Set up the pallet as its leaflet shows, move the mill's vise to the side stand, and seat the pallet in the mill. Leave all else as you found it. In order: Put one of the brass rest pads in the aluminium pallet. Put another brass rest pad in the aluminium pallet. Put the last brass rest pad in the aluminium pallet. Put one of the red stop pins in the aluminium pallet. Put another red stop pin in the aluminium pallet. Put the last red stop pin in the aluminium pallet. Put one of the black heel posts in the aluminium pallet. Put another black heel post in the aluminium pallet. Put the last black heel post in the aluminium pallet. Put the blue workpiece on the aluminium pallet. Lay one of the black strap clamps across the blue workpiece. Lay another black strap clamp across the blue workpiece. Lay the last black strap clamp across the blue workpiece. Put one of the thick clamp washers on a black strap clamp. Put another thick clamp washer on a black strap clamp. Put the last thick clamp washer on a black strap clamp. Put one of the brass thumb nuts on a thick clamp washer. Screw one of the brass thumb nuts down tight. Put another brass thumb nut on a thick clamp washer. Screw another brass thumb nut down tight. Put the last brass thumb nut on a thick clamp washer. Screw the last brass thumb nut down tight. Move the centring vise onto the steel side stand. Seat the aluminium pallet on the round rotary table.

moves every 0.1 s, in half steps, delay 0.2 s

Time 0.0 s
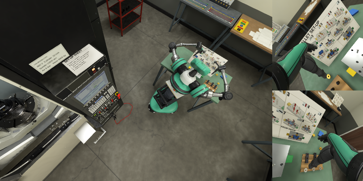C567 R784812454500600500588500548096t515488623i521606624m504606625r487607622l472604602e777792363 L730805521499600500412499452096t515512623i521394624m504394625r488393622l472396602e643799542

hold
B498497504
B493491515
B487482529
B482473542
B477466553
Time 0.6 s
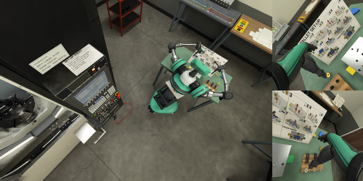C567 R781812456499600500585501552096t515488623i521606624m504606625r487607622l472604602e779792363 L725805520499600499414499448096t515512623i521394624m504394625r488393622l472396602e636799536

B474462560
B473460563
B474460563
B476463559
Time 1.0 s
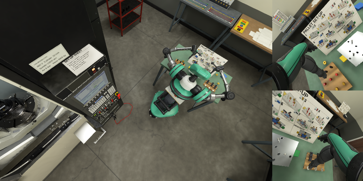C567 R773812455500600500577500564096t515488623i521606624m504606625r487607622l472604602e783792363 L707804509500600500423499436096t515512623i521394624m504394625r488393622l472396602e620799518

B479468551
B483475539
B489484525
B495493511
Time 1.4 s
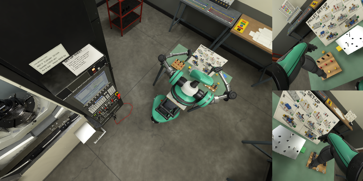C567 R764812453500600500565500576096t515488623i521606624m504606625r487607622l472604602e789792366 L690804496500600500435500424096t515512623i521394624m504394625r487393622l472396602e602799489

hold
hold
hold
R500498496
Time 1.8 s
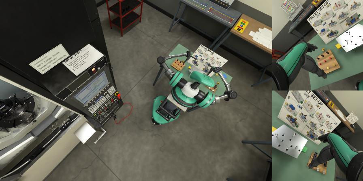C567 R762812454500600500562500578096t515488623i521606624m504606625r487607622l472604602e791792366 L687805494500600499437499422096t515512623i521394624m504394625r487393622l472396602e598799481

hold
hold
hold
hold
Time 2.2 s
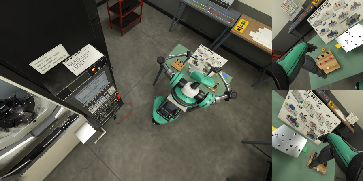C567 R762812453500600500563500578096t515488623i521606624m504606625r487607622l472604602e791792366 L687805494500600500437499422096t515512623i521394624m504394625r488393622l472396602e598799481

Lr500502500
Li501500500m501500500r500520501l501508504
Li502500500r501551487l503537506
Li502500500m502500500r502561457l507561486
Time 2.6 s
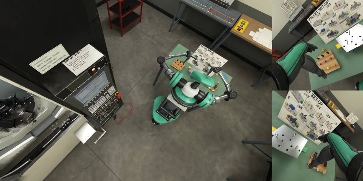C567 R762812454500600500563500578096t515488623i521606624m504606625r487607622l472604602e791792366 L687805494500600499437499422096t515512623i521394624m504394625r488395622l472396602e598799481

Lr502540448l506552460
Ll504524456
Lr501501488l500503475
Lr500500498l500500492
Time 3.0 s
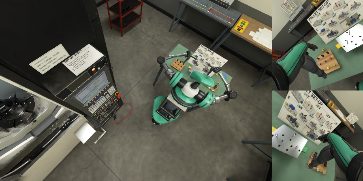C567 R762812454500600500563500578096t515488623i521606624m504606625r487607622l472604602e791792366 L687805494500600499437499422096t515512623i523394624m506394625r490460575l479462578e598799481

Lr500500498l501500498
L500506510498492500500l501500498
L499524532496474500500r500500498
L499548558494454500500r500500498l500500498e508504504
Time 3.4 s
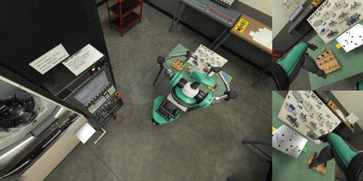C567 R762812453500600500563500578096t515488623i521606624m504606625r487607622l472604602e791792366 L687805495500600499439499421096t515512623i523394624m506394625r490460568l479462562e598799481

L492566578494436500500e508500504
L484576588498426500500e508500504
L476578585504428502500e514504506
L472566569508440502500e508504504
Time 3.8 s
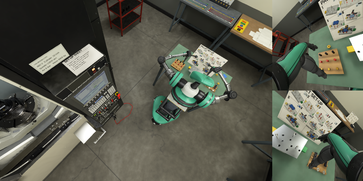C567 R762812454500600500563500578096t515488623i521606624m504606625r487607622l472604602e791792366 L686819510501600495478495402096t515512623i523394624m506394625r490460566l479461560e600799482

L477542546510460502500e504504502
L488518522508480502500
hold
hold
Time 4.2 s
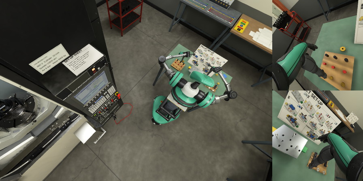C567 R762812454500600500563500578096t515488623i521606624m504606625r487607622l472604602e791792366 L681828521500600499509499400096t515512623i523394624m506394625r490460566l479461560e601800483

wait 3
L500498498
hold
hold
L500498500
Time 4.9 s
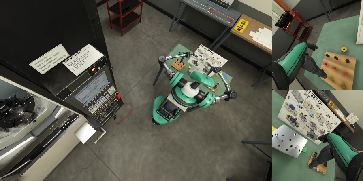C567 R762812454500600500563500578096t515488623i521606624m504606625r487607622l472604602e791792366 L681829521500600500510500401096t515512623i523394624m506394625r490460566l479461560e602800483

R498500500
R494502500500500504500
R488506502502502512500
R480510504502504518500e502502496
R472512503501504526500e502500494
R464514503501506534500e502502494
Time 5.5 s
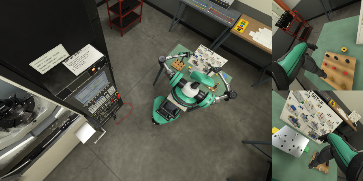C567 R760813454494600501563503577096t515488623i521606624m504606625r487607622l472604602e791792366 L681829521500600500510500401096t515512623i523394624m506394625r490460566l479461560e602800483

R456514503499508540500e502504494
R448512501499512548500e502504492
R440508501497516556500e502506492
R436502501495520562500e502510494
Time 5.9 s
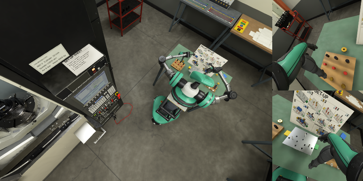C567 R748816455463593502564524573096t515488623i521606624m504606625r487607622l472604602e791793365 L681828521500600500510500401096t515512623i523394624m506394625r490460566l479461560e602800483

R434492503492524570500e502508492
R432482503486530578500e502508490
R436470505480534584500e502508490
R442458509476538587500e502508488
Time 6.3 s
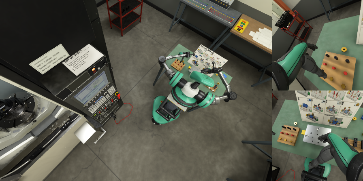C567 R732814456423563509555559559096t515488623i521606624m504606625r487607622l472604602e792795363 L681829521500600500510500401096t515512623i523394624m506394625r490460566l479461560e602800483

R452446513468542593500e502510490
R468434519462544597500e502508488
R485428526456546601500e504512482
R505424534450548607500e502512484
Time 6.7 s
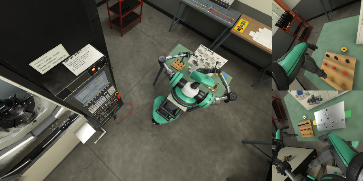C567 R722802459404512526521592533096t515488623i521606624m504606625r487607622l472604602e792796361 L681829521500600500510500401096t515512623i523394624m506394625r490460566l479461560e602800483

R529424543444548611500e502512484
R555424547440548613500e502508482
R577432552439548615500e505506476
R599440552443550617500e502502478
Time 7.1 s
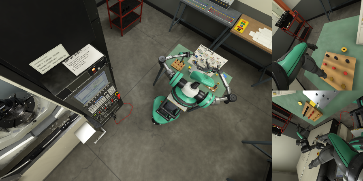C567 R728782470441458569441581499096t515488623i521606624m504606625r487607622l472604602e793798357 L681829521500600500510500401096t515512623i523394624m506394625r490460566l479461560e602800483

R623454549445552619500e503500472
R637470537447552617500e503496470
R644492523452554613500e503496466
R642512509456554607500
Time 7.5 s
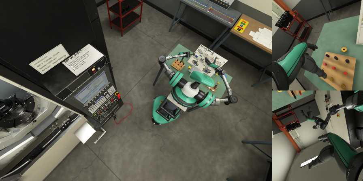C567 R756772481510472595401507512096t515488623i521606624m504606625r487607622l472604602e793797352 L681829521500600500510500401096t515512623i523394624m506394625r490460566l479461560e602800483

R632530493458554601500
R617546477460552595500
R603558460462552587500
R589564448462552581500
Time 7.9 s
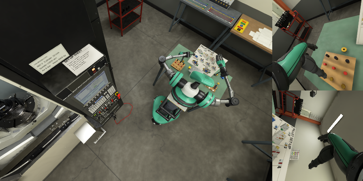C567 R783779481547519586427453550096t515488623i521606624m504606625r487607622l472604602e793796347 L681829521500600500510500401096t515512623i523394624m506394625r490460566l479461560e602801483

R573568440464550577500
R560566431466548569500e497488472
R548562427467546561500
R536556425469542555500
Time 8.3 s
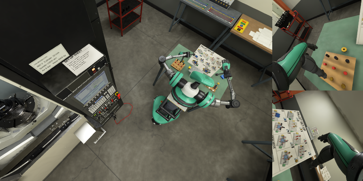C567 R802798466545573552493445583096t515488623i521606624m504606625r487607622l472604602e793794338 L681829521500600500510500401096t515512623i523394624m506394625r490460566l479461560e602801483

R528550425471540549500
R522542426473536541500
R514532430475532535500
R509526436477530530500
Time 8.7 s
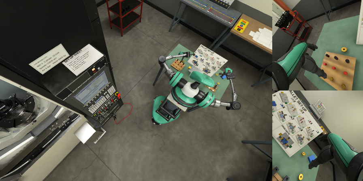C567 R808809450526593526532466588096t515488623i521606624m504606625r487607622l472604602e792794334 L681828521500600500510500401096t515512623i523394624m506394625r490460566l479461560e602801483

R505520444479526526500
R503516452484520522500
R501512460486516516500
R501508470488512512500
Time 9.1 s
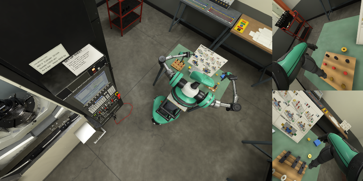C567 R808815435507600506557491582096t515488623i521606624m504606625r487607622l472604602e791793330 L681829521500600500510500401096t515512623i523394624m506394625r490460566l479461560e602801483

R500504480492508508500
R500502488496504504500
hold
hold
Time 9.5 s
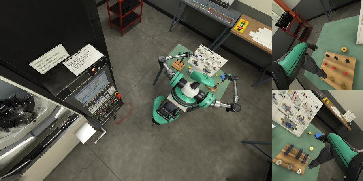C567 R808816430500600500563500578096t515488623i521606624m504606625r487607622l472604602e791793329 L681829521500600500510500401096t515512623i523394624m506394625r490460566l479461560e602801483

R500500500500500500500 L500498498i500502501
L500490494500498500500t500494501i500509501m500506500
L502484488500494500500t500489501i500514501m500512500
L507504470498488500500t500488501i501512500m500512500
L509532452498480500500t500488500i501510500m500512500
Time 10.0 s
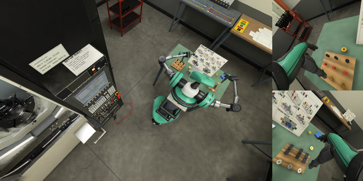C567 R808816429500600500563500578096t515488623i521606624m504606625r487607622l472604602e791793329 L681828521500600500511500401096t515511623i523398625m506395625r490460566l479461560e602801483

L513554438500474500500t500488500i500511500m500512500
L516564430500470500500t500487500i500511500m500512500e532514513
L516568426498468500500t500488500i500511500m500512500e538490515
L516564430498468500500t500489500i500512500m500512500e542472515
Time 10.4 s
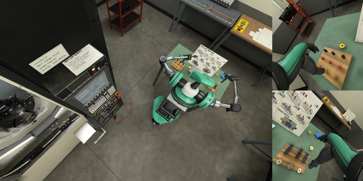C567 R808816429500600500563500578096t515488623i521606624m504606625r487607622l472604602e791793329 L683833511500600500525500403066t515494624i524415626m506412625r490460566l479461560e606803485

L511556444500474500500t500490500i500513500m500512500e538478513
L507548458500482500500t500491500i500506500m500511500e532490509
L503538476498490500500t500491500i500505500m500505500e522498504
L502524492498496500500t500497500m500503500e510496502
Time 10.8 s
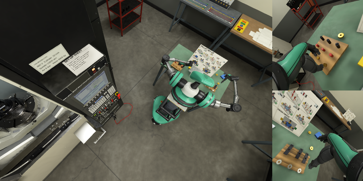C567 R808816429500600500563500578096t515488623i521606624m504606625r487607622l472604602e791793329 L686847497500600500546500411036t515480624i524430626m506428625r490460566l479461560e614799487

L500514498i500502500e506494500
L500506500t500496499i500503499m500504499r500499499l500499499e502494500
L500502500t500498500i500500499m500501500r500499500e500494500
Li500499500
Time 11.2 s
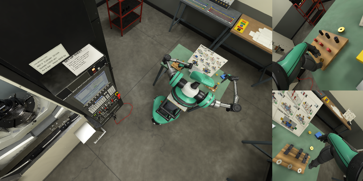C567 R808816430500600500563500578096t515488623i521606624m504606625r487607622l472604602e791793329 L687854494500600500550500413024t515474625i524435626m506434625r490460566l479461560e617799488

hold
hold
L500508500
L500516500
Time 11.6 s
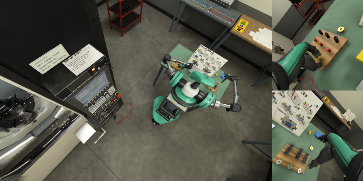C567 R808816429500600500563500578096t515488623i521606624m504606625r487607622l472604602e791793329 L687854494500600499550500413021t515472624i524435625m506435625r490459566l479461559e617798488

L500518500
L500516500
L500510500
hold
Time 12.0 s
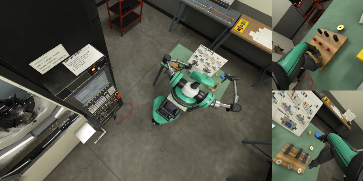C567 R808816429500600500563500578096t515488623i521606624m504606625r487607622l472604602e791793329 L687858494500600499550500413022t515472624i524435625m506435625r490459566l479461559e617799488

hold
Lt500497500i500503500m500503500
Lt500495500i500505500m500505500
Lt500495500i500506500m500505500
Lt500495500i500506500m500505500
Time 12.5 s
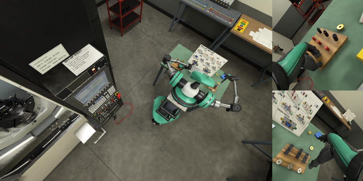C567 R808816429500600500563500578096t515488623i521606624m504606625r487607622l472604602e791793329 L687858494500600499550500413018t515470624i524436626m506437625r490459566l479461559e617800488

Lt500495500i500506500m500505500
Lt499500500i500506500m500501500
Lt500496499i499502499m500502499
Lt501490497i499503498m500504498r500500498l500500498
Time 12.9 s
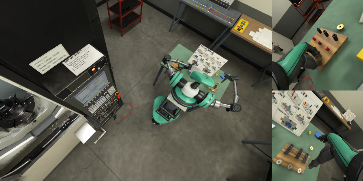C567 R808816429500600500563500578096t515488623i521606624m504606625r487607622l472604602e791793329 L687858494500600499550500413009t515467625i524442626m506442626r490459566l479461559e617800488

L500498498i499502498r500500497
L500488498r500500497l501500497
L500476500i499504499m500504498r500500497e500482500
L500464500r500500497l501499498e500468500
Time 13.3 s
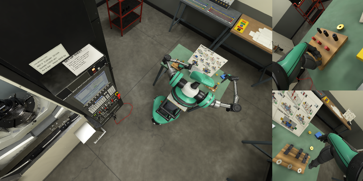C567 R808816429500600500563500578096t515488623i521606624m504606625r487607622l472604602e791793329 L687858493500600499550500413008t515466625i524442625m506442626r490459564l478460558e617800488

L504454498r500500497l500500498e502462500
L524442495r500500497l500500498e524450503
L546430489t501491497l500500498e552426501
Re500500500 L560424483498498500500i499504498r500499497l500499498e564416495
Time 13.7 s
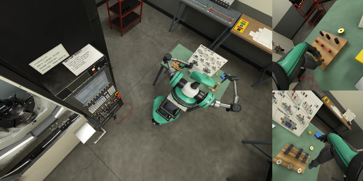C567 R808816429500600500563500578096t515488623i521606624m504606625r487607622l472604602e791793329 L688849493500600499550499413008t515466625i524442626m507442626r490460560l479460555e617794488

L568420481t501490497i499505498m499505497l500499498e568414487
L570422482500500500500m499506497e573410476
R498498500 L572424482t502489496r500499499l500499499e571410466
L578436480l500499499e575416456
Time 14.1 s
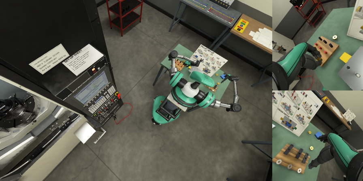C567 R808816429500600500563500578096t515488623i521606624m504606625r487607622l472604602e791793329 L701833490500600499551499414008t515465624i524442625m506442625r490459557l478459552e630777487

L587448478r499499499e583424446
L595472476t501490497i498506498r499499499e591450448
L599492474e595484460
L599510474e595510468
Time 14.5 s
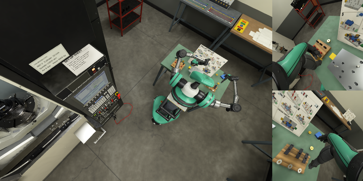C567 R808816429500600500563500578096t515488623i521606624m504606625r487607622l472604602e791793329 L719820485500600499550499414007t516465624i524442625m506442625r490458556l478458551e647759478

L595522476e589524470
L572540482e573532478
L546552489e548532489
L520560496
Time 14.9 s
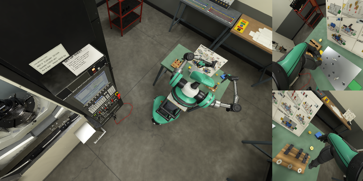C567 R808816429500600500563500578096t515488623i521606624m504606625r487607622l472604602e791793329 L742825479500600499550499414007t515465624i524442625m506442625r490457556l478458551e672760468

L504560500
L498548500e508528512
L498530500e500518510
L500516500e500508504
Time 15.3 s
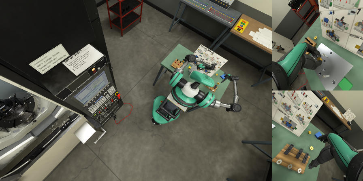C567 R808816430500600500563500578096t515488623i521606624m504606625r487607622l472604602e791793329 L744836478500600499550499414007t515465624i524442625m506442625r490457556l478458551e675765468

L500508498e500504502
hold
hold
hold
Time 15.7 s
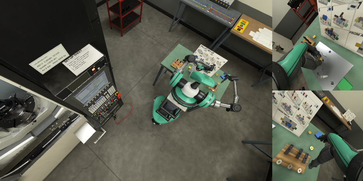C567 R808816429500600500563500578096t515488623i521606624m504606625r487607622l472604602e791793329 L744839478500600499550499414007t515465624i524442625m506442625r490457556l478458551e676768469

hold
L500506500
L502514500
L500514500
L498508500
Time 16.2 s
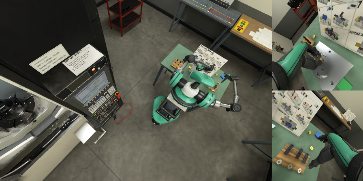C567 R808816429500600500563500578096t515488623i521606624m504606625r487607622l472604602e791793329 L744840478500600499550499414007t515465624i524442625m506442625r490457556l478458551e676768469

L496506500
L494506500
L496506500
L500508500t500490497m500504498
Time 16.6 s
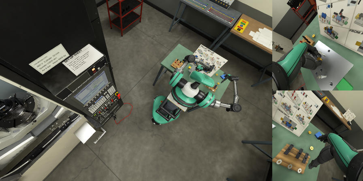C567 R808816429500600500563500578096t515488623i521606624m504606625r487607622l472604602e791793329 L744843478500600499550499414007t515465624i524442625m506442625r490457556l478458551e676770470

hold
hold
hold
L500506500
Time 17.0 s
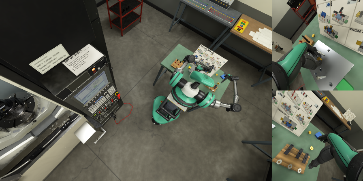C567 R808816429500600500563500578096t515488623i521606624m504606625r487607622l472604602e791793329 L744844478500600499550499414007t515465624i524442625m506442625r490457556l478458551e676770470

L500514500t501492498i499505499m500504499
Lt500497500i500502500m500501500
Lt500501500i500499500m500499500
Li500498500
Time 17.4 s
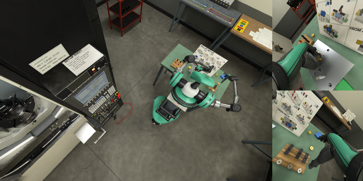C567 R808816429500600500563500578096t515488623i521606624m504606625r487607622l472604602e791793329 L744846478500600499550499414008t515465624i524442626m506442625r490457556l478458551e677771470

L498500500t500501499i500498499m500498499
Lt500502500i500497500m500497500
L500500500t500503500m500497500
Lt500502500
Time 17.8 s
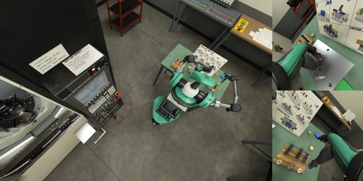C567 R808816429500600500563500578096t515488623i521606624m504606625r487607622l472604602e791793329 L744846478500600499550499414012t514467624i524440625m506440625r490457556l478458551e677771470

L500496500i500498500r500501502l500501501
L500478500
L500454500r500500503l501502503
L498428500r500500504l501502503
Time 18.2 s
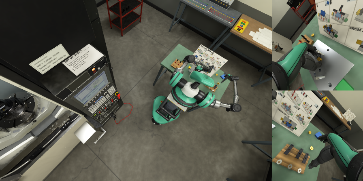C567 R808816429500600500563500578096t515488623i521606624m504606625r487607622l472604602e791793329 L744845478500600499550499414017t514469624i524437626m506437625r490458557l478459551e677771470

L496410500t501502500i500498500m501498500r500501503l501501505e484458488
L488420504500504500500r500500502
L474440507500510500500r500500502l500500504
L446470519500518500500m500499500r500500502l500500502
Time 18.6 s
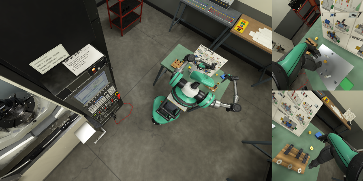C567 R808816429500600500563500578096t515488623i521606624m504606625r487607622l472604602e791793329 L743828479501600499549499413020t515471624i524435626m506436625r490459561l479461557e672763469

L421496528500526500500r500500502l500500502
L405510534500530502500r500500502e391490540
L401514534500532502500l501500501e381496533
L401518532500532500500e377508527
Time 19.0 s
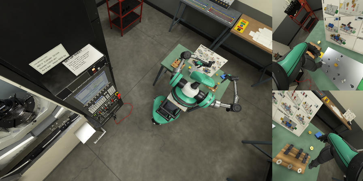C567 R808816429500600500563500578096t515488623i521606624m504606625r487607622l472604602e791793329 L731824483501600499536499407021t515471624i524435626m506435625r490459564l478461559e660760474

L403526532500530500500r500501501e376522521
L405534532500530502500e378536515
L409540532500530502500r500501501e378546507
L411548530500530502500e378568501
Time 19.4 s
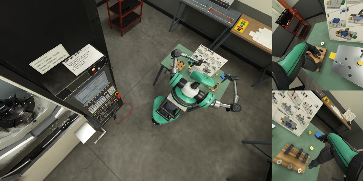C567 R808816429500600500563500578096t515488623i521606624m504606625r487607622l472604602e791793329 L707830492501600499509499400021t515471624i524435626m506435625r490459565l479461560e626764481

L415554528500528500500e378594493
L415556528500526500500e380612479
L417556526500526500500e387608460
L429552522502522500500
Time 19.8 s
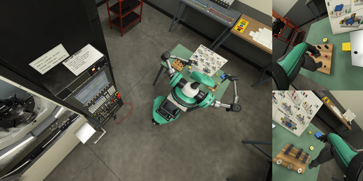C567 R808816429500600500563500578096t515488623i521606624m504606625r487607622l472604602e791793329 L688842498500600499487499401021t515471624i524435626m506435625r490460566l479461560e599783480

L446548517502516502500
L470534511500510502500
L488524506500504500500
L498516502
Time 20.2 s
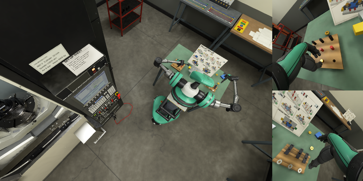C567 R808816429500600500563500578096t515488623i521606624m504606625r487607622l472604602e791793329 L676851502500600499475499403021t515471624i524435626m506435625r490460566l479461560e586795472

L500510500
hold
hold
hold
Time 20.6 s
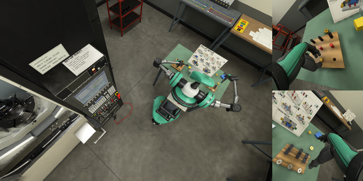C567 R808816429500600500563500578096t515488623i521606624m504606625r487607622l472604602e791793329 L676854503500600499474499403021t515471624i524435626m506435625r490460566l479461560e584797471

L502506498
L502514496
L502518496
L500518498
hold
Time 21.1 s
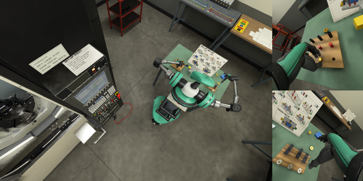C567 R808816429500600500563500578096t515488623i521606624m504606625r487607622l472604602e791793329 L676857502500600499474499403021t515471624i524435626m506435625r490460566l479461560e585797471

hold
hold
L500500500t500497501i500506500m500505501
Lm500505501
Lt500496500i500506500m500505500
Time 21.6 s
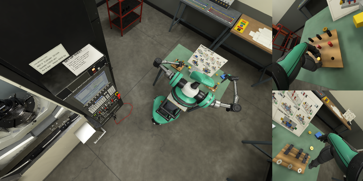C567 R808816429500600500563500578096t515488623i521606624m504606625r487607622l472604602e791793329 L676858502500600499474500403019t515471624i524436626m506436625r490460566l479461560e585797471

Lt500494500i500506500m500507500
Li500506500m500506500
Lt500499499i500502499m500502499
Lt500494497i499503498m500503497r500500499l500500499
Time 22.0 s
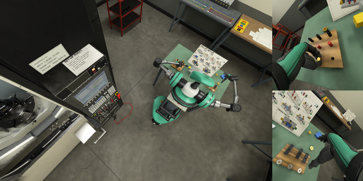C567 R808816429500600500563500578096t515488623i521606624m504606625r487607622l472604602e791793329 L676858502500600500474500403009t515467625i524442626m507441627r490460566l479461560e585797471

Lt501490497i498504498m499505497r500500497l500500497
Lt501488496i498506498m499506497
Lr500500497l501500497
L500492500r500500497
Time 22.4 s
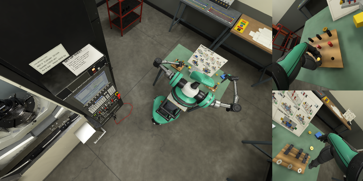C567 R808816430500600500563500578096t515488623i521606624m504606625r487607622l472604602e791793329 L676858502500600499474499403008t515466624i524443625m506442626r490460564l479461558e585797471

L500482500t500493498i499504498m500504498l501499498
L500470498r500500497l500499498
L502458498l500500498
L514454492498504500500i500504499r500499497l500500498
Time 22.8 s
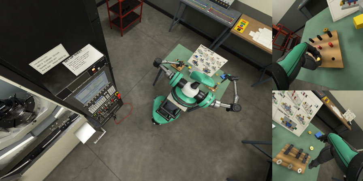C567 R808816430500600500563500578096t515488623i521606624m504606625r487607622l472604602e791793329 L676856502500600499474499403008t515466624i523443625m506442625r490460561l479460555e585797471

L538456483498512500500
L563458471500518500500
L579458462500522500500r500499499l500499499
L589458458500526500500
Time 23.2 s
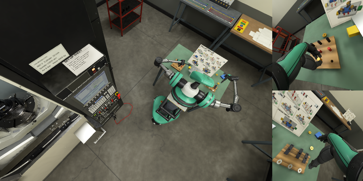C567 R808816429500600500563500578096t515488623i521606624m504606625r487607622l472604602e791793329 L684845498500600499467499406008t515466624i524444625m506442625r490459558l479460553e590792475

L591458456500526500500
L589456456500526500500t500492498m500505498r499499499l500499499
L589456456500526500500t500491498i499504499
L589456456500526498500r500499499e580454514
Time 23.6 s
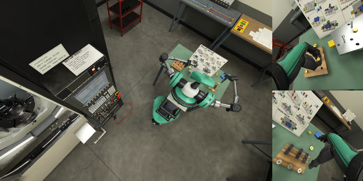C567 R808816430500600500563500578096t515488623i521606624m504606625r487607622l472604602e791793329 L701837490499600499451499413008t515466624i524444625m506442625r490458557l478459552e602784481

L589458456500526498500e578456508
L589456456500526498500t501490496i498505498m500506497e576462504
L589456456500526498500t501489496
L587456458500526498500
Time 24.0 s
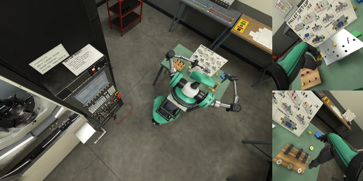C567 R808816429500600500563500578096t515488623i521606624m504606625r487607622l472604602e791793329 L720828480499600499435499424007t515466624i524444625m506442625r490457556l478458551e620774485

L583460458498526500500
L571474464498522500500e562484491
L553500475500516498500
L530530487
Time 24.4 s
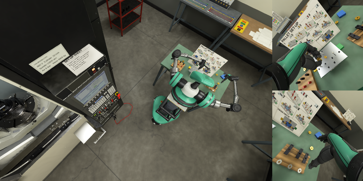C567 R808816429500600500563500578096t515488623i521606624m504606625r487607622l472604602e791793329 L741819470499600499421498439007t515465624i523444625m506442625r490457556l478458551e640768484

L510556494500504498500
L500566500t500491498m500505498
L498568502t500493498i500504499e504522508
L498556500e504512504
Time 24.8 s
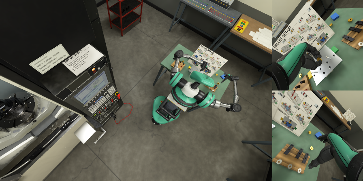C567 R808816429500600500563500578096t515488623i521606624m504606625r487607622l472604602e791793329 L745827468499600499418499443007t515465624i523444625m506442625r490457556l478458551e644770484

L498538498i499503499e504514504
L500524500i499503499e504508502
L500512500e500504502
L500502500
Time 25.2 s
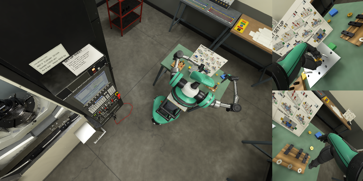C567 R808816429500600500563500578096t515488623i521606624m504606625r487607622l472604602e791793329 L745838468499600499418499443008t515466624i524444625m506442625r490457556l478458551e646774485

L498502500
hold
hold
hold
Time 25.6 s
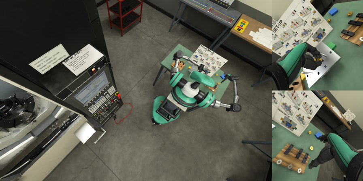C567 R808816429500600500563500578096t515488623i521606624m504606625r487607622l472604602e791793329 L745839468500600499418499443008t515466624i524444625m506442625r490457556l478458551e646775486

L500506498
L500514498
L500514498
L500508502
L500506504
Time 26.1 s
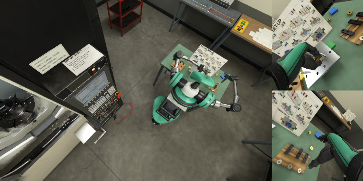C567 R808816429500600500563500578096t515488623i521606624m504606625r487607622l472604602e791793329 L745841468500600499418499443008t515466624i524444625m506442625r490457556l478458551e646776486

L500506504
L500508502
L500508500
L500506498
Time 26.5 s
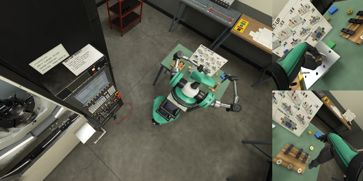C567 R808816429500600500563500578096t515488623i521606624m504606625r487607622l472604602e791793329 L745843469500600499418499443008t515466624i524444625m506442625r490457556l478458551e646777486

hold
hold
hold
L498506500
L498512500t501494498i499502499m500503499
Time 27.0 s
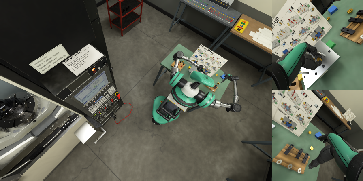C567 R808816429500600500563500578096t515488623i521606624m504606625r487607622l472604602e791793329 L745844468500600499418499443008t515466624i524444625m506442625r490457556l478458551e647777486

L500510500t500498500i500501500m500501500
Lt500501500i500499500m500499500
Lt500501500i500499500
Lt500502500i500498500m500498500
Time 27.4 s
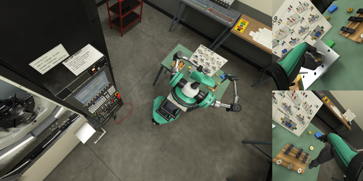C567 R808816429500600500563500578096t515488623i521606624m504606625r487607622l472604602e791793329 L745846468500600499418499443009t515467624i524444626m506442626r490457556l478458551e647778486

Lt500502500i500497500m500497500
Lt500503500i500496500m500496500
Lt500503500i500496500
Lt500503500
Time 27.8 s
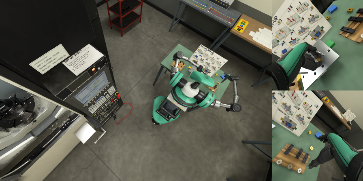C567 R808816429500600500563500578096t515488623i521606624m504606625r487607622l472604602e791793329 L745846468500600499418499443014t515469624i524440625m506438625r490457556l478458551e647778486

Lt500503500i500499500
L500496500i500501500
L500478500t500501500
L500452500t500498500i500498500r500501502l500501501
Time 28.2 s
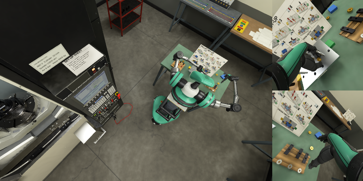C567 R808816429500600500563500578096t515488623i521606624m504606625r487607622l472604602e791793329 L745846468500600499418499443019t515472624i524438625m506437625r490457556l478458551e647778486

L500424500r500503503l501502505e486466492
L496408502t500499500i500496500m500498500r500502506l500501503e486460488
L484418508500502500500t500501500r500501504l501502503e474470491
L470442515500506500500r500500503l501502503
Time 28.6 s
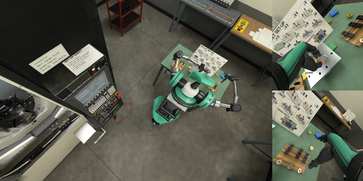C567 R808816429500600500563500578096t515488623i521606624m504606625r487607622l472604602e791793329 L745831469500600499418499443019t515471624i524436625m506436625r490460560l478460555e644772485

L441476531500510502500r500500502
L419498544500514500500r500500502l500500502
L407508550500516500500r500500502
L405510550500516502500r500500502l500500501e388540494
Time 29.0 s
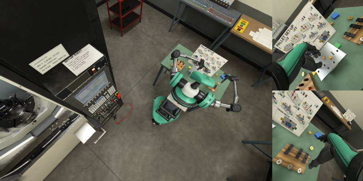C567 R808816429500600500563500578096t515488623i521606624m504606625r487607622l472604602e791793329 L736824474500600499415499447022t515472624i524435625m506435625r490460563l479462557e635771485

L405514550500516502500r500500502l500500501e390538482
L405518550500518500500l500500501
L407524550498518500500
L407528550498516502500
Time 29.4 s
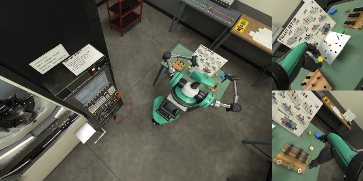C567 R808816429500600500563500578096t515488623i521606624m504606625r487607622l472604602e791793329 L715826485500600500409500458022t515472624i524435625m506435625r490460565l478461559e611780484

L409534548500516502500
L411540548500516502500
L413544548500516502500
L413546546502514502500
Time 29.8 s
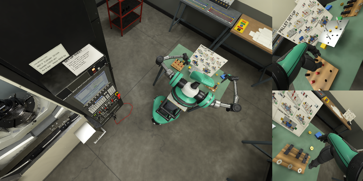C567 R808816430500600500563500578096t515488623i521606624m504606625r487607622l472604602e791793329 L695833496500600499405500470022t515472624i524435625m506435625r490460566l478461559e591791476

L415548546502514500500
L417550544500516500500
L427548538500514502500e477520469
L441542531500510502500e486518478
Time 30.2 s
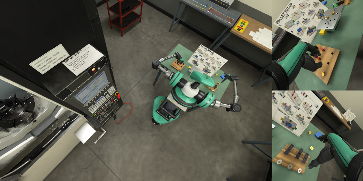C567 R808816429500600500563500578096t515488623i521606624m504606625r487607622l472604602e791793329 L674845507500600499402500482022t515472624i524435625m506435625r490460566l478461559e577799464

L466534519500506502500
L486524508
L496518500
L500508500
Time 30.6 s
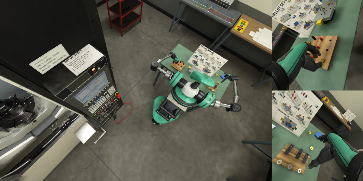C567 R808816430500600500563500578096t515488623i521606624m504606625r487607622l472604602e791793329 L666852512500600499401500487022t515472624i524435625m506435625r490460566l478461559e575802461

L500504500
hold
hold
hold
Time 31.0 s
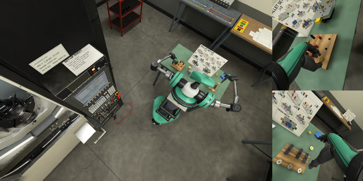C567 R808816429500600500563500578096t515488623i521606624m504606625r487607622l472604602e791793329 L665854512499600499401499487022t515472624i524435625m506435625r490460566l478461559e575802461

L500506498
L500514498
L500516498
L500516500
L500510500
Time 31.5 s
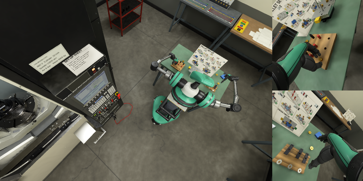C567 R808816429500600500563500578096t515488623i521606624m504606625r487607622l472604602e791793329 L665856511499600500401499487022t515472624i524435625m506435625r490460566l478461559e575802461

hold
hold
Lt500496500i500505500m500505500
hold
Lt500496500i500505500m500505500
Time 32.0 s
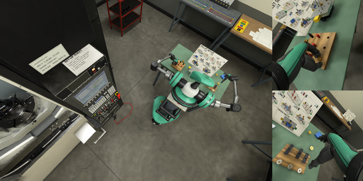C567 R808816429500600500563500578096t515488623i521606624m504606625r487607622l472604602e791793329 L665858511499600500401499487021t515472624i524435625m506435625r490460566l478461559e575802461

Lt500496500i500505500m500506500
Li500505500m500505500
Lt500501500i500506500
Lt500497499i499502499m500502499
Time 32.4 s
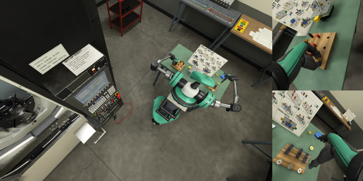C567 R808816429500600500563500578096t515488623i521606624m504606625r487607622l472604602e791793329 L665858511499600500401499487010t515467624i524441626m506442626r490460566l478461559e575802461

Lt501491498i499502499m500503498r500499498l501499499
Lt501488497i499503498m500504498r500500497l501499497
Lt501492497m500503498
L500494500t501492498i499505498m499505498r500500497l500500498
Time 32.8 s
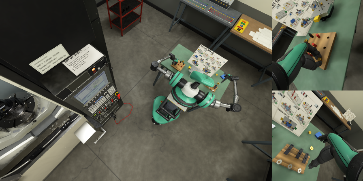C567 R808816429500600500563500578096t515488623i521606624m504606625r487607622l472604602e791793329 L665858511499600500401499487009t515467624i524442626m507443626r490460565l479461558e575802461

L500484500r500500497l500500498
L500472498t501491498r500500497l500500498
L500462498r500500497l501499498
L512458494l501499498
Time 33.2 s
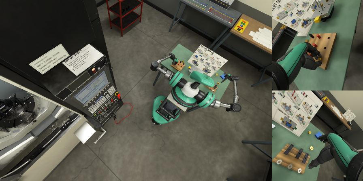C567 R808816430500600500563500578096t515488623i521606624m504606625r487607622l472604602e791793329 L665856512499600500401499487008t515466624i524442625m506443625r490460561l479460555e575802461

L532458485t501490497r500499497l500499498
L557460473i499506498l500500498
L575462464l500499498
L585464460r499499499l500499499
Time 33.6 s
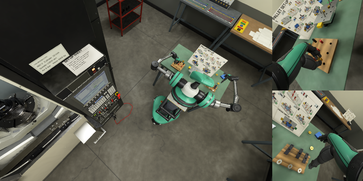C567 R808816429500600500563500578096t515488623i521606624m504606625r487607622l472604602e791793329 L670847509499600500401499487007t515466624i524442625m506444625r491459558l479459552e576801462

L587464458
L587464456i498506498r499498499
L587462456e553464545
Re500496498 L587462458e561458541
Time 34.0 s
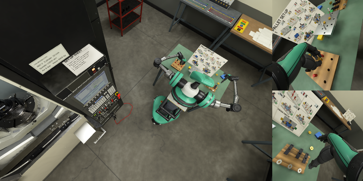C567 R808816429500600500563500578096t515488623i521606624m504606625r487607622l472604602e791793329 L688839500499600499401499487007t515466624i525442625m506444625r490458556l479458551e584796471

L587462458e565454537
L587464456t500489497
L587460458m500505498
L587462458
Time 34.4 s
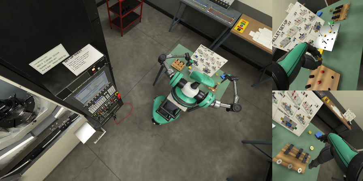C567 R808816429500600500563500578096t515488623i521606624m504606625r487607622l472604602e791793329 L710830489499600499401499487007t515466624i524442625m506444625r490457556l478458551e602785482

L585464458i498507498
L577472462e576462510
L563486467
L542510479
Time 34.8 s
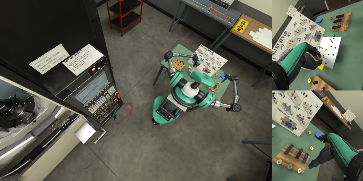C567 R808816429500600500563500578096t515488623i521606624m504606625r487607622l472604602e791793329 L726823481499600499401498487007t514465624i524442626m506444625r490457556l478458551e616779486

L520540490
L506558496
L500562498
L498552500
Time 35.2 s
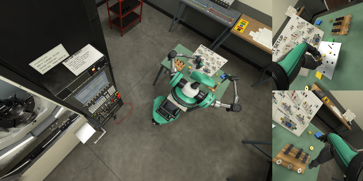C567 R808816429500600500563500578096t515488623i521606624m504606625r487607622l472604602e791793329 L734830477499600499401499487007t514466624i523442626m506444625r490457556l478458551e627777487

L498536500e496506502
L500520500
L500510500
hold
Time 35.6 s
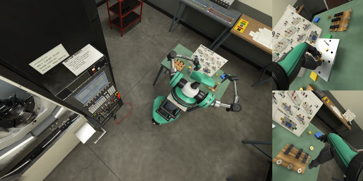C567 R808816429500600500563500578096t515488623i521606624m504606625r487607622l472604602e791792329 L734839477499600499401499487007t514466624i523442626m506444625r490457556l478458551e627780488

hold
hold
L498510498
L496518498
L498516500
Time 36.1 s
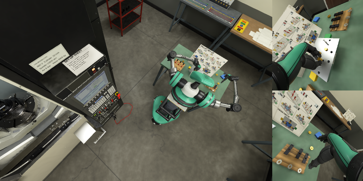C567 R808816429500600500563500578096t515488623i521606624m504606625r487607622l472604602e791793329 L734839477499600499401499487007t514466624i523442626m506444625r490457556l478458551e627780488

L500510502
L502506502
L502506502
L502510500
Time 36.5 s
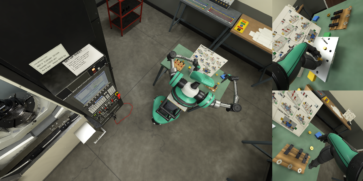C567 R808816429500600500563500578096t515488623i521606624m504606625r487607622l472604602e791793329 L734842477499600499401499487007t514466624i523442626m506444625r490457556l478458551e627781488

L500510500
hold
hold
hold
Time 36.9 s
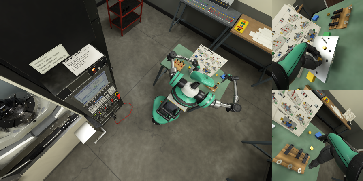C567 R808816430500600500563500578096t515488623i521606624m504606625r487607622l472604602e791793329 L734845478499600499401499487007t514466624i523442626m506444625r490457556l478458551e627782488

L500506498
L500514498t501491497i499505498m500503498
Lt500497499i500502499m500501499
Lt500501500i500499500m500499500
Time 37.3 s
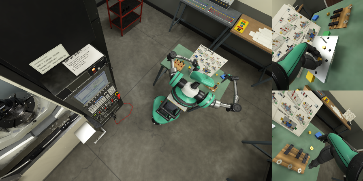C567 R808816429500600500563500578096t515488623i521606624m504606625r487607622l472604602e791793329 L734846478499600499401499487007t514466624i523442626m506444625r490457556l478458551e627782488

Li500498500m500498500
Lt500502500i500497500m500498500
L498504500t500502500i500497500m500497500
Lt501504500i500495500m500496500
Lt501505500
Lt501505501i500495501
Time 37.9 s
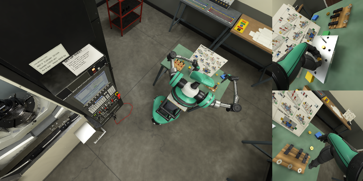C567 R808816429500600500563500578096t515488623i521606624m504606625r487607622l472604602e791793329 L734846477499600499401499487012t514468624i524440625m506440625r490457556l478458551e628783488

Lt500505500
L500500500
L500482500t500503500i500497501
L500454500t500499500i500497501
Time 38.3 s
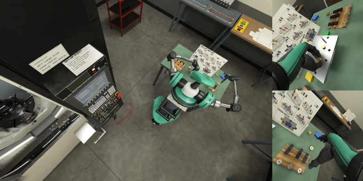C567 R808816429500600500563500578096t515488623i521606624m504606625r487607622l472604602e791793329 L734846477499600499401499487020t514473624i523437625m506438625r490457556l478458551e627783488

L500422500t500497500i500500499m500499500r500500503l500501501e492470492
L500404500t500498500i500500499m500497500r500501504l501502505e494464490
L496410502500502500500r501503505l500501504e492474492
L490432506t501500500r500502505l500501503e486484494
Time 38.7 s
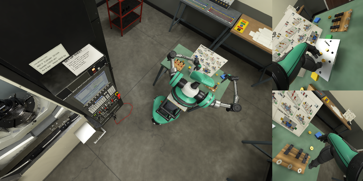C567 R808816429500600500563500578096t515488623i521606624m504606625r487607622l472604602e791793329 L734831478499600500401499487020t514472624i523435625m506436625r490458559l478460553e626777487

L472472519500504500500r500499504l500500502e470500495
L453510533500508500500r500499503e452520497
L437536545500510500500r500500502l500500502
L425550552498512500500
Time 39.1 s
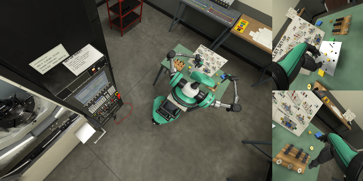C567 R808816429500600500563500578096t515488623i521606624m504606625r487607622l472604602e791793329 L730823481500600500401500490022t515472624i523434625m506435625r490459564l478460556e623776486

L421554554498512500500r500501501l500500502
L421554552500512502500
L423554552500512502500r500500501l501500501
L425554552500512500500e446528477
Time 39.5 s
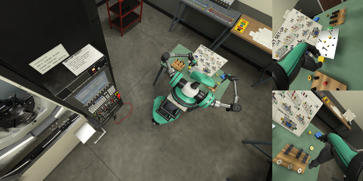C567 R808816430500600500563500578096t515488623i521606624m504606625r487607622l472604602e791793329 L714834492500600499400500498022t515472624i523434625m506435625r490460565l478460559e608785484

L433550547500510500500l501501501e458518479
L447546537502508502500
L470538521500506502500
L488526508
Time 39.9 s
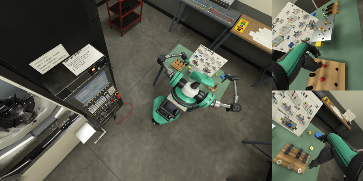C567 R808816429500600500563500578096t515488623i521606624m504606625r487607622l472604602e791793329 L698845503500600499400500506022t515472624i523434625m506435625r490460566l479461560e597792480

L498516502
L500508500
hold
hold
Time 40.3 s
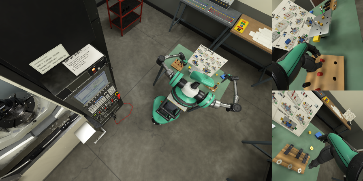C567 R808816429500600500563500578096t515488623i521606624m504606625r487607622l472604602e791793329 L696851504499600499400499508022t515472624i523434625m506435625r490460566l479461560e595794479

hold
L500510500
L500520500
L498522500
L498520500
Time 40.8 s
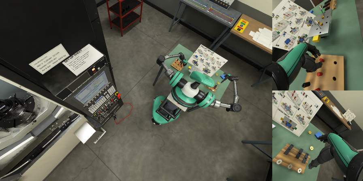C567 R808816429500600500563500578096t515488623i521606624m504606625r487607622l472604602e791793329 L696852504499600499400499508022t515472624i523434625m506435625r490460566l479461560e595794479

hold
L500504498
hold
Lt500496500i500504500m500505500
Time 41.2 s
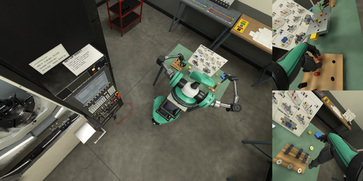C567 R808816430500600500563500578096t515488623i521606624m504606625r487607622l472604602e791793329 L695856505499600499400499508022t515472624i523434625m506435625r490460566l479461560e595795479

hold
Li500504500m500505500
Lt500497500i500504500m500505500
Li500504500m500505500
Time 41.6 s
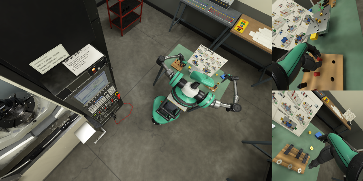C567 R808816429500600500563500578096t515488623i521606624m504606625r487607622l472604602e791793329 L695856504499600499400499508014t515468624i523438625m506439625r490460566l479461560e595795479

Lt500497500i500505500m500505500
Lt500499500i500505500m501500500
Lt500501500i500505500
Lt500498500i500501500m500502499
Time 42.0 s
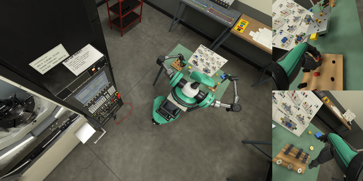C567 R808816429500600500563500578096t515488623i521606624m504606625r487607622l472604602e791793329 L695856504499600499400499508008t515467624i523443625m506444626r490460566l479461560e595795479

Lt500493498i500501499m499505498r500500499l500500499
Lt501490497i499502498r500500497l500500497
Ll501500497
L500494500t500492498i499504499m500504499r500500497
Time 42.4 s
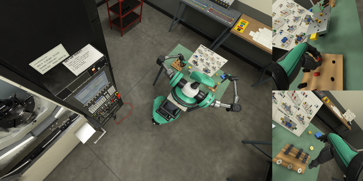C567 R808816429500600500563500578096t515488623i521606624m504606625r487607622l472604602e791793329 L695856504499600499400499508006t516466624i524444625m506444625r490460565l479461559e595795479

L500482500r500500497l501500497
L500468500t500493498m500505498r500500497
L500458498r500500497l500500498
L512448488r500500497l500500498
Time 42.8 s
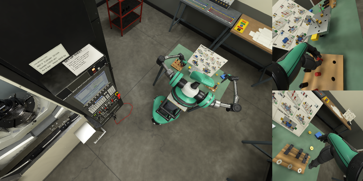C567 R808816430500600500563500578096t515488623i521606624m504606625r487607622l472604602e791793329 L695853504499600499400499508006t516465624i524444626m506444626r490460562l479461555e595795479

L531440473
L547434457
L557430447r499499499l500499499e534468519
L563434441e546464519
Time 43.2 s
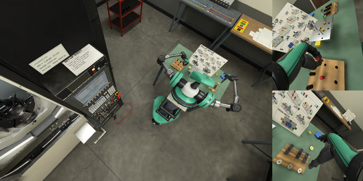C567 R808816430500600500563500578096t515488623i521606624m504606625r487607622l472604602e791793329 L700842500499600499400499508006t516465624i524444625m506444625r491460559l479461553e596793479

L567442437e552464519
L569456434r500499499l500499499e558462517
L574470432
L574488432
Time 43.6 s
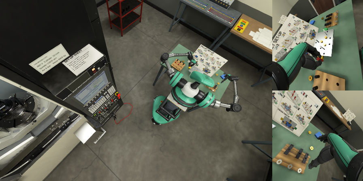C567 R808816429500600500563500578096t515488623i521606624m504606625r487607622l472604602e791793329 L714828487499600499400499508006t516465624i524444625m506444625r490459558l479460552e606786483

L567500437t499493498r500498499l500499500
L549520453t499492498i499505498
L525542475t500490497m500505498l500499499e528500505
L508550490t500489497i499505498m500506498
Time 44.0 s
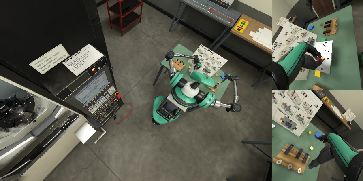C567 R808816429500600500563500578096t515488623i521606624m504606625r487607622l472604602e791793329 L729827473499600499400499508006t515465624i524444625m506444625r490458557l478459552e620779487

L500538498m500506497
L498524500
L500512500
L500506500
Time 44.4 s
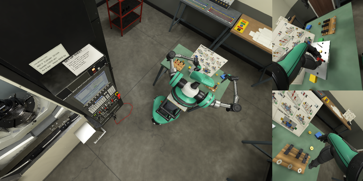C567 R808816430500600500563500578096t515488623i521606624m504606625r487607622l472604602e791793329 L731836471499600499400499508005t515465624i524445625m506445625r490457556l478458551e624781488

hold
hold
hold
L498506500
L498512500
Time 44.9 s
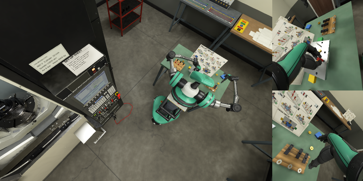C567 R808816429500600500563500578096t515488623i521606624m504606625r487607622l472604602e791793329 L731837471499600499400499508005t515465624i524445625m506444625r490457556l478458551e624781488

L500512500
L502508500
L502506502
L502506502
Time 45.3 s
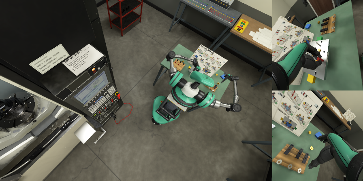C567 R808816429500600500563500578096t515488623i521606624m504606625r487607622l472604602e791793329 L731840471499600499400499508005t515465624i524445625m506444625r490457556l478458551e624782488

L502506500
L500508500
hold
hold
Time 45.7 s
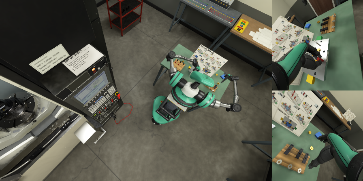C567 R808816429500600500563500578096t515488623i521606624m504606625r487607622l472604602e791793329 L731841471499600499400499508005t515465624i524445625m506444625r490457556l478458551e625782488

hold
L500506498
L500514498t501492497i499504498m500504498
Lt500497499i500501499m500502499
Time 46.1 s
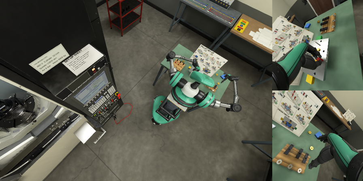C567 R808816429500600500563500578096t515488623i521606624m504606625r487607622l472604602e791793329 L731842471499600499400499508005t515465624i524445625m506444625r490457556l478458551e625783488

Lt500501500i500499500m500499500
L498500500t500501500i500499500
Lt500502500i500498500m500498500
Lt500502500i500497500m500497500
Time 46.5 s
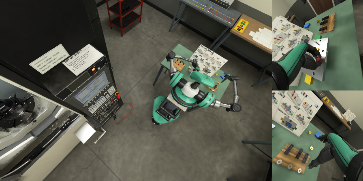C567 R808816429500600500563500578096t515488623i521606624m504606625r487607622l472604602e791793329 L731843471499600499400499508008t515467624i524444625m506444625r490457556l478458551e625783488

Lt500503500i500496500m500496500
L500500500t500502500i500496500m500495500r500501501l500501501
Lt499500500r500500503
Lt500499500r500502506l501502505
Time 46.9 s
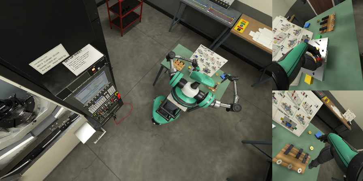C567 R808816429500600500563500578096t515488623i521606624m504606625r487607622l472604602e791793329 L731843471499600499400499508014t515470624i524440625m506440625r490457556l478458551e625783488

L500496500r500501503l501501503
L500478500r500503504l501501505
L500454500r500502503l500501504e496476492
L500426500r500501503l500501504e494468492
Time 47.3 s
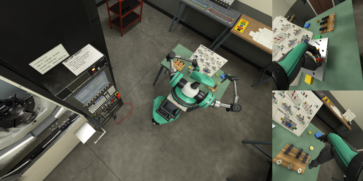C567 R808816429500600500563500578096t515488623i521606624m504606625r487607622l472604602e791793329 L731843471499600499400499508016t515469624i524438625m506437625r490459561l478460555e625783488

L500410500t500503500i500497501m500498500r500500502
L492424506500498500500
L482450516500494500500t500502500r500499501
L463486533500490500500i500499500r500499501
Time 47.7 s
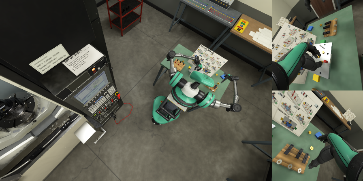C567 R808816429500600500563500578096t515488623i521606624m504606625r487607622l472604602e791793329 L731827472500600499400500508019t515470624i524436625m506436625r490461565l478461559e624778487

L445518549500484500500
L433534561500480500500e430526486
L427538564500480500500e430530482
Re500504502 L427540564500480502500e430534478
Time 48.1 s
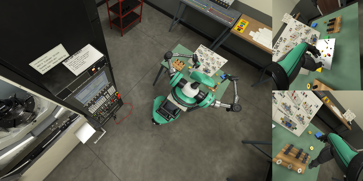C567 R808816429500600500563500578096t515488623i521606624m504606625r487607622l472604602e791793329 L722826480500600499400500498021t515472624i524435626m506435625r490460566l478461559e615780486

L427542564500478502500e435530475
L427542564500478502500
L429538566502478500500
L427542564502478500500
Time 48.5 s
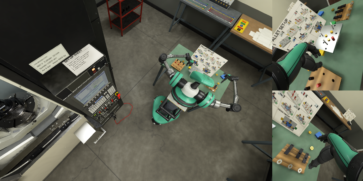C567 R808816429500600500563500578096t515488623i521606624m504606625r487607622l472604602e791793329 L706835494500600499402499482021t515472624i524435626m506435625r490460566l478461559e600787481

L427540562500480500500
L439538555500484502500
L453536543500486502500
L473532525
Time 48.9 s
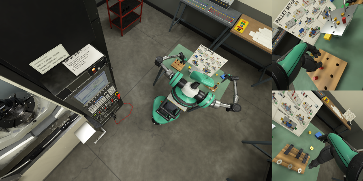C567 R808816429500600500563500578096t515488623i521606624m504606625r487607622l472604602e791793329 L690844509500600499406500467021t515472624i524435626m506435625r490460566l478461559e589794474

L490524510502496500500
L496514502
L498508498500500500500
L500504498
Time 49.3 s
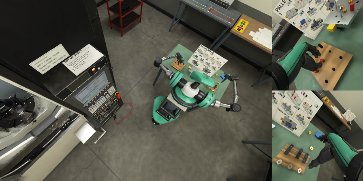C567 R808816429500600500563500578096t515488623i521606624m504606625r487607622l472604602e791793329 L685850513500600500408499462021t515472624i524435626m506435625r490460566l478461559e585797472

hold
hold
hold
L500508500
L500518498
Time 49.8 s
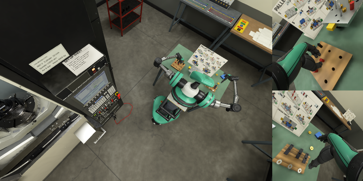C567 R808816430500600500563500578096t515488623i521606624m504606625r487607622l472604602e791793329 L685851513500600499407499462021t515472624i524435626m506435625r490460566l478461559e586797472

L498522498
L498518500
L500510500
L500504500
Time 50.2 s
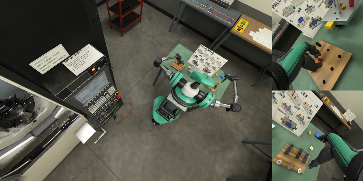C567 R808816430500600500563500578096t515488623i521606624m504606625r487607622l472604602e791793329 L685855513499600499407499462021t515472624i524435626m506435625r490460566l478461559e586797472

hold
Lt500497500i500504500m500503500
Lt500495500i500506500m500505500
Lt500495500i500506500m500505500
Lt500496500i500507500m500506500
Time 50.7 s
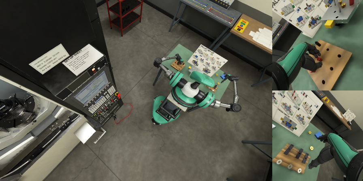C567 R808816429500600500563500578096t515488623i521606624m504606625r487607622l472604602e791793329 L685856513499600499407499462020t515471624i524436626m506436625r490460566l478461559e586797472

Lt500496500i500506500m500506500
Lt500496500i500507500m500506500
Lt500497499i499503499m500502499
Lt501493498i499503498m500503498r500500499l501500499
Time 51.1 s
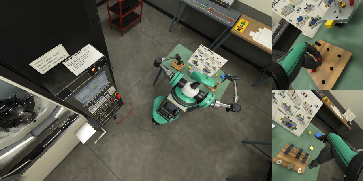C567 R808816429500600500563500578096t515488623i521606624m504606625r487607622l472604602e791793329 L685856513500600499407499462007t515466625i524444626m507443626r490460566l478461559e586797472

Lt501488496i498504497m499504497r500500497l501500497
Lt501488496m499505497
L500496500t501487496i499507498m499506497r500500497l501500497
L500488500t501488497r500500497
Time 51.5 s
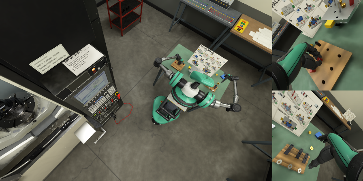C567 R808816429500600500563500578096t515488623i521606624m504606625r487607622l472604602e791793329 L685856513499600499407499462006t515465624i524445626m506443626r490460565l479461558e586797472

L500476500t501489497r500500497l501499498
L502464498r500500497l500500498
L506454494
L522450480500496500500t501489496r500499497l500500498
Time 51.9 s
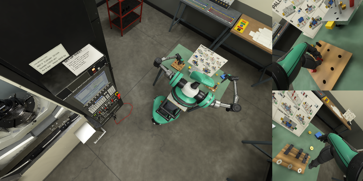C567 R808816430500600500563500578096t515488623i521606624m504606625r487607622l472604602e791793329 L685853513500600499407499462004t515464624i525446626m506443625r490460561l480461555e585797472

L541450463500492500500
L557448449500490500500e531474525
L567448439500488500500r499499499l500499499e543464531
L573448436500486500500e555458531
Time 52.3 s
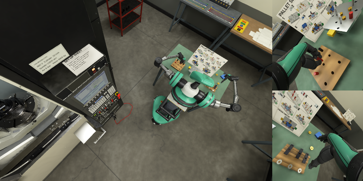C567 R808816430500600500563500578096t515488623i521606624m504606625r487607622l472604602e791793329 L690843509500600499409499459004t515464624i525446626m506443625r491459558l479461552e587795473

L573452436500486500500e563458533
L573458434500486500500r500499499l500499499e571452530
L576464432500486500500
L578472430500486500500
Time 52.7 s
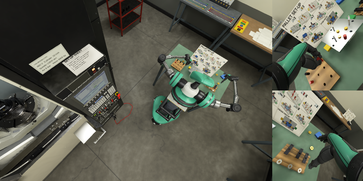C567 R808816429500600500563500578096t515488623i521606624m504606625r487607622l472604602e791794329 L707831494499600499414499450004t515464624i525446626m506443625r490458557l479460552e603784482

L580480428500486500500
L582488428500486498500
L580494430500486498500e608458500
L571502436500488500500e602464492
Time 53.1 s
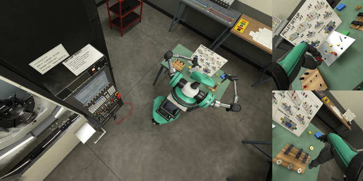C567 R808816429500600500563500578096t515488623i521606624m504606625r487607622l472604602e791794329 L724826478499600500420499441004t515464624i525446626m506443625r490458556l478459551e624774486

L561512445500490500500e588478490
L539534465498492498500e560500495
L516548486
L502544496
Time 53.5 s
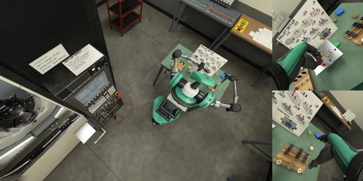C567 R808816429500600500563500578096t515488623i521606624m504606625r487607622l472604602e791793329 L739827465499600499425499434004t515464624i525446626m506443625r490458556l478459551e643769484

L498530500
L498516500
L500510500
hold
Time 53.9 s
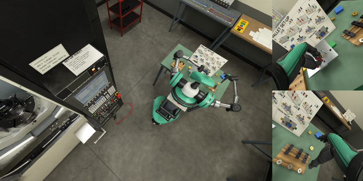C567 R808816430500600500563500578096t515488623i521606624m504606625r487607622l472604602e791793329 L739835464500600499426499433004t515464624i525446626m506443625r490458556l478459551e645772485

Lt500489497r500499500l500499500
hold
hold
L498506498
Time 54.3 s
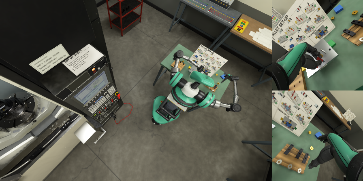C567 R808816429500600500563500578096t515488623i521606624m504606625r487607622l472604602e791793329 L740837464500600499426499433004t515464624i525446626m506443625r490457556l478458551e645772485

L498514496
L500514498
L500508500
L500506502
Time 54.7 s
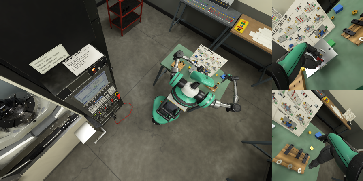C567 R808816429500600500563500578096t515488623i521606624m504606625r487607622l472604602e791793329 L739838464500600499426499433004t515464624i525446626m506443625r490457556l478458551e645773485

L500506504
L500506502
L498508500
hold
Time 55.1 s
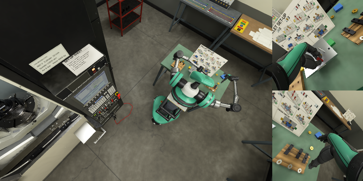C567 R808816429500600500563500578096t515488623i521606624m504606625r487607622l472604602e791793329 L740840464500600499426499433004t515464624i525446626m505443625r490457556l478458551e645774485

L500502500
Lt500489496i498506497
hold
hold
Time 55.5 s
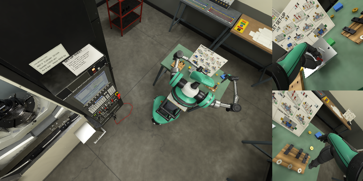C567 R808816429500600500563500578096t515488623i521606624m504606625r487607622l472604602e791793329 L739841464500600499426499433004t515464624i525446626m506443625r490457556l478458551e645774486

L500506500
L500512500t500492498i498504499m500505498
L500510498t500497499i499501499m500502499
Lt500501500i501500500m500499500
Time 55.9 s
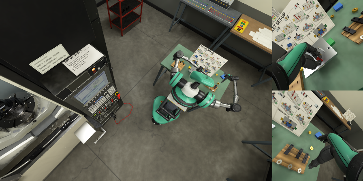C567 R808816429500600500563500578096t515488623i521606624m504606625r487607622l472604602e791793329 L739842464500600499426499433004t514464624i524447625m505443625r490457556l478458551e646775486

Lt500501500i501499500
Lt500502500i500498500m500498500
Lt500502500i500497500m500497500
Lt500504500i500496500m500495500
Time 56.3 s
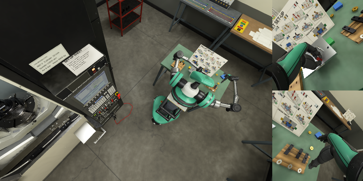C567 R808816429500600500563500578096t515488623i521606624m504606625r487607622l472604602e791793329 L739843464500600499426499433007t514466624i525445625m505442626r490457556l478458551e646775486

Lt500503500i500496500
Lt501501500i499495500m500498500r500500503l500500503
Lm501500500r500502506l501502505
L498496500r500501504l501503506e504490494
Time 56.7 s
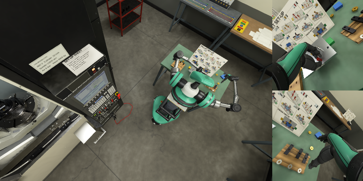C567 R808816429500600500563500578096t515488623i521606624m504606625r487607622l472604602e791793329 L739843464500600499426499433015t514469624i525441625m505437626r490457556l478458551e646775486

L498478500r500502505l500501503
L500454500l500500502
L500426500r500502503l500500502
L498410502t500503500i500497500m500497500r500500502
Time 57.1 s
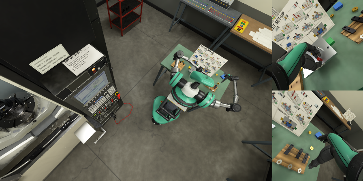C567 R808816430500600500563500578096t515488623i521606624m504606625r487607622l472604602e791793329 L739842464500600499426499433016t515469624i524438625m506437626r490459562l478460557e646773485

L492422508500498502500r500500502
L480448518500494502500t500502500m500498500l501500501e474478493
L461482535500490500500
L441510551500486500500l500501501
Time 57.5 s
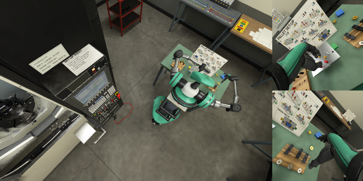C567 R808816429500600500563500578096t515488623i521606624m504606625r487607622l472604602e791793329 L739825465500600499426499433020t515471624i524435625m506435626r490460565l478460559e642768484

L429526562500482500500
L425528566500480500500e424528504
L423532566500480502500e422526498
L423530564500480502500
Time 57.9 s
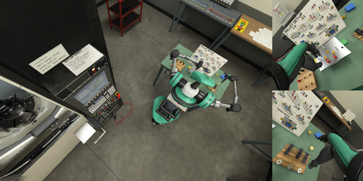C567 R808816430500600500563500578096t515488623i521606624m504606625r487607622l472604602e791793329 L725826477500600499435499424022t515472624i524435625m506435626r490460566l478461560e625772485

L425530566502480500500
L425530566502480500500
L423530566500482502500
L423530566500482502500e434532477
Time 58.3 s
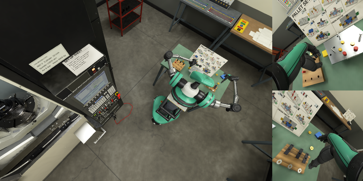C567 R808816429500600500563500578096t515488623i521606624m504606625r487607622l472604602e791793329 L711832490500600499445499416022t515472624i524435625m506435626r490460566l478461560e612778484

L425530566500480502500
L425528566500480500500
L423530566500480500500
L425532564502482502500
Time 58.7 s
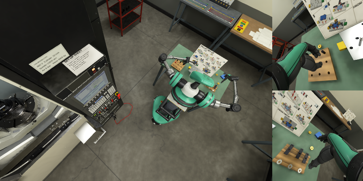C567 R808816429500600500563500578096t515488623i521606624m504606625r487607622l472604602e791794329 L694839504500600499458499409022t515472624i524435625m506435626r490460566l478461560e598786480

L437530557502484502500
L451530543500486500500
L471526525
L488522510
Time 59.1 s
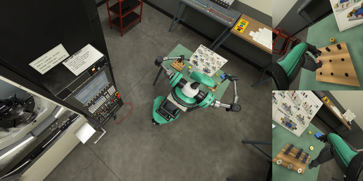C567 R808816429500600500563500578096t515488623i521606624m504606625r487607622l472604602e791794329 L679845518500600499471499404022t515472624i524435625m506435626r490460566l478461560e588794474

L498514502502498500500
L500508500
hold
hold
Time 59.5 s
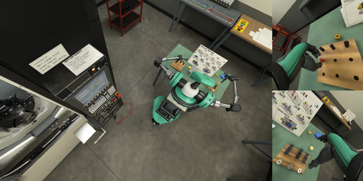C567 R808816429500600500563500578096t515488623i521606624m504606625r487607622l472604602e791794329 L675851522500600499475499403022t515472624i524435625m506435626r490460566l478461560e586796473

hold
L500508498
L498518498
L498524500
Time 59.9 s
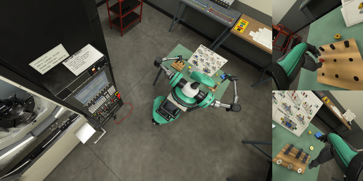C567 R808816429500600500563500578096t515488623i521606624m504606625r487607622l472604602e791794329 L675852522500600499475499403022t515472624i524435625m506435626r490460566l478461560e586796473

L500522500
L500512500
L500502500
hold
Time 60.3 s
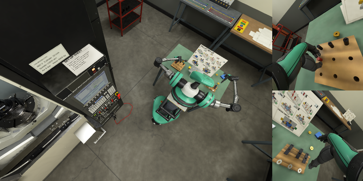C567 R808816430500600500563500578096t515488623i521606624m504606625r487607622l472604602e791794329 L674856522500600499475499403022t515472624i524435625m506435626r490460566l478461560e587797473

Lt500495500i500504500m500506500
hold
Lt500495500i500505500m500506500
Lt500496500i500505500m500506500
Lt500496500i500505500m500506500
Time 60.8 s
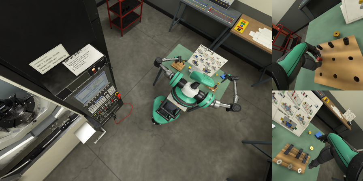C567 R808816429500600500563500578096t515488623i521606624m504606625r487607622l472604602e791794329 L674856522500600499475499403013t515468624i524438625m506440626r490460566l478461560e587797473

Lt500501500i500505500m500501499
Li500505500
Li500506500
Lt500495499i499501499m500503499
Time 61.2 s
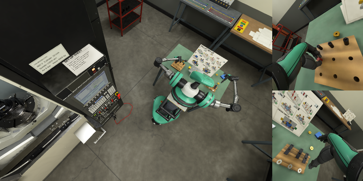C567 R808816429500600500563500578096t515488623i521606624m504606625r487607622l472604602e791794329 L674856522500600499475499403009t515467625i524444626m507443626r490460566l478461560e587797473

Lt501489497i499501498m500505498r500500498l501499498
L500494500m500504499r500500497
L500482500i499503499m499505499r500500497l501500497
L500470500m499505498r500500497l501500497
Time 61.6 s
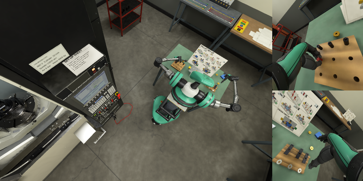C567 R808816430500600500563500578096t515488623i521606624m504606625r487607622l472604602e791794329 L674855522500600499475499403006t515465624i524445625m507443625r490460565l479460558e587797473

L500462498r500500497e500490500
L514458490r500500497l500500498e508482506
L534460481m500505498r500500497l500500498e524476519
L557468467e541472529
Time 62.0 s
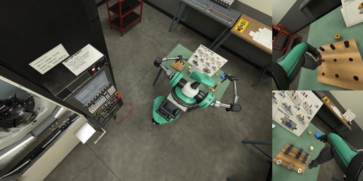C567 R808816430500600500563500578096t515488623i521606624m504606625r487607622l472604602e791793329 L676848521500600499475500403006t516465624i523445625m506443625r490460561l479460555e587794473

L577468458t500492498r500499498l500499498e559462537
L587468452e573454540
L589468448m500506497r499499498l500499498e581452536
L587468448t500490497i499504498m500507497r499499498e583456530
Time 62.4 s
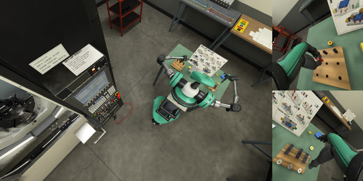C567 R808816430500600500563500578096t515488623i521606624m504606625r487607622l472604602e791793329 L688842514500600499475499403006t515465624i523445625m506443626r491460558l479460553e595789478

L587468450t500489497i499505498l500499499e591460524
L587468450r500498499e594458516
L589468450e592462510
L589468450e594464502
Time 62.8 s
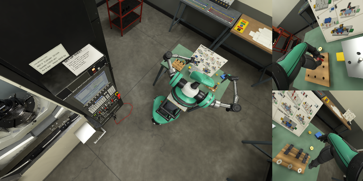C567 R808816429500600500563500578096t515488623i521606624m504606625r487607622l472604602e791793329 L708835503499600499475499403005t515465624i523445625m507443626r490459557l478459551e613779485

L587470448
L579474452
L567486459
L549508473
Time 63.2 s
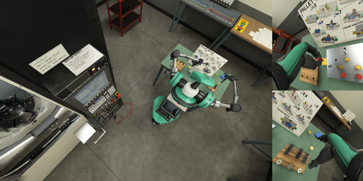C567 R808816429500600500563500578096t515488623i521606624m504606625r487607622l472604602e791793329 L729828490499600499475499403005t515465624i523445625m507443626r490457556l478458551e639771485

L524536487t499493498i500502499m499506497
L508544496e514512502
L500536500e506504500
L498520500t499492497e502502500
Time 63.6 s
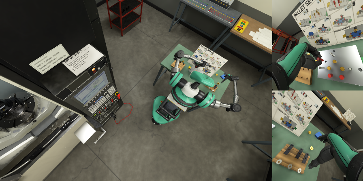C567 R808816429500600500563500578096t515488623i521606624m504606625r487607622l472604602e791793329 L735833486499600499475499403005t515465624i524445625m506443626r490457556l478458551e647771484

L500512498e502506502
hold
hold
L498502500
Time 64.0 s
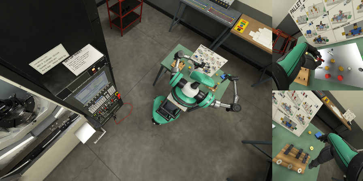C567 R808816429500600500563500578096t515488623i521606624m504606625r487607622l472604602e791793329 L736837486499600499475499403005t515465624i524445625m506444625r490457556l478458551e648773484

hold
hold
hold
L498504500
L496512500
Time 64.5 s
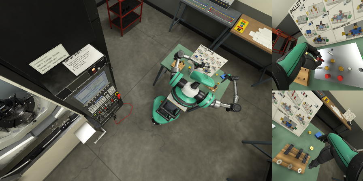C567 R808816430500600500563500578096t515488623i521606624m504606625r487607622l472604602e791793329 L736837486500600499475499403005t515465624i524445625m506444625r490457556l478458551e648773485

L496512500
L498508502
L498506504
L498506504
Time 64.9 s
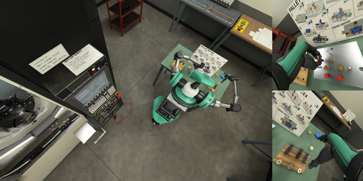C567 R808816430500600500563500578096t515488623i521606624m504606625r487607622l472604602e791793329 L735839486500600499475499403005t515465624i524445625m506444625r490457556l478458551e647774485

L498506502
L500508500
hold
hold
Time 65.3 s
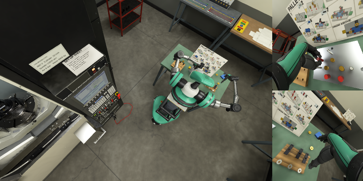C567 R808816429500600500563500578096t515488623i521606624m504606625r487607622l472604602e791793329 L735841487500600499475499403005t515465624i524445625m506444625r490457556l478458551e647775485

hold
L500506498
L500514498t499495499i500501500m500505498
Lt500498500m500502499
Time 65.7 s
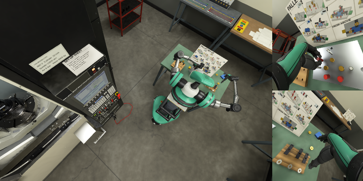C567 R808816429500600500563500578096t515488623i521606624m504606625r487607622l472604602e791793329 L735842487500600499475499403005t515465624i524445625m506444625r490457556l478458551e648775485

L500502500t500501500i500499500m500499500
L498500500m500498500
Lt500501500i500497500m500498500
Lt500502500i500497500m500497500
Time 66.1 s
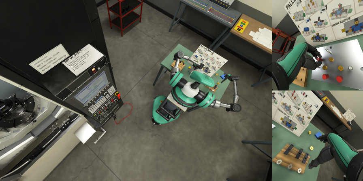C567 R808816429500600500563500578096t515488623i521606624m504606625r487607622l472604602e791793329 L735843487500600499475499403008t515467624i524445625m506443626r490457556l478458551e648776485

Lt500503500i500497500m500497500
hold
Lt500501500i500497500m500498500r500501502l500501501
Lt500499500r500502506l500502505
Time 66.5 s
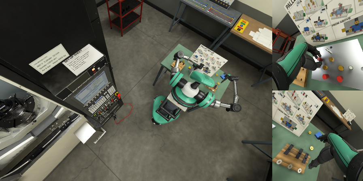C567 R808816429500600500563500578096t515488623i521606624m504606625r487607622l472604602e791793329 L735844487500600499475499403014t515469624i524441625m506439625r490457556l478458551e648776486

L500496500t500499500r500500505l500501504
L500478500i500499501r500501503
L500454500r500500502l501501503
L500432500i500499500r500500502e490472492
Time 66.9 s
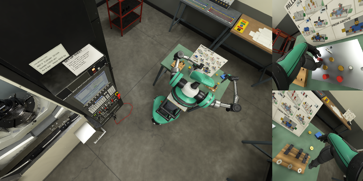C567 R808816429500600500563500578096t515488623i521606624m504606625r487607622l472604602e791793329 L735843487500600499475499403015t515469624i524439625m506438625r490458561l478460555e648776486

L498422502t500502500i500497500m500498500r500500502l501501503e486466490
L486442512500504500500t500503500m500497500r500500502
L471472523500510500500r500500502
L455506541500516502500r500500502
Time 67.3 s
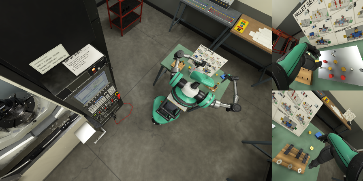C567 R808816429500600500563500578096t515488623i521606624m504606625r487607622l472604602e791793329 L734828488500600499474499404019t515470624i524436626m506436625r490459564l479461559e644770484

L441530555500520502500r500501501
L433542561500522500500e406534508
L429542562500522500500
L429542562500522500500
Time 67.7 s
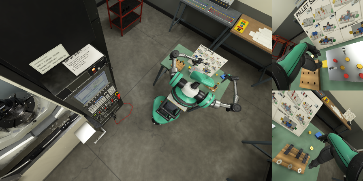C567 R808816430500600500563500578096t515488623i521606624m504606625r487607622l472604602e791793329 L722832499499600499460499408021t515472624i524435626m506435626r490460566l479461559e627775486

L431544560500522500500
L441542553500518500500
L455536541500514500500
L475530523500508500500
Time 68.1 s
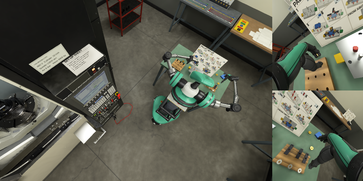C567 R808816429500600500563500578096t515488623i521606624m504606625r487607622l472604602e791793329 L709841510499600499448499415021t515472624i524435626m506435626r490460566l479461559e613782485

L490522508
L498514500
L500508500500500500500
hold
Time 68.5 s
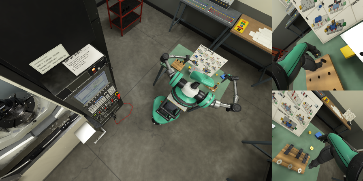C567 R808816429500600500563500578096t515488623i521606624m504606625r487607622l472604602e791793329 L704847515499600499443499418021t515472624i524435626m506435626r490460566l479461559e606787484

hold
L500500500
Le500492502
hold
hold
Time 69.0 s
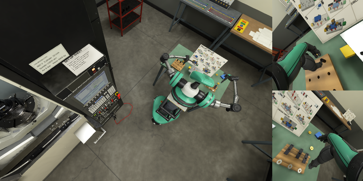C567 R808816429500600500563500578096t515488623i521606624m504606625r487607622l472604602e791793329 L704848515499600499443499418021t515472624i524435626m506435626r490460566l479461559e606787484

L500516500
L500530500
L500534500
L500530500
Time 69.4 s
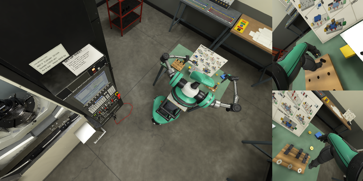C567 R808816429500600500563500578096t515488623i521606624m504606625r487607622l472604602e791793329 L704849515499600499443499418021t515472624i524435626m506435626r490460566l479461559e606787484

L498518500
hold
L500500500
Lt500497500i500504500m500503500
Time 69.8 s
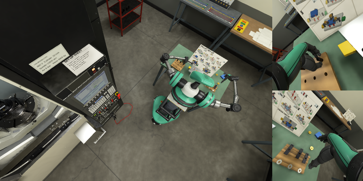C567 R808816430500600500563500578096t515488623i521606624m504606625r487607622l472604602e791793329 L704855515499600499443499418021t515472624i524435626m506435626r490460566l479461559e607789485

Lt500495500i500506500m500505500
Lt500495500i500506500m500506500
Lt500495500i499507500m500506500
Lt500495500i499507500m500506500
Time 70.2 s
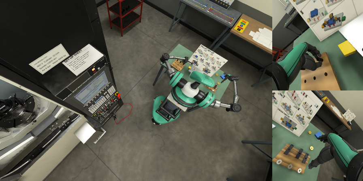C567 R808816429500600500563500578096t515488623i521606624m504606625r487607622l472604602e791793329 L704855515499600499443499418012t515468624i524440626m506439626r490460566l479461559e607789485

Lt500499499i500502499m500501499
Lt501494498i499503498m500502498
Lt501489496i499504497m500504497r500500497l500499498
L500498500t501487496i499506498m500505498l501500497
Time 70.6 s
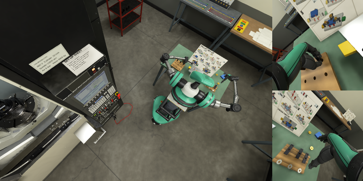C567 R808816429500600500563500578096t515488623i521606624m504606625r487607622l472604602e791793329 L704855515499600499443499418009t515467624i524443626m506442625r490460566l479461559e607789485

L500488500r500500497l501500497
L500476498t501489497r500500497l501500498
L500468498r500500497l500500498
L502460496t502490497i498506498m499506497r500500497l500500498
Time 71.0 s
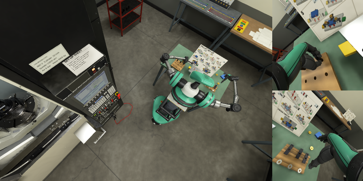C567 R808816430500600500563500578096t515488623i521606624m504606625r487607622l472604602e791793329 L704853515499600499443499418007t515465624i524443626m507442625r490460562l479461556e607788484

L510456484
L523456466r500499497l500499498e516476500
L537454447e530472507
L548454431500500500500e540466507
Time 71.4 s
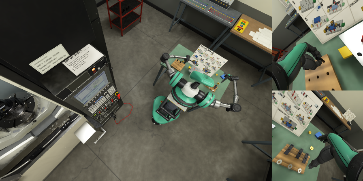C567 R808816430500600500563500578096t515488623i521606624m504606625r487607622l472604602e791793329 L707844511499600499443499418007t515465624i524443626m506442625r491460559l479461553e608785484

L550454425r499499499l500499499
L550456427
L547458433
L539470439m500504499r500499499l500499499
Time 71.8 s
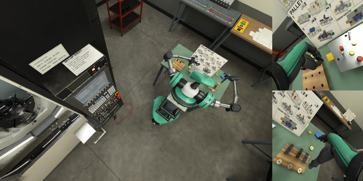C567 R808816430500600500563500578096t515488623i521606624m504606625r487607622l472604602e791794329 L717834496500600499443499418007t515465624i524443626m506442625r490459557l479459552e618778486

L527494457
L517518476
L506528490
L502522498
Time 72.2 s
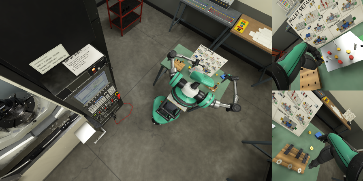C567 R808816429500600500563500578096t515488623i521606624m504606625r487607622l472604602e791794329 L724833486499600499443499418007t515465624i524443626m506442625r490458556l478458551e626775486

L500512500
L500506500
hold
hold
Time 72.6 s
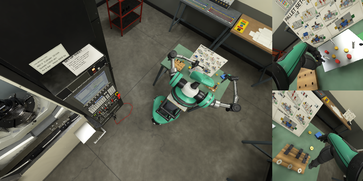C567 R808816430500600500563500578096t515488623i521606624m504606625r487607622l472604602e791794329 L724836486499600499443499418007t515465624i524443626m506442625r490458556l478458551e627776487

hold
L498508498e500498500
L498514496e502498500
L498514498
L498512502
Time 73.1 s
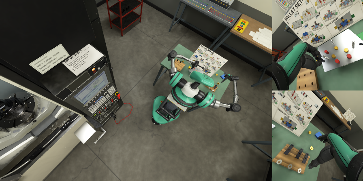C567 R808816430500600500563500578096t515488623i521606624m504606625r487607622l472604602e791794329 L724837486499600499443499418007t515465624i524443626m506442625r490458556l478458551e627777487

L500506504
L500504504
L498506500
L498508498
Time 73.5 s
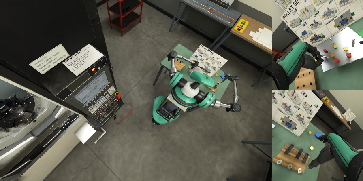C567 R808816430500600500563500578096t515488623i521606624m504606625r487607622l472604602e791793329 L724840486499600499443499418007t515465624i524443626m506442625r490458556l478458551e627777487

hold
hold
hold
L500508500
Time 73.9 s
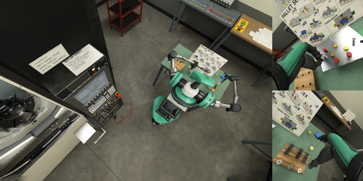C567 R808816429500600500563500578096t515488623i521606624m504606625r487607622l472604602e791793329 L723841486499600499443499418007t515465624i524443626m506442625r490458556l478458551e627778487

L500514500t501492498i499505498m500504498
L500510500t500497499i500502499m500501499
Lt500501500i500499500m500499500
Lt500501500i500498500m500498500
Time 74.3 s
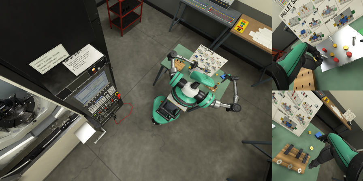C567 R808816429500600500563500578096t515488623i521606624m504606625r487607622l472604602e791793329 L724843486499600499443499418007t515465624i524443626m506442625r490458556l478458551e628778487

Lt500501500i500498500m500498500
Lt500502500i500497500m500497500
Lt500503500i500497500m500497500
hold
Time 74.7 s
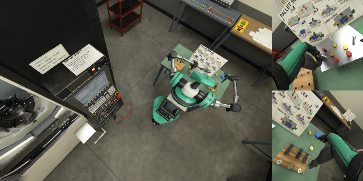C567 R808816429500600500563500578096t515488623i521606624m504606625r487607622l472604602e791793329 L724843486499600499443499418013t515468624i524440626m506440625r490458556l478458551e628779487

Lt500501500i500497500m500498500r500502503l500500502
Lr500502506l500501504
L500496500r500500505l501503504
L500478500r500500503l501502505
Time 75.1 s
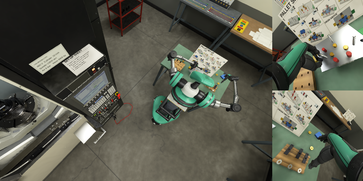C567 R808816429500600500563500578096t515488623i521606624m504606625r487607622l472604602e791793329 L724843486499600499443499418018t514470624i524437626m506437625r490460559l478459553e628779487

L498458500t501502500i500498500m500498500r500500502l500500503
L494450506500504500500r500500502l500500503
L488454516500510500500r500500502e472486491
L475476531500518500500r500500502
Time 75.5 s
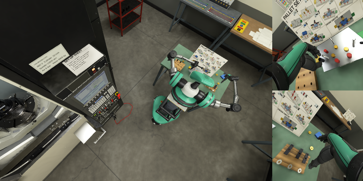C567 R808816429500600500563500578096t515488623i521606624m504606625r487607622l472604602e791793329 L723836487499600499442499418021t515471624i524435626m506435625r490459563l478460558e626777487

L463500545500526500500r500500502
L455514553500532500500l500500501
L451518559500536500500
L451520559500536500500
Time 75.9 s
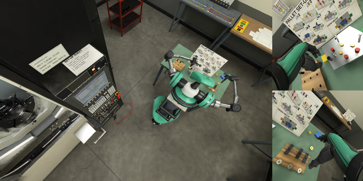C567 R808816429500600500563500578096t515488623i521606624m504606625r487607622l472604602e791794329 L717834494499600499430499428022t515472624i524434626m506435625r490459565l478461559e617778486

L453518559500536500500
L453518559500536500500
L451518559500536500500e464520487
L451518559500536500500e474514489
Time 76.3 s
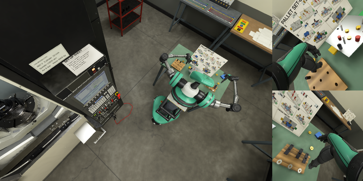C567 R808816429500600500563500578096t515488623i521606624m504606625r487607622l472604602e791793329 L707838507499600499414499449022t515472624i524434626m506435625r490459566l478461560e603786483

L453518559500534500500e484508494
L461522549500530500500e492510496
L469522537502524500500
L482522522502514500500
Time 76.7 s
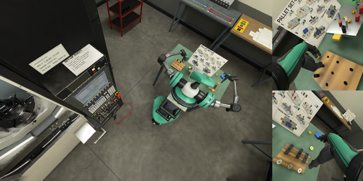C567 R808816429500600500563500578096t515488623i521606624m504606625r487607622l472604602e791793329 L697842520500600499404499473022t515472624i524434626m506435625r490459566l478461560e598790480

L494520508500506500500
L498514502
L500508500
hold
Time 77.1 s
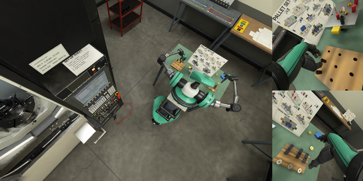C567 R808816429500600500563500578096t515488623i521606624m504606625r487607622l472604602e791793329 L694847524500600499402499482022t515472624i524434626m506435625r490459566l478461560e597792480

hold
hold
L500514498
L500530500
L498536500
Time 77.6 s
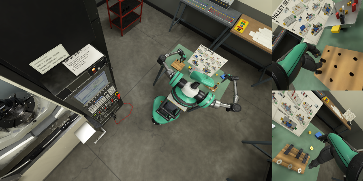C567 R808816429500600500563500578096t515488623i521606624m504606625r487607622l472604602e791793329 L694847524500600499402499482022t515472624i524434626m506435625r490459566l478461560e598792480

L500532500
L500518500
hold
hold
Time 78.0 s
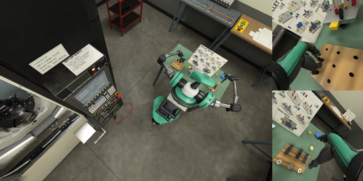C567 R808816430500600500563500578096t515488623i521606624m504606625r487607622l472604602e791793329 L694855524499600499402499482022t515472624i524434626m506435625r490459566l478461560e598794481

Lt500498500i500504500m500503500
Lt500495500i500506500m500505500
Li500506500
Lt500496500i499506500m500505500
Lt500496500i499506500m501505500
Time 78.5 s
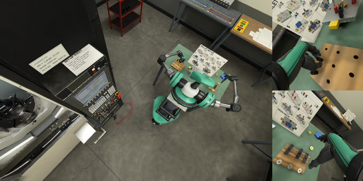C567 R808816429500600500563500578096t515488623i521606624m504606625r487607622l472604602e791793329 L694855524500600499402499482015t515469624i524439626m506438625r490459566l478461560e598794481

Lt500501500m501505500
Lt500499500i500503499m500501500
Lt500494498i500504498m499501498l501500499
Lt501488497i499504498m499502498r500500497l501500497
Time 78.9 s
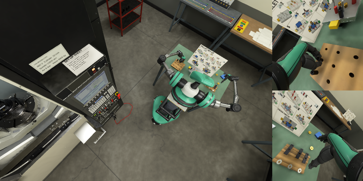C567 R808816429500600500563500578096t515488623i521606624m504606625r487607622l472604602e791793329 L694855524500600499402500482010t515468625i524443626m507443626r490459566l478461560e598794481

Lt501486496i499506498m500504498
Lr500500497l501500497
L500488498t502489497i498507498r500500497l501500498
L500476498m500505498l500500498
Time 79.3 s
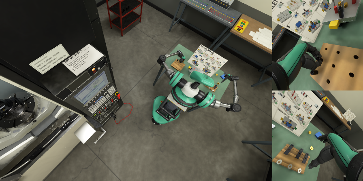C567 R808816430500600500563500578096t515488623i521606624m504606625r487607622l472604602e791793329 L694855524500600499402499482007t515466624i524443626m506443625r490459564l479461557e598794481

L500462500r500500497l500500498
L504452496
L520446478r500499497l500499498
L539442459
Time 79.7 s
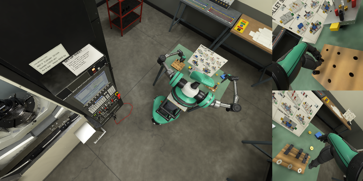C567 R808816430500600500563500578096t515488623i521606624m504606625r487607622l472604602e791793329 L694850524500600499402500482007t515466624i524443626m506443625r490460560l479461555e598793480

L553438447e520472510
L559436439r499499498l500499498e530466509
L561436435e534464511
L563438435
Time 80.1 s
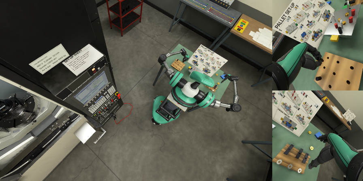C567 R808816430500600500563500578096t515488623i521606624m504606625r487607622l472604602e791793329 L701838516500600499402500482007t515466624i524443626m506443625r490459558l479460553e600789481

L565438435
L565446433
L568454429
L572466426e562460505
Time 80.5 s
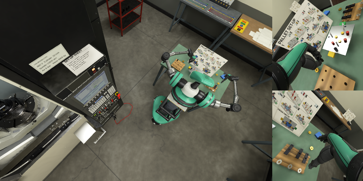C567 R808816430500600500563500578096t515488623i521606624m504606625r487607622l472604602e791793329 L717823500499600499402499482007t515466624i524443626m506443625r490458556l478459551e611780484

L574478424e566458501
L574490424e572464500
L574500424e576472498
L576508424t503489496r500499499l500499500e582476494
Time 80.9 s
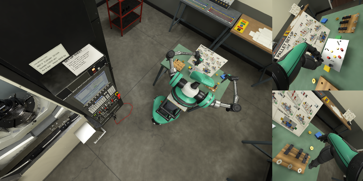C567 R808816429500600500563500578096t515488623i521606624m504606625r487607622l472604602e791793329 L732817484499600499402499482007t515466624i524443626m506443625r490458556l478459551e626771485

L576514424e582480490
L572518426e578482486
L555530441
L537544461
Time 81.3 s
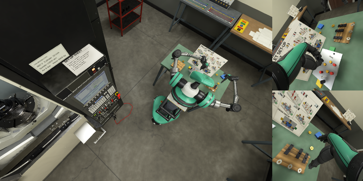C567 R808816430500600500563500578096t515488623i521606624m504606625r487607622l472604602e791793329 L747819469499600499402499482007t516466624i524443626m506443625r490457556l478458551e640768484

L516556480
L504560494
L498548502e504512504
L498530502
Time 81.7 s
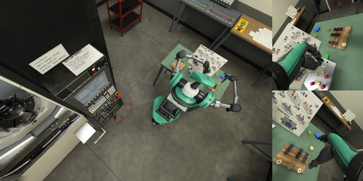C567 R808816429500600500563500578096t515488623i521606624m504606625r487607622l472604602e791793329 L756828460499600499402499482007t516466624i524443626m506443625r490457556l478458551e651768482

L500516500
L500510498
hold
L498500500
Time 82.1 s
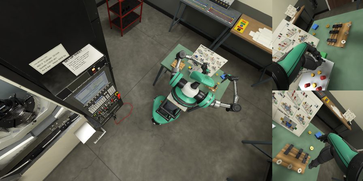C567 R808816429500600500563500578096t515488623i521606624m504606625r487607622l472604602e791793329 L756836460499600499402499482007t516466624i524443626m506443625r490457556l478458551e652771483

hold
hold
L498506498
L498514498
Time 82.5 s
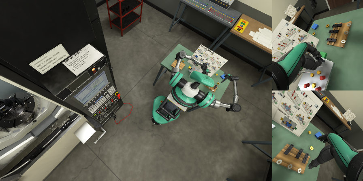C567 R808816430500600500563500578096t515488623i521606624m504606625r487607622l472604602e791793329 L755836460499600499402499482007t516466624i524443626m506443625r490457556l478458551e652771483

L500514500
L502508502
L502504502
L500504502
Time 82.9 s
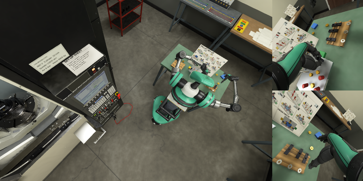C567 R808816429500600500563500578096t515488623i521606624m504606625r487607622l472604602e791794329 L755839460499600499402499482007t516466624i524443626m506443625r490457556l478458551e652772483

L500506500
L500508500
L498506498
hold
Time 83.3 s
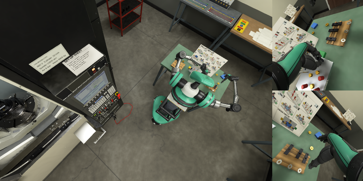C567 R808816429500600500563500578096t515488623i521606624m504606625r487607622l472604602e791793329 L755840460499600499402499482007t516466624i524443626m506443625r490457556l478458551e653772483

hold
L500498500t501489497i499508497m499503499
L500500500
L500506500
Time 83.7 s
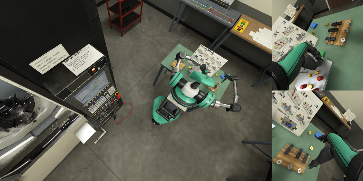C567 R808816429500600500563500578096t515488623i521606624m504606625r487607622l472604602e791793329 L755841460499600499402499482007t516466624i524443626m506443625r490457556l478458551e653773483

L500512500t501492498i498506498m500503499
L500510500t501497499i499502499m500501499
Lt500501500i500499500m500499500
Lt501501500i500498500m500498500
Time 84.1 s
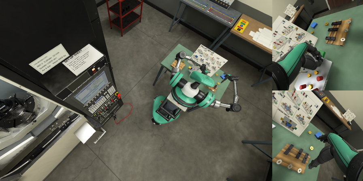C567 R808816429500600500563500578096t515488623i521606624m504606625r487607622l472604602e791793329 L755842460499600499402499482007t515466624i525444626m506443625r490457556l478458551e653773483

Lt501501500i500498500m500497500
Lt501502500i500497500m500497500
Lt500503500i500497500m500497500
hold
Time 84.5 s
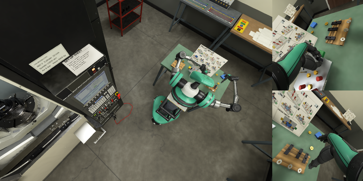C567 R808816429500600500563500578096t515488623i521606624m504606625r487607622l472604602e791794329 L755843460499600499402499482011t515468624i524442626m506441625r490457556l478458551e653774483

Lt500501500i500497500m500498500r500501502l500501501
Lt500499500i500497500r500501504l500501502
L498496500r500502507l501502505
L498476500i499499500l501501503
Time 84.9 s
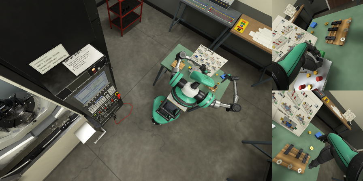C567 R808816429500600500563500578096t515488623i521606624m504606625r487607622l472604602e791794329 L755843460499600499402499482017t515471624i524438626m506438625r490458557l478458551e653774483

L500452500m501499500r500500502l501502504e492478494
L500426498r500500502e490468490
L498410500t500502500i500499499m500498500r500500502l501501503e486468490
L490422510500504500500r500500502e480480496
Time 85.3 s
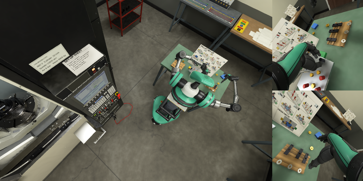C567 R808816430500600500563500578096t515488623i521606624m504606625r487607622l472604602e791793329 L755836460499600499402499482018t515470624i524436626m506437625r490459562l478461556e652771483

L480446522500508500500i500499500r500500502
L459480541500512500500l500500501
L439508559500518502500
L428522570500522502500
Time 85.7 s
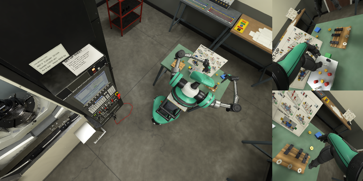C567 R808816429500600500563500578096t515488623i521606624m504606625r487607622l472604602e791793329 L752821463500600500401500486021t515472624i524435625m506435625r490460565l479461559e647767482

L426524574500522500500e422540514
L426524574500522500500e424540508
L426522572500524500500e432542505
L424522572500524502500e438540501
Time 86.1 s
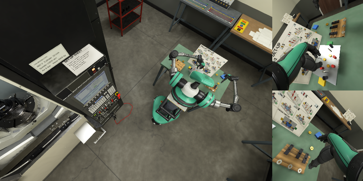C567 R808816430500600500563500578096t515488623i521606624m504606625r487607622l472604602e791793329 L737826479500600500400500502021t515471624i523435625m506435625r490460566l479461559e631775487

L424524574500524502500e446536497
L424526574500524502500e454536495
L426524574500524500500e460526493
L426522574500524500500
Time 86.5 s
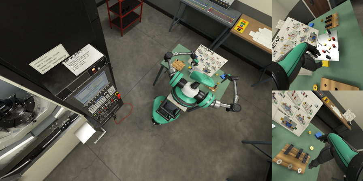C567 R808816429500600500563500578096t515488623i521606624m504606625r487607622l472604602e791793329 L719832497499600500402500522021t515471624i523435625m506435625r490460566l479461559e614786487

L426524572500522502500
L426524572500522502500
L426522574500524502500
L424524574500524502500
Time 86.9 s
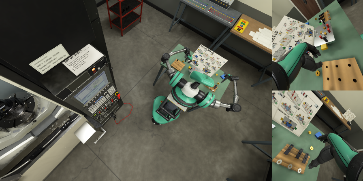C567 R808816429500600500563500578096t515488623i521606624m504606625r487607622l472604602e791793329 L705836511500600499407500536021t515471624i523435625m506435625r490460566l479461559e610790486

L426524572500524500500e510508504
L437526563502520500500e518502508
L451524549502516502500
L471524527500510502500
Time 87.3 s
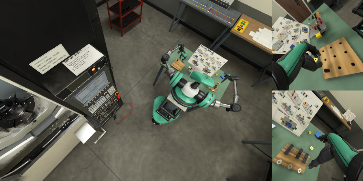C567 R808816430500600500563500578096t515488623i521606624m504606625r487607622l472604602e791793329 L689842527500600499414501552021t515472624i523435625m506435625r490460566l479461559e610793486

L488522512
L498514504
L500508500
L500502500502500500500
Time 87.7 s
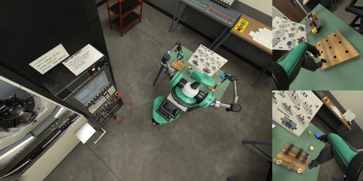C567 R808816430500600500563500578096t515488623i521606624m504606625r487607622l472604602e791793329 L683847533500600499418500557021t515472624i523435625m506435625r490460566l479461559e612794487

L500500500
hold
hold
L500514500
L500530500
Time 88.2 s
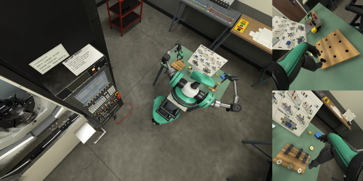C567 R808816429500600500563500578096t515488623i521606624m504606625r487607622l472604602e791793329 L683847533499600500418500557021t515472624i523435625m506435625r490460566l479461559e612795487

L500536500
L502530500
L502518500
hold
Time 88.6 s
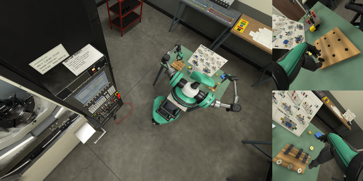C567 R808816430500600500563500578096t515488623i521606624m504606625r487607622l472604602e791793329 L683853533499600500418500557021t515472624i523435625m506435625r490460566l479461559e613797487

hold
Lt500497500i500503500m500502500
Lt500495500i500505500m500504500
Li500505500
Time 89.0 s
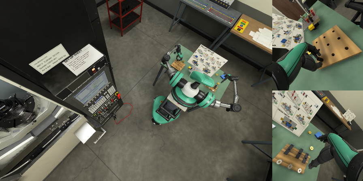C567 R808816429500600500563500578096t515488623i521606624m504606625r487607622l472604602e791793329 L683855533499600500418500557020t515471624i523436625m506436625r490460566l479461559e613797487

Lt500496500i500505500m500504500
Lt500496500i500506500m500504500
Lt500501500i500501500m500504501
Lm500504500
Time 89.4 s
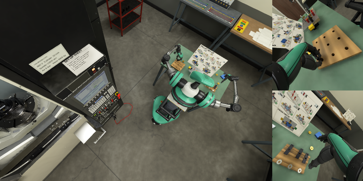C567 R808816429500600500563500578096t515488623i521606624m504606625r487607622l472604602e791793329 L683855533499600500418500557011t515467625i524440626m506440625r490460566l479461559e613797487

Lm500505500
Lm500505500
Lt500494499i500504499m500501499
Lt500490498i499505499r500500497l500499498
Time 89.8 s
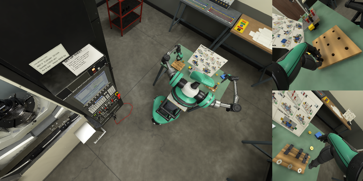C567 R808816429500600500563500578096t515488623i521606624m504606625r487607622l472604602e791793329 L683855533499600500418500557010t515469625i524441626m506445626r490460566l479461559e613797487

Lt500492498i499503499l501500497
L500498500i499504499m500502499r500500497l501500497
L500488500t501493498i499505498m500504498r500500497l501499498
L500476500i499506498l501499498
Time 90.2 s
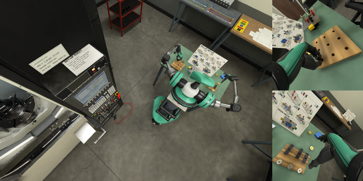C567 R808816429500600500563500578096t515488623i521606624m504606625r487607622l472604602e791793329 L683855533499600500418500557008t515466624i524441626m506444625r490460563l479461557e613797487

L500464498r500500497l500500498
L504458496t501492498l500500498
L522460486m500503499r500499497l500500498e504482500
L543466473e512482504
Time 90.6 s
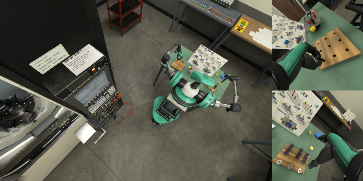C567 R808816430500600500563500578096t515488623i521606624m504606625r487607622l472604602e791793329 L684849533500600500418500557008t515466624i524442626m506445625r490460560l479460554e613796487

L565472457e516486504
L581472450r500499499l500499499e526486507
L585472446
L587470444
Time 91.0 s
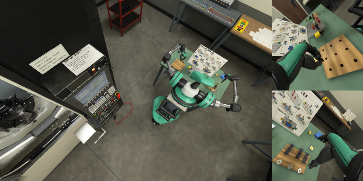C567 R808816429500600500563500578096t515488623i521606624m504606625r487607622l472604602e791793329 L697842525499600500418499557008t515466624i524442626m506445625r490459558l479460552e616792488

L587474444r499499499l500499499
L585474446e550484507
L585472446e550480503
L587472444e554482501
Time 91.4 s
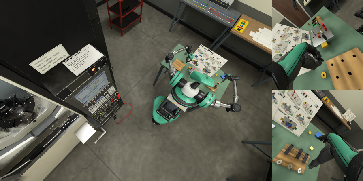C567 R808816430500600500563500578096t515488623i521606624m504606625r487607622l472604602e791793329 L716836512499600500418499557008t515466624i524442626m506445625r490457557l478459551e626789489

L587472444e560484499
L585472446e566484497
L585472446e564480491
L583476446
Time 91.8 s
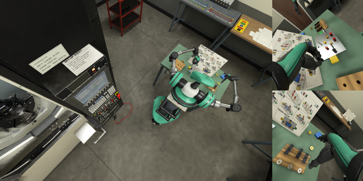C567 R808816429500600500563500578096t515488623i521606624m504606625r487607622l472604602e791793329 L732831502499600500418499557008t515466624i524442626m506445625r489457556l478458551e636786489

L573482454
L559498463t502491497i499506498
L534524479t502492498
L514544490e508512500
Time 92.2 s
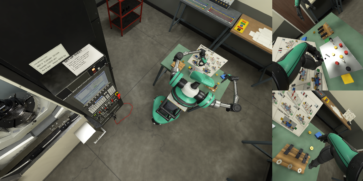C567 R808816429500600500563500578096t515488623i521606624m504606625r487607622l472604602e791793329 L749827491499600500418499557008t515466624i524442626m506445625r489457556l478458551e650783487

L502542498t501491497
L500528500t501489497i499507498m500504498
L500516500
L498508498t501491498m500503499r500499499
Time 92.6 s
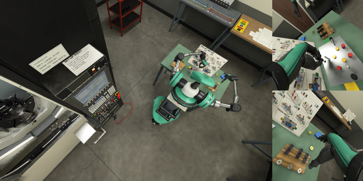C567 R808816430500600500563500578096t515488623i521606624m504606625r487607622l472604602e791793329 L753835489499600499418500557007t515466624i524442626m506445625r489457556l478458551e654786487

L498502500t501493498i498506498m500502499
hold
hold
hold
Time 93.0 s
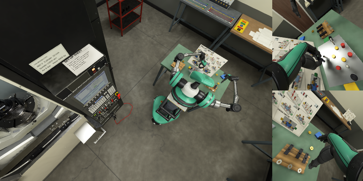C567 R808816429500600500563500578096t515488623i521606624m504606625r487607622l472604602e791793329 L753836489499600500418500557008t515466624i524442626m506445625r490457556l478458551e654787487

L498504500
L494510500
L496512502
L502508502
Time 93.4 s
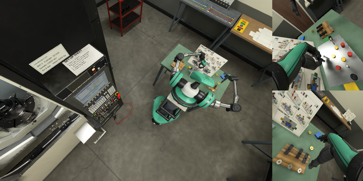C567 R808816429500600500563500578096t515488623i521606624m504606625r487607622l472604602e791793329 L752837489499600500418500557008t515466624i524442626m506445625r490457556l478458551e654787487

L504506500
L504506498
L500508498
L498508500
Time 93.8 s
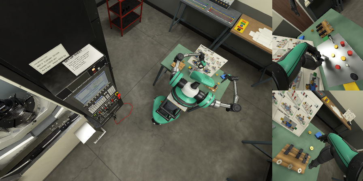C567 R808816430500600500563500578096t515488623i521606624m504606625r487607622l472604602e791793329 L753839489499600500418500557008t515466624i524442626m506445625r490457556l478458551e654788487

hold
Lt501491498
Lt501490497i499507498m499503499
Lt502489496i499508497
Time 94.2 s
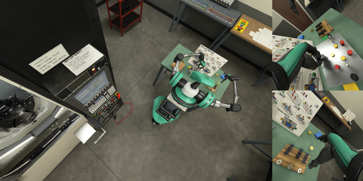C567 R808816430500600500563500578096t515488623i521606624m504606625r487607622l472604602e791793329 L753841489499600500418500557008t515466624i524442626m507445625r490457556l478458551e654789487

L500500500
L500506500m500503498
L498512498t501492498i498506498m500502499
L498510498t500497500i499502500m500501500
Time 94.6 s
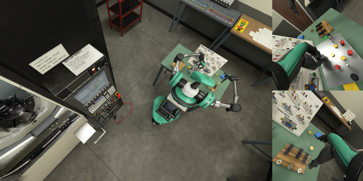C567 R808816429500600500563500578096t515488623i521606624m504606625r487607622l472604602e791793329 L753841489499600500418500557007t516466624i525442626m506445625r490457556l478458551e654789487

Lt500501500i500499500m500499500
L500500500t500501500i500499500m500498500
Lt500502500i500498500m500497500
Lt500502500i500498500
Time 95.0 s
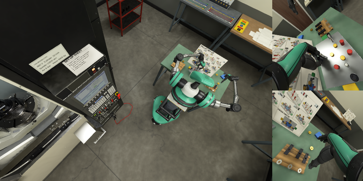C567 R808816430500600500563500578096t515488623i521606624m504606625r487607622l472604602e791793329 L752842489499600500418500557009t515467624i525441626m506445625r490457556l478458551e654790487

Lt500503500i500497500m500496500
hold
Lt501500500i500497500m500496500r500501502l500501501
Lt500499500i500499499m500497500r501504504l501503503
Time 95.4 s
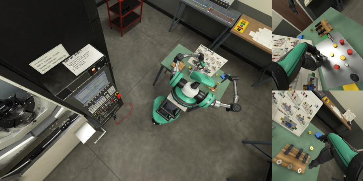C567 R808816430500600500563500578096t515488623i521606624m504606625r487607622l472604602e791793329 L753843489499600500418500557015t515470624i524438626m506441625r490457556l478458551e654790487

L500496500r500501505l501502505
L500478500i499500500r500501503l501501503
L498458500r500499504l500500502
L494444502500496500500m501499500l500499503e492472498
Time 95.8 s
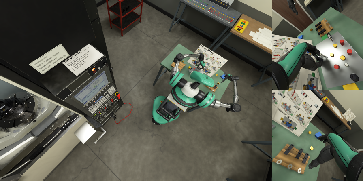C567 R808816429500600500563500578096t515488623i521606624m504606625r487607622l472604602e791793329 L753842489499600500418500557017t515470624i524437625m506437625r490459560l479461555e654790487

L486440506500490500500r500499503e482466500
L476454509500480500500r500500502l500500502e464472503
L466472515500472500500l500500501e448476505
L460480519500466500500r500501501l500500501
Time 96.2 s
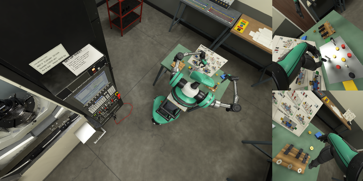C567 R808816429500600500563500578096t515488623i521606624m504606625r487607622l472604602e791793329 L751830490499600500415500552018t515469624i523436626m507436625r490458564l478460558e652785487

L458482519500464500500r500501501l501500501
L458480517500464500500
L458480517500466500500
L458480519500466500500
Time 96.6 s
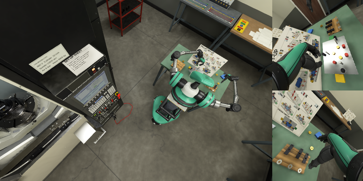C567 R808816430500600500563500578096t515488623i521606624m504606625r487607622l472604602e791794329 L742826494499600500404500529018t515469624i523436626m507436625r490459566l479461559e640780488

L456480519500464500500e448480491
L456480519500464500500e452480489
L458480519500464500500e452482487
L458482519500464500500e458486487
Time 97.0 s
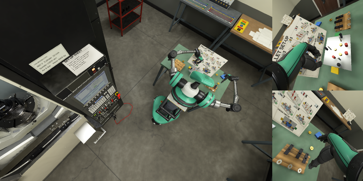C567 R808816430500600500563500578096t515488623i521606624m504606625r487607622l472604602e791793329 L731821499500600500400500499018t515469624i523436626m507436625r490460566l479461559e625775486

L458478519500464500500
L458480519500466502500
L460480519500466502500
L460484517500466502500
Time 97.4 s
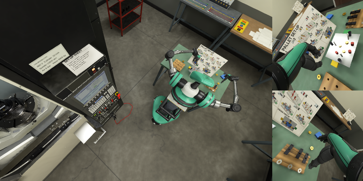C567 R808816429500600500563500578096t515488623i521606624m504606625r487607622l472604602e791794329 L722817503500600499404500472018t515469624i523436626m507436625r490460566l479461559e616773483

L464488515500470500500
L474508511500478500500
L486526506500488502500
L494530502e496502500
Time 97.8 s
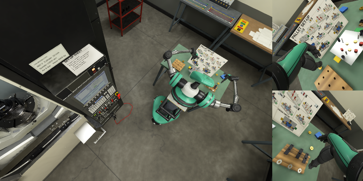C567 R808816429500600500563500578096t515488623i521606624m504606625r487607622l472604602e791793329 L715815506500600499412500453018t515469624i523436626m507436625r490460566l479461559e610773482

L498522502500498500500
L500514500
L500510498
hold
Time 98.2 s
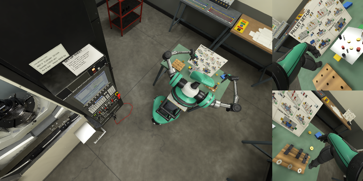C567 R808816430500600500563500578096t515488623i521606624m504606625r487607622l472604602e791793329 L714821507500600499414499449018t515469624i523436626m507436625r490460566l479461559e609774481

L500500500
hold
hold
B501498504
B503492517
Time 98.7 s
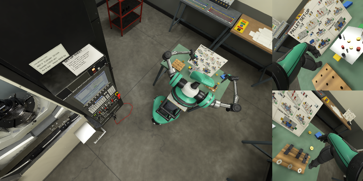C567 R808816429500600500563500578096t515488623i521606624m504606625r487607622l472604602e791793329 L714822507500600499414499449018t515469624i523436626m507436625r490460566l479461559e609774482

B506485533
B509479548
B512475558
B513472564
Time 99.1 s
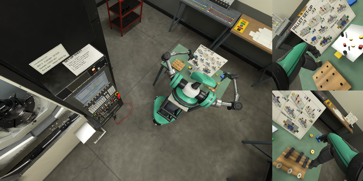C567 R808816440500600500555500583096t515488623i521606624m504606625r487607622l472604602e800793338 L707821509500600499419499442018t515469624i523436626m507436625r490460566l479461559e605774474

B512472564
B511475558
B509480547
B506486532
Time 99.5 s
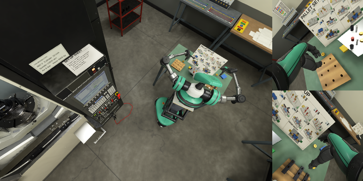C567 R806816460500600500541500591096t515488623i521606624m504606625r487607622l472604602e814793356 L696822511500600499430499429018t515469624i523436626m507436625r490460566l479461559e601774461

B503493515
hold
hold
hold
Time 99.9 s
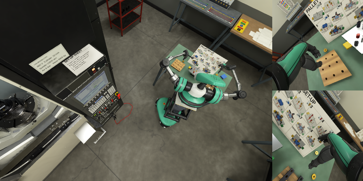C567 R804816469500600500534500594096t515488623i521606624m504606625r487607622l472604602e821793369 L690822511500600499435499424018t515469624i523436626m507436625r490460566l479461559e599774452

hold
hold
hold
Ri501500500r500493501l500499501
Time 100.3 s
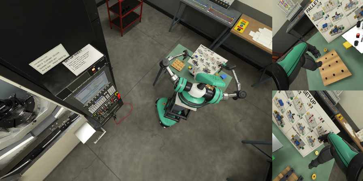C567 R804816469500600500534500594096t515488623i521606624m504606625r487607622l472604602e821793369 L690821511500600499435499424018t515469624i523436626m507436625r490460566l479461559e599774452

Ri502500500m501500500r500467498l502482507
Rm502500500r502439474l505451500
Ri502500500r502447453l507438474
Rr504472453l505458452
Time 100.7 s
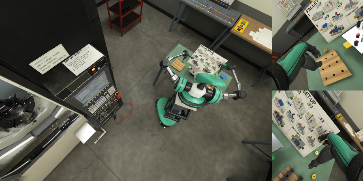C567 R804816469500600500534500594096t515488623i523605624m505606625r487582621l473592608e821793368 L690821511500600499435499424018t515469624i523436626m507436625r490460566l479461559e599774453

Rr502494474l503486463
Rr500499492l500502483
Rr500500495l500501494
R500488500 L494500504
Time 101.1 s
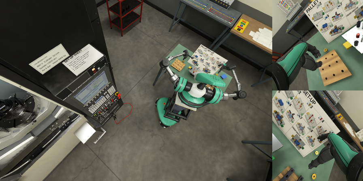C567 R804816469500600500534500594096t515488623i524605624m506606625r490540570l479539563e821793368 L690821511500600499435499424018t515469624i523436626m507436625r490460566l479461559e599774453

R500468500r500501497 L482500516
R506452500500498500500t500505501i500492501m500495500 L467498529
R518450500500496500500t500510501m500490500 L451498543
R540462501500490500500t500508501i500493500m500495500 L449500545
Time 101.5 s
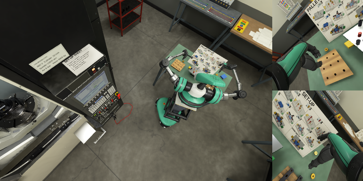C567 R805810469500600500533500594096t515489623i524603625m506605625r490540566l478539560e821792370 L686821515500600499435499424018t515469624i523436626m507436625r490460566l479461559e598775452

R572488502500482500500m500495500 L457500539
R594510502500478500500t500505501i500497500 L469500527
R604524502500476500500t500501500i500500501 L482500516
R600536502500476500500i500501500 L490498510
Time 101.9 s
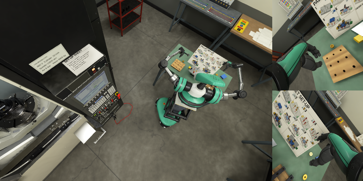C567 R816806470500600500524500597084t515497624i524596625m506598625r490540566l478539560e821792369 L677822523500600499435499424018t515469624i523436626m507436625r490460566l479461559e596778451

R592550502500478500500i500501500 L492498506
R582564502500480498500 L496500504
R572578502500482498500e500512502 L498500502
R566586501500484500500
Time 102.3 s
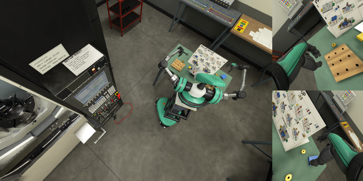C567 R838817470499600499504501600083t515498624i524596625m506596625r490540566l478539560e821795369 L675822525500600499435499424018t515469624i523436626m507436625r490460566l479461559e595779451

R562586499500486500500
R560588501500486498500
R560588501500486498500
R556584501500488498500
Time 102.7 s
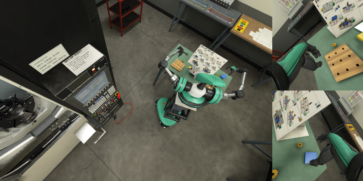C567 R851834470499600499494501600083t515498624i524596625m506596625r490540566l478539560e821798371 L675822525500600499435499424018t515469624i523436626m507436625r490460566l479461559e595779451

R546574501500490498500
R532558501502492498500
R516538500
R504522500500498500500
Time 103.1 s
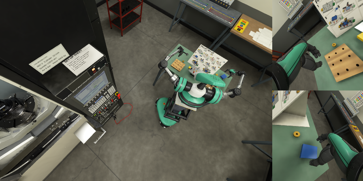C567 R862853470499600499484501599083t515498624i524596625m506596625r490540566l478539560e819805381 L675822525500600499435499424018t515469624i523436626m507436625r490460566l479461559e595779451

R500512500
R500506500
hold
hold
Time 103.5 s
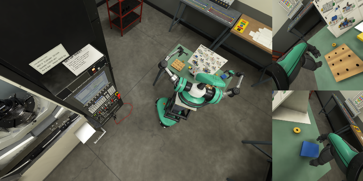C567 R863856470499600499483501599083t515498624i524596625m506596625r490540566l478539560e818806383 L675822525500600499435499424018t515469624i523436626m507436625r490460566l479461559e595779451

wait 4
L498500500
hold
R498498500
hold
R500506500
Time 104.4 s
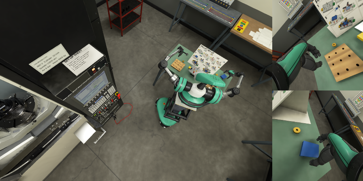C567 R863856470499600499483501599083t515498624i524596625m506596625r490540566l478539560e818806383 L675822525500600499435499424018t515469624i523436626m507436625r490460566l479461559e595779451

R500520502
R500530504
R500530504
R500524500
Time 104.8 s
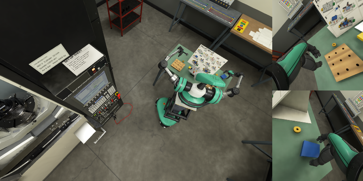C567 R863859471499600499483501599083t515498624i524596625m506596625r490540566l478539560e818807383 L674822525500600499435499424018t515469624i523436626m507436625r490460566l479461559e595779451

hold
R500502500
hold
Rt500505500i500495500m500495500
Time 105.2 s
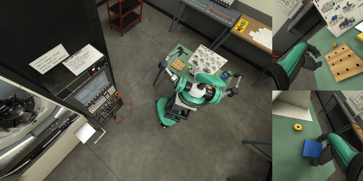C567 R863863471499600499483501599083t515498624i524596625m506596625r490540566l478539560e817809384 L675822525500600499435499424018t515469624i523436626m507436625r490460566l479461559e595779451

hold
Rt500505500i500495500m500495500
Rt500505500i500495500m501495500
Rt500505500i500495500m501495500
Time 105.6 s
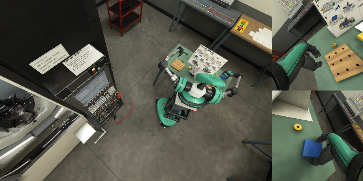C567 R863863471499600499483501599073t515503624i524591625m506591625r490540566l478539560e817809385 L675822525500600499435499424018t515469624i523436626m507436625r490460566l479461559e595779451

Rt500505500i500495500m500495500
Rt500504500i500495500m500499500
Rt500504500i500495500
Rt500499500i500495500
Ri500495500
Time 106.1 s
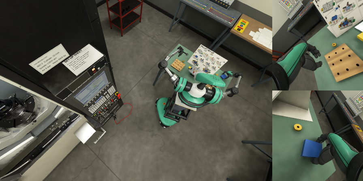C567 R863863471499600499483501599063t515508624i524585625m506587625r490540566l478539560e817809385 L674822525500600499435499424018t515469624i523436626m507436625r490460566l479461559e595779451

Rt500504500i500499500m500498500
Rt500514499i499495499m500494499r500500498l501501498
Rt501522498i499491499m500490499r500500497
Rt501523498i499489499m499490499r500500497l501501497
R500492500t502523497i499487499m499488498r500500497
R498480500r500500497l500500498
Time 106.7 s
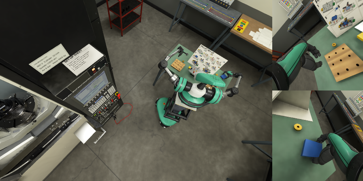C567 R863863471499600499483501599058t515510624i524581625m507586625r490540564l479539558e817809385 L675822525500600499435499424018t515469624i523436626m507436625r490460566l479461559e595779451

R498456500r500500497l500500498e506478492
R500428500t501523497r500500497l500500498e506468494 Le500492500
R500406498e504464498
R498396498t500523497r500501497l500501498
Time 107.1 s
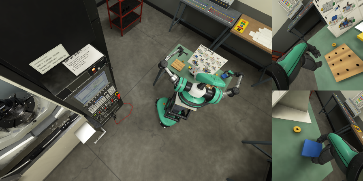C567 R863857471499600499483501599058t516510625i524580626m506585625r490540560l479540555e818807384 L675822525500600499435499424018t515469624i523436626m507436625r490460566l479461559e595779451

R498392498
R498394500
R484404502500504500500r499501499l500501498
R460424501500512500500
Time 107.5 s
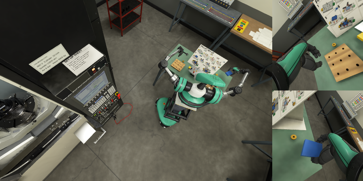C567 R863835471499600499484501599058t515510625i524580626m506585625r490541557l479541552e818799384 L675822525500600499435499424018t515469624i523436626m507436625r490460566l479461559e595778451

R434440499500518500500
R414452498500524500500m500489499r500501499e513492442
R402458498500528502500e509488446
R398460500500528502500
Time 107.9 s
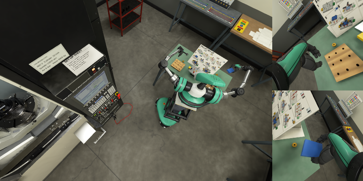C567 R853820471500600499494501600058t515510625i524580626m506585625r490542557l478542551e820795378 L675822525500600499435499424018t515469624i523436626m507436625r490460566l479461559e595778451

R398462500500528502500
R398462500500528502500
R398466500498528502500
R396470502498530502500
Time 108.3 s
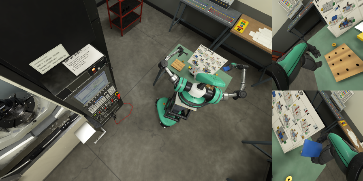C567 R831812471500600499516501599058t515510625i524580626m506585625r490543556l478542551e821793369 L675822525500600499435499424018t515469624i523436626m507436625r490460566l479461559e595778451

R394478502500530502500
R394486500500530502500e493480532
R394492500498530502500e491478540
R394498500498530500500
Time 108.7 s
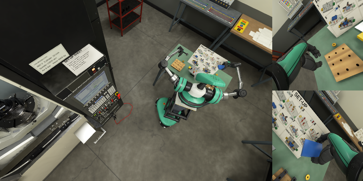C567 R808807472500600499537501593058t515510625i524580626m506585625r490543556l478542551e820790372 L675822525500600499435499424018t515469624i523436626m507436625r490460566l479461559e595778451

R394508502500530500500
R394514502500530502500
R394520500498530502500
R396524500498530500500e460480579
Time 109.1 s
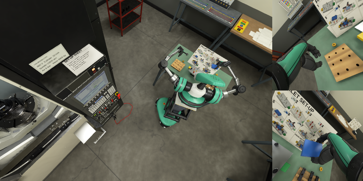C567 R786808472500600500558500582058t515510625i524580626m506585625r490543556l478542551e818786383 L675822525500600499435499424018t515469624i523436626m507436625r490460566l479461559e595778451

R398526500500530500500e452472577
R396524500500528502500e444454571
R400528500500528502500e437442561
R412530500500526500500e435440551
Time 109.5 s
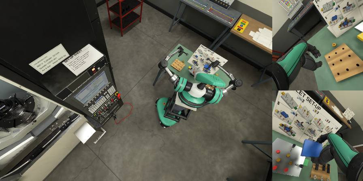C567 R763813472501600499575500567058t515510625i524580626m506585625r490543556l478542551e810782400 L675822525500600499435499424018t515469624i523436626m507436625r490460566l479461559e595778451

R434542499500520500500e439452539
R464548501e464466517
R488548500500504502500e486490508
R500536498e498508506
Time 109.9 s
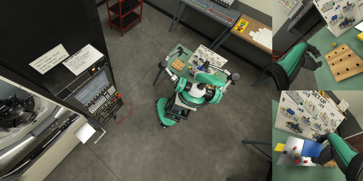C567 R746822473501600500585499553058t515510625i524580626m506585625r490543556l478542551e796770411 L674822525500600499435499424018t515469624i523436626m507436625r490460566l479461559e595778451

R502522498e504510502
R500510500e502504500
R498504500
hold
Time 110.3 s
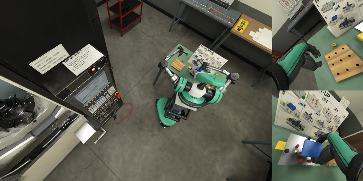C567 R746829473500600499585500552058t515510625i524580626m506585625r490543556l478542551e794770413 L675822525500600499435499424018t515469624i523436626m507436625r490460566l479461559e595778451

hold
hold
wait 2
R502498498504498502500
R502500496506496502500
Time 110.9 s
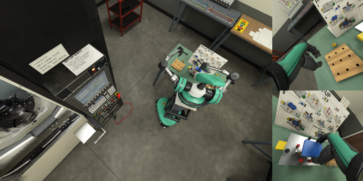C567 R746830473500600499585500552058t515510625i524580626m506585625r490543556l478542551e794770413 L675822525500600499435499424018t515469624i523436626m507436625r490460566l479461559e595778451

R502502496506496504500
R502504498506496504500
R502514498
R502526498504498502500
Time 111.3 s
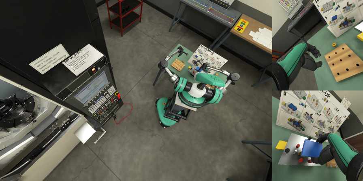C567 R746830473499600503584500554058t515510625i524580626m506585625r490543556l478542551e796771411 L675822525500600499435499424018t515469624i523436626m507436625r490460566l479461559e595778451

R500532500
R500532500500500500500
R498526500
R498518498
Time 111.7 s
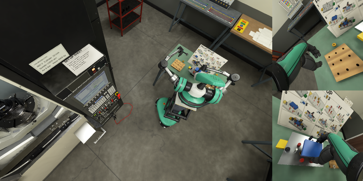C567 R746836473497600505583500556058t515510625i524580626m506585625r490543556l478542551e798774411 L674822525500600499435499424018t515469624i523436626m507436625r490460566l479461559e595778451

R500510498
R502504500
R500502500
hold
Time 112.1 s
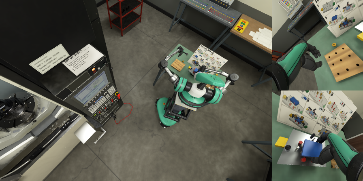C567 R746840472497600505583499556058t515510625i524580626m506585625r490543556l478542551e798776412 L674822525500600499435499424018t515469624i523436626m507436625r490460566l479461559e595778451

hold
R500496498
hold
R498500500e498494500
R496504500e496494502
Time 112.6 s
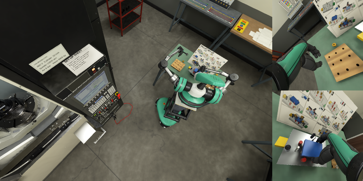C567 R746841472497600505583499556058t515510625i524580626m506585625r490543556l478542551e798776412 L675822525500600499435499424018t515469624i523436626m507436625r490460566l479461559e595778451

R496502500
R496502498500502500500
R496500498
R496498500
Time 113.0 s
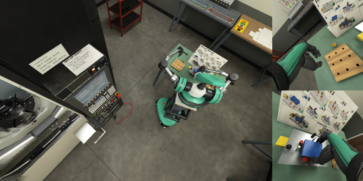C567 R745842473498600505583499556058t515510625i524580626m506585625r490543556l478542551e797775413 L674822525500600499435499424018t515469624i523436626m507436625r490460566l479461559e595777451

R496500500
R498502498t500517498i499491499m500492499
Rt500506500i500497500m500497500
Rt500499500i500501500m500501500
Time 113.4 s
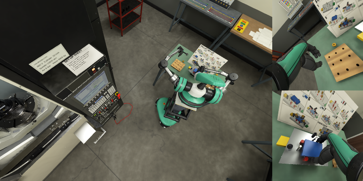C567 R745842473498600505584499555058t515510625i524580626m506586625r490543556l478542551e796776414 L675822525500600499435499424018t515469624i523436626m507436625r490460566l479461559e595778451

Rt500499500i500501500m500501500
Rt500499500i500502500m500502500
Rt500498500i500502500m500502500
R500496500i500502500m500502500
R502478498i500502500m500501500r500500501l500500501
R506456492i500503500m500499500r500500503l500499504
R525444477m500498500r500499503l501497504
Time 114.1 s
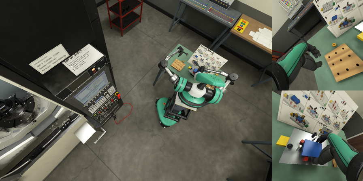C567 R745842472497600505584499555064t515507625i524584626m506589625r490543556l478542551e796776414 L674822525500600499435499424018t515469624i523436626m507436625r490460566l479461559e595778451

R547444457498500498500m500498500r500498507l500499504
R563450443496500498500l500500502e550482427
R571456436494500498500t500501500r500500504l500500502
R575456434494500496500r500500502
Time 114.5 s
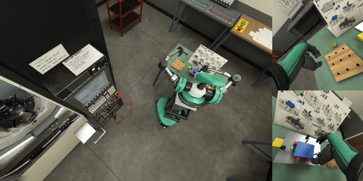C567 R750831468498600505584499555066t515506625i524586626m506588625r490541560l478539555e802772406 L674822525500600499435499424018t515469624i523436626m507436625r490460566l479461559e595778451

R573456436r500500502l501500502
R563464441496500498500
R553476451494500498500l500500502
R535496469
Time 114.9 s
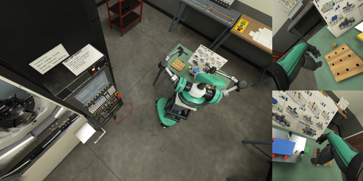C567 R767821452499600502583500555065t515507625i524586626m506587625r490541565l479540558e815773382 L675822525500600499435499424018t515469624i523436626m507436625r490460566l479461559e595778451

R516512486
R504514496
R500508500l501500501
R500504500
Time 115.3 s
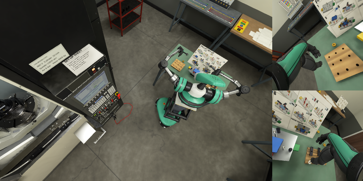C567 R773820446500600500583500555065t515507625i524586626m506587625r490541566l478539559e817776376 L675822525500600499435499424018t515469624i523436626m507436625r490460566l479461559e595778451

hold
hold
hold
B499502496
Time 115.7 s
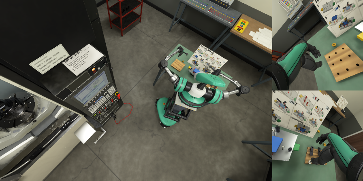C567 R774821446500600499583500555065t515507625i524586626m506587625r490541566l479539560e817777376 L675822525500600499435499424018t515469624i523436626m507436625r490460566l479461559e595778451

B497507484
B494515467
B491521452
B490526442
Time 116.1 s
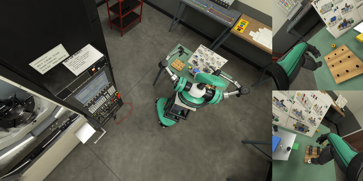C567 R774822443500600499585501552065t515507625i524586626m506587625r490541566l479539560e816777374 L678822525500600499433499426018t515469624i523436626m507436625r490460566l479461559e596778453

B489529436
B489529434
B490527439
B492522450
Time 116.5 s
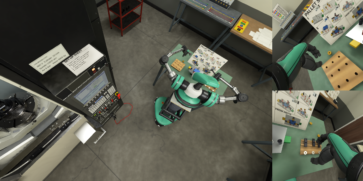C567 R773821427500600499593500536065t515507625i524586626m506587625r490541566l479539560e803777353 L693822525500600499421499439018t515469624i523436626m507436625r490460566l479461559e599778468

B494516465
B496508482
hold
hold
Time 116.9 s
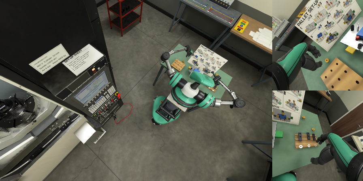C567 R771821416500600499597500524065t515507625i524586626m506587625r490541566l479539560e789777336 L705822524500600499413499450018t515469624i523436626m507436625r490460566l479461559e605778480

hold
hold
hold
hold
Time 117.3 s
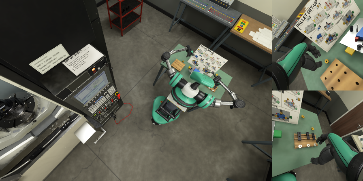C567 R771821415500600499597500523065t515507625i524586626m506587625r490541566l479539560e788777335 L705822523500600499413499451018t515469624i523436626m507436625r490460566l479461559e606778481

hold
hold
Rt500499500i499502500m500498499
Rt500494500i497507500m499483493
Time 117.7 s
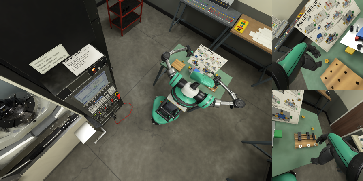C567 R771821415500600499597500523065t515507625i524586626m506587625r490541566l479539560e788777335 L705822523500600499413499450018t515469624i523436626m507436625r490460566l479461559e605778481

Rt500487500i494514500m499466478
Rt500484499i494514499m500463463
Rt500487498i495510497m500476463
Rm501491477
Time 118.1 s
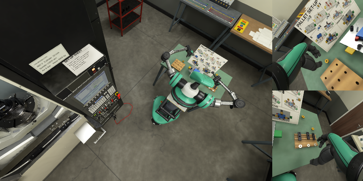C567 R771821415500600499597500523067t515497625i519599626m505559609r490541566l479539560e788777335 L705822523500600499413499450018t515469624i523436626m507436625r490460566l479461559e605778481

Rm501497490
Rm500499494
Rm500500495
Rm500501497
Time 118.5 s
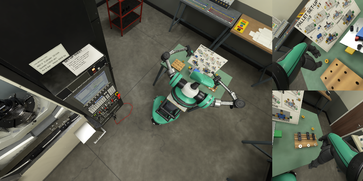C567 R771821415500600499597500523069t515488623i516601625m506543578r490541566l479539560e788777335 L705822523500600499413499450018t515469624i523436626m507436625r490460566l479461559e605778481

hold
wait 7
R500486500500498500500t500508501i499498500 L482500500
R502474502500494500500t500514501i499492500 L462500501
R504484506500484500500t500515501i500491500 L438498503
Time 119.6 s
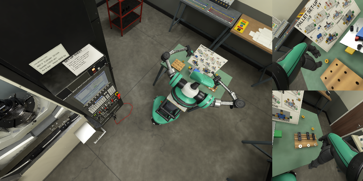C567 R771821415500600499597500523070t515488623i516601625m506544574r490541566l479539560e788777335 L705822523500600499413499450018t515469624i523436626m507436625r490460566l479461559e605778481

R506504510500474500500t500513500i500493499 L422498502
R508514514500468500500t500513500i500492499 L414500504
R510518514500464500500t500513500i500489500 L418500504
R512520514500464500500t500512500i500488500 L432498503
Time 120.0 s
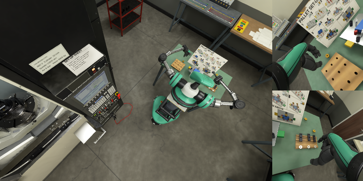C567 R772819417500600499594501534048t515504624i515591626m506544574r490541566l479539560e788778333 L693822524500600499413500450018t515469624i523436626m507436625r490460566l479461559e596783477

R512520516502464500500t500510500i500488500 L450498501
R512520516502464500500t500501500i500497500 L468500501
R510520514502462500500t501508499i501491499m500500498r500500498l500500498 L480500502
R512520516500462500500t500501500i500496500m500500501r500499500l500499500 L488500502
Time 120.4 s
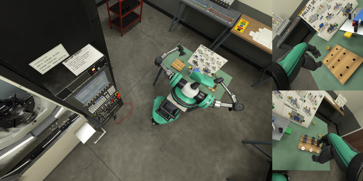C567 R774823420500600499581501558026t515519624i515576625m506544574r490541566l479539560e788783328 L678822525500600500413500450018t515469624i523436626m507436625r490460566l479461559e586791472

R512520516500464500500t500503499i500495499m500500501 L494500500
R510520516502464500500t501510498i501488498m500500498r500500498l500500498 L498500500
R510518514502464500500t500499500i500501500m500501500r500501500l500501500e494508484
R512518514502464500500m500500501l500500501
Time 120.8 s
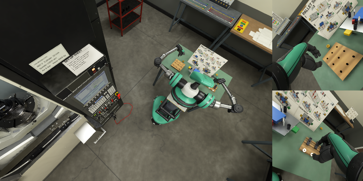C567 R777828424500600498559502581018t515524624i515570625m506543574r490540566l479539560e788788323 L675822525500600499413500450018t515469624i523436626m507436625r490460566l479461559e584793470

R512518516502462500500r500500502
R510520516500462500500
R510520516500464500500
R510520516500464500500
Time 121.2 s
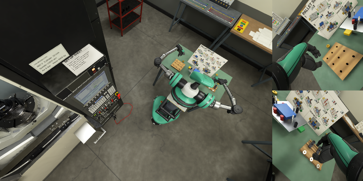C567 R779833428500600499533501594020t515522624i515571625m506544575r490540566l478539560e788789322 L675822525500600499413500450018t515469624i523436626m507436625r490460566l479461559e584793470

R512518514500464500500
R512518514502462500500
R510520516502462500500
R510520516500464500500
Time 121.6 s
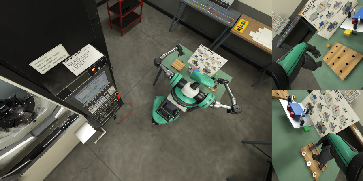C567 R782837431500600498506502600020t515522624i515571625m506544575r490540566l478539560e789790324 L675822525500600499413499450018t515469624i523436626m507436625r490460566l479461559e584793470

R510518516500464500500
R510518516500462500500e507500530
R510520516500462500500e507500532
R512518516502464500500e507506534
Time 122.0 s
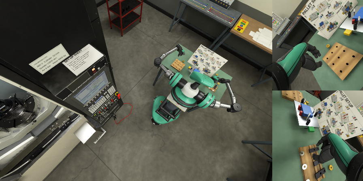C567 R783841434500600498482502598020t515522624i515571625m506544575r490540566l478539560e790791328 L675822525500600499413499450018t515469624i523436626m507436625r490460566l479461559e585793470

R512520514500464500500e505506534 Le500496500
R510518514500462500500
R510518516502462500500
R510522516500464500500 L498502500
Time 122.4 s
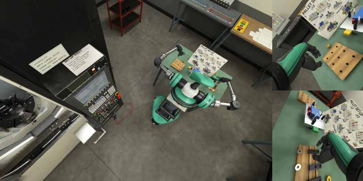C567 R786846438499600498455501589020t515522624i515571625m506544575r490540566l478539560e791792335 L675822525500600499413499450018t515469624i523436626m507436625r490460566l479461559e585793471

R510520516500464498500
R510522514500468500500
R508522510500476500500
R504522506500486500500
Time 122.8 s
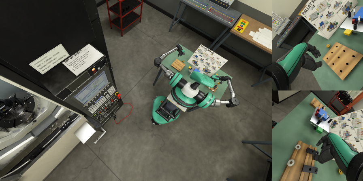C567 R788850442500600499429501571020t515522624i515571625m506544575r490540566l478539560e792795347 L675822525500600499413499450018t515469624i523436626m507436625r490460566l479461559e584792470

R502520502500494498500
R500516500
R500508500500500500500
hold
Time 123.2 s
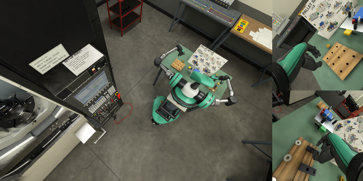C567 R789855443500600498423501564020t515522624i515571625m506544575r490540566l478539560e792797350 L675822525500600499413499450018t515469624i523436626m507436625r490460566l479461559e584792470

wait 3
R500500498
hold
R500500498
hold
hold
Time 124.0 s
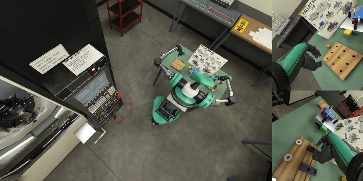C567 R789856443500600498423501564020t515522624i515571625m506543575r490540566l478539560e792798350 L675822525500600499413499450018t515469624i523436626m507436625r490460566l479461559e584792470

R500510500
R500522500e500502502
R500526500e500502502
R500522500500502500500
R500514500
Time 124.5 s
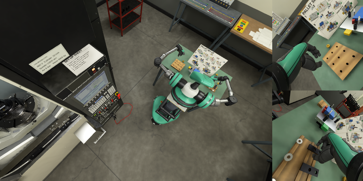C567 R789860443500600498423501564020t515522624i515571625m506544575r490540566l478539560e792798351 L675822525500600499413499450018t515469624i523436626m507436625r490460566l479461559e585793470

hold
hold
Rt500502500i500499500
Rt500504500i500496500
hold
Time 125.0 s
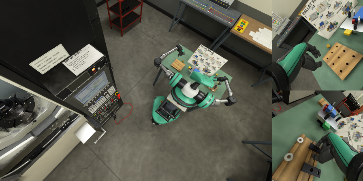C567 R789861443499600498424501565020t515522624i515571625m506543575r490540566l478539560e792799351 L675822525500600499413499450018t515469624i523436626m507436625r490460566l479461559e585793470

Rt500503500i500496500
Rt500503500i500496500
hold
Rt500503500i500496500
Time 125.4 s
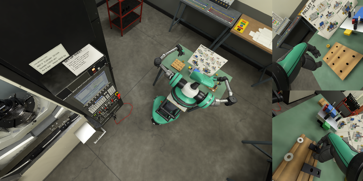C567 R789861443499600498424501565014t515526624i516567625m506543575r490540566l478539560e792799351 L675822525500600499413499450018t515469624i523436626m507436625r490460566l479461559e585793470

Rt500503500i500501500
Rt500503500
Rt500499500i499500500
Rt500503499i500494499m500500499r500500499l500500499
Rt500509498i501488497m500500497r500500497l501500497
R498496500t501513497i502486496
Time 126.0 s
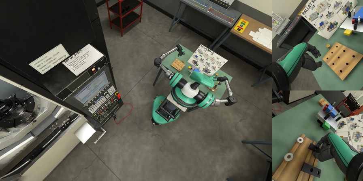C567 R789861443499600498424501565010t515529624i515566625m506544575r490540566l478539560e792799351 L675822525500600499413499450018t515469624i523436626m507436625r490460566l479461559e585793470

R496478504m500500497r500500497l501501497
R492456510t501513496i502487496m500500497r500500497l501501497
R473440525m500500497r500500497
R455430543m500500497r500500497l500500498
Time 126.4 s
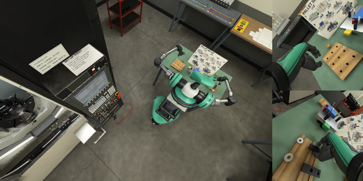C567 R789858443499600498424501565007t515531624i515563625m506544571r490540563l479539556e792797351 L675822525500600499413499450018t515469624i523436626m507436625r490460566l479461559e585793470

R447428553m500500497r500500497l500500498e493468544
R445430557500498500500e489464550
R441434559m500500497r500501498l500501498e485466554
R439440561
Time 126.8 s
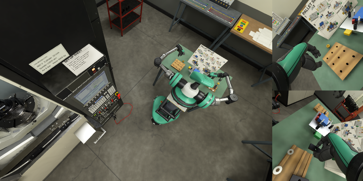C567 R781846451500600498424501565007t515531624i515563625m506544567r490540559l479540554e791793357 L675822525500600499413499450018t515469624i523436626m507436625r490460566l479461559e585793470

R435448563m500500497
R431458566m500501498r499501499l500501499
R428468570e467478567
R428476568
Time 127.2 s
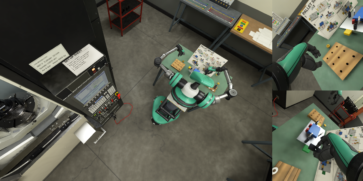C567 R766832467500600498423501564007t515531624i515563625m507544564r490541557l479541552e786786374 L675822525500600499413499450018t515469624i523436626m507436625r490460566l479461559e584792470

R439486561r500501499
R451496547
R471508527
R488514512
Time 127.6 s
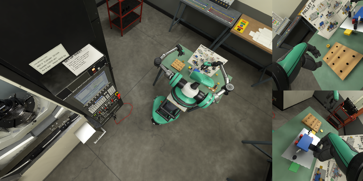C567 R752828481500600498423501564008t515531624i515563625m507545563r490542556l478542551e778784387 L675822525500600499413499450018t515469624i523436626m507436625r490460566l479461559e585793470

R498514502502500500500
R500508500
hold
hold
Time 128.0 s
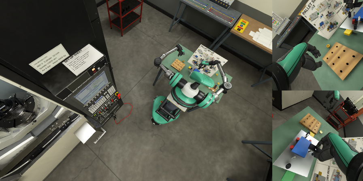C567 R749831484500600498423501564008t515531624i515563625m507545563r490542556l478542551e777785389 L675822525500600499413499450018t515469624i523436626m507436625r490460566l479461559e585793470

hold
R500502496500502500500
R500508496500504500500
R500508498
R498506500
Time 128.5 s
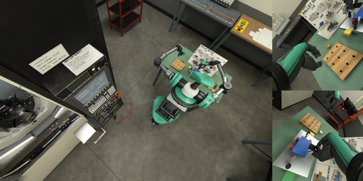C567 R749831483500600499423501564008t515531624i515563625m507545563r490542556l478542551e778786388 L675822525500600499413499450018t515469624i523436626m507436625r490460566l479461559e584793470

R498506502
R500506502
R500508500e498494504
R500508500e500498498
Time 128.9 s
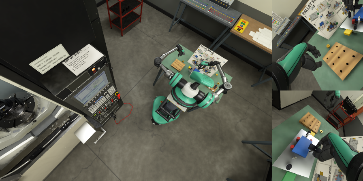C567 R749833484500600499424501565008t515531624i515563625m507545563r490542556l478542551e778786388 L675822525500600499413499450018t515469624i523436626m507436625r490460566l479461559e585793470

R500504498
hold
hold
hold
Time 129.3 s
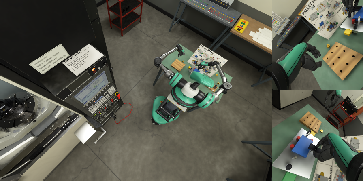C567 R749835484500600499424501565008t515531624i515563625m507545563r490542556l478542551e778786388 L675822525500600499413499450018t515469624i523436626m507436625r490460566l479461559e585793471

R500504500
R500510500
R500514500
R500512500
R500512500
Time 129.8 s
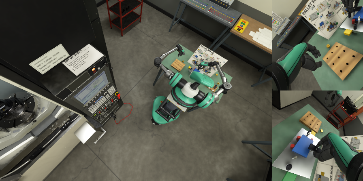C567 R749836484500600499424501565008t515531624i515563625m507545563r490542556l478542551e778787388 L675822525500600499413499450018t515469624i523436626m507436625r490460566l479461559e585793470

R498510498t501510497i501490497r500501500
R498506498t500503499i500497499
Rt500499500i500501500r500499500
Rt500499500i500501500r500499500
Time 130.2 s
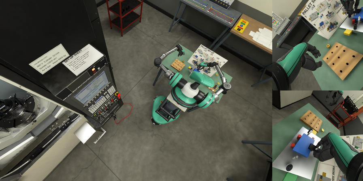C567 R749839484500600499424501565008t515531624i515563625m507545563r490543556l478542551e778789388 L675822525500600499413499450018t515469624i523436626m507436625r490460566l479461559e585793470

Rt500498500i500502500
Rt500498500i500502500
Rt500497500i500503500
Rt500497500m500499504r500499502l500499502
Ri500502500m500500506r500499506l500498505
Rt500498500m500500506l500499504
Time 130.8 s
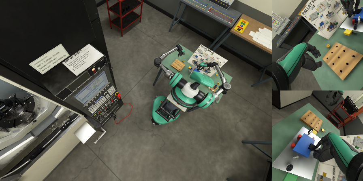C567 R749839484500600499424501565013t515527624i515567625m507545563r490542556l478542551e778789388 L675822525500600499413499450018t515469624i523436626m507436625r490460566l479461559e585793470

R500496500i500501500m500500502
R500478500m500500502r500500502l500500502
R500458500m500500502r500500502
R502440498r500500502e494468500
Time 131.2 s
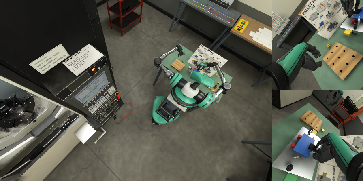C567 R749839484500600499424501565017t515525624i515569625m507544569r490541562l478540555e778789388 L675822525500600499413499450018t515469624i523436626m507436625r490460566l479461559e585793470

R506438492t500498500i500502500m500500502r500500502l501500502
R520458480m499500502r500500502
R539490465m499500502
R555514451m500500502l500499501
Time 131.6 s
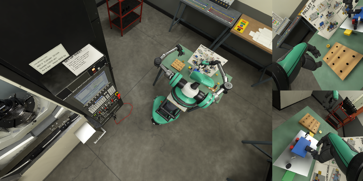C567 R750828483500600499424501565018t515524624i515570625m507544571r490541564l478540557e778783387 L675822525500600499413500450018t515469624i523436626m507436625r490460566l479461559e584792470

R565530441e535512443
R569536438
R569534436
R569534436498498500500
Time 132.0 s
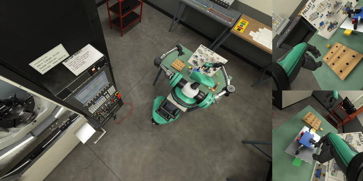C567 R762830471500600499424501565020t515523624i515571625m506544574r490541566l478539559e786786374 L675822525500600499413499450018t515469624i523436626m507436625r490460566l479461559e585793470

R571536436e519516440
R571536438
R571534438
R569536436
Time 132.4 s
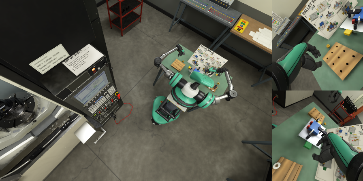C567 R776837459500600499424501565020t515523624i515571625m506544574r490541566l478539559e790789364 L675822525500600499413500450018t515469624i523436626m507436625r490460566l479461559e584793470

R569536436e507512450
R569534438500498500500
R567532439
R555534449
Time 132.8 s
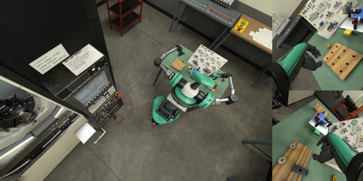C567 R791845445499600499424501565020t515523624i515571625m506544574r490541566l478539559e792793352 L675822525500600499413499450018t515469624i523436626m507436625r490460566l479461559e584793470

R541532463
R522526480
R508520492
R502512498
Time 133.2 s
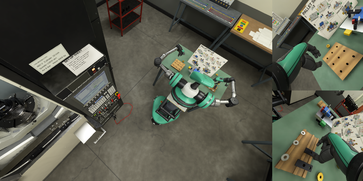C567 R803852434499600499423500564020t515523624i515571625m506544574r490541566l478539559e792797345 L675822525500600499413499450018t515469624i523436626m507436625r490460566l479461559e584793470

R500508500
R500504500
hold
hold
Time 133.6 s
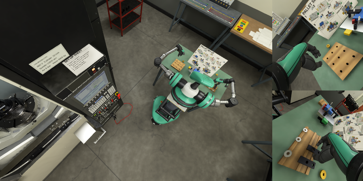C567 R804856433499600499423500564020t515523624i515571625m506544574r490541566l478539559e792798345 L675822525500600499413499450018t515469624i523436626m507436625r490460566l479461559e584793470

R500510500
R498522502
R498526502
R500522502
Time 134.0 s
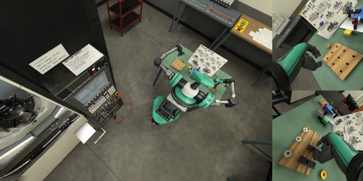C567 R804858433499600499423500564020t515523624i515571625m506544574r490541566l478539559e792799346 L675822525500600499413499450018t515469624i523436626m507436625r490460566l479461559e584793470

R500512500
hold
Rt500499501
Rt500501500i500498500
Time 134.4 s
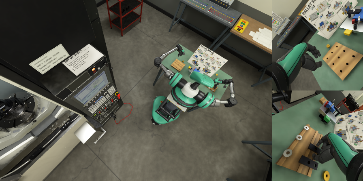C567 R804861433499600499423500564020t515523624i515571625m506544574r490541566l478539559e792800346 L675822525500600499413500450018t515469624i523436626m507436625r490460566l479461559e585793470

Rt500504500i500496500
Rt500504500
Ri500496500
Rt500505500i500496500
Ri500496500
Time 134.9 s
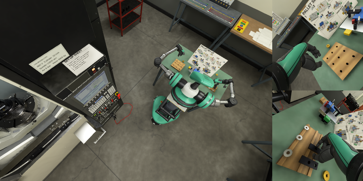C567 R804861433500600499423500564017t515523624i515568625m506544574r490541566l478539559e792800346 L675822525500600499413500450018t515469624i523436626m507436625r490460566l479461559e585793470

Rt500505500i500496500
Rt500506500i500501500
Rt500507500
Rt500508499
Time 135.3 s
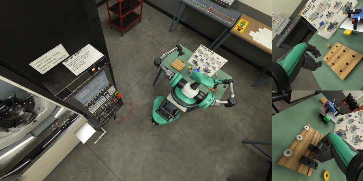C567 R804861433500600499423501564014t515525625i515564625m506544574r490541566l478539559e792800346 L675822525500600499413500450018t515469624i523436626m507436625r490460566l479461559e585793470

Rt500508499
Rt500508499
hold
Rt500507499
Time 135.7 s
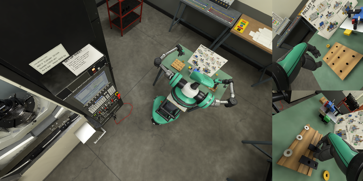C567 R804861433500600499423501564011t515529625i515566625m506544574r490541566l478539559e792800346 L675822525500600499413500450018t515469624i523436626m507436625r490460566l479461559e585793470

Rt501503499i500499500
Rt501508498i500494499
Rt501513496i501489497m500500497r500500497l501501498
R498506500t502516495i502486496
R498502500m500500497r500500497l501501497
R498484500m500500497r500500497e500488498
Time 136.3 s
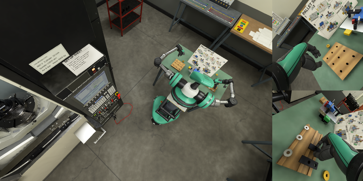C567 R804861433500600499423501564008t515532624i515565625m507544573r490541565l479539559e792800346 L675822525500600499413500450018t515469624i523436626m507436625r490460566l479461559e584793470

R496464502500502500500m500500497l500500498e500480494
R490450506500508500500m500500497r500500497l500500498
R482450510500516500500m500500497l500500498
R472460515500524500500m500500497r500500497l500501498
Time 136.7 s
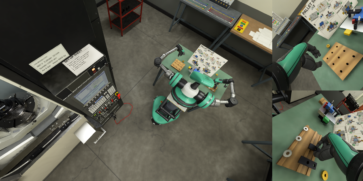C567 R804857433500600499424501565007t515533624i516564625m507544569r490541561l479540556e792798345 L675822525500600499413499450018t515469624i523436626m507436625r490460566l479461559e584793470

R464472519500532500500
R460476521500534502500m500500497r500501498l500501498
R457476523500534500500
R457476523500536500500e498482490
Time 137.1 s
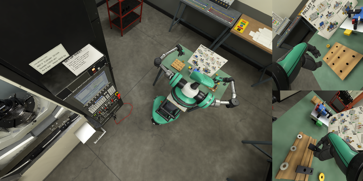C567 R798849436500600498436501577007t515533624i516565625m507544565r490541558l479541553e792795342 L675822525500600499413499450018t515469624i523436626m507436625r490460566l479461559e584793470

R457474523502536500500t501514496m500501499r499501499l500501499e498478492
R457476523502536500500e498480498
R455476523500536500500e498480502
R455474523500536500500e498476506
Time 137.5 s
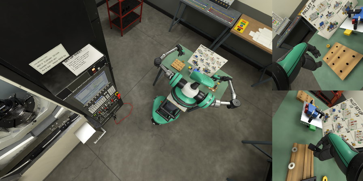C567 R788844442500600498462502592007t515533624i516565625m507545563r490542557l478542551e792790339 L675822525500600499413499450018t515469624i523436626m507436625r490460566l479461559e585793471

R455476523500536500500e498476510
R457476523500536500500e498474518
R457472525502536500500e496470522
R458478521500536502500e495472526
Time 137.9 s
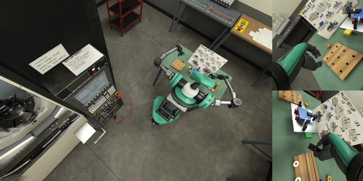C567 R779838448500600498488502599007t515533624i516565625m507545563r490542556l478542551e791785342 L675822525500600499413499450018t515469624i523436626m507436625r490460566l479461559e584793470

R458476521500536500500
R457474523500536500500
R457476525500536500500
R457476525500536500500
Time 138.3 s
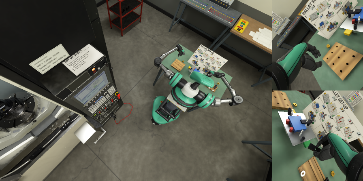C567 R771834452500600498512502599007t515533624i516565625m507545563r490542556l478542551e790780346 L675822525500600499413499450018t515469624i523436626m507436625r490460566l479461559e584792470

R457474523502536500500
R456476521502536500500e477462552
R458476521500534500500
R460478521498532500500
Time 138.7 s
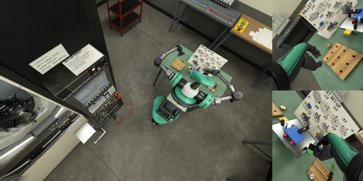C567 R761828458500600499542501591007t515533624i516565625m507545563r490542556l478542551e786771360 L675822525500600499413499450018t515469624i523436626m507436625r490460566l479461559e585793470

R464486519500530500500
R476506513500522500500
R486522508500512500500
R494528504
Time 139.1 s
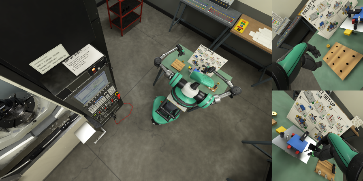C567 R753825462500600499560501580007t515533624i516565625m507545563r490542556l478542551e782767369 L675822525500600499413499450018t515469624i523436626m507436625r490460566l479461559e585793470

R498524500500502500500
R500514498
R500508498
hold
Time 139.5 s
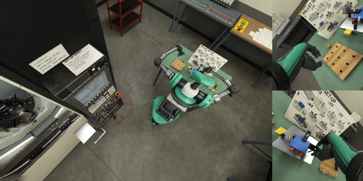C567 R752830463500600499565500576007t515533624i516565625m507545563r490542556l478542551e781768373 L675822525500600499413499450018t515469624i523436626m507436625r490460566l479461559e585793470

R500500500
hold
hold
R496500500500502500500
R494502500500504500500
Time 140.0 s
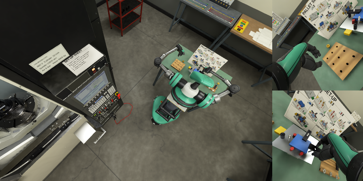C567 R752831463500600499565500576007t515533624i516565625m507545563r490542556l478542551e781769373 L675822525500600499413499450018t515469624i523436626m507436625r490460566l479461559e584793470

R498504500
R502506500e498496500
R504506500
R502506498
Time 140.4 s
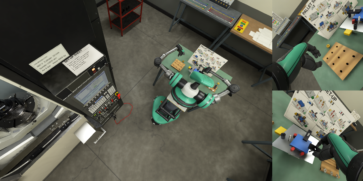C567 R751832463500600499566501575007t515533624i516565625m507545563r490542556l478542551e780768374 L675822525500600499413499450018t515469624i523436626m507436625r490460566l479461559e585793470

R500508498
R500510500
hold
hold
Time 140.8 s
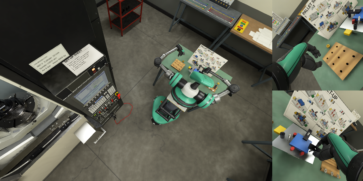C567 R751833463500600499566500575007t514533624i516565625m507545563r490542556l478542551e780769374 L675822525500600499413499450018t515469624i523436626m507436625r490460566l479461559e585793470

hold
R500506500
R500514500
R500516500
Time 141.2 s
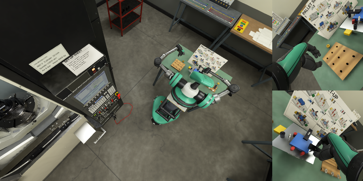C567 R751834463500600499566500575007t514533624i516564625m507545563r490542556l478542551e780769374 L675822525500600499413499450018t515469624i523436626m507436625r490460566l479461559e585793470

R500514500t503514496r500501499
R500514500
R500514500t502511497i501490497r500501500
Rt500504499i500497499r500500501
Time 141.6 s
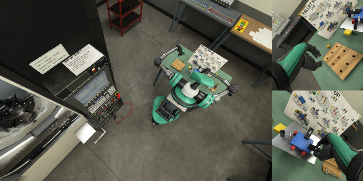C567 R751838463500600499566500575007t515532624i516564625m507545563r490543556l478542551e781771375 L675822525500600499413499450018t515469624i523436626m507436625r490460566l479461559e585793470

Rt499500500i500501500
Rt499499500i500501500r500499500
Rt500498500i501502500
Rt500498500i500502500
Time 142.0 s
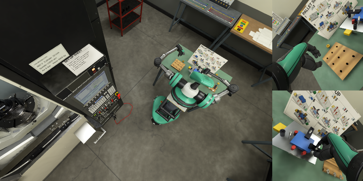C567 R751839463500600499566500575009t515531625i515566625m507545563r490543556l478542551e781771375 L675822525500600499413500450018t515469624i523436626m507436625r490460566l479461559e585793470

Rt500494499i500504500m500499502r500500501l500499501
Rm500499505r500499502
Rt501496500i500501500m500500506r500499506l500499504
Rm500500506r500499504l501497504
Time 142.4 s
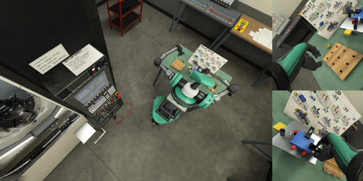C567 R751839463500600499566500575013t514528624i516568625m507545563r490542556l478542551e781771375 L675822525500600499413499450018t515469624i523436626m507436625r490460566l479461559e585793471

R500496498m499500506l501498505
R500476498m499499505r500500502l501499504
R500456498t500498500i500502500
R506450496500506500500r500500502e496476486
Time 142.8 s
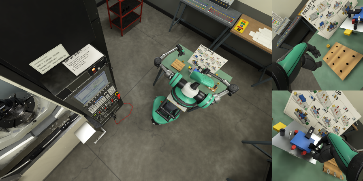C567 R751839463500600499566500575018t515524624i516569625m506544571r490541561l478539556e781771375 L675822525500600499413499450018t515469624i523436626m507436625r490460566l479461559e585793470

R514456490500512500500r500500502l500500501e496478486
R528478483500520500500r500500502l500500501e502490484
R543504475500528500500i499500500r500500502e506500484
R549518469500534500500e508502482
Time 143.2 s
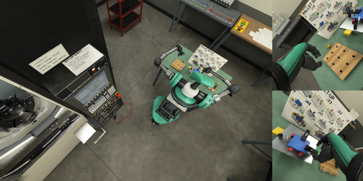C567 R753829462500600499571500571020t515522624i516571625m506543574r490541564l479539559e781767371 L675822525500600499413500450018t515469624i523436626m507436625r490460566l479461559e584793470

R553520467500538500500
R553518467498538500500
R553520465498538500500
R551520465500536498500
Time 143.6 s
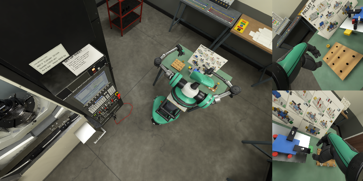C567 R764833455500600500587500550020t515522624i515571625m506543574r490541566l479539559e783768368 L675822525500600499413499450018t515469624i523436626m507436625r490460566l479461559e585793470

R551520467500536498500e506506488
R553520467498538500500e504502490
R553518467498538500500
R553518467500538500500
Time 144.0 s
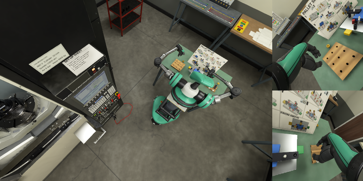C567 R774836448500600500596500528020t515522624i515571625m506543574r490541566l479539559e784770365 L675822525500600499413499450018t515469624i523436626m507436625r490460566l479461559e584793470

R553520467500538500500
R553520467500536500500
R551520467498536498500
R551520465498538498500e504508494
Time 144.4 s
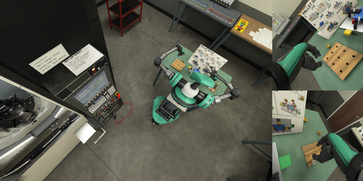C567 R785841441500600499600500499020t515522624i515571625m506543574r490541566l479539559e786772362 L675822525500600499413499450018t515469624i523436626m507436625r490460566l479461559e584792470

R553518467500538500500e504506490
R553518467500536500500
R551520467500536500500
R553520467500538500500
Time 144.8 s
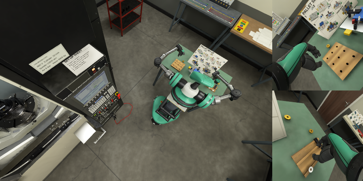C567 R798846433500600499595500468020t515522624i515571625m506543574r490541566l479539559e788776360 L675822525500600499413499450018t515469624i523436626m507436625r490460566l479461559e585793470

R551520467500536500500
R545520471500532500500
R535522477498526498500
R522522486498516498500e500504506
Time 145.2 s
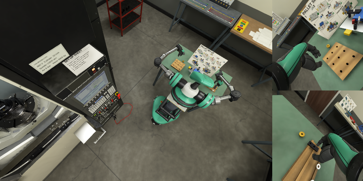C567 R809850425500600499583500444020t515522624i515571625m506543574r490541566l479539559e789780358 L675822525500600499413500450018t515469624i523436626m507436625r490460566l479461559e585793470

R508522494500506500500
R502514498
R500510498
hold
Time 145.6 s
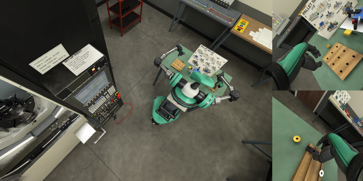C567 R813855423500600499576499435020t515522624i515571625m506543574r490541566l479539559e789781359 L675822525500600499413499450018t515469624i523436626m507436625r490460566l479461559e584792470

hold
hold
R500510500
R498522500
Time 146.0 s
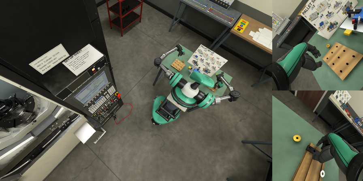C567 R813856423500600499576499435020t515522624i515571625m506543574r490541566l479539559e789781359 L675822525500600499413499450018t515469624i523436626m507436625r490460566l479461559e584792470

R498526500
R500522500
R500512500500502500500
hold
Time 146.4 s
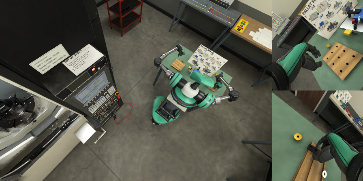C567 R813860423500600499576499436020t515522624i515571625m506543574r490541566l479539559e789783360 L675822525500600499413499450018t515469624i523436626m507436625r490460566l479461559e584792470

hold
Rt500503500i500498500
R500500500t500505500i500496500
Rt500505500i500496500
Rt500504500i500496500
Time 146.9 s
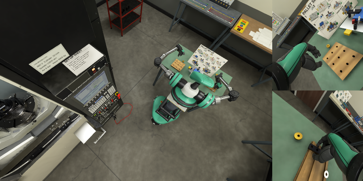C567 R813861423500600499576499435019t515523624i515571625m506543574r490541566l479539559e789784361 L675822525500600499413499450018t515469624i523436626m507436625r490460566l479461559e584792470

Rt500504500i500496500
Rt500504500i500496500
Rt500499500i500495500
Ri500495500
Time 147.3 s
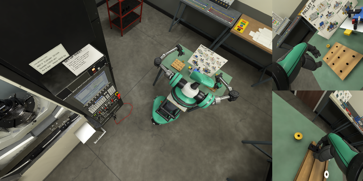C567 R813861423500600499576499435011t515529624i515566625m506543574r490541566l479539559e789784361 L675822525500600499413499450018t515469624i523436626m507436625r490460566l479461559e584792470

Rt500503499i500497499
Rt501510498i501493498m500500499r500500498l500500499
Rt501515496i502489496m500500497r500500497l501500497
Rt501515496i502487496r500500497
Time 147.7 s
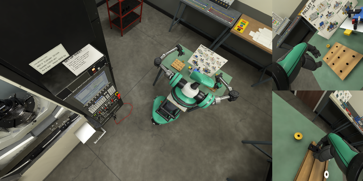C567 R813861423500600499576499435009t515529624i515563625m506543574r490541566l479539559e789784361 L675822525500600499413499450018t515469624i523436626m507436625r490460566l479461559e584792470

R500494500m500500497r500500497l501501497
R500476500m500500497r500500497
R496454502500498500500m500500497r500500497l500500498
R480444512500488500500m500500497r500500497l500500498
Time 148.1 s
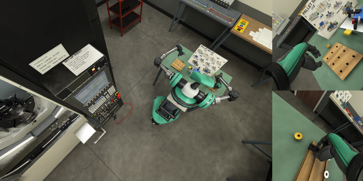C567 R813861423500600499576499435007t515531624i516563625m506544571r490541562l479539556e789784361 L675822525500600499413499450018t515469624i523436626m507436625r490460566l479461559e584792470

R459442525500478500500e492468504 Le500502500
R443448539500472500500m500500497r500501497l500501498e488466514
R433454547500466500500
R429458548500462500500m500500497l500501498
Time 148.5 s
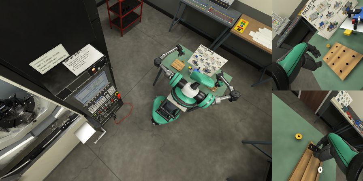C567 R809850426500600499581499441007t515531624i516563625m506544567r490541559l479540554e789779360 L675822525500600499413499450018t515469624i523436626m507436625r490460566l479461559e584793470

R429458548500462500500m500501498r499501499
R429460546500462500500
R429460546500462500500e481474526
R429462548500462500500e479474530
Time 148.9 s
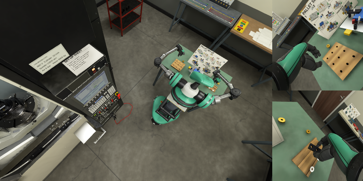C567 R792840438501600499595499469008t515531624i516563625m506544564r490542556l478541551e785773366 L675822525500600499413499450018t515469624i523436626m507436625r490460566l479461559e585793471

R429466548500462502500e479478530
R429468548500462502500
R429472546500462500500
R429474548502462500500
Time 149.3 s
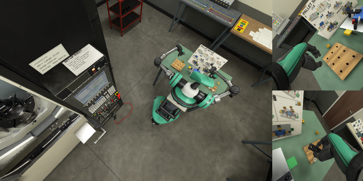C567 R777832449500600499600499497008t515531624i516563625m506545563r490542556l478541551e781768372 L675822525500600499413499450018t515469624i523436626m507436625r490460566l479461559e585793470

R429478548502462502500e477488532
R431482547500464502500e475488531
R431484547500464500500e475492533
R429488548502462500500e477498534
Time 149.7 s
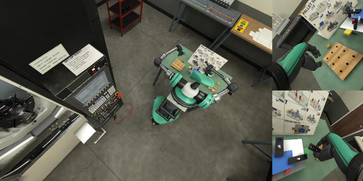C567 R763828458500600499597500522008t515531624i516563625m506545563r490542556l478541551e777766378 L675822525500600499413499450018t515469624i523436626m507436625r490460566l479461559e585793470

R429488548502462500500e475496531
R429492546500462500500
R429490546500462500500
R431490547502464502500
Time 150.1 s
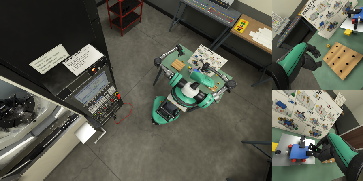C567 R748825469501600499587500549008t515531624i516563625m506545563r490542556l478541551e771764385 L675822525500600499413499450018t515469624i523436626m507436625r490460566l479461559e584793470

R437494543502466502500
R451512533502474500500e481508524
R468528521502482500500e486506518
R486530510e496510510
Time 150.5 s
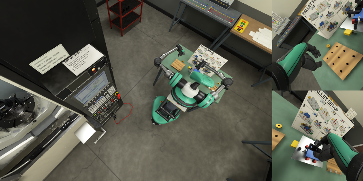C567 R732824480501600499569500572008t515531624i516563625m506545563r490542556l478541551e765767394 L675822525500600499413499450018t515469624i523436626m507436625r490460566l479461559e585793470

R496524502
R500518500
R502508500
hold
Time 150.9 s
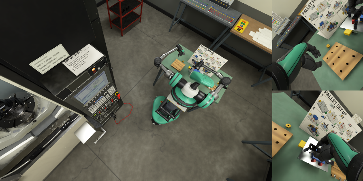C567 R729830482501600499565500576008t515531624i516563625m506545563r490542556l478541551e764769396 L675822525500600499413499450018t515469624i523436626m507436625r490460566l479461559e585793471

R500500498
hold
hold
R498502498500498500500
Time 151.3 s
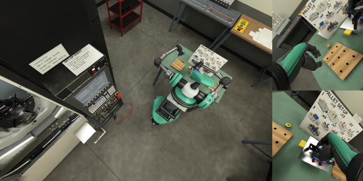C567 R729831482501600499565500576008t515531624i516563625m506545563r490542556l478541551e764769396 L675822525500600499413499450018t515469624i523436626m507436625r490460566l479461559e585793470

R496504498
R498506498
R500506500
R502506500
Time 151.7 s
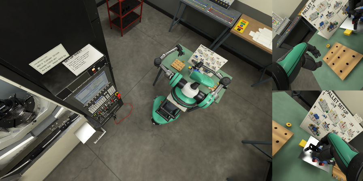C567 R729831482501600499564500576008t515531624i516563625m506545563r490542556l478541551e764769396 L675822525500600499413499450018t515469624i523436626m507436625r490460566l479461559e585793470

R502506500
R500506498
R500508498
hold
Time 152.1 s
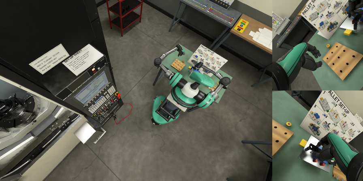C567 R729833482501600499564500576008t515531624i516563625m506545563r490542556l478541551e765770396 L675822525500600499413499450018t515469624i523436626m507436625r490460566l479461559e585793470

hold
hold
R498504500500504500500
R498512500500506500500
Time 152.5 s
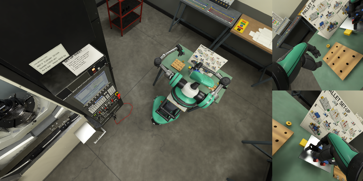C567 R729834482501600499564500577008t515531624i516563625m506545563r490542556l478541551e765770396 L675822525500600499413499450018t515469624i523436626m507436625r490460566l479461559e585793470

R500516500t503514496m500500499r500501499l500501500
R500514500
R500514500
R498512498t501511497i501490497
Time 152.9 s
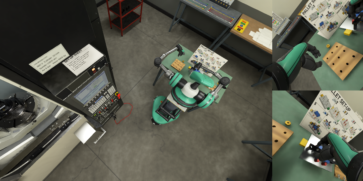C567 R729837482501600499566500575008t515531624i516563625m506545563r490542556l478541551e764771397 L675822525500600499413499450018t515469624i523436626m507436625r490460566l479461559e585793471

R498506498t500504499i500497499
R498502500t500499500i500501500
Rt500498500i500501500
Rt500498500i500501500
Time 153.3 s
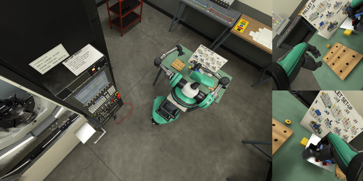C567 R729839482501600499566500575008t516531624i515564625m506545562r490543556l478542551e764772398 L675822525500600499413499450018t515469624i523436626m507436625r490460566l479461559e585793470

Rt500497500i500502500
Rt500496500i500504500
Rm500500502r500499501l500499501
Rm500499506r500498504
Rt500499500l500499503
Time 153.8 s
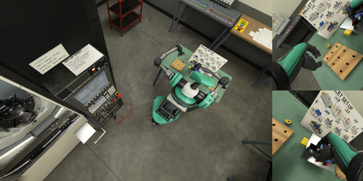C567 R729839482501600499566500575014t515527624i515567625m506545562r490543556l478542551e764773398 L675822525500600499413499450018t515469624i523436626m507436625r490460566l479461559e585793470

R502494500t500499500r500499507l501498506
R502478498m500500502
R506460492m500500502r500500504l500500503e502480488
R523454474m500500502r500500502l500500502e519474468
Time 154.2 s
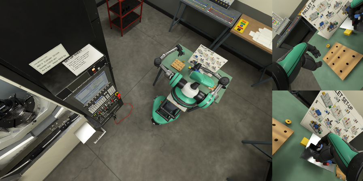C567 R729839482501600499566500575016t515525624i515569625m506543568r490541561l478540555e764773398 L675822525500600499413499450018t515469624i523436626m507436625r490460566l479461559e585793470

R541458455m500500502r500500502e537476449
R557470437m500500502l501500501e550480431
R570476428m500500502l501500501
R574484424498498500500m500500502
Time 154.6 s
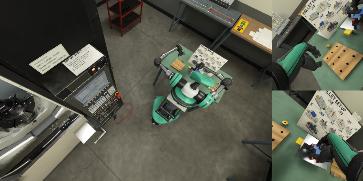C567 R735829475501600500566500575017t515525624i515570625m506543570r490540566l478539559e772767387 L675822525500600499413500450018t515469624i523436626m507436625r490460566l479461559e584793470

R572490422m500500502
R572498422m500500502e544510405
R574506424m500501502e540516399
R572516424498498500500e534528399
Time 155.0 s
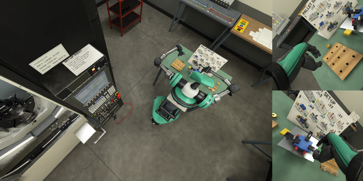C567 R748827460500600500566500575017t515524624i515570625m506543572r490540566l479539559e781767372 L675822525500600499413499450018t515469624i523436626m507436625r490460566l479461559e585793470

R570524424e526532399
R572530426e520540396
R568532427e510542402
R557536437
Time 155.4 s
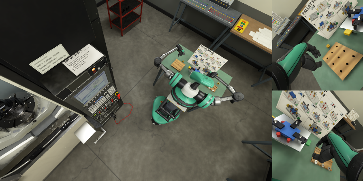C567 R764830443500600499565500576017t515524624i515570625m506544574r490540566l479539559e788773349 L675822525500600499413499450018t515469624i523436626m507436625r490460566l479461559e584793470

R543532453
R527530473
R510524488
R502516498
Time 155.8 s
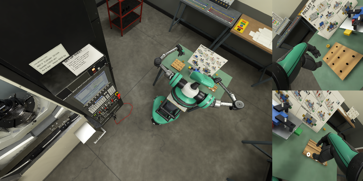C567 R777838429500600499565501576017t515524624i515570625m506544574r490540566l479539559e789783329 L675822525500600499413499450018t515469624i523436626m507436625r490460566l479461559e584792470

R500508500500500500500
hold
hold
hold
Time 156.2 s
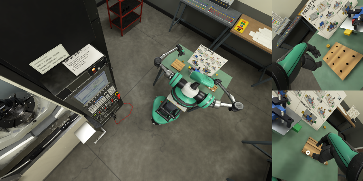C567 R777841429500600499565501576017t515524624i515570625m506544574r490540566l479539559e789784329 L675822525500600499413499450018t515469624i523436626m507436625r490460566l479461559e584792470

Rt500499500i500502500
Rt500491502i501511502m499501510
Rt500478502i502519502m498512533
Rt500471500i505526500m498541547
Rt500473497i504523497m500554537
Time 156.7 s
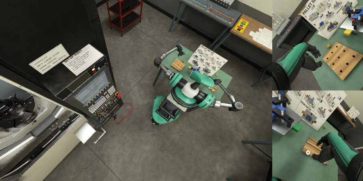C567 R777841428500600499565501576034t515514626i516581627m505545589r490540566l479539559e789784329 L675822525500600499413499450018t515469624i523436626m507436625r490460566l479461559e584792470

Ri506516496m502547515
Ri504507498m502526502
hold
hold
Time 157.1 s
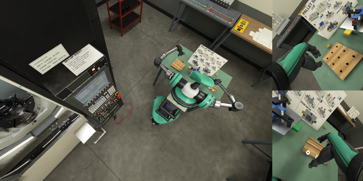C567 R777841428500600499565501576096t515489623i522602626m506600626r490540566l479539559e789784329 L675822525500600499413499450018t515469624i523436626m507436625r490460566l479461559e584792470

hold
R500494500t500510501i500494501m500495499
R500496500t500516501i500488501m500489499
R500524500t500515501i500488501m500489500
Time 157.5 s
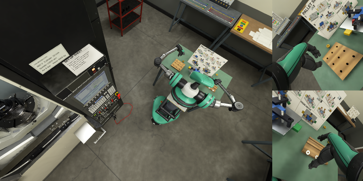C567 R777841428500600499565501576096t515488623i523605624m506606626r490540566l479539559e789784329 L675822525500600499413499450018t515469624i523436626m507436625r490460566l479461559e584792470

R500556498t500513500i500489500m500487500
R500568498t500513500i500489500m500488500
R500562500t500514500i500490500m500488500e506510510
R500544500t500513500i500489500m500488500
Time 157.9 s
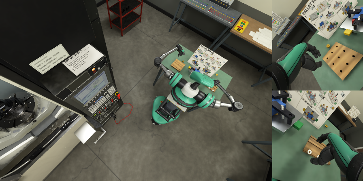C567 R777848428500600499565501576067t515507624i523589626m506590625r490540566l479539559e790786330 L675822525500600499413499450018t515469624i523436626m507436625r490460566l479461559e584792470

R500526500i500489500m500488500
R500514500t500501500i500493500m500493500
R500508498t500501500i500494500m500495500
Ri500498500m500499500
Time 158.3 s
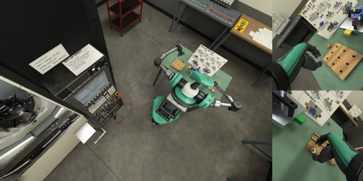C567 R777857428500600499565501576038t515521624i523574626m506574625r490540566l479539559e790788331 L675822525500600499413500450018t515469624i523436626m507436625r490460566l479461559e585793470

Rt500507499i500496499m500497499r500500498l500500499
Rt500500499i500499500m500499500r500499500l500499500
Rt500504499i500497499m500497499r500500499l500500499
R500502500t500498501i500501500m500500501r500500501l500500501
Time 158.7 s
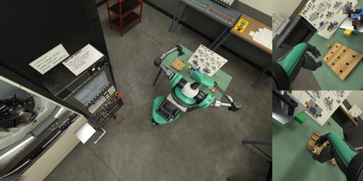C567 R778858428500600499565501576031t515525624i523570625m506572625r490540565l479539559e790788331 L675822525500600499413499450018t515469624i523436626m507436625r490460566l479461559e585793470

R500510500
R500518500
R500522500
R500520500
R500512500
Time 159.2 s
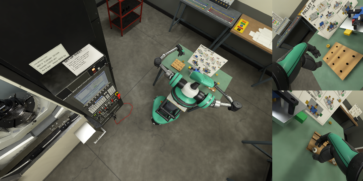C567 R778860428500600499565501576033t515523625i523571625m506571626r490540566l478539560e790789332 L675822525500600499413499450018t515469624i523436626m507436625r490460566l479461559e585793470

hold
hold
Rt500504500i500498500m500497500
Rt500506500i500496500m500495500
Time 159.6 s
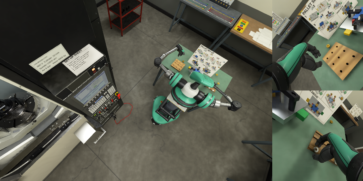C567 R778863428500600499565501576033t515523625i523571625m506571625r490540566l478539560e791790333 L675822525500600499413499450018t515469624i523436626m507436625r490460566l479461559e585793470

Rt500506500i500496500
Rt500505500i500496500m500495500
Rt500505500i500496500m500495500
Rt500505500i500495500m500495500
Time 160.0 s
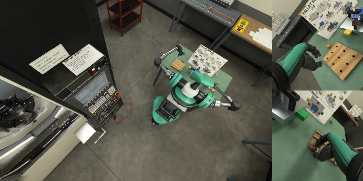C567 R778863428500600499565501576023t515529625i523567625m506567625r490540566l478539560e791790333 L675822525500600499413499450018t515469624i523436626m507436625r490460566l479461559e585793470

Rt500505500i500495500m500495500
Rt500503499i500499500m500499500
Rt501507498i500498499m500498499r500500498l501500498
Rt501509497i500497498m500498498r500500497
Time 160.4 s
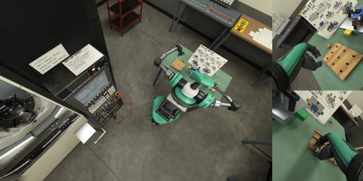C567 R778862428500600499565501576017t515531625i524565626m506562626r490540566l478539560e791790332 L675822525500600499413499450018t515469624i523436626m507436625r490460566l479461559e585793470

R500500498t501509497i499495498m500496498r500500497l501500497
R500488500i499494499r500500497
R498472502t500507498r500500497l500500497
R496452508r500500497
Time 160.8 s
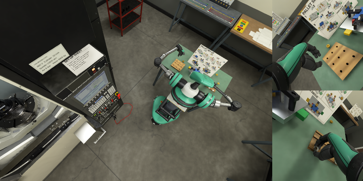C567 R778862428500600499565501576015t515533624i524565625m506562625r490540563l479539557e791790332 L675822525500600499413499450018t515469624i523436626m507436625r490460566l479461559e585793471

R490438516
R479434538t501508498r500501498l501501498e499464540
R469436559e498452570
R462436571e494450582
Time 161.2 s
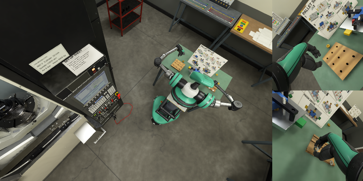C567 R776852431500600499565501576015t515533624i524565626m506562625r490540560l479539555e790787333 L675822525500600499413499450018t515469624i523436626m507436625r490460566l479461559e585793470

R460438571r500501498l500501499
R460438571
R460444573
R458452577
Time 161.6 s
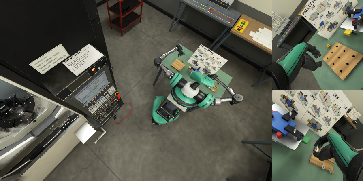C567 R768838446500600499565501576015t515533624i524565626m506562625r490541558l479541553e789777349 L675822525500600499413499450018t515469624i523436626m507436625r490460566l479461559e584793470

R454460581e468474583
R454470585e460474585
R454476585
R454482581
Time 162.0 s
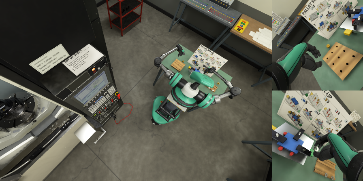C567 R759828463500600498565501576015t515533624i524565626m506562625r490542558l479541552e784771367 L675822525500600499413499450018t515469624i523436626m507436625r490460566l479461559e585793470

R458494573
R473512553
R485528530
R496530512
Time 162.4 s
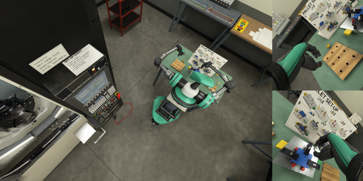C567 R750826481500600498565501576015t515533624i524565626m506562625r490542558l479541552e775769385 L675822525500600499413499450018t515469624i523436626m507436625r490460566l479461559e584792470

R500522502e500504502
R500514498e502502498
R500508498e500500500
hold
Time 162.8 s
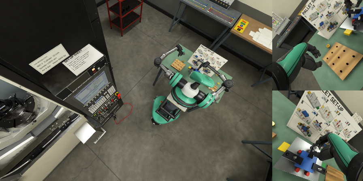C567 R749832483500600499565501576015t515533624i524565626m506562625r490542558l479541552e772772389 L675822525500600499413499450018t515469624i523436626m507436625r490460566l479461559e585793470

R500500500
hold
hold
R498502498
R496506496
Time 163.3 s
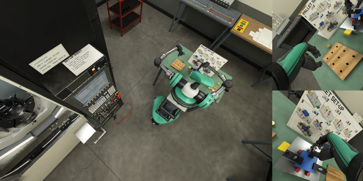C567 R749832483500600499565501576015t515533624i524565626m506562625r490542558l479541552e772772389 L675822525500600499413499450018t515469624i523436626m507436625r490460566l479461559e584793470

R498508496
R502506498
R504506500
R504506500
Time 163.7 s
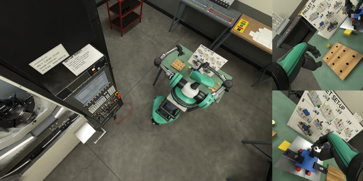C567 R749834483500600499565501576015t515533624i524565626m506562625r490542558l479541552e773772389 L675822525500600499413499450018t515469624i523436626m507436625r490460566l479461559e584793470

R502508500
R500508498t502508498i499494498m500498500r499501500
hold
R500500500
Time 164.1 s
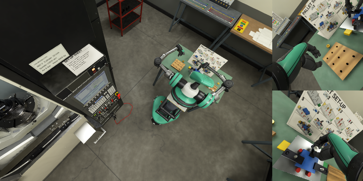C567 R749835483500600499565501576015t515533624i524565626m506562625r490542558l479541552e773773389 L675822525500600499413499450018t515469624i523436626m507436625r490460566l479461559e585793470

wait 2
R500504500
R500508500t501506499i499496499
Rt500502500i500499500m500499500
Rt500499500i500501500m500501500
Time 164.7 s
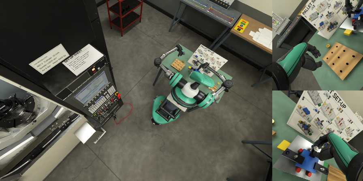C567 R749836483500600499565500576015t515533624i524565625m506562626r490542558l479541552e773773389 L675822525500600499413500450018t515469624i523436626m507436625r490460566l479461559e585793470

Rt500498500i500501500m500502500
Rt500497500i500502500m500502500
Rt500497500i500503500m500503500
Rt500494500i500505500m500505500
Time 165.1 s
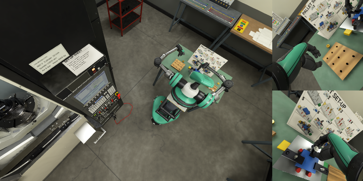C567 R749836483500600499565500576017t515532624i524566625m506563625r490542558l479541552e773774389 L675822525500600499413499450018t515469624i523436626m507436625r490460566l479461559e584793470

Rt500494500i500505500m500505500
Rt500493500i500505500m500504500
Rt501494501m500503501
R500504498i500504501
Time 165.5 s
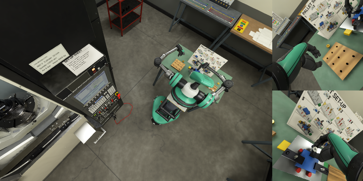C567 R749836483500600499565500576024t515529624i523569625m506567625r490542558l479541552e773774389 L675822525500600499413499450018t515469624i523436626m507436625r490460566l479461559e584793470

R500484498t500497501i500501501r500498508l500498507
R500462496t500501500m501500500r500499505l500499505
R508448488t500501500l500499503
R519454472t500499500m500501500r500500502l500500502e515476464
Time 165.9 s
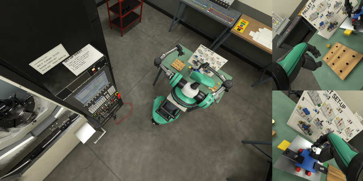C567 R749833482500600499565501576031t515525624i523572626m506569626r490541562l478540556e773773389 L675822525500600499413499450018t515469624i523436626m507436625r490460566l479461559e585793470

R533476447t499497500m500502500e529482445
R548498425e544496425
R558512413r500500502l501500501e548506411
R560516409t500499500m500501500r500500501
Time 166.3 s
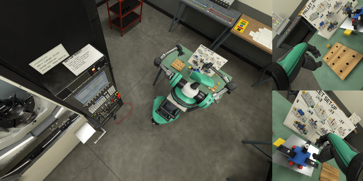C567 R754826474500600499565500576032t515524624i523571626m507570625r490541565l478539559e776769382 L675822525500600499413500450018t515469624i523436626m507436625r490460566l479461559e584792470

R558522409
R556528411
R556536415e524530403
R554542417e516530402
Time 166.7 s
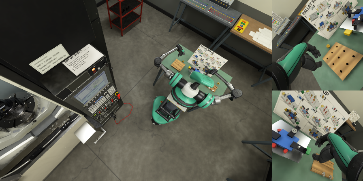C567 R767830455500600500565500576033t515523624i523571626m507571625r490541566l479539560e786772361 L675822525500600499413500450018t515469624i523436626m507436625r490460566l479461559e585793470

R552550419
R552554421
R550558421
R550556425
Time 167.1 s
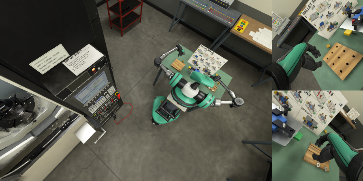C567 R778840436500600499565501576033t515523624i523571626m507571625r490541566l479539560e790780340 L675822525500600499413500450018t515469624i523436626m507436625r490460566l479461559e584792470

R541554435
R533548449
R519538470
R508528488
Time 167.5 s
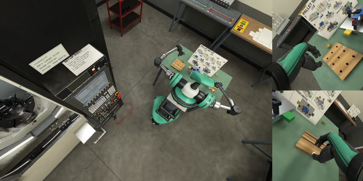C567 R787852421499600499565501576033t515523624i523571626m507571625r490541566l479539560e787791320 L675822525500600499413499450018t515469624i523436626m507436625r490460566l479461559e584792470

R502516498
R500508498
hold
R500500500
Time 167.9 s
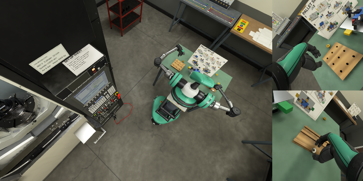C567 R789857418500600499565501576033t515523624i523571626m507571625r490541566l479539560e786794316 L675822525500600499413499450018t515469624i523436626m507436625r490460566l479461559e584792470

hold
hold
R500510500
R500520500
R500522500
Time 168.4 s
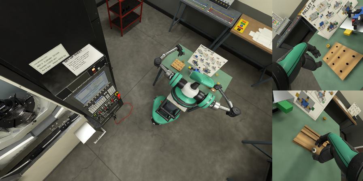C567 R789859418500600499565501576033t515523624i523571626m507571625r490541566l479539560e786794316 L675822525500600499413499450018t515469624i523436626m507436625r490460566l479461559e584792470

R500520500
R500512500
hold
hold
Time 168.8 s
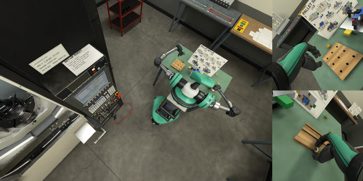C567 R789862418500600499565501576033t515523624i523571626m507571625r490541566l479539560e786795317 L675822525500600499413499450018t515469624i523436626m507436625r490460566l479461559e584792470

Rt500503500i500496500m500497500
Rt500505500i500494500m500495500
Ri500493500m500495500
Rt500504500i500493500m500495500
Rt500504500i500493499m500495500
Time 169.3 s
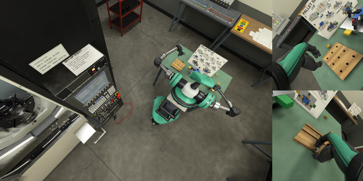C567 R789862418500600499565501576026t515526624i524567626m507567625r490541566l479539560e786795317 L675822525500600499413499450018t515469624i523436626m507436625r490460566l479461559e584792470

Rt500504500i500493499m500495500
Rt500499500i500498500m500494500
Rm500494500
Rt501504499i499497499m500499499
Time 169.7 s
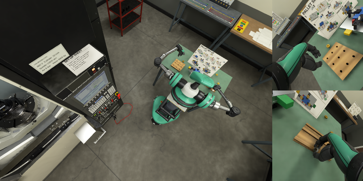C567 R789862418500600499565501576018t515529625i524562626m507562626r490541566l479539560e786795317 L675822525500600499413499450018t515469624i523436626m507436625r490460566l479461559e584792470

Rt501510498i499495499m500499499r500500498l500500498
R500500498t501511498r500500497
R500486498t500508498m499498499r500500497l501500497
R498472502t501508498i499495498m499497498r500500497
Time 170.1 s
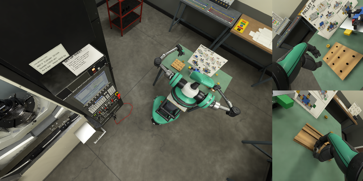C567 R789862418500600499565501576017t515529624i524561626m507560626r490541565l479539559e786795317 L675822525500600499413499450018t515469624i523436626m507436625r490460566l479461559e584792470

R486462518r500500497l501501498
R471456533t501505499m500499499r500500497l500500498e513472538
R455452551r500501498l500500498e519460562
R443448565l500501498e516454582
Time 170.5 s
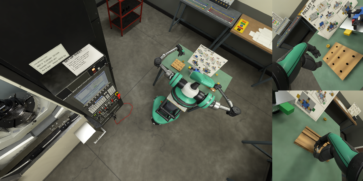C567 R787856421500600499565501576016t515530624i524562626m506560625r490540561l479540556e787794318 L675822525500600499413499450018t515469624i523436626m507436625r490460566l479461559e584792470

R438448571t501506499l500501499e512454594
R438446573t501507499m500498500r500501499e504452596
R436446571e496450592
R434446571t501508498r500501499l500500499
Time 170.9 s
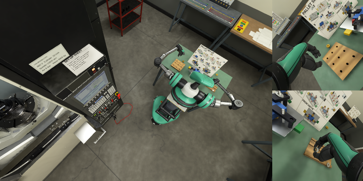C567 R774844437500600499565501576016t514529625i524561626m506560625r490541559l478541554e790782340 L675822525500600499413499450018t515469624i523436626m507436625r490460566l479461559e585793470

R436446571r500501499
R438448571r500500499
R440450569e470466579
R445456561502498500500e466468569
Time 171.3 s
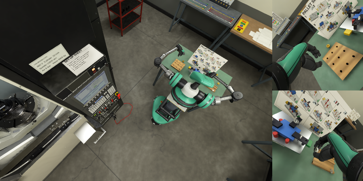C567 R762834450500600499565501576016t514530624i524561626m506560625r490542558l478541553e788775355 L675822525500600499413499450018t515469624i523436626m507436625r490460566l479461559e585793470

R459480545t501505499
R473510529r500500501
R488524514l501500501
R498524504m500499500
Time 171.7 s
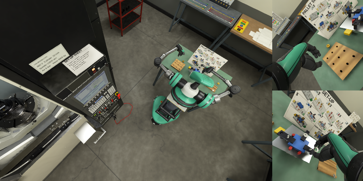C567 R752827463501600499564500576016t514530624i524561626m506560625r490542558l478541553e782769371 L675822525500600499413499450018t515469624i523436626m507436625r490460566l479461559e585793470

R500516500
R500508498
R500504498
hold
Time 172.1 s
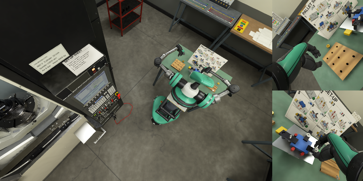C567 R751832464500600499564500577016t514529625i524561626m506560626r490542559l479541554e781771374 L675822525500600499413499450018t515469624i523436626m507436625r490460566l479461559e585793470

hold
R500498500
hold
R498500500
R498504500
R500508500
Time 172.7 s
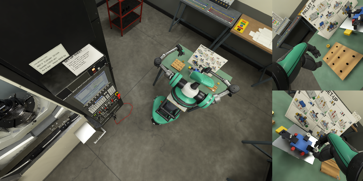C567 R751832464500600500564500577016t514529625i524561626m506560626r490542559l479541554e781771374 L675822525500600499413499450018t515469624i523436626m507436625r490460566l479461559e584793470

R502506500
R502506500
R502506500
R502508500
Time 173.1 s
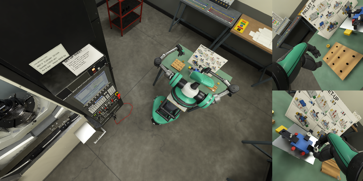C567 R751834464500600499564500577016t514529625i524561626m506560626r490542559l479541554e781771374 L675822525500600499413499450018t515469624i523436626m507436625r490460566l479461559e584793470

R500508500
hold
hold
R500500500
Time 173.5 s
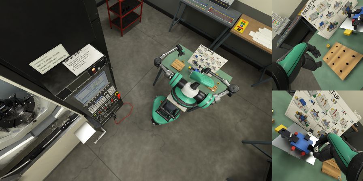C567 R751835464500600499564500577016t514529625i524561626m506560626r490542559l479541554e782772374 L675822525500600499413499450018t515469624i523436626m507436625r490460566l479461559e585793470

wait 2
R500504500
R500506498t501504499i500497499m500499499
R500506498t500502500i500499500
Rt500499500i500501500m500501501
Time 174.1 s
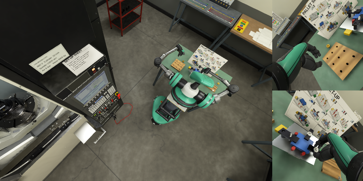C567 R751836464501600500564500577016t514529625i524561626m506560625r490542559l479541554e782772374 L675822525500600499413499450018t515469624i523436626m507436625r490460566l479461559e585793470

Rt500499500i500501500m500502501
Rt500498500i500502500m500503501
Rt500498500i500503500m500504501
Rt500496500i500506500m500509501r500500501l500500501
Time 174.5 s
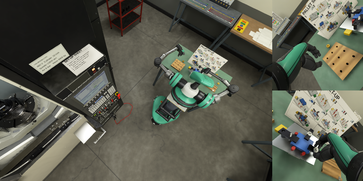C567 R751836464501600500564500577019t514527625i524563626m506560625r490542559l479541554e782773374 L675822525500600499413499450018t515469624i523436626m507436625r490460566l479461559e585793470

Rt501499500i500504500m500510501r500500502l500499502
Rm500509501l500499504
Rm500501500r500500502l500499504
R500496500r500500502
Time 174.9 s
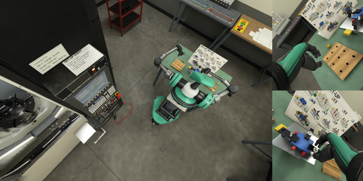C567 R751836464500600499564500577029t514525625i524568626m506569625r490542561l479540555e782773374 L675822525500600499413499450018t515469624i523436626m507436625r490460566l479461559e585793470

R500480498m500498500
R504464494t500498500i500502500m500501500r500500502l501500501e498480486
R516468480t500497500i500503500m500502500
R533484465
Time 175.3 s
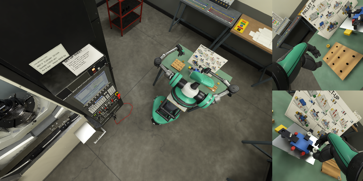C567 R751834464500600500564500577028t515525625i524568626m506569625r490542563l478539559e782772374 L675822525500600499413499450018t515469624i523436626m507436625r490460566l479461559e585793470

R551504445r500499501
R563520433
R568528427e526522407
R568528425r500499501
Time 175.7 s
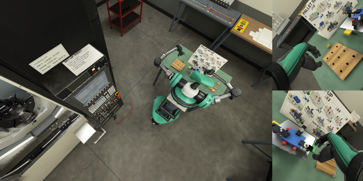C567 R760832455500600500564500577033t515523625i524571626m506571625r490541564l479539559e785772364 L675822525500600499413500450018t515469624i523436626m507436625r490460566l479461559e584793470

R568526425
R568530425
R568528427
R568528427
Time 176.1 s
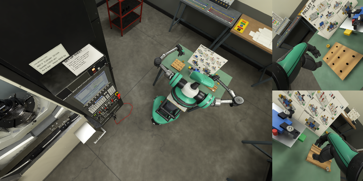C567 R774838438500600500564500577033t515523625i524571626m506571625r490540566l479539559e790779343 L675822525500600499413499450018t515469624i523436626m507436625r490460566l479461559e584792470

R570528426
R568528425498502500500
R568528427
R563530433
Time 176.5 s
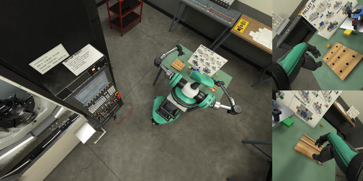C567 R789845422499600499564501577033t515523625i524571626m506571625r490540566l479539559e787789321 L675822525500600499413499450018t515469624i523436626m507436625r490460566l479461559e584792470

R547538449
R529544469
R512538486
R502526498
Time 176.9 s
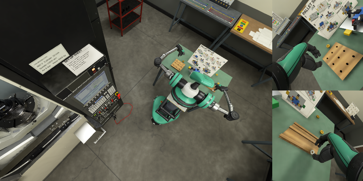C567 R800852409499600499565501576033t515523625i524571626m506571625r490540566l479539559e781797306 L675822525500600499413500450018t515469624i523436626m507436625r490460566l479461559e584792470

R500516502
R500508500
hold
hold
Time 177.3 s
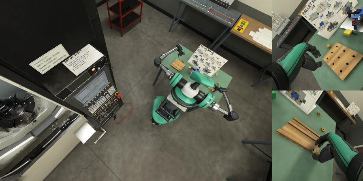C567 R801858408499600499565501576033t515523625i524571626m506571625r490540566l479539559e780798305 L675822525500600499413499450018t515469624i523436626m507436625r490460566l479461559e584792470

hold
R500510500
R500520500
R500522500
R500520498
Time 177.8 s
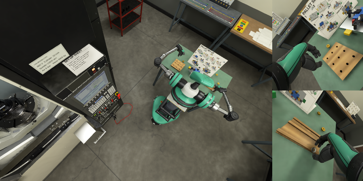C567 R801859408499600499565501576033t515523625i524571626m506571625r490540566l479539559e780798305 L675822525500600499413499450018t515469624i523436626m507436625r490460566l479461559e584792470

R498512498
R498504500
hold
Rt500504500i500496500m500497500
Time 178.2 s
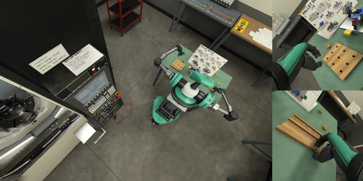C567 R801863408500600499565501576033t515523625i524571626m506571625r490540566l479539559e780799306 L675822525500600499413499450018t515469624i523436626m507436625r490460566l479461559e584792470

Rt500507500i500494500m500495500
Ri500493500m500495500
Rt500506500i500493500m500495500
Rt500505500i500493500m500495500
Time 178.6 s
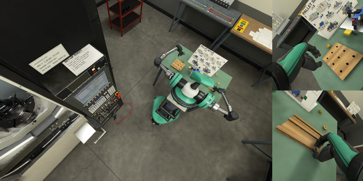C567 R801863408500600499565501576025t515527625i524567626m506567626r490540566l479539559e780799306 L675822525500600499413499450018t515469624i523436626m507436625r490460566l479461559e584792470

Rt500506500i500492500m500495500
R500502498t500500499i499497499m500495500
Rt501500499m500494499
Rt501508498i499492498m500499499
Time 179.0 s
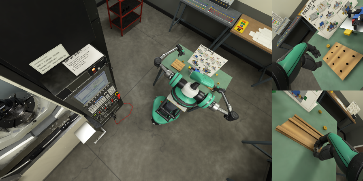C567 R801862408500600499565501576016t514531625i525563627m506561626r490540566l479539559e780799306 L675822525500600499413499450018t515469624i523436626m507436625r490460566l479461559e584792470

Rt501514497i499491498m500498498r500500498l500500498
R498500498r500500497
R498488500t502511498m500497499l500500497
R498474502r500500497
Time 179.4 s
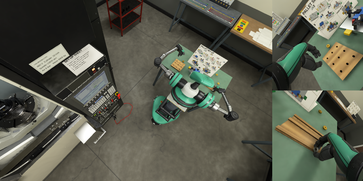C567 R801862408500600499565501576015t513531625i524562627m506561625r490540564l479539558e780799306 L675822525500600499413499450018t515469624i523436626m507436625r490460566l479461559e584792470

R494454508r500500497l501501498
R484442516t503511497l501501498
R463444535r499500497l500501498
R445452555e529464555 Le500502500
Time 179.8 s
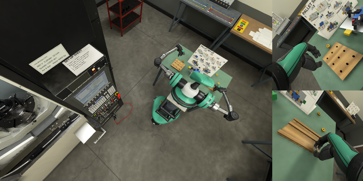C567 R800855409500600499565501576015t513531625i525562627m506560625r491540561l479540555e780798306 L675822525500600499413499450018t515469624i523436626m507436625r490460566l479461559e584792470

R437456565e534454571
R435454567r500501499l500501498e528450579
R431456566e524452585
R432454569e516448590
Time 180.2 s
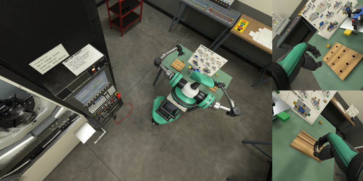C567 R788845421500600499565501576014t514532625i525562627m506560625r490540559l478541553e786791316 L675822525500600499413499450018t515469624i523436626m507436625r490460566l479461559e585793470

R430458568t503511497r500502499e508448594
R430462568e500450594
R428464568e492456596
R428468568e486462596
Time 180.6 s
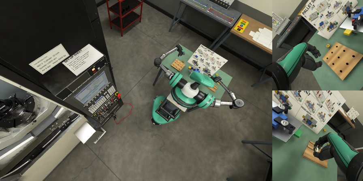C567 R774836436500600499565501576015t514532625i525562627m506560625r490542557l478541552e790780336 L675822525500600499413499450018t515469624i523436626m507436625r490460566l479461559e585793471

R428474570e478464596
R428476572e470468595
R426482572e464474593
R426484572
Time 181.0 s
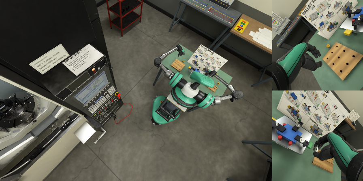C567 R759829452500600499565501576015t514531625i525562627m506560625r490543557l478541552e786771357 L675822525500600499413499450018t515469624i523436626m507436625r490460566l479461559e585793471

R426486572502498500500
R426490570
R428490568e442490577
R435496565
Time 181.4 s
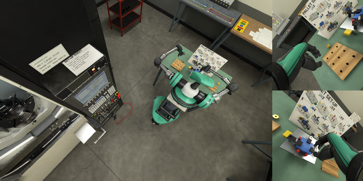C567 R741826470501600499564501576015t514531625i525562627m506560625r490543557l478541552e775767382 L675822525500600499413499450018t515469624i523436626m507436625r490460566l479461559e585793471

R451512547
R471528527
R490530512
R498524504
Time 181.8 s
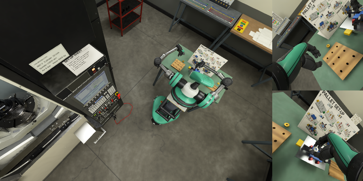C567 R730827480501600499564501576015t514531625i525562627m506560625r490543557l478541552e766767393 L675822525500600499413499450018t515469624i523436626m507436625r490460566l479461559e585793471

R500514500
R500508498
hold
hold
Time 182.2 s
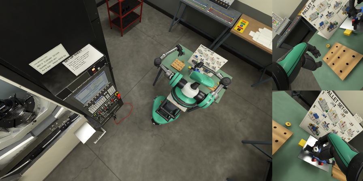C567 R730832481501600499564500577015t514531625i525562627m506560625r490543557l478541552e765769395 L675822525500600499413499450018t515469624i523436626m507436625r490460566l479461559e585793471

R502500500
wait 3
R500502498
R500506498
R500506498
R502506500
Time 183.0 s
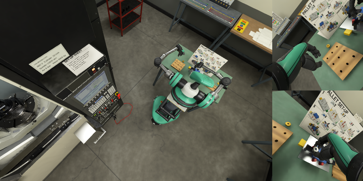C567 R730832481501600499564500576015t514531625i525562627m506560625r490543557l478541552e765770395 L675822525500600499413499450018t515469624i523436626m507436625r490460566l479461559e585793471

R502506500
R502506500
R502506498
R500508498
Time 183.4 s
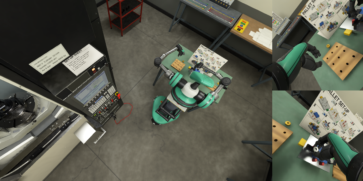C567 R730834481501600499564500576015t514531625i525562627m506560625r490543557l478541552e766770395 L675822525500600499413499450018t515469624i523436626m507436625r490460566l479461559e585793471

hold
hold
R500500500
hold
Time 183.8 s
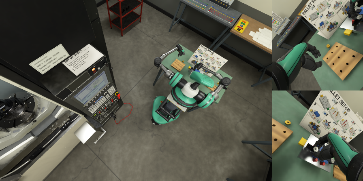C567 R730835481501600499564500576015t514531625i525562627m506560625r490543557l478541552e766771396 L675822525500600499413499450018t515469624i523436626m507436625r490460566l479461559e585793471

hold
R500502500
R500506500t502508498i499493498m500498499
Rt501503500i500498500m500499500
Rt500499500i500501500m500501501
Ri500501500m500502501
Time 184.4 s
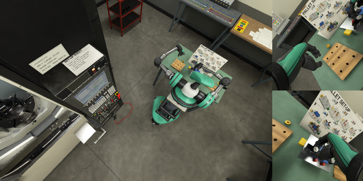C567 R730836481501600500564500576015t514531625i525562627m506559625r490543557l478541552e766771396 L675822525500600499413499450018t515469624i523436626m507436625r490460566l479461559e585793471

Rt500499500i499502500m500503501
Rt500498500i499503500m500504501
Rt500495499i499506499m500508501r500499501l500499501
Rm500511501r500498503l501498503
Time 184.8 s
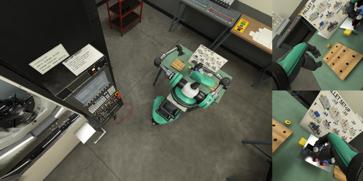C567 R730836481501600500564500576018t514529625i525564627m506560625r490543557l478541552e766771396 L675822525500600499413499450018t515469624i523436626m507436625r490460566l479461559e585793471

Rt501498499i500503499r500498504l501498503
Ri500500499m500502500r500497504l500499505
R500496498m500498500r500500505
R500478498t500501500i500499500l500500503
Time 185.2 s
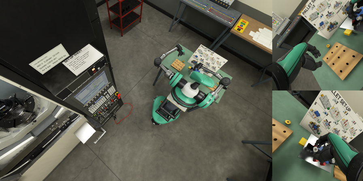C567 R730836481501600499564500576030t514525624i524569626m506570625r490541560l479539554e766772396 L675822525500600499413499450018t515469624i523436626m507436625r490460566l479461559e585793471

R500454500r500501503
R500430500l501500502
R504420498t500497500i500503500m500503500e496468484
R522438490t500492500i500508500m500508500e504472478
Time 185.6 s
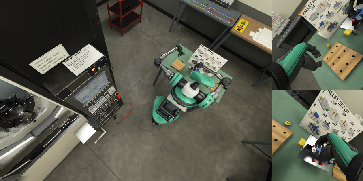C567 R730830481501600499564500577027t515526624i524568625m506568625r490540565l478539559e766769394 L675822525500600499413499450018t515469624i523436626m507436625r490460566l479461559e585793471

R542466483t500492500
R569494475
R589510468
R599518464e549514441
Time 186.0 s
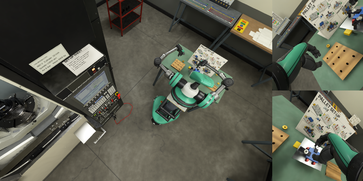C567 R736819479501600500564500577042t515519624i524575625m506575625r490540566l479539560e770766387 L675822525500600499413500450018t515469624i523436626m507436625r490460566l479461559e585793470

R599518464e545514437
R597518464e543520435
R597518464e537522439
R597520464e533524439
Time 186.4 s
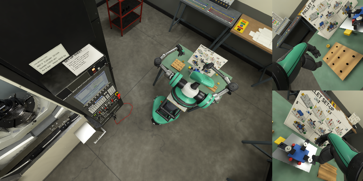C567 R755822472500600499564500577043t515517624i524576625m506576625r490540566l479539560e779768377 L675822525500600499413499450018t515469624i523436626m507436625r490460566l479461559e585793471

R599520464e527522441
R599520462
R597516464
R597518464
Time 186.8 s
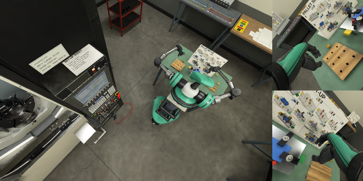C567 R779827463500600499564501577044t515517624i524576625m506576625r490540566l479539560e787775360 L675822525500600499413499450018t515469624i523436626m507436625r490460566l479461559e585793471

R597518464
R597520468e509520462
R599524474e505512476
R596532492
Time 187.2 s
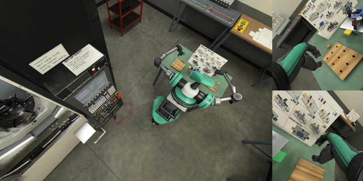C567 R800831455500600499564501577044t515517624i524576625m506576625r490540566l479539560e790780350 L675822525500600499413500450018t515469624i523436626m507436625r490460566l479461559e585793471

R590540514
R577544542
R565548561
R552550575
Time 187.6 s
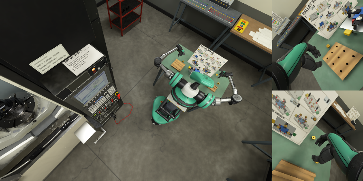C567 R818838453499600499564502577044t515517624i524576625m506576625r490540566l479539560e791783351 L675822525500600499413500450018t515469624i523436626m507436625r490460566l479461559e584793470

R542550579
R532546571
R523542555
R513532532
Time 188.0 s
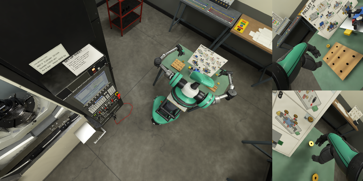C567 R832850470499600498564502577044t515517624i524576625m506576625r490540566l479539560e786793375 L675822525500600499413499450018t515469624i523436626m507436625r490460566l479461559e585793470

R504524516
R498514506
R498508502
hold
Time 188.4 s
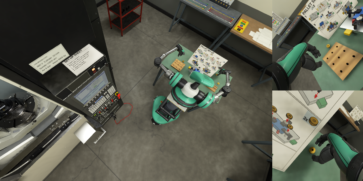C567 R835856475499600499564502577044t515517624i524576625m506576625r490540566l479539560e783797381 L675822525500600499413499450018t515469624i523436626m507436625r490460566l479461559e585793470

hold
hold
hold
R500512502
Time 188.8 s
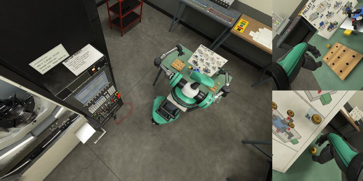C567 R834857476500600499564501577044t515517624i524576625m506576625r490540566l479539560e783797381 L675822525500600499413499450018t515469624i523436626m507436625r490460566l479461559e585793470

R498524502e498504510
R498528502
R500522500
R500514498
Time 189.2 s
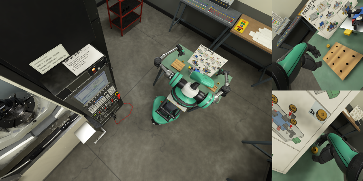C567 R834861476500600499564501577044t515517624i524576625m506576625r490540566l479539560e783798382 L675822525500600499413499450018t515469624i523436626m507436625r490460566l479461559e585793470

hold
hold
R500500500t500503500i500497500m500497500
Rt500505500i500495500m500495500
Rt500505500i500495500m500495500
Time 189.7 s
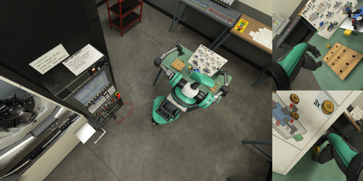C567 R834863476500600499564501577044t515517624i524576625m506576625r490540566l479539560e782799383 L675822525500600499413499450018t515469624i523436626m507436625r490460566l479461559e585793471

Rt500504500i500495500m500495500
Rt500504500i500495500m500495500
Rt500504500i500495500m500495500
Rt500504500i500495500m500495500
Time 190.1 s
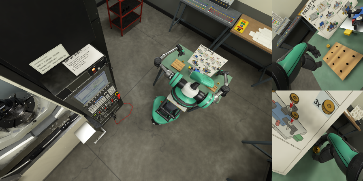C567 R834863476500600499564501577031t515523624i524569625m506569625r490540566l479539560e782799383 L675822525500600499413499450018t515469624i523436626m507436625r490460566l479461559e585793471

Rt500504500i500495500m501495500
Rt500500499i500499500m500499500
Rt500506499i499497499m500498499l500500499
Rt501512497i499495498m500496497r500500497l500500497
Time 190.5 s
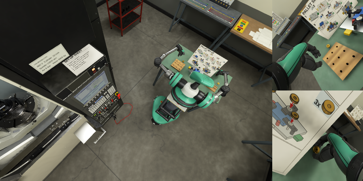C567 R834863476500600499564501577024t515526625i524565626m506565626r490540566l479539560e782799383 L675822525500600499413499450018t515469624i523436626m507436625r490460566l479461559e585793471

Rt501515496i499493498m500494497
R500496498r500500497l501500497
R498478494t501514497i499493498m500493498r500500497l501501497
R494458484
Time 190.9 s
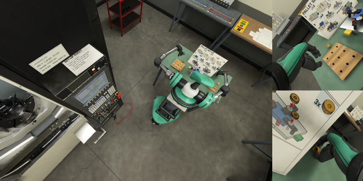C567 R834863476500600499564501577022t515527624i524565625m506565625r490540564l479539557e782799383 L675822525500600499413499450018t515469624i523436626m507436625r490460566l479461559e585793471

R485450458500496500500r500500497l500500498
R475450431500492500500t502514496r500500497l500500498
R468450417500490502500
R460450417500488502500e522466394
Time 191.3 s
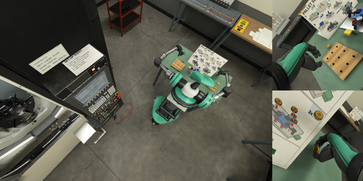C567 R832855470500600499563501578022t515527624i524564625m507564625r490540560l479540554e788792369 L675822525500600499413499450018t515469624i523436626m507436625r490460566l479461559e585793471

R444452431498484502500r499501498l500501498e512472408
R425454450498478502500e506482428
R412460484498476502500e501486462
R406464514498474502500r500502499l500501499e498486498
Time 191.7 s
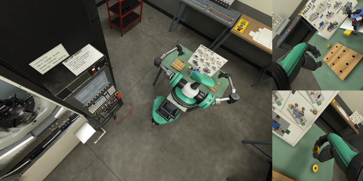C567 R823846455500600499556500583022t515527624i524565625m507564625r490540558l479540552e791787353 L675821525500600499413499450018t515469624i523436626m507436625r490460566l479461559e585793470

R403472532498474502500e498488520
R403476542500476502500e495486532
R405478544500476500500e493484538
R405474544500476500500e491484542
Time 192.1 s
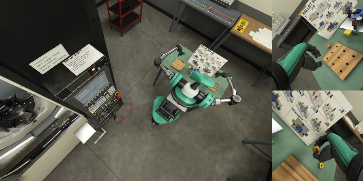C567 R804839456500600499540501592022t515527624i524565625m507564625r490542556l478542551e791785350 L675822525500600499413500450018t515469624i523436626m507436625r490460566l479461559e585793471

R405478542500476502500e489484550
R407478544500476502500
R407478544500476500500
R407478544500476500500
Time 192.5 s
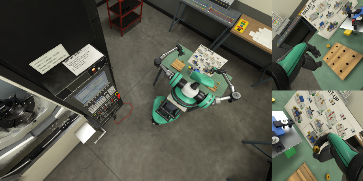C567 R783834466500600499523501597022t515527624i524565625m507564625r490543556l478542551e789781359 L675821525500600499413500450018t515469624i523436626m507436625r490460566l479461559e585793471

R407476544500476500500e479488554
R409478542502476502500e475486555
R419484536502478502500
R437492529500484500500
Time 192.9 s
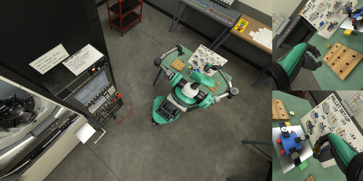C567 R763829476500600498505502600022t515527624i524565625m507564625r490543556l478542551e785779371 L675822525500600499413499450018t515469624i523436626m507436625r490460566l479461559e585793471

R464506517500490500500
R484514508
R496512502
R500508498
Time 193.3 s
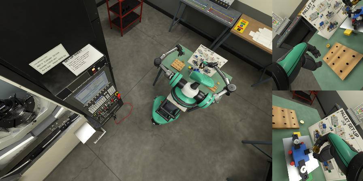C567 R749828483500600498492502600022t515527624i524565625m507564625r490543556l478542551e781778380 L675822525500600499413499450018t515469624i523436626m507436625r490460566l479461559e585793471

R500504498
hold
hold
hold
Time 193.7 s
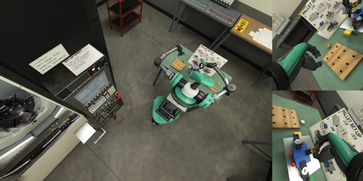C567 R749830483500600499492501600022t515527624i524565625m507564625r490543556l478542551e781779380 L675822525500600499413499450018t515469624i523436626m507436625r490460566l479461559e585793471

R498502498
R496506498
R498506500
R500506500
R502506502
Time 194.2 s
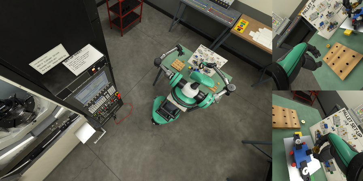C567 R749831483500600499492501600022t515527624i524565625m507564625r490543556l478542551e781779380 L675822525500600499413499450018t515469624i523436626m507436625r490460566l479461559e585793471

R502506502
R500506500
R500508498
hold
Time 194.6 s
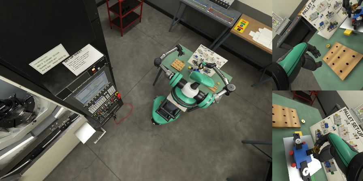C567 R749832483500600499492501600022t515527624i524565625m507564625r490543556l478542551e781780380 L675822525500600499413499450018t515469624i523436626m507436625r490460566l479461559e585793471

hold
R498500498500538500500
R498500498500576500500e474452517
R498500498500594500500
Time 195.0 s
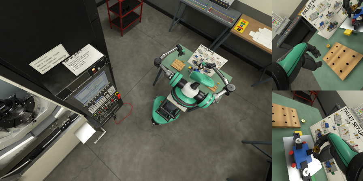C567 R749833483500600499492501600022t515528624i524565625m507565625r490543556l478542551e782781380 L675822525500600499413499450018t515469624i523436626m507436625r490460566l479461559e585793471

R498500498500604500500
R498500498500610500500e437470563
R498500500498612498500t503513497m499492497
R498498500498612498500
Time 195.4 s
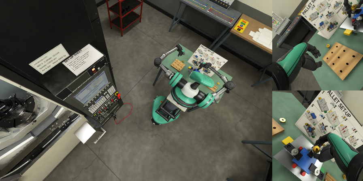C567 R749833483499600499554501584022t515528624i524565625m507565625r490543556l478542551e775772387 L675822525500600499413499450018t515469624i523436626m507436625r490460566l479461559e585793471

R500498500498610498500
R498498500500610500500e426550570 Le498500500
R498498500500610500500t502513497m500494498e428578568
R500500498498580500500t501506499i499497499m500497499
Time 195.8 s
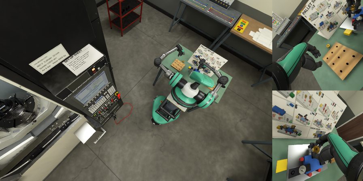C567 R749833483500600499599500517022t515527624i524565625m506564625r490543556l478542551e759772402 L675822525500600499413499450018t515469624i523436626m507436625r490460566l479461559e585793471

R498500498498532498500t501500500i500501500m500499500
R498500498500478498500t500499500m500501500
R500500498500430500500t501498500i500501500m500501500
R502500498500406500500t500498500i500501500m500502500
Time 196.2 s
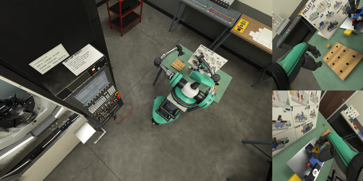C567 R749833483500600499593499463024t515527624i524566625m506565626r490543556l478542551e748782411 L675822525500600499413499450018t515469624i523436626m507436625r490460566l479461559e585793471

R502498500500398500500t500497500i500503500m500503500
R500498500500398500500t500497500e578486432
R500498498500400502500t500499500m500503500r500499502l500499501
R500498498500400502500i500501500r500497503l501498505
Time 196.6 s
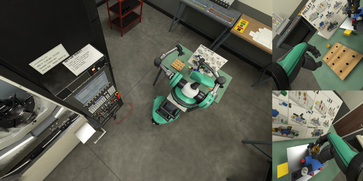C567 R749833483501600499594500534030t516524624i524569626m506568626r490543556l478542551e767778398 L675822525500600499413499450018t515469624i523436626m507436625r490460566l479461559e585793470

R502500498500398502500r500498506l500499504e559516433
R502500500502398502500r500499504l501498504
R502500500502398502500l500499504
R504500500500402502500r500500502l501499504
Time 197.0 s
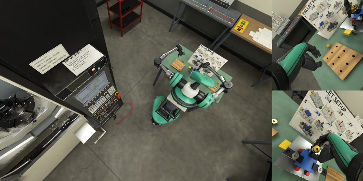C567 R749833483501600498553501585032t516523624i524570626m506571626r490540560l478540554e777780387 L675822525500600499413499450018t515469624i523436626m507436625r490460566l479461559e584793470

R504500500500406502500t499500500r500500502
R502500502500406502500r500500502
R502500502500406502500r500500502e489540524
R502502502500404502500r500500502
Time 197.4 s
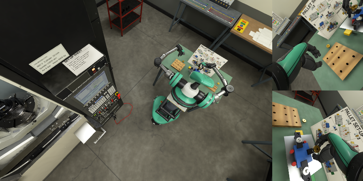C567 R749833483501600498481502598032t515523624i524570626m506571626r490540563l479539559e783788381 L675822525500600499413500450018t515469624i523436626m507436625r490460566l479461559e585793471

R502500500500400502500
R500500500500400502500t500505500i499495500m501495500
R498500500500408502500i499494500m501494500
R498500500500418500500t500505500i500494500m500494500
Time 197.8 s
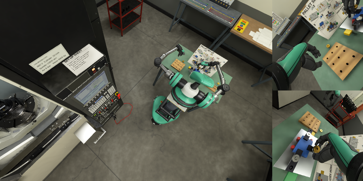C567 R749833483500600499415501552032t515523624i524570626m506570626r490540566l479539559e774797394 L675822525500600499413499450018t515469624i523436626m507436625r490460566l479461559e585793471

R498500498500448498500t500505500i500499499m500500499
R500500498500486498500t500505499i500497499m500497498
R502500498498532498500t501511497i499495499m500495498r500501498l500501498e537500471
R502500498498568500500t501513496i499494499m500493498r500500497l501500497
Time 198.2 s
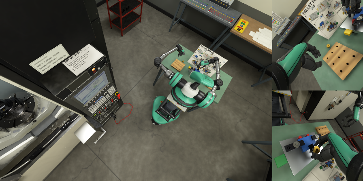C567 R749833483500600499400500507024t515526625i524566626m506566626r490540566l479539559e763796405 L675822525500600499413499450018t515469624i523436626m507436625r490460566l479461559e585793471

R500500498500588500500t501510497m500494498r500500497l501500497
R500500498502598500500t502511497i499493498m500493498r500500497l501500497e572492418
R500500498502602500500t502512497m499492498r500500497
R500500498502602500500t503513497i499493498r500500497l500500498
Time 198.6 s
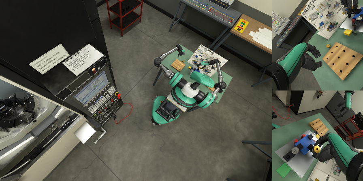C567 R749833483501600498416502555022t514528624i524565626m507566625r490540562l479539556e778796390 L675822525500600499413499450018t515469624i523436626m507436625r490460566l479461559e585793470

R500498498502598500500t503513496m500492497r500500497l500500498
R500498498502596502500l500500498e504450482
R500500500502596502500r500501498l500501498
R500500498500598500500e480452518
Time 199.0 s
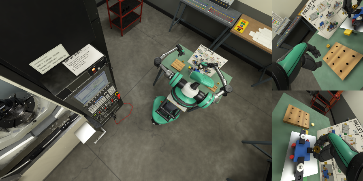C567 R749834483501600498467502594022t515529624i524565625m506566626r491540559l479539554e783790382 L675822525500600499413499450018t515469624i523436626m507436625r490460566l479461559e585793471

R500498498500602498500
R500498500500604498500i498492498r499501499l500501499
R500498500500604498500e443472563
R500498500500602498500
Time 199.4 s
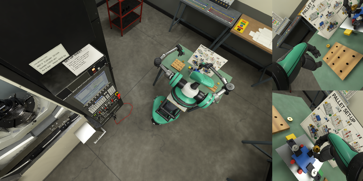C567 R749834483500600499548501588022t516529624i524565626m507566625r491541557l479540552e776779388 L675822525500600499413499450018t515469624i523436626m507436625r490460566l479461559e585793471

R500498500500602498500t501513497m499493498r500501499l500501500
R500498498500602500500e427506566
R500498500500602500500
R500498498498602498500e419536560
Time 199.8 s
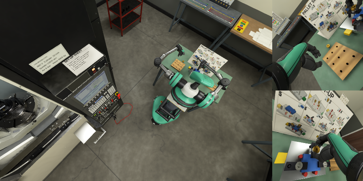C567 R749833483500600500596500530022t516528624i524565625m506565625r490542556l478542551e762778402 L675822525500600499413499450018t515469624i523436626m507436625r490460566l479461559e585793471

R498500498498588498500t501510498i499496499m500497499
R498500498500546500500t500502500i500499500m500499500
R500498498500496500500t500499500i500501500m500501500
R502498498500446500500t500498500i500501500m500501500
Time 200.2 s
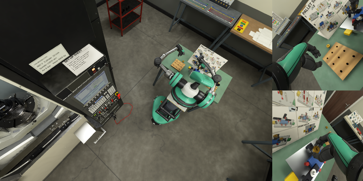C567 R749833483501600499593499463023t516528624i524565626m506565625r490542556l478542551e748784412 L675822525500600499413499450018t515469624i523436626m507436625r490460566l479461559e585793471

R502498498500412500500t500498500i500502500m500502500
R500498498500400500500t500498500i500502500m500502500e583480440
R500500498500398500500t500497500i500503500m500503500
R500500500500398500500t500498500r500499502l500499502e574490432
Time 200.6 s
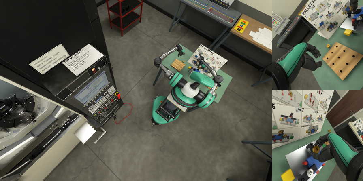C567 R749833483501600499600499497027t516525625i524567626m506567626r490542556l478542551e757781406 L675822525500600499413500450018t515469624i523436626m507436625r490460566l479461559e585793470

R502498500502398502500r500499504
R502498498500398502500t499500500l501498505
R502498498500398500500r500499506l500499504e553524437
R502500500502398502500l500500503
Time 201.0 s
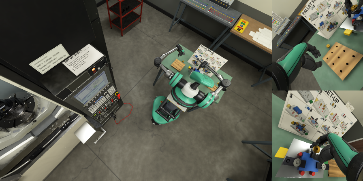C567 R749834483501600499574501568032t516523625i524570626m506570626r490541558l478541553e773780392 L675822525500600499413499450018t515469624i523436626m507436625r490460566l479461559e585793471

R502500500502398502500r500499505l500500502
R502500500500402502500r500500502e518536480
R504498502500406502500r500500502l500500501
R502500502500406502500l501500501
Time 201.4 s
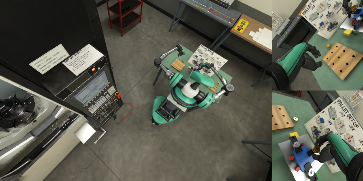C567 R749834483501600498496502600032t515523625i524570626m506570626r490540565l478540557e783788381 L675822525500600499413499450018t515469624i523436626m507436625r490460566l479461559e585793470

R500500502500404502500
R500500502500402502500
R500500500500400502500t500503500i500496500m500497500l500499501e446514569
R500500500500404502500t500506500i500493500m500494500
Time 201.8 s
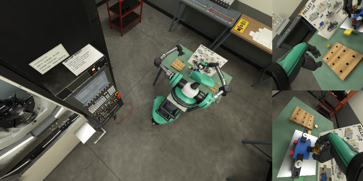C567 R749834483501600498438502579032t515523625i524570626m506570626r490540566l479540558e781795385 L675822525500600499413499450018t515469624i523436626m507436625r490460566l479461559e585793471

R500500502500410500500i500493500m500494500
R498502500500434500500t500505500i500498499m500499499
R498500498500468500500t500503499i499496499m500498499
Rt501510497i499495498m500496498r500500498l500500499
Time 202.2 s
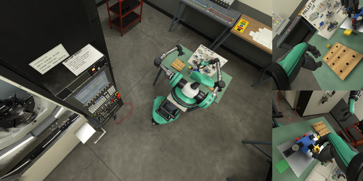C567 R749833483500600499402500519024t515527625i524566626m506566626r490540566l479539559e767796402 L675822525500600499413499450018t515469624i523436626m507436625r490460566l479461559e584793470

R502500498t501515496i499492498m500493498r500500497l501500497
Rt501512497i499494498m500495498r500500497
R500500498500502498500m500494498r500500497l501501497
R500500498500506500500r500500497
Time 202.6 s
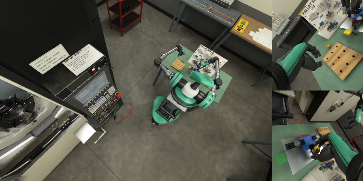C567 R749833483499600499400499504023t515527624i524565625m506566625r490540565l479539558e761795406 L675822525500600499413499450018t515469624i523436626m507436625r490460566l479461559e585793471

R502500500500526500500i499494499r500500497l500500498
R502498500500560500500r500500497l500500498e571508440
R502498498500584500500l500500498
R502500498500596500500t501512497i499493498r500501497l500501498
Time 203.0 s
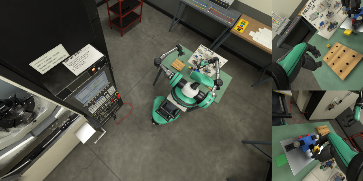C567 R749833483500600499401500513023t515527624i524565625m506566625r490540561l479540555e765796403 L675822525500600499413499450018t515469624i523436626m507436625r490460566l479461559e585793470

R502500498500600500500t502514497i499492498m500493498l500501498
R502498498502600500500t502514496m500492497e541468437
R502500498502598500500r499501499l500501499
R500500498502596500500
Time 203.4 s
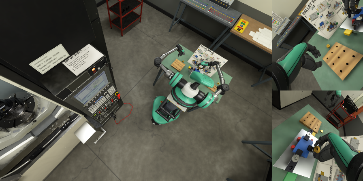C567 R749834483501600498431502573022t514528624i524565626m506566625r490541558l479541552e780796387 L675822525500600499413500450018t515469624i523436626m507436625r490460566l479461559e585793471

R500500500502594500500i498491497r500501499
R500500500500598500500e484450512
R500498498500602500500
R500498498500602498500t503514497r499502499
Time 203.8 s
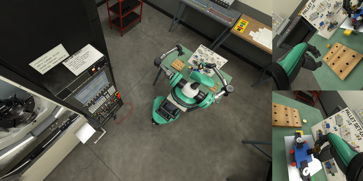C567 R749834483500600499496501600022t514528624i525565626m506566625r490541557l478541551e783787381 L675822525500600499413499450018t515469624i523436626m507436625r490460566l479461559e585793471

R502498498500602498500e449472559
R502498500498604498500
R500498500498604498500
R500500498498602498500t501513496i498493498m500494498e424500568
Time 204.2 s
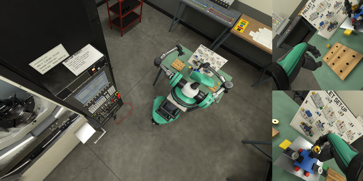C567 R749834483499600500573501568022t515528624i525565626m506565625r490543556l478542551e771778394 L675822525500600499413499450018t515469624i523436626m507436625r490460566l479461559e585793471

R500498498500602498500t502514496i498492498
R500498498500602498500t502515496e421536564
R500498498500596500500t501512497i499493499m500495499
R500498498500558500500t500505499i500497499m500498499
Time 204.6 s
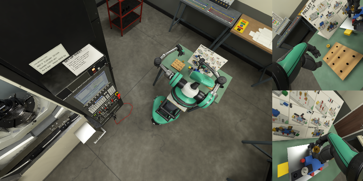C567 R749833483500600500600500497022t515528624i524565626m506565625r489543556l478542551e755782408 L675822525500600499413499450018t515469624i523436626m507436625r490460566l479461559e585793471

R500500498500512500500t500499500i500500499m500500499
R500500496500460500500t500498500i500501500m500501500
R500498498500420500500t500498500i499502500m500502500e567476459
R502498498500402500500t500498500i499502500m500502500
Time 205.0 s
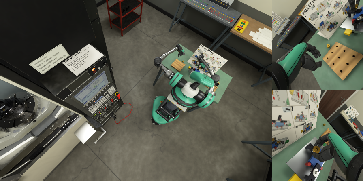C567 R749833483500600499595500467025t515526625i525566625m506566625r489543556l478542551e752784410 L675822525500600499413499450018t515469624i523436626m507436625r490460566l479461559e585793471

R502498498500398500500t500497500i500503500m500503500e577480440
R500498500500398500500i500503500
R500498500500398500500r500498503l500499503e570500432
R500500498502398502500r500499503
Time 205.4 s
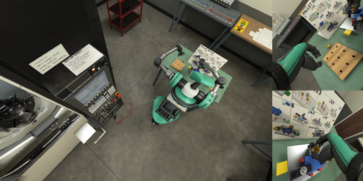C567 R749833483500600499596500530029t515524625i524568626m506569625r489543556l478542551e765780400 L675822525500600499413499450018t515469624i523436626m507436625r490460566l479461559e585793471

R502500498502398502500t500501500r500498506l501498506e555516435
R502500500500398502500r500499504
R502498500500398502500l500500503
R502500500502402502500r500500502l500500502
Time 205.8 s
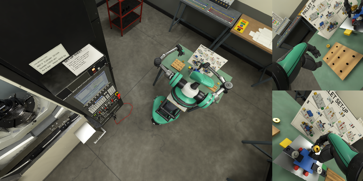C567 R749834483501600498548501588032t515523625i524570626m506570625r490542560l478540555e778782386 L675822525500600499413500450018t515469624i523436626m507436625r490460566l479461559e585793471

R504500502502406502500
R504500502500406502500r500500502
R502500502500404502500r500500502l501500501
R500500500500402502500e469530549
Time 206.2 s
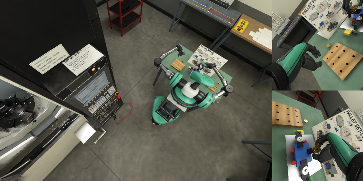C567 R749834483501600498476502597032t515523625i524570626m506570625r490541563l478539558e783790381 L675822525500600499413499450018t515469624i523436626m507436625r490460566l479461559e585793471

R500500500500400502500t500501500i500498500m500499500
R498500502500402502500t500506500i500494500m500495500r500499501
R498500502500408500500i500494500m500495500
R498500500500424500500t500505500i500494500m500494500
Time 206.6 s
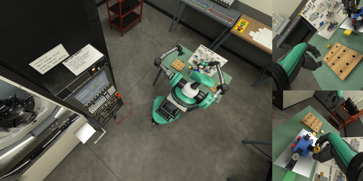C567 R749834483500600498412501547030t515524625i524569626m506570625r490541565l479539559e773797396 L675822525500600499413499450018t515469624i523436626m507436625r490460566l479461559e585793470

Rt499502499i499497499m500498499
R500500498500504498500t500509497i499496498m500497498r500500498l500500499
R502500498500548496500t500516496i499495498m500496498r500500497l500500497e561506451
R504500498500578498500t501517495i499494498m500495498l501500497
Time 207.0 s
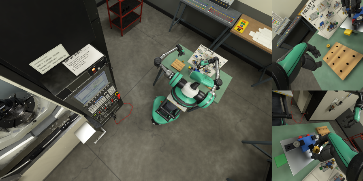C567 R748833483499600499400499508024t516526625i524565626m506566625r490540566l479539559e764796404 L675822525500600499413499450018t515469624i523436626m507436625r490460566l479461559e585793471

R502498498500592500500t502515496i499493498r500500497
R500498498500600500500m500493497r500500497l501501498e564488419
R500498500502602500500l500500498
R500498500502600500500r500500497l500500498
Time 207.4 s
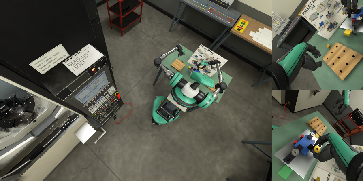C567 R749834483501600498415502553022t514529624i524566625m506567625r490540563l479539557e776797392 L675822525500600499413499450018t515469624i523436626m507436625r490460566l479461559e585793471

R500498498502596500500l500500498e515452466
R500498498502594500500r500501497l500501498
R500498500500596500500
R500498500500600500500
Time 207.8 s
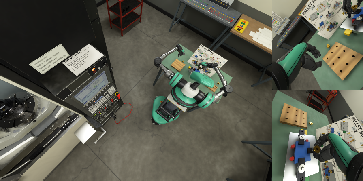C567 R749834483500600498483502598022t515529624i524566625m506567625r490540559l479540553e783787381 L675822525500600499413499450018t515469624i523436626m507436625r490460566l479461559e585793471

R500498500500602500500i498492498r500501499l500501498e463464543
R500498500500602498500
R500498500500602498500e443478563
R500498500500602498500t502513496m499493498r500501499
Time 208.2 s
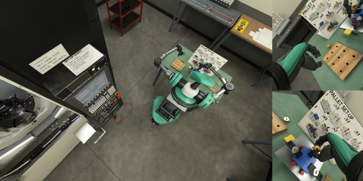C567 R749834483499600499554501584022t515529624i524566625m506566625r490541557l478541552e776780389 L675822525500600499413499450018t515469624i523436626m507436625r490460566l479461559e584792470

R500498500500602500500e426494568
R500498498500602500500
R500498498498602500500e423534564
R500498498498602500500i499493498m500495498r500501500
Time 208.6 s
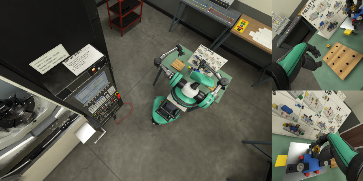C567 R749834483500600500595500532022t515528624i524565625m506566625r490542556l478541551e765778400 L675822525500600499413499450018t515469624i523436626m507436625r490460566l479461559e585793471

R500498498498572498500t501507498i500497499m500498499
Rt500499500i500501500m500500499r500499500
R500498496500476500500m500501500r500499500
R502498498502430500500t500498500i499501500m500501500e565472459
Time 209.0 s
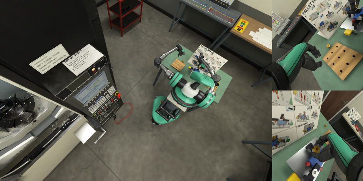C567 R749833483500600499593499464022t516528624i524565625m506566625r490543556l478541551e749785412 L675822525500600499413499450018t515469624i523436626m507436625r490460566l479461559e585793471

R502498498502404500500t500498500i500502500m500502500
R502498498500398500500t500498500i500503500m500503500
R500498500500398500500t500498500i500502500m500502500
R500500500500398500500i500502500r500499502l500499501e572496432
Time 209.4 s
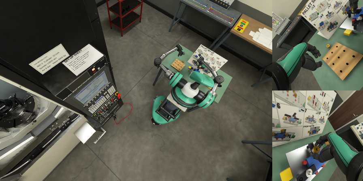C567 R749833483501600499600499505027t516525624i524567625m506567625r490542556l478541551e759781405 L675822525500600499413499450018t515469624i523436626m507436625r490460566l479461559e585793470

R500500498500396502500i500501500m500501500r500500504l500499503
R500498498500396502500t499500500r500499503l501498506
R502500498500398502500m501501500r500499506e549524439
R502500500500398502500
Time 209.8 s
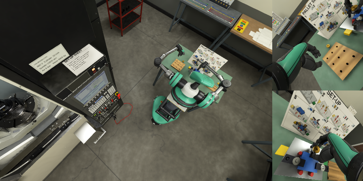C567 R749834483501600498561501579032t516523624i524570625m506570625r490541559l478540553e777782388 L675822525500600499413499450018t515469624i523436626m507436625r490460566l479461559e585793471

R502498500502400502500r500500504l500500503
R502500500502404502500l500500502
R504500502502406502500r500500502l500500502
R502500502500404502500
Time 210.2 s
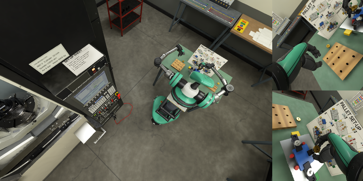C567 R749834483501600498490502599032t515523624i524570625m507570625r491540565l479539558e783789381 L675822525500600499413500450018t515469624i523436626m507436625r490460566l479461559e584793470

R500500502500402502500
R500500502500400502500e457520563
R500502500500402502500t500504500i500495500m500496500
R500500500502408500500
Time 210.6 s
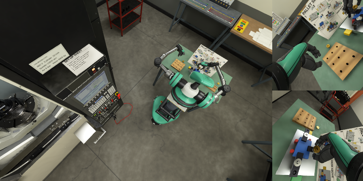C567 R749834483501600498433502574032t515523624i524570625m507571625r491540566l478539559e780796387 L675822525500600499413499450018t515469624i523436626m507436625r490460566l479461559e585793470

R498500500500416500500t500504500i500494500m500496500
R498500498500446500500t500504500i500499500m500501500
R500498498500480498500t500503499i499497499m500499500
R502498498500496498500t500509498i499496499m500497499r500500498l500500498
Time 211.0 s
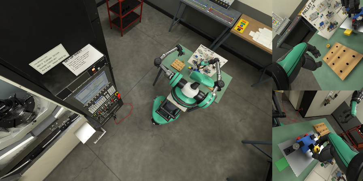C567 R749834483499600499400499509026t515526625i524566626m507567625r491540566l478539559e763796405 L675822525500600499413499450018t515469624i523436626m507436625r490460566l479461559e585793471

R500500500t501513496i499493498m499494498r500500497l501500497
Rt501513497m499494498
Rt501513497i499492498m500493498r500500497l501501497
R500498500500504498500r500500497
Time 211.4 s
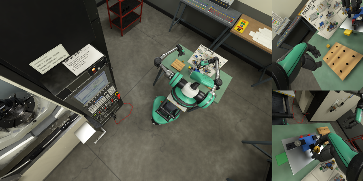C567 R749834483499600499400500504023t516528624i524565625m506567625r491540564l479539557e762795405 L675822525500600499413499450018t515469624i523436626m507436625r490460566l479461559e585793471

R500500500500512500500t500514496i499493498l500500498
R500500500500540500500r499500497l500500498e551506461
R502500500500570500500
R502500500500588500500r500501497l500501498
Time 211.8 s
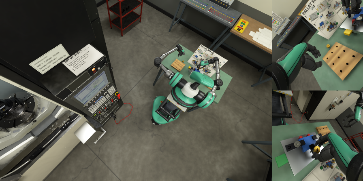C567 R749834483500600499401500512022t515527624i524564625m507566625r491540561l479540554e763796404 L675822525500600499413499450018t515469624i523436626m507436625r490460566l479461559e585793471

R502500500500598500500e566492421
R502500500502602500500
R502498500502600500500r499501499l500501499
R504498500502598500500
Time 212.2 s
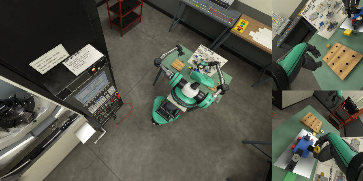C567 R748834483501600498430502571022t515528624i524564625m507567625r490541558l479541552e778796389 L675822525500600499413500450018t515469624i523436626m507436625r490460566l479461559e584793470

R504500500500596500500e504450482
R502500500500596500500t502513497r500501499
R502498500500598500500
R504498500500602500500e467460537
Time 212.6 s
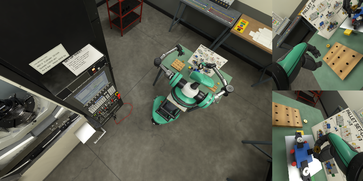C567 R748834483500600498495502600022t515528624i524564625m507567625r490541557l478542551e783788381 L675822525500600499413499450018t515469624i523436626m507436625r490460566l479461559e584793471

R504500500500602498500
R502500498500602498500
R502498498500604498500e437484565
R502498498500604500500
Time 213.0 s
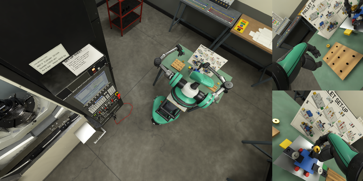C567 R749834483500600499565501576022t517528624i524565625m507566625r490542556l478542551e776780388 L675822525500600499413499450018t515469624i523436626m507436625r490460566l479461559e585793471

R502500498498602500500t499513496r500501499
R500498498498602500500
R500498498498602498500
R500498496500584498500t499508498i499496499m500496499
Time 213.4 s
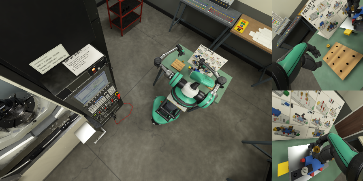C567 R749834483500600499600500509022t517528624i524564625m507566625r490543556l478542551e762780402 L675822525500600499413499450018t515469624i523436626m507436625r490460566l479461559e585793470

Rt500501500i500499500m500499500
R500498496500490500500t501499500i500501500m500501500
R500498496500442500500t501499500i500502500m500501500
R500500498500408500500t500498500i500502500m500502500
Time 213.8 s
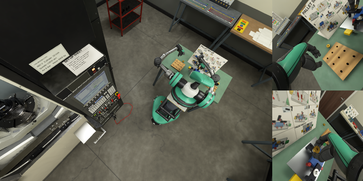C567 R749833484501600499593499463024t516526624i525565626m507567625r490543556l478542551e749784412 L675822525500600499413499450018t515469624i523436626m507436625r490460566l479461559e585793471

R502498498500398500500t500497500i500502500m500503500e583478440
R500498498500398500500i500502500
R500500498500398500500t499498500i500503500r500499502l500499501
R500498500500396502500r500497503l500499504e568504431
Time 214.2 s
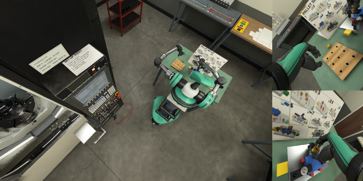C567 R749834483501600499596499527030t517524624i525568626m507569625r490543556l478542551e762781403 L675822525500600499413499450018t515469624i523436626m507436625r490460566l479461559e585793470

R500498500500396502500t499500500i499501500r500498506l500499503
R500498498502398502500t499500500r500499504l501499506
R502500498502398502500l501499504e541526449
R502500500500398502500r500500502l501499504
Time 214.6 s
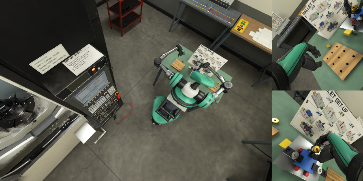C567 R749834483501600498550501587032t516523624i524570626m507570625r490540560l478540555e776782389 L675822525500600499413500450018t515469624i523436626m507436625r490460566l479461559e584793470

R502498502502402502500r500500502
R502498502502406502500r500500502
R502498500502404502500r500500502
R502500500500402502500r500500502
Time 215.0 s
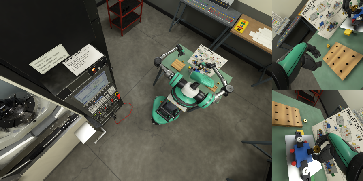C567 R749834483501600498478502597032t516523624i524570626m507570625r490540563l479539559e783789381 L675822525500600499413499450018t515469624i523436626m507436625r490460566l479461559e585793471

R502500502500402502500r500500502
R500500502500400502500t499503500i500497500m500497500e444510571
R498500500500404500500t499505500i500494500m500495500
R498498500502412500500t500505500m500495500
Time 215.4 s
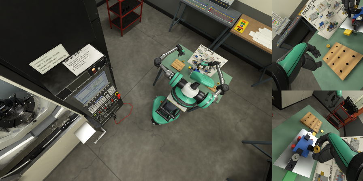C567 R749834483500600498418501557032t516523624i524570626m507570625r490540566l479539559e778797389 L675822525500600499413499450018t515469624i523436626m507436625r490460566l479461559e585793471

R498500500500440500500t500505500i500499500m499500500
R500498498t500503499i500498499m500498499
R502498498500522498500t500509498i500495499m500496499r500500498l500500499
R502500500500562498500t501514496i499493498m500493498r500500497l500500497e571510440
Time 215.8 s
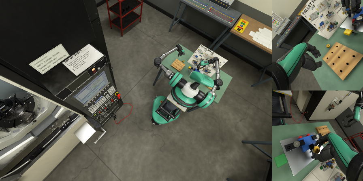C567 R749834483499600499400499507025t516526625i524566626m506567626r490540566l479539559e763796404 L675822525500600499413499450018t515469624i523436626m507436625r490460566l479461559e585793471

R502500498500586500500t501511497i499495499m500495498r500500497l501500497
R502498498500596500500t502511497i499494498m499494498r500500497
R500498500500600500500t502512497i499493498m499493497r500500497l501501497e556480425
R500498500502602500500t502512497r500500497
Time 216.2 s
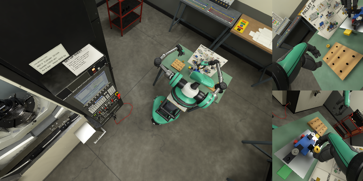C567 R749834483500600498414501552022t515528624i524565625m507567625r490540563l479539557e774797394 L675822525500600499413499450018t515469624i523436626m507436625r490460566l479461559e585793471

R500498498502600500500r500500497l500500498
R500498498502596500500r500501497l500500498
R500498500502594500500l500500498
R500498500500598500500e482450516
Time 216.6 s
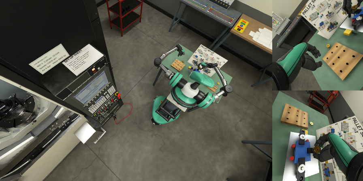C567 R749834483500600498481502598022t515528624i524565625m506566625r490540559l479540553e783789381 L675822525500600499413499450018t515469624i523436626m507436625r490460566l479461559e585793471

R500498500500600498500r499501498l500501499
R500498498500602498500
R500498498500602498500
R500498500500602498500t502512497i498492498r500502499l500501499e439484567
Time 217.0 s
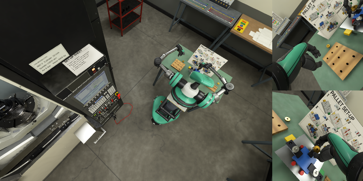C567 R749834483500600499544501590022t515528624i524565625m506566625r490541557l479540552e779782384 L675822525500600499413499450018t515469624i523436626m507436625r490460566l479461559e585793471

R500498500498604498500
R500498498498604500500e425498566
R500498498500602500500
R500498498500600498500e425536558
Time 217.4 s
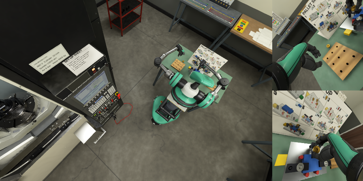C567 R749834483500600499594500533022t516528624i524565625m506565625r490543556l478542551e767779398 L675822525500600499413499450018t515469624i523436626m507436625r490460566l479461559e585793470

R498498498498594498500t501510498i499494499m500496499
R498498496498556500500t500503499i500498499m500499499
R500498496500506500500t500499500i500501500m500501500
R500498498500454500500i500501500m500501500e539478477
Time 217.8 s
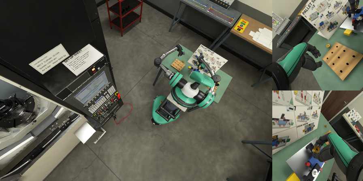C567 R749834483500600499593499462023t516528624i524565626m506566625r490543556l478542551e749785412 L675822525500600499413499450018t515469624i523436626m507436625r490460566l479461559e585793471

R502498498500416500500t500498500i500501500m500502500
R502498498500400500500t500497500i500502500m500502500
R500498498500398500500t500497500i500503500m500502500
R500500500500398500500r500499501l500499501e576492432
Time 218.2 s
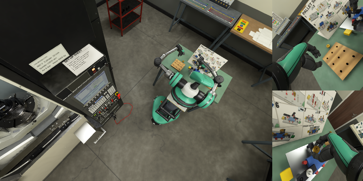C567 R749834483501600499600499503027t516525624i524567626m506568625r490543556l478542551e757782407 L675822525500600499413500450018t515469624i523436626m507436625r490460566l479461559e585793471

R500500500502398502500t499499500m500501500r500499502
R502498498502396502500m501501500r500498506l501498505
R502500498500396500500r500499504l501499504e555518435
R502498500500398500500l501498504
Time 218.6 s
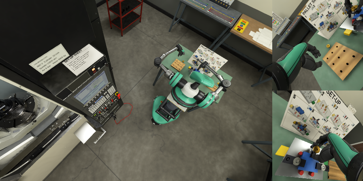C567 R749834483500600499570501572032t516523624i524570626m506569625r490542557l478541552e772781393 L675822525500600499413500450018t515469624i523436626m507436625r490460566l479461559e584793470

R502498500500400502500r500498503l500500504
R502498500502402502500r500498503l500500504
R502500500502404502500r500499503l500500502
R502500500500406502500
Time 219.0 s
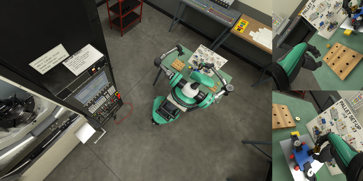C567 R749834483501600498501502600032t515523624i524570626m507570625r490540563l479539558e782786382 L675822525500600499413500450018t515469624i523436626m507436625r490460566l479461559e585793471

R502500502500404504500r500501501e483536530
R502500502500402502500r500501501l501500501
R500500502500400502500t500502500i500497500m500499500r500501501
R498500500500402502500t500505500i500493500m500495500r500500501
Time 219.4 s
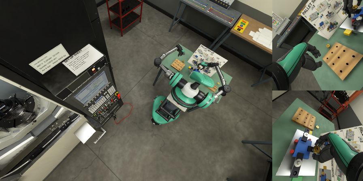C567 R749834483501600498434502575032t515523624i524570626m507570625r490540565l478539559e781795384 L675822525500600499413499450018t515469624i523436626m507436625r490460566l479461559e585793471

R498500500500408500500t500505500
R498500500500426500500t500505500i499493499m500495500
R500500498500462500500t500502500i499497499m500499500
Rt500508498i499496499m500498499r500500499l500500499
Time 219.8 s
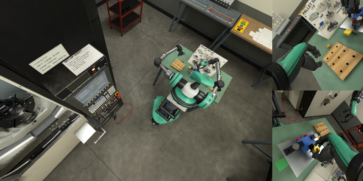C567 R749834483500600499401500515025t516526625i524565626m506566625r490540566l479539560e768797401 L675822525500600499413499450018t515469624i523436626m507436625r490460566l479461559e585793471

Rt500514496i499494498m500497498r500500497l500500497
Rt500516496i499492498m500494498
Rt500514496r500500497l501500497
Rt500510497i499493498m499495498r500500497l501501497
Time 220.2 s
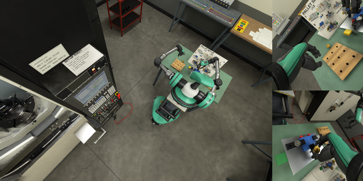C567 R749834483499600499400499505023t516528624i524565626m507566625r490540564l479539558e762796405 L675822525500600499413499450018t515469624i523436626m507436625r490460566l479461559e585793471

R500498500500502500500r500500497
R500500500500508500500r500500497l500500498
R500500500500536498500r500500497l500500498e547502463
R502498500500568498500
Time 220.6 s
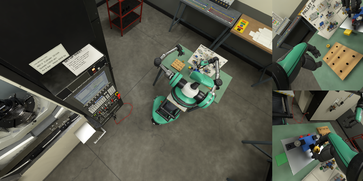C567 R749834483500600499400500508023t515527624i524564626m506566625r491540560l479540555e763796405 L675822525500600499413499450018t515469624i523436626m507436625r490460566l479461559e585793471

R502498498500588500500t501512497r499501498l500501498
R502498498502598502500t501513497i499493498m500495499
R502498500502600502500t502514497i499492498m500493498e554478427
R502498500502600500500i499491498r500502499l500501499
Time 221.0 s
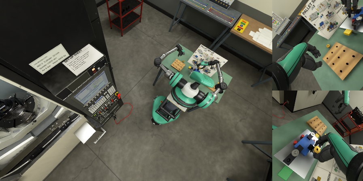C567 R749834483501600498422502563022t514528624i524564626m506566625r490540557l479540552e778797389 L675822525500600499413499450018t515469624i523436626m507436625r490460566l479461559e584793470

R502498500500598500500i498491498
R500500500502596500500l500501499
R500500500502594500500r500501499
R502498498500598500500e482456518
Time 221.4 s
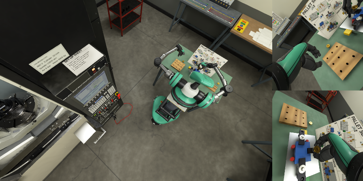C567 R749834483500600498485502599022t514528624i524564626m506566625r490542556l478541551e783788381 L675822525500600499413499450018t515469624i523436626m507436625r490460566l479461559e584793470

R502498500500602500500
R500500500500602500500e455466553
R500498498500602500500
R500498498500604500500
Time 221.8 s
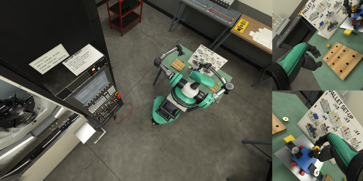C567 R749834483500600499548501588022t515528624i524564626m506566625r490543556l478542551e779782385 L675822525500600499413499450018t515469624i523436626m507436625r490460566l479461559e585793471

R500500498498604498500e428496570
R500500498498602498500
R500498498498600500500
R500498498500602500500t502514496e421536558
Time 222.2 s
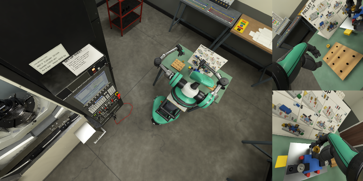C567 R749834483500600500598500520022t515528624i524564626m506566625r490543556l478542551e763780402 L675822525500600499413499450018t515469624i523436626m507436625r490460566l479461559e585793471

R500500496500588500500t501510497i499494498m500496498
R498500496498546500500t500502500i500499500m500499500
R498498496498496500500t500499500i500501500m500501500
R500498498500446500500t500499500i500501500m500502500e547476471
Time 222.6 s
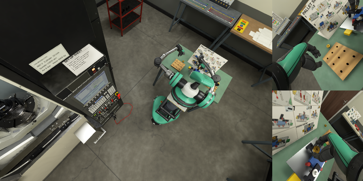C567 R749834483500600500593500463022t515527624i525564626m506565625r490543556l478542551e751785411 L675822525500600499413499450018t515469624i523436626m507436625r490460566l479461559e585793471

R502498498502410500500t500498500i499501500m500502500
R502498498500398500500t500498500i499502500m500502500
R500498498500396500500t500496500i499506499m500503500r500499502l500499501
R500500500500398500500t500497500i500504499m500502500r500498506l501497503e573494434
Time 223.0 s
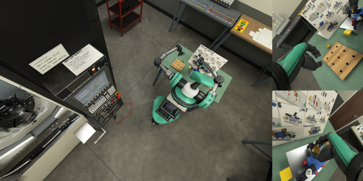C567 R749834483501600499599500516028t515525625i524567626m506568625r490543556l478542551e762781403 L675822525500600499413500450018t515469624i523436626m507436625r490460566l479461559e585793471

R500500500500398500500t500499500r500499504l500499504
R500498498500396502500r500499503l500499503e561514433
R502498498502396502500i500499500m501500500r500499505l500501504
R502498498502398502500e543526445
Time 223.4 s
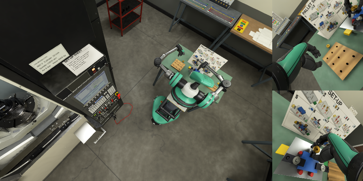C567 R749834483501600498559501581033t515523625i524571625m506570625r490541560l478540555e776782389 L675822525500600499413500450018t515469624i523436626m507436625r490460566l479461559e585793471

R502500498500400502500r500500504
R502498502502402502500l500500501
R502500502502404502500
R502500500502404502500
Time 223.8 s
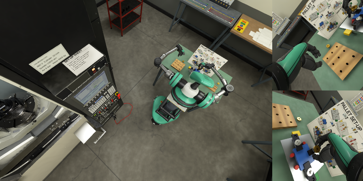C567 R749834483501600498488502599032t515523625i524570625m507570625r490540566l478540558e783789381 L675822525500600499413499450018t515469624i523436626m507436625r490460566l479461559e585793471

R502500500500404502500l501499502
R502500502500402502500e463526557
R500500502500400502500t500503500i500497500m500498500
R498498500500404502500t500506500i500495500m500495500
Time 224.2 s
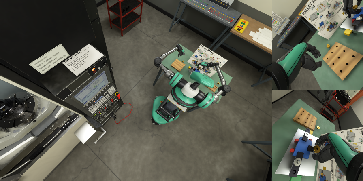C567 R749834483501600498431502573032t515523625i524570625m507570625r490540566l479540559e781796385 L675822525500600499413499450018t515469624i523436626m507436625r490460566l479461559e585793471

R498500500500410500500i500495500
R498500500500436500500t500505500i500494500m499500500
R498500498t499503499i499498499m500499499
R500500498500518498500t499510497i499497499m500497499r500500498l500500498
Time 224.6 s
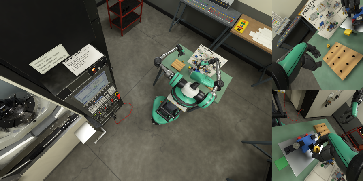C567 R749834483499600499401500513025t516526625i524566626m507567625r490540566l479539560e767797401 L675822525500600499413499450018t515469624i523436626m507436625r490460566l479461559e585793471

R502500500500560498500t500516495i499496498m500494498r500500497e569508440
R502500500500588498500t501512497i499497499m500496499l501500497
R500498498500598500500i499496499m500495498r500500497
R500498500500600500500t501511497i499494499m499493498r500500497l501500498e556482427
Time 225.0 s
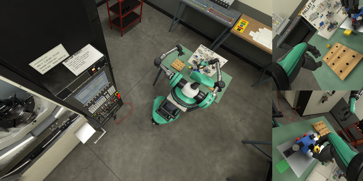C567 R749834483501600498410501544023t515528624i524566625m507567625r490540563l479539558e774797394 L675822525500600499413499450018t515469624i523436626m507436625r490460566l479461559e585793470

R500498500502600500500t501513497r500500497l500500498
R502498500502598500500t502514496i499493498r500500497l500500498
R502498500502596500500r500500497l500500498
R500498500500596500500m500493497l500501498e496450494
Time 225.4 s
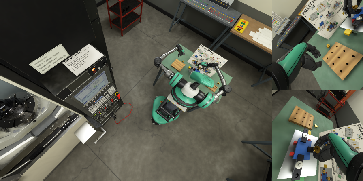C567 R749835483501600498456502590023t515528624i524565625m506567625r491540560l479539555e782794384 L675822525500600499413499450018t515469624i523436626m507436625r490460566l479461559e584793470

R500498500500598500500r499501498l500501498
R500498500500600500500
R500498500500602500500e459468549
R500498500500602500500t501513497r500501499l500501499
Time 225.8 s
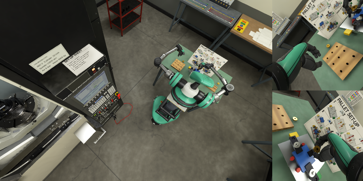C567 R749835483500600498526501596022t516529624i524566625m506567625r490540558l479540552e781784382 L675822525500600499413499450018t515469624i523436626m507436625r490460566l479461559e585793471

R500498500500604500500e439480565
R500498500500604500500
R500498498500602498500t500514496m500493498r500502499
R500498498500602498500
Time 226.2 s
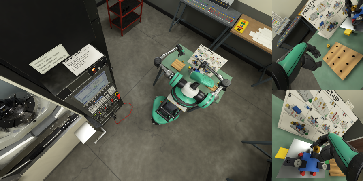C567 R749834483500600499586501550023t516528624i524565625m506567625r490541557l478541552e771779394 L675822525500600499413499450018t515469624i523436626m507436625r490460566l479461559e585793471

R500498498498602500500
R500498496498594500500t501510497i499495499m500495498
R500498496500554500500t500503499i500498499m500498499
R500498496500506500500t500499500i500501500m500501500r500499500
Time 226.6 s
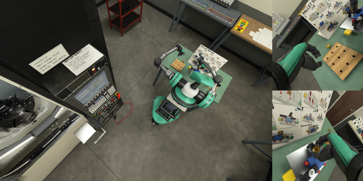C567 R749834484500600499597500477023t515528624i524565625m506567625r490543556l478541551e755783408 L675822525500600499413499450018t515469624i523436626m507436625r490460566l479461559e585793471

R500498496500454500500t500499500i500501500m500501500
R502498498500416500500t500498500i500502500m500502500
R502498498500400500500t500498500i500502500m500503500e581476442
R500498500500396500500t500497500i500502500m500502500
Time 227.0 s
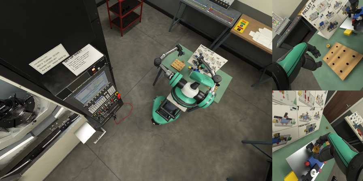C567 R749834483500600499600500493027t516526624i524568625m506568625r490542556l478541551e757783407 L675822525500600499413500450018t515469624i523436626m507436625r490460566l479461559e585793471

R500500500500396500500t500498500
R500502498500398500500r500500502l500499501e572502430
R502500498502398502500r500497503
R500498498502396502500r500499506l501498505e555516435
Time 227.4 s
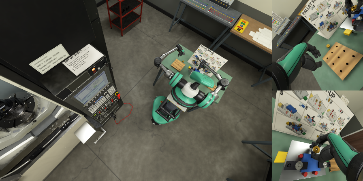C567 R749834483501600498582500557031t515523624i524569625m506570625r490542556l478541551e769781397 L675822525500600499413499450018t515469624i523436626m507436625r490460566l479461559e584793470

R500498498500396502500i499501500r500499504l501499504
R502498500500398502500
R502498500502400502500r500500502l500500502
R502500500502404502500
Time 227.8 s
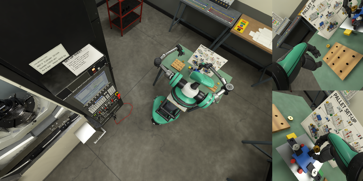C567 R749835483501600497519502598032t515523624i524570625m506570625r490540562l479539556e780784384 L675822525500600499413500450018t515469624i523436626m507436625r490460566l479461559e585793471

R502500500502406502500r500500502l500500502
R502500502502404502500r500500502l500500502e483536532
R500500502500402502500r500500502
R500500500500398502500t500501500i500499500r500500502
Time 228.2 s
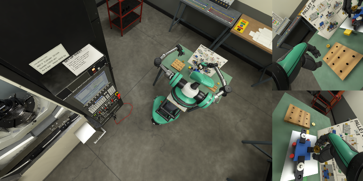C567 R749835483501600498449502586032t515523624i523570625m506570625r490540564l478539558e782793382 L675822525500600499413499450018t515469624i523436626m507436625r490460566l479461559e585793471

R498500500500402502500t500505500i500495500m500496500
R498500502500410500500
R498500500500426500500t499505500i500495500m500496500
R498500498500460500500t499500500i501500500m500495500
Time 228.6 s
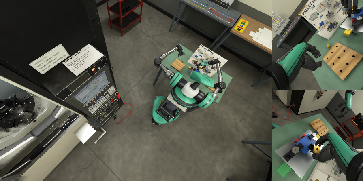C567 R749834483500600499405500530027t516526624i523568625m506568625r490540566l478539559e772798396 L675822525500600499413499450018t515469624i523436626m507436625r490460566l479461559e585793471

Rt499502499i500499500m501500500
Rt500509498i500497499m500499499r500500499
Rt500511498i499496499m500498499r500500497l501500497
R500498500500502498500t500508498
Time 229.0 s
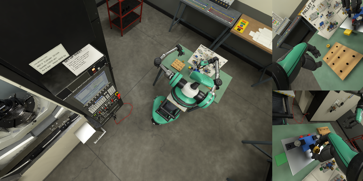C567 R749834483499600499400499504025t516525625i524566626m507566625r490540566l478539559e762796406 L675822525500600499413499450018t515469624i523436626m507436625r490460566l479461559e585793471

R500498500500506498500t500509498i499497499m500496499r500500497
R500498500500522500500t501510497i500496499m500495498r500500497l500500498e530498479
R500498500500554500500l500500498
R502498500500582500500t501512497i499495499r500500497l500501498
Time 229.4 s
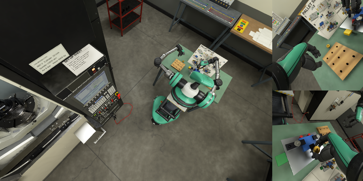C567 R749834483500600499401500512023t516527624i524565625m507566625r490540562l479539556e765796403 L675822525500600499413499450018t515469624i523436626m507436625r490460566l479461559e585793471

R502498498502596500500r500500497l501501498
R500498498502600500500t501513497i499494498m499494498l500501498e560486425
R500498500502600500500t501513497i499493498m499493498r500501498l500501498
R502498500502598500500
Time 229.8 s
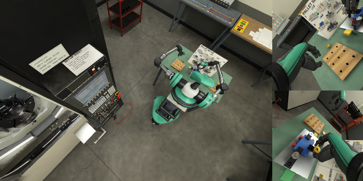C567 R749835483501600498430502571023t515528624i524565625m506567625r491540559l479540553e780796387 L675822525500600499413499450018t515469624i523436626m507436625r490460566l479461559e584793470

R502498500500596500500t503513496r499501498l500501499e511452474
R502498500500596502500m500492497r499501499l500501499
R502498500500598500500
R502498500500600500500t504513497r500502499e473458529
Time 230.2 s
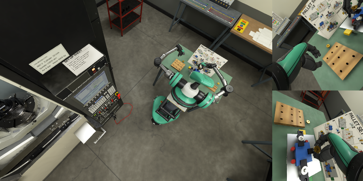C567 R748835483501600498486502599022t514528624i524565625m506567625r490541557l478542552e783789381 L674822525500600499413499450018t515469624i523436626m507436625r490460566l479461559e584793470

R504498500500604500500
R504498500500604500500
R502498498500604498500e441480565
R500498498500604498500t508513497
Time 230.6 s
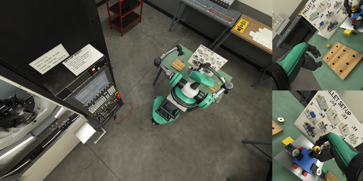C567 R749834483499600499565501576022t512529624i525564625m506567625r490543556l478542551e775780390 L675822525500600499413499450018t515469624i523436626m507436625r490460566l479461559e585793471

R500498498498604500500
R498498502500602500500t510514496i498493498m500495498
R498500500498604500500
R498500500500600500500t508513497i498494498m500496499
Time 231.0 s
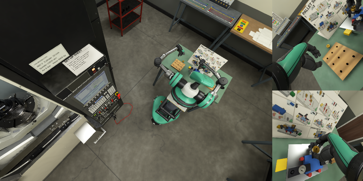C567 R749834483500600500598500519022t512528624i525565625m506565624r490543556l478542551e765780400 L675822525500600499413499450018t515469624i523436626m507436625r490460566l479461559e585793471

R498500502500564500500t505505499i499497499m500499500
R498500502498518500500t500499500i500499500m500501500
R500502500500466500500t500498500i500501500m500501500
R500500500500426500500t500498500i500501500m500501500
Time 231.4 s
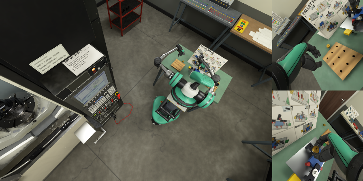C567 R749834483501600499593499464024t512527624i524566625m507566625r490543556l478542551e749785411 L675822525500600499413499450018t515469624i523436626m507436625r490460566l479461559e585793471

R500500500500406502500t500498500i500502500m500502500e577478448
R500500500500402502500t500497500i500503500m500503500
R500500498500402500500m500503500e573488436
R500498498500400500500t501498500m500501500r500499502l500499501
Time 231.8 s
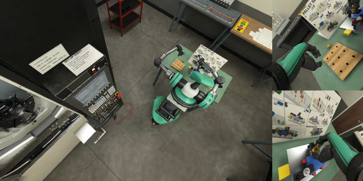C567 R749834483501600499597500526029t512524624i524569625m507568625r490543556l478542551e764781401 L675822525500600499413500450018t515469624i523436626m507436625r490460566l479461559e585793471

R500498498500400502500t502499500r500498506l501498505
R500500498500402502500t502500500m500501500r500499505l500499503e555514437
R502500500502402502500t502500500m500501500l500498505
R502500500502402502500t501501500i500498500m500499500r500499505l500499505
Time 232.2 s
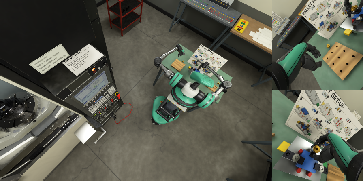C567 R749834483501600498561501579032t513523624i524570625m507570625r490541560l479540554e775782391 L675822525500600499413499450018t515469624i523436626m507436625r490460566l479461559e584793470

R502500500500402502500t501504500i500495500m500496500
R502498500500406502500i499495500
R502498502502438502500t500504500i499494500m500501500e506524494
R500500500502480502500t500503500i500499499
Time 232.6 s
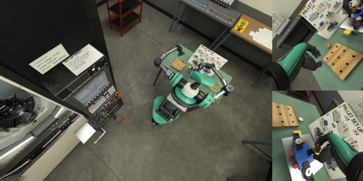C567 R749835483501600498491502600028t515525624i524568626m506569625r490540565l478539559e782788381 L675822525500600499413499450018t515469624i523436626m507436625r490460566l479461559e585793471

R500500498500528502500t501500500i500498499m500499500
R500500498500568502500t501506499i499495499m500495500r500500499l501500499
R498498500500590500500t501511497i499492498m500493498r500500497l501500497
R500498502500598500500t501513497i499491498m499493498e473462531
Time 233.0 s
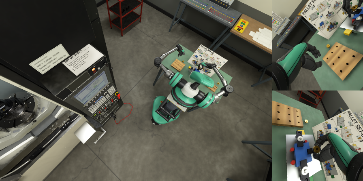C567 R749835483500600499489501599026t515527624i524567625m507569625r490540566l478539560e783789381 L675822525500600499413499450018t515469624i523436626m507436625r490460566l479461559e585793471

R500498500500600500500t502511497m499493497r500500497l501500497
R502498500500600500500t506511497r500500497e451470557
R502500500500600500500l500500498
R500498500500600500500t507512497r500500497l500500498
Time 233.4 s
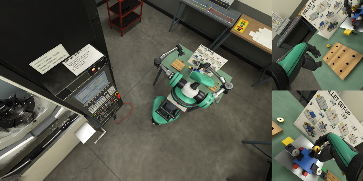C567 R749834483500600499558501582022t511529624i525565625m506567625r490540562l479539556e778782387 L674822525500600499413499450018t515469624i523436626m507436625r490460566l479461559e584793470

R500498498498600500500e429498566
R498498500500600500500t509512497m500497499r500501497l500501498
R498500502498600498500t510513497i497492498m500498500l500501498
R498500500498598500500
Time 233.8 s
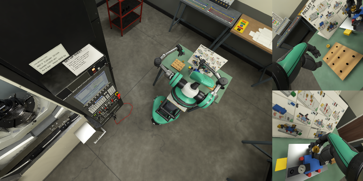C567 R749834483500600500599500511022t511528624i525565625m506565624r490540558l479540553e761781403 L675822525500600499413499450018t515469624i523436626m507436625r490460566l479461559e585793471

R498500500500574500500t511512497r499501499l500501499
R498502498498534500500
R498502498500508500500
Ri498491497m500496498r500502499l500501499
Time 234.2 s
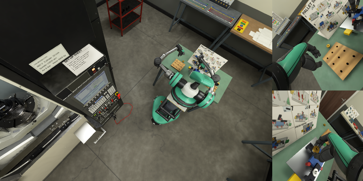C567 R749834483501600499592499461022t513528624i524565626m506566625r490541557l478541552e749785411 L675822525500600499413499450018t515469624i523436626m507436625r490460566l479461559e585793471

Rr500501499
Rt503506499i499496499m500499500
R500500500t499500500i500500501m500501501r500499501l500499501
Rt500499500i500501500m500501500r500499501
Rt501498500i500501500m500502500
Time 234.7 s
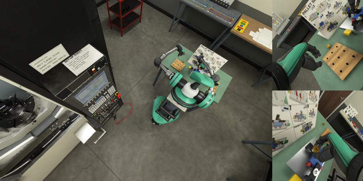C567 R749834483501600499592499461022t514528624i524566626m506566625r490542556l478542551e748785412 L675822525500600499413499450018t515469624i523436626m507436625r490460566l479461559e585793471

Rt501498500i500502499m500503500
Rt501497500i500503500m500504500
Rt501495500i500505499m500504500r500499504l501499502
Rl501499503
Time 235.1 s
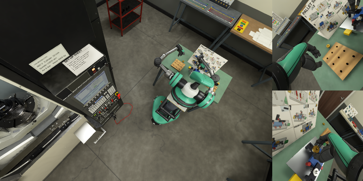C567 R749834483501600499592499461029t514525624i524569626m506569625r490541557l478541552e748785412 L675822525500600499413499450018t515469624i523436626m507436625r490460566l479461559e585793471

Rl501499503
Ri499500500r500500505
R500486500l500500502e496486498
R500464500t501498500i500501500m500502500r500500504l500500502e492474498
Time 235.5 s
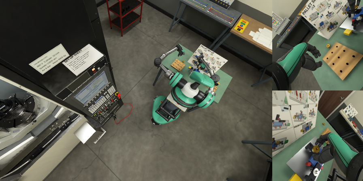C567 R749834483501600499592499460036t514521624i524573625m506572625r490540561l478540555e748785412 L675822525500600499413499450018t515469624i523436626m507436625r490460566l479461559e585793471

R506452496t501496500i500503500m500504500e498468490
R516452490500498500500l500500502e508464486
R538470479500494500500e537468473
R561500467500488500500e563474459
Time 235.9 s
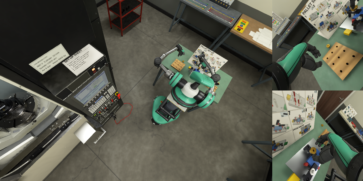C567 R749826483501600499592499461041t515519624i524575625m506575625r490540566l478540557e748781411 L675822525500600499413499450018t515469624i523436626m507436625r490460566l479461559e585793471

R579518458500486500500l501500501e575478448 Le500498500
R587526452500486500500e577490444
R587528450500486502500e575500438
R587526452500486502500l500499501e567500435
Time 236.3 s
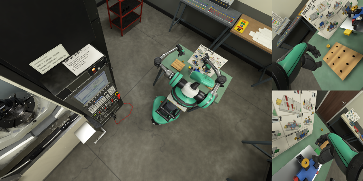C567 R766828474501600500595499470043t515517624i524576625m506576625r490540566l479540559e763775400 L675822525500600499413499450018t515469624i523436626m507436625r490460566l479461559e585793470

R589528452498486500500e559504435
R589528452498486498500e553508435
R587528450500486500500e549510433
R587528450500486500500e543510433
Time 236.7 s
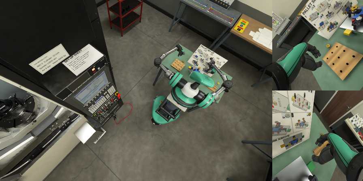C567 R785834463500600499598499481043t515517624i524576625m506576625r490540566l479539560e777775385 L675822525500600499413500450018t515469624i523436626m507436625r490460566l479461559e585793471

R589526452500484500500e539514433
R589528452500484500500e535524433
R587528450500486498500
R587528450500486498500
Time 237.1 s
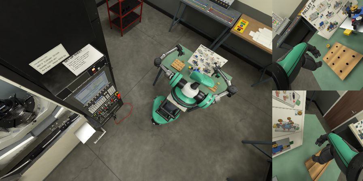C567 R802840453500600499600500491043t515517624i524576625m506576625r490540566l479539560e784777374 L675822525500600499413499450018t515469624i523436626m507436625r490460566l479461559e585793471

R587530452500486500500
R587528454500486500500
R571534462500488498500e509512456
R545544473502492500500
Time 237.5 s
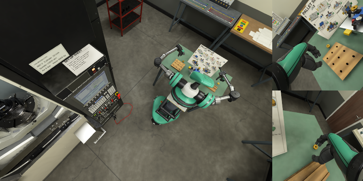C567 R821846443500600499600500502043t515517624i524576625m506576625r490540566l479539560e790783360 L675822525500600499413499450018t515469624i523436626m507436625r490460566l479461559e585793470

R522540486
R508532494
R502518500500500498500
R500512500
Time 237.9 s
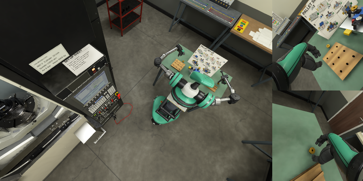C567 R829855437499600499600501507043t515517624i524576625m506576625r490540566l479539560e791786353 L675822525500600499413499450018t515469624i523436626m507436625r490460566l479461559e584793470

hold
hold
R498500500
R498512502
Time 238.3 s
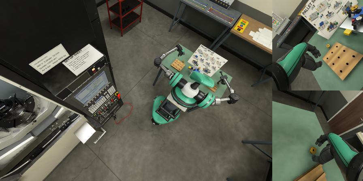C567 R830857437500600499600500507043t515517624i524576625m506576625r490540566l479539560e791788354 L675822525500600499413499450018t515469624i523436626m507436625r490460566l479461559e584793470

R498522504
R500526502
R500524500
R500514500
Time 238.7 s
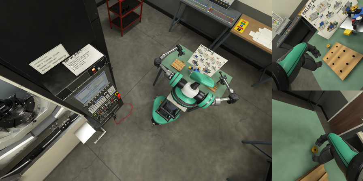C567 R829860438500600499600500507043t515517624i524576625m506576625r490540566l479539560e791789355 L675822525500600499413499450018t515469624i523436626m507436625r490460566l479461559e584793470

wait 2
Rt500502500i500498500m500498500
Rt500504500i500496500m500495500
Ri500496500
Rt500503500i500496500m500495500
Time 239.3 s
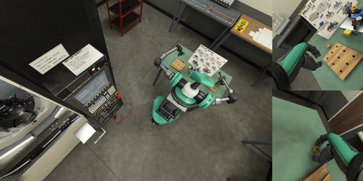C567 R829863438500600499600500507043t515518624i524575625m506576625r490540566l479539560e791790355 L675822525500600499413499450018t515469624i523436626m507436625r490460566l479461559e584793470

Rt500503500i500496500m500495500
Ri500496500m500495500
Rt500503500i500496500m500495500
Rt500503500i500496500m500495500
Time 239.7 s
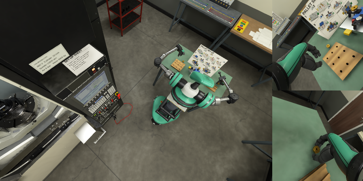C567 R829863438500600499600500507032t515522624i524570625m506569625r490540566l479539560e791790355 L675822525500600499413499450018t515469624i523436626m507436625r490460566l479461559e584793470

Ri500496500m500495500
Rt500498500i500496500m500501500
Rt500501500i500501500m500499499
Rt500507499i500499499m500497498r500500499l500500499
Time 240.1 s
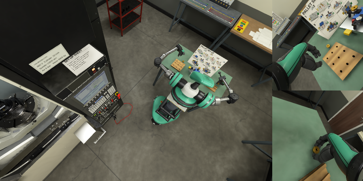C567 R829863438500600499600500507026t515524624i524565625m506564626r490540566l479539560e791790355 L675822525500600499413499450018t515469624i523436626m507436625r490460566l479461559e584793470

Rt501513498i499497499m500494498r500500497l501500497
Rt500510498i499496499
R498496500i499495499m500494498r500500497l501501497
R494480502500498500500r500500497l501501497
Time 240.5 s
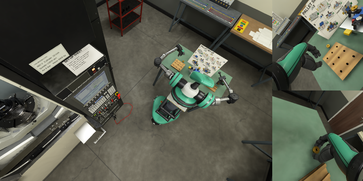C567 R829863438500600499600500507024t516525624i524565625m506564625r490540565l479539559e791790355 L675822525500600499413499450018t515469624i523436626m507436625r490460566l479461559e584793470

R484462506500496500500t500509498m500494498r500500497
R458454513500488500500t500510498r500500497l500500498e498476494
R430454520500480500500t500511498i500495499m500494498r500501497l500500498e498476494
R413458526500476500500t501513497i500494498m500493498l500500498e496476500
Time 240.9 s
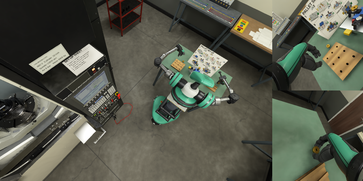C567 R828859439500600499600500508024t515525624i523564625m506563625r490540561l479540555e791789354 L675822525500600499413499450018t515469624i523436626m507436625r490460566l479461559e585793470

R409460528500474500500r500501498l500501498
R407458528500474500500
R405464528498474502500r499501498
R405462530500472502500l500501499
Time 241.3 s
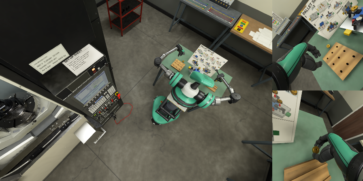C567 R811850444501600499597499525023t516525624i524564625m507563625r490541558l479540552e790783354 L675821525500600499413500450018t515469624i523436626m507436625r490460566l479461559e584792470

R407462530500472502500e492476522 Le500502500
R407460528500474500500e487470526
R405460528500474500500
R405462528500472502500
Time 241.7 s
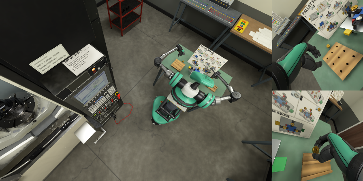C567 R790842451500600499590500544023t516525624i524564625m507563625r490542556l478541551e789779358 L675822525500600499413499450018t515469624i523436626m507436625r490460566l479461559e585793470

R407460530500472502500
R407460530500474500500e479474540
R409464528500474500500e477474540
R421472522500478502500e481482532
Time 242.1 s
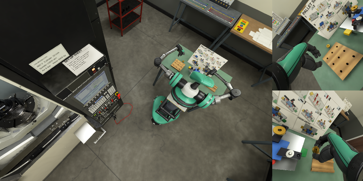C567 R770833457500600499579500562023t516525624i524564625m507563625r490542556l478542551e786775365 L675822525500600499413499450018t515469624i523436626m507436625r490460566l479461559e585793471

R438482517500482502500
R462498511500488500500
R484512506
R496514502
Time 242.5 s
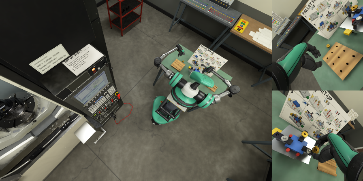C567 R752827463501600499567500575023t516525624i524564625m507563625r490542556l478542551e782771373 L675822525500600499413499450018t515469624i523436626m507436625r490460566l479461559e585793471

R500508500
hold
hold
hold
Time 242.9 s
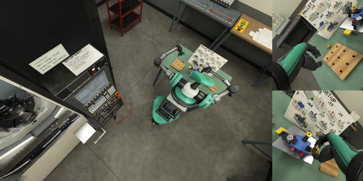C567 R751830464501600499566500575023t516525624i524564625m507563625r490542556l478542551e782772374 L675822525500600499413499450018t515469624i523436626m507436625r490460566l479461559e585793471

R498504502
R498506502
R500506502
R502506500
R502506500
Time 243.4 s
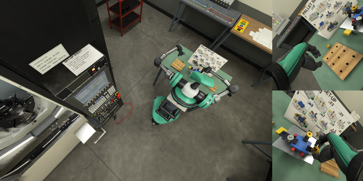C567 R751830464501600499566500575023t516525624i524564625m507563625r490542556l478542551e781772375 L675822525500600499413499450018t515469624i523436626m507436625r490460566l479461559e585793471

R504506500
R502508500
R500510498
hold
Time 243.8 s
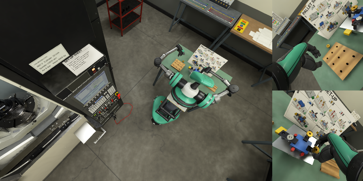C567 R751832464501600499566500575023t516525624i524564625m507563625r490542556l478542551e782773375 L675822525500600499413499450018t515469624i523436626m507436625r490460566l479461559e585793471

hold
R498502500500538502500e481488528
R498502498500578502500
R498500498500592500500
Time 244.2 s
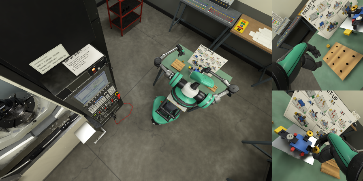C567 R751833464501600499566500575023t516525624i524564625m507563625r490542556l478542551e782773375 L675822525500600499413499450018t515469624i523436626m507436625r490460566l479461559e585793471

R496502500498594500500t502513497i499495499m499492497r500501500e448498571
R496502500498594500500
R496500498498594498500e443498561
R496502500498592498500e435486555
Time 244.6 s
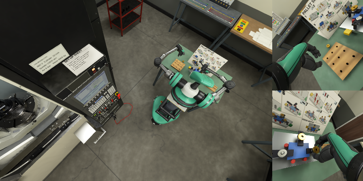C567 R751833464500600500598500522023t515526624i524564625m506563625r490542556l478542551e773771388 L675822525500600499413499450018t515469624i523436626m507436625r490460566l479461559e585793471

R496502500500592500500e431476547
R498502500500594500500e439490539
R498500502500586500500t501510498i499495499m500494498
R498500502500550500500t500503499i500498499m500498499e487530524
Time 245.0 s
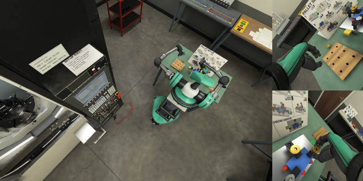C567 R751833463501600499589499455023t516526624i524564625m506563625r490543556l478542551e760769399 L675822525500600499413499450018t515469624i523436626m507436625r490460566l479461559e585793471

R500500502500506500500t500499500i500501500m500501500
R500502500500452500500t500498500i500501500e502466482
R498500500500410500500t500498500i500502500m500501500
R500498500500394500500t500497500i500502500m500502500
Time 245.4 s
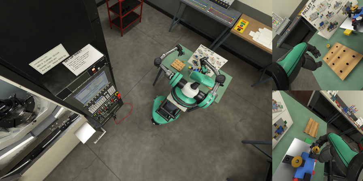C567 R751832464501600499566499425025t515525624i524565625m506565626r490543556l478542551e756772404 L675822525500600499413499450018t515469624i523436626m507436625r490460566l479461559e585793470

R500498500500390500500t500498500i500502500m500502500
R502498500500390500500t501500500m500501499
R500498498500392500500t500501500
R500498498500392502500i500501500m500502500r500499501l500499501e562498419
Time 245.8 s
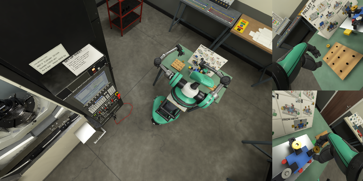C567 R751833464501600499599499490030t516522624i524568625m506567626r490543556l478542551e763763394 L675822525500600499413500450018t515469624i523436626m507436625r490460566l479461559e585793471

R500500498500390502500i500502500m500503500r500497503
R500500498502390500500r500498506l501498505e562524413
R502500498502392500500l501499504
R504498500500400502500i499500500r500500503
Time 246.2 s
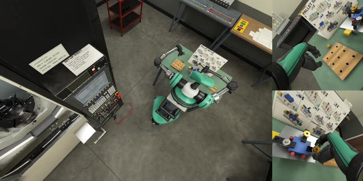C567 R750833464501600498568501574031t516523624i524570625m506569625r490540558l478541552e779765373 L675822525500600499413500450018t515469624i523436626m507436625r490460566l479461559e585793471

R502500500500406502500t499500500r500500502l500500502e533542455
R502500500500412502500r500500502
R504500502500414502500r500500502l500500502
R504500502500414504500r500500502e522586506
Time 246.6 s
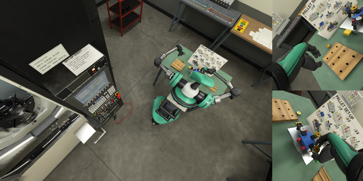C567 R750833463501600498507502600032t515523624i524570625m506570625r490540562l478540556e785771364 L675822525500600499413499450018t515469624i523436626m507436625r490460566l479461559e585793470

R504500500500408504500r500500502l500500502e513598528
R504504500498400502500
R500500500498394502500l501500501
R498502500498392502500
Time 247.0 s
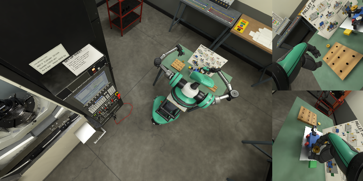C567 R751833463501600499444502583032t515523624i523570625m506570625r490540565l478539558e789787365 L675822525500600499413499450018t515469624i523436626m507436625r490460566l479461559e585793471

R498500500500390502500e454514595
R498500500498390502500t500501500i500498500m501498500e440496601
R498500500498390500500t500504500i500495500m501496500
R496500500498394500500m500496500e422488590
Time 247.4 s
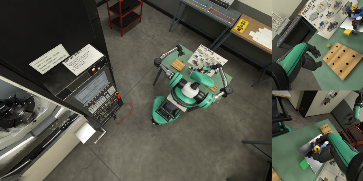C567 R751833463501600500401501516032t515523624i523570625m506570625r490540566l479539559e783794382 L675822525500600499413499450018t515469624i523436626m507436625r490460566l479461559e585793470

R496498500498434500500t500504500i500495500m499500500
R500498498498486498500t500499500i500499500m499500500
R502500496498542498500t500504499i500498499m500498499
R502500498498586498500t500509498i499496499m500495499r500500497l500500498e559504435
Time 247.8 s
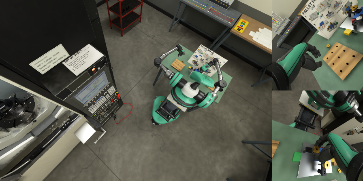C567 R750833464499600499414499449026t515526624i524566626m506567625r490540566l479539559e770792398 L675822525500600499413499450018t515469624i523436626m507436625r490460566l479461559e585793470

R502498498500606500500t501513497i499494498m500494498
R502498498500612500500t502512497i499493498m500494498r500500497l501500497e566496399
R500498500500612502500t502512497i499492498m500493498r500500497
R500498500502612502500l501500498e540476409
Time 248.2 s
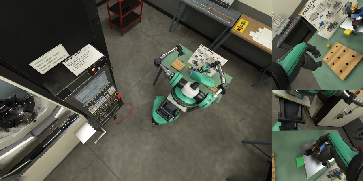C567 R751833464501600499400501509023t514528624i524566625m506566625r490540563l479540557e783793381 L675822525500600499413499450018t515469624i523436626m507436625r490460566l479461559e585793471

R502498498502606502500r500500497l500500498
R502498498502600502500l500500498
R500498500500596500500r500501497l500500498
R500498500500592500500e494442480
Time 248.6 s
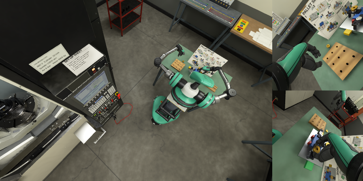C567 R750834463501600498430502572022t515528624i524565625m506566625r490540561l479540555e788788368 L675822525500600499413500450018t515469624i523436626m507436625r490460566l479461559e585793471

R500498500502590500500t502512497r500501498l500501498
R500498498502592500500
R500498498500596500500
R500498500500602500500r500501499l500501499
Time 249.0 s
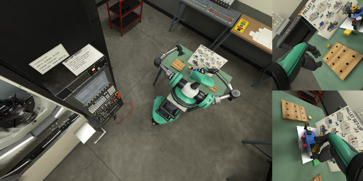C567 R751834464500600498493502600022t515528624i524565625m506566625r490541558l479540553e788778363 L675822525500600499413499450018t515469624i523436626m507436625r490460566l479461559e585793471

R500498500500606500500
R500498500500610500500
R500498500498612498500r499501499e442480587
R500498500498610498500
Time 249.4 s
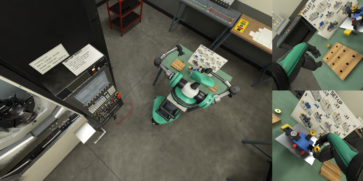C567 R751833464499600500563501578022t516528624i524565625m506565625r490542557l478541551e782771373 L675822525500600499413499450018t515469624i523436626m507436625r490460566l479461559e585793471

R500498500498610500500
R500498498500610500500e440514573
R500500498500610500500e435502563
R500498498498608500500e439506553
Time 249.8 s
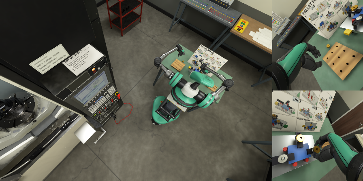C567 R751833464500600499600500505022t516528624i524565625m506565625r490542556l478542551e770770391 L675822525500600499413499450018t515469624i523436626m507436625r490460566l479461559e585793471

R500498498498606500500t500511497i499494498m500495498r500501500e447514545
R500498498500568500500t500505499i500497499m500498499
R500498498500518500500t500499500i500501500m500501500r500499500e488498508
R500498498500462500500m500501500r500499500e498464482
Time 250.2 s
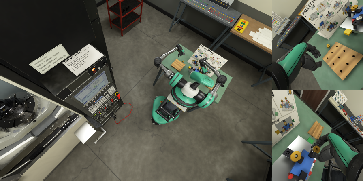C567 R751833464500600499572499431022t516528624i524565625m506565625r490542556l478542551e757772403 L675822525500600499413499450018t515469624i523436626m507436625r490460566l479461559e585793471

R500498498502416500500t500499500i500502500m500502500
R500498498502396500500t500498500i500502500m500502500e533450449
R500498498500392500500t500497500i500503500m500503500e549470441
R500498498500390498500t500498500
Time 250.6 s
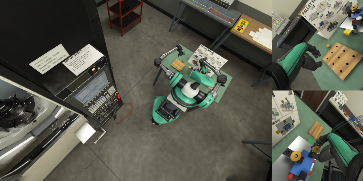C567 R751833464500600499590500456027t516525624i524567625m506567625r490542556l478542551e759764398 L675822525500600499413499450018t515469624i523436626m507436625r490460566l479461559e585793470

R500498500500390500500t499499500i500502500r500500503l500500503
R500496500500390500500m500501500r500499504l500499503e562496421
R500500498502390500500r500499507l501498506
R500500498502392502500l500499503e560520415
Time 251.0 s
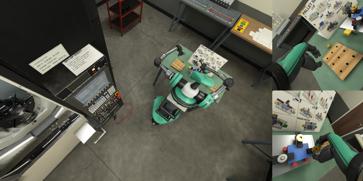C567 R751833464501600499597500526031t516523624i524570625m506570625r490542557l478541552e769763387 L675822525500600499413500450018t515469624i523436626m507436625r490460566l479461559e585793471

R502500500500392502500r500499504l500500503
R504498500500396500500r500500502l500500502
R502500500502404502500r500500502e535542451
R502500500502410502500
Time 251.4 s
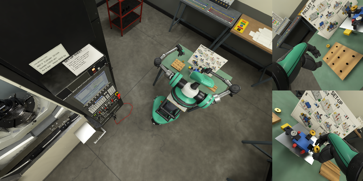C567 R751833463501600498537501593032t515523624i524570625m506570625r490540564l478540557e783769367 L675822525500600499413499450018t515469624i523436626m507436625r490460566l479461559e585793471

R502498502502414502500l501500501
R502500502500416502500e522580502
R504500502498410502500e515600524
R504504500498402502500l500499501
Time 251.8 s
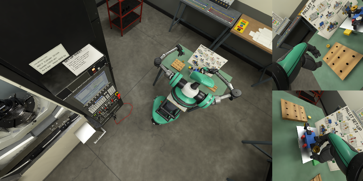C567 R750833463502600499470501595032t515523624i524570625m506570625r490540566l479540559e788780363 L675822525500600499413500450018t515469624i523436626m507436625r490460566l479461559e585793471

R502500500498394504500
R498500500498390502500
R498500502500390502500e456516593
R498502502498392502500
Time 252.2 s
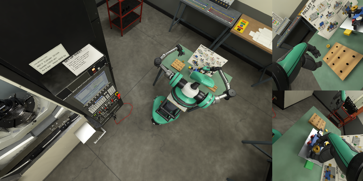C567 R751833463501600499418502558032t515523624i524570625m506570625r490540566l479539560e788792371 L675822525500600499413499450018t515469624i523436626m507436625r490460566l479461559e585793471

R498500500498422500500e455490567
R498500498498466500500
hold
hold
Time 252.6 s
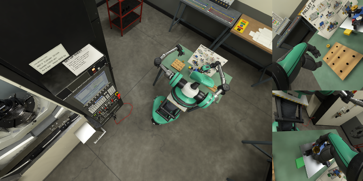C567 R750833464500600499401500488032t515523624i524570625m506570625r490540566l479539560e778794389 L675822525500600499413499450018t515469624i523436626m507436625r490460566l479461559e585793471

R500500500500456498500t500501500i500499500m500499500
R498500502500416500500t500505500i500495500m500495500
R496500502498440500500
R498500500498492498500t500504500i499494500m500495500e492492508
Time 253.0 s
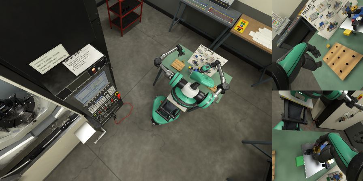C567 R751833463500600500407500464031t515524624i524570625m506570625r490540566l479539560e771793397 L675821525500600499413499450018t515469624i523436626m507436625r490460566l479461559e585793471

R502500498500548498500t499499500i499494500m500495500
R502500498500588500500t499504499i499498499m500499499e562504429
R502500498500606500500t501510498i499497499m500497498r500500498l500501498
R502498500500612500500t502515496i499496498m500494497r500500497l501500497e564496401
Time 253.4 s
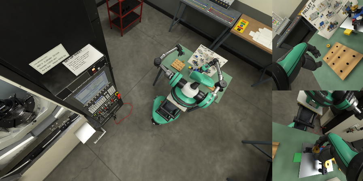C567 R750833464501600499407500462025t515525625i524565626m506566626r490540566l479539560e773793396 L675822525500600499413500450018t515469624i523436626m507436625r490460566l479461559e585793471

R502498500502612502500i499494498m500492497r500500497l501501497
R502498500502610502500i499493498r500500497l501501497e540478407
R502498500502606500500r500500497
R500498500502600500500r500500497l500500498
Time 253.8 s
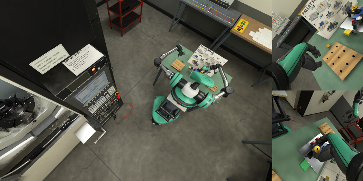C567 R751834463501600498413502550022t515529624i524565625m506566625r490540563l479540557e787790372 L675822525500600499413499450018t515469624i523436626m507436625r490460566l479461559e585793471

R500498500502594500500r500500497l500500498e503450460
R502498500502592500500
R502498500502590500500r500501497l500501498
R502498500502592500500e490476516
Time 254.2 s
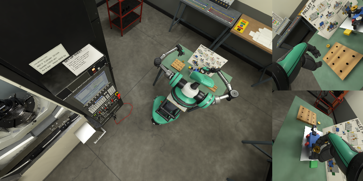C567 R750834463500600498470502595022t516529624i524565625m506566625r490540559l479540554e788780363 L675822525500600499413499450018t515469624i523436626m507436625r490460566l479461559e585793471

R502498500500596500500
R500498500500602500500r500501499l500501499
R500498500500608498500
R500498500500610498500e448472585
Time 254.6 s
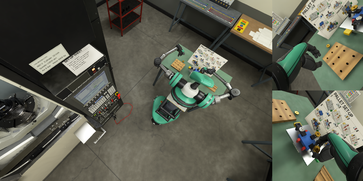C567 R751834464500600499530501595022t516529624i524565625m506566625r490541557l478541552e786777367 L675822525500600499413499450018t515469624i523436626m507436625r490460566l479461559e585793471

R500498498500610500500r499501499l500500499e440468581
R500498498500610500500
R500498498498610500500e434496579
R500498498498610500500
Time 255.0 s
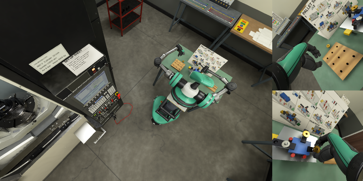C567 R751834464500600500594500534022t516528624i524565625m506566625r490542556l478542551e773770388 L675822525500600499413499450018t515469624i523436626m507436625r490460566l479461559e585793471

R500498498498610498500e431496560
R500498496498608500500e423478550
R500496498500602500500t500510497i499495498m500495498
R500496498500564500500t500504499i500498499m500498499e481528526
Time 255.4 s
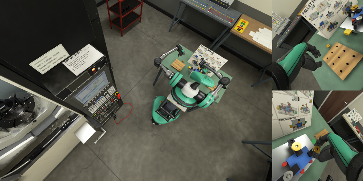C567 R751834464500600499588499453022t516528624i524565625m506565625r490543556l478542551e758769401 L675822525500600499413499450018t515469624i523436626m507436625r490460566l479461559e585793471

R500498498500514500500t500499500i500501500m500501500
R500496498502458500500t500499500m500501500e504468482
R498496498502414500500t500499500i500502500m500502500
R500498498500394500500t500498500i500502500m500502500e535454449
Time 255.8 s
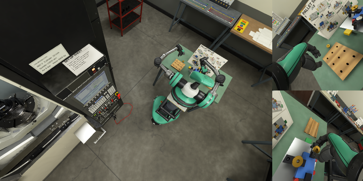C567 R751833464500600499569499428025t516526624i524566625m506567625r490543556l478542551e756769403 L675822525500600499413499450018t515469624i523436626m507436625r490460566l479461559e585793471

R500498498500390500500i500502500m500502500
R502500498500390500500i500502500m500502500
R500500498500390500500t499499500i500502500r500497503l500499501
R500498500502390500500r500498506l501498505
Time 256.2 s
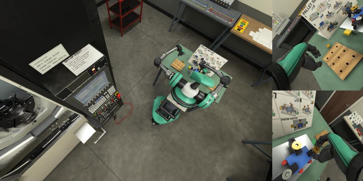C567 R751833464500600499600500497029t517524624i524568625m506569625r490543556l478542551e765762390 L675822525500600499413500450018t515469624i523436626m507436625r490460566l479461559e585793470

R500498500502390500500r500499504l501499504e564514417
R500500498500390500500t499499500r500500506l501499506
R502500498500392502500e554532421
R502500500502398502500r500500504l501499504
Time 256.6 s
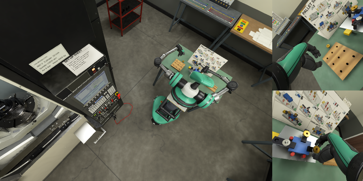C567 R751834464501600498569501572031t516524624i524570625m506570625r490540561l478540555e779765373 L675822525500600499413499450018t515469624i523436626m507436625r490460566l479461559e585793471

R502500500502406502500l500500502
R502500500500410502500l500500501
R504498502500414502500
R502498502502416502500e520578504
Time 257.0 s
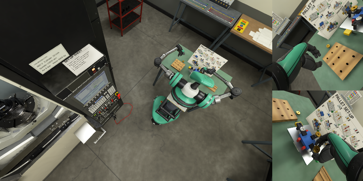C567 R750834463501600498509502600032t515523624i524570625m506570625r490540565l479539559e785771364 L675822525500600499413499450018t515469624i523436626m507436625r490460566l479461559e585793470

R502500502500408502500e513596526
R504504500498400502500
R502502500498394504500
R500500500498392502500
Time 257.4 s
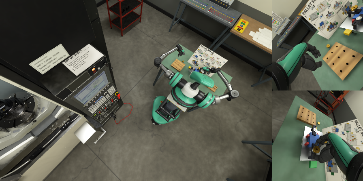C567 R750834463502600499445502584032t515523624i524570625m506570625r490540566l478539560e789787365 L675822525500600499413499450018t515469624i523436626m507436625r490460566l479461559e585793471

R498500500500390502500e456514593
R498500500498390502500t500501500i500498500m500499500e442496597
R498500500498390500500t500504500i500495500m500495500
R498500500498392500500e422486592
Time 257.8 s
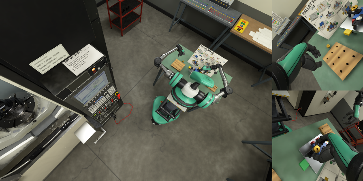C567 R751834463500600499402501518032t515523624i524570625m506570625r490540566l478539560e783794381 L675822525500600499413499450018t515469624i523436626m507436625r490460566l479461559e585793471

R498500500498430500500t500504500i500495500m500501500
R498498500498480498500t500499500m500502500
R500498498498536498500t500504499i499498499m500497499
R502500498498582498500t500510497i499496498m500493498r500500497l501500498
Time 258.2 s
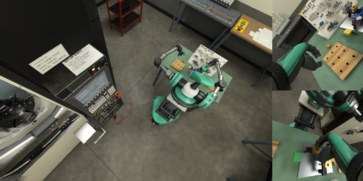C567 R751833464499600499414499449026t516526624i525566626m506568625r490540566l478539560e770792398 L675822525500600499413499450018t515469624i523436626m507436625r490460566l479461559e585793471

R502500498500606500500t501515496i498494498m500492498e572502410
R502498498500612500500r500500497l501500497
R502498498500612500500r500500497
R502498500500612500500t502511497i499493498m500492497l501500498e540478409
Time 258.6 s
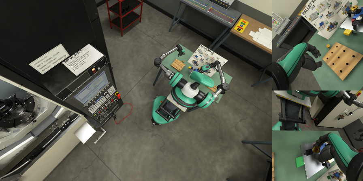C567 R751834464501600499400501507023t514528623i524565625m506567625r490540563l479539558e783793382 L675822525500600499413499450018t515469624i523436626m507436625r490460566l479461559e585793471

R502498500502608502500r500500497l500500498
R502498498502600502500l500500498e515456436
R502498498502596500500r500501497l500500498
R500498500502592500500
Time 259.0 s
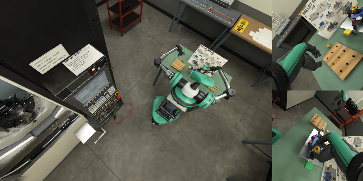C567 R750834464501600498429502571023t515528623i524565625m507566625r490540561l479539555e788789368 L675822525500600499413500450018t515469624i523436626m507436625r490460566l479461559e584793470

R500498500502590500500r500501498l500501498
R502498498500592500500e488470516
R502498498500596500500
R500498500500602498500r500501499l500501499
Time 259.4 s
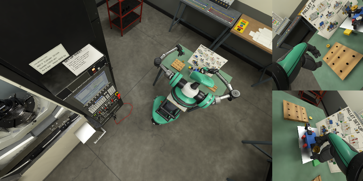C567 R750834464500600499491501600023t515528623i524565625m507566625r490541558l479540553e788779363 L675822525500600499413499450018t515469624i523436626m507436625r490460566l479461559e585793471

R500498500500608498500
R500498500500610498500e450470583
R500498498498610498500t502511498r500501499l500501499e440472587
R500498498498610498500e432476585
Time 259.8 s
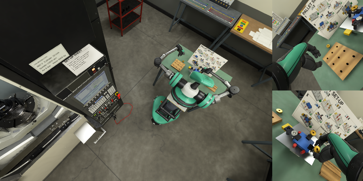C567 R751834464499600499562501579023t515528623i524565625m507566625r490542556l478541551e783774373 L675822525500600499413499450018t515469624i523436626m507436625r490460566l479461559e585793471

R500498498500610500500
R500498498500610500500
R500498498498610500500e435504565
R500498498498610500500
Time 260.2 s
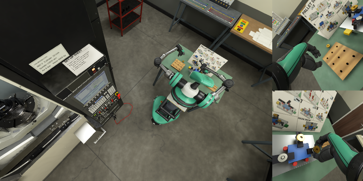C567 R751834464500600500600500497023t516527624i524565625m507566625r490543556l478542551e767771394 L675822525500600499413499450018t515469624i523436626m507436625r490460566l479461559e585793471

R500498498500608498500e445514549
R500498500500576498500
R498496500500532500500t500513497i499495499m499494498e480498512
Rt501512497m499494498
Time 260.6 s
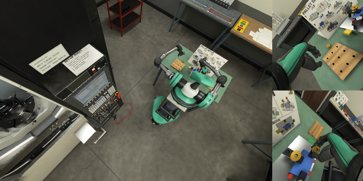C567 R751834464500600499573499432023t516527624i524564625m507565625r490543556l478542551e758773403 L675822525500600499413499450018t515469624i523436626m507436625r490460566l479461559e585793471

Rt500509497i499496499m499495498
Rt500508498m500496499
R500498498500496500500t500503499i500498499m500498499
R500498498500492500500t500500501i500500499m501500500
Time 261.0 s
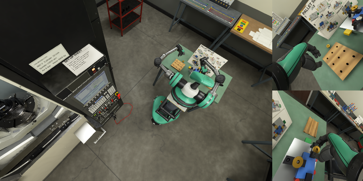C567 R751833464500600499563499422023t516528624i524565625m506565625r490543556l478542551e755773405 L675822525500600499413499450018t515469624i523436626m507436625r490460566l479461559e585793471

R498498498500460500500t500499500i500501500m500501500e504470482
R500498498500420500500t500499500i500502500m500502500
R500498498500398500500t500498500i500502501m500502500e531454453
R500500498500392500500t500498500i500502500m500503500
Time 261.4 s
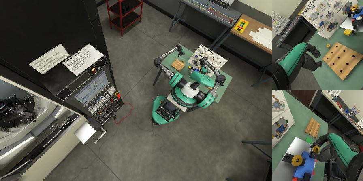C567 R751833464500600499573499431026t516526625i524567625m506567625r490543556l478542551e756770403 L675822525500600499413499450018t515469624i523436626m507436625r490460566l479461559e585793471

R502498500502390500500i500502500r500499502l500499501
R500498500502390500500t499499500r500499504l500499503
R500498498500392500500i500501500r500498507l501498506
R500498498500392500500l501499504e562508419
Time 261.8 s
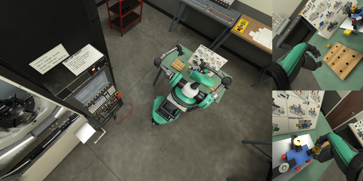C567 R751834464500600499600500504030t516524624i524569625m506570625r490542556l478542551e765763391 L675822525500600499413499450018t515469624i523436626m507436625r490460566l479461559e585793471

R500500500500390500500
R502500500502390502500r500500502l500500502
R502500498502398502500r500500502e548542431
R504500498500404502500r500500502
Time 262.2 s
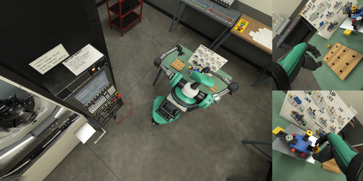C567 R750834464501600498556501583032t515523624i524570625m506570625r490540563l478540556e781767370 L675822525500600499413500450018t515469624i523436626m507436625r490460566l479461559e585793471

R504500500500410502500r500500502l500500502
R504500502502414502500
R502500502500416502500e520572500
R502500502498410502500l501499501e513592524
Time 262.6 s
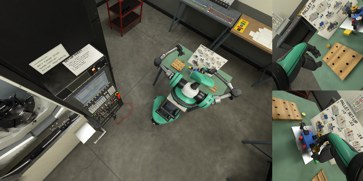C567 R750834463501600498496502600032t515523624i524570625m506570625r490540565l478540558e786774363 L675822525500600499413499450018t515469624i523436626m507436625r490460566l479461559e585793471

R504502500498402502500
R502504500498396504500
R500500502500392502500
R498500500500390502500
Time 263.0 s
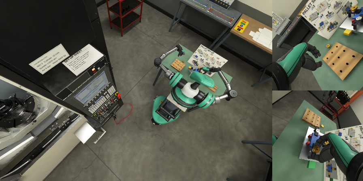C567 R751834463501600498433502574032t515523624i524570625m506570625r490540566l479539560e789790367 L675822525500600499413499450018t515469624i523436626m507436625r490460566l479461559e584793470

R498500500498390502500t500501500e444500601
R498500500498388500500t500506500i499495500m500495500
R498498500498390498500e422482594
R496500500498422500500t500505500i500495500m501500500
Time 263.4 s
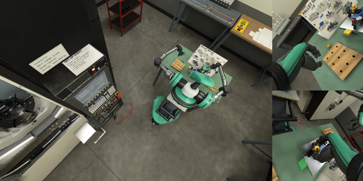C567 R751834464500600500400500491031t515524624i524570625m506570625r490540566l479539560e777794391 L675822525500600499413499450018t515469624i523436626m507436625r490460566l479461559e585793471

R498498500t500502500i500499500m500499500
R500500498498526498500t500508498i500498499m500497499r500500499l500500499
R502500498498576498500t500514496i499495498m500494498r500500497l500500497e553502443
R502498498498602500500t501516495i499494498m500494497l501500497
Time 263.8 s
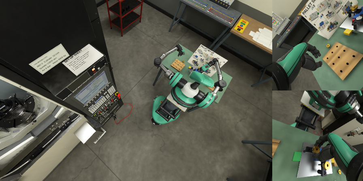C567 R750834464499600500414499449026t516526625i524566626m506568625r490540566l479539560e770793398 L675822525500600499413499450018t515469624i523436626m507436625r490460566l479461559e585793471

R500498498500610500500i499493499m500493498r500500497
R500498498500612500500t502514496i499492498r500500497l501501497e558492399
R500498498500612500500
R500498498502608502500r500500497l500500498e530468421
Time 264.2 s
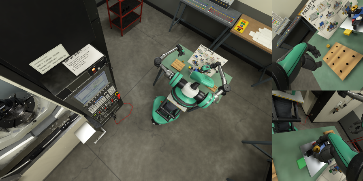C567 R751834464501600499401501513022t515529624i524566625m506567625r490540563l479539557e782794383 L675822525500600499413499450018t515469624i523436626m507436625r490460566l479461559e585793470

R500498498502602502500r500500497l500500498
R500498498502596500500
R500498500500592500500e497444474
R500498500500590500500t503514496m499492497r499501498l500501498
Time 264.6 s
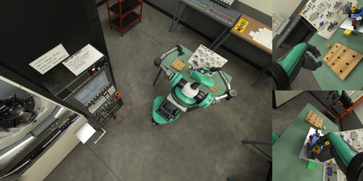C567 R751834463500600498440502580022t515529624i524566625m507566625r491540559l479540554e789787366 L675822525500600499413500450018t515469624i523436626m507436625r490460566l479461559e584793470

R500498500500592500500e488464512
R500498500500594498500e487480528
R500498500500600498500r500502499l500501499
R500498500500606498500
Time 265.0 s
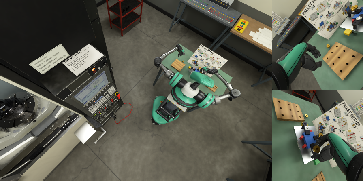C567 R751834464499600498505502600022t515529624i524566625m506566625r490541557l479541552e787778364 L675822525500600499413499450018t515469624i523436626m507436625r490460566l479461559e585793470

R500498500500610498500e454474581
R500498500500610498500e442476589
R500498500498610498500e434474585
R500498500498612500500
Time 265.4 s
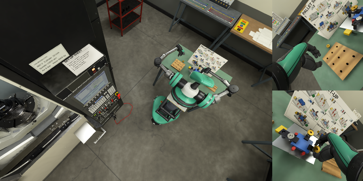C567 R751834464499600500574501568022t516529624i524566625m506566625r490542556l478542551e781773377 L675822525500600499413499450018t515469624i523436626m507436625r490460566l479461559e585793471

R502498500498612500500e436504575
R500498498496610500500e433500567
R500498498496610500500e421482558
R500498500498610500500t501515496m500495498
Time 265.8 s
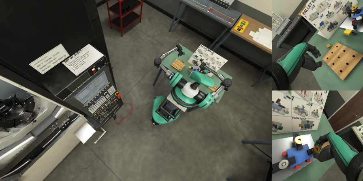C567 R751834464500600500598500481022t516528624i524565625m506565625r490542556l478542551e764771397 L675822525500600499413499450018t515469624i523436626m507436625r490460566l479461559e585793471

R500496498500584498500t500508498i499497499m500497499
Rt500499500i500499500m500499500
R500498498500478500500i500501500m500501500e498480492
R500498498500428500500t500499500i500502500m500502500e511454470
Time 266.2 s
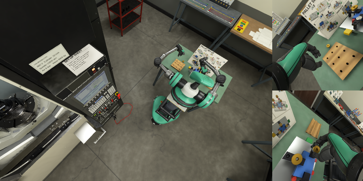C567 R750834464501600499567499426022t516528624i524566625m506565625r490542556l478542551e756772404 L675822525500600499413499450018t515469624i523436626m507436625r490460566l479461559e585793471

R500496498500400500500t500499500i500503500m500503500
R500498498500390500500t500498500i500503500m500503500
R500500498500390500500t500498500
R500500500500390500500t499498500r500498503l500499501
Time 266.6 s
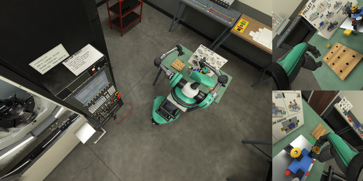C567 R751834464501600499595499469028t516525625i524568625m506568625r490542556l478542551e761764395 L674822525500600499413500450018t515469624i523436626m507436625r490460566l479461559e585793471

R500498500500390500500m500501500r500498506l500498505e562494423
R500498498500392500500r500498506l500499504
R500498498502392500500r500500503l501499506e562518415
R500500498502390502500i499501500r500500502
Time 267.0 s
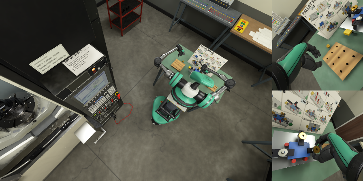C567 R751834464501600499592500540031t516523625i524570625m506570625r490541559l478540552e771762384 L675822525500600499413499450018t515469624i523436626m507436625r490460566l479461559e585793471

R502500500500396502500r500500502l501499504e548536429
R502500500500404502500r500500502
R502500500502410502500r500500502l500500501
R502500500502414502500r500500502
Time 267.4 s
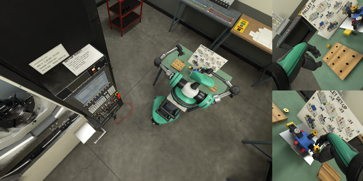C567 R751834463501600498534501594032t515523625i523570625m506570625r490540563l479539559e783768367 L675822525500600499413499450018t515469624i523436626m507436625r490460566l479461559e585793471

R504500502500418502500e520566496
R504500502500414502500e516588520
R504502500498404502500
R502502500498396502500
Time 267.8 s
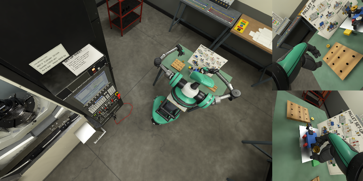C567 R750834463501600499469502595032t515523625i523571625m506570625r490540566l479539560e788779363 L675822525500600499413500450018t515469624i523436626m507436625r490460566l479461559e585793471

R498500502500392502500
R498500500500390502500
R498500500498390502500
R498500500498406500500e446492587
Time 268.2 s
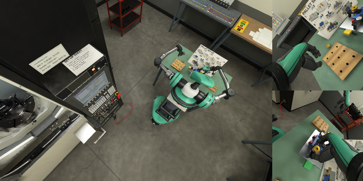C567 R751834463501600499407501538032t515523625i523571625m506570625r490540566l479539560e784794379 L675822525500600499413499450018t515469624i523436626m507436625r490460566l479461559e585793471

R498500500498448500500
hold
R500500498
hold
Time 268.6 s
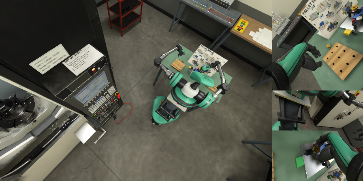C567 R751834464500600499401499486032t515523625i523571625m506570625r490540566l479539560e778793389 L675822525500600499413499450018t515469624i523436626m507436625r490460566l479461559e585793471

R500500500500484498500t500505500i500496500m501496500
R500500500500440498500m501495500
R498498502500424500500t500505500i500496500m500495500
Rt500505500i500496500m500500499
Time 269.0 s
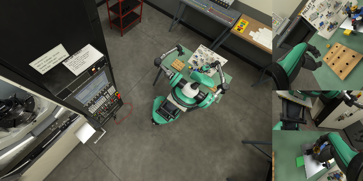C567 R751834463500600499403500474028t515525625i523569625m506569625r490540566l479539560e774793395 L675822525500600499413499450018t515469624i523436626m507436625r490460566l479461559e585793470

R500500500500508500500t499500500i500496500m500502500e506494494
R502500498500560498500t498503499i500499500m500498500e545498453
R502500498500596498500t499509498i500497499m500495499r500500499l500500499
R502498498500610500500t502514496i499495498m500492498r500500497l501500497e570502406
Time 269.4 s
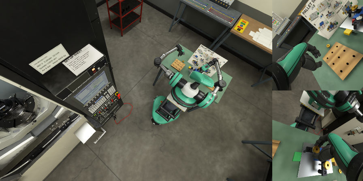C567 R751834464500600499411499454025t516526625i524566626m506568625r490540566l479539560e771793398 L675822525500600499413499450018t515469624i523436626m507436625r490460566l479461559e585793471

R500498498500612502500t503515496i499493498m499492497
R500498498502612502500r500500497l501500497e548482403
R500498500502608502500r500500497
R500498500502604500500r500500497l500500498
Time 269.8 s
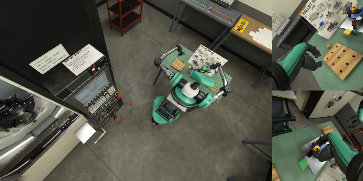C567 R751834464501600498404502527022t515529624i524566625m506567625r490540564l479539557e784793380 L675822525500600499413500450018t515469624i523436626m507436625r490460566l479461559e585793471

R500498500502598500500r500500497l500500498e509452448
R500498500502592500500
R500498500502590500500t502513496r500501497l500501498
R500498500502590500500
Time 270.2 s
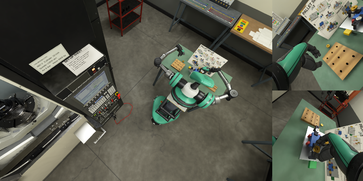C567 R751835463501600498451502587022t516529624i524566625m506566625r490540560l479539554e789785365 L675822525500600499413499450018t515469624i523436626m507436625r490460566l479461559e584793470

R500498500502594500500e487478524
R500498500500598500500i498492498r499501499l500501499
R500498500500604500500
R500498500500608500500e456470577
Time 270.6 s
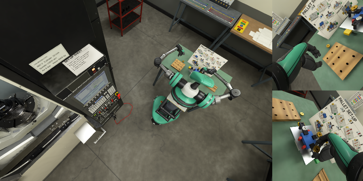C567 R751835463500600499527501596022t517529624i524566625m506566625r490541557l479540552e786776368 L675822525500600499413499450018t515469624i523436626m507436625r490460566l479461559e585793471

R500498500500610500500r500501499l500501499
R500498500500610498500e436472585
R500498500498610498500
R500498500498610500500e438504575
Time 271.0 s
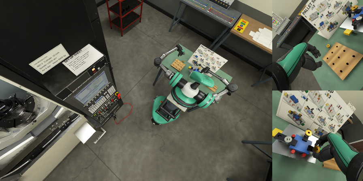C567 R751834464500600500588501547022t517529624i523566625m506566625r490542556l478542551e775771385 L675822525500600499413499450018t515469624i523436626m507436625r490460566l479461559e585793470

R500498498500610500500e439508567
R500498498500610500500e437504559
R500498498498610500500
R500496498500594500500t500509498i499495499m500496499r500501500e455512537
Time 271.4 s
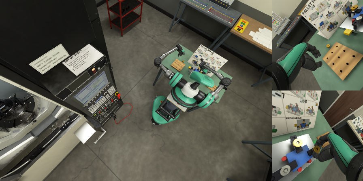C567 R751834464500600500597500477022t517528624i523565625m505565625r490542556l478542551e765771396 L675822525500600499413499450018t515469624i523436626m507436625r490460566l479461559e585793471

R500498498500548500500t500502500i500499500m500499500r500501500
R500496498500496500500t500499500i500501500m500501500r500499500e488478498
R500498498500442500500t500499500i500501500m500501500r500499500e504458478
R500498498500406500500t500499500i500502500m500502500
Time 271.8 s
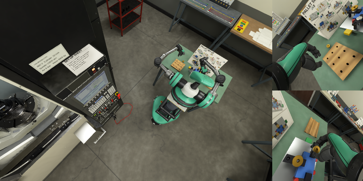C567 R751834464500600499565499424023t517528624i523566626m505566625r490543556l478542551e756773404 L675822525500600499413499450018t515469624i523436626m507436625r490460566l479461559e585793471

R502498498500392500500t500498500i500502500m500503500
R502500498502390500500t500498500i500503500
R500498500502390500500i500502500
R500498500500390500500e560490425
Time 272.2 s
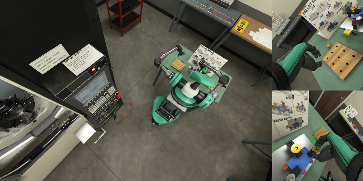C567 R751834464500600499596499473028t517525625i524568626m505568625r490542556l478542551e761765397 L675822525500600499413499450018t515469624i523436626m507436625r490460566l479461559e585793470

R500498498500392500500t499499500r500500503l500499503
R500498498502392500500t498499500m501501500r500499504e562514415
R500500500502390502500r500497504l501498506
R502500500500392502500r500499506l500499503e550534425
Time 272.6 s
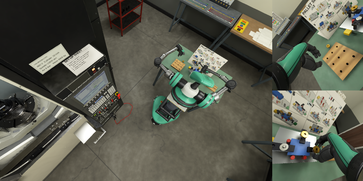C567 R751834464501600498585500553031t517524625i524570626m505569625r490542557l478541552e774763381 L675822525500600499413499450018t515469624i523436626m507436625r490460566l479461559e585793470

R504500500502402502500l500500503
R502500500502410502500l500500502
R502498500500414502500r500500502
R502498502500416502500
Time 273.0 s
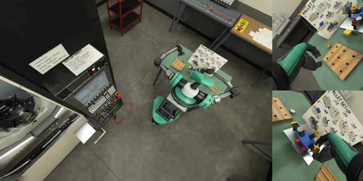C567 R751834463501600498522501598032t515523625i524570626m506570625r490540564l478540557e784770366 L675822525500600499413499450018t515469624i523436626m507436625r490460566l479461559e585793471

R502500502500414502500l501500501e518574506
R504500500500410502500e511594528
R504502500500404502500l500499501
R502504500498396502500l500499501
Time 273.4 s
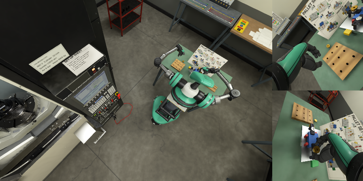C567 R750834463501600498450502587032t515523625i524570626m506570625r490540566l479540559e789787366 L675822525500600499413500450018t515469624i523436626m507436625r490460566l479461559e584793470

R500500502498392502500
R498500502498390502500e454514591
R496500500498390502500t500503500i500497500m500498500e440494599
R498498500498390500500t500506500i500494500m500495500
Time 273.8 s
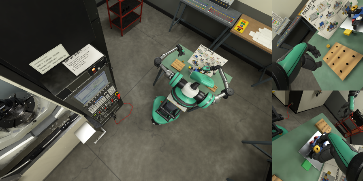C567 R751834463501600499404501526032t515523625i524570626m506570625r490540566l479539560e783795382 L675822525500600499413499450018t515469624i523436626m507436625r490460566l479461559e585793471

R498498500500394500500i500494500m500495500e424486588
R498500498498434500500t499505500i500494500m500499500
R500498500498486498500t499504499i500497499m500499499
R500500500498542498500t499510497i499496498m500497498r500501498l500501498
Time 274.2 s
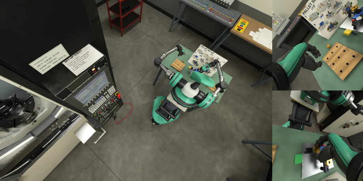C567 R751834464499600500410499457025t516527625i524566626m506567626r490540566l479539560e772793396 L675822525500600499413499450018t515469624i523436626m507436625r490460566l479461559e585793471

R500500498498586498500t500515496i499494498m500494498r500500497l501500497e559504433
R502500498500606500500t501515496i499493498m500493498r500500497l501501497
R500498498500610500500t502515496r500500497l501501497e564496401
R500498500500612500500r500500497
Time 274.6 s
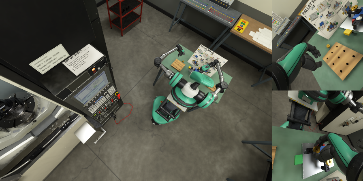C567 R751834464501600498402500479023t515528624i524565625m507567625r490540564l479539558e776793392 L675822525500600499413499450018t515469624i523436626m507436625r490460566l479461559e585793471

R502498500502610500500t503514496r500500497l500500498e540478409
R502498500502606500500i498493498r500500497l500500498
R500498500502600500500
R500498500502594500500i498492498m499492497r500501497l500501498e505452458
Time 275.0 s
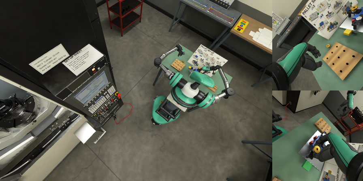C567 R750835463501600498418502557022t515529624i524565625m507567625r490540560l479540555e787791372 L675822525500600499413499450018t515469624i523436626m507436625r490460566l479461559e584793470

R502498500502590500500
R502498500500590500500
R500498500500592500500r499501499l500501499e490474518
R500498500500596500500
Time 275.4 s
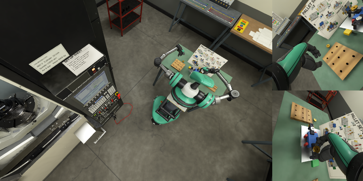C567 R750835463500600498484502599022t516529624i524566626m506567625r491541557l479541552e788779363 L675822525500600499413499450018t515469624i523436626m507436625r490460566l479461559e585793471

R502498500500602500500
R502498500500608500500t502509497i499493498m500495498r500502499l500500499e460466571
R502498500500610500500t502509498m500495499
R500498500500610498500i499494498m500496499e442476585
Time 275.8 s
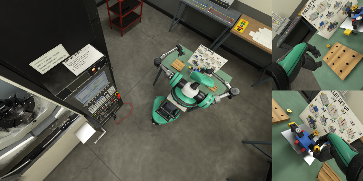C567 R750835464500600499546501589022t515529624i524566626m506566625r490542556l478542551e785776370 L675822525500600499413499450018t515469624i523436626m507436625r490460566l479461559e585793471

R500498500500610498500t504512497e432480587
R500498498498610500500t506513497i498494499m500495499
R500498498498610500500t508515496i498493498m500495498e434502573
R500500500498610500500t510516496i498492498e427488562
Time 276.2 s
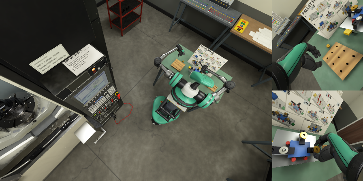C567 R751834464500600500596500526022t512528624i525565625m506566625r490543556l478542551e773771387 L675822525500600499413499450018t515469624i523436626m507436625r490460566l479461559e585793471

R500500502500612500500t512515496e423484556
R500498506500608500500m500499500
R502498504500574500500t512515496i498491497
hold
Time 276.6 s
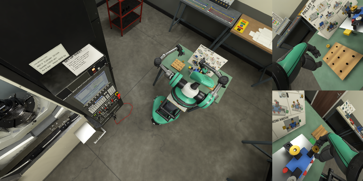C567 R750834463501600499579499439021t510529624i524566626m506564624r490543556l478542551e756771403 L674822525500600499413500450018t515469624i523436626m507436625r490460566l479461559e585793470

Rt510512497
Rt510514496i498490497m499496499
Rt509512497i498491498m500497499
Rt503505499i499496499m500499500
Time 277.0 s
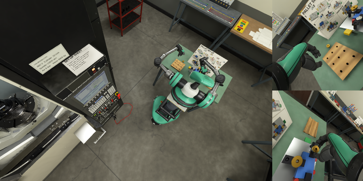C567 R750834464501600499564498423021t512529624i524566625m506564625r490543556l478542551e755772405 L675822525500600499413499450018t515469624i523436626m507436625r490460566l479461559e585793471

R502500500502492502500t499500500i500501500m501501500
R502500502502456502500t500499500i500501500m500502500e508472482
R502500502500416500500t501499500i500502500m500503500
R502500500500396500500t501498500i500502500m500503500e533454451
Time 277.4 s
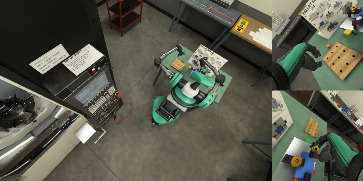C567 R750834464501600499568499427023t511528624i524567626m506565625r490543556l478542551e756772404 L675822525500600499413499450018t515469624i523436626m507436625r490460566l479461559e585793470

R500502498500392500500t500497500i500503500m500503500
R500500498500390500500m500503500
R500498498500390500500t501498500m500501500r500498502l500499502
R502498498500392500500t502499500m500501500r500499504l500499503
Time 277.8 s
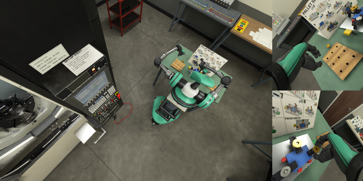C567 R751834464501600499600499506030t512524624i524571626m506569625r490543556l478542551e765762391 L675822525500600499413499450018t515469624i523436626m507436625r490460566l479461559e585793470

R500500498500392502500t502499500r500498507l501498506
R500500500500390502500l501499504e562524415
R502500500502392502500t501500500r500500504l500500502
R502498498502398502500r500500502l500500502e544534431
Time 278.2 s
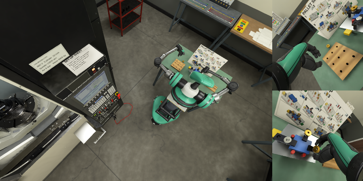C567 R751834464501600498571501570032t514523624i524571626m506570625r490541561l478540555e776764378 L675822525500600499413499450018t515469624i523436626m507436625r490460566l479461559e585793470

R502498498502404502500r500500502
R502500500500410502500t501504500i499493499m500496500r500499502l501499503
R502502502500414502500r500499502
R502500502500418502500t500504500i500494500m500501500e518564502
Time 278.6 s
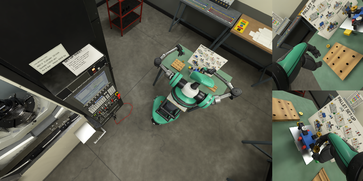C567 R751834463501600498494502600030t515524624i524569626m506570625r490541565l478539558e786773363 L675822525500600499413500450018t515469624i523436626m507436625r490460566l479461559e585793471

R502500500500448502500t500503500i500501500
R502500498500486502500i500499500m500498500
R500500498500530502500t500507498i499496498m500494499r500501498l500500498
R500500500500568502500t501512497i499492498m500492498r500500497
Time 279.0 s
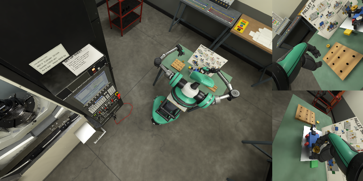C567 R751834464501600499457502590026t515527624i524567626m506569625r490540566l479539560e788782363 L675822525500600499413499450018t515469624i523436626m507436625r490460566l479461559e585793471

R500500500500586500500i499492498r500500497l501500497
R500498500500590500500t503511497r500500497e478450520
R502498500500592500500t504509498i499495499r500500497l501501497
R502500500500600500500t505507498i498496499m499494498r500500497e461454555
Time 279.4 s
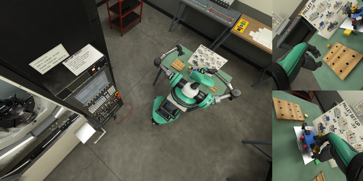C567 R750834464500600499513501599022t512529624i524565625m507568625r490540563l479539557e786773364 L675822525500600499413499450018t515469624i523436626m507436625r490460566l479461559e585793471

R500500500500608500500t507508498i498495498r500500497l500500498
R498498500500610500500t508510497i498493498r500500497l500500498e442468583
R496500500498612498500t508512497i498492498l500500498
R496498502500612498500r500501498l500501498e434494587
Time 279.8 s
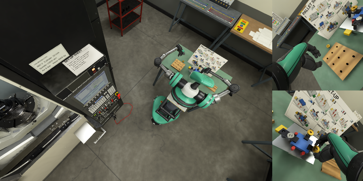C567 R751834464500600500572501569022t512529624i524566625m506565624r490540559l479540554e779766374 L675822525500600499413499450018t515469624i523436626m507436625r490460566l479461559e585793471

R496500504500610500500t509512497i498492498m500499500
R496500506500610502500t512511498m500498500l500501499e440518573
R496500506498612502500r499501499l500501499
R498500504498612502500t513512497m500498499e443526561
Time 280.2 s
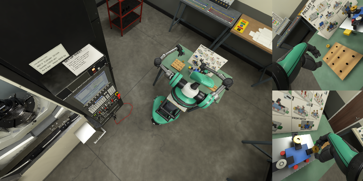C567 R751834463501600500600499494020t510529623i524566625m506563624r491541557l479541552e767765391 L675822525500600499413500450018t515469624i523436626m507436625r490460566l479461559e585793471

R500500504498606502500r499501499
R500500502500568502500
R498502498500526502500t507510497i499494498r500502499e500522510
Rt507511497m500495498
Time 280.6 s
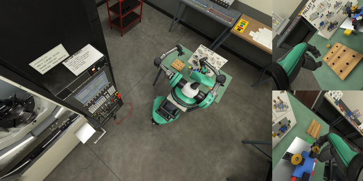C567 R751834464501600499567498426023t515528624i524566625m506565624r490542556l478541551e756770403 L675822525500600499413499450018t515469624i523436626m507436625r490460566l479461559e584793470

Rt506512497i499493498
Rt504510498i499494499m500497499
Rt501504499i499498500m500499500
Rt499500500i500501500m500501500
Rt500499500m500502500
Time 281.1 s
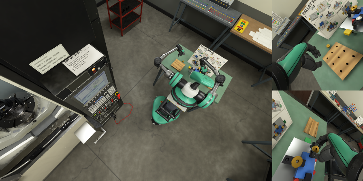C567 R750834464501600499564499423022t516527624i524566625m506564624r490543556l478541551e756773404 L675822525500600499413499450018t515469624i523436626m507436625r490460566l479461559e585793470

Rt501498500i500502500m500503500
Rt501498500i500502500m500503500
Rt501496500i500504500m500504500
Rt500497500r500499501
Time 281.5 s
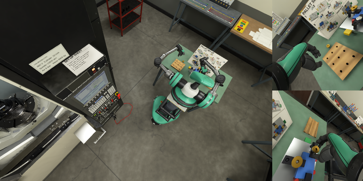C567 R750834464501600499563499423027t516525624i524568625m506567624r490543556l478541551e756773404 L675822525500600499413499450018t515469624i523436626m507436625r490460566l479461559e585793470

Rm500503501r500498503l501498503
Rt499499500i500501500r500496504l500498505
R500496500m500502501r500498506l500499504 L500498500t500503500i500498500m500498500
R502480498l500500502e494484498 L504488500500502500500t500508500i500493500m500493500
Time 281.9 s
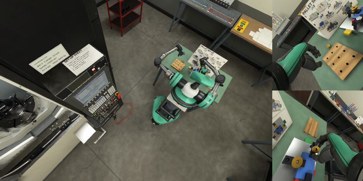C567 R751834464501600499563499423034t516522624i524572625m506571625r490542558l479540553e756773404 L675822525500600499413499450018t515469624i523436626m507436625r490460566l479461559e585793470

R502462496l501500502e488466492 L508480500500506500500t500513500i500488500m500488500
R510458488500492500500r500500502e496458482 L518496502500516500500t500510500
R522464480500482500500r500500502l500500502e509454470 L530520507500524500500
R535480471500474500500r500500502l500500502e527460457 L540540509500532500500
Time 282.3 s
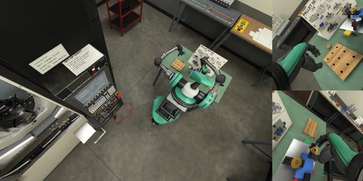C567 R751828463501600499564499423035t515522624i524572625m506572625r490540563l479539556e755767402 L676819525500600499411500454037t515479624i523427626m507427625r490460566l479461559e586791472

R545488465500468500500r500500502e539468449 L546544511500536500500
R547492461500464500500l500500501e545474443 L548548511500536500500
R547490459500464500500l501500501e545478439 L548546511502536500500
R547490459498464500500e543482437 L546546511502538498500
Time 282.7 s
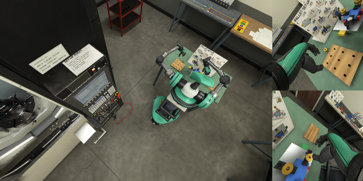C567 R758825458501600500576499436035t515522624i524572625m506572625r490540565l478539558e760761395 L683827527499600499404499473043t515483624i523424626m507424625r490460566l479461559e592789476

R547492459498464500500e539486437 L546548511500538498500
R547492461500464500500 L546546511500536500500
R547492461500466500500 L546548511502536500500
R547492461500466500500 L546546511502538498500
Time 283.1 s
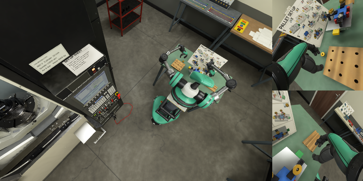C567 R769823448500600499593499462035t515522624i524572625m506572625r490540566l479539559e771756377 L695838530500600499400500505043t515483624i523424626m507424625r490460566l479461559e608788484

R547492459500464500500 L546546511500538500500
R547492459500464500500 L540546509500532500500
R549490459500464498500 L534542507502526500500
R547492459500464498500 L520534504502516500500e538512503
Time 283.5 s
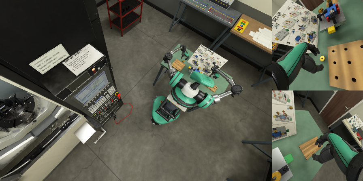C567 R778822440500600499599500485035t515522624i524572625m506572625r490540566l479539559e777757364 L704847532499600499404500529043t515483624i523424626m507424625r490460566l479461559e620791488

R545492459500466500500 L508526500e518506502
R545492459500466500500 L500516500e502504500
R547490461500464500500 L498510500500500500500
R547492461500464500500
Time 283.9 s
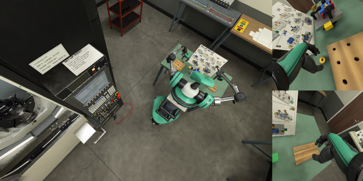C567 R788820431500600499599500512035t515522624i524572625m506572625r490540566l479539559e783762345 L709855533500600500409500542043t515483624i523424626m507424625r490460566l479461559e630794489

R547494461500466500500
R541498465500470498500
R531502473500476498500e503548454
R516510484500486500500e503536474
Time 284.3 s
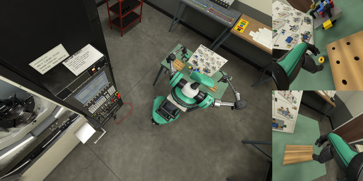C567 R799819422499600499591501541035t515522624i524572625m506572625r490540566l479539559e785774325 L709857533499600500409500542043t515483624i523424626m507424625r490460566l479461559e630795489

R508518492500494500500e502524488 L500500500
R502516498e502514496
R500508500
hold
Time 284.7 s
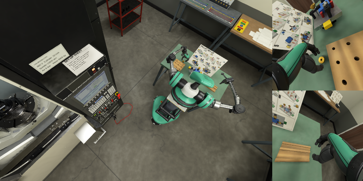C567 R803821418500600499587501549035t515522624i524572625m506572625r490540566l479539559e786780321 L709857533499600500409500542043t515483624i523424626m507424625r490460566l479461559e630795489

hold
hold
R500500500
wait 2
L502512498
L504524498
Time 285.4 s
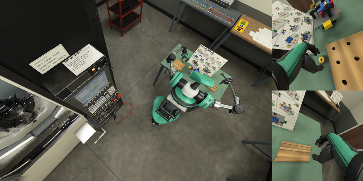C567 R803822419500600499587501549035t515522624i524572625m506572625r490540566l479539559e786780321 L709857533500600500409500542043t515483624i523424626m507424625r490460566l479461559e630795489

L502528500
L502524500
L500514500
hold
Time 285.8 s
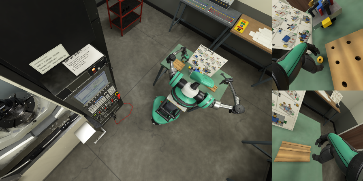C567 R803822419500600499587501549035t515522624i524572625m506572625r490540566l479539559e786780321 L709861533499600500409500542043t515483624i523424626m507424625r490460566l479461559e631797490

hold
Lt500497500i500504500m500502500
Lt500494500i500506500m500505500
Li500506500
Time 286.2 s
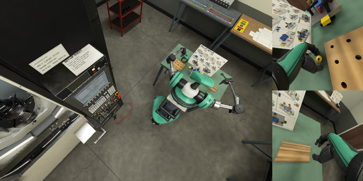C567 R803822419500600499587501549035t515522624i524572625m506572625r490540566l479539559e786780321 L709863533499600500409500542042t515482624i523425626m507424625r490460566l479461559e631798490

Lt500495500i500506500m500505500
Lt500496500i500506500m500505500
Lt500496500i500506500m500505500
Lt500496500i500507499m500505500
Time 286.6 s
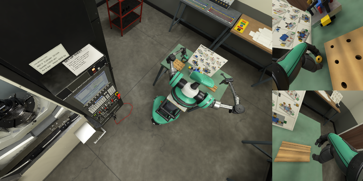C567 R803822419500600499587501549035t515522624i524572625m506572625r490540566l479539559e786780321 L709863533499600500409500542028t515476624i524433626m507431625r490460566l479461559e631798490

Lt500501500i500502499m500505500
Lm500505500
Lm500502500
Lt500491498i500504499
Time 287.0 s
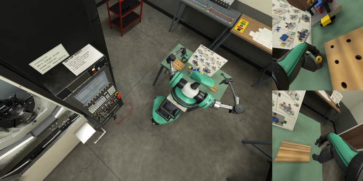C567 R803822419500600499587501549035t515522624i524572625m506572625r490540566l479539559e786780321 L709863533500600500409500542025t515476625i524436626m507436625r490460566l479461559e631798489

Lt501486497i499506499m499502498r500500497l500500497
L500496498t500490499i499504500m499501499
L502480494t501491498i499505499m500503498r500500497
L504462488500496498500t501490498i499507498m500504498r500500497l501499498
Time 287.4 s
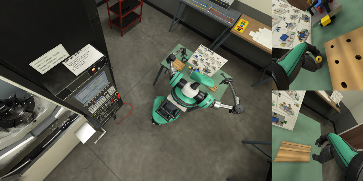C567 R803822419500600499587501549035t515522624i524572625m506572625r490540566l479539559e786780321 L709863533499600500409500542023t515474624i524436626m506436625r490460564l479461558e631798489

L513448466500484500500l501499498e464466495
L521440444500474500500t501488497m500505498r500500497l500499498e450456491
L528440429500470500500t501487497i499507498r500500497l500500498e450460489
L530444423500466500500t501485496i499508497m500506498l500500498e456460487
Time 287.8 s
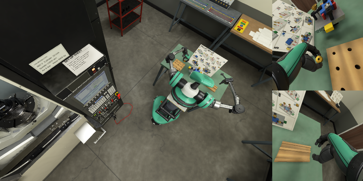C567 R803822419500600499587501549035t515522624i524572625m506572625r490540566l479539559e786780321 L712854528500600500406500534022t515474624i524436626m506436625r490460561l479460555e627794489

L530444423500466500500r500499498l500499498e466458487
L530442423498466498500t502485496l500499498e480460488
L530446423498466500500r499499498e488458488
L530446423498464500500e496450486
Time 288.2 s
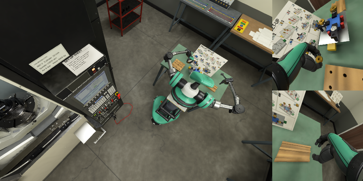C567 R803822419500600499587501549035t515522624i524572625m506572625r490540566l479539559e786780321 L719840509500600500400500507022t514473624i524436625m506436625r491459557l479459552e616782486

L532444421498464500500
L530446423500466500500r500498499
L528450431500468500500
L523462438498472500500
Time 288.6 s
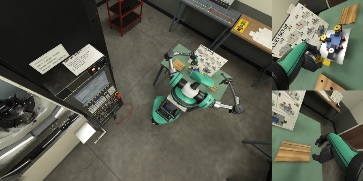C567 R803822419500600499587501549035t515522624i524572625m506572625r490540566l479539559e786780321 L724830494500600500401500484022t515473624i524436625m506436625r490459556l478459551e616774484

L517490456498482500500
L511516476500490500500
L504524490500494500500e510492498
L500520496
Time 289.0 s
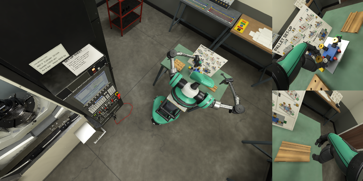C567 R803822418500600499587501549035t515522624i524572625m506572625r490540566l479539559e786780321 L729825483500600500406499467022t515473624i524436625m506436625r490457556l478458551e621766481

L500512500
L500508500
hold
hold
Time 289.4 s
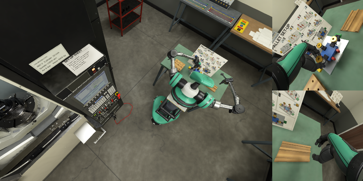C567 R803822419500600499587501549035t515522624i524572625m506572625r490540566l479539559e786780321 L729829482499600500406499465022t515473624i524436625m506436625r490457556l478458551e623765481

hold
L498504498
L500508496
L500510498
L500508502
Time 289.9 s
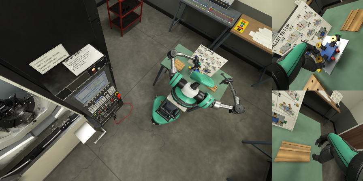C567 R803822419500600499587501549035t515522624i524572625m506572625r490540566l479539559e786780321 L729830482500600500406499465022t515473624i524436625m506436625r490457556l478458551e623766481

L500506502
L500506502
L500508500
L500508500
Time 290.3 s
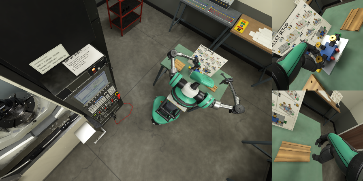C567 R803822419500600499587501549035t515522624i524572625m506572625r490540566l479539559e786780321 L729832482499600500406499466022t515473624i524436625m506436625r490457556l478458551e623766482

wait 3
L500502498
L502500498
hold
L502500500
L500500502
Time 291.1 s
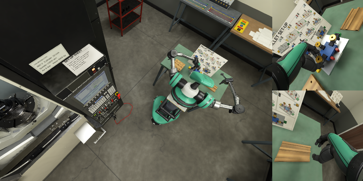C567 R803822419500600499587501549035t515522624i524572625m506572625r490540566l479539559e786780321 L729833482500600500406499465022t514474624i524437625m506436625r490457556l478458551e623766482

hold
L498500502
L496500500
hold
L498500498
L498500496
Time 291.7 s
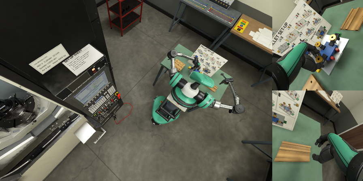C567 R803822418500600499587501549035t515522624i524572625m506572625r490540566l479539559e786780321 L729833482500600500406500466022t515473624i524436625m506436625r490457556l478458551e623767482

L500500496
L502500496
L502502498
hold
L500504500
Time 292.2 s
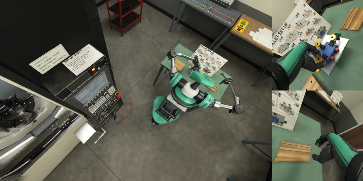C567 R803822419500600499587501549035t515522624i524572625m506572625r490540566l479539559e786780321 L729833482500600500406500465022t514473624i524436625m506436625r490457556l478458551e623767482

hold
Lt503486497i498509498
L500504500
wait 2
L500496500
L500490500
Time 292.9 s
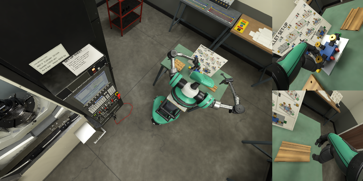C567 R803822418500600499587501549035t515522624i524572625m506572625r490540566l479539559e786780321 L729833482500600500406500466022t515474624i524437625m506436625r490457556l478458551e623767482

L500486500
L500484500
hold
hold
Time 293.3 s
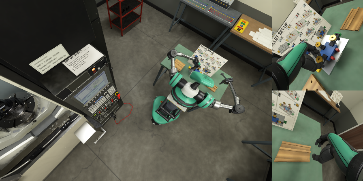C567 R803822419500600499587501549035t515522624i524572625m506572625r490540566l479539559e786780321 L729832482499600500406499466022t515474625i524436626m506436625r490457556l478458551e623767482

hold
hold
hold
hold
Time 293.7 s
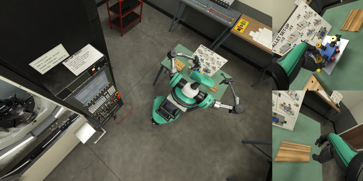C567 R803822418500600499587501549035t515522624i524572625m506572625r490540566l479539559e786780321 L729830482500600500406500465022t516474625i524436626m506437625r490457556l478458551e623766482

hold
L500500498
Lt500485496
hold
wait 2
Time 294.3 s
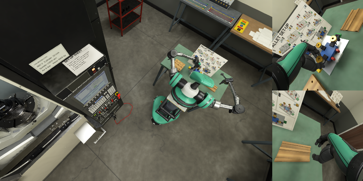C567 R803822419500600499587501549035t515522624i524572625m506572625r490540566l479539559e786780321 L729831482499600500406499465022t515473625i524436626m506437625r490457556l478458551e623766482

L498500502
L500502502
L500504502
L500506500
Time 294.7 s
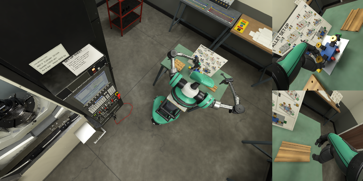C567 R803822419500600499587501549035t515522624i524572625m506572625r490540566l479539559e786780321 L729831482499600500406499465022t515473625i524436626m506437625r490457556l478458551e623766482

L500506500
L500508500
L500508500e502496498
hold
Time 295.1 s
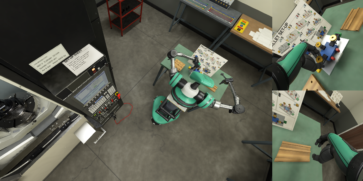C567 R803822418500600499587501549035t515522624i524572625m506572625r490540566l479539559e786780321 L729832482499600500406499466022t515474625i524436626m506437625r490457556l478458551e623767482

hold
hold
L500504500500536500500e492536514
L502504500500570500500e487570526
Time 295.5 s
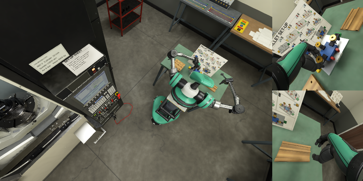C567 R803822418500600499587501549035t515522624i524572625m506572625r490540566l479539559e786780321 L729832482500600500406500466022t515474625i524437625m506437624r490457556l478458551e623766482

L500504500500586500500e497590530
L500504500500592500500
L500504500498594502500
L500504500498596502500
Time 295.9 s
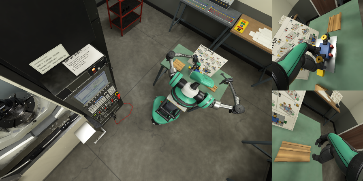C567 R803822419500600499587500549035t515522624i524572625m506572625r490540566l479539559e786780321 L729832482500600501401500515022t515474625i524437625m506437624r490457556l478458551e622778486

L500504500498600500500
L500504500498600500500t500485496m500504499e584520504
L500504500500598500500
L500504500500598500500e596506490
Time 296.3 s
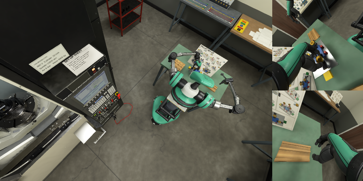C567 R803822418500600499587500549035t515522624i524572625m506572625r490540566l479539559e786780321 L729832482500600500436500577021t516474625i524436625m506437624r490457556l478458551e633787489

L500504500500600502500
L502504502500600502500e599492472
L502504502500596502500
L502502500502592502500e575486466
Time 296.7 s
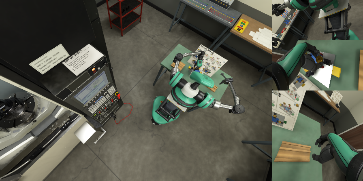C567 R803822418500600499587500549035t515522624i524572625m506572625r490540566l479539559e786780321 L729833482501600500504500600021t516473624i524436626m506437625r490457556l478458551e652789487

L502502500502572502500t499492498i499506498m500503499e555474469
Lt500499500i500501500m500501500
L502502502500484500500t500501500i500499500m500499500
L502504502500434500500t500502500i500499500m500499500e456500521
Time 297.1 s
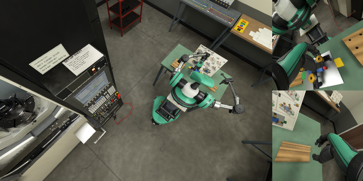C567 R803822418500600499587501549035t515522624i524572625m506572625r490540566l479539559e786780321 L729832482500600500558500582023t516473624i524435626m506436625r490457556l478458551e668784480

L500504502500402500500t500502500i499499500m500498500
L498500502500392500500t500503500i499499500m500498500e403494532
L498498500500390498500i500497500m500497500
L498496498500388498500i500497499e388486518
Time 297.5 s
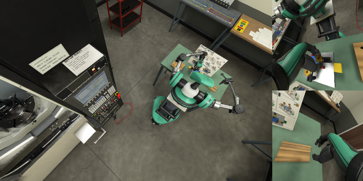C567 R803822419500600499587501549035t515522624i524572625m506572625r490540566l479539559e786780321 L730833482499600500499500600028t516476624i524432626m506433625r490457556l478458551e654784485

L498498498498388498500i500497499m500498500r500501501l500501501
Re500500500 L498498500498390496500t499500500i500499500r500501502l500501504e400474498
L500498500500392496500m500499500r500502506l500501503
L500498498500398498500i500501500m500499500r500501504l501501506e434452481
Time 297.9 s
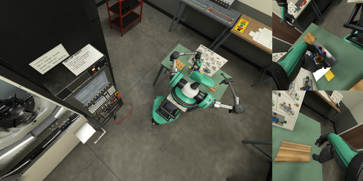C567 R803822419500600499587501549035t515522624i524572625m506572625r490540566l479539559e786780321 L729833482499600500426499567032t516477624i524429625m506431625r490458557l478459553e632780487

L500498496500404498500r500503504e461436473
L500496498500412498500r500502503l501501504
L500498498500418498500r500501503e501422464
L498500498502420498500e515440472
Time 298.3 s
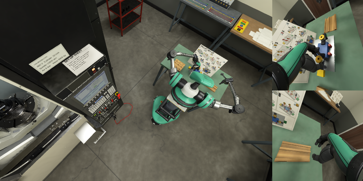C567 R803822419500600499587501549035t515522624i524572625m506572625r490540566l479539559e786781321 L729833482499600500400499508032t515477624i524430625m506430625r490461562l479461558e624772484

L498498498502420500500e518476490
L500500500502420500500r500499501e530502505
L502500502502412500500r500499501e552498503
L502498500502398500500r500499501
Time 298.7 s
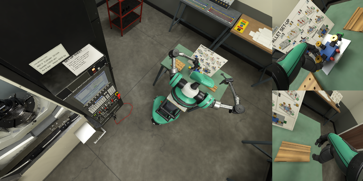C567 R803822418500600499587501549035t515522624i524572625m506572625r490540566l479539559e786780321 L729833482499600499417499444032t515477624i524430625m506430625r490461565l479461559e627761480

L502498498502392500500e599464474
L502500498502390502500r500500501
L502498498500390502500e605484466
L500498498500390502500t500499500
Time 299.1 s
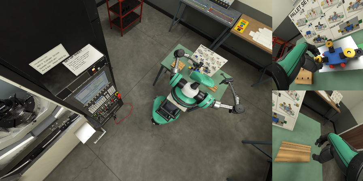C567 R803822418500600499587501549035t515522624i524572625m506572625r490540566l479539559e786780321 L729833482500600499481499402032t515477624i524430625m506430625r490460566l479461559e645756476

L500500500500390502500t500495500i500505500m500505500
L500500498500390502500t500495500e585522476
L500500498500420502500t500495500i500505500m500505500
L500498498500470502500t500500499i500505500m500499500
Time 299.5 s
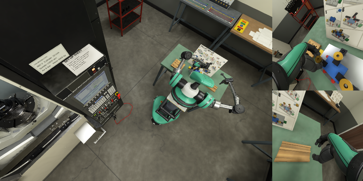C567 R803822419500600499587501549035t515522624i524572625m506572625r490540566l479539559e786780321 L730833482500600499559499420026t515474625i524433625m506432626r490460566l479461559e664758470

L498500498500526502500t500497499i500502500m500503499
L498500496500576500500t501491498i499503499m500506498r500499498l500500498e452478511
L498498498500602500500t501487497i499505498m500508497r500500497
L498498498500610500500t500486497i499506498l501500497e413486524
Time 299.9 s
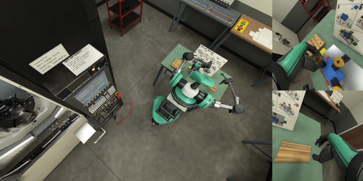C567 R803822419500600499587501549035t515522624i524572625m506572625r490540566l479539559e786780321 L730833482500600499557500418023t516473624i524435626m506432626r490460566l479461559e666759470

L498500500500610502500r500500497
L498498500500610500500m499508497r500500497l501499497e397512532
L498498500500612500500r500500497
L498500502500612500500t498486496m500507498r500500497l500500498e399538528
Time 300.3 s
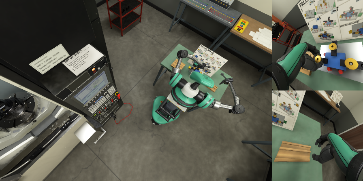C567 R803822418500600499587501549035t515522624i524572625m506572625r490540566l479539559e786781321 L730833482499600499480499402021t517472624i524436625m507433625r490460562l479461556e649756475

L498500502500606498500r500500497l500500498
L498500502500596498500
L500500504500590498500
L500500504500588498500r499499498l500499499
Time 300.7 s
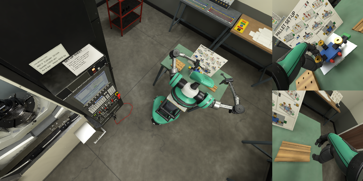C567 R803822418500600499587501549035t515522624i524572625m506572625r490540566l479539559e786781321 L729833481499600500412499453021t516472624i524436625m506433625r491460558l479460553e625766482

L502500504500586498500e487578526
Re500498502 L502500504500588500500e505594528
L502500506498594500500r500498499l500499499e526582523
L502500506498602500500
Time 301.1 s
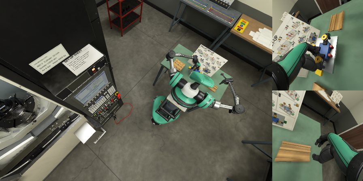C567 R802822418500600499587500549035t515522624i524572625m506572625r490540566l479539559e786780321 L729833481499600501401499517021t516472624i524437625m507434625r490459557l479459552e622781487

L504500504498606498500
L504500504498610498500
L506500504498612500500t496486496e604514496
L506500502500612500500
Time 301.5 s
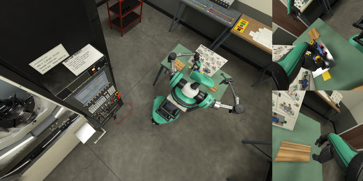C567 R802822418500600499587500549035t515522624i524572625m506572625r490540566l479539559e786780321 L729833482500600500442500581021t517472624i524436625m507434625r490458556l478458551e636790489

L506500500500610500500e609490476
L506500500500606502500
L506500498500598502500
L506500496500590502500e573470464
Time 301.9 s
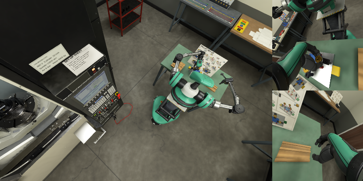C567 R803822419500600499587500549035t515522624i524572625m506572625r490540566l479539559e786780321 L729833482501600500509500600022t517472624i524436625m507434625r490458556l478458551e653790487

L506500496500562502500e549458471
L506498496500526500500
hold
L504498496500502500500t495487496
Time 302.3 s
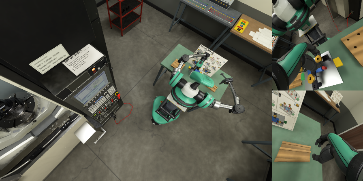C567 R803822419500600499587501549035t515522624i524572625m506572625r490540566l479539559e786781321 L729833483500600500559500581022t517471624i524435625m507433625r490458556l478458551e668785480

hold
Lt495488497
L506500494500498500500t498495499i500502499m500503499
L506500494500492500500t501500500i500499500m500501500
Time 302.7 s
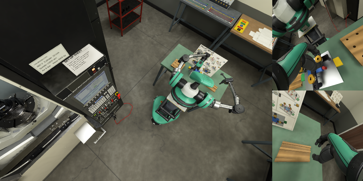C567 R803822419500600499587501549035t515522624i524572625m506572625r490540566l479539559e786781321 L729833483500600500560500580022t516471624i524435625m507433626r490458556l478458551e668784480

L504500496500462498500t501501500m500499500
L504500496500420498500t500502500i499498500m500498500e443500527
L500500500498396498500t499502500i499499500m500497500
L498498500498390498500t499503500i500498500m500497500e401494532
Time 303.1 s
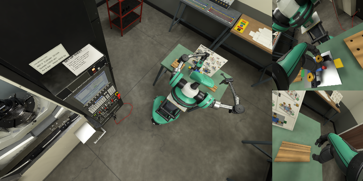C567 R803822418500600499587501549035t515522624i524572625m506572625r490540566l479539559e786781321 L730833482500600500542499591025t518473625i525433625m507432626r490458556l478458551e666785481

L496500500498390498500
L498498500498390498500e392482514
L498496500500390498500i500499500r500502502l500501502
L498498500500390498500t499500500r500502506l500502505
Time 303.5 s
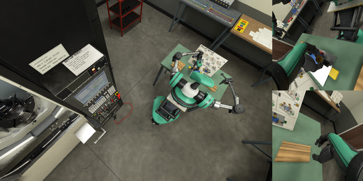C567 R803822419500600499587501549035t515522624i524572625m506572625r490540566l479539559e786781321 L729834482499600500462499593031t516476625i524431626m507429626r490458556l478458551e647784487

L498500498500394498500i499499500l500501504e420464486
L500498500500400496500
L500498500500406496500r500500502l500500502e467432471
L500498498500414498500r500500502
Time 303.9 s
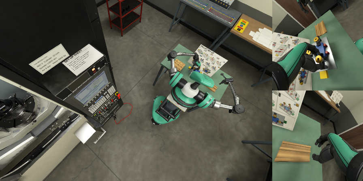C567 R803822419500600499587501549035t515522624i524572625m506572625r490540566l479539559e786780321 L729833482499600500404499528032t516477625i524430626m507429626r490460562l478460555e624775485

L500498498500420500500m499501500r500500502
L500500500502420500500r500500502l501500502e516454478
L500500502502420500500r500500502e522488496
L500498502502418500500r500500502e534506507
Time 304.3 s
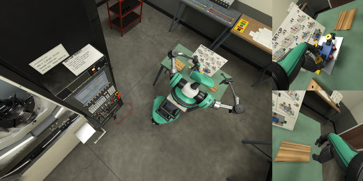C567 R803822418500600499587501549035t515522624i524572625m506572625r490540566l479539559e786780321 L729833482499600499403499474032t516477625i523430626m506429626r490460564l478460557e624763480

L500498502502406500500l500501501
L502498500502396500500
L502496500502390502500
L502500500502390502500e609474468
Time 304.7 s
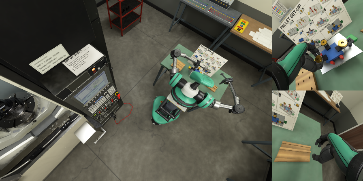C567 R803822419500600499587501549035t515522624i524572625m506572625r490540566l479539559e786781321 L729833482500600498440499420031t516477625i523430626m506430626r490460566l479461559e631761480

L502500500502390502500
L500498500500390502500t499497500i500503500m500503500e599500468
L498500500500390502500t499495500i500505500m500506500
L498500500500394502500t500495500i500505500
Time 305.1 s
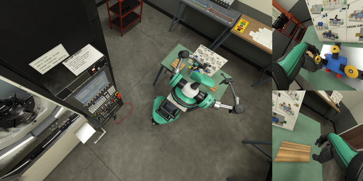C567 R803822418500600499587501549035t515522624i524572625m506572625r490540566l479539559e786780321 L730833482501600499528499404030t515476625i523430626m506431626r490460566l478461559e657756472

L500498498500434502500t500495500i500506500m500501500
L500498498500486502500t501500500i500503500m500501499
L500500498500542502500t501495499i500503499m500506498r500500499e478484502
L498500498500586502500t501490497i499505498m500508497r500500497l501499498
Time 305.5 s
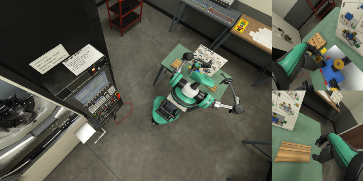C567 R803822419500600499587501549035t515522624i524572625m506572625r490540566l479539559e786781321 L730833482500600499570499429024t514473625i524435626m506432627r490460566l478461559e666760470

L498498498500606500500t501488497m500508497e424480520
L500498500500610500500t500488496i499506498m500508497r500500497l501499497
L500498500500610500500t500487496i499507498r500500497e403502528
L500498500500610500500t500486496m500508497r500500497l500500498
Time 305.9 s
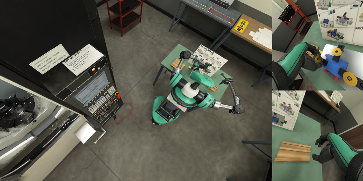C567 R803822418500600499587501549035t515522624i524572625m506572625r490540566l479539559e786780321 L729833482500600499515499401022t516472624i524435625m506434626r490460563l479460557e657756473

L498498500500610500500t500485496r500500497l500500498e397530530
L498498500500608500500r500500497l500500498
L500500500500600498500l500499498e420544520
L500500502500592498500r500499498l500499498
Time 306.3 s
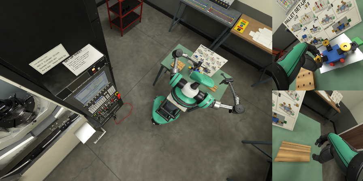C567 R803822419500600499587501549035t515522624i524572625m506572625r490540566l479539559e786780321 L729833482498600500429499429022t516472624i524436625m506434625r490460559l479460554e631762480

L500498502498588500500
L502498502498586500500e476564521
L502498502498584498500r499499499l500499498e489582526
Re500500500 L502500502498590500500e513592526
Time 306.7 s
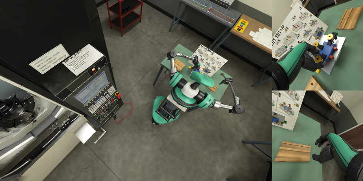C567 R803822418500600499587501549035t515522624i524572625m506572625r490540566l479539559e786780321 L729833482499600500402499482022t516472624i524436625m506434625r490459558l478459552e623769483

L502500502498596500500
L502500502498602500500t498485496m500506498r500499499
L502500502498606502500
L504500502498610502500
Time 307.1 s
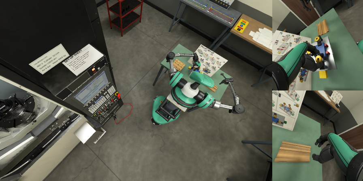C567 R803822418500600499587500549035t515522624i524572625m506572625r490540566l479539559e786780321 L729833482500600501418499557022t517472624i524436625m506435625r490458557l478458551e628788489

L504500500496610502500
L504500500498610502500e614498484
L504500498498612502500
L504498498500606504500e603488466
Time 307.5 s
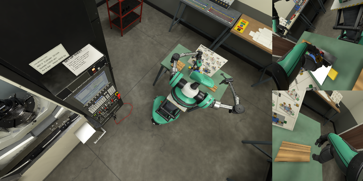C567 R803822419500600499587500549035t515522624i524572625m506572625r490540566l479539559e786780321 L729833482501600500475500597022t517472624i524435625m506434626r490458556l478458550e644792489

L504498498500596504500t496487496m500508497e587482464
L504498496500582502500t497491497i499506498m500505498e567464465
L504498496500544502500t499498500i500502500m500502500
L502498498500498502500t501501500i500499500m500499500e506482494
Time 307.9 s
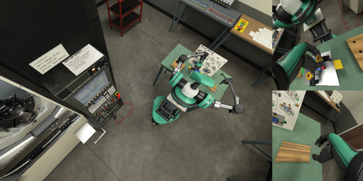C567 R803822419500600499587500549035t515522624i524572625m506572625r490540566l479539559e786780321 L729833482501600500548500588022t516471624i524434625m506434626r490458556l478458550e664789483

L502498498500448502500t500501500i500499500m500499500e472494513
L500500498500408502500t500502500i499498500m500498500
L498502498498392500500t500503500i499499500m500498500e409498534
L498498500498390498500t500503500i500497500m500497500
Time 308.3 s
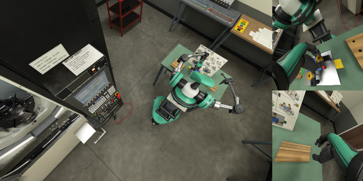C567 R803822418500600499587501549035t515522624i524572625m506572625r490540566l479539559e786781321 L730834482500600501525499597026t516474624i524432626m506432626r490458556l478458550e661785483

L498496498498388500500e392490520
L498498498498388500500r500501501l500501501
L498498498498388498500t499501500r500503503l501503503e396476502
L498498498498390498500i499501500r500502506l500501504
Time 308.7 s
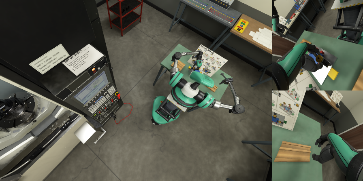C567 R803822419500600499587501549035t515522624i524572625m506572625r490540566l479539559e786780321 L730834482499600501455499589032t516476624i524429626m506429626r490458556l478458550e644783487

L498498498498396498500t499500500l500501503e432460485
L500498496500402498500r500500503l501501505e454444477
L500498496500410498500r500500502l501501504e477426469
L498498498500416498500r500500502l501500504
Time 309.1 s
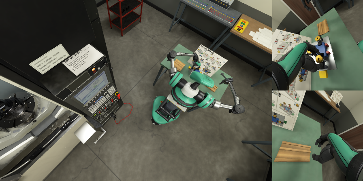C567 R803822419500600499587501549035t515522624i524572625m506572625r490540566l479539559e786780321 L729833482499600500402499522032t515477624i524430626m506429626r490460562l478461556e624774485

L498498500500420500500r500500502l500500502e511438472
L498502500500418500500r500500502e518472488
L500500500500416500500m500500499r500500502e530500503
L502500500500410500500e548502505
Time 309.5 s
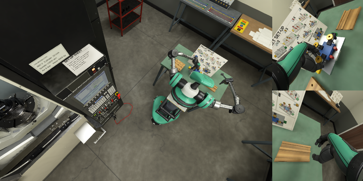C567 R803822418500600499587501549035t515522624i524572625m506572625r490540566l479539559e786780321 L729833482499600499405499469032t515477624i523430626m506429626r490460564l479461559e624763480

L502498502500398502500
L502498500502390502500
L502498498502388502500e609468470
L500500498502388502500
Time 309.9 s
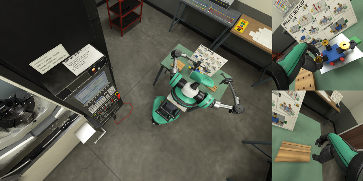C567 R803822419500600499587501549035t515522624i524572625m506572625r490540566l479539559e786781321 L729833482500600499457499410032t515477624i523430626m506429625r490460566l479461559e638759479

L500500500502390502500e603494468
L500500500500410502500
L500500498500452502500
hold
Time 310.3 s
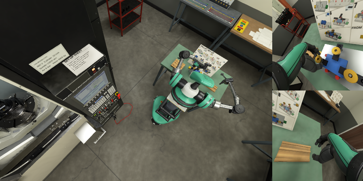C567 R803822418500600499587501549035t515522624i524572625m506572625r490540566l479539559e786780321 L730833482501600499526499403032t515477624i523430626m506429625r490460566l479461559e654757474

hold
hold
hold
L500500500500454500500t500497500i500503500m500502500
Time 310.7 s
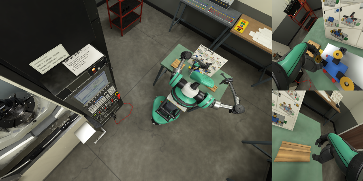C567 R803822419500600499587501549035t515522624i524572625m506572625r490540566l479539559e786780321 L729833482500600499538499407032t515477624i523430626m506429625r490460566l479461559e660758472

L500498500500416500500t500495500i500506500m500504500e556518483
L502500498500442500500t500495500i500506500m500504500
L500500500500492500500t500495500i500502499m500504500
L498500500500548500500t500495500i500501499m501500500
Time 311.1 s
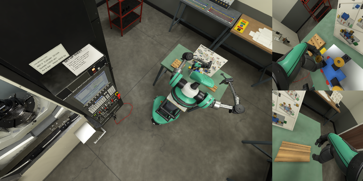C567 R803822419500600499587501549035t515522624i524572625m506572625r490540566l479539559e786780321 L730833482500600500569500427026t515473624i524433626m506432625r490460566l479461559e666760471

L498500500500590500500t500495499i500505499m500502499e444480515
L498498500500606500500t500490497i499508499m500504498r500500497l500499498
L498500500500610502500t500486495i499509498m499507497l501500497
L498500500500610500500t500485495r500500497l501499497e403504528
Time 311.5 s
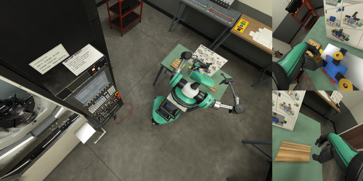C567 R803822418500600499587501549035t515522624i524572625m506572625r490540566l479539559e786780321 L730833482500600499523499403023t516472625i524435626m506432625r490460565l479461559e656757473

L498500500500610500500m500507498r500500497l501499498
L496498500500610500500t499485496m500506499r500500497l500500498e397530528
L496500502500610500500r500500497l500500498
L498500504500602498500e422544518
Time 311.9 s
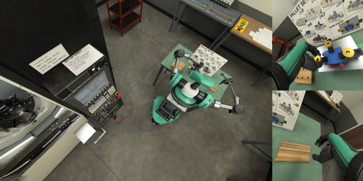C567 R803822418500600499587501549035t515522624i524572625m506572625r490540566l479539559e786780321 L729834481499600499444499417021t516472624i524437625m506433625r490460561l479460555e635761480

L498500504500594498500r500499497l500499498
L500500504500588498500
L502500504498586500500e480560520
L502500504498586500500r500499498l500499498e495580526
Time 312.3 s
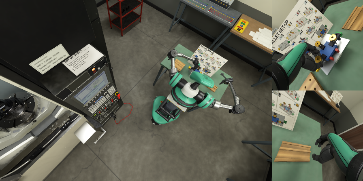C567 R803822418500600499587501549035t515522624i524572625m506572625r490540566l479539559e786780321 L729834481499600500405499467021t516472624i524437625m506434625r490460558l479459553e624768483

Re498494500 L502500506498590498500e513590526
L502500506498596498500e538578521
L502500504498602500500t498484495r499498499
L504500504500608500500
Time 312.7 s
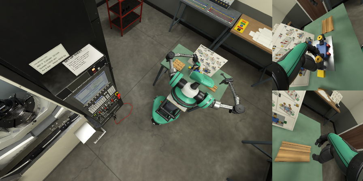C567 R802822418500600499587501549035t515522624i524572625m506572625r490540566l479539559e786779321 L729834482499600500405499532021t517472624i524437625m506434625r490459556l478458551e623783487

L504500502500610500500
L504500502498612500500e608508492
L506500500498612502500e612492480
Re502506502 L506500500500610502500
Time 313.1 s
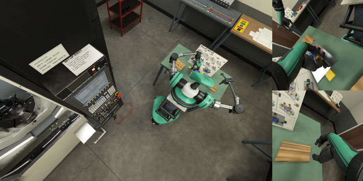C567 R802822419500600499587500549035t515522624i524572625m506572625r490540566l479539559e786780321 L729833482500600501458500591021t517472624i524436625m506434625r490457556l478458551e638792489

L506500498500604502500t496485496
L506500496500596502500e585486466
L506500496500578502500t497490498i499505499m500504499e565458465
L504498496500540502500t500498500i500501500m500501500
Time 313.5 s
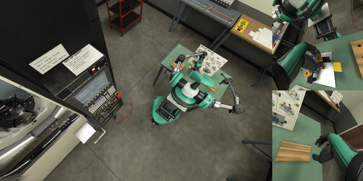C567 R803822419500600499587500549035t515522624i524572625m506572625r490540566l479539559e786780321 L729834482501600499535500594021t517472624i525436626m506434625r490457556l478458551e660791484

L504498496502496500500t500501500i500499500m500499500
L502500498500444500500t500501500i500499500m500498500e466496517
L500500500500406500500t499501500i499499500m500497500
L498500500500392500500t500502499i499499499m500497500e405494532
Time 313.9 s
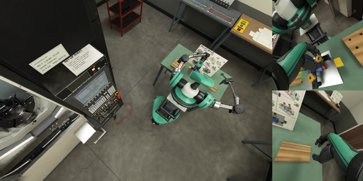C567 R803822418500600499587501549035t515522624i524572625m506572625r490540566l479539559e786780321 L730834482500600500550500587025t518473625i525433626m506433625r490457556l478458551e667786480

L498500500498388498500t500503499i500498499
L498498500498388498500i500497500e390488520
L498498500500388498500i500498500
Re500500502 L498498500500388498500i500499500r500502504l500502504e398476500
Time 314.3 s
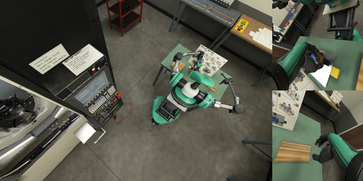C567 R803822419500600499587501549035t515522624i524572625m506572625r490540566l479539559e786780321 L730834482499600500472499596030t517476624i525431625m506430625r490457556l478458551e650784487

L498498498498392498500t499500501r500501504l500501503
L498498498498398496500i499500500r500502507l501502505e432462485
L500498498500402496500l501500503e455438475
L500498498500410498500t499500500r500500504l500500503
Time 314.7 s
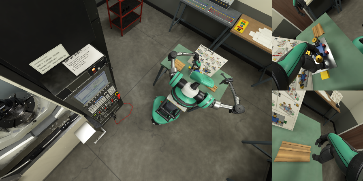C567 R803822419500600499587501549035t515522624i524572625m506572625r490540566l479539559e786780321 L729834482499600500407499537032t516477625i524430625m506430625r490459560l478460555e626777486

L500498498500416500500r500500502l500500502
L500498500500420500500r500500502
L500498500502418500500l501500501e520470488
L500500500502416500500r500500501l501500501e530502505
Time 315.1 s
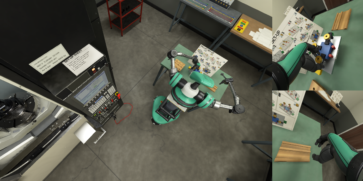C567 R803822418500600499587501549035t515522624i524572625m506572625r490540566l479539559e786780321 L729834482499600499403499474032t515477625i523430625m506430625r490460565l478460558e624763480

L500500502502408500500e548502505
L502500502502398500500
L502498500502392500500
L502498498502390500500e605470472
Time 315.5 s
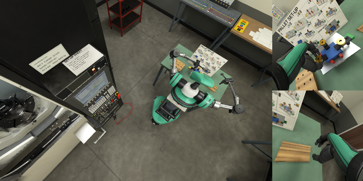C567 R803822419500600499587501549035t515522624i524572625m506572625r490540566l479539559e786780321 L729834482499600499434499425032t515477625i523430625m506430625r490460566l479460559e629763481

L502498498502388502500
L500498500500388502500e603494468
L500500500500390502500t500494500i500505500m500505500
L500500500500390502500e585518474
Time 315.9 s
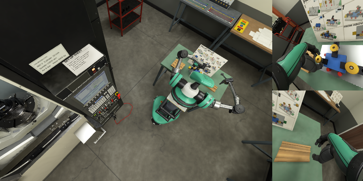C567 R803822418500600499587501549035t515522624i524572625m506572625r490540566l479539559e786780321 L729834482500600499520499402032t515477625i523430625m506430625r490460566l479460559e655758474

L500500498500416502500t500494500i500505500m500505500
Lt500499500i500501500m500501500
L498500498500520502500t501494498i500502499m500504498
L498500498500572500500t501489497i499505498m500507497r500500497l500500498
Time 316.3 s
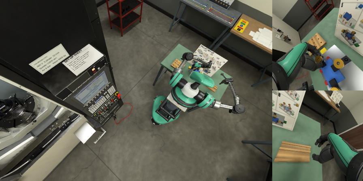C567 R803822419500600499587501549035t515522624i524572625m506572625r490540566l479539559e786780321 L730834482500600499570500429024t515473625i524434626m506432626r490460566l479460559e666761471

L498500498500600500500t501485496i499507498m500508497e430478518
L498498500500608500500r500500497l501500497
L498498500500610502500t499486496r500500497
L498498500500612500500l501499498e399510528
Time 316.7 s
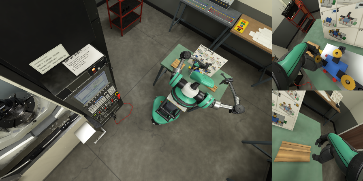C567 R803822418500600499587501549035t515522624i524572625m506572625r490540566l479539559e786780321 L730834482500600499523499403022t516471624i524435625m506433625r490460563l479460557e658758473

L498500502500612500500r500500497l500500498
L498500502500610500500e399536526
L498500502500604498500i499505499r500499497l500500498
L498500502500596498500
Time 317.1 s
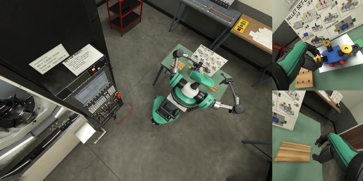C567 R803822418500600499587501549035t515522624i524572625m506572625r490540566l479539559e786780321 L729834481498600499443499418021t516472624i524436625m506434625r490460560l479460554e638760479

L500500504500590498500e452540511
L502500504498588498500t498486496r500499498l500499498
L502498504498586500500e488568522
L502500504500586500500e503586528
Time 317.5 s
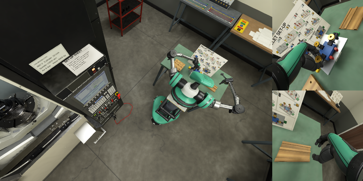C567 R803822418500600499587501549035t515522624i524572625m506572625r490540566l479539559e786780321 L729834481499600500403499475022t516472624i523436625m506434625r490459558l479460553e623769483

L502500506498590498500r500499499l500499500
L502500506498596500500
L504500504498604500500
L504500502498608500500e588522506
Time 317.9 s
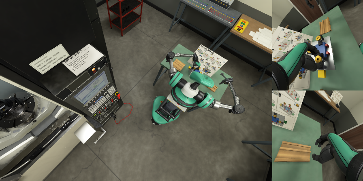C567 R802822418500600499587500549035t515522624i524572625m506572625r490540566l479539559e786781321 L729834482499600501412499548022t516472624i524436625m506434625r490457556l478458551e627786488

L506500502498610500500
L506500502498612500500e612510488
L506500500498612500500
L506500498500608502500e607496470
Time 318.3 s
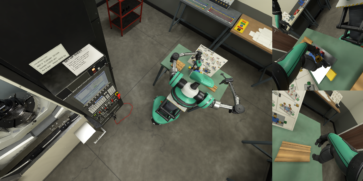C567 R802822419500600499587500549035t515522624i524572625m506572625r490540566l479539559e786780321 L729834482500600500475500597022t517472624i524435625m506434625r490457556l478458551e647790488

L506500498500600502500t496486496
L506500496500594502500e579480464
L504498496500568502500e551466469
hold
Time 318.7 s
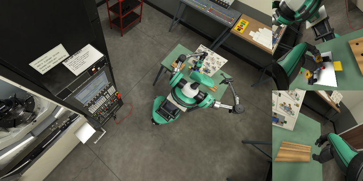C567 R803822419500600499587501549035t515522624i524572625m506572625r490540566l479539559e786780321 L729834482501600499541501591022t517472624i524435625m506434625r490457556l478458551e662789483

L504498496500508500500
L504498496500502500500
Lt497487496m500506498
L504498496500498500500t498494498i500503499m500503499
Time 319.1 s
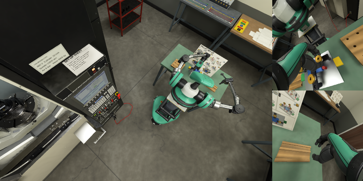C567 R803822419500600499587501549035t515522624i524572625m506572625r490540566l479539559e786780321 L729834482500600499560500580022t516471624i524434625m506434625r490457556l478458551e668785480

L504498496500494500500t501500500i500499500m500501500
L502500496500464500500t500501500m500499500
L502500498500424498500t500502500i499499500m500498500e445496525
L500500500500398498500t499501500i500498500m500497500
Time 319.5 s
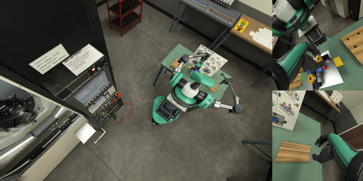C567 R803822418500600499587501549035t515522624i524572625m506572625r490540566l479539559e786780321 L730834482500600500550500586025t516473625i524433626m506433625r490457556l478458551e667786481

L498498500498390498500t500502500i500497500m500497500
L496498500498388498500t500502500e393490526
L498498500498388498500
L498498500498390498500t500501500r500501502l500501501
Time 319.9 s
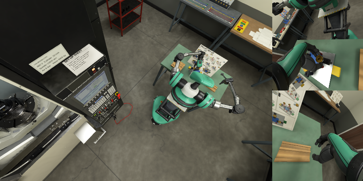C567 R803822419500600499587501549035t515522624i524572625m506572625r490540566l479539559e786780321 L730834482500600501485499599030t516476625i524430626m506430625r490457556l478458551e653785486

Re500500500 L498498500498390498500r500501504l501502503e404474496
L498498500500394498500r500501503l501503504
L500498498500404498500r500501506l501501505e444456483
L500498498500410498500e465438475
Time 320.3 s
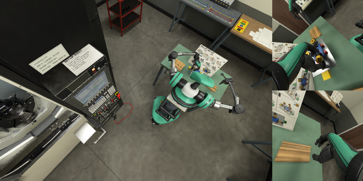C567 R803822419500600499587501549035t515522624i524572625m506572625r490540566l479539559e786780321 L729834482499600500412499548032t516477624i524429626m506430625r490459559l479460554e627779487

L500498500500416498500t499500500r500501504l500500503
L500498500500420498500
L500500500500420500500r500500502l500500502e515446476
L500500500502418500500e522478492
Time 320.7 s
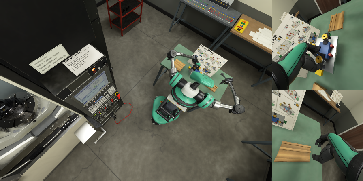C567 R803822418500600499587501549035t515522624i524572625m506572625r490540566l479539559e786780321 L729834482499600499400499493032t515477624i524429626m506430625r490460564l479461558e623769483

L500498500502416500500e534490499
L500498500502408500500
L502498500502396500500
L502498500502390502500e601462472
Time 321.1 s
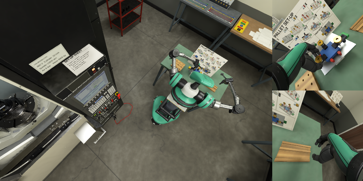C567 R803822419500600499587501549035t515522624i524572625m506572625r490540566l479539559e786780321 L729834482500600499423499436032t515477624i524429626m506430625r490460566l478461559e627763480

L502500500502390502500
L502500500502390502500e605484466
L500500500500388502500t500499500i500502500m500501500
L500498500500388502500t500495500i500506500m500505500e591512472
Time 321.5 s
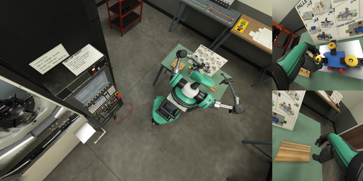C567 R803822418500600499587501549035t515522624i524572625m506572625r490540566l479539559e786780321 L730834482500600499503499400032t515477624i524429626m506430625r490460566l478461559e651755474

L500500498500392502500t500495500
L500500498500426502500t500495500i500506500m500505500
L500500498500474502500t500499500i500501500m500501500
L498500498500532502500t501495499i499503499m500505498l500500499e484488500
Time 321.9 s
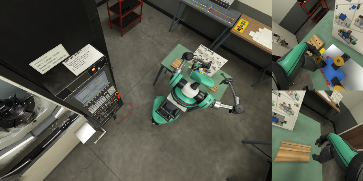C567 R803822419500600499587501549035t515522624i524572625m506572625r490540566l479539559e786780321 L730834482500600500566500425025t515473625i524434626m506432626r490460566l478461559e665758470

L498500498498580502500t502489497i499506498m500507497r500500497l500500497
L498500498498604500500t501485496i499508498m500508497l501500497e426478520
L498498498500610500500r500500497
L498498500500610500500t499486496m500508497r500500497l501499498
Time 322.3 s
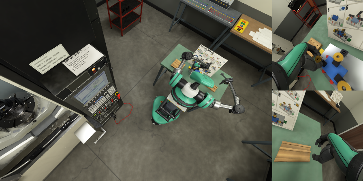C567 R803822418500600499587501549035t515522624i524572625m506572625r490540566l479539559e786780321 L730834482500600499528499404022t516472624i524436625m506434625r490460563l479461557e658756471

L498500500500610500500l501500498e399514532
L498500500500610500500r500500497l500500498
L498500500500610500500m500507498r499500497l500500498e401536526
L498500502500604498500
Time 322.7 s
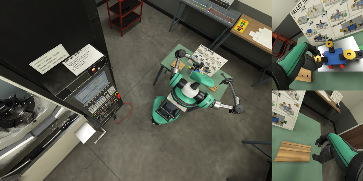C567 R803822418500600499587501549035t515522624i524572625m506572625r490540566l479539559e786780321 L729834482499600499458499409021t516472624i524436626m506434625r491460561l479460555e643757477

L498500502500596498500t499486496r500499498l500499498
L500500504500590498500
L500500504500586500500e474562521
L502500504498584500500r499499499l500499499e489582528
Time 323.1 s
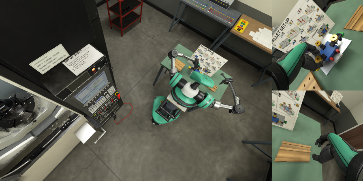C567 R803822418500600499587501549035t515522624i524572625m506572625r490540566l479539559e786780321 L729834481499600500407499463021t516472624i524436625m506434625r490459558l479459552e625766482

Re498494500 L502500504498588500500e507592528
L500500504498596498500e530582523
L502500504498602500500t498485496r500499499
L504500504498606500500
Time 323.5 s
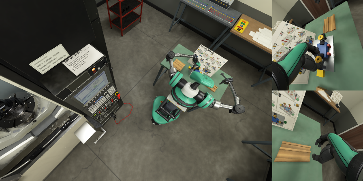C567 R802822418500600499587501549035t515522624i524572625m506572625r490540566l479539559e786779321 L729834482499600501404499527021t516473625i524437625m506435625r490458557l478458551e623781487

L504500504498610500500e592520502
Re502504502 L504500502498610500500
L504500502498610500500
L506500502500612502500t496485496e613494474
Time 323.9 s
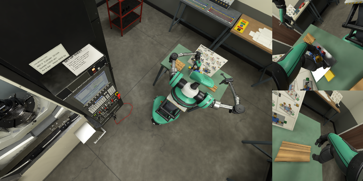C567 R802822419500600500587500549035t515522624i524572625m506572625r490540566l479539559e786780321 L729834482500600500462500592021t517472625i524436626m507435625r490458556l478458551e642791489

L506500500500608502500
L506500498500598502500e591490466
L506500496500586502500t496489497i499506498m500506498e573472466
L504500498500552502500t499496499i499502499m500502499e541466475
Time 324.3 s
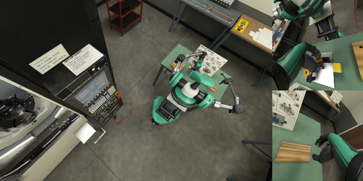C567 R803822419500600499587500549035t515522624i524572625m506572625r490540566l479539559e786780321 L729834482501600500530500595021t517472624i525435626m507434625r490458556l478458551e659790485

L504498498500510500500t500501500i500499500m500499500
L504500496500458500500i500499500m500499500
L502500498500414500500t499502500i500499500m500499500e437498527
L500500500500394500500t499502500i500498500m500497500
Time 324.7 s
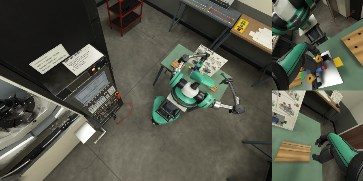C567 R803822418500600499587501549035t515522624i524572625m506572625r490540566l479539559e786780321 L729834482500600500553500585025t518473625i525433626m507433626r490458556l478458551e668785480

L498498500500390498500t500504500i500496500m500496500
L496498500498390498500m500498500e393492524
L496498500498390498500t500502500m500499500r500500501l500500501
L498498500498388498500t499500500i499499500r500500503l501502503e398480504
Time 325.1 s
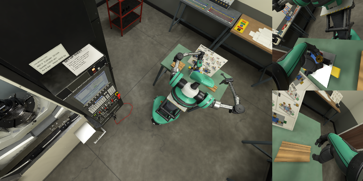C567 R803822419500600499587501549035t515522624i524572625m506572625r490540566l479539559e786780321 L730834482500600501478499598032t517477625i525430626m507429626r490458556l478458551e651785486

L500498500500390498500i499500500r500501503l501503504
L498498500500398498500t498499500r500502506l501503504e426464486
L498498498500406496500l500501505e448446479
L500498498500412496500i500501500r500500504l500499503
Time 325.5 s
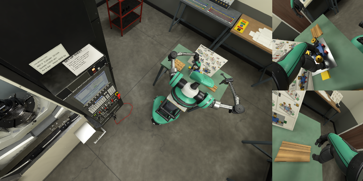C567 R803822419500600499587501549035t515522624i524572625m506572625r490540566l479539559e786781321 L729834482499600500414499551033t516477625i524429626m507429626r490458559l479461555e630781488

L500498500500418498500m499501500r500500502l500499503e491432472
L500498500500420500500r500500502
L498500500502420500500e516460482
L498500500502418500500r500500501e524496501
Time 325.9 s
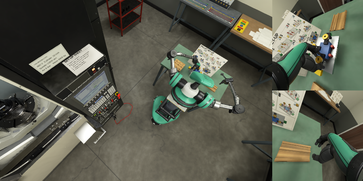C567 R803822418500600499587501549035t515522624i524572625m506572625r490540566l479539559e786780321 L729834482500600499401500489032t515477625i524430626m506429626r490459564l479461559e623768483

L500500502502414500500
L502498502500404500500
L502498502502394502500
L502498502502390502500e605464470
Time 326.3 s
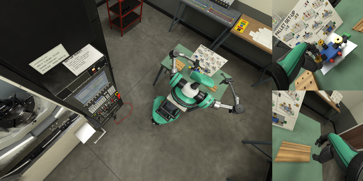C567 R803822419500600499587501549035t515522624i524572625m506572625r490540566l479539559e786780321 L729834482500600498433499425032t515477625i524430626m506430626r490460566l479461560e632761480

L502498500502390502500
L500498500502388502500e607490466
L500500500502396502500
L500500498500436502500
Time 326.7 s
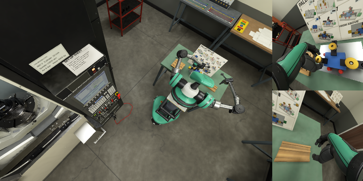C567 R803822418500600499587501549035t515522624i524572625m506572625r490540566l479539559e786780321 L729834482501600499510499401032t515477625i524430626m506430626r490460566l479461560e653756474

L500498498500476502500
L498498500
hold
L498500500500494502500t500496500i500505500m500503500
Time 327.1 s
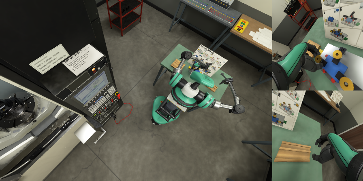C567 R803822419500600499587501549035t515522624i524572625m506572625r490540566l479539559e786780321 L730834482500600500538500408032t515477625i524430626m506430626r490460566l479461560e660757472

L500500500500456500500t500494500i500507500m500505500e532506489
L500500500500422500500t500494500i500507500m500506500
L502500500500444500500t500497500i499502500m500501500
L502500498500492500500t501494498i499504498m500503498l500500499
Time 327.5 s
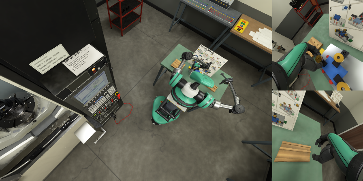C567 R803822419500600499587500549035t515522624i524572625m506572625r490540566l479539559e786780321 L729834482500600500558500418025t515473625i524434626m506432626r490460566l479461560e663758471

L498500498500548500500t502489497i499507498m500506497r500500497l500500497
L498498500500588500500t502486496i499509498m500509497l501500497e442478515
L498498500500606500500r500500497
L500498500500610500500i498508498r500500497l501499498e409490526
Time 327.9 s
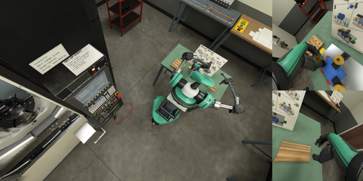C567 R803822419500600499587501549035t515522624i524572625m506572625r490540566l479539559e786780321 L729834482500600500551500414022t515472624i524435626m506433625r490460564l478461558e665759470

L500498500500610500500m500506498l501499498
L500500500500610500500r500500497l500500498e399516530
L500500500500610500500r500500497l500500498
L498500500500608500500e405540524
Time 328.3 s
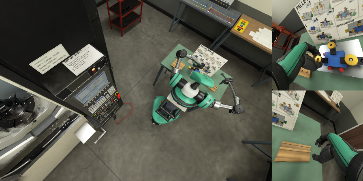C567 R803822418500600499587501549035t515522624i524572625m506572625r490540566l479539559e786780321 L729834482499600499471499404021t516472625i524436626m506434625r490460561l479460555e646757476

L498500502500600500500t500485496i499507498r500499498l500499498
L500500502498592500500
L500500502498586500500
L502500500498584498500t498486496r500499499l500499499e478564522
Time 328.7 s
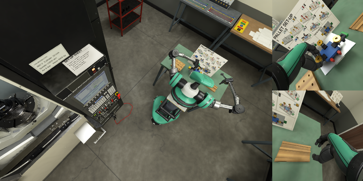C567 R803822419500600499587501549035t515522624i524572625m506572625r490540566l479539559e786780321 L729834482499600500412499453022t517472625i524436626m506435625r490459558l479459553e627764481

L502500500498586500500e495586528
L502500504498590500500t495486496i499506498r499499499l500499499e515596526
L500500506498596500500
L502500504498604502500t491486495i500505498r500499499
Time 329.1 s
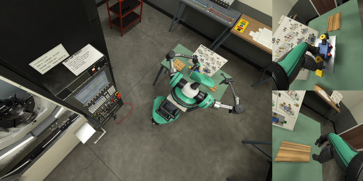C567 R803822418500600499587500549035t515522624i524572625m506572625r490540566l479539559e786780321 L729834481499600501401499515020t520472625i523437625m505435625r490458557l478458552e622778486

L502500504498608502500
L504500502498612500500t487487496
L504500500498612502500e610510492
L504500498498612504500e614492480
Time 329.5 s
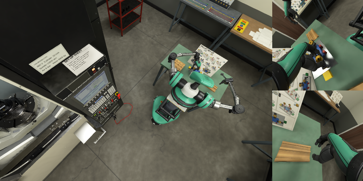C567 R803822418500600499587500549035t515522624i524572625m506572625r490540566l479539559e786780321 L729834482501600501448499586021t520471624i525435626m505435625r490457556l478458551e638791489

L500500494498612504500t495487496i498510497m501503499
L496498496500606504500t500488497i498512497m501500500e599494468
L494498498500596504500t503490497e581486466
L496498500500578502500t503494499i499508498e559466467
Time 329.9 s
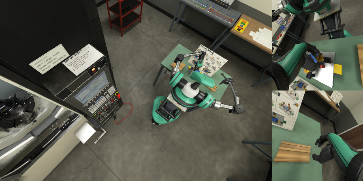C567 R803822418500600499587501549035t515522624i524572625m506572625r490540566l479539559e786780321 L730834482501600500518500598018t509469623i524433626m506438624r490457556l478458551e656790486

L496498502500540502500t500498500i500502500m500501500
L494498502502494502500t498500500i501499500m500500499
L496502502500444500500t498501500i500499500m500500499e462496519
L498502502500406500500i500498500m500498500
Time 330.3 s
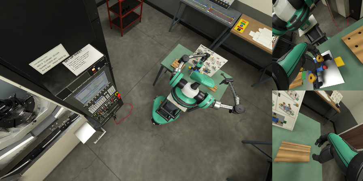C567 R803822418500600499587501549035t515522624i524572625m506572625r490540566l479539559e786780321 L730834482500600500554500584021t510471624i524432626m506437624r490457556l478458551e667786480

L498500502500390500500t501502500i500497500m500498500e407498534
L498498500498388498500t501503500i500497500m500497500
L498496498498388498500e388488520
L498496498498386498500
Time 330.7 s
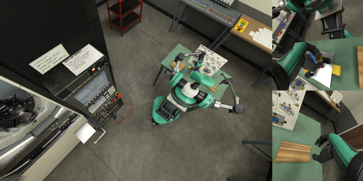C567 R803822419500600499587501549035t515522624i524572625m506572625r490540566l479539559e786780321 L730834483499600501493499600025t509473624i524430626m506434624r490457556l478458551e655785485

L498496498498386498500t503502500m500498500r500500503l501502502e396476500
L500498496498390496500t506495500i499507499m500502501r500503510l501503509
L500496496498398496500i499508499m500503501e432460485
L500498496498408496500i500507500e456448479
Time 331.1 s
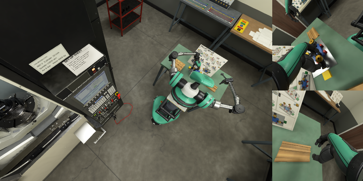C567 R803822419500600499587501549035t515522624i524572625m506572625r490540566l479539559e786780321 L729834483498600501422498562030t511475624i524429626m506432624r490458558l479459552e633782488

L502496496498440496500t502501500i500501500m500505500
L502496496498480498500t503496499i499502499m500502499
L502498496500528500500t503489498i499504499m500503499r500499498l500500498e504528510
L500500498500568500500t503484496i499506498m500504498r500500497
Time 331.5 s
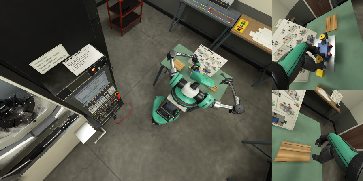C567 R803822418500600499587501549035t515522624i524572625m506572625r490540566l479539559e786780321 L729834482500600500401500513025t513475624i524434626m506435626r490460566l479461560e623773484

L500500500498592500500t503483496r500500497l501500497
L502500498498604500500t501485496i499507498m500504498r500500497
L502500496500610500500t497486496i499508498r500500497l501499497
L502498496500612500500t493487496r500500497e604520498
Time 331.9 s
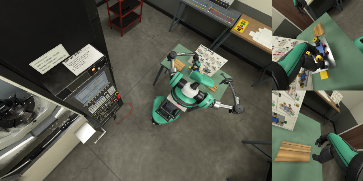C567 R803822419500600499587501549035t515522624i524572625m506572625r490540566l479539559e786780321 L729834483500600500421500561021t519472624i524434625m506436625r490460563l479461557e628781487

L504498500500612500500t490487496r500500497l500500498
L504498500500612502500t487487496i500506498m500505498r500499497l500500498e617504477
L506500498500612502500e607490464
L506500498502612502500r499499498l500499498
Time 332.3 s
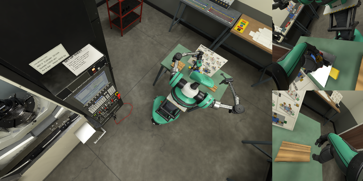C567 R802822419500600499587500549035t515522624i524572625m506572625r490540566l479539559e786781321 L729834482501600499492501600021t521471624i524435625m506435625r491460559l479460554e648787487

L502498496502590502500m501503499
L498498498502546502500
L494498504502514502500t502491497i498510497r500499499l500499499
Lt505493499i498511498m500503500
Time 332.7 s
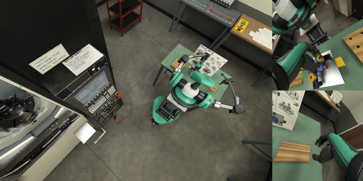C567 R803822418500600499587501549035t515522624i524572625m506572625r490540566l479539559e786780321 L730834481501600499559501581016t508467622i524433625m506439623r490459557l478459552e668786480

L496500504t507492498i499511497m500504499r500498499
Lt504495499i500506498m500502499r500499500
Lt500499500i500500499m500499500r500501500
Lt499500500i500498500m500498500
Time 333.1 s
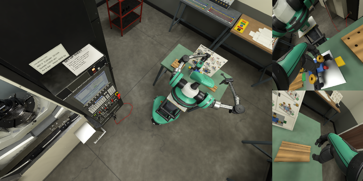C567 R803822418500600499587501549035t515522624i524572625m506572625r490540566l479539559e786780321 L730834481500600499561501580016t507468623i524434625m506440624r490457556l478458551e669786479

Lt500501500i500498500m500497500
Lt501502500i500498500m500497500
Lt501503500i500497500m500497500
Lt505507501i500495500m500492501r500500503l501502502
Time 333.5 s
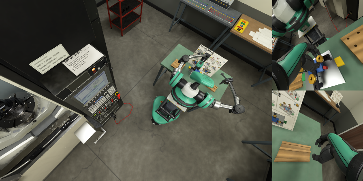C567 R803822419500600499587501549035t515522624i524572625m506572625r490540566l479539559e786780321 L730834482500600499560501580021t505470623i524432625m506436624r490459556l478458551e669786480

Lt507508501i500497500m500491501r500501504l501502503
Lt507505501m500494501r500501507l500501506
Ll500501505
R496500500500496500500t500495500i500505500m501505500 L500492500500498500500t502505500i499496500m500496500r500500504e500488498
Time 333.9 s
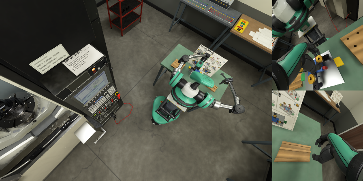C567 R803822419500600499587501549035t515522624i524572625m506572625r490540566l479539559e786780321 L729834482500600499560501580034t511477624i524428625m506428625r490460559l479460554e669786480

R486500500500488500500 L498478500500496500500t501510500i499490500m500491500r500500502l500500502e498474496
R472500501500480500500m500504500 L498470500500490498500t501515500i500486500m500486500r500500502
R458502501500472500500 L494480500500480498500t501516500i500485500m500485500
R454504503500468500500 L490492502500472500500i500490500l501500501
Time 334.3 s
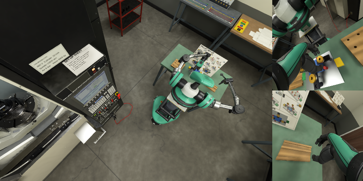C567 R801822419500600499584501555044t515518624i524576625m507577625r490540566l479539559e786781320 L729831482500600499558501581049t514485624i523421625m506421625r490460565l478461559e669783479

R458504503500470500500 L490494504500466500500t500506500
R468502503500476500500 L490494504500464500500e464492513
R478502502500484500500 L488494504500462500500
R486500500500490502500 L488494504500462500500
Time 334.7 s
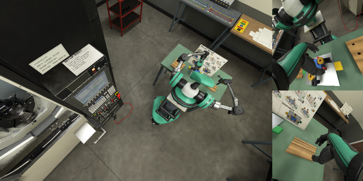C567 R792823419500600499570501571045t515517624i524577625m506577625r490540566l479539559e785783317 L728829483500600500539500592075t515499624i524408625m506408625r490460566l479461560e663782482

R492500500500494502500 L488496504498464500500
L490496504498464498500
L490496504500462498500
L488494502500462500500e452488507
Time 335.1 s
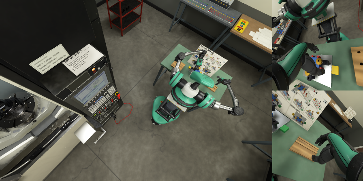C567 R789823420499600499565501576045t515517624i524577625m506577625r490540566l479539559e785783317 L725828484500600500508500600075t515499624i524408625m506408625r490460566l479461560e652781485

L488494502500464500500
L490494504500464500500
L490496504500464500500
R500500500 L488494504500464498500
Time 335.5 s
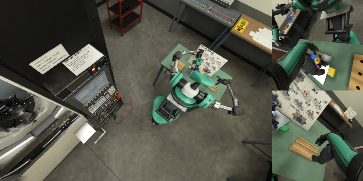C567 R789823420499600499565501576045t515517624i524577625m506577625r490540566l479539559e785784317 L723827484500600500480500598075t515499624i524408625m506408625r490460566l479461560e642780487

L488494504500462498500
Re500502500 L488494502498462500500e454494499
L488496502498464500500e456494497
L490496504500464500500e456494495
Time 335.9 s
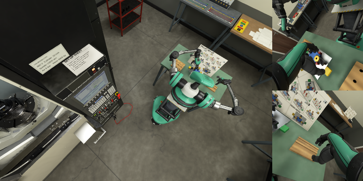C567 R789823420499600499565501576045t515517624i524577625m506577625r490540566l479539559e785784317 L721826485500600500456500590075t515499624i524408625m506408625r490460566l479461560e635780487

L490494504500464500500
L488496504500464500500
L488494504500464498500
L488494502500462498500
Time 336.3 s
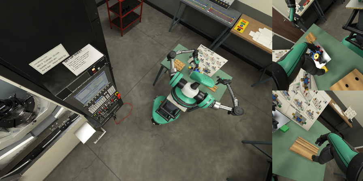C567 R789823420499600499565501576045t515517624i524577625m506577625r490540566l479539559e785784317 L718825486500600500431500572075t515499624i524408625m506408625r490460566l479461560e623778486

L488494502500462500500
L490496504500464500500e468492489
L490494504500464500500e468488487
L488494504500464500500
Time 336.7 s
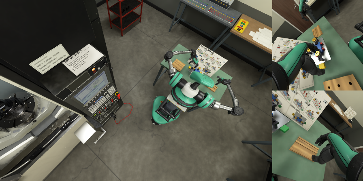C567 R789823420499600499565501576045t515517624i524577625m506577625r490540566l479539559e785784317 L716824486500600499415500553075t515499624i524408625m506408625r490460566l479461560e616779485

L488494502500464500500
L490496502500462500500
L490494504502462500500
L490496504502464500500
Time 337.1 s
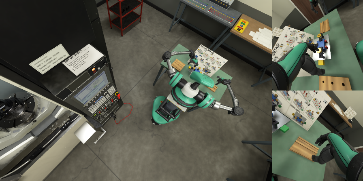C567 R789823420499600499565501576045t515517624i524577625m506577625r490540566l479539559e785784317 L713823487500600499404500527075t515499624i524408625m506408625r490460566l479461560e610777482

L490494502500464500500
L488494502500464500500
L488494504500464500500e482488488
L490494504500462500500
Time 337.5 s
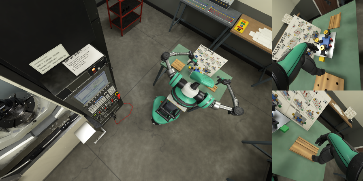C567 R789823420499600499565501576045t515517624i524577625m506577625r490540566l479539559e785784317 L711822488500600500400500499075t515499624i524408625m506408625r490460566l479461560e604777480

L490494502500462500500
L490496502500464500500e492506498
L490496504500464500500e496508500
L488496504500462500500
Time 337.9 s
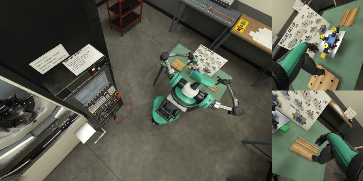C567 R789823420499600499565501576045t515517624i524577625m506577625r490540566l479539559e785784317 L709821488500600500404500472075t515499624i524408625m506408625r490460566l479461560e601775478

L488494502500462500500
L490494502500464502500
L490496502500464502500
L490496502500462500500
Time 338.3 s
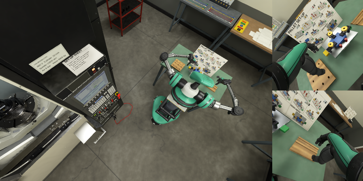C567 R789823420499600499565501576045t515517624i524577625m506577625r490540566l479539559e785784317 L706820489500600499416500446075t515499624i524408625m506408625r490460566l479461560e600776478

L490496504500462500500
L490494504500464500500e514492504
L490494502500464502500e516492506
L490496502500464502500e518486504
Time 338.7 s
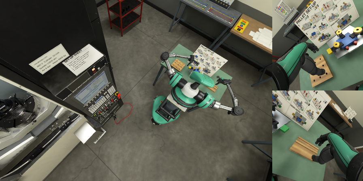C567 R789823420499600499565501576045t515517624i524577625m506577625r490540566l479539559e785784317 L704820490500600499434499425075t515499624i524408625m506408625r490460566l479461560e602773478

L490496502500464500500e518482500
L490494504500462500500
L488494504500462502500
L490494504500464502500
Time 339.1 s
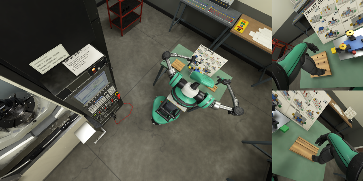C567 R789824420499600499565501576045t515517624i524577625m506577625r490540566l479539559e785784317 L702819491500600499458499409075t515499624i524408625m506408625r490460566l479461560e605771478

L490496502500464500500
L490496502500464500500
L488496504502464500500
L488496504500462502500e524476497
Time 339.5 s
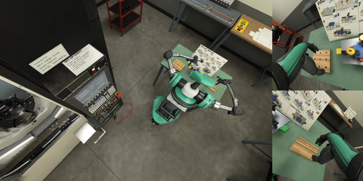C567 R789823420499600499565501576045t515517624i524577625m506577625r490540566l479539559e785784317 L700818491500600499485499401075t515499624i524408625m506408625r490460566l479461560e610767479

L490496502500462502500
L490494502500464500500
L490494502500464500500
L490494504500464500500e524480495
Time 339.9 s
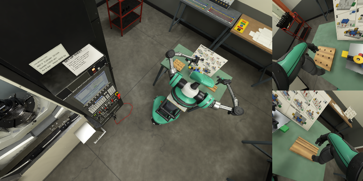C567 R789823420499600499565501576045t515517624i524577625m506577625r490540566l479539559e785784317 L697817492500600499516499401075t515499624i524408625m506408625r490460566l479461560e616762478

L490496504500464502500e524476493
L490496504500464502500e522482494
L490496502500464500500
L490504502500470500500
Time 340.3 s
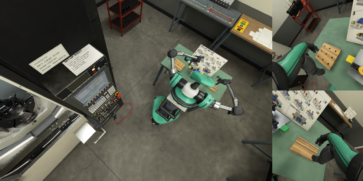C567 R789823420499600499565501576045t515517624i524577625m506577625r490540566l479539559e785784317 L695816493499600499540500408075t515499624i524408625m506408625r490460566l479461560e620759477

L494520502500480500500
L496532502500488500500
L498530500
L500522500
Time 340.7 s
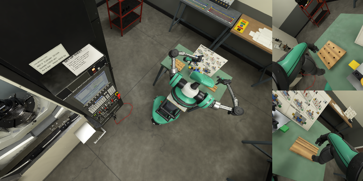C567 R789823420499600499565501576045t515517624i524577625m506577625r490540566l479539559e785784317 L693818493500600499557500418075t515499624i524408625m506408625r490460566l479461560e624758478

L500514500
hold
L498502500
hold
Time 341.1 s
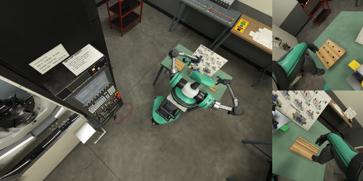C567 R789823420499600499565501576045t515517624i524577625m506577625r490540566l479539559e785784317 L693823493500600499558500418075t515499624i524408625m506408625r490460566l479461560e625760479

L500500500
hold
hold
hold
L500498500
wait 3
R500496500 L500496498
R498488500e502500500 L500488498e498502504
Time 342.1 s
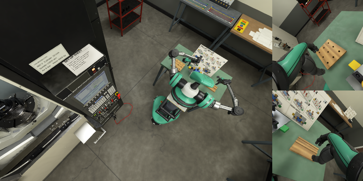C567 R789823420499600499565501576045t515517624i524577625m506577625r490540566l479539559e785784317 L693823493500600499558500418075t515499624i524408625m506408625r490460566l479461560e624760479

R498478498e502494500 L498476498e496502508
R500468498e500482500 L498466500e496496508
R500458498500500498500e498474500 L498460498e498490506
R498452498e498472502 L498454498e498488506
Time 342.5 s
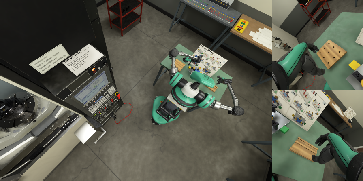C567 R789820420499600499565501576045t515517624i524577625m506577625r490540566l479539559e785783317 L693819493500600499558500418075t515499624i524408625m506408625r490460566l479461560e624761480

R498450500e498468502 L500450500e498482504
R500454500e498462500 L500454500e498474500
R500458500e496462500 L500460500e498474500
R500460500e496462500 L500460500e498474500
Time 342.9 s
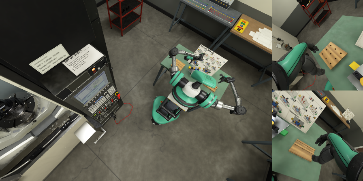C567 R789809419500600499565500576045t515517624i524577625m506577625r490540566l479539559e785777317 L693808493500600499558500418075t515499624i524408625m506408625r490460566l479461560e623757481

R500460500e496462498 L500460500e500470498
R500458500e496464500 L500458500e500470498
R500460500e498466500 L500460500e500472498
R500464502e498466500 L500464500e500472498
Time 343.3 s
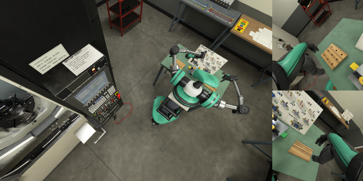C567 R789800419500600499565501576045t515517624i524577625m506577625r490540566l479539559e784768317 L693799493500600499558500418075t515499624i524408625m506408625r490460566l479461560e623751480

R500466502e498468500 L500466500e500470498
R500462500e498466500 L502460500e500464496
R500462500e498468500 L500462500e500464496
R500464500e498470500 L500466500e500466498
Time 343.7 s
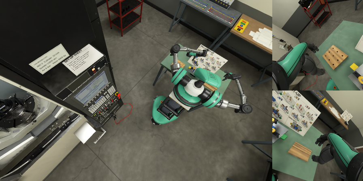C567 R789792419500600499565501576045t515517624i524577625m506577625r490540566l479539559e784761318 L693791493500600499558500418075t515499624i524408625m506408625r490460566l479461560e623745480

R500460500e498466500 L500460500e500462498
R500458500e498462500 L500458500e500456496
R500458500e498464502 L500458500e500458496
R500464500e500470502 L500464500e500464498
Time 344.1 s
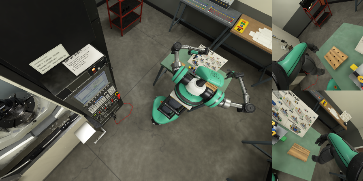C567 R789782420500600499565501576045t515517624i524577625m506577625r490540566l479539559e783751318 L693781493500600499558500418075t515499624i524408625m506408625r490460566l479461560e623734479

R500462500e500472502 L500462500e500464498
R500464500500500502500e500472502 L500462502e500462498
R500466500e500474502 L500466500e500464498
R500472500e500478502 L500472500e500468500
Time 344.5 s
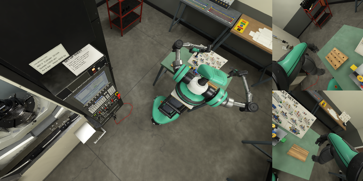C567 R789774420500600499565501576045t515517624i524577625m506577625r490540566l479539559e783747318 L693774493500600499558500418075t515499624i524408625m506408625r490460566l479461560e623728478

R500482500e500486502 L500482500e500474500
R500490500e500498502 L500490500e500484500
hold
R500500500
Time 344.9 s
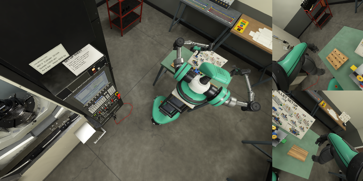C567 R789769420499600499565501576045t515517624i524577625m506577625r490540566l479539559e783742319 L693769493500600499558500418075t515499624i524408625m506408625r490460566l479461560e623721478

hold
hold
hold
B498500500
B493501500
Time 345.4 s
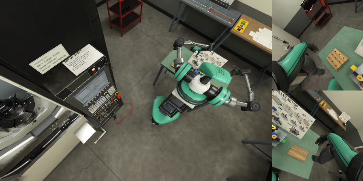C567 R789770420499600499565501576045t515517624i524577625m506577625r490540566l479539559e783743319 L693769493500600499558500418075t515499624i524408625m506408625r490460566l479461560e623721478

B487501500
B481501499
B476501499
B470501500
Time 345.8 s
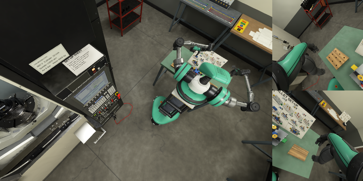C567 R788770418499600499565502576045t515517624i524577625m506577625r490540566l479539559e781743317 L692769492499600499558500418075t515499624i524408625m506408625r490460566l479461560e621721476

B464501500
B459502499
B455502499
B451502500
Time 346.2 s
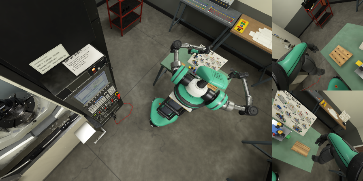C567 R779770408499600499565501576045t515517624i524577625m506577625r490540566l479539559e772743307 L683769482500600499558500418075t515499624i524408625m506408625r490460566l479461560e613721467

B446502500
B442502499
B438503499
B435503499
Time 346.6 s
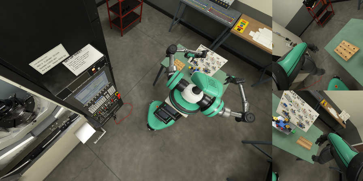C567 R765770392499600499565501576045t515517624i524577625m506577625r490540566l479539559e758743291 L669769466500600499557500418075t515499624i524408625m506408625r490460566l479461560e599721451

B433503499
B431503499
B429503499
B427503499
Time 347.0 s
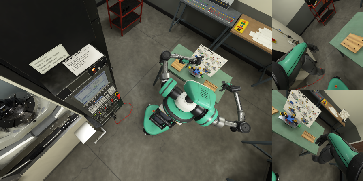C567 R746769371499600499565501576045t515517624i524577625m506577625r490540566l479539559e739743270 L650769445500600499557500418075t515499624i524408625m506408625r490460566l479461560e580721430

B426503499
B426503499
B427503499
B427503499
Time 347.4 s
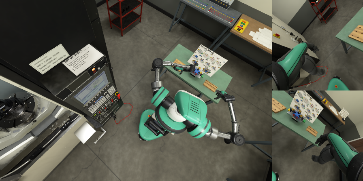C567 R722769344499600499565501576045t515517624i524577625m506577625r490540566l479539559e712743240 L627769418500600499557500418075t515499624i524408625m506408625r490460566l479461560e554721401

B428503499
B430503499
B432503499
B434503499
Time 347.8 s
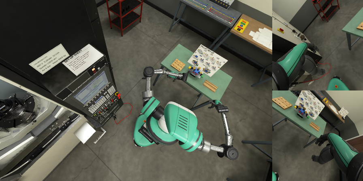C567 R703769323499600499566501575045t515517624i524577625m506577625r490540566l479539559e696743222 L608769398500600499557500418075t515499624i524408625m506408625r490460566l479461560e538721383

B437503499
B441503499
B444502499
B448502499
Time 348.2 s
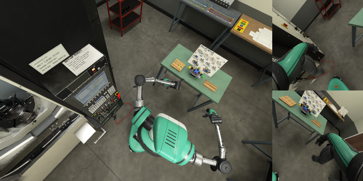C567 R683769301499600499566501575045t515517624i524577625m506577625r490540566l479539559e676743201 L589768376500600499556500417075t515499624i524408625m506408625r490460566l479461560e519721362

B453502499
B458502500
B462502500
B467502499
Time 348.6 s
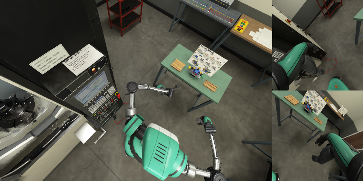C567 R666769282500600499566501575045t515517624i524577625m506577625r490540566l479539559e657743180 L572768357500600500556500417075t515499624i524408625m506408625r490460566l479461560e500721342

B473501499
B479500500
B485500500
B490501500
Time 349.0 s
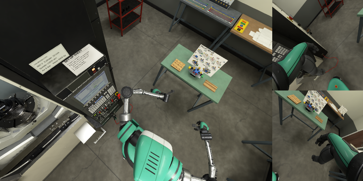C567 R657769272500600499566501575045t515517624i524577625m506577625r490540566l479539559e649743171 L562768348500600500556500417075t515499624i524408625m506408625r490460566l479461560e492721334

hold
B497500500
B492500500
B486501500
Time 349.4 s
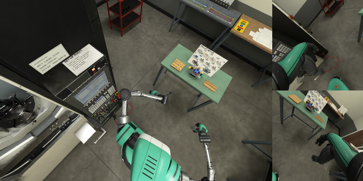C567 R655769269499600499566501575045t515517624i524577625m506577625r490540566l479539559e647743169 L560768345500600500556500417075t515499624i524408625m506408625r490460566l479461560e490721332

B481501500
B475501499
B469501499
B464501500
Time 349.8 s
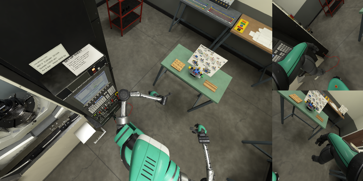C567 R651770265499600499566502575045t515517624i524577625m506577625r490540566l479539559e641743163 L556769341500600499556500417075t515499624i524408625m506408625r490460566l479461560e485721325

B459502500
B454502499
B449502499
B445502499
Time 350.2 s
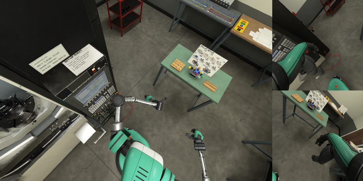C567 R641770255499600499566501575045t515517624i524577625m506577625r490540566l479539559e633743154 L547769330500600499556500417075t515499624i524408625m506408625r490460566l479461560e476721316

B441503499
B438503499
B435503499
B432503499
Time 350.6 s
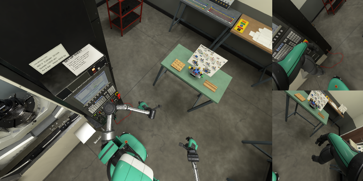C567 R622769234499600499567501575045t515517624i524577625m506577625r490540566l479539559e611743131 L528769310500600499556500417075t515499624i524408625m506408625r490460566l479461560e456721294

B430503499
B429503499
B428503499
B427503499
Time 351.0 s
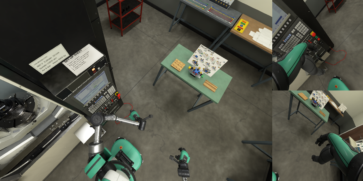C567 R605769215499600499567501574045t515517624i524577625m506577625r490540566l479539559e596743114 L511769292500600499555500417075t515499624i524408625m506408625r490460566l479461560e441721278

B426503499
B426503499
B427503499
B429503499
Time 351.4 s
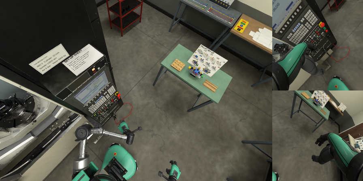C567 R580769188499600499567501574045t515517624i524577625m506577625r490540566l479539559e568743085 L486769265500600499555500417075t515499624i524408625m506408625r490460566l479461560e413721249

B431503499
B432503499
B435503499
B438503500
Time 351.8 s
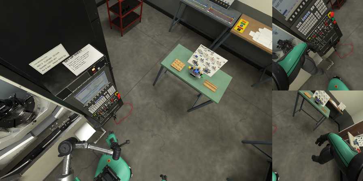C567 R561769168499600499567501574045t515517624i524577625m506577625r490540566l479539559e552743068 L468768245500600499555500416075t515499624i524408625m506408625r490460566l479461560e398721233

B441502500
B445502499
B450502499
B454502499
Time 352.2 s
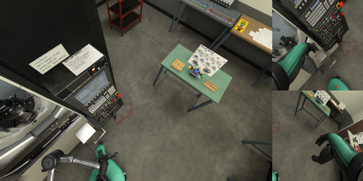C567 R540769146500600499567501574045t515517624i524577625m506577625r490540566l479539559e529743044 L447768223500600499555500416075t515499624i524408625m506408625r490460566l479461560e375721209

B458502499
B463502500
B469502500
B474501500
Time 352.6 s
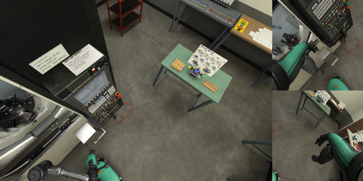C567 R526769131499600499568501574045t515517624i524577625m506577625r490540566l479539559e515743030 L433768209500600499554500416075t515499624i524408625m506408625r490460566l479461560e362721195

B480501499
B486500500
B492500500
hold
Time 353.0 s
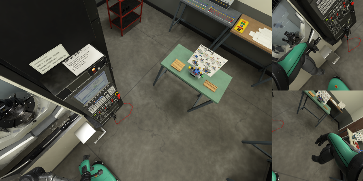C567 R519769124500600499568501574045t515517624i524577625m506577625r490540566l479539559e510743024 L426768202500600500554500416075t515499624i524408625m506408625r490460566l479461560e357721190

hold
hold
hold
hold
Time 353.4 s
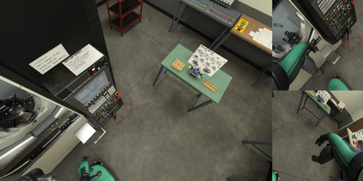C567 R518769123499600499568501574045t515517624i524577625m506577625r490540566l479539559e509743023 L426769201500600499554500416075t515499624i524408625m506408625r490460566l479461560e355721188

hold
B500503500
B501509500
B501517501
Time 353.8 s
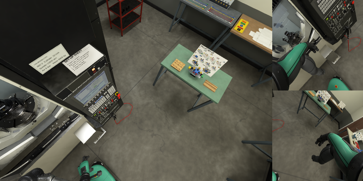C567 R518769123499600499568501574045t515517624i524577625m506577625r490540566l479539559e508742023 L425768201500600499554500416075t515499624i524408625m506408625r490460566l479461560e355721189

B502525502
B502533502
B503539502
B503545502
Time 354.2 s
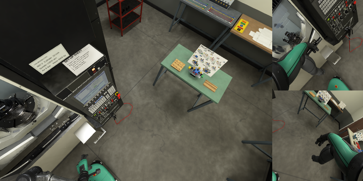C567 R513770129499600499567501574045t515517624i524577625m506577625r490540566l479539559e501743031 L420768206499600500555500416075t515499624i524408625m506408625r490460566l479461560e347721196

B503550502
B504554503
B504557503
B504560503
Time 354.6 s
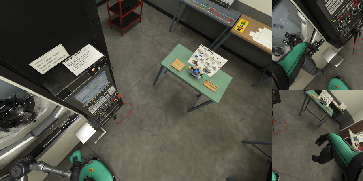C567 R500769143499600499567501574045t515517624i524577625m506577625r490540566l479539559e491743043 L406769219500600499555500417075t515499624i524408625m506408625r490460566l479461560e336721207

B504561503
B504560503
B504558503
B504555503
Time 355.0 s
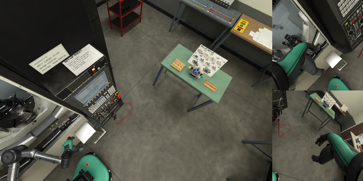C567 R479769165499600499566501575045t515517624i524577625m506577625r490540566l479539559e468743067 L384769241500600499556500417075t515499624i524408625m506408625r490460566l479461560e312721229

B503551503
B503546502
B503540502
B502534502
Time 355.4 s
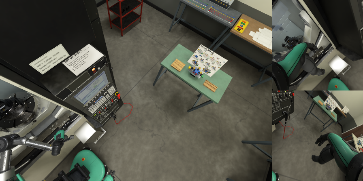C567 R463769181500600499566501575045t515517624i524577625m506577625r490540566l479539559e456743080 L368769256500600499557499418075t515499624i524408625m506408625r490460566l479461560e298721241

B502526501
B502518501
B501510501
hold
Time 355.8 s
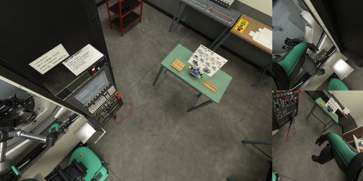C567 R451769193500600499565501576045t515517624i524577625m506577625r490540566l479539559e445743092 L355769267500600499557499418075t515499624i524408625m506408625r490460566l479461560e286721252

hold
hold
hold
hold
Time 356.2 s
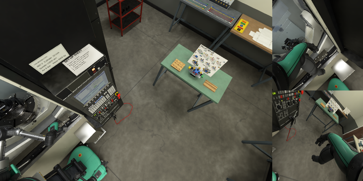C567 R450769194499600499565501576045t515517624i524577625m506577625r490540566l479539559e444743093 L355769268500600499557499418075t515499624i524408625m506408625r490460566l479461560e285721253

L488504510t500501500i500499500m500499500e488494498
L478506514500502500500t500503500i500496500m500496500e474496497
L462508521500504500500i500497500e456506497
L447512529500506500500
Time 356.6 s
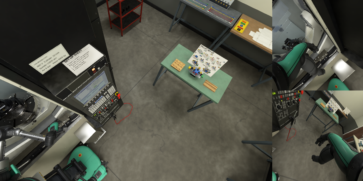C567 R450769194499600499565501576045t515517624i524577625m506577625r490540566l479539559e444742093 L354769269500600499557500418076t515499624i524408625m506408625r490460566l479461560e284720253

L431516539500508500500
L419518546500508500500
L411518550500508500500
L411518548500508500500
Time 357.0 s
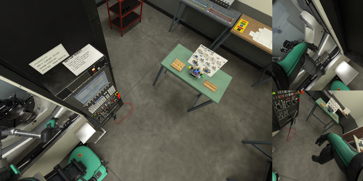C567 R451769193499600499565501576045t515517624i524577625m506577625r490540566l479539559e444743093 L344772275500600499553499415082t515502624i524405625m506404625r490460566l479461560e272723252

L411514546
L409510544500504502500
L407504542
L405500538
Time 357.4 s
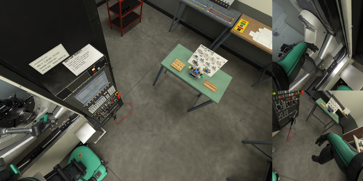C567 R450769194499600499565501576045t515517624i524577625m506577625r490540566l479539559e444743093 L322776287500600499549499413082t515502624i524405625m506404625r490460566l479461560e249733244

L405496536
L403492532502498500500
L403488530502494500500
L403486526500492500500
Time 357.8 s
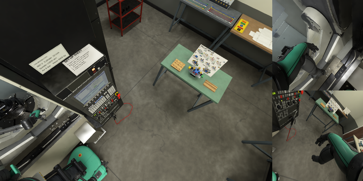C567 R450769193499600499565501576045t515517624i524577625m506577625r490540566l479539559e444743093 L304776294500600498548499412082t515502624i524405625m506404625r490460566l479461560e239739237

L403484524500492500500e471530461
L401482522500492500500e475532463
L402482520500492502500e481526470
L402480520500490502500e483516472
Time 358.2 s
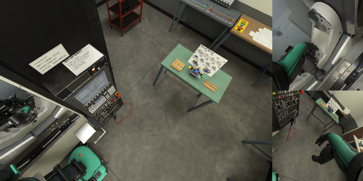C567 R450769193499600499565501576045t515517624i524577625m506577625r490540566l479539559e444743093 L280772301500600499552499415082t515502624i524405625m506404625r490460566l479461560e229747226

L402484518500488502500e487518476
L402482516502488500500
L402484516502490500500
L400488516500490502500
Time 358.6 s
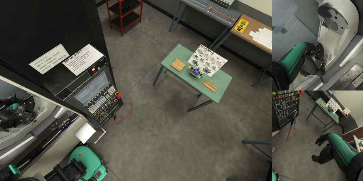C567 R450769193499600499565501576045t515517624i524577625m506577625r490540566l479539559e444743093 L261769305500600498558499418082t515502624i524405625m506404625r490460566l479461560e226750221

L400492514500488502500
L400494514502488500500
L400496514502488500500e498508494
L400498516500490502500
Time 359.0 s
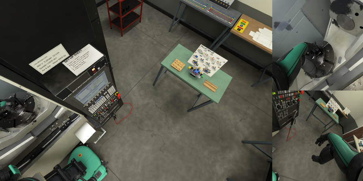C567 R450769193499600499565501576045t515517624i524577625m506577625r490540566l479539559e444743093 L239766309500600499564499423082t515502624i524405625m506404625r490460566l479461560e225751218

L400500516500490502500
L400502514502490502500
L402504514502488502500
L406504514502490502500
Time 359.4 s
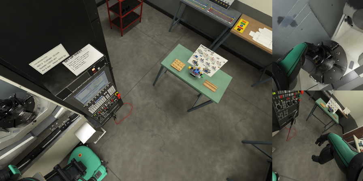C567 R450769193499600499565501576045t515517624i524577625m506577625r490540566l479539559e444743093 L214766313501600499571499429082t515502624i524405625m506404625r490460566l479461560e224751218

L420504512502492502500
L436502509500492502500
L456500507
L474500505502496502500
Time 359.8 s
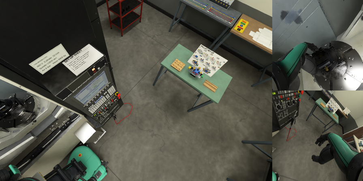C567 R450769193499600499565501576045t515517624i524577625m506577625r490540566l479539559e444743093 L196767315501600499575499434082t515502624i524405625m506404625r490460566l479461560e225748220

L488498504
hold
L500500500500500500500
hold
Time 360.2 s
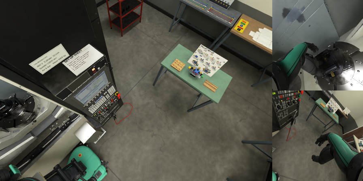C567 R450769194499600499565501576045t515517624i524577625m506577625r490540566l479539559e444743093 L189767316500600499577499436082t515502624i524405625m506404625r490460566l479461560e227747222

hold
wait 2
L500512502
L498526504500502500500
L496532504
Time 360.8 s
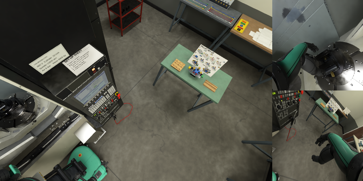C567 R450769193499600499565501576045t515517624i524577625m506577625r490540566l479539559e444743093 L189767316500600499577499436082t515502624i524405625m506404625r490460566l479461560e227747222

L496532504e500512498
L498528504
L500524502
L500520500
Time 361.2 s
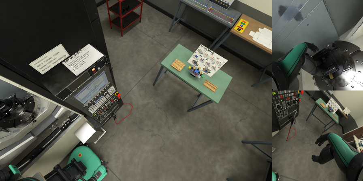C567 R450769193499600499565501576045t515517624i524577625m506577625r490540566l479539559e444743093 L189774317500600499577499436082t515502624i524405625m506404625r490460566l479461560e226748222

L500516498
L500514498
L500510500
hold
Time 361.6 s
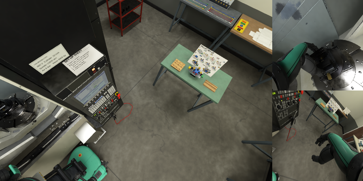C567 R450769193499600499565501576045t515517624i524577625m506577625r490540566l479539559e444743093 L188779317500600499577499436082t515502624i524405625m506404625r490460566l479461560e226749221

L500504500m500501501
Lt500495501i500503500
Lt500493500i500505500
Li500505500
Lt500495500i500501500
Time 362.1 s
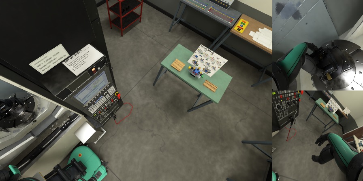C567 R451769193499600499565501576045t515517624i524577625m506577625r490540566l479539559e444743093 L189779317500600500577500436080t515500624i524406625m506403625r490460566l479461560e226750220

Lt501492501i500505501m500504500
Lr500500499l500500499
Lr500500498l500500498
L500502500
L500500500r500499498
hold
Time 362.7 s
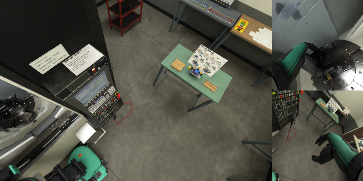C567 R451769193499600499565501576045t515517624i524577625m506577625r490540566l479539559e444743093 L189779317500600500577500436076t515497625i524407626m506404625r490460564l479461558e226750220

Lt500492500i500505500m500505500l500500499
Lt500490500r500500499
Lt500489500i500505500m500506500
Lt501487500i500506500m500508500r500500499l500499499
L500500502
Lt501485500i499507500m500509500r500500499l500500499
Lt501484500m500509500
Lt501482500i499507501m500510500r500500499l500500499
hold
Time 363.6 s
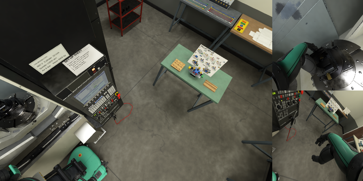C567 R450769193499600499565501576045t515517624i524577625m506577625r490540566l479539559e444743093 L189779317500600499577500436073t515496625i523410625m506404625r490459561l478460556e226749220

Lt501480499i500509500m500511500r499499499
Lt501479499m500512500l501500499
Lt502477498i500512500m500507500r500499499
Lt502476498
L498498500t502474498i499513500m500508500r500500499
hold
L500498502t501472497i499515500m500509500r500500499l500499499
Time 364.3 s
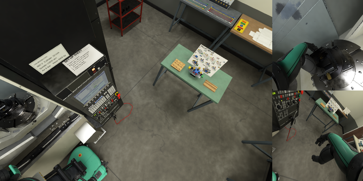C567 R451769193499600499565501576045t515517624i524577625m506577625r490540566l479539559e444743093 L189779317500600499577500436070t515495625i524409625m507409625r490458560l479460554e226749220

hold
Lt502470496i499516500m500510499r500499499
Lt502469496m499511499l500500499
Lt502468496i499517500m499512499r500500499
Lt502467495
Lt502465495i499518500m500513499r500500499
L498496502
L498494502t503463494i499520499m500514499l500499499
L500492502
L500490502t503460493m499514499r500499499
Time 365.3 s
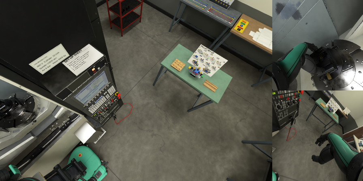C567 R451769193499600499565501576045t515517624i524577625m506577625r490540566l479539559e444743093 L189779317500600499577500436070t515495625i524410626m506410625r490458558l478459553e226749220

L500488500
L500486500t503458492i498520499m499515498r499499499
hold
L502484500
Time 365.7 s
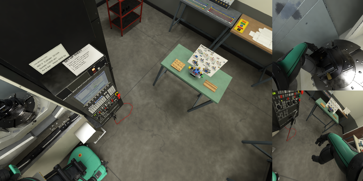C567 R450769194499600499565501576045t515517624i524577625m506577625r490540566l479539559e444743093 L189778317500600499577499436069t515495625i524410626m506410625r490457557l478458552e226749220

L502482500
L502480500
L502478500
L502476500
L502474500
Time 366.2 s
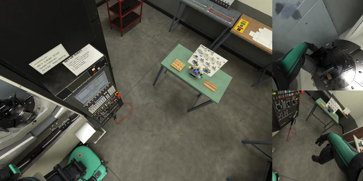C567 R450769194500600499565501576045t515517624i524577625m506577625r490540566l479539559e444743093 L188778317500600498577499436069t515495625i523410626m506410625r489457557l478458552e226749221

L502474498t503460492m500517497r500500499l500500499
L504472498
L504472498
L504470498
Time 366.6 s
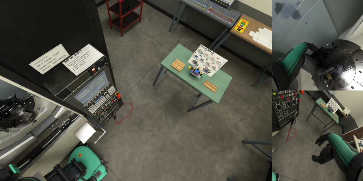C567 R450769194500600499565501576045t515517624i524577625m506577625r490540566l479539559e444743093 L188778317501600498577498436069t515494625i524410626m506410625r489457556l478458551e226749221

L506468498
L506468498
L508468496
L508468494
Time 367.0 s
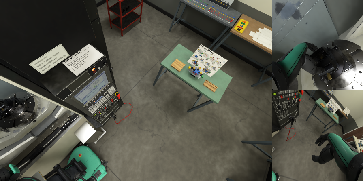C567 R450769194500600499565501576045t515517624i524577625m506577625r490540566l479539559e444743093 L188777317501600498577498436069t515494625i524410626m507410625r490457556l478458551e226749221

L508454494
L508456494
L510464492
hold
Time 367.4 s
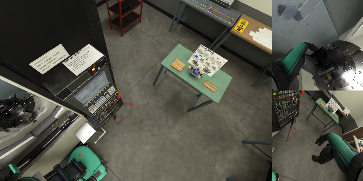C567 R450769194500600499565501576045t515517624i524577625m506577625r490540566l479539559e444743093 L188773318500600499577499436069t515494625i523410626m506410625r490457556l478458551e226748221

hold
hold
hold
L506478494
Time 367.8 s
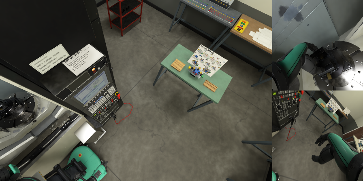C567 R450769194500600499565501576045t515517624i524577625m506577625r490540566l479539559e444743093 L189772317500600499577499436069t516494625i523410626m506410625r490457556l478458551e226748221

L510476492
L512474490
L510474490
hold
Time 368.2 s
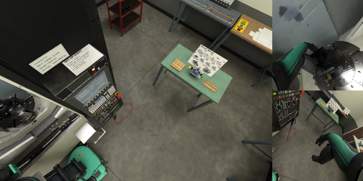C567 R450769194500600499565501576045t515517624i524577625m506577625r490540566l479539559e444743093 L189772317500600499577499436069t516494625i523410626m506410625r490457556l478458551e226748221

L506480492
hold
hold
L510478492
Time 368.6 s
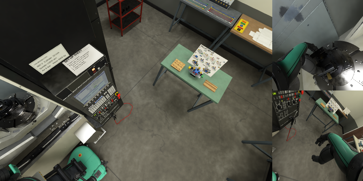C567 R450769194500600499565501576045t515517624i524577625m506577625r490540566l479539559e444743093 L189772317500600499577499436069t516494625i523410626m506410625r490457556l478458551e226748221

L518478488
L526476485502502500500
L530474483
L534474481500502500500
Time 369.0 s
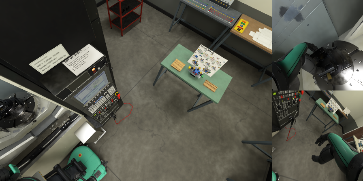C567 R450769194500600499565501576045t515517624i524577625m506577625r490540566l479539559e444743093 L192771316500600499576499435069t516494625i523410626m506410625r490457556l478458551e225749219

L538476479500504500500
L547476477500504500500e496512490
L551476477500504500500e498516488
L557480477500506500500
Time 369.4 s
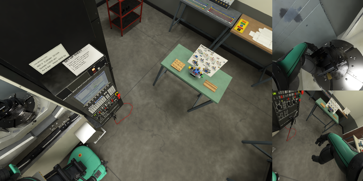C567 R450769194500600499565501576045t515517624i524577625m506577625r490540566l479539559e444743093 L199770312500600499575499434069t516494625i523410626m506410625r490457556l478458551e224752216

L561484475500508500500
L567488475500510498500
L573492478500510498500
L577498478500512500500
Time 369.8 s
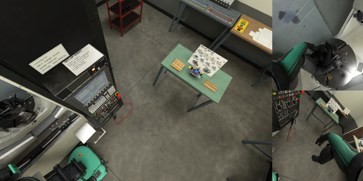C567 R450769194500600499565501576045t515517624i524577625m506577625r490540566l479539559e444742093 L211771308500600499571499429069t516494625i523410626m506410625r490457556l478458551e222755212

L579504478500512500500e498516486
L579510478500512498500
L577512478500514498500
L575514478500514500500
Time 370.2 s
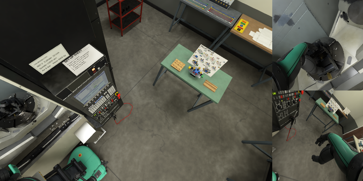C567 R450769194500600499565501576045t515517624i524577625m506577625r490540566l479539559e444742093 L228776305500600499564499423069t516494625i523410626m506410625r490457556l478458551e222758209

L575516478500514500500
L573518478500514498500e500510494
L573522478500514498500e500512494
L571522478502514500500e500506496
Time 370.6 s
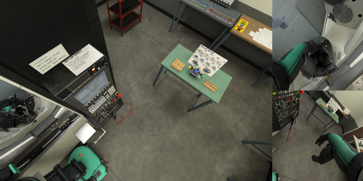C567 R450769194500600499565501576045t515517624i524577625m506577625r490540566l479539559e444742093 L243784301500600499556499417069t516494625i523410626m506410625r490457556l478458551e221759206

L571522478500514500500e500504500
L570522480500514500500
L570524482500514500500
L570524482502516498500
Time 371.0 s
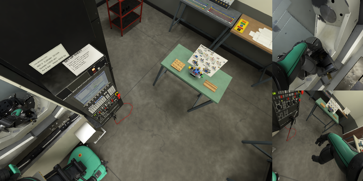C567 R450769194500600499565501576045t515517624i524577625m506577625r490540566l479539559e444742093 L256792297500600499548499412069t516494625i523410626m506410625r490457556l478458551e221760206

L570524482500516498500
L570524484500516500500
L572522486502516500500e507490526
L572522486502518498500e511488530
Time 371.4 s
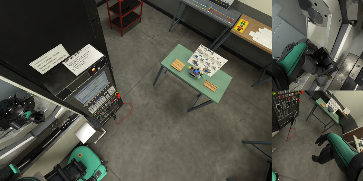C567 R450769194500600499565501576045t515517624i524577625m506577625r490540566l479539559e444743093 L271801294500600499537499407069t516494625i523410626m506410625r490457556l478458551e221759208

L572520488500518498500e511476536
L572520486500518500500e517462546
L572518486502518500500e523458551
L572520486500520500500e529464553
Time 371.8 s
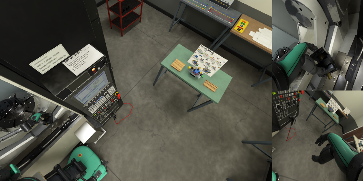C567 R450769194500600499565501576045t515517624i524577625m506577625r490540566l479539559e444743093 L287810292500600499525499403069t516494625i523410626m506410625r490457556l478458551e224755215

L572520486500520498500e533470553
L572522482500520498500
L572520480502520498500
L570518480502520500500
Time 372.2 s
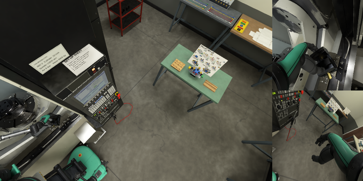C567 R450770194499600499565501576045t515517624i524577625m506577625r490540566l479539559e444743093 L302818289499600498510499400069t516494625i523410626m506410625r490457556l478458551e230746227

L569520477502520500500
L565524473500520500500
L565524471500518498500
L563526469502518498500
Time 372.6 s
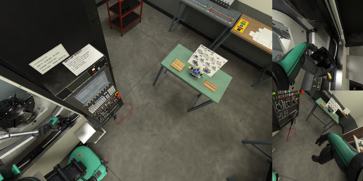C567 R450769194499600499565501576045t515517624i524577625m506577625r490540566l479539559e444743093 L319828284499600499492499400069t516494625i523410626m506410625r490457556l478458551e242744239

L561528465502520498500
L559530463500520500500
L555532465500518500500
L551536465502516500500
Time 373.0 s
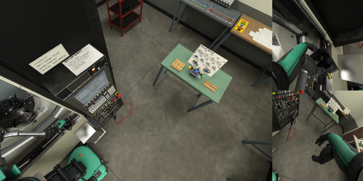C567 R450769194499600499565501576045t515517624i524577625m506577625r490540566l479539559e444743093 L331837278499600499480499402069t516494625i523410626m506410625r490457556l478458551e250745245

L547542465502516500500
L543546467500516498500
L537548471500514498500
L529550473500512500500e550532507
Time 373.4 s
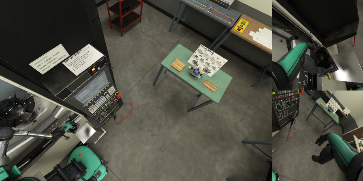C567 R451769194499600499565501576045t515517624i524577625m506577625r490540566l479539559e444743093 L342849271499600499468499405069t516494625i523410626m506410625r490457556l478458551e263750251

L521554476500512500500e550530505
L514554480502510498500e542532501
L508552484502508498500
L504546486
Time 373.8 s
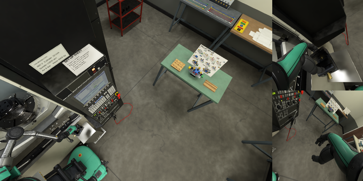C567 R451769194499600499565501576045t515517624i524577625m506577625r490540566l479539559e444742093 L348864266499600499459499409069t516494625i523410626m506410625r490457556l478458551e274757253

L500542490500504500500
L500536490
L498532492502502500500e520526492
L500526492502502498500e518520494
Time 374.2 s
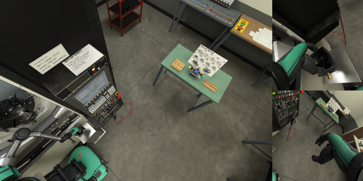C567 R451769194499600499565501576045t515517624i524577625m506577625r490540566l479539559e444743093 L349879264499600499455499411069t516494625i523410626m506410625r490457556l478458551e282767251

L498520494500502498500
L498514494500502500500
L498508496
L498506496
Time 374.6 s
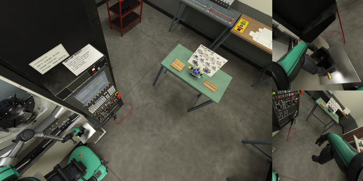C567 R451770194499600499565501576045t515517624i524577625m506577625r490540566l479539559e444743093 L349887263499600499454499411069t516494625i523410626m506410625r490457556l478458551e285771250

L498506496
L500508498
L502506500
L500506498
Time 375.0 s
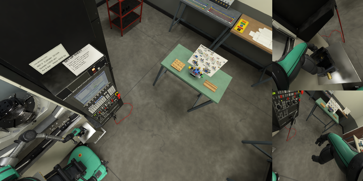C567 R451769194499600499565501576045t515517624i524577625m506577625r490540566l479539559e444743093 L349892262499600499453499412069t516494625i523410626m506410625r490457556l478458551e286775248

L500506498
L500506498e514514494
L500504498e514512494
L498504498e510512496
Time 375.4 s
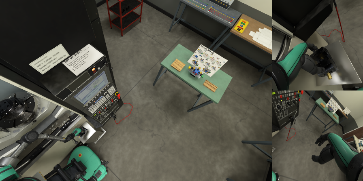C567 R451769194499600499565501576045t515517624i524577625m506577625r490540566l479539559e444742093 L349897262499600499453499411069t516494625i523410626m506410625r490457556l478458551e289779245

L498502498e508514498
L500500498e506512498
L500496498e506510498
L500496498e506508500
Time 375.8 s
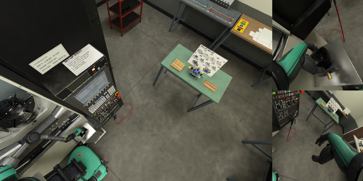C567 R451770194499600499565501576045t515517624i524577625m506577625r490540566l479539559e444742093 L349901262499600499454499411069t516494625i523410626m506410625r490457556l478458551e291781244

L500494498e506508500
L498494498500502500500e504506502
Le500502502
hold
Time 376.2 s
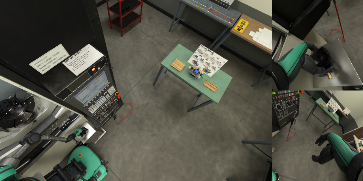C567 R450769194499600499565501576045t515517624i524577625m506577625r490540566l479539559e444742093 L349902262499600500453500412069t516494625i523410626m506410625r490457556l478458551e292782243

hold
L498504500t501471497i499515500m500512499
Lt500492500i500504500m500503500
L498502498t500499500i500499500m500499500
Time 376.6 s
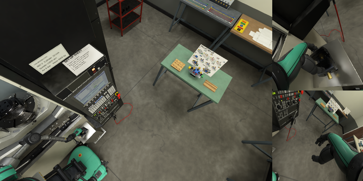C567 R451769194499600499565501576045t515517624i524577625m506577625r490540566l479539559e444742093 L349902262500600500453500412069t516495625i523410626m506410625r490457556l478458551e292783243

Lt500501500i500498500m500498500
Lt500501500i500498500m500498500
Lt500501500i500498500m500498500
Lt500506499i500494500m500494500r500501502l500501501
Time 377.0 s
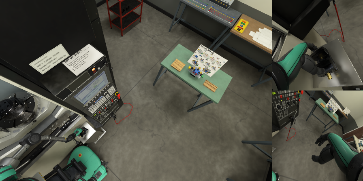C567 R451769194499600499565501576045t515517624i524577625m506577625r490540566l479539559e444742093 L349903262499600500453500412075t516498625i523407625m506408625r490457556l478458551e292783242

Lt500509500i500494501m500489500r500502504l501502504
Lt499506500i500495500m500489500r501503505l501503504
Li500500499m500496500r500501506l501501505
Li500502499m500503500
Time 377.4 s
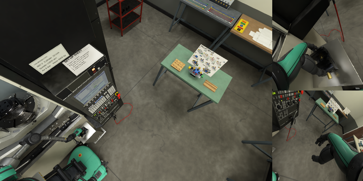C567 R450769193499600499565501576045t515517624i524577625m506577625r490540566l479539559e444742093 L349903262499600500453499412091t516506624i523400626m506397625r490459560l478461554e292783242

Lt500499500m500505500r500499503l501500503
L500494500m500504500r500500502
L500476500r500500502l500500502
R500498502 L500456500e483468524
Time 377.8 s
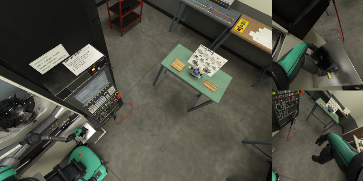C567 R450769193499600499565501576045t515517624i524577625m506577625r490540566l479539559e444742093 L349903262499600499453499412087t515505624i523402625m506401625r490459564l479461558e292783242

R500496508506498496500 L500442498l500500501e479458530
R502492516514496492500 L500434498502500500500t500497500i500504500m500503500r500501501e475454527
R503488524518496488500 L504428496502500498500t500491500i500510500m500509500
R503488528520496486500 L508422492504502496500t500488500i500513500m500512500
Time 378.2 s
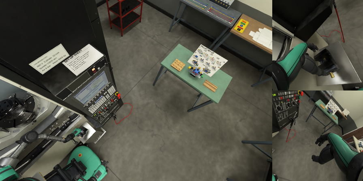C567 R451769195501600502564498577045t515517624i524577625m506577625r490540566l479539559e444743093 L349893262499600500453500412086t515504624i523403625m506402625r490459566l478461559e289777246

R501490528522496484500 L512414486508504492500t500489500i500513500m500512500
R503490528524496485500 L516404482512506488500t500489500i500511500m500512500e464460511
R503488528524494487500 L518400480514506488500t500491500i500505500m500505500e468460509
R503488530522494486500 L520400478516506488500t500497500i500503500m500505500e468462507
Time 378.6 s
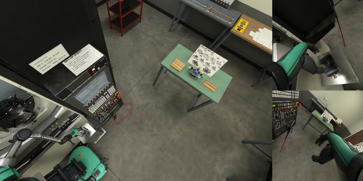C567 R452766202512598518561479577045t515517624i524577625m506577625r490540566l479539559e444744092 L351875260504600505451506413059t515491625i523418625m506416625r490460566l478461560e281768250

R503490530522496486500 L522400478516508486500t500498500e470470503
R503492530522496486500 L522400478516508486500t500498500i500502500r500500499e470472501
R503490530522494484500 L520400478516506486500t500490499i500506500m500505499r500500498l501500498e474476499
R503488530524494485500 L520400480516506486500t500498500i500501500m500502500r500499500l501500500e478474500
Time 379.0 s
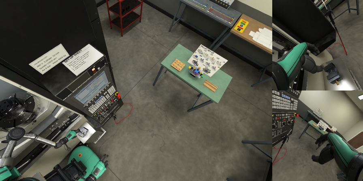C567 R453764210522591536554458573045t515517624i524577625m506577625r490540566l479539559e443746091 L357850255515597518448523418047t515485625i523423625m506422625r490460566l478461560e272759252

R503490530524496487500 L524400485516506486500t500502500i500498500m500499500r500500501l500500501e480474502
R503492530522496486500 L528400489516506486500r500500501l500500501e486476502
R505492530522494484500 L530402495516506486500e486478502
R505490530524494485500 L532402501518508484500e494478500
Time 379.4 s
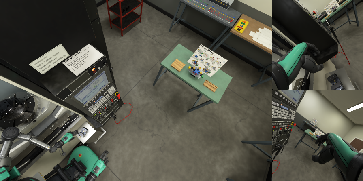C567 R455761217529580552545440566045t515517624i524577625m506577625r490540566l479539559e443748092 L362829252526592528448538424044t515483624i523423625m506423625r490460566l479461560e268753252

R505490530524496487500 L536404507520508484500e496478502
R505490530522496486500 L538406513520508484500e496480502
R505492530522494486500 L540408519520508482500e500480502
R503492532522494484500 L542412523520508482500e502478504
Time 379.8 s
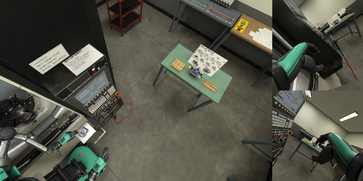C567 R456759224535568564537427558045t515517624i524577625m506577625r490540566l479539559e443751094 L369810253537585538449552432046t515484624i523423625m506423625r490460566l479461560e267750252

R505492532522496484500 L545416531520508482500
R505492530524496487500 L547420537520508484500
R503492528522494486500 L549422541520508484500
R503492526518496488500 L549422543520508482500e516484504
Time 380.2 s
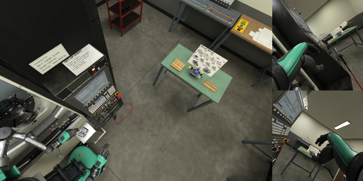C567 R457756231539552576526415546045t515517624i524577625m506577625r490540566l479539559e443757098 L379791260549573547452568444046t515484624i523423625m506423625r490460566l479461560e268745253

R502494518514498492500 L549426545520508482500e520484504
R502496510508498494500 L549426547520510482500e522486504
R502498506504498496500 L549428547520510482500e522488504
L547432543520508482500e528496505
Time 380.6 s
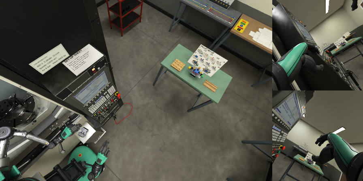C567 R458754236540540583518408536045t515517624i524577625m506577625r490540566l479539559e442764103 L391773270561559554459581458046t515484624i523423625m506423625r490460566l479461560e271742254

R500496500502500500500 L541434539518506484500e526494505
L533450531514506488500e522490504
L522468520508504490500
R500496500 L514478512506502494500
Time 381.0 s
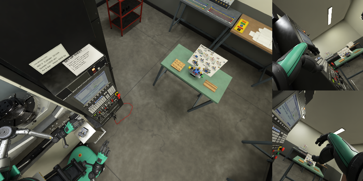C567 R458755237540538584516408534045t515517624i524577625m506577625r490540566l479539559e442765104 L401758279570543557467590472046t515484624i523423625m506423625r490460566l479461560e276740255

L506488508
L502494504502500498500
hold
hold
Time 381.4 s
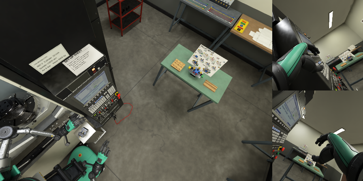C567 R458754237540538584516408534045t515517624i524577625m506577625r490540566l479539559e442765104 L404754282572539558469592476046t515484624i523423625m506423625r490460566l479461560e279739255

L500498500
hold
hold
L498502502
L496504504
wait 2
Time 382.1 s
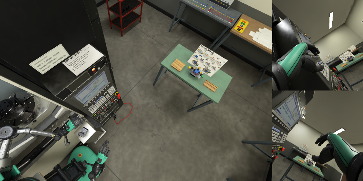C567 R458754237540538584517408534045t515517624i524577625m506577625r490540566l479539559e442766104 L404754282572538558470592477046t515484624i523423625m506423625r490460566l479461560e279739255

L498500500
hold
hold
B500497500
B501492500
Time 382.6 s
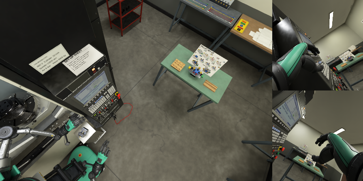C567 R458754237540538584517408534045t515517624i524577625m506577625r490540566l479539559e442766104 L403755282572538558470592477046t515484624i523423625m506423625r490460566l479461560e278739255

R502500498 B501486500
B501480500
B502473500
B503467500
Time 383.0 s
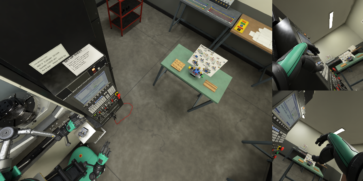C567 R461754235540538583516408535045t515517624i524577625m506577625r490540566l479539559e444766102 L406755281572538558470592476046t515484624i523423625m506423625r490460566l479461560e281739253

B503463500
B503458500
B503453500
B504449500
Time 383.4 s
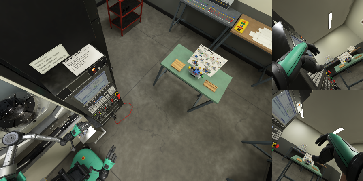C567 R474754226540538583517408534045t515517624i524577625m506577625r490540566l479539559e456766094 L419755271572538558470592477046t515484624i523423625m506423625r490460566l479461560e292739245

B504446499
B504443499
B504441500
B505439500
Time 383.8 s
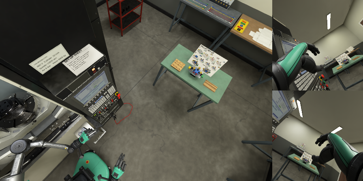C567 R492754212540538583517408534045t515517624i524577625m506577625r490540566l479539559e473766081 L438755258572538558470592477046t515484624i523423625m506423625r490460566l479461560e310739233

B505438500
B505438500
B504439500
B504440499
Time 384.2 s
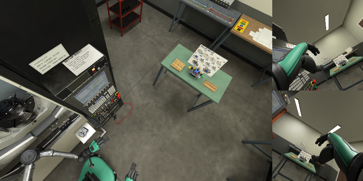C567 R517754195540538583517408534045t515517624i524577625m506577625r490540566l479539559e500766062 L462755240572538558470592477046t515484624i523423625m506423625r490460566l479461560e337739213

B505441499
B505444500
B504447500
B503450500
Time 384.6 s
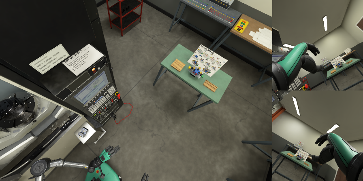C567 R536754181540538583517408534045t515517624i524577625m506577625r490540566l479539559e516766050 L481755227572538558470592477046t515484624i523423625m506423625r490460566l479461560e354739202

B503454500
L496498500 B503459500
B503464500
B502469500
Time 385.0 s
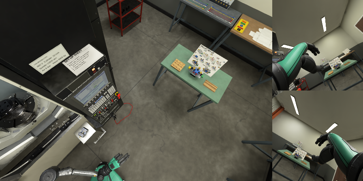C567 R553755168540538583517408534045t515517624i524577625m506577625r490540566l479539559e534766037 L499755214572538558470592477046t515484624i523423625m506423625r490460566l479461560e371739189

B502475500
B502481500
B501487500
B500494500
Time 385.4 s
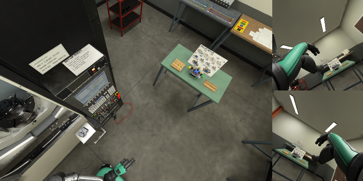C567 R564755161540538583517408534045t515517624i524577625m506577625r490540566l479539559e545766029 L509755207572538558470592477046t515484624i523423625m506423625r490460566l479461560e383739181

hold
B502500500
B503500500
B504501500
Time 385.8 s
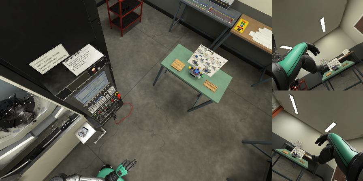C567 R565754160540538583517408534045t515517624i524577625m506577625r490540566l479539559e548766027 L510755206572538558470592477046t515484624i523423625m506423625r490460566l479461560e385739179

B505501500
B507500500
B509500500
B510501500
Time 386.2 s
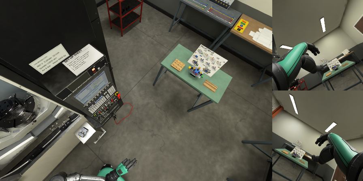C567 R566754162540538583517408534045t515517624i524577625m506577625r490540566l479539559e550766029 L512755208572538558470592477046t515484624i523423625m506423625r490460566l479461560e387739181

B511501500
B512501500
B514501500
B515501500
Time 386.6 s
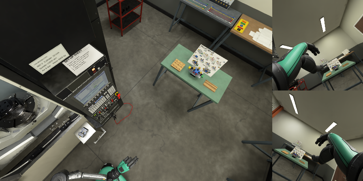C567 R569754166540538583517408534045t515517624i524577625m506577625r490540566l479539559e553766033 L515755212572538558470592477046t515484624i523423625m506423625r490460566l479461560e390739185

B516501500
B518502500
B519502500
B520502500
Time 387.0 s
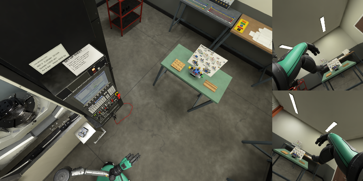C567 R573754171540538583517408534045t515517624i524577625m506577625r490540566l479539559e557766039 L519754217572538558470592477046t515484624i523423625m506423625r490460566l479461560e394739191

B522502500
B523502500
B524501501
B525501501
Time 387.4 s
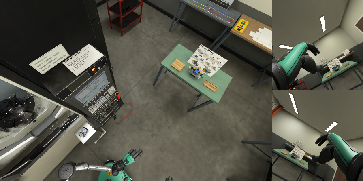C567 R578754178540538583517408534045t515517624i524577625m506577625r490540566l479539559e561766044 L523755224572538558470592477046t515484624i523423625m506423625r490460566l479461560e398739196

B526502500
B527503500
B528502500
B530502500
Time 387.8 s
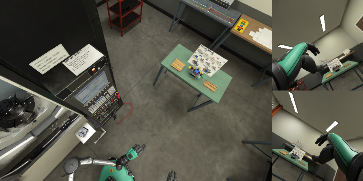C567 R585754187540538583517408534045t515517624i524577625m506577625r490540566l479539559e567766053 L530755233572538558470592477046t515484624i523423625m506423625r490460566l479461560e404739205

B531503500
B531503500
B532502501
B534502501
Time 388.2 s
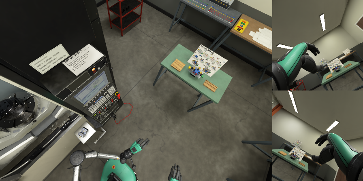C567 R592754198540538583517408534045t515517624i524577625m506577625r490540566l479539559e575766064 L537755244572538558470592477046t515484624i523423625m506423625r490460566l479461560e411739216

B535503500
B535503500
L500500502 B536503500
B537503500
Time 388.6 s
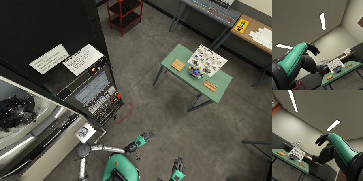C567 R600754210540538584517408534045t515517624i524577625m506577625r490540566l479539559e583766076 L546755256572538558470592477046t515484624i523423625m506423625r490460566l479461560e420739228

B538503500
B538503501
B539503501
B540503500
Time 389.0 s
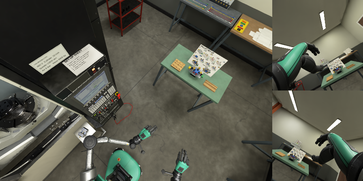C567 R611754226539538584516408534045t515517624i524577625m506577625r490540566l479539559e595766093 L556755271572538558470592477046t515484624i523423625m506423625r490460566l479461560e431739244

B541503500
B541503500
B541503500
B542503501
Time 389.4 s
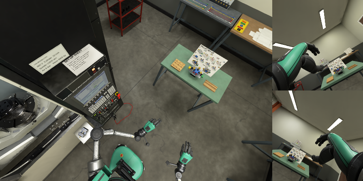C567 R621754240539538584516408534045t515517624i524577625m506577625r490540566l479539559e605766107 L566755286572538558470592477046t515484624i523423625m506423625r490460566l479461560e442739259

B543503501
B543504500
B543504500
B544503500
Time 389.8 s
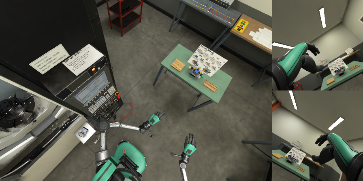C567 R631754254539538584516408534045t515517624i524577625m506577625r490540566l479539559e613766119 L576754299572538558470592477046t515484624i523423625m506423625r490460566l479461560e450739270

B544503501
B544504501
B545503500
B545503500
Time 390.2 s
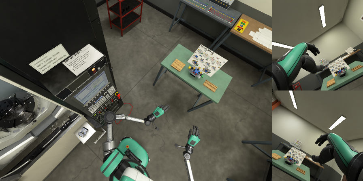C567 R641754270539538584516408535045t515517624i524577625m506577625r490540566l479539559e624766135 L586755315572538558470592476046t515484624i523423625m506423625r490460566l479461560e460739285

B545504500
B545504500
B545503501
B545503501
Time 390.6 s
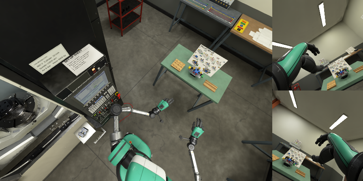C567 R654754288539538584516408535045t515517624i524577625m506577625r490540566l479539559e639766155 L599755333572538558470592476046t515484624i523423625m506423625r490460566l479461560e475739306

B545504500
B545504500
B544503500
B544503501
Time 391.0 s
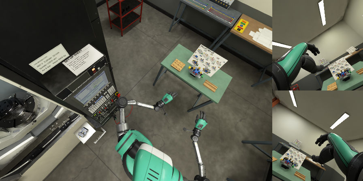C567 R664754302539538584516408534045t515517624i524577625m506577625r490540566l479539559e647766167 L609755348572538558470592476046t515484624i523423625m506423625r490460566l479461560e483739318

B544504501
B544504500
B544503500
B544503501
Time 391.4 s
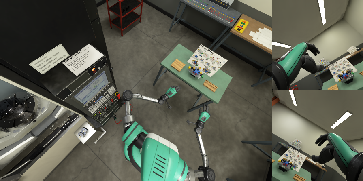C567 R675754318539538584516408535045t515517624i524577625m506577625r490540566l479539559e658766183 L620755364572538558470592476046t515484624i523423625m506423625r490460566l479461560e494739334

B543503500
B542503500
B542503501
B542504501
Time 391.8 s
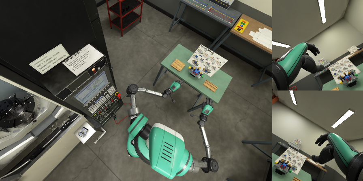C567 R687755336539538584516408535045t515517624i524577625m506577625r490540566l479539559e672766203 L632755381572538558470592476046t515484624i523423625m506423625r490460566l479461560e508739353

B541504500
B540503500
B540503500
B539503500
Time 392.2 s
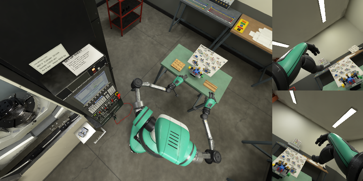C567 R696754349539538584516408535045t515517624i524577625m506577625r490540566l479539559e680766214 L641755395572538558470592476046t515484624i523423625m506423625r490460566l479461560e515739364

B538503500
B538503501
B537503501
B536502500
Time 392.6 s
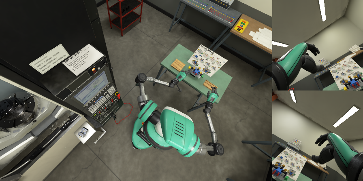C567 R706754363539538584516408535045t515517624i524577625m506577625r490540566l479539559e690766228 L651755408571538559470592476046t515484624i523423625m506423625r490460566l479461560e525739378

B535502500
B535503500
B534503500
B532503500
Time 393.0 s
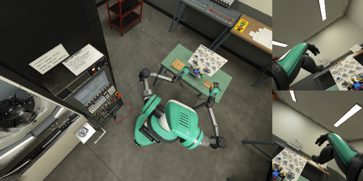C567 R716755378539538584516408535045t515517624i524577625m506577625r490540566l479539559e701766245 L661755423571538559470592476046t515484624i523423625m506423625r490460566l479461560e536739394

B531502501
B531502501
B530502500
B528503500
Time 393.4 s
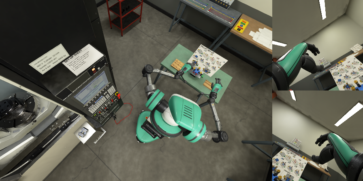C567 R723754389538538584516408535045t515517624i524577625m506577625r490540566l479539559e707766254 L667755433571538559470592476046t515484624i523423625m506423625r490460566l479461560e542739403

B527502500
B526502500
B525502500
B524502500
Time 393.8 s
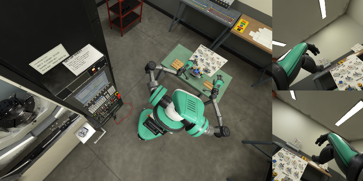C567 R730755399539538584516408535045t515517624i524577625m506577625r490540566l479539559e714766264 L674755443571538559470592476046t515484624i523423625m506423625r490460566l479461560e549739413

B523502500
B521502500
B520501500
B519501501
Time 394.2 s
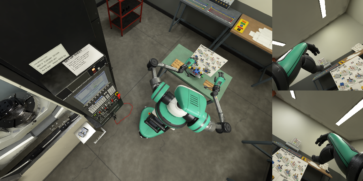C567 R736755407538538584516408535045t515517624i524577625m506577625r490540566l479539559e720766273 L680755452571538559470592476046t515484624i523423625m506423625r490460566l479461560e555739422

B518501501
B516501500
B515501500
B513502500
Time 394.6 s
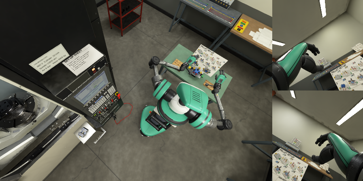C567 R740754414538538584516408535045t515517624i524577625m506577625r490540566l479539559e725766280 L685755459571538559470592476046t515484624i523423625m506423625r490460566l479461560e560739429

B512501500
B511501500
B510501500
B508501500
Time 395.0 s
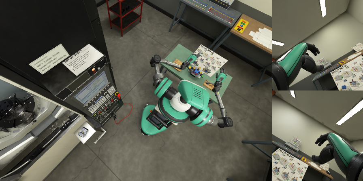C567 R743754419538538584516408535045t515517624i524577625m506577625r490540566l479539559e729766285 L688755463571538559470592476046t515484624i523423625m506423625r490460566l479461560e563739434

B507500500
B506500500
B504500500
B502500500
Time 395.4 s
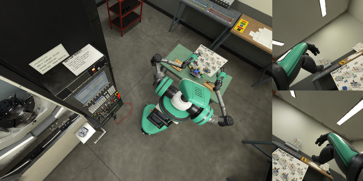C567 R745755422538538584516408535045t515517624i524577625m506577625r490540566l479539559e731766288 L690755466571538559470592476046t515484624i523423625m506423625r490460566l479461560e565739437

hold
hold
hold
hold
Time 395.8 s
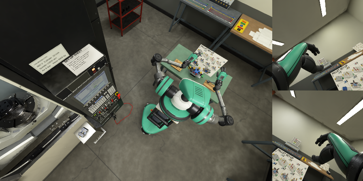C567 R746754422538538584516408535045t515517624i524577625m506577625r490540566l479539559e732766289 L690755467571538559470592476046t515484624i523423625m506423625r490460566l479461560e566739438

hold
hold
R500504500e496516500 L500504500e496520502
R500512500e492534502 L500512500e494544500
R500522500e492546502 L498524500e492560498
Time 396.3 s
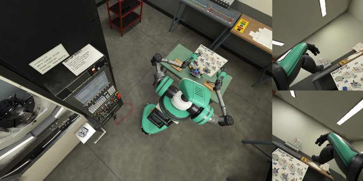C567 R746754422538538584516408535045t515517624i524577625m506577625r490540566l479539559e731766289 L690755467571538559470592476046t515484624i523423625m506423625r490460566l479461560e566739438

R500528500e492554502 L500530500e494564498
R500536500e492562502 L500538500e496570498
R500542500e492566504 L500542500e496574498
R500550500e490570504 L500548500e496578498
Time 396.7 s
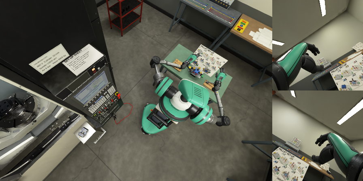C567 R746759422538538584516408535045t515517624i524577625m506577625r490540566l479539559e730775289 L690760467571538559470592476046t515484624i523423625m506423625r490460566l479461560e565751438

R500550500e490568504 L500548500e498576498
R500542500e494560504 L500542500500500500500e498566500
R500540500e496558504 L500542500e500562500
R500540500e496558504 L500542500e500562500
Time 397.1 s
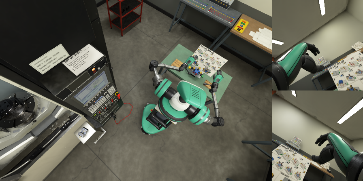C567 R746770422538538584516408535045t515517624i524577625m506577625r490540566l479539559e728790290 L690770467571538559470592476046t515484624i523423625m506423625r490460566l479461560e564767437

R500542500e496556504 L500542500e500562500
R500544500e496556504 L500542500e500560500
R500540500e498554504 L500540500e500558502
R500540500e498554504 L500540500e500558502
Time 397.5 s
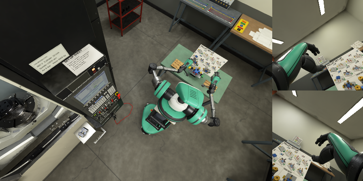C567 R746780422538539584516408535045t515517624i524577625m506577625r490540566l479539559e727802290 L690780467571539559470592476046t515484624i523423625m506423625r490460566l479461560e564781437

R500540500e500552504 L500540500e500558502
R500542500e498554504 L500542502e502560502
R502542500e500554504 L500542500e502560502
R500542500e500556504 L502542500e502560502
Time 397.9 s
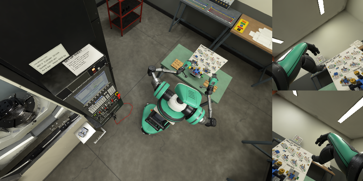C567 R746789422538538584516408535045t515517624i524577625m506577625r490540566l479539559e726814291 L691789467571539559470592476046t515484624i523423625m506423625r490460566l479461560e564794438

R500544500e498558504 L500546500e502562502
R500546500e498558504 L500546500498500500500e502562502
R500542500e500554506 L500542500e502560502
R500542500500500502500e500554506 L500542500e502560502
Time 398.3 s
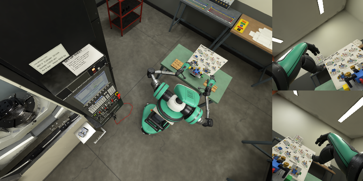C567 R746800422538539584516408535045t515517624i524577625m506577625r490540566l479539559e726829292 L691800467571539559470592476046t515484624i523423625m506423625r490460566l479461560e564810438

R500544500e500556506 L500544500e502560502
R500544500e500556506 L500544500e502562502
R500540500e500554506 L500542500e502562502
R500540500e500554506 L500538500e504560502
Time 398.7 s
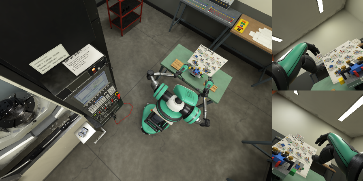C567 R746810422538539584517408535045t515517624i524577625m506577625r490540566l479539559e726841293 L691810467571539558469592475046t515484624i523423625m506423625r490460566l479461560e564824439

R500538500e502554506 L500538500e504558504
R500540500e502554506 L500540500e504562504
R500540500e500558506 L500542500e504566502
R500542500e500558506 L500542500e504568500
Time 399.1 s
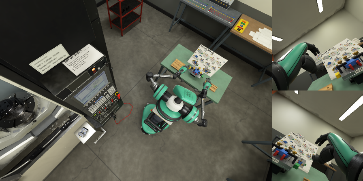C567 R746817422538539584517408535045t515517624i524577625m506577625r490540566l479539559e726850294 L691817467571539558469592475046t515484624i523423625m506423625r490460566l479461560e565833439

R500540498e500558506 L500540500e506568500
R500536498500500498500e500558508 L500536498e506570500
R500532498e502558510 L498532498e508568502
R498524500e508552512 L498524498502500498500e510566504
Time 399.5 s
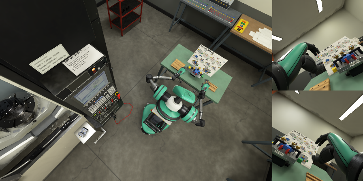C567 R746826422538539584517408535045t515517624i524577625m506577625r490540566l479539559e726862295 L691826467571539558469592475046t515484624i523423625m506423625r490460566l479461560e565848440

R498516500e504542512 L500514498e510556498
R500506498e494528508 L500506498e510542492
R498498496502500498500e490514504 L498498498e506524488
hold
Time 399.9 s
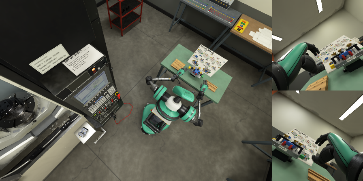C567 R746832422538539584516408536045t515517624i524577625m506577625r490540566l479539559e728874297 L691832467571539558470592476046t515484624i523423625m506423625r490460566l479461560e567862440

hold
hold
L500504500
R502506504m500499500 L502506504t500499500i500501500m500501500
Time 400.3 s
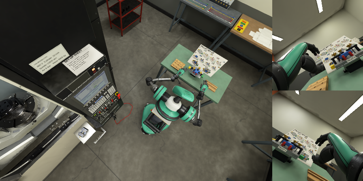C567 R746831422538538584515408535045t515517624i524577625m506577625r490540566l479539559e726875298 L690831467571538559470592476046t515484624i523423625m506423625r490460566l479461560e568864439

R508518516500502502500 L510518518
R517534534 L521532534500502500500
R527550555 L535548553
R533558565500502500500 L543556561500502500500
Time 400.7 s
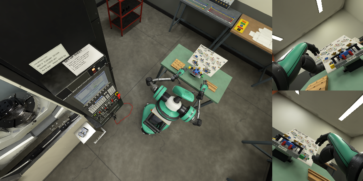C567 R746833423538538584516408535045t515517624i524577625m506577625r490540566l479539559e726876299 L691833468571538559470592476045t515483624i523423625m506423625r490460566l479461560e569865438

R531552561 L543552555500502500500e540524493
R527544553500502500500 L541544547500502500500e540518495
R525536549 L539536541
R523532543 L535532535
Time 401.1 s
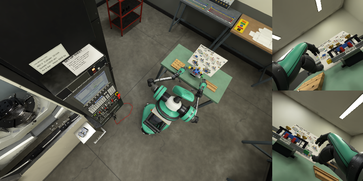C567 R754845437539538583517408534045t515517624i524577625m506577625r490540566l479539559e720883313 L701845481572538557470592477044t515483624i523424625m506424625r490460566l479461560e578871436

R517522530 L527522525
R512512518 L518514512
R506506508 L508506506
R504504502 L504502504
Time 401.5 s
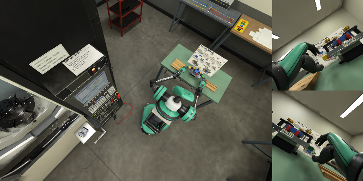C567 R758851446540538583517408534045t515517624i524577625m506577625r490540566l479539559e718884320 L708851488573538557470592477044t515483624i523424625m506424625r490460566l479461560e586874435

R502502502
L500500500
hold
hold
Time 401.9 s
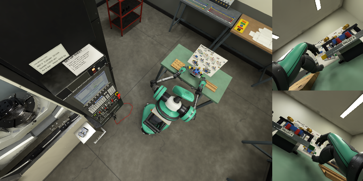C567 R759852447540538583517408534045t515517624i524577625m506577625r490540566l479539559e717884321 L709851489573538557470592477044t515483624i523424625m506424625r490460566l479461560e587875434

R502500512 L514500506
R505502524 L530502513
R509502532 L540504519
R509504534 L540504521
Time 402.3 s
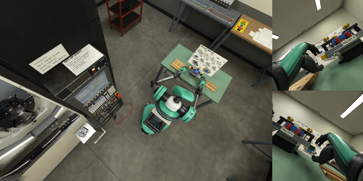C567 R759851448540538583517408534045t515517624i524577625m506577625r490540566l479539559e717884322 L711851490573538557470592477044t515483624i523424625m506424625r490460566l479461560e588875434

R509500532 L532500519
R509500530 L524500517e528494503
R509500524 L520500516
R510500520 L518500514
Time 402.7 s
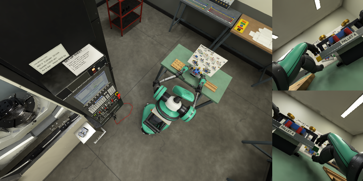C567 R762852456540538583517408534045t515517624i524577625m506577625r490540566l479539559e717882329 L719852494573538557470592477044t515483624i523424625m506424625r490460566l479461560e598875434

R510500518 L510498508
R510498516
R506500510
hold
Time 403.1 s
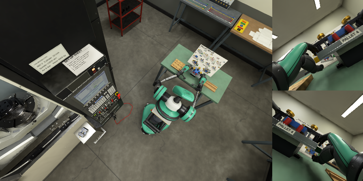C567 R764852460540538583517408534045t515517624i524577625m506577625r490540566l479539559e717881335 L722852497573538557470592477044t515483624i523424625m506424625r490460566l479461560e602873434

L500500500
Rt500502500i500497500m500497500 Lt500497500i500502500m500503500
Rt500505500i500495500m500495500 Lt500495500i500505500m500505500
Ri500495500m500495500 Lt500495500m500505500
Rt500504500i500495500m500495500 Lt500496500i500505500m500505500
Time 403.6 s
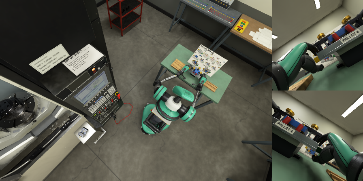C567 R765852461540538583517408534042t515518624i524575625m506575625r490540566l479539559e716880336 L722852497573538557470592477041t515482624i523425625m506425625r490460566l479461560e602873434

Rt500503500i500495500m500495500 Lt500496500i500505500m500505500
Rt500503500i500495500m500495500 Lt500496500i500504500m500505500
Rt500503500i500495500m500495500 Lt500496500i500505500m500505500
Rt500504500i500495500m501500500 Lt500495500i500505500m500505500
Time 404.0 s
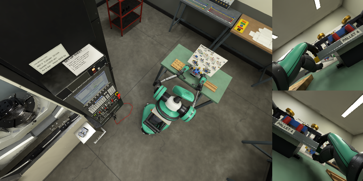C567 R765852461540538583517408534032t515522624i524569625m506569625r490540566l479539559e716880336 L722852497573538557470592477030t515477625i523431625m506431625r490460566l479461560e602873434

Ri499500500m500501500 Lt499495500i500505500m501500500
Rt500504500 Lt499495500i501500500m500499500
Rt500504500 Lt500498500i500499500
Rt500504500 Lt501487496i499508497m499508497r500500499l500500499
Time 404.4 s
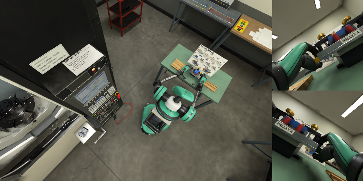C567 R764852461540538583517408534026t515526624i524566626m507568626r490540566l479539559e716880336 L722852497573538557470592477021t515471625i523435626m506435626r490460566l479461560e602873434

Rt500504500 Lt503475490i498517495m499515494r500500497l500500497
Lt504465483i497522492m499520491l501500497
Rt499503500 Lt504466484i497520493r500500497
Rt500505499i500495499m500495499 Lr500500497l501499497
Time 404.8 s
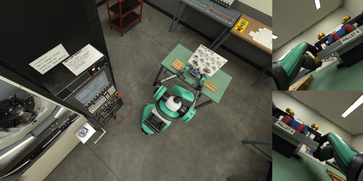C567 R764852461540538583517408534022t516531624i523568626m506568626r490540566l479539559e716880336 L722852497573538557470593477017t515468624i524436625m506436625r490460564l479461558e602874434

Rt502519493i499488497m500488496r500501498l500500498 Lr500500497
Rt504531486i498482494m499483493r500500497 Lr500500497l500500498
Rt504534484i497481493m499482492r500500497l500500497 Lr500500497l500500498
Rt504534484i497480493m499482492r500500497
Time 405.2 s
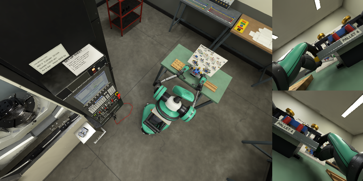C567 R765852461540538583517408534018t516533624i524566625m506566625r490540565l479539558e716880336 L722852497573537557470593477016t515468624i524436625m506436625r490460561l479460554e603874433

R498498498498500502500r500500497l501501498
Rr500500497l501501498 Lr500499498l500499499
Rr500500497l500501498
hold
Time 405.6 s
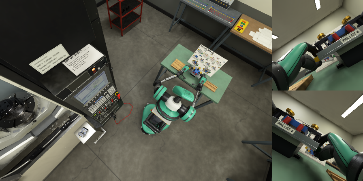C567 R764852461540538584517407534017t515534624i523566625m506566625r490540561l479540556e716880336 L722852497573537557470593477016t515468624i524436625m506436625r490460558l479460553e603874433

Rr500501497l500500498 Li497520492m500518492r499499499l500499499
hold
R500498498l500501498 L500500498
Lr500498499
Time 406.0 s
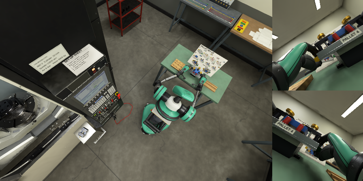C567 R764852461540538584517407534017t515534624i523566625m506566625r490541558l479541553e716880336 L722852497573537557470593477016t515468624i524436625m506436625r490459557l478459551e603874433

Rr499501499l500501499
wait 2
R500486498502500498500r500502499 L498488498502500498500
R500474498508500496500 L498474498506500492500
R498460496512500496500 L498460496508500490500
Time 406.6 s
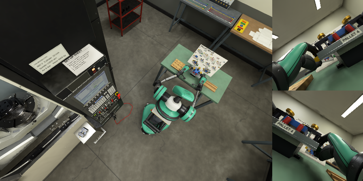C567 R764852461540538584516407534017t515534624i523565625m506565625r490542556l478542551e715881336 L722852497573537558471593477016t516468624i524437625m507436625r490457556l478458551e603875433

R498454496512500494500t504536483i499486495m500488495 L500450496510500488500t503464483i498516494m499514492
R496448496514500494500t504537482i499489496m500492496 L498446496510500488500i498511496m499509496e529510475
R494446494514500494500 L496446494510500488500e524504483
R490448494512498494500 L492448492508500490500e510494500
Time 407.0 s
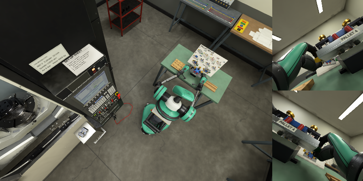C567 R765847462541530586513405527015t516530625i523560624m506559623r490543556l478542551e712882340 L722847497575529559477596482014t515473625i523443623m507443623r490457556l478458551e608878427

R490448494510498494500 L492452494506500492500t505460482i499510496m499507496e502490510
R492434494510500494500 L494442494506500490500e506486512
R496426494510500496500 L498432494506500490500
R504420488508500496500 L506424488506500492500
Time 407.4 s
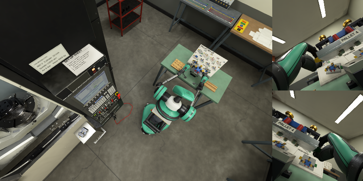C567 R765839462541522588510402520015t516530624i522560624m506560623r490543556l478542551e710881342 L722838497577522561483598487014t514473625i522443624m506443623r490457556l478458551e610877428

R514420484506500496500 L516420484506500494500
R526422479504500498500 L526424479
R537426477t504538482m500492497 L535428477
R541428475 L541432475
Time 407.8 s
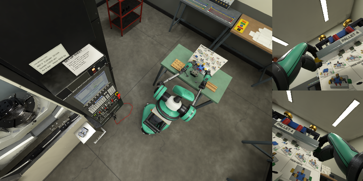C567 R767824461542516589507401514015t515530624i522560624m506560623r490543556l478542551e716876344 L724824496578514561489599491014t514472625i522443624m506443623r490457556l478458551e614873430

R545430473 L543432473500498500500
R545432471500498500500 L543434471
R547432471 L545434471500500502500t506460482m500507498
R547432471 L547434469500500502500e542444505
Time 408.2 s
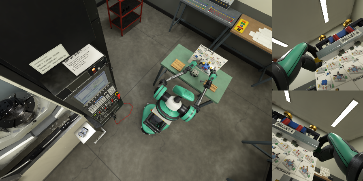C567 R777811457542515589507401513015t515530624i522560624m506560623r490543556l478542551e728866341 L734811492577514562489599491014t514472625i522443624m506443623r490457556l478458551e621863435

R545432471500500500500 L545434469e544446497
R545432471 L545434469e548446489
R545432469500500500500 L545434469e548444485
R543436469 L541438471e542442485
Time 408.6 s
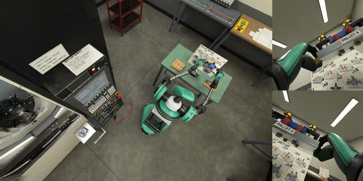C567 R789800453541516590507401514015t515530624i522560624m506560623r490543556l478542551e738854337 L745800488577516562488599490014t514473625i523443624m506443623r490457556l478458551e631852435

R537440473 L537442473e532436491
R529446477 L529448477502498498500e524438495
R520454480t504539481i499490496m500493498 L520456480t506460481i499509496m499506497e518446494
R512464484 L512468486e512460494
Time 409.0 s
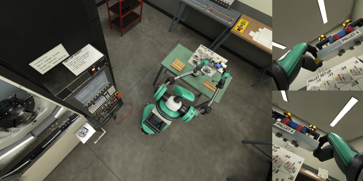C567 R801788448541516590508401514015t515530624i522560624m506560623r490543556l478542551e744838333 L757788482577515562488599491014t514473625i523443624m506443623r490457556l478458551e641837431

R504470486 L504472488e506472496
R496478490 Le502486498
L492484494
hold
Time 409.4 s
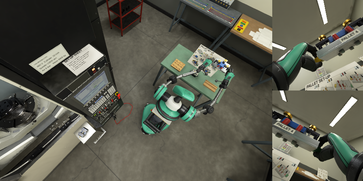C567 R805784446541516590508401514015t515531624i523560624m506561624r490543556l478542551e745835333 L761784481577515563488599491014t515472624i523442624m506442623r490457556l478458551e643832430

hold
R492488492
hold
R490484490
R488482490
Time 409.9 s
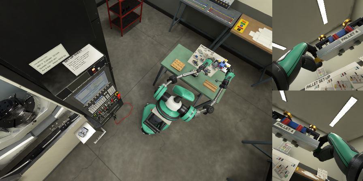C567 R805783446541516590508401514015t515531624i523560624m506561624r490543556l478542551e745834333 L761784481577515563488599491014t515472624i523442624m506442623r490457556l478458551e643831430

R486482488
R486484488
hold
hold
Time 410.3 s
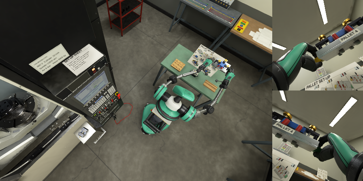C567 R804783445542516590508401514015t515531624i523560624m506561624r490543556l478542551e745834332 L761783481577515563488599491014t515472624i523442624m506442623r490457556l478458551e643831430

hold
Rt505539480 B499500500
B495500501
B489500502
B483501503
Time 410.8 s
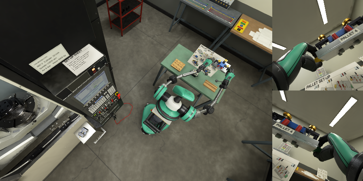C567 R804783445542516590508401514015t515531624i523560624m506561624r490543556l478542551e745834332 L761784481577515563488599491014t515472624i523442624m506442623r490457556l478458551e643831430

B477501504
Lt505460481i498510497m500506498 B471501505
B465501506
B460502507
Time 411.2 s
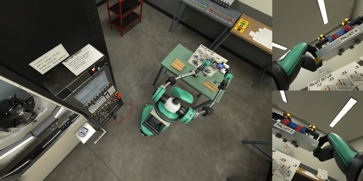C567 R796783440540516590507401514015t515531624i523560624m506561624r490543556l478542551e738834325 L752784475576515564488599491014t515472624i523442624m506442623r490457556l478458551e635831423

B455502509
B450502509
B446502510
B442502510
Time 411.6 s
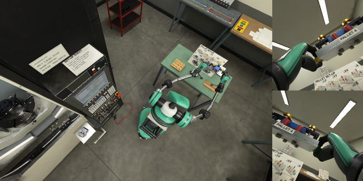C567 R780783430538516591507401514015t515531624i523560624m506561624r490543556l478542551e726834314 L736784464574515565489599490014t515472624i522442624m506442624r490457556l478458551e620831408

R490484490 B438502511
L492486490 B435502512
B432502512
B430502512
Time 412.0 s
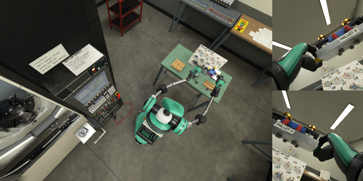C567 R759783414535516592507401515015t515531624i523560624m506561624r490543556l478542551e709834297 L714784447572515568489599490014t515472624i522442624m506442624r490457556l478458551e600831388

B428502513
B427502514
B427503513
Rt506539480i499490497m499493498 B427503513
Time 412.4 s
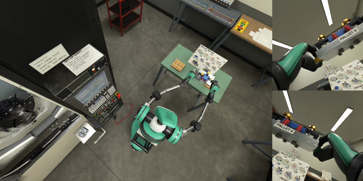C567 R736783396531516594506401515015t515531624i523560624m506561624r490543556l478542551e690834277 L689784427569515571489599490014t515472624i522442624m506442624r490457556l478458551e578831363

B427502513
B428502513
B430502513
Lt505460480i499510496m500505498 B432502512
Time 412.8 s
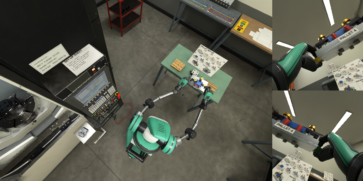C567 R715783379528516595505401515015t515531624i523561625m506561624r490543556l478542551e675834261 L667784408567515573490599489014t515472624i522442624m506442624r490457556l478458551e561831344

B434502512
B437503511
B440502511
B444502510
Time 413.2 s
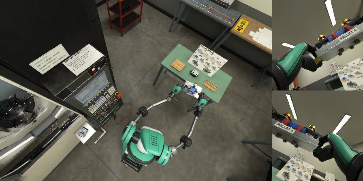C567 R694783360525516596505401515015t515531624i523561625m506561624r490543556l478542551e659834240 L645783387564515576490599489014t515471624i523442624m507442624r490457556l478458551e541831319

B449502509
B453502508
R494488494500498500500 B458501508
R494488494 B464501507
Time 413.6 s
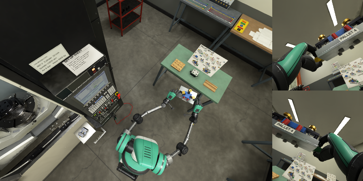C567 R676782342522516596504401515015t515531624i523561625m506561624r490543556l478542551e643834219 L626783368562514578491599489014t515471624i523441624m507441624r490457556l478458551e522831294

B469501505
B475501504
B481501504
B487501503
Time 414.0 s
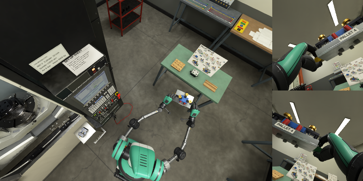C567 R666782332519516597504401515015t515531624i523561625m506561624r490543556l478542551e636834209 L616783357560514579491599489014t515471624i523441624m507441624r490457556l478458551e514831281

B493501501
B497500500
B495500501
Rt505540479i499490496m500493498 B489500502
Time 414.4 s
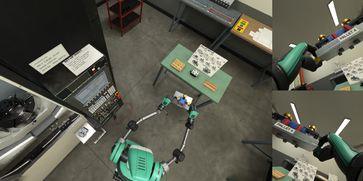C567 R664782330519516597504401515015t515531624i523561625m506561624r490543556l478542551e633834206 L613783355560515579491599489014t515471624i523441624m507441624r490457556l478458551e511831278

B482501503
B477501504
B471501505
B466501506
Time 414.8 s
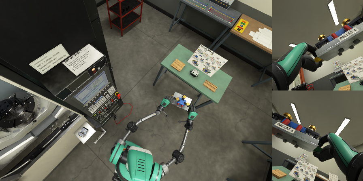C567 R659783325518516597504401516015t515531624i523561625m506562625r490543556l478542551e630834201 L609784350559515579491599488014t515471624i523441624m507441624r490457556l478458551e507831272

B461502507
B456502508
B451502509
B446502509
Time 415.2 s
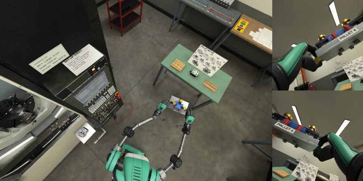C567 R649783314516516597504401516015t515531624i523561625m506562625r490543556l478542551e621834189 L598784337557515581491599488014t515471624i523441624m507441624r490457556l478458551e497831257

B442502510
B438502511
B436502511
B433502511
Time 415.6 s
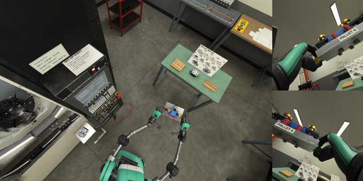C567 R635783298513516598503401516015t515531624i523561625m506562625r490543556l478542551e613834175 L583784320555515582492599488014t515471624i523441624m507441624r490457556l478458551e487831240

B431502512
B429502513
B427502513
B426502513
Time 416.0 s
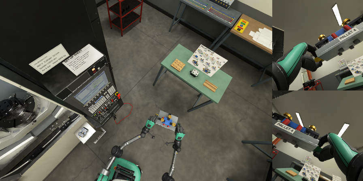C567 R617783276510516598503401516015t515531624i523561625m506562625r490543556l478542551e600834152 L565784296552515584492599488014t515471624i523441624m507441624r490457556l478458551e472831214

B426502513
B427502513
B428503513
B429503512
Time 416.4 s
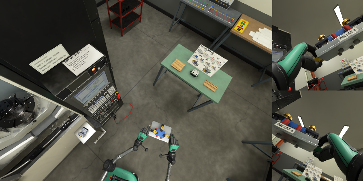C567 R598782251506516599502401516015t515531624i523561625m506562625r490543556l478542551e586834127 L545783269549515586493599488014t515471624i523441624m507441624r490457556l478458551e456831183

B430502512
B432502512
B435502511
Lt505460480m499505499 B438502511
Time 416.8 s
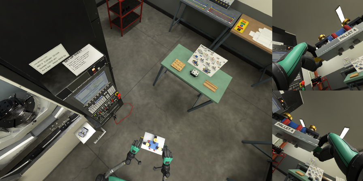C567 R581783227502516599501401516015t515531624i523561625m506562625r490543556l478542551e574834102 L527784243546515588493599487014t515471624i523441624m507441624r490457556l478458551e441831153

B441502511
Rt506539479 B445502509
B450502508
B455502508
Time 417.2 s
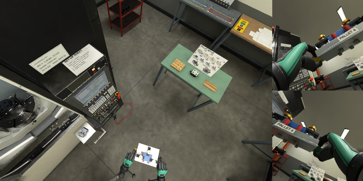C567 R567783205499516599501401516015t515531624i523561625m506562625r490543556l478542551e564834080 L513783219543515589493599487014t515471624i523441624m506441625r490457556l478458551e429831127

B459501508
B464501506
B470501505
B476501504
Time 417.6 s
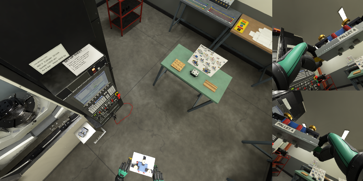C567 R558782189497516599501401516015t515532624i524561625m506562625r490543556l478542551e557834063 L503783202540515590494599487014t515471624i523441624m506441625r490457556l478458551e421831106

B481501504
B487501502
B493500501
B499500503
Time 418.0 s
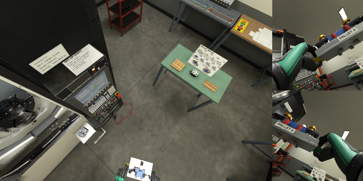C567 R553782181495516599500401516015t515532624i524561625m506562625r490543556l478542551e553834054 L498783193539515591494599487014t515471624i523441624m506441625r490457556l478458551e417831095

B502499509
B504497517
B506495526
Lt504460480i499510497 B509494535
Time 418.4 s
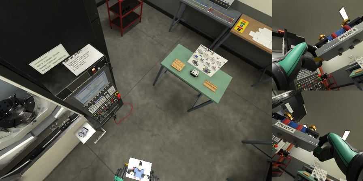C567 R550783183494516598500401516015t515532624i524561625m506562625r490543556l478542551e552834054 L495784194538515591494599487014t515471624i523441624m506441625r490457556l478458551e416831094

B511492544
B512491552
B514490559
B515490564
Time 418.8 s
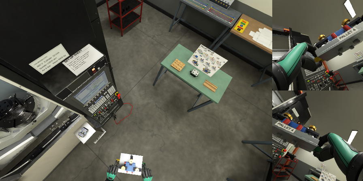C567 R531782197482516597498401516015t515532624i524561625m506562625r490543556l478542551e548834068 L475783202527515595496599486014t515471624i523441625m506441625r490457556l478458551e409831094

R494484488 B517489570
B518488575
B518487578
B519487580
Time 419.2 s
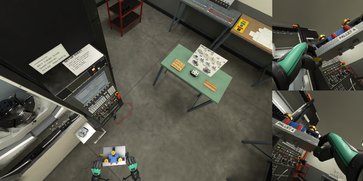C567 R487782220460516590495401515014t515532624i524561625m506562625r490543556l478542551e533834100 L432783211504515599499599485014t515471624i523441625m506441625r490457556l478458551e391831090

B519487581
B519487581
B519487580
R502484486502500502500 B519487579
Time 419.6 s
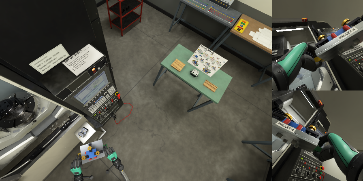C567 R437783232440516578491401514014t515532624i524561625m506562625r490543556l478542551e510834127 L386784210480515597503599485014t515471624i523441625m506441625r490457556l478458551e376831082

B518487575
B517488571
B515489566
B514490559
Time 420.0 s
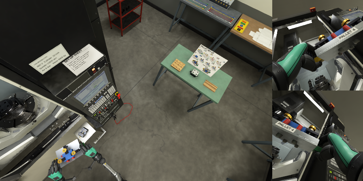C567 R389783232423516562489401511014t515532624i524561625m506562625r490543556l478542551e484835146 L344784199459515590506599487014t515470624i523441625m506441625r490457556l478458551e363831072

B512491552
B511493545
B509494537
B507495528
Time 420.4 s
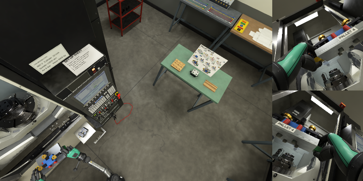C567 R359783225415516550487401509014t515532624i524561625m506562625r490543556l478542551e467834154 L318784186446515583508599488014t515470624i523441625m506441625r490457556l478458551e357831065

B504497519
B502498510
hold
hold
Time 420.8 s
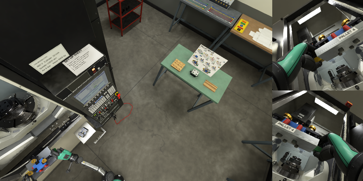C567 R343783221411516544487401508014t515532624i524561625m506562625r490543556l478542551e455835158 L306784178440515578509599488014t515470624i523441625m506441625r490457556l478458551e354831060

hold
hold
R506486490
L508486490e506506504
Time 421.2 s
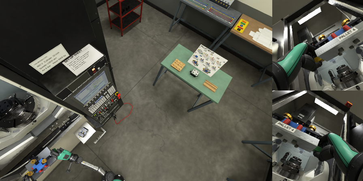C567 R343783220411515544487401508014t515532624i524561625m506562625r490543556l478542551e455835158 L306783178439515578509599488014t515470624i523441625m506441625r490457556l478458551e354831059

Le516516510
R508486492 Le522518514
Le526516517
Le528514517
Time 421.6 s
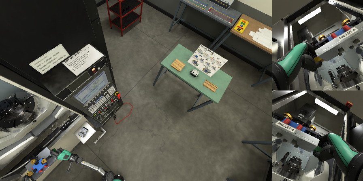C567 R343783220411515543487401508014t515532624i524561625m506562625r490543556l478542551e455835159 L307783178440515578509599488014t515470624i523441625m506441625r490457556l478458551e355833060

Le528512517
Le528510517
hold
hold
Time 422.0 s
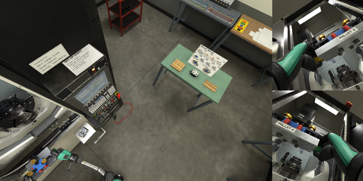C567 R343783221411515543487401508014t516532624i524561625m506562625r490543556l478542551e455835158 L306784178440515578509599488014t515470624i523441625m506441625r490457556l478458551e361837064

L506486492
hold
hold
hold
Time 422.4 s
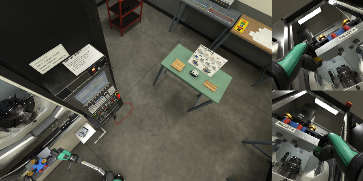C567 R343783221411515543487401508014t516532624i524561625m506562625r490543556l478542551e455835159 L306783178439515578509599488014t515470624i523441625m506441625r490457556l478458551e363838065

B501500500
B502500500
B504500500
B505499500
B507499501
B509499501
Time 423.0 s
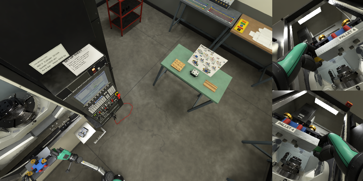C567 R343783221411515543487401508014t516532624i524561625m506562625r490543556l478542551e454835159 L306783178439514578509599488014t515470624i523441625m506441625r490457556l478458551e362838066

B510499500
B511499500
B513500500
B515499500
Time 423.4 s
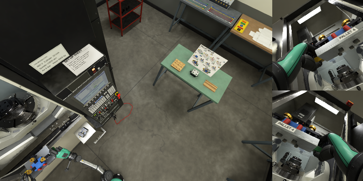C567 R340783224411515543487401508014t516532624i524561625m506562625r490543556l478542551e451835162 L303783181439515578509599488014t515470624i523441625m506441625r490457556l478458551e360838068

B517499501
B518499501
B519499500
B520498501
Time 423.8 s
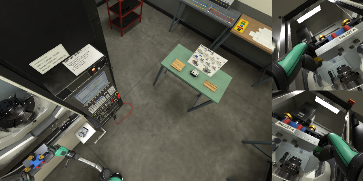C567 R334783228411515543487401508014t516532624i524561625m506562625r490543556l478542551e445835168 L298783186439514578509599488014t515470624i523441625m506441625r490457556l478458551e353838074

B522498501
B523498501
B524498501
B525498501
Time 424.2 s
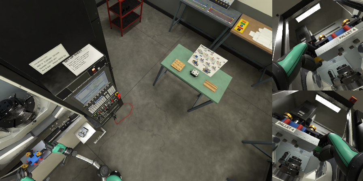C567 R329783234411515543487401508014t516532624i524561625m506562625r490543556l478542551e440835172 L292783191439514578509599488014t515470624i523441625m506441625r490457556l478458551e349838079

B527499500
B528498501
B528498501
B529498501
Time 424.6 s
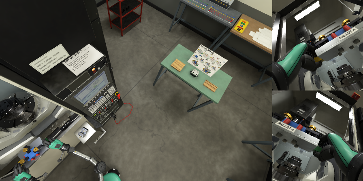C567 R319783242411515543487401508014t516532624i524561625m506562625r490543556l478542551e429835182 L283783200439515578509599488014t515470624i523441625m506441625r490457556l478458551e338838088

B531498501
B532497501
B532498501
B532498501
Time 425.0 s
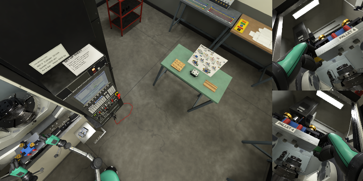C567 R309782251411515542487401508014t516532624i524561625m506562625r490543556l478542551e420835192 L273783208439514578509599488014t515470624i523441625m506441625r490457556l478458551e329838097

Lt505460480i498511496 B533497501
B534497501
B535498501
B535498501
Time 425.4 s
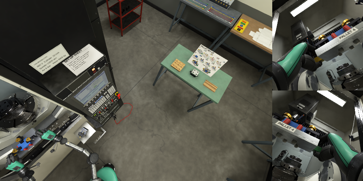C567 R298783261411515542487401508014t516532624i524561625m506562625r490543556l478542551e409835202 L262783218438514577509599488014t515470624i523441625m506441625r490457556l478458551e318838107

B536497501
B536497501
B536498501
B536498501
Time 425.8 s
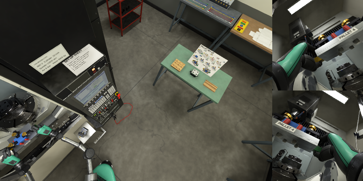C567 R288783270411515542487401508014t516532624i524561625m506562625r490543556l478542551e400835210 L251784227438515577509599488014t515470624i523441625m506441625r490457556l478458551e310838115

B537497501
B537497501
B536498501
B536498501
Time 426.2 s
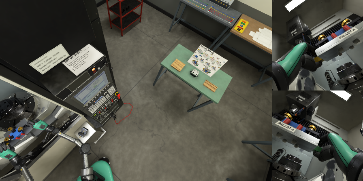C567 R275783280410515542487401508014t516532624i524561625m506562625r490543556l478542551e388835221 L239783237438515577509599488014t515470624i523441625m506441625r490457556l478458551e298838126

B536497502
B536497502
B536497501
B536498500
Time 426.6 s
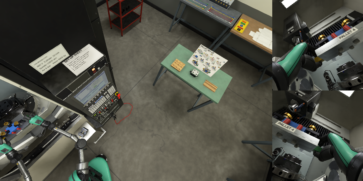C567 R262783292410515541487401508014t516532624i524561625m506562625r490543556l478542551e373835234 L226783249437515577509599489014t515470624i523441625m506441625r490457556l478458551e283838139

B535498501
B534497501
B533497501
B533498501
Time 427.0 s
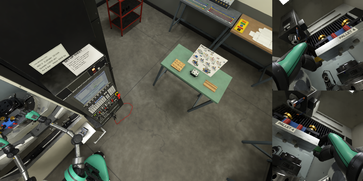C567 R251783302410516541487401508014t516532624i524561625m506562625r490543556l478542551e364835242 L215784258437515577509599488014t515470624i523441625m506441625r490457556l478458551e275838147

B533498501
B532498501
B530498501
B530498501
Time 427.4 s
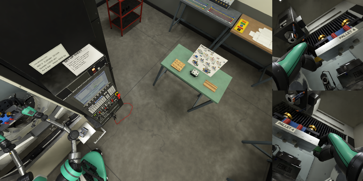C567 R240783311410515541487401508014t516532624i524561625m506562625r490543556l478542551e353835252 L205783267437515576509599489014t515470624i523441625m506441625r490457556l478458551e264838156

B529498501
B528498501
B527498501
B526498501
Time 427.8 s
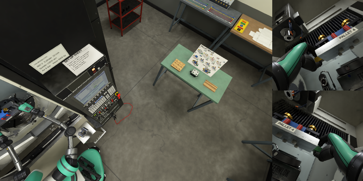C567 R230783320410515541487401508014t516532624i524561625m506562625r490543556l478542551e343835261 L194783276437514576509599489014t515470624i523441625m506441625r490457556l478458551e254838165

B524498501
B523498501
B522498501
B521499500
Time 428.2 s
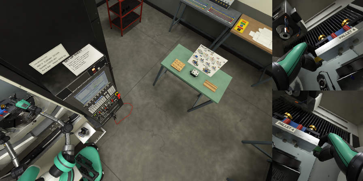C567 R220783328410516540486401508014t516532624i524561625m506562625r490543556l478542551e332835271 L184784284437515576509599488014t515470624i523441625m506441625r490457556l478458551e244838174

B519499500
B518499501
B517498501
B515499500
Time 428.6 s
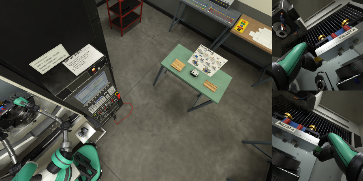C567 R213783334410516540486401508014t516532624i524561625m506562625r490543556l478542551e326835276 L178784290437515576509599488014t515470624i523441625m506441625r490457556l478458551e238838180

Rt506539479i498490497m499491497 B514499500
B512499500
B511499501
B509500501
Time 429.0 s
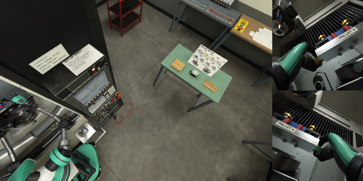C567 R209783338410516540486401508015t516532624i524561625m506562625r490543556l478542551e322835280 L173784294437515576509599488014t515470624i523441625m506441625r490457556l478458551e234838183

B508500500
B506499500
B504499500
B502500500
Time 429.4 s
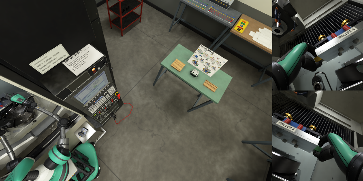C567 R205783340410515540486401507015t516532624i523562625m505562625r490543556l478542551e318835283 L170784296436515576509599489014t515470624i523441625m506441625r490457556l478458551e230838186

hold
hold
hold
hold
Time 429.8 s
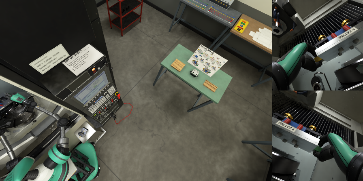C567 R204783341410515540486401508014t516532624i523562625m505562625r490543556l478542551e318835283 L169783297436515576509599488014t515470624i523441625m506441625r490457556l478458551e230838186

hold
R510496488500500502500 L510494488500500502500
R512506484 L512502484e492518488
R512512482498500504500 L512506482500500504500e486520486
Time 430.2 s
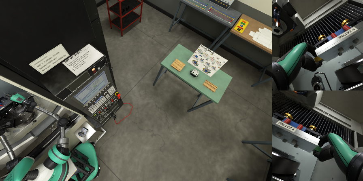C567 R205783341410515540487401508014t516532624i523562625m505562625r490543556l478542551e318836283 L170784297436514576509599488014t515470624i523441625m506441625r490457556l478458551e230839186

R512508484 L512504484498500504500e488516486
R510500488 Le492506490
hold
L508486492
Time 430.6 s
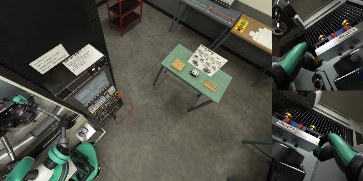C567 R205788339409514540488401509014t516532624i523562625m505562625r490543556l478542551e319841282 L171787295436514575507599487014t515470624i523441625m506441625r490457556l478458551e228842184

hold
hold
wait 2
R506484490
hold
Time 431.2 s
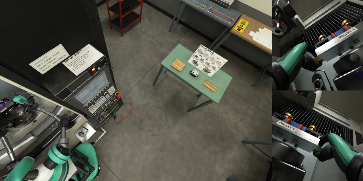C567 R206788339409514540488401509014t516532624i523562625m505562625r490543556l478542551e319841282 L171787295436514575507599487014t515470624i523441625m506441625r490457556l478458551e228843183

hold
hold
R510494490 L508494492502500502500
R512500490502500502500 L510500492e496506492
R510502492 L510504492e490506490
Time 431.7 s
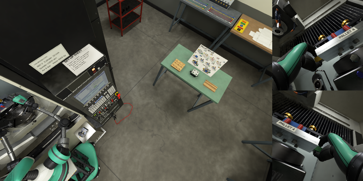C567 R205788339409514540488401509014t516532624i523562625m505562625r490543556l478542551e319841282 L171787295436514575507599487014t515470624i523441625m506441625r490457556l478458551e228843183

R508498490 L506500492e492502492
R508498490 L506500492e492502492
R508498492t505539479m500491496 L506500492e492500492
R506500492 L506500492e492500492
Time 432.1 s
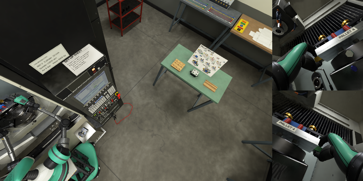C567 R206791339409514540489401508014t516532624i523562625m505562625r490543556l478542551e319845281 L171791295436514576507599488014t515470624i523441625m506441625r490457556l478458551e226845182

R506502492 L506502494t504460479i499512495m500508497e494500492
R506500492 L506502492t504461480e492502492
R508494490 L506496492e492498492
R508496492 L506496492e494498496
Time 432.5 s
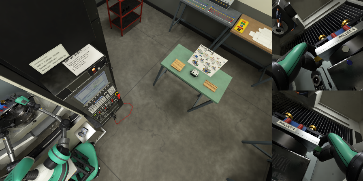C567 R206794339409514540489401508014t515532624i523562625m505562625r490543556l478542551e319847281 L171793295436514575507599488014t515470624i523440625m506440625r490457556l478458551e225845180

R506494492 Le498500498
R506494492 L506494494
hold
R506498492t503529487i499490497m500492497 L506498494t502470487i498510496m499507497
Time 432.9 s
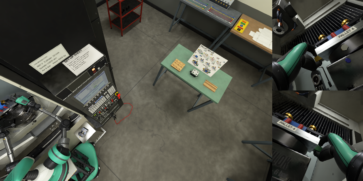C567 R206794339409513540489401508014t515534623i523563625m506563625r490543556l478542551e319847280 L171794295436513576506599488014t515468624i524439625m507439626r490457556l478458551e224845180

Rt501510497i500497499m500497499 Lt501489497i499504499m500503499
Rt500499500i500500499m500499500 Lt500501500i501500500m501500500
Rt500498500i500501500m500501500 Lt500502500i500499500m500499500
Rt501499499i500502500 Li500498500m500498500
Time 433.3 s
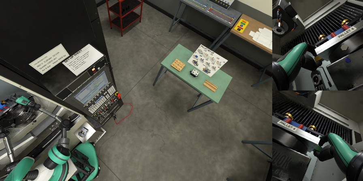C567 R206794338409513540490401508016t515533624i523564626m506564626r490543556l478542551e318848280 L171794295436513576506599489016t515469624i524438625m507438626r490457556l478458551e224845180

Rt501500499i500503500m500503499 Lt500500499i500497500m500497500
R500502500t500495500i500505500m500506500r500499501l500499501 Lt500503499i500494500m500494500r500501501l500501501
Rt500488500i500510500m500511500r500499502l500500503 Lt500510500i500490500m500490500r500501502
Rt500488501i500509500r500498506l500499504 Lt500511500i500489500m499489499r500502506l501502505
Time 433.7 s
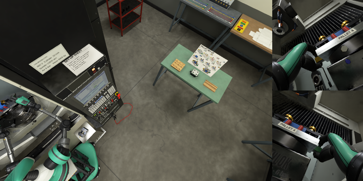C567 R207794338409513540489401508021t515530623i523566625m506566625r490543556l478542551e319848280 L172794294436513576506599488021t515473624i524435625m507436626r490457556l478458551e224845180

Rr500499504l501497504 Lt500507501i500493500r500501504l501501504
Rt500497501m501501500r500499507l501498505 Ll501502503
Rr500499505 Lm500499500r500500502l501501503
Rr500499503
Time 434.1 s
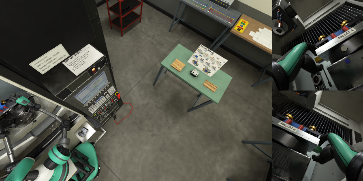C567 R207794338409513540489401508044t515517624i523576625m506576625r490541561l478539556e319848280 L172794294436513576506599488043t515483624i524424625m506424625r490459561l479460555e224845180

Rr500500502l500500501 Lr500500502
Rr500500501 Lr500500502l500500501
Lr500500502l500500501
Lr500500502
Ll500499501
hold
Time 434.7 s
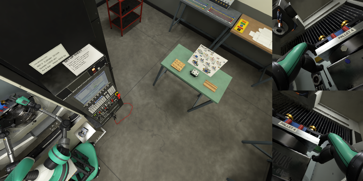C567 R207794338409513540489401508044t515517625i523576625m507576625r490540566l478539559e319848280 L172794294436513576506599488044t515483625i524424625m506424625r490459564l479462559e224845180

R498498500
R496500502 Lr500501501
R494502502
hold
hold
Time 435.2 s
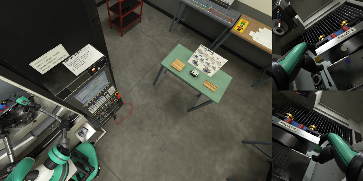C567 R206795338409513540489401508044t515517625i523576625m507576625r490540566l478539559e318848280 L172794294436513576506599488044t515483625i524424625m506424625r490460566l479461559e224845180

hold
Le508504504
Le518510510
Le526514517
Le524512515
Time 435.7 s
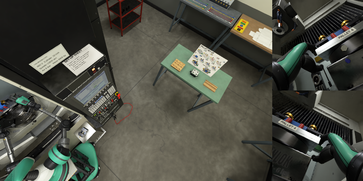C567 R206795339409513540489401508044t515517625i523576625m507576625r490540566l478539559e318848280 L172794294436513575506599488044t515483625i524424625m506424625r490460566l479461559e225846180

hold
hold
hold
hold
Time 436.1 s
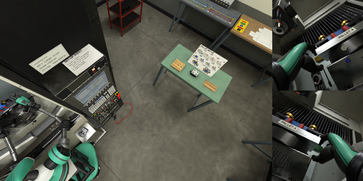C567 R206795338409513540489401508044t515517625i523576625m507576625r490540566l478539559e318848280 L172794294436513576506599488044t515483625i524424625m506424625r490460566l479461559e229848182

B495500500
B486500500
B477500500
B468500500
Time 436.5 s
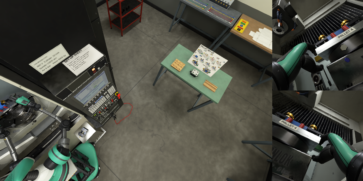C567 R206796338409514540489401508044t515517625i523576625m507576625r490540566l478539559e319848280 L172795294436514576507599488044t515483625i524424625m506424625r490460566l479461559e229848182

R490506504 B499500500
hold
hold
hold
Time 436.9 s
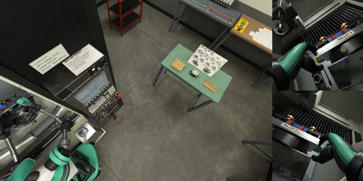C567 R208796337409514540489401508044t515517625i523576625m507576625r490540566l478539559e320848278 L174794292436514576507599488044t515483625i524424625m506424625r490460566l479461559e231848180

L502496498
hold
hold
hold
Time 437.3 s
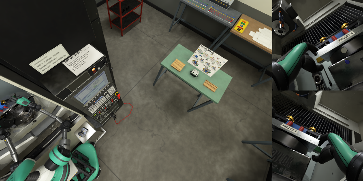C567 R208795336409513540489401508044t515517625i523576625m507576625r490540566l478539559e320848278 L174794292436513576506599488044t515483625i524424625m506424625r490460566l479461559e231848180

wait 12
B498500500
B492500500
B483500500
B473500500
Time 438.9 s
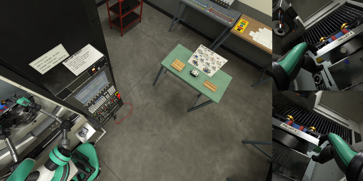C567 R208795336409513540489401508044t515517625i523576625m507576625r490540566l478539559e321848278 L174794292436513576506599488044t515483625i524424625m506424625r490460566l479461559e232848180

B463500500
B455500500
B448500500
B442500500
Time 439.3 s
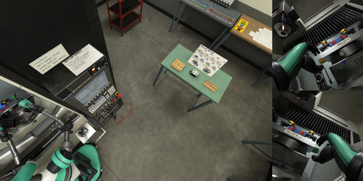C567 R217795330409513540489401508044t515517625i523576625m507576625r490540566l478539559e329848271 L183794285436513576507599488044t515483625i524424625m506424625r490460566l479461559e240848173

B438500500
B434500500
B432500500
B432500500
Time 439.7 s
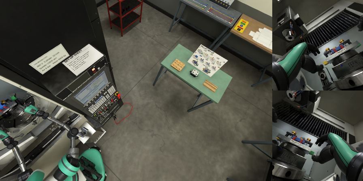C567 R237795314409513540489401508044t515517625i523576625m507576625r490540566l478539559e349848256 L203794270436513576506599488044t515483625i524424625m506424625r490460566l479461559e260848158

B433500499
B435500499
B440500500
B445500500
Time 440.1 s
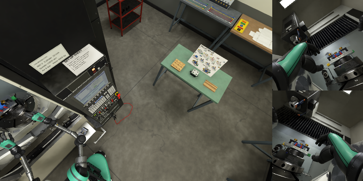C567 R263795294409513540489401508044t515517625i523576625m507576625r490540566l478539559e378848233 L229794249436513576506599488044t515483625i524424625m506424625r490460566l479461559e289848136

B452500500
B460500500
B468500500
B477500500
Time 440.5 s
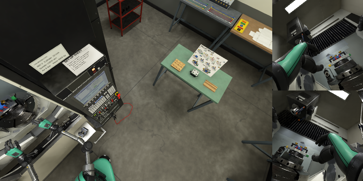C567 R280795281409513540489401508044t515517625i523576625m507576625r490540566l478539559e391848222 L246793236436513576506599488044t515483625i524424625m506424625r490460566l479461559e302848125

B488500500
hold
hold
hold
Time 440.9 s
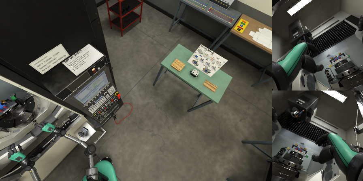C567 R288794274409513540489401508044t515517625i523576625m507576625r490540566l478539559e399848216 L254793230436513576506599488044t515483625i524424625m506424625r490460566l479461559e310848119

hold
hold
hold
hold
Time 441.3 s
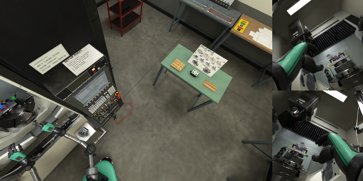C567 R287795275409513540489401508044t515517625i523576625m507576625r490540566l478539559e399848216 L253794230436513576506599488044t515483625i524424625m506424625r490460566l479461559e310848119

hold
hold
hold
hold
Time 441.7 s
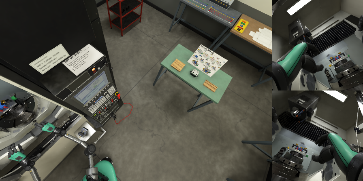C567 R287795275409513540489401508044t515517625i523576625m507576625r490540566l478539559e399848216 L253794230436513576506599488044t515483625i524424625m506424625r490460566l479461559e310848119

hold
hold
hold
hold
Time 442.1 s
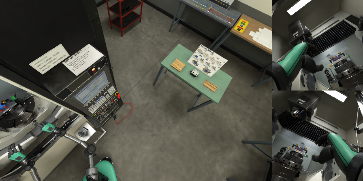C567 R287795275409513540489401508044t515517625i523576625m507576625r490540566l478539559e399848216 L253794230436513576506599488044t515483625i524424625m506424625r490460566l479461559e310848119

hold
hold
hold
hold
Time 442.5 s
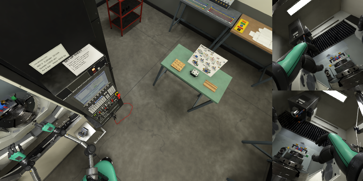C567 R287795275409513540489401508044t515517625i523576625m507576625r490540566l478539559e399848216 L253794230436513576506599488044t515483625i524424625m506424625r490460566l479461559e310848119

done
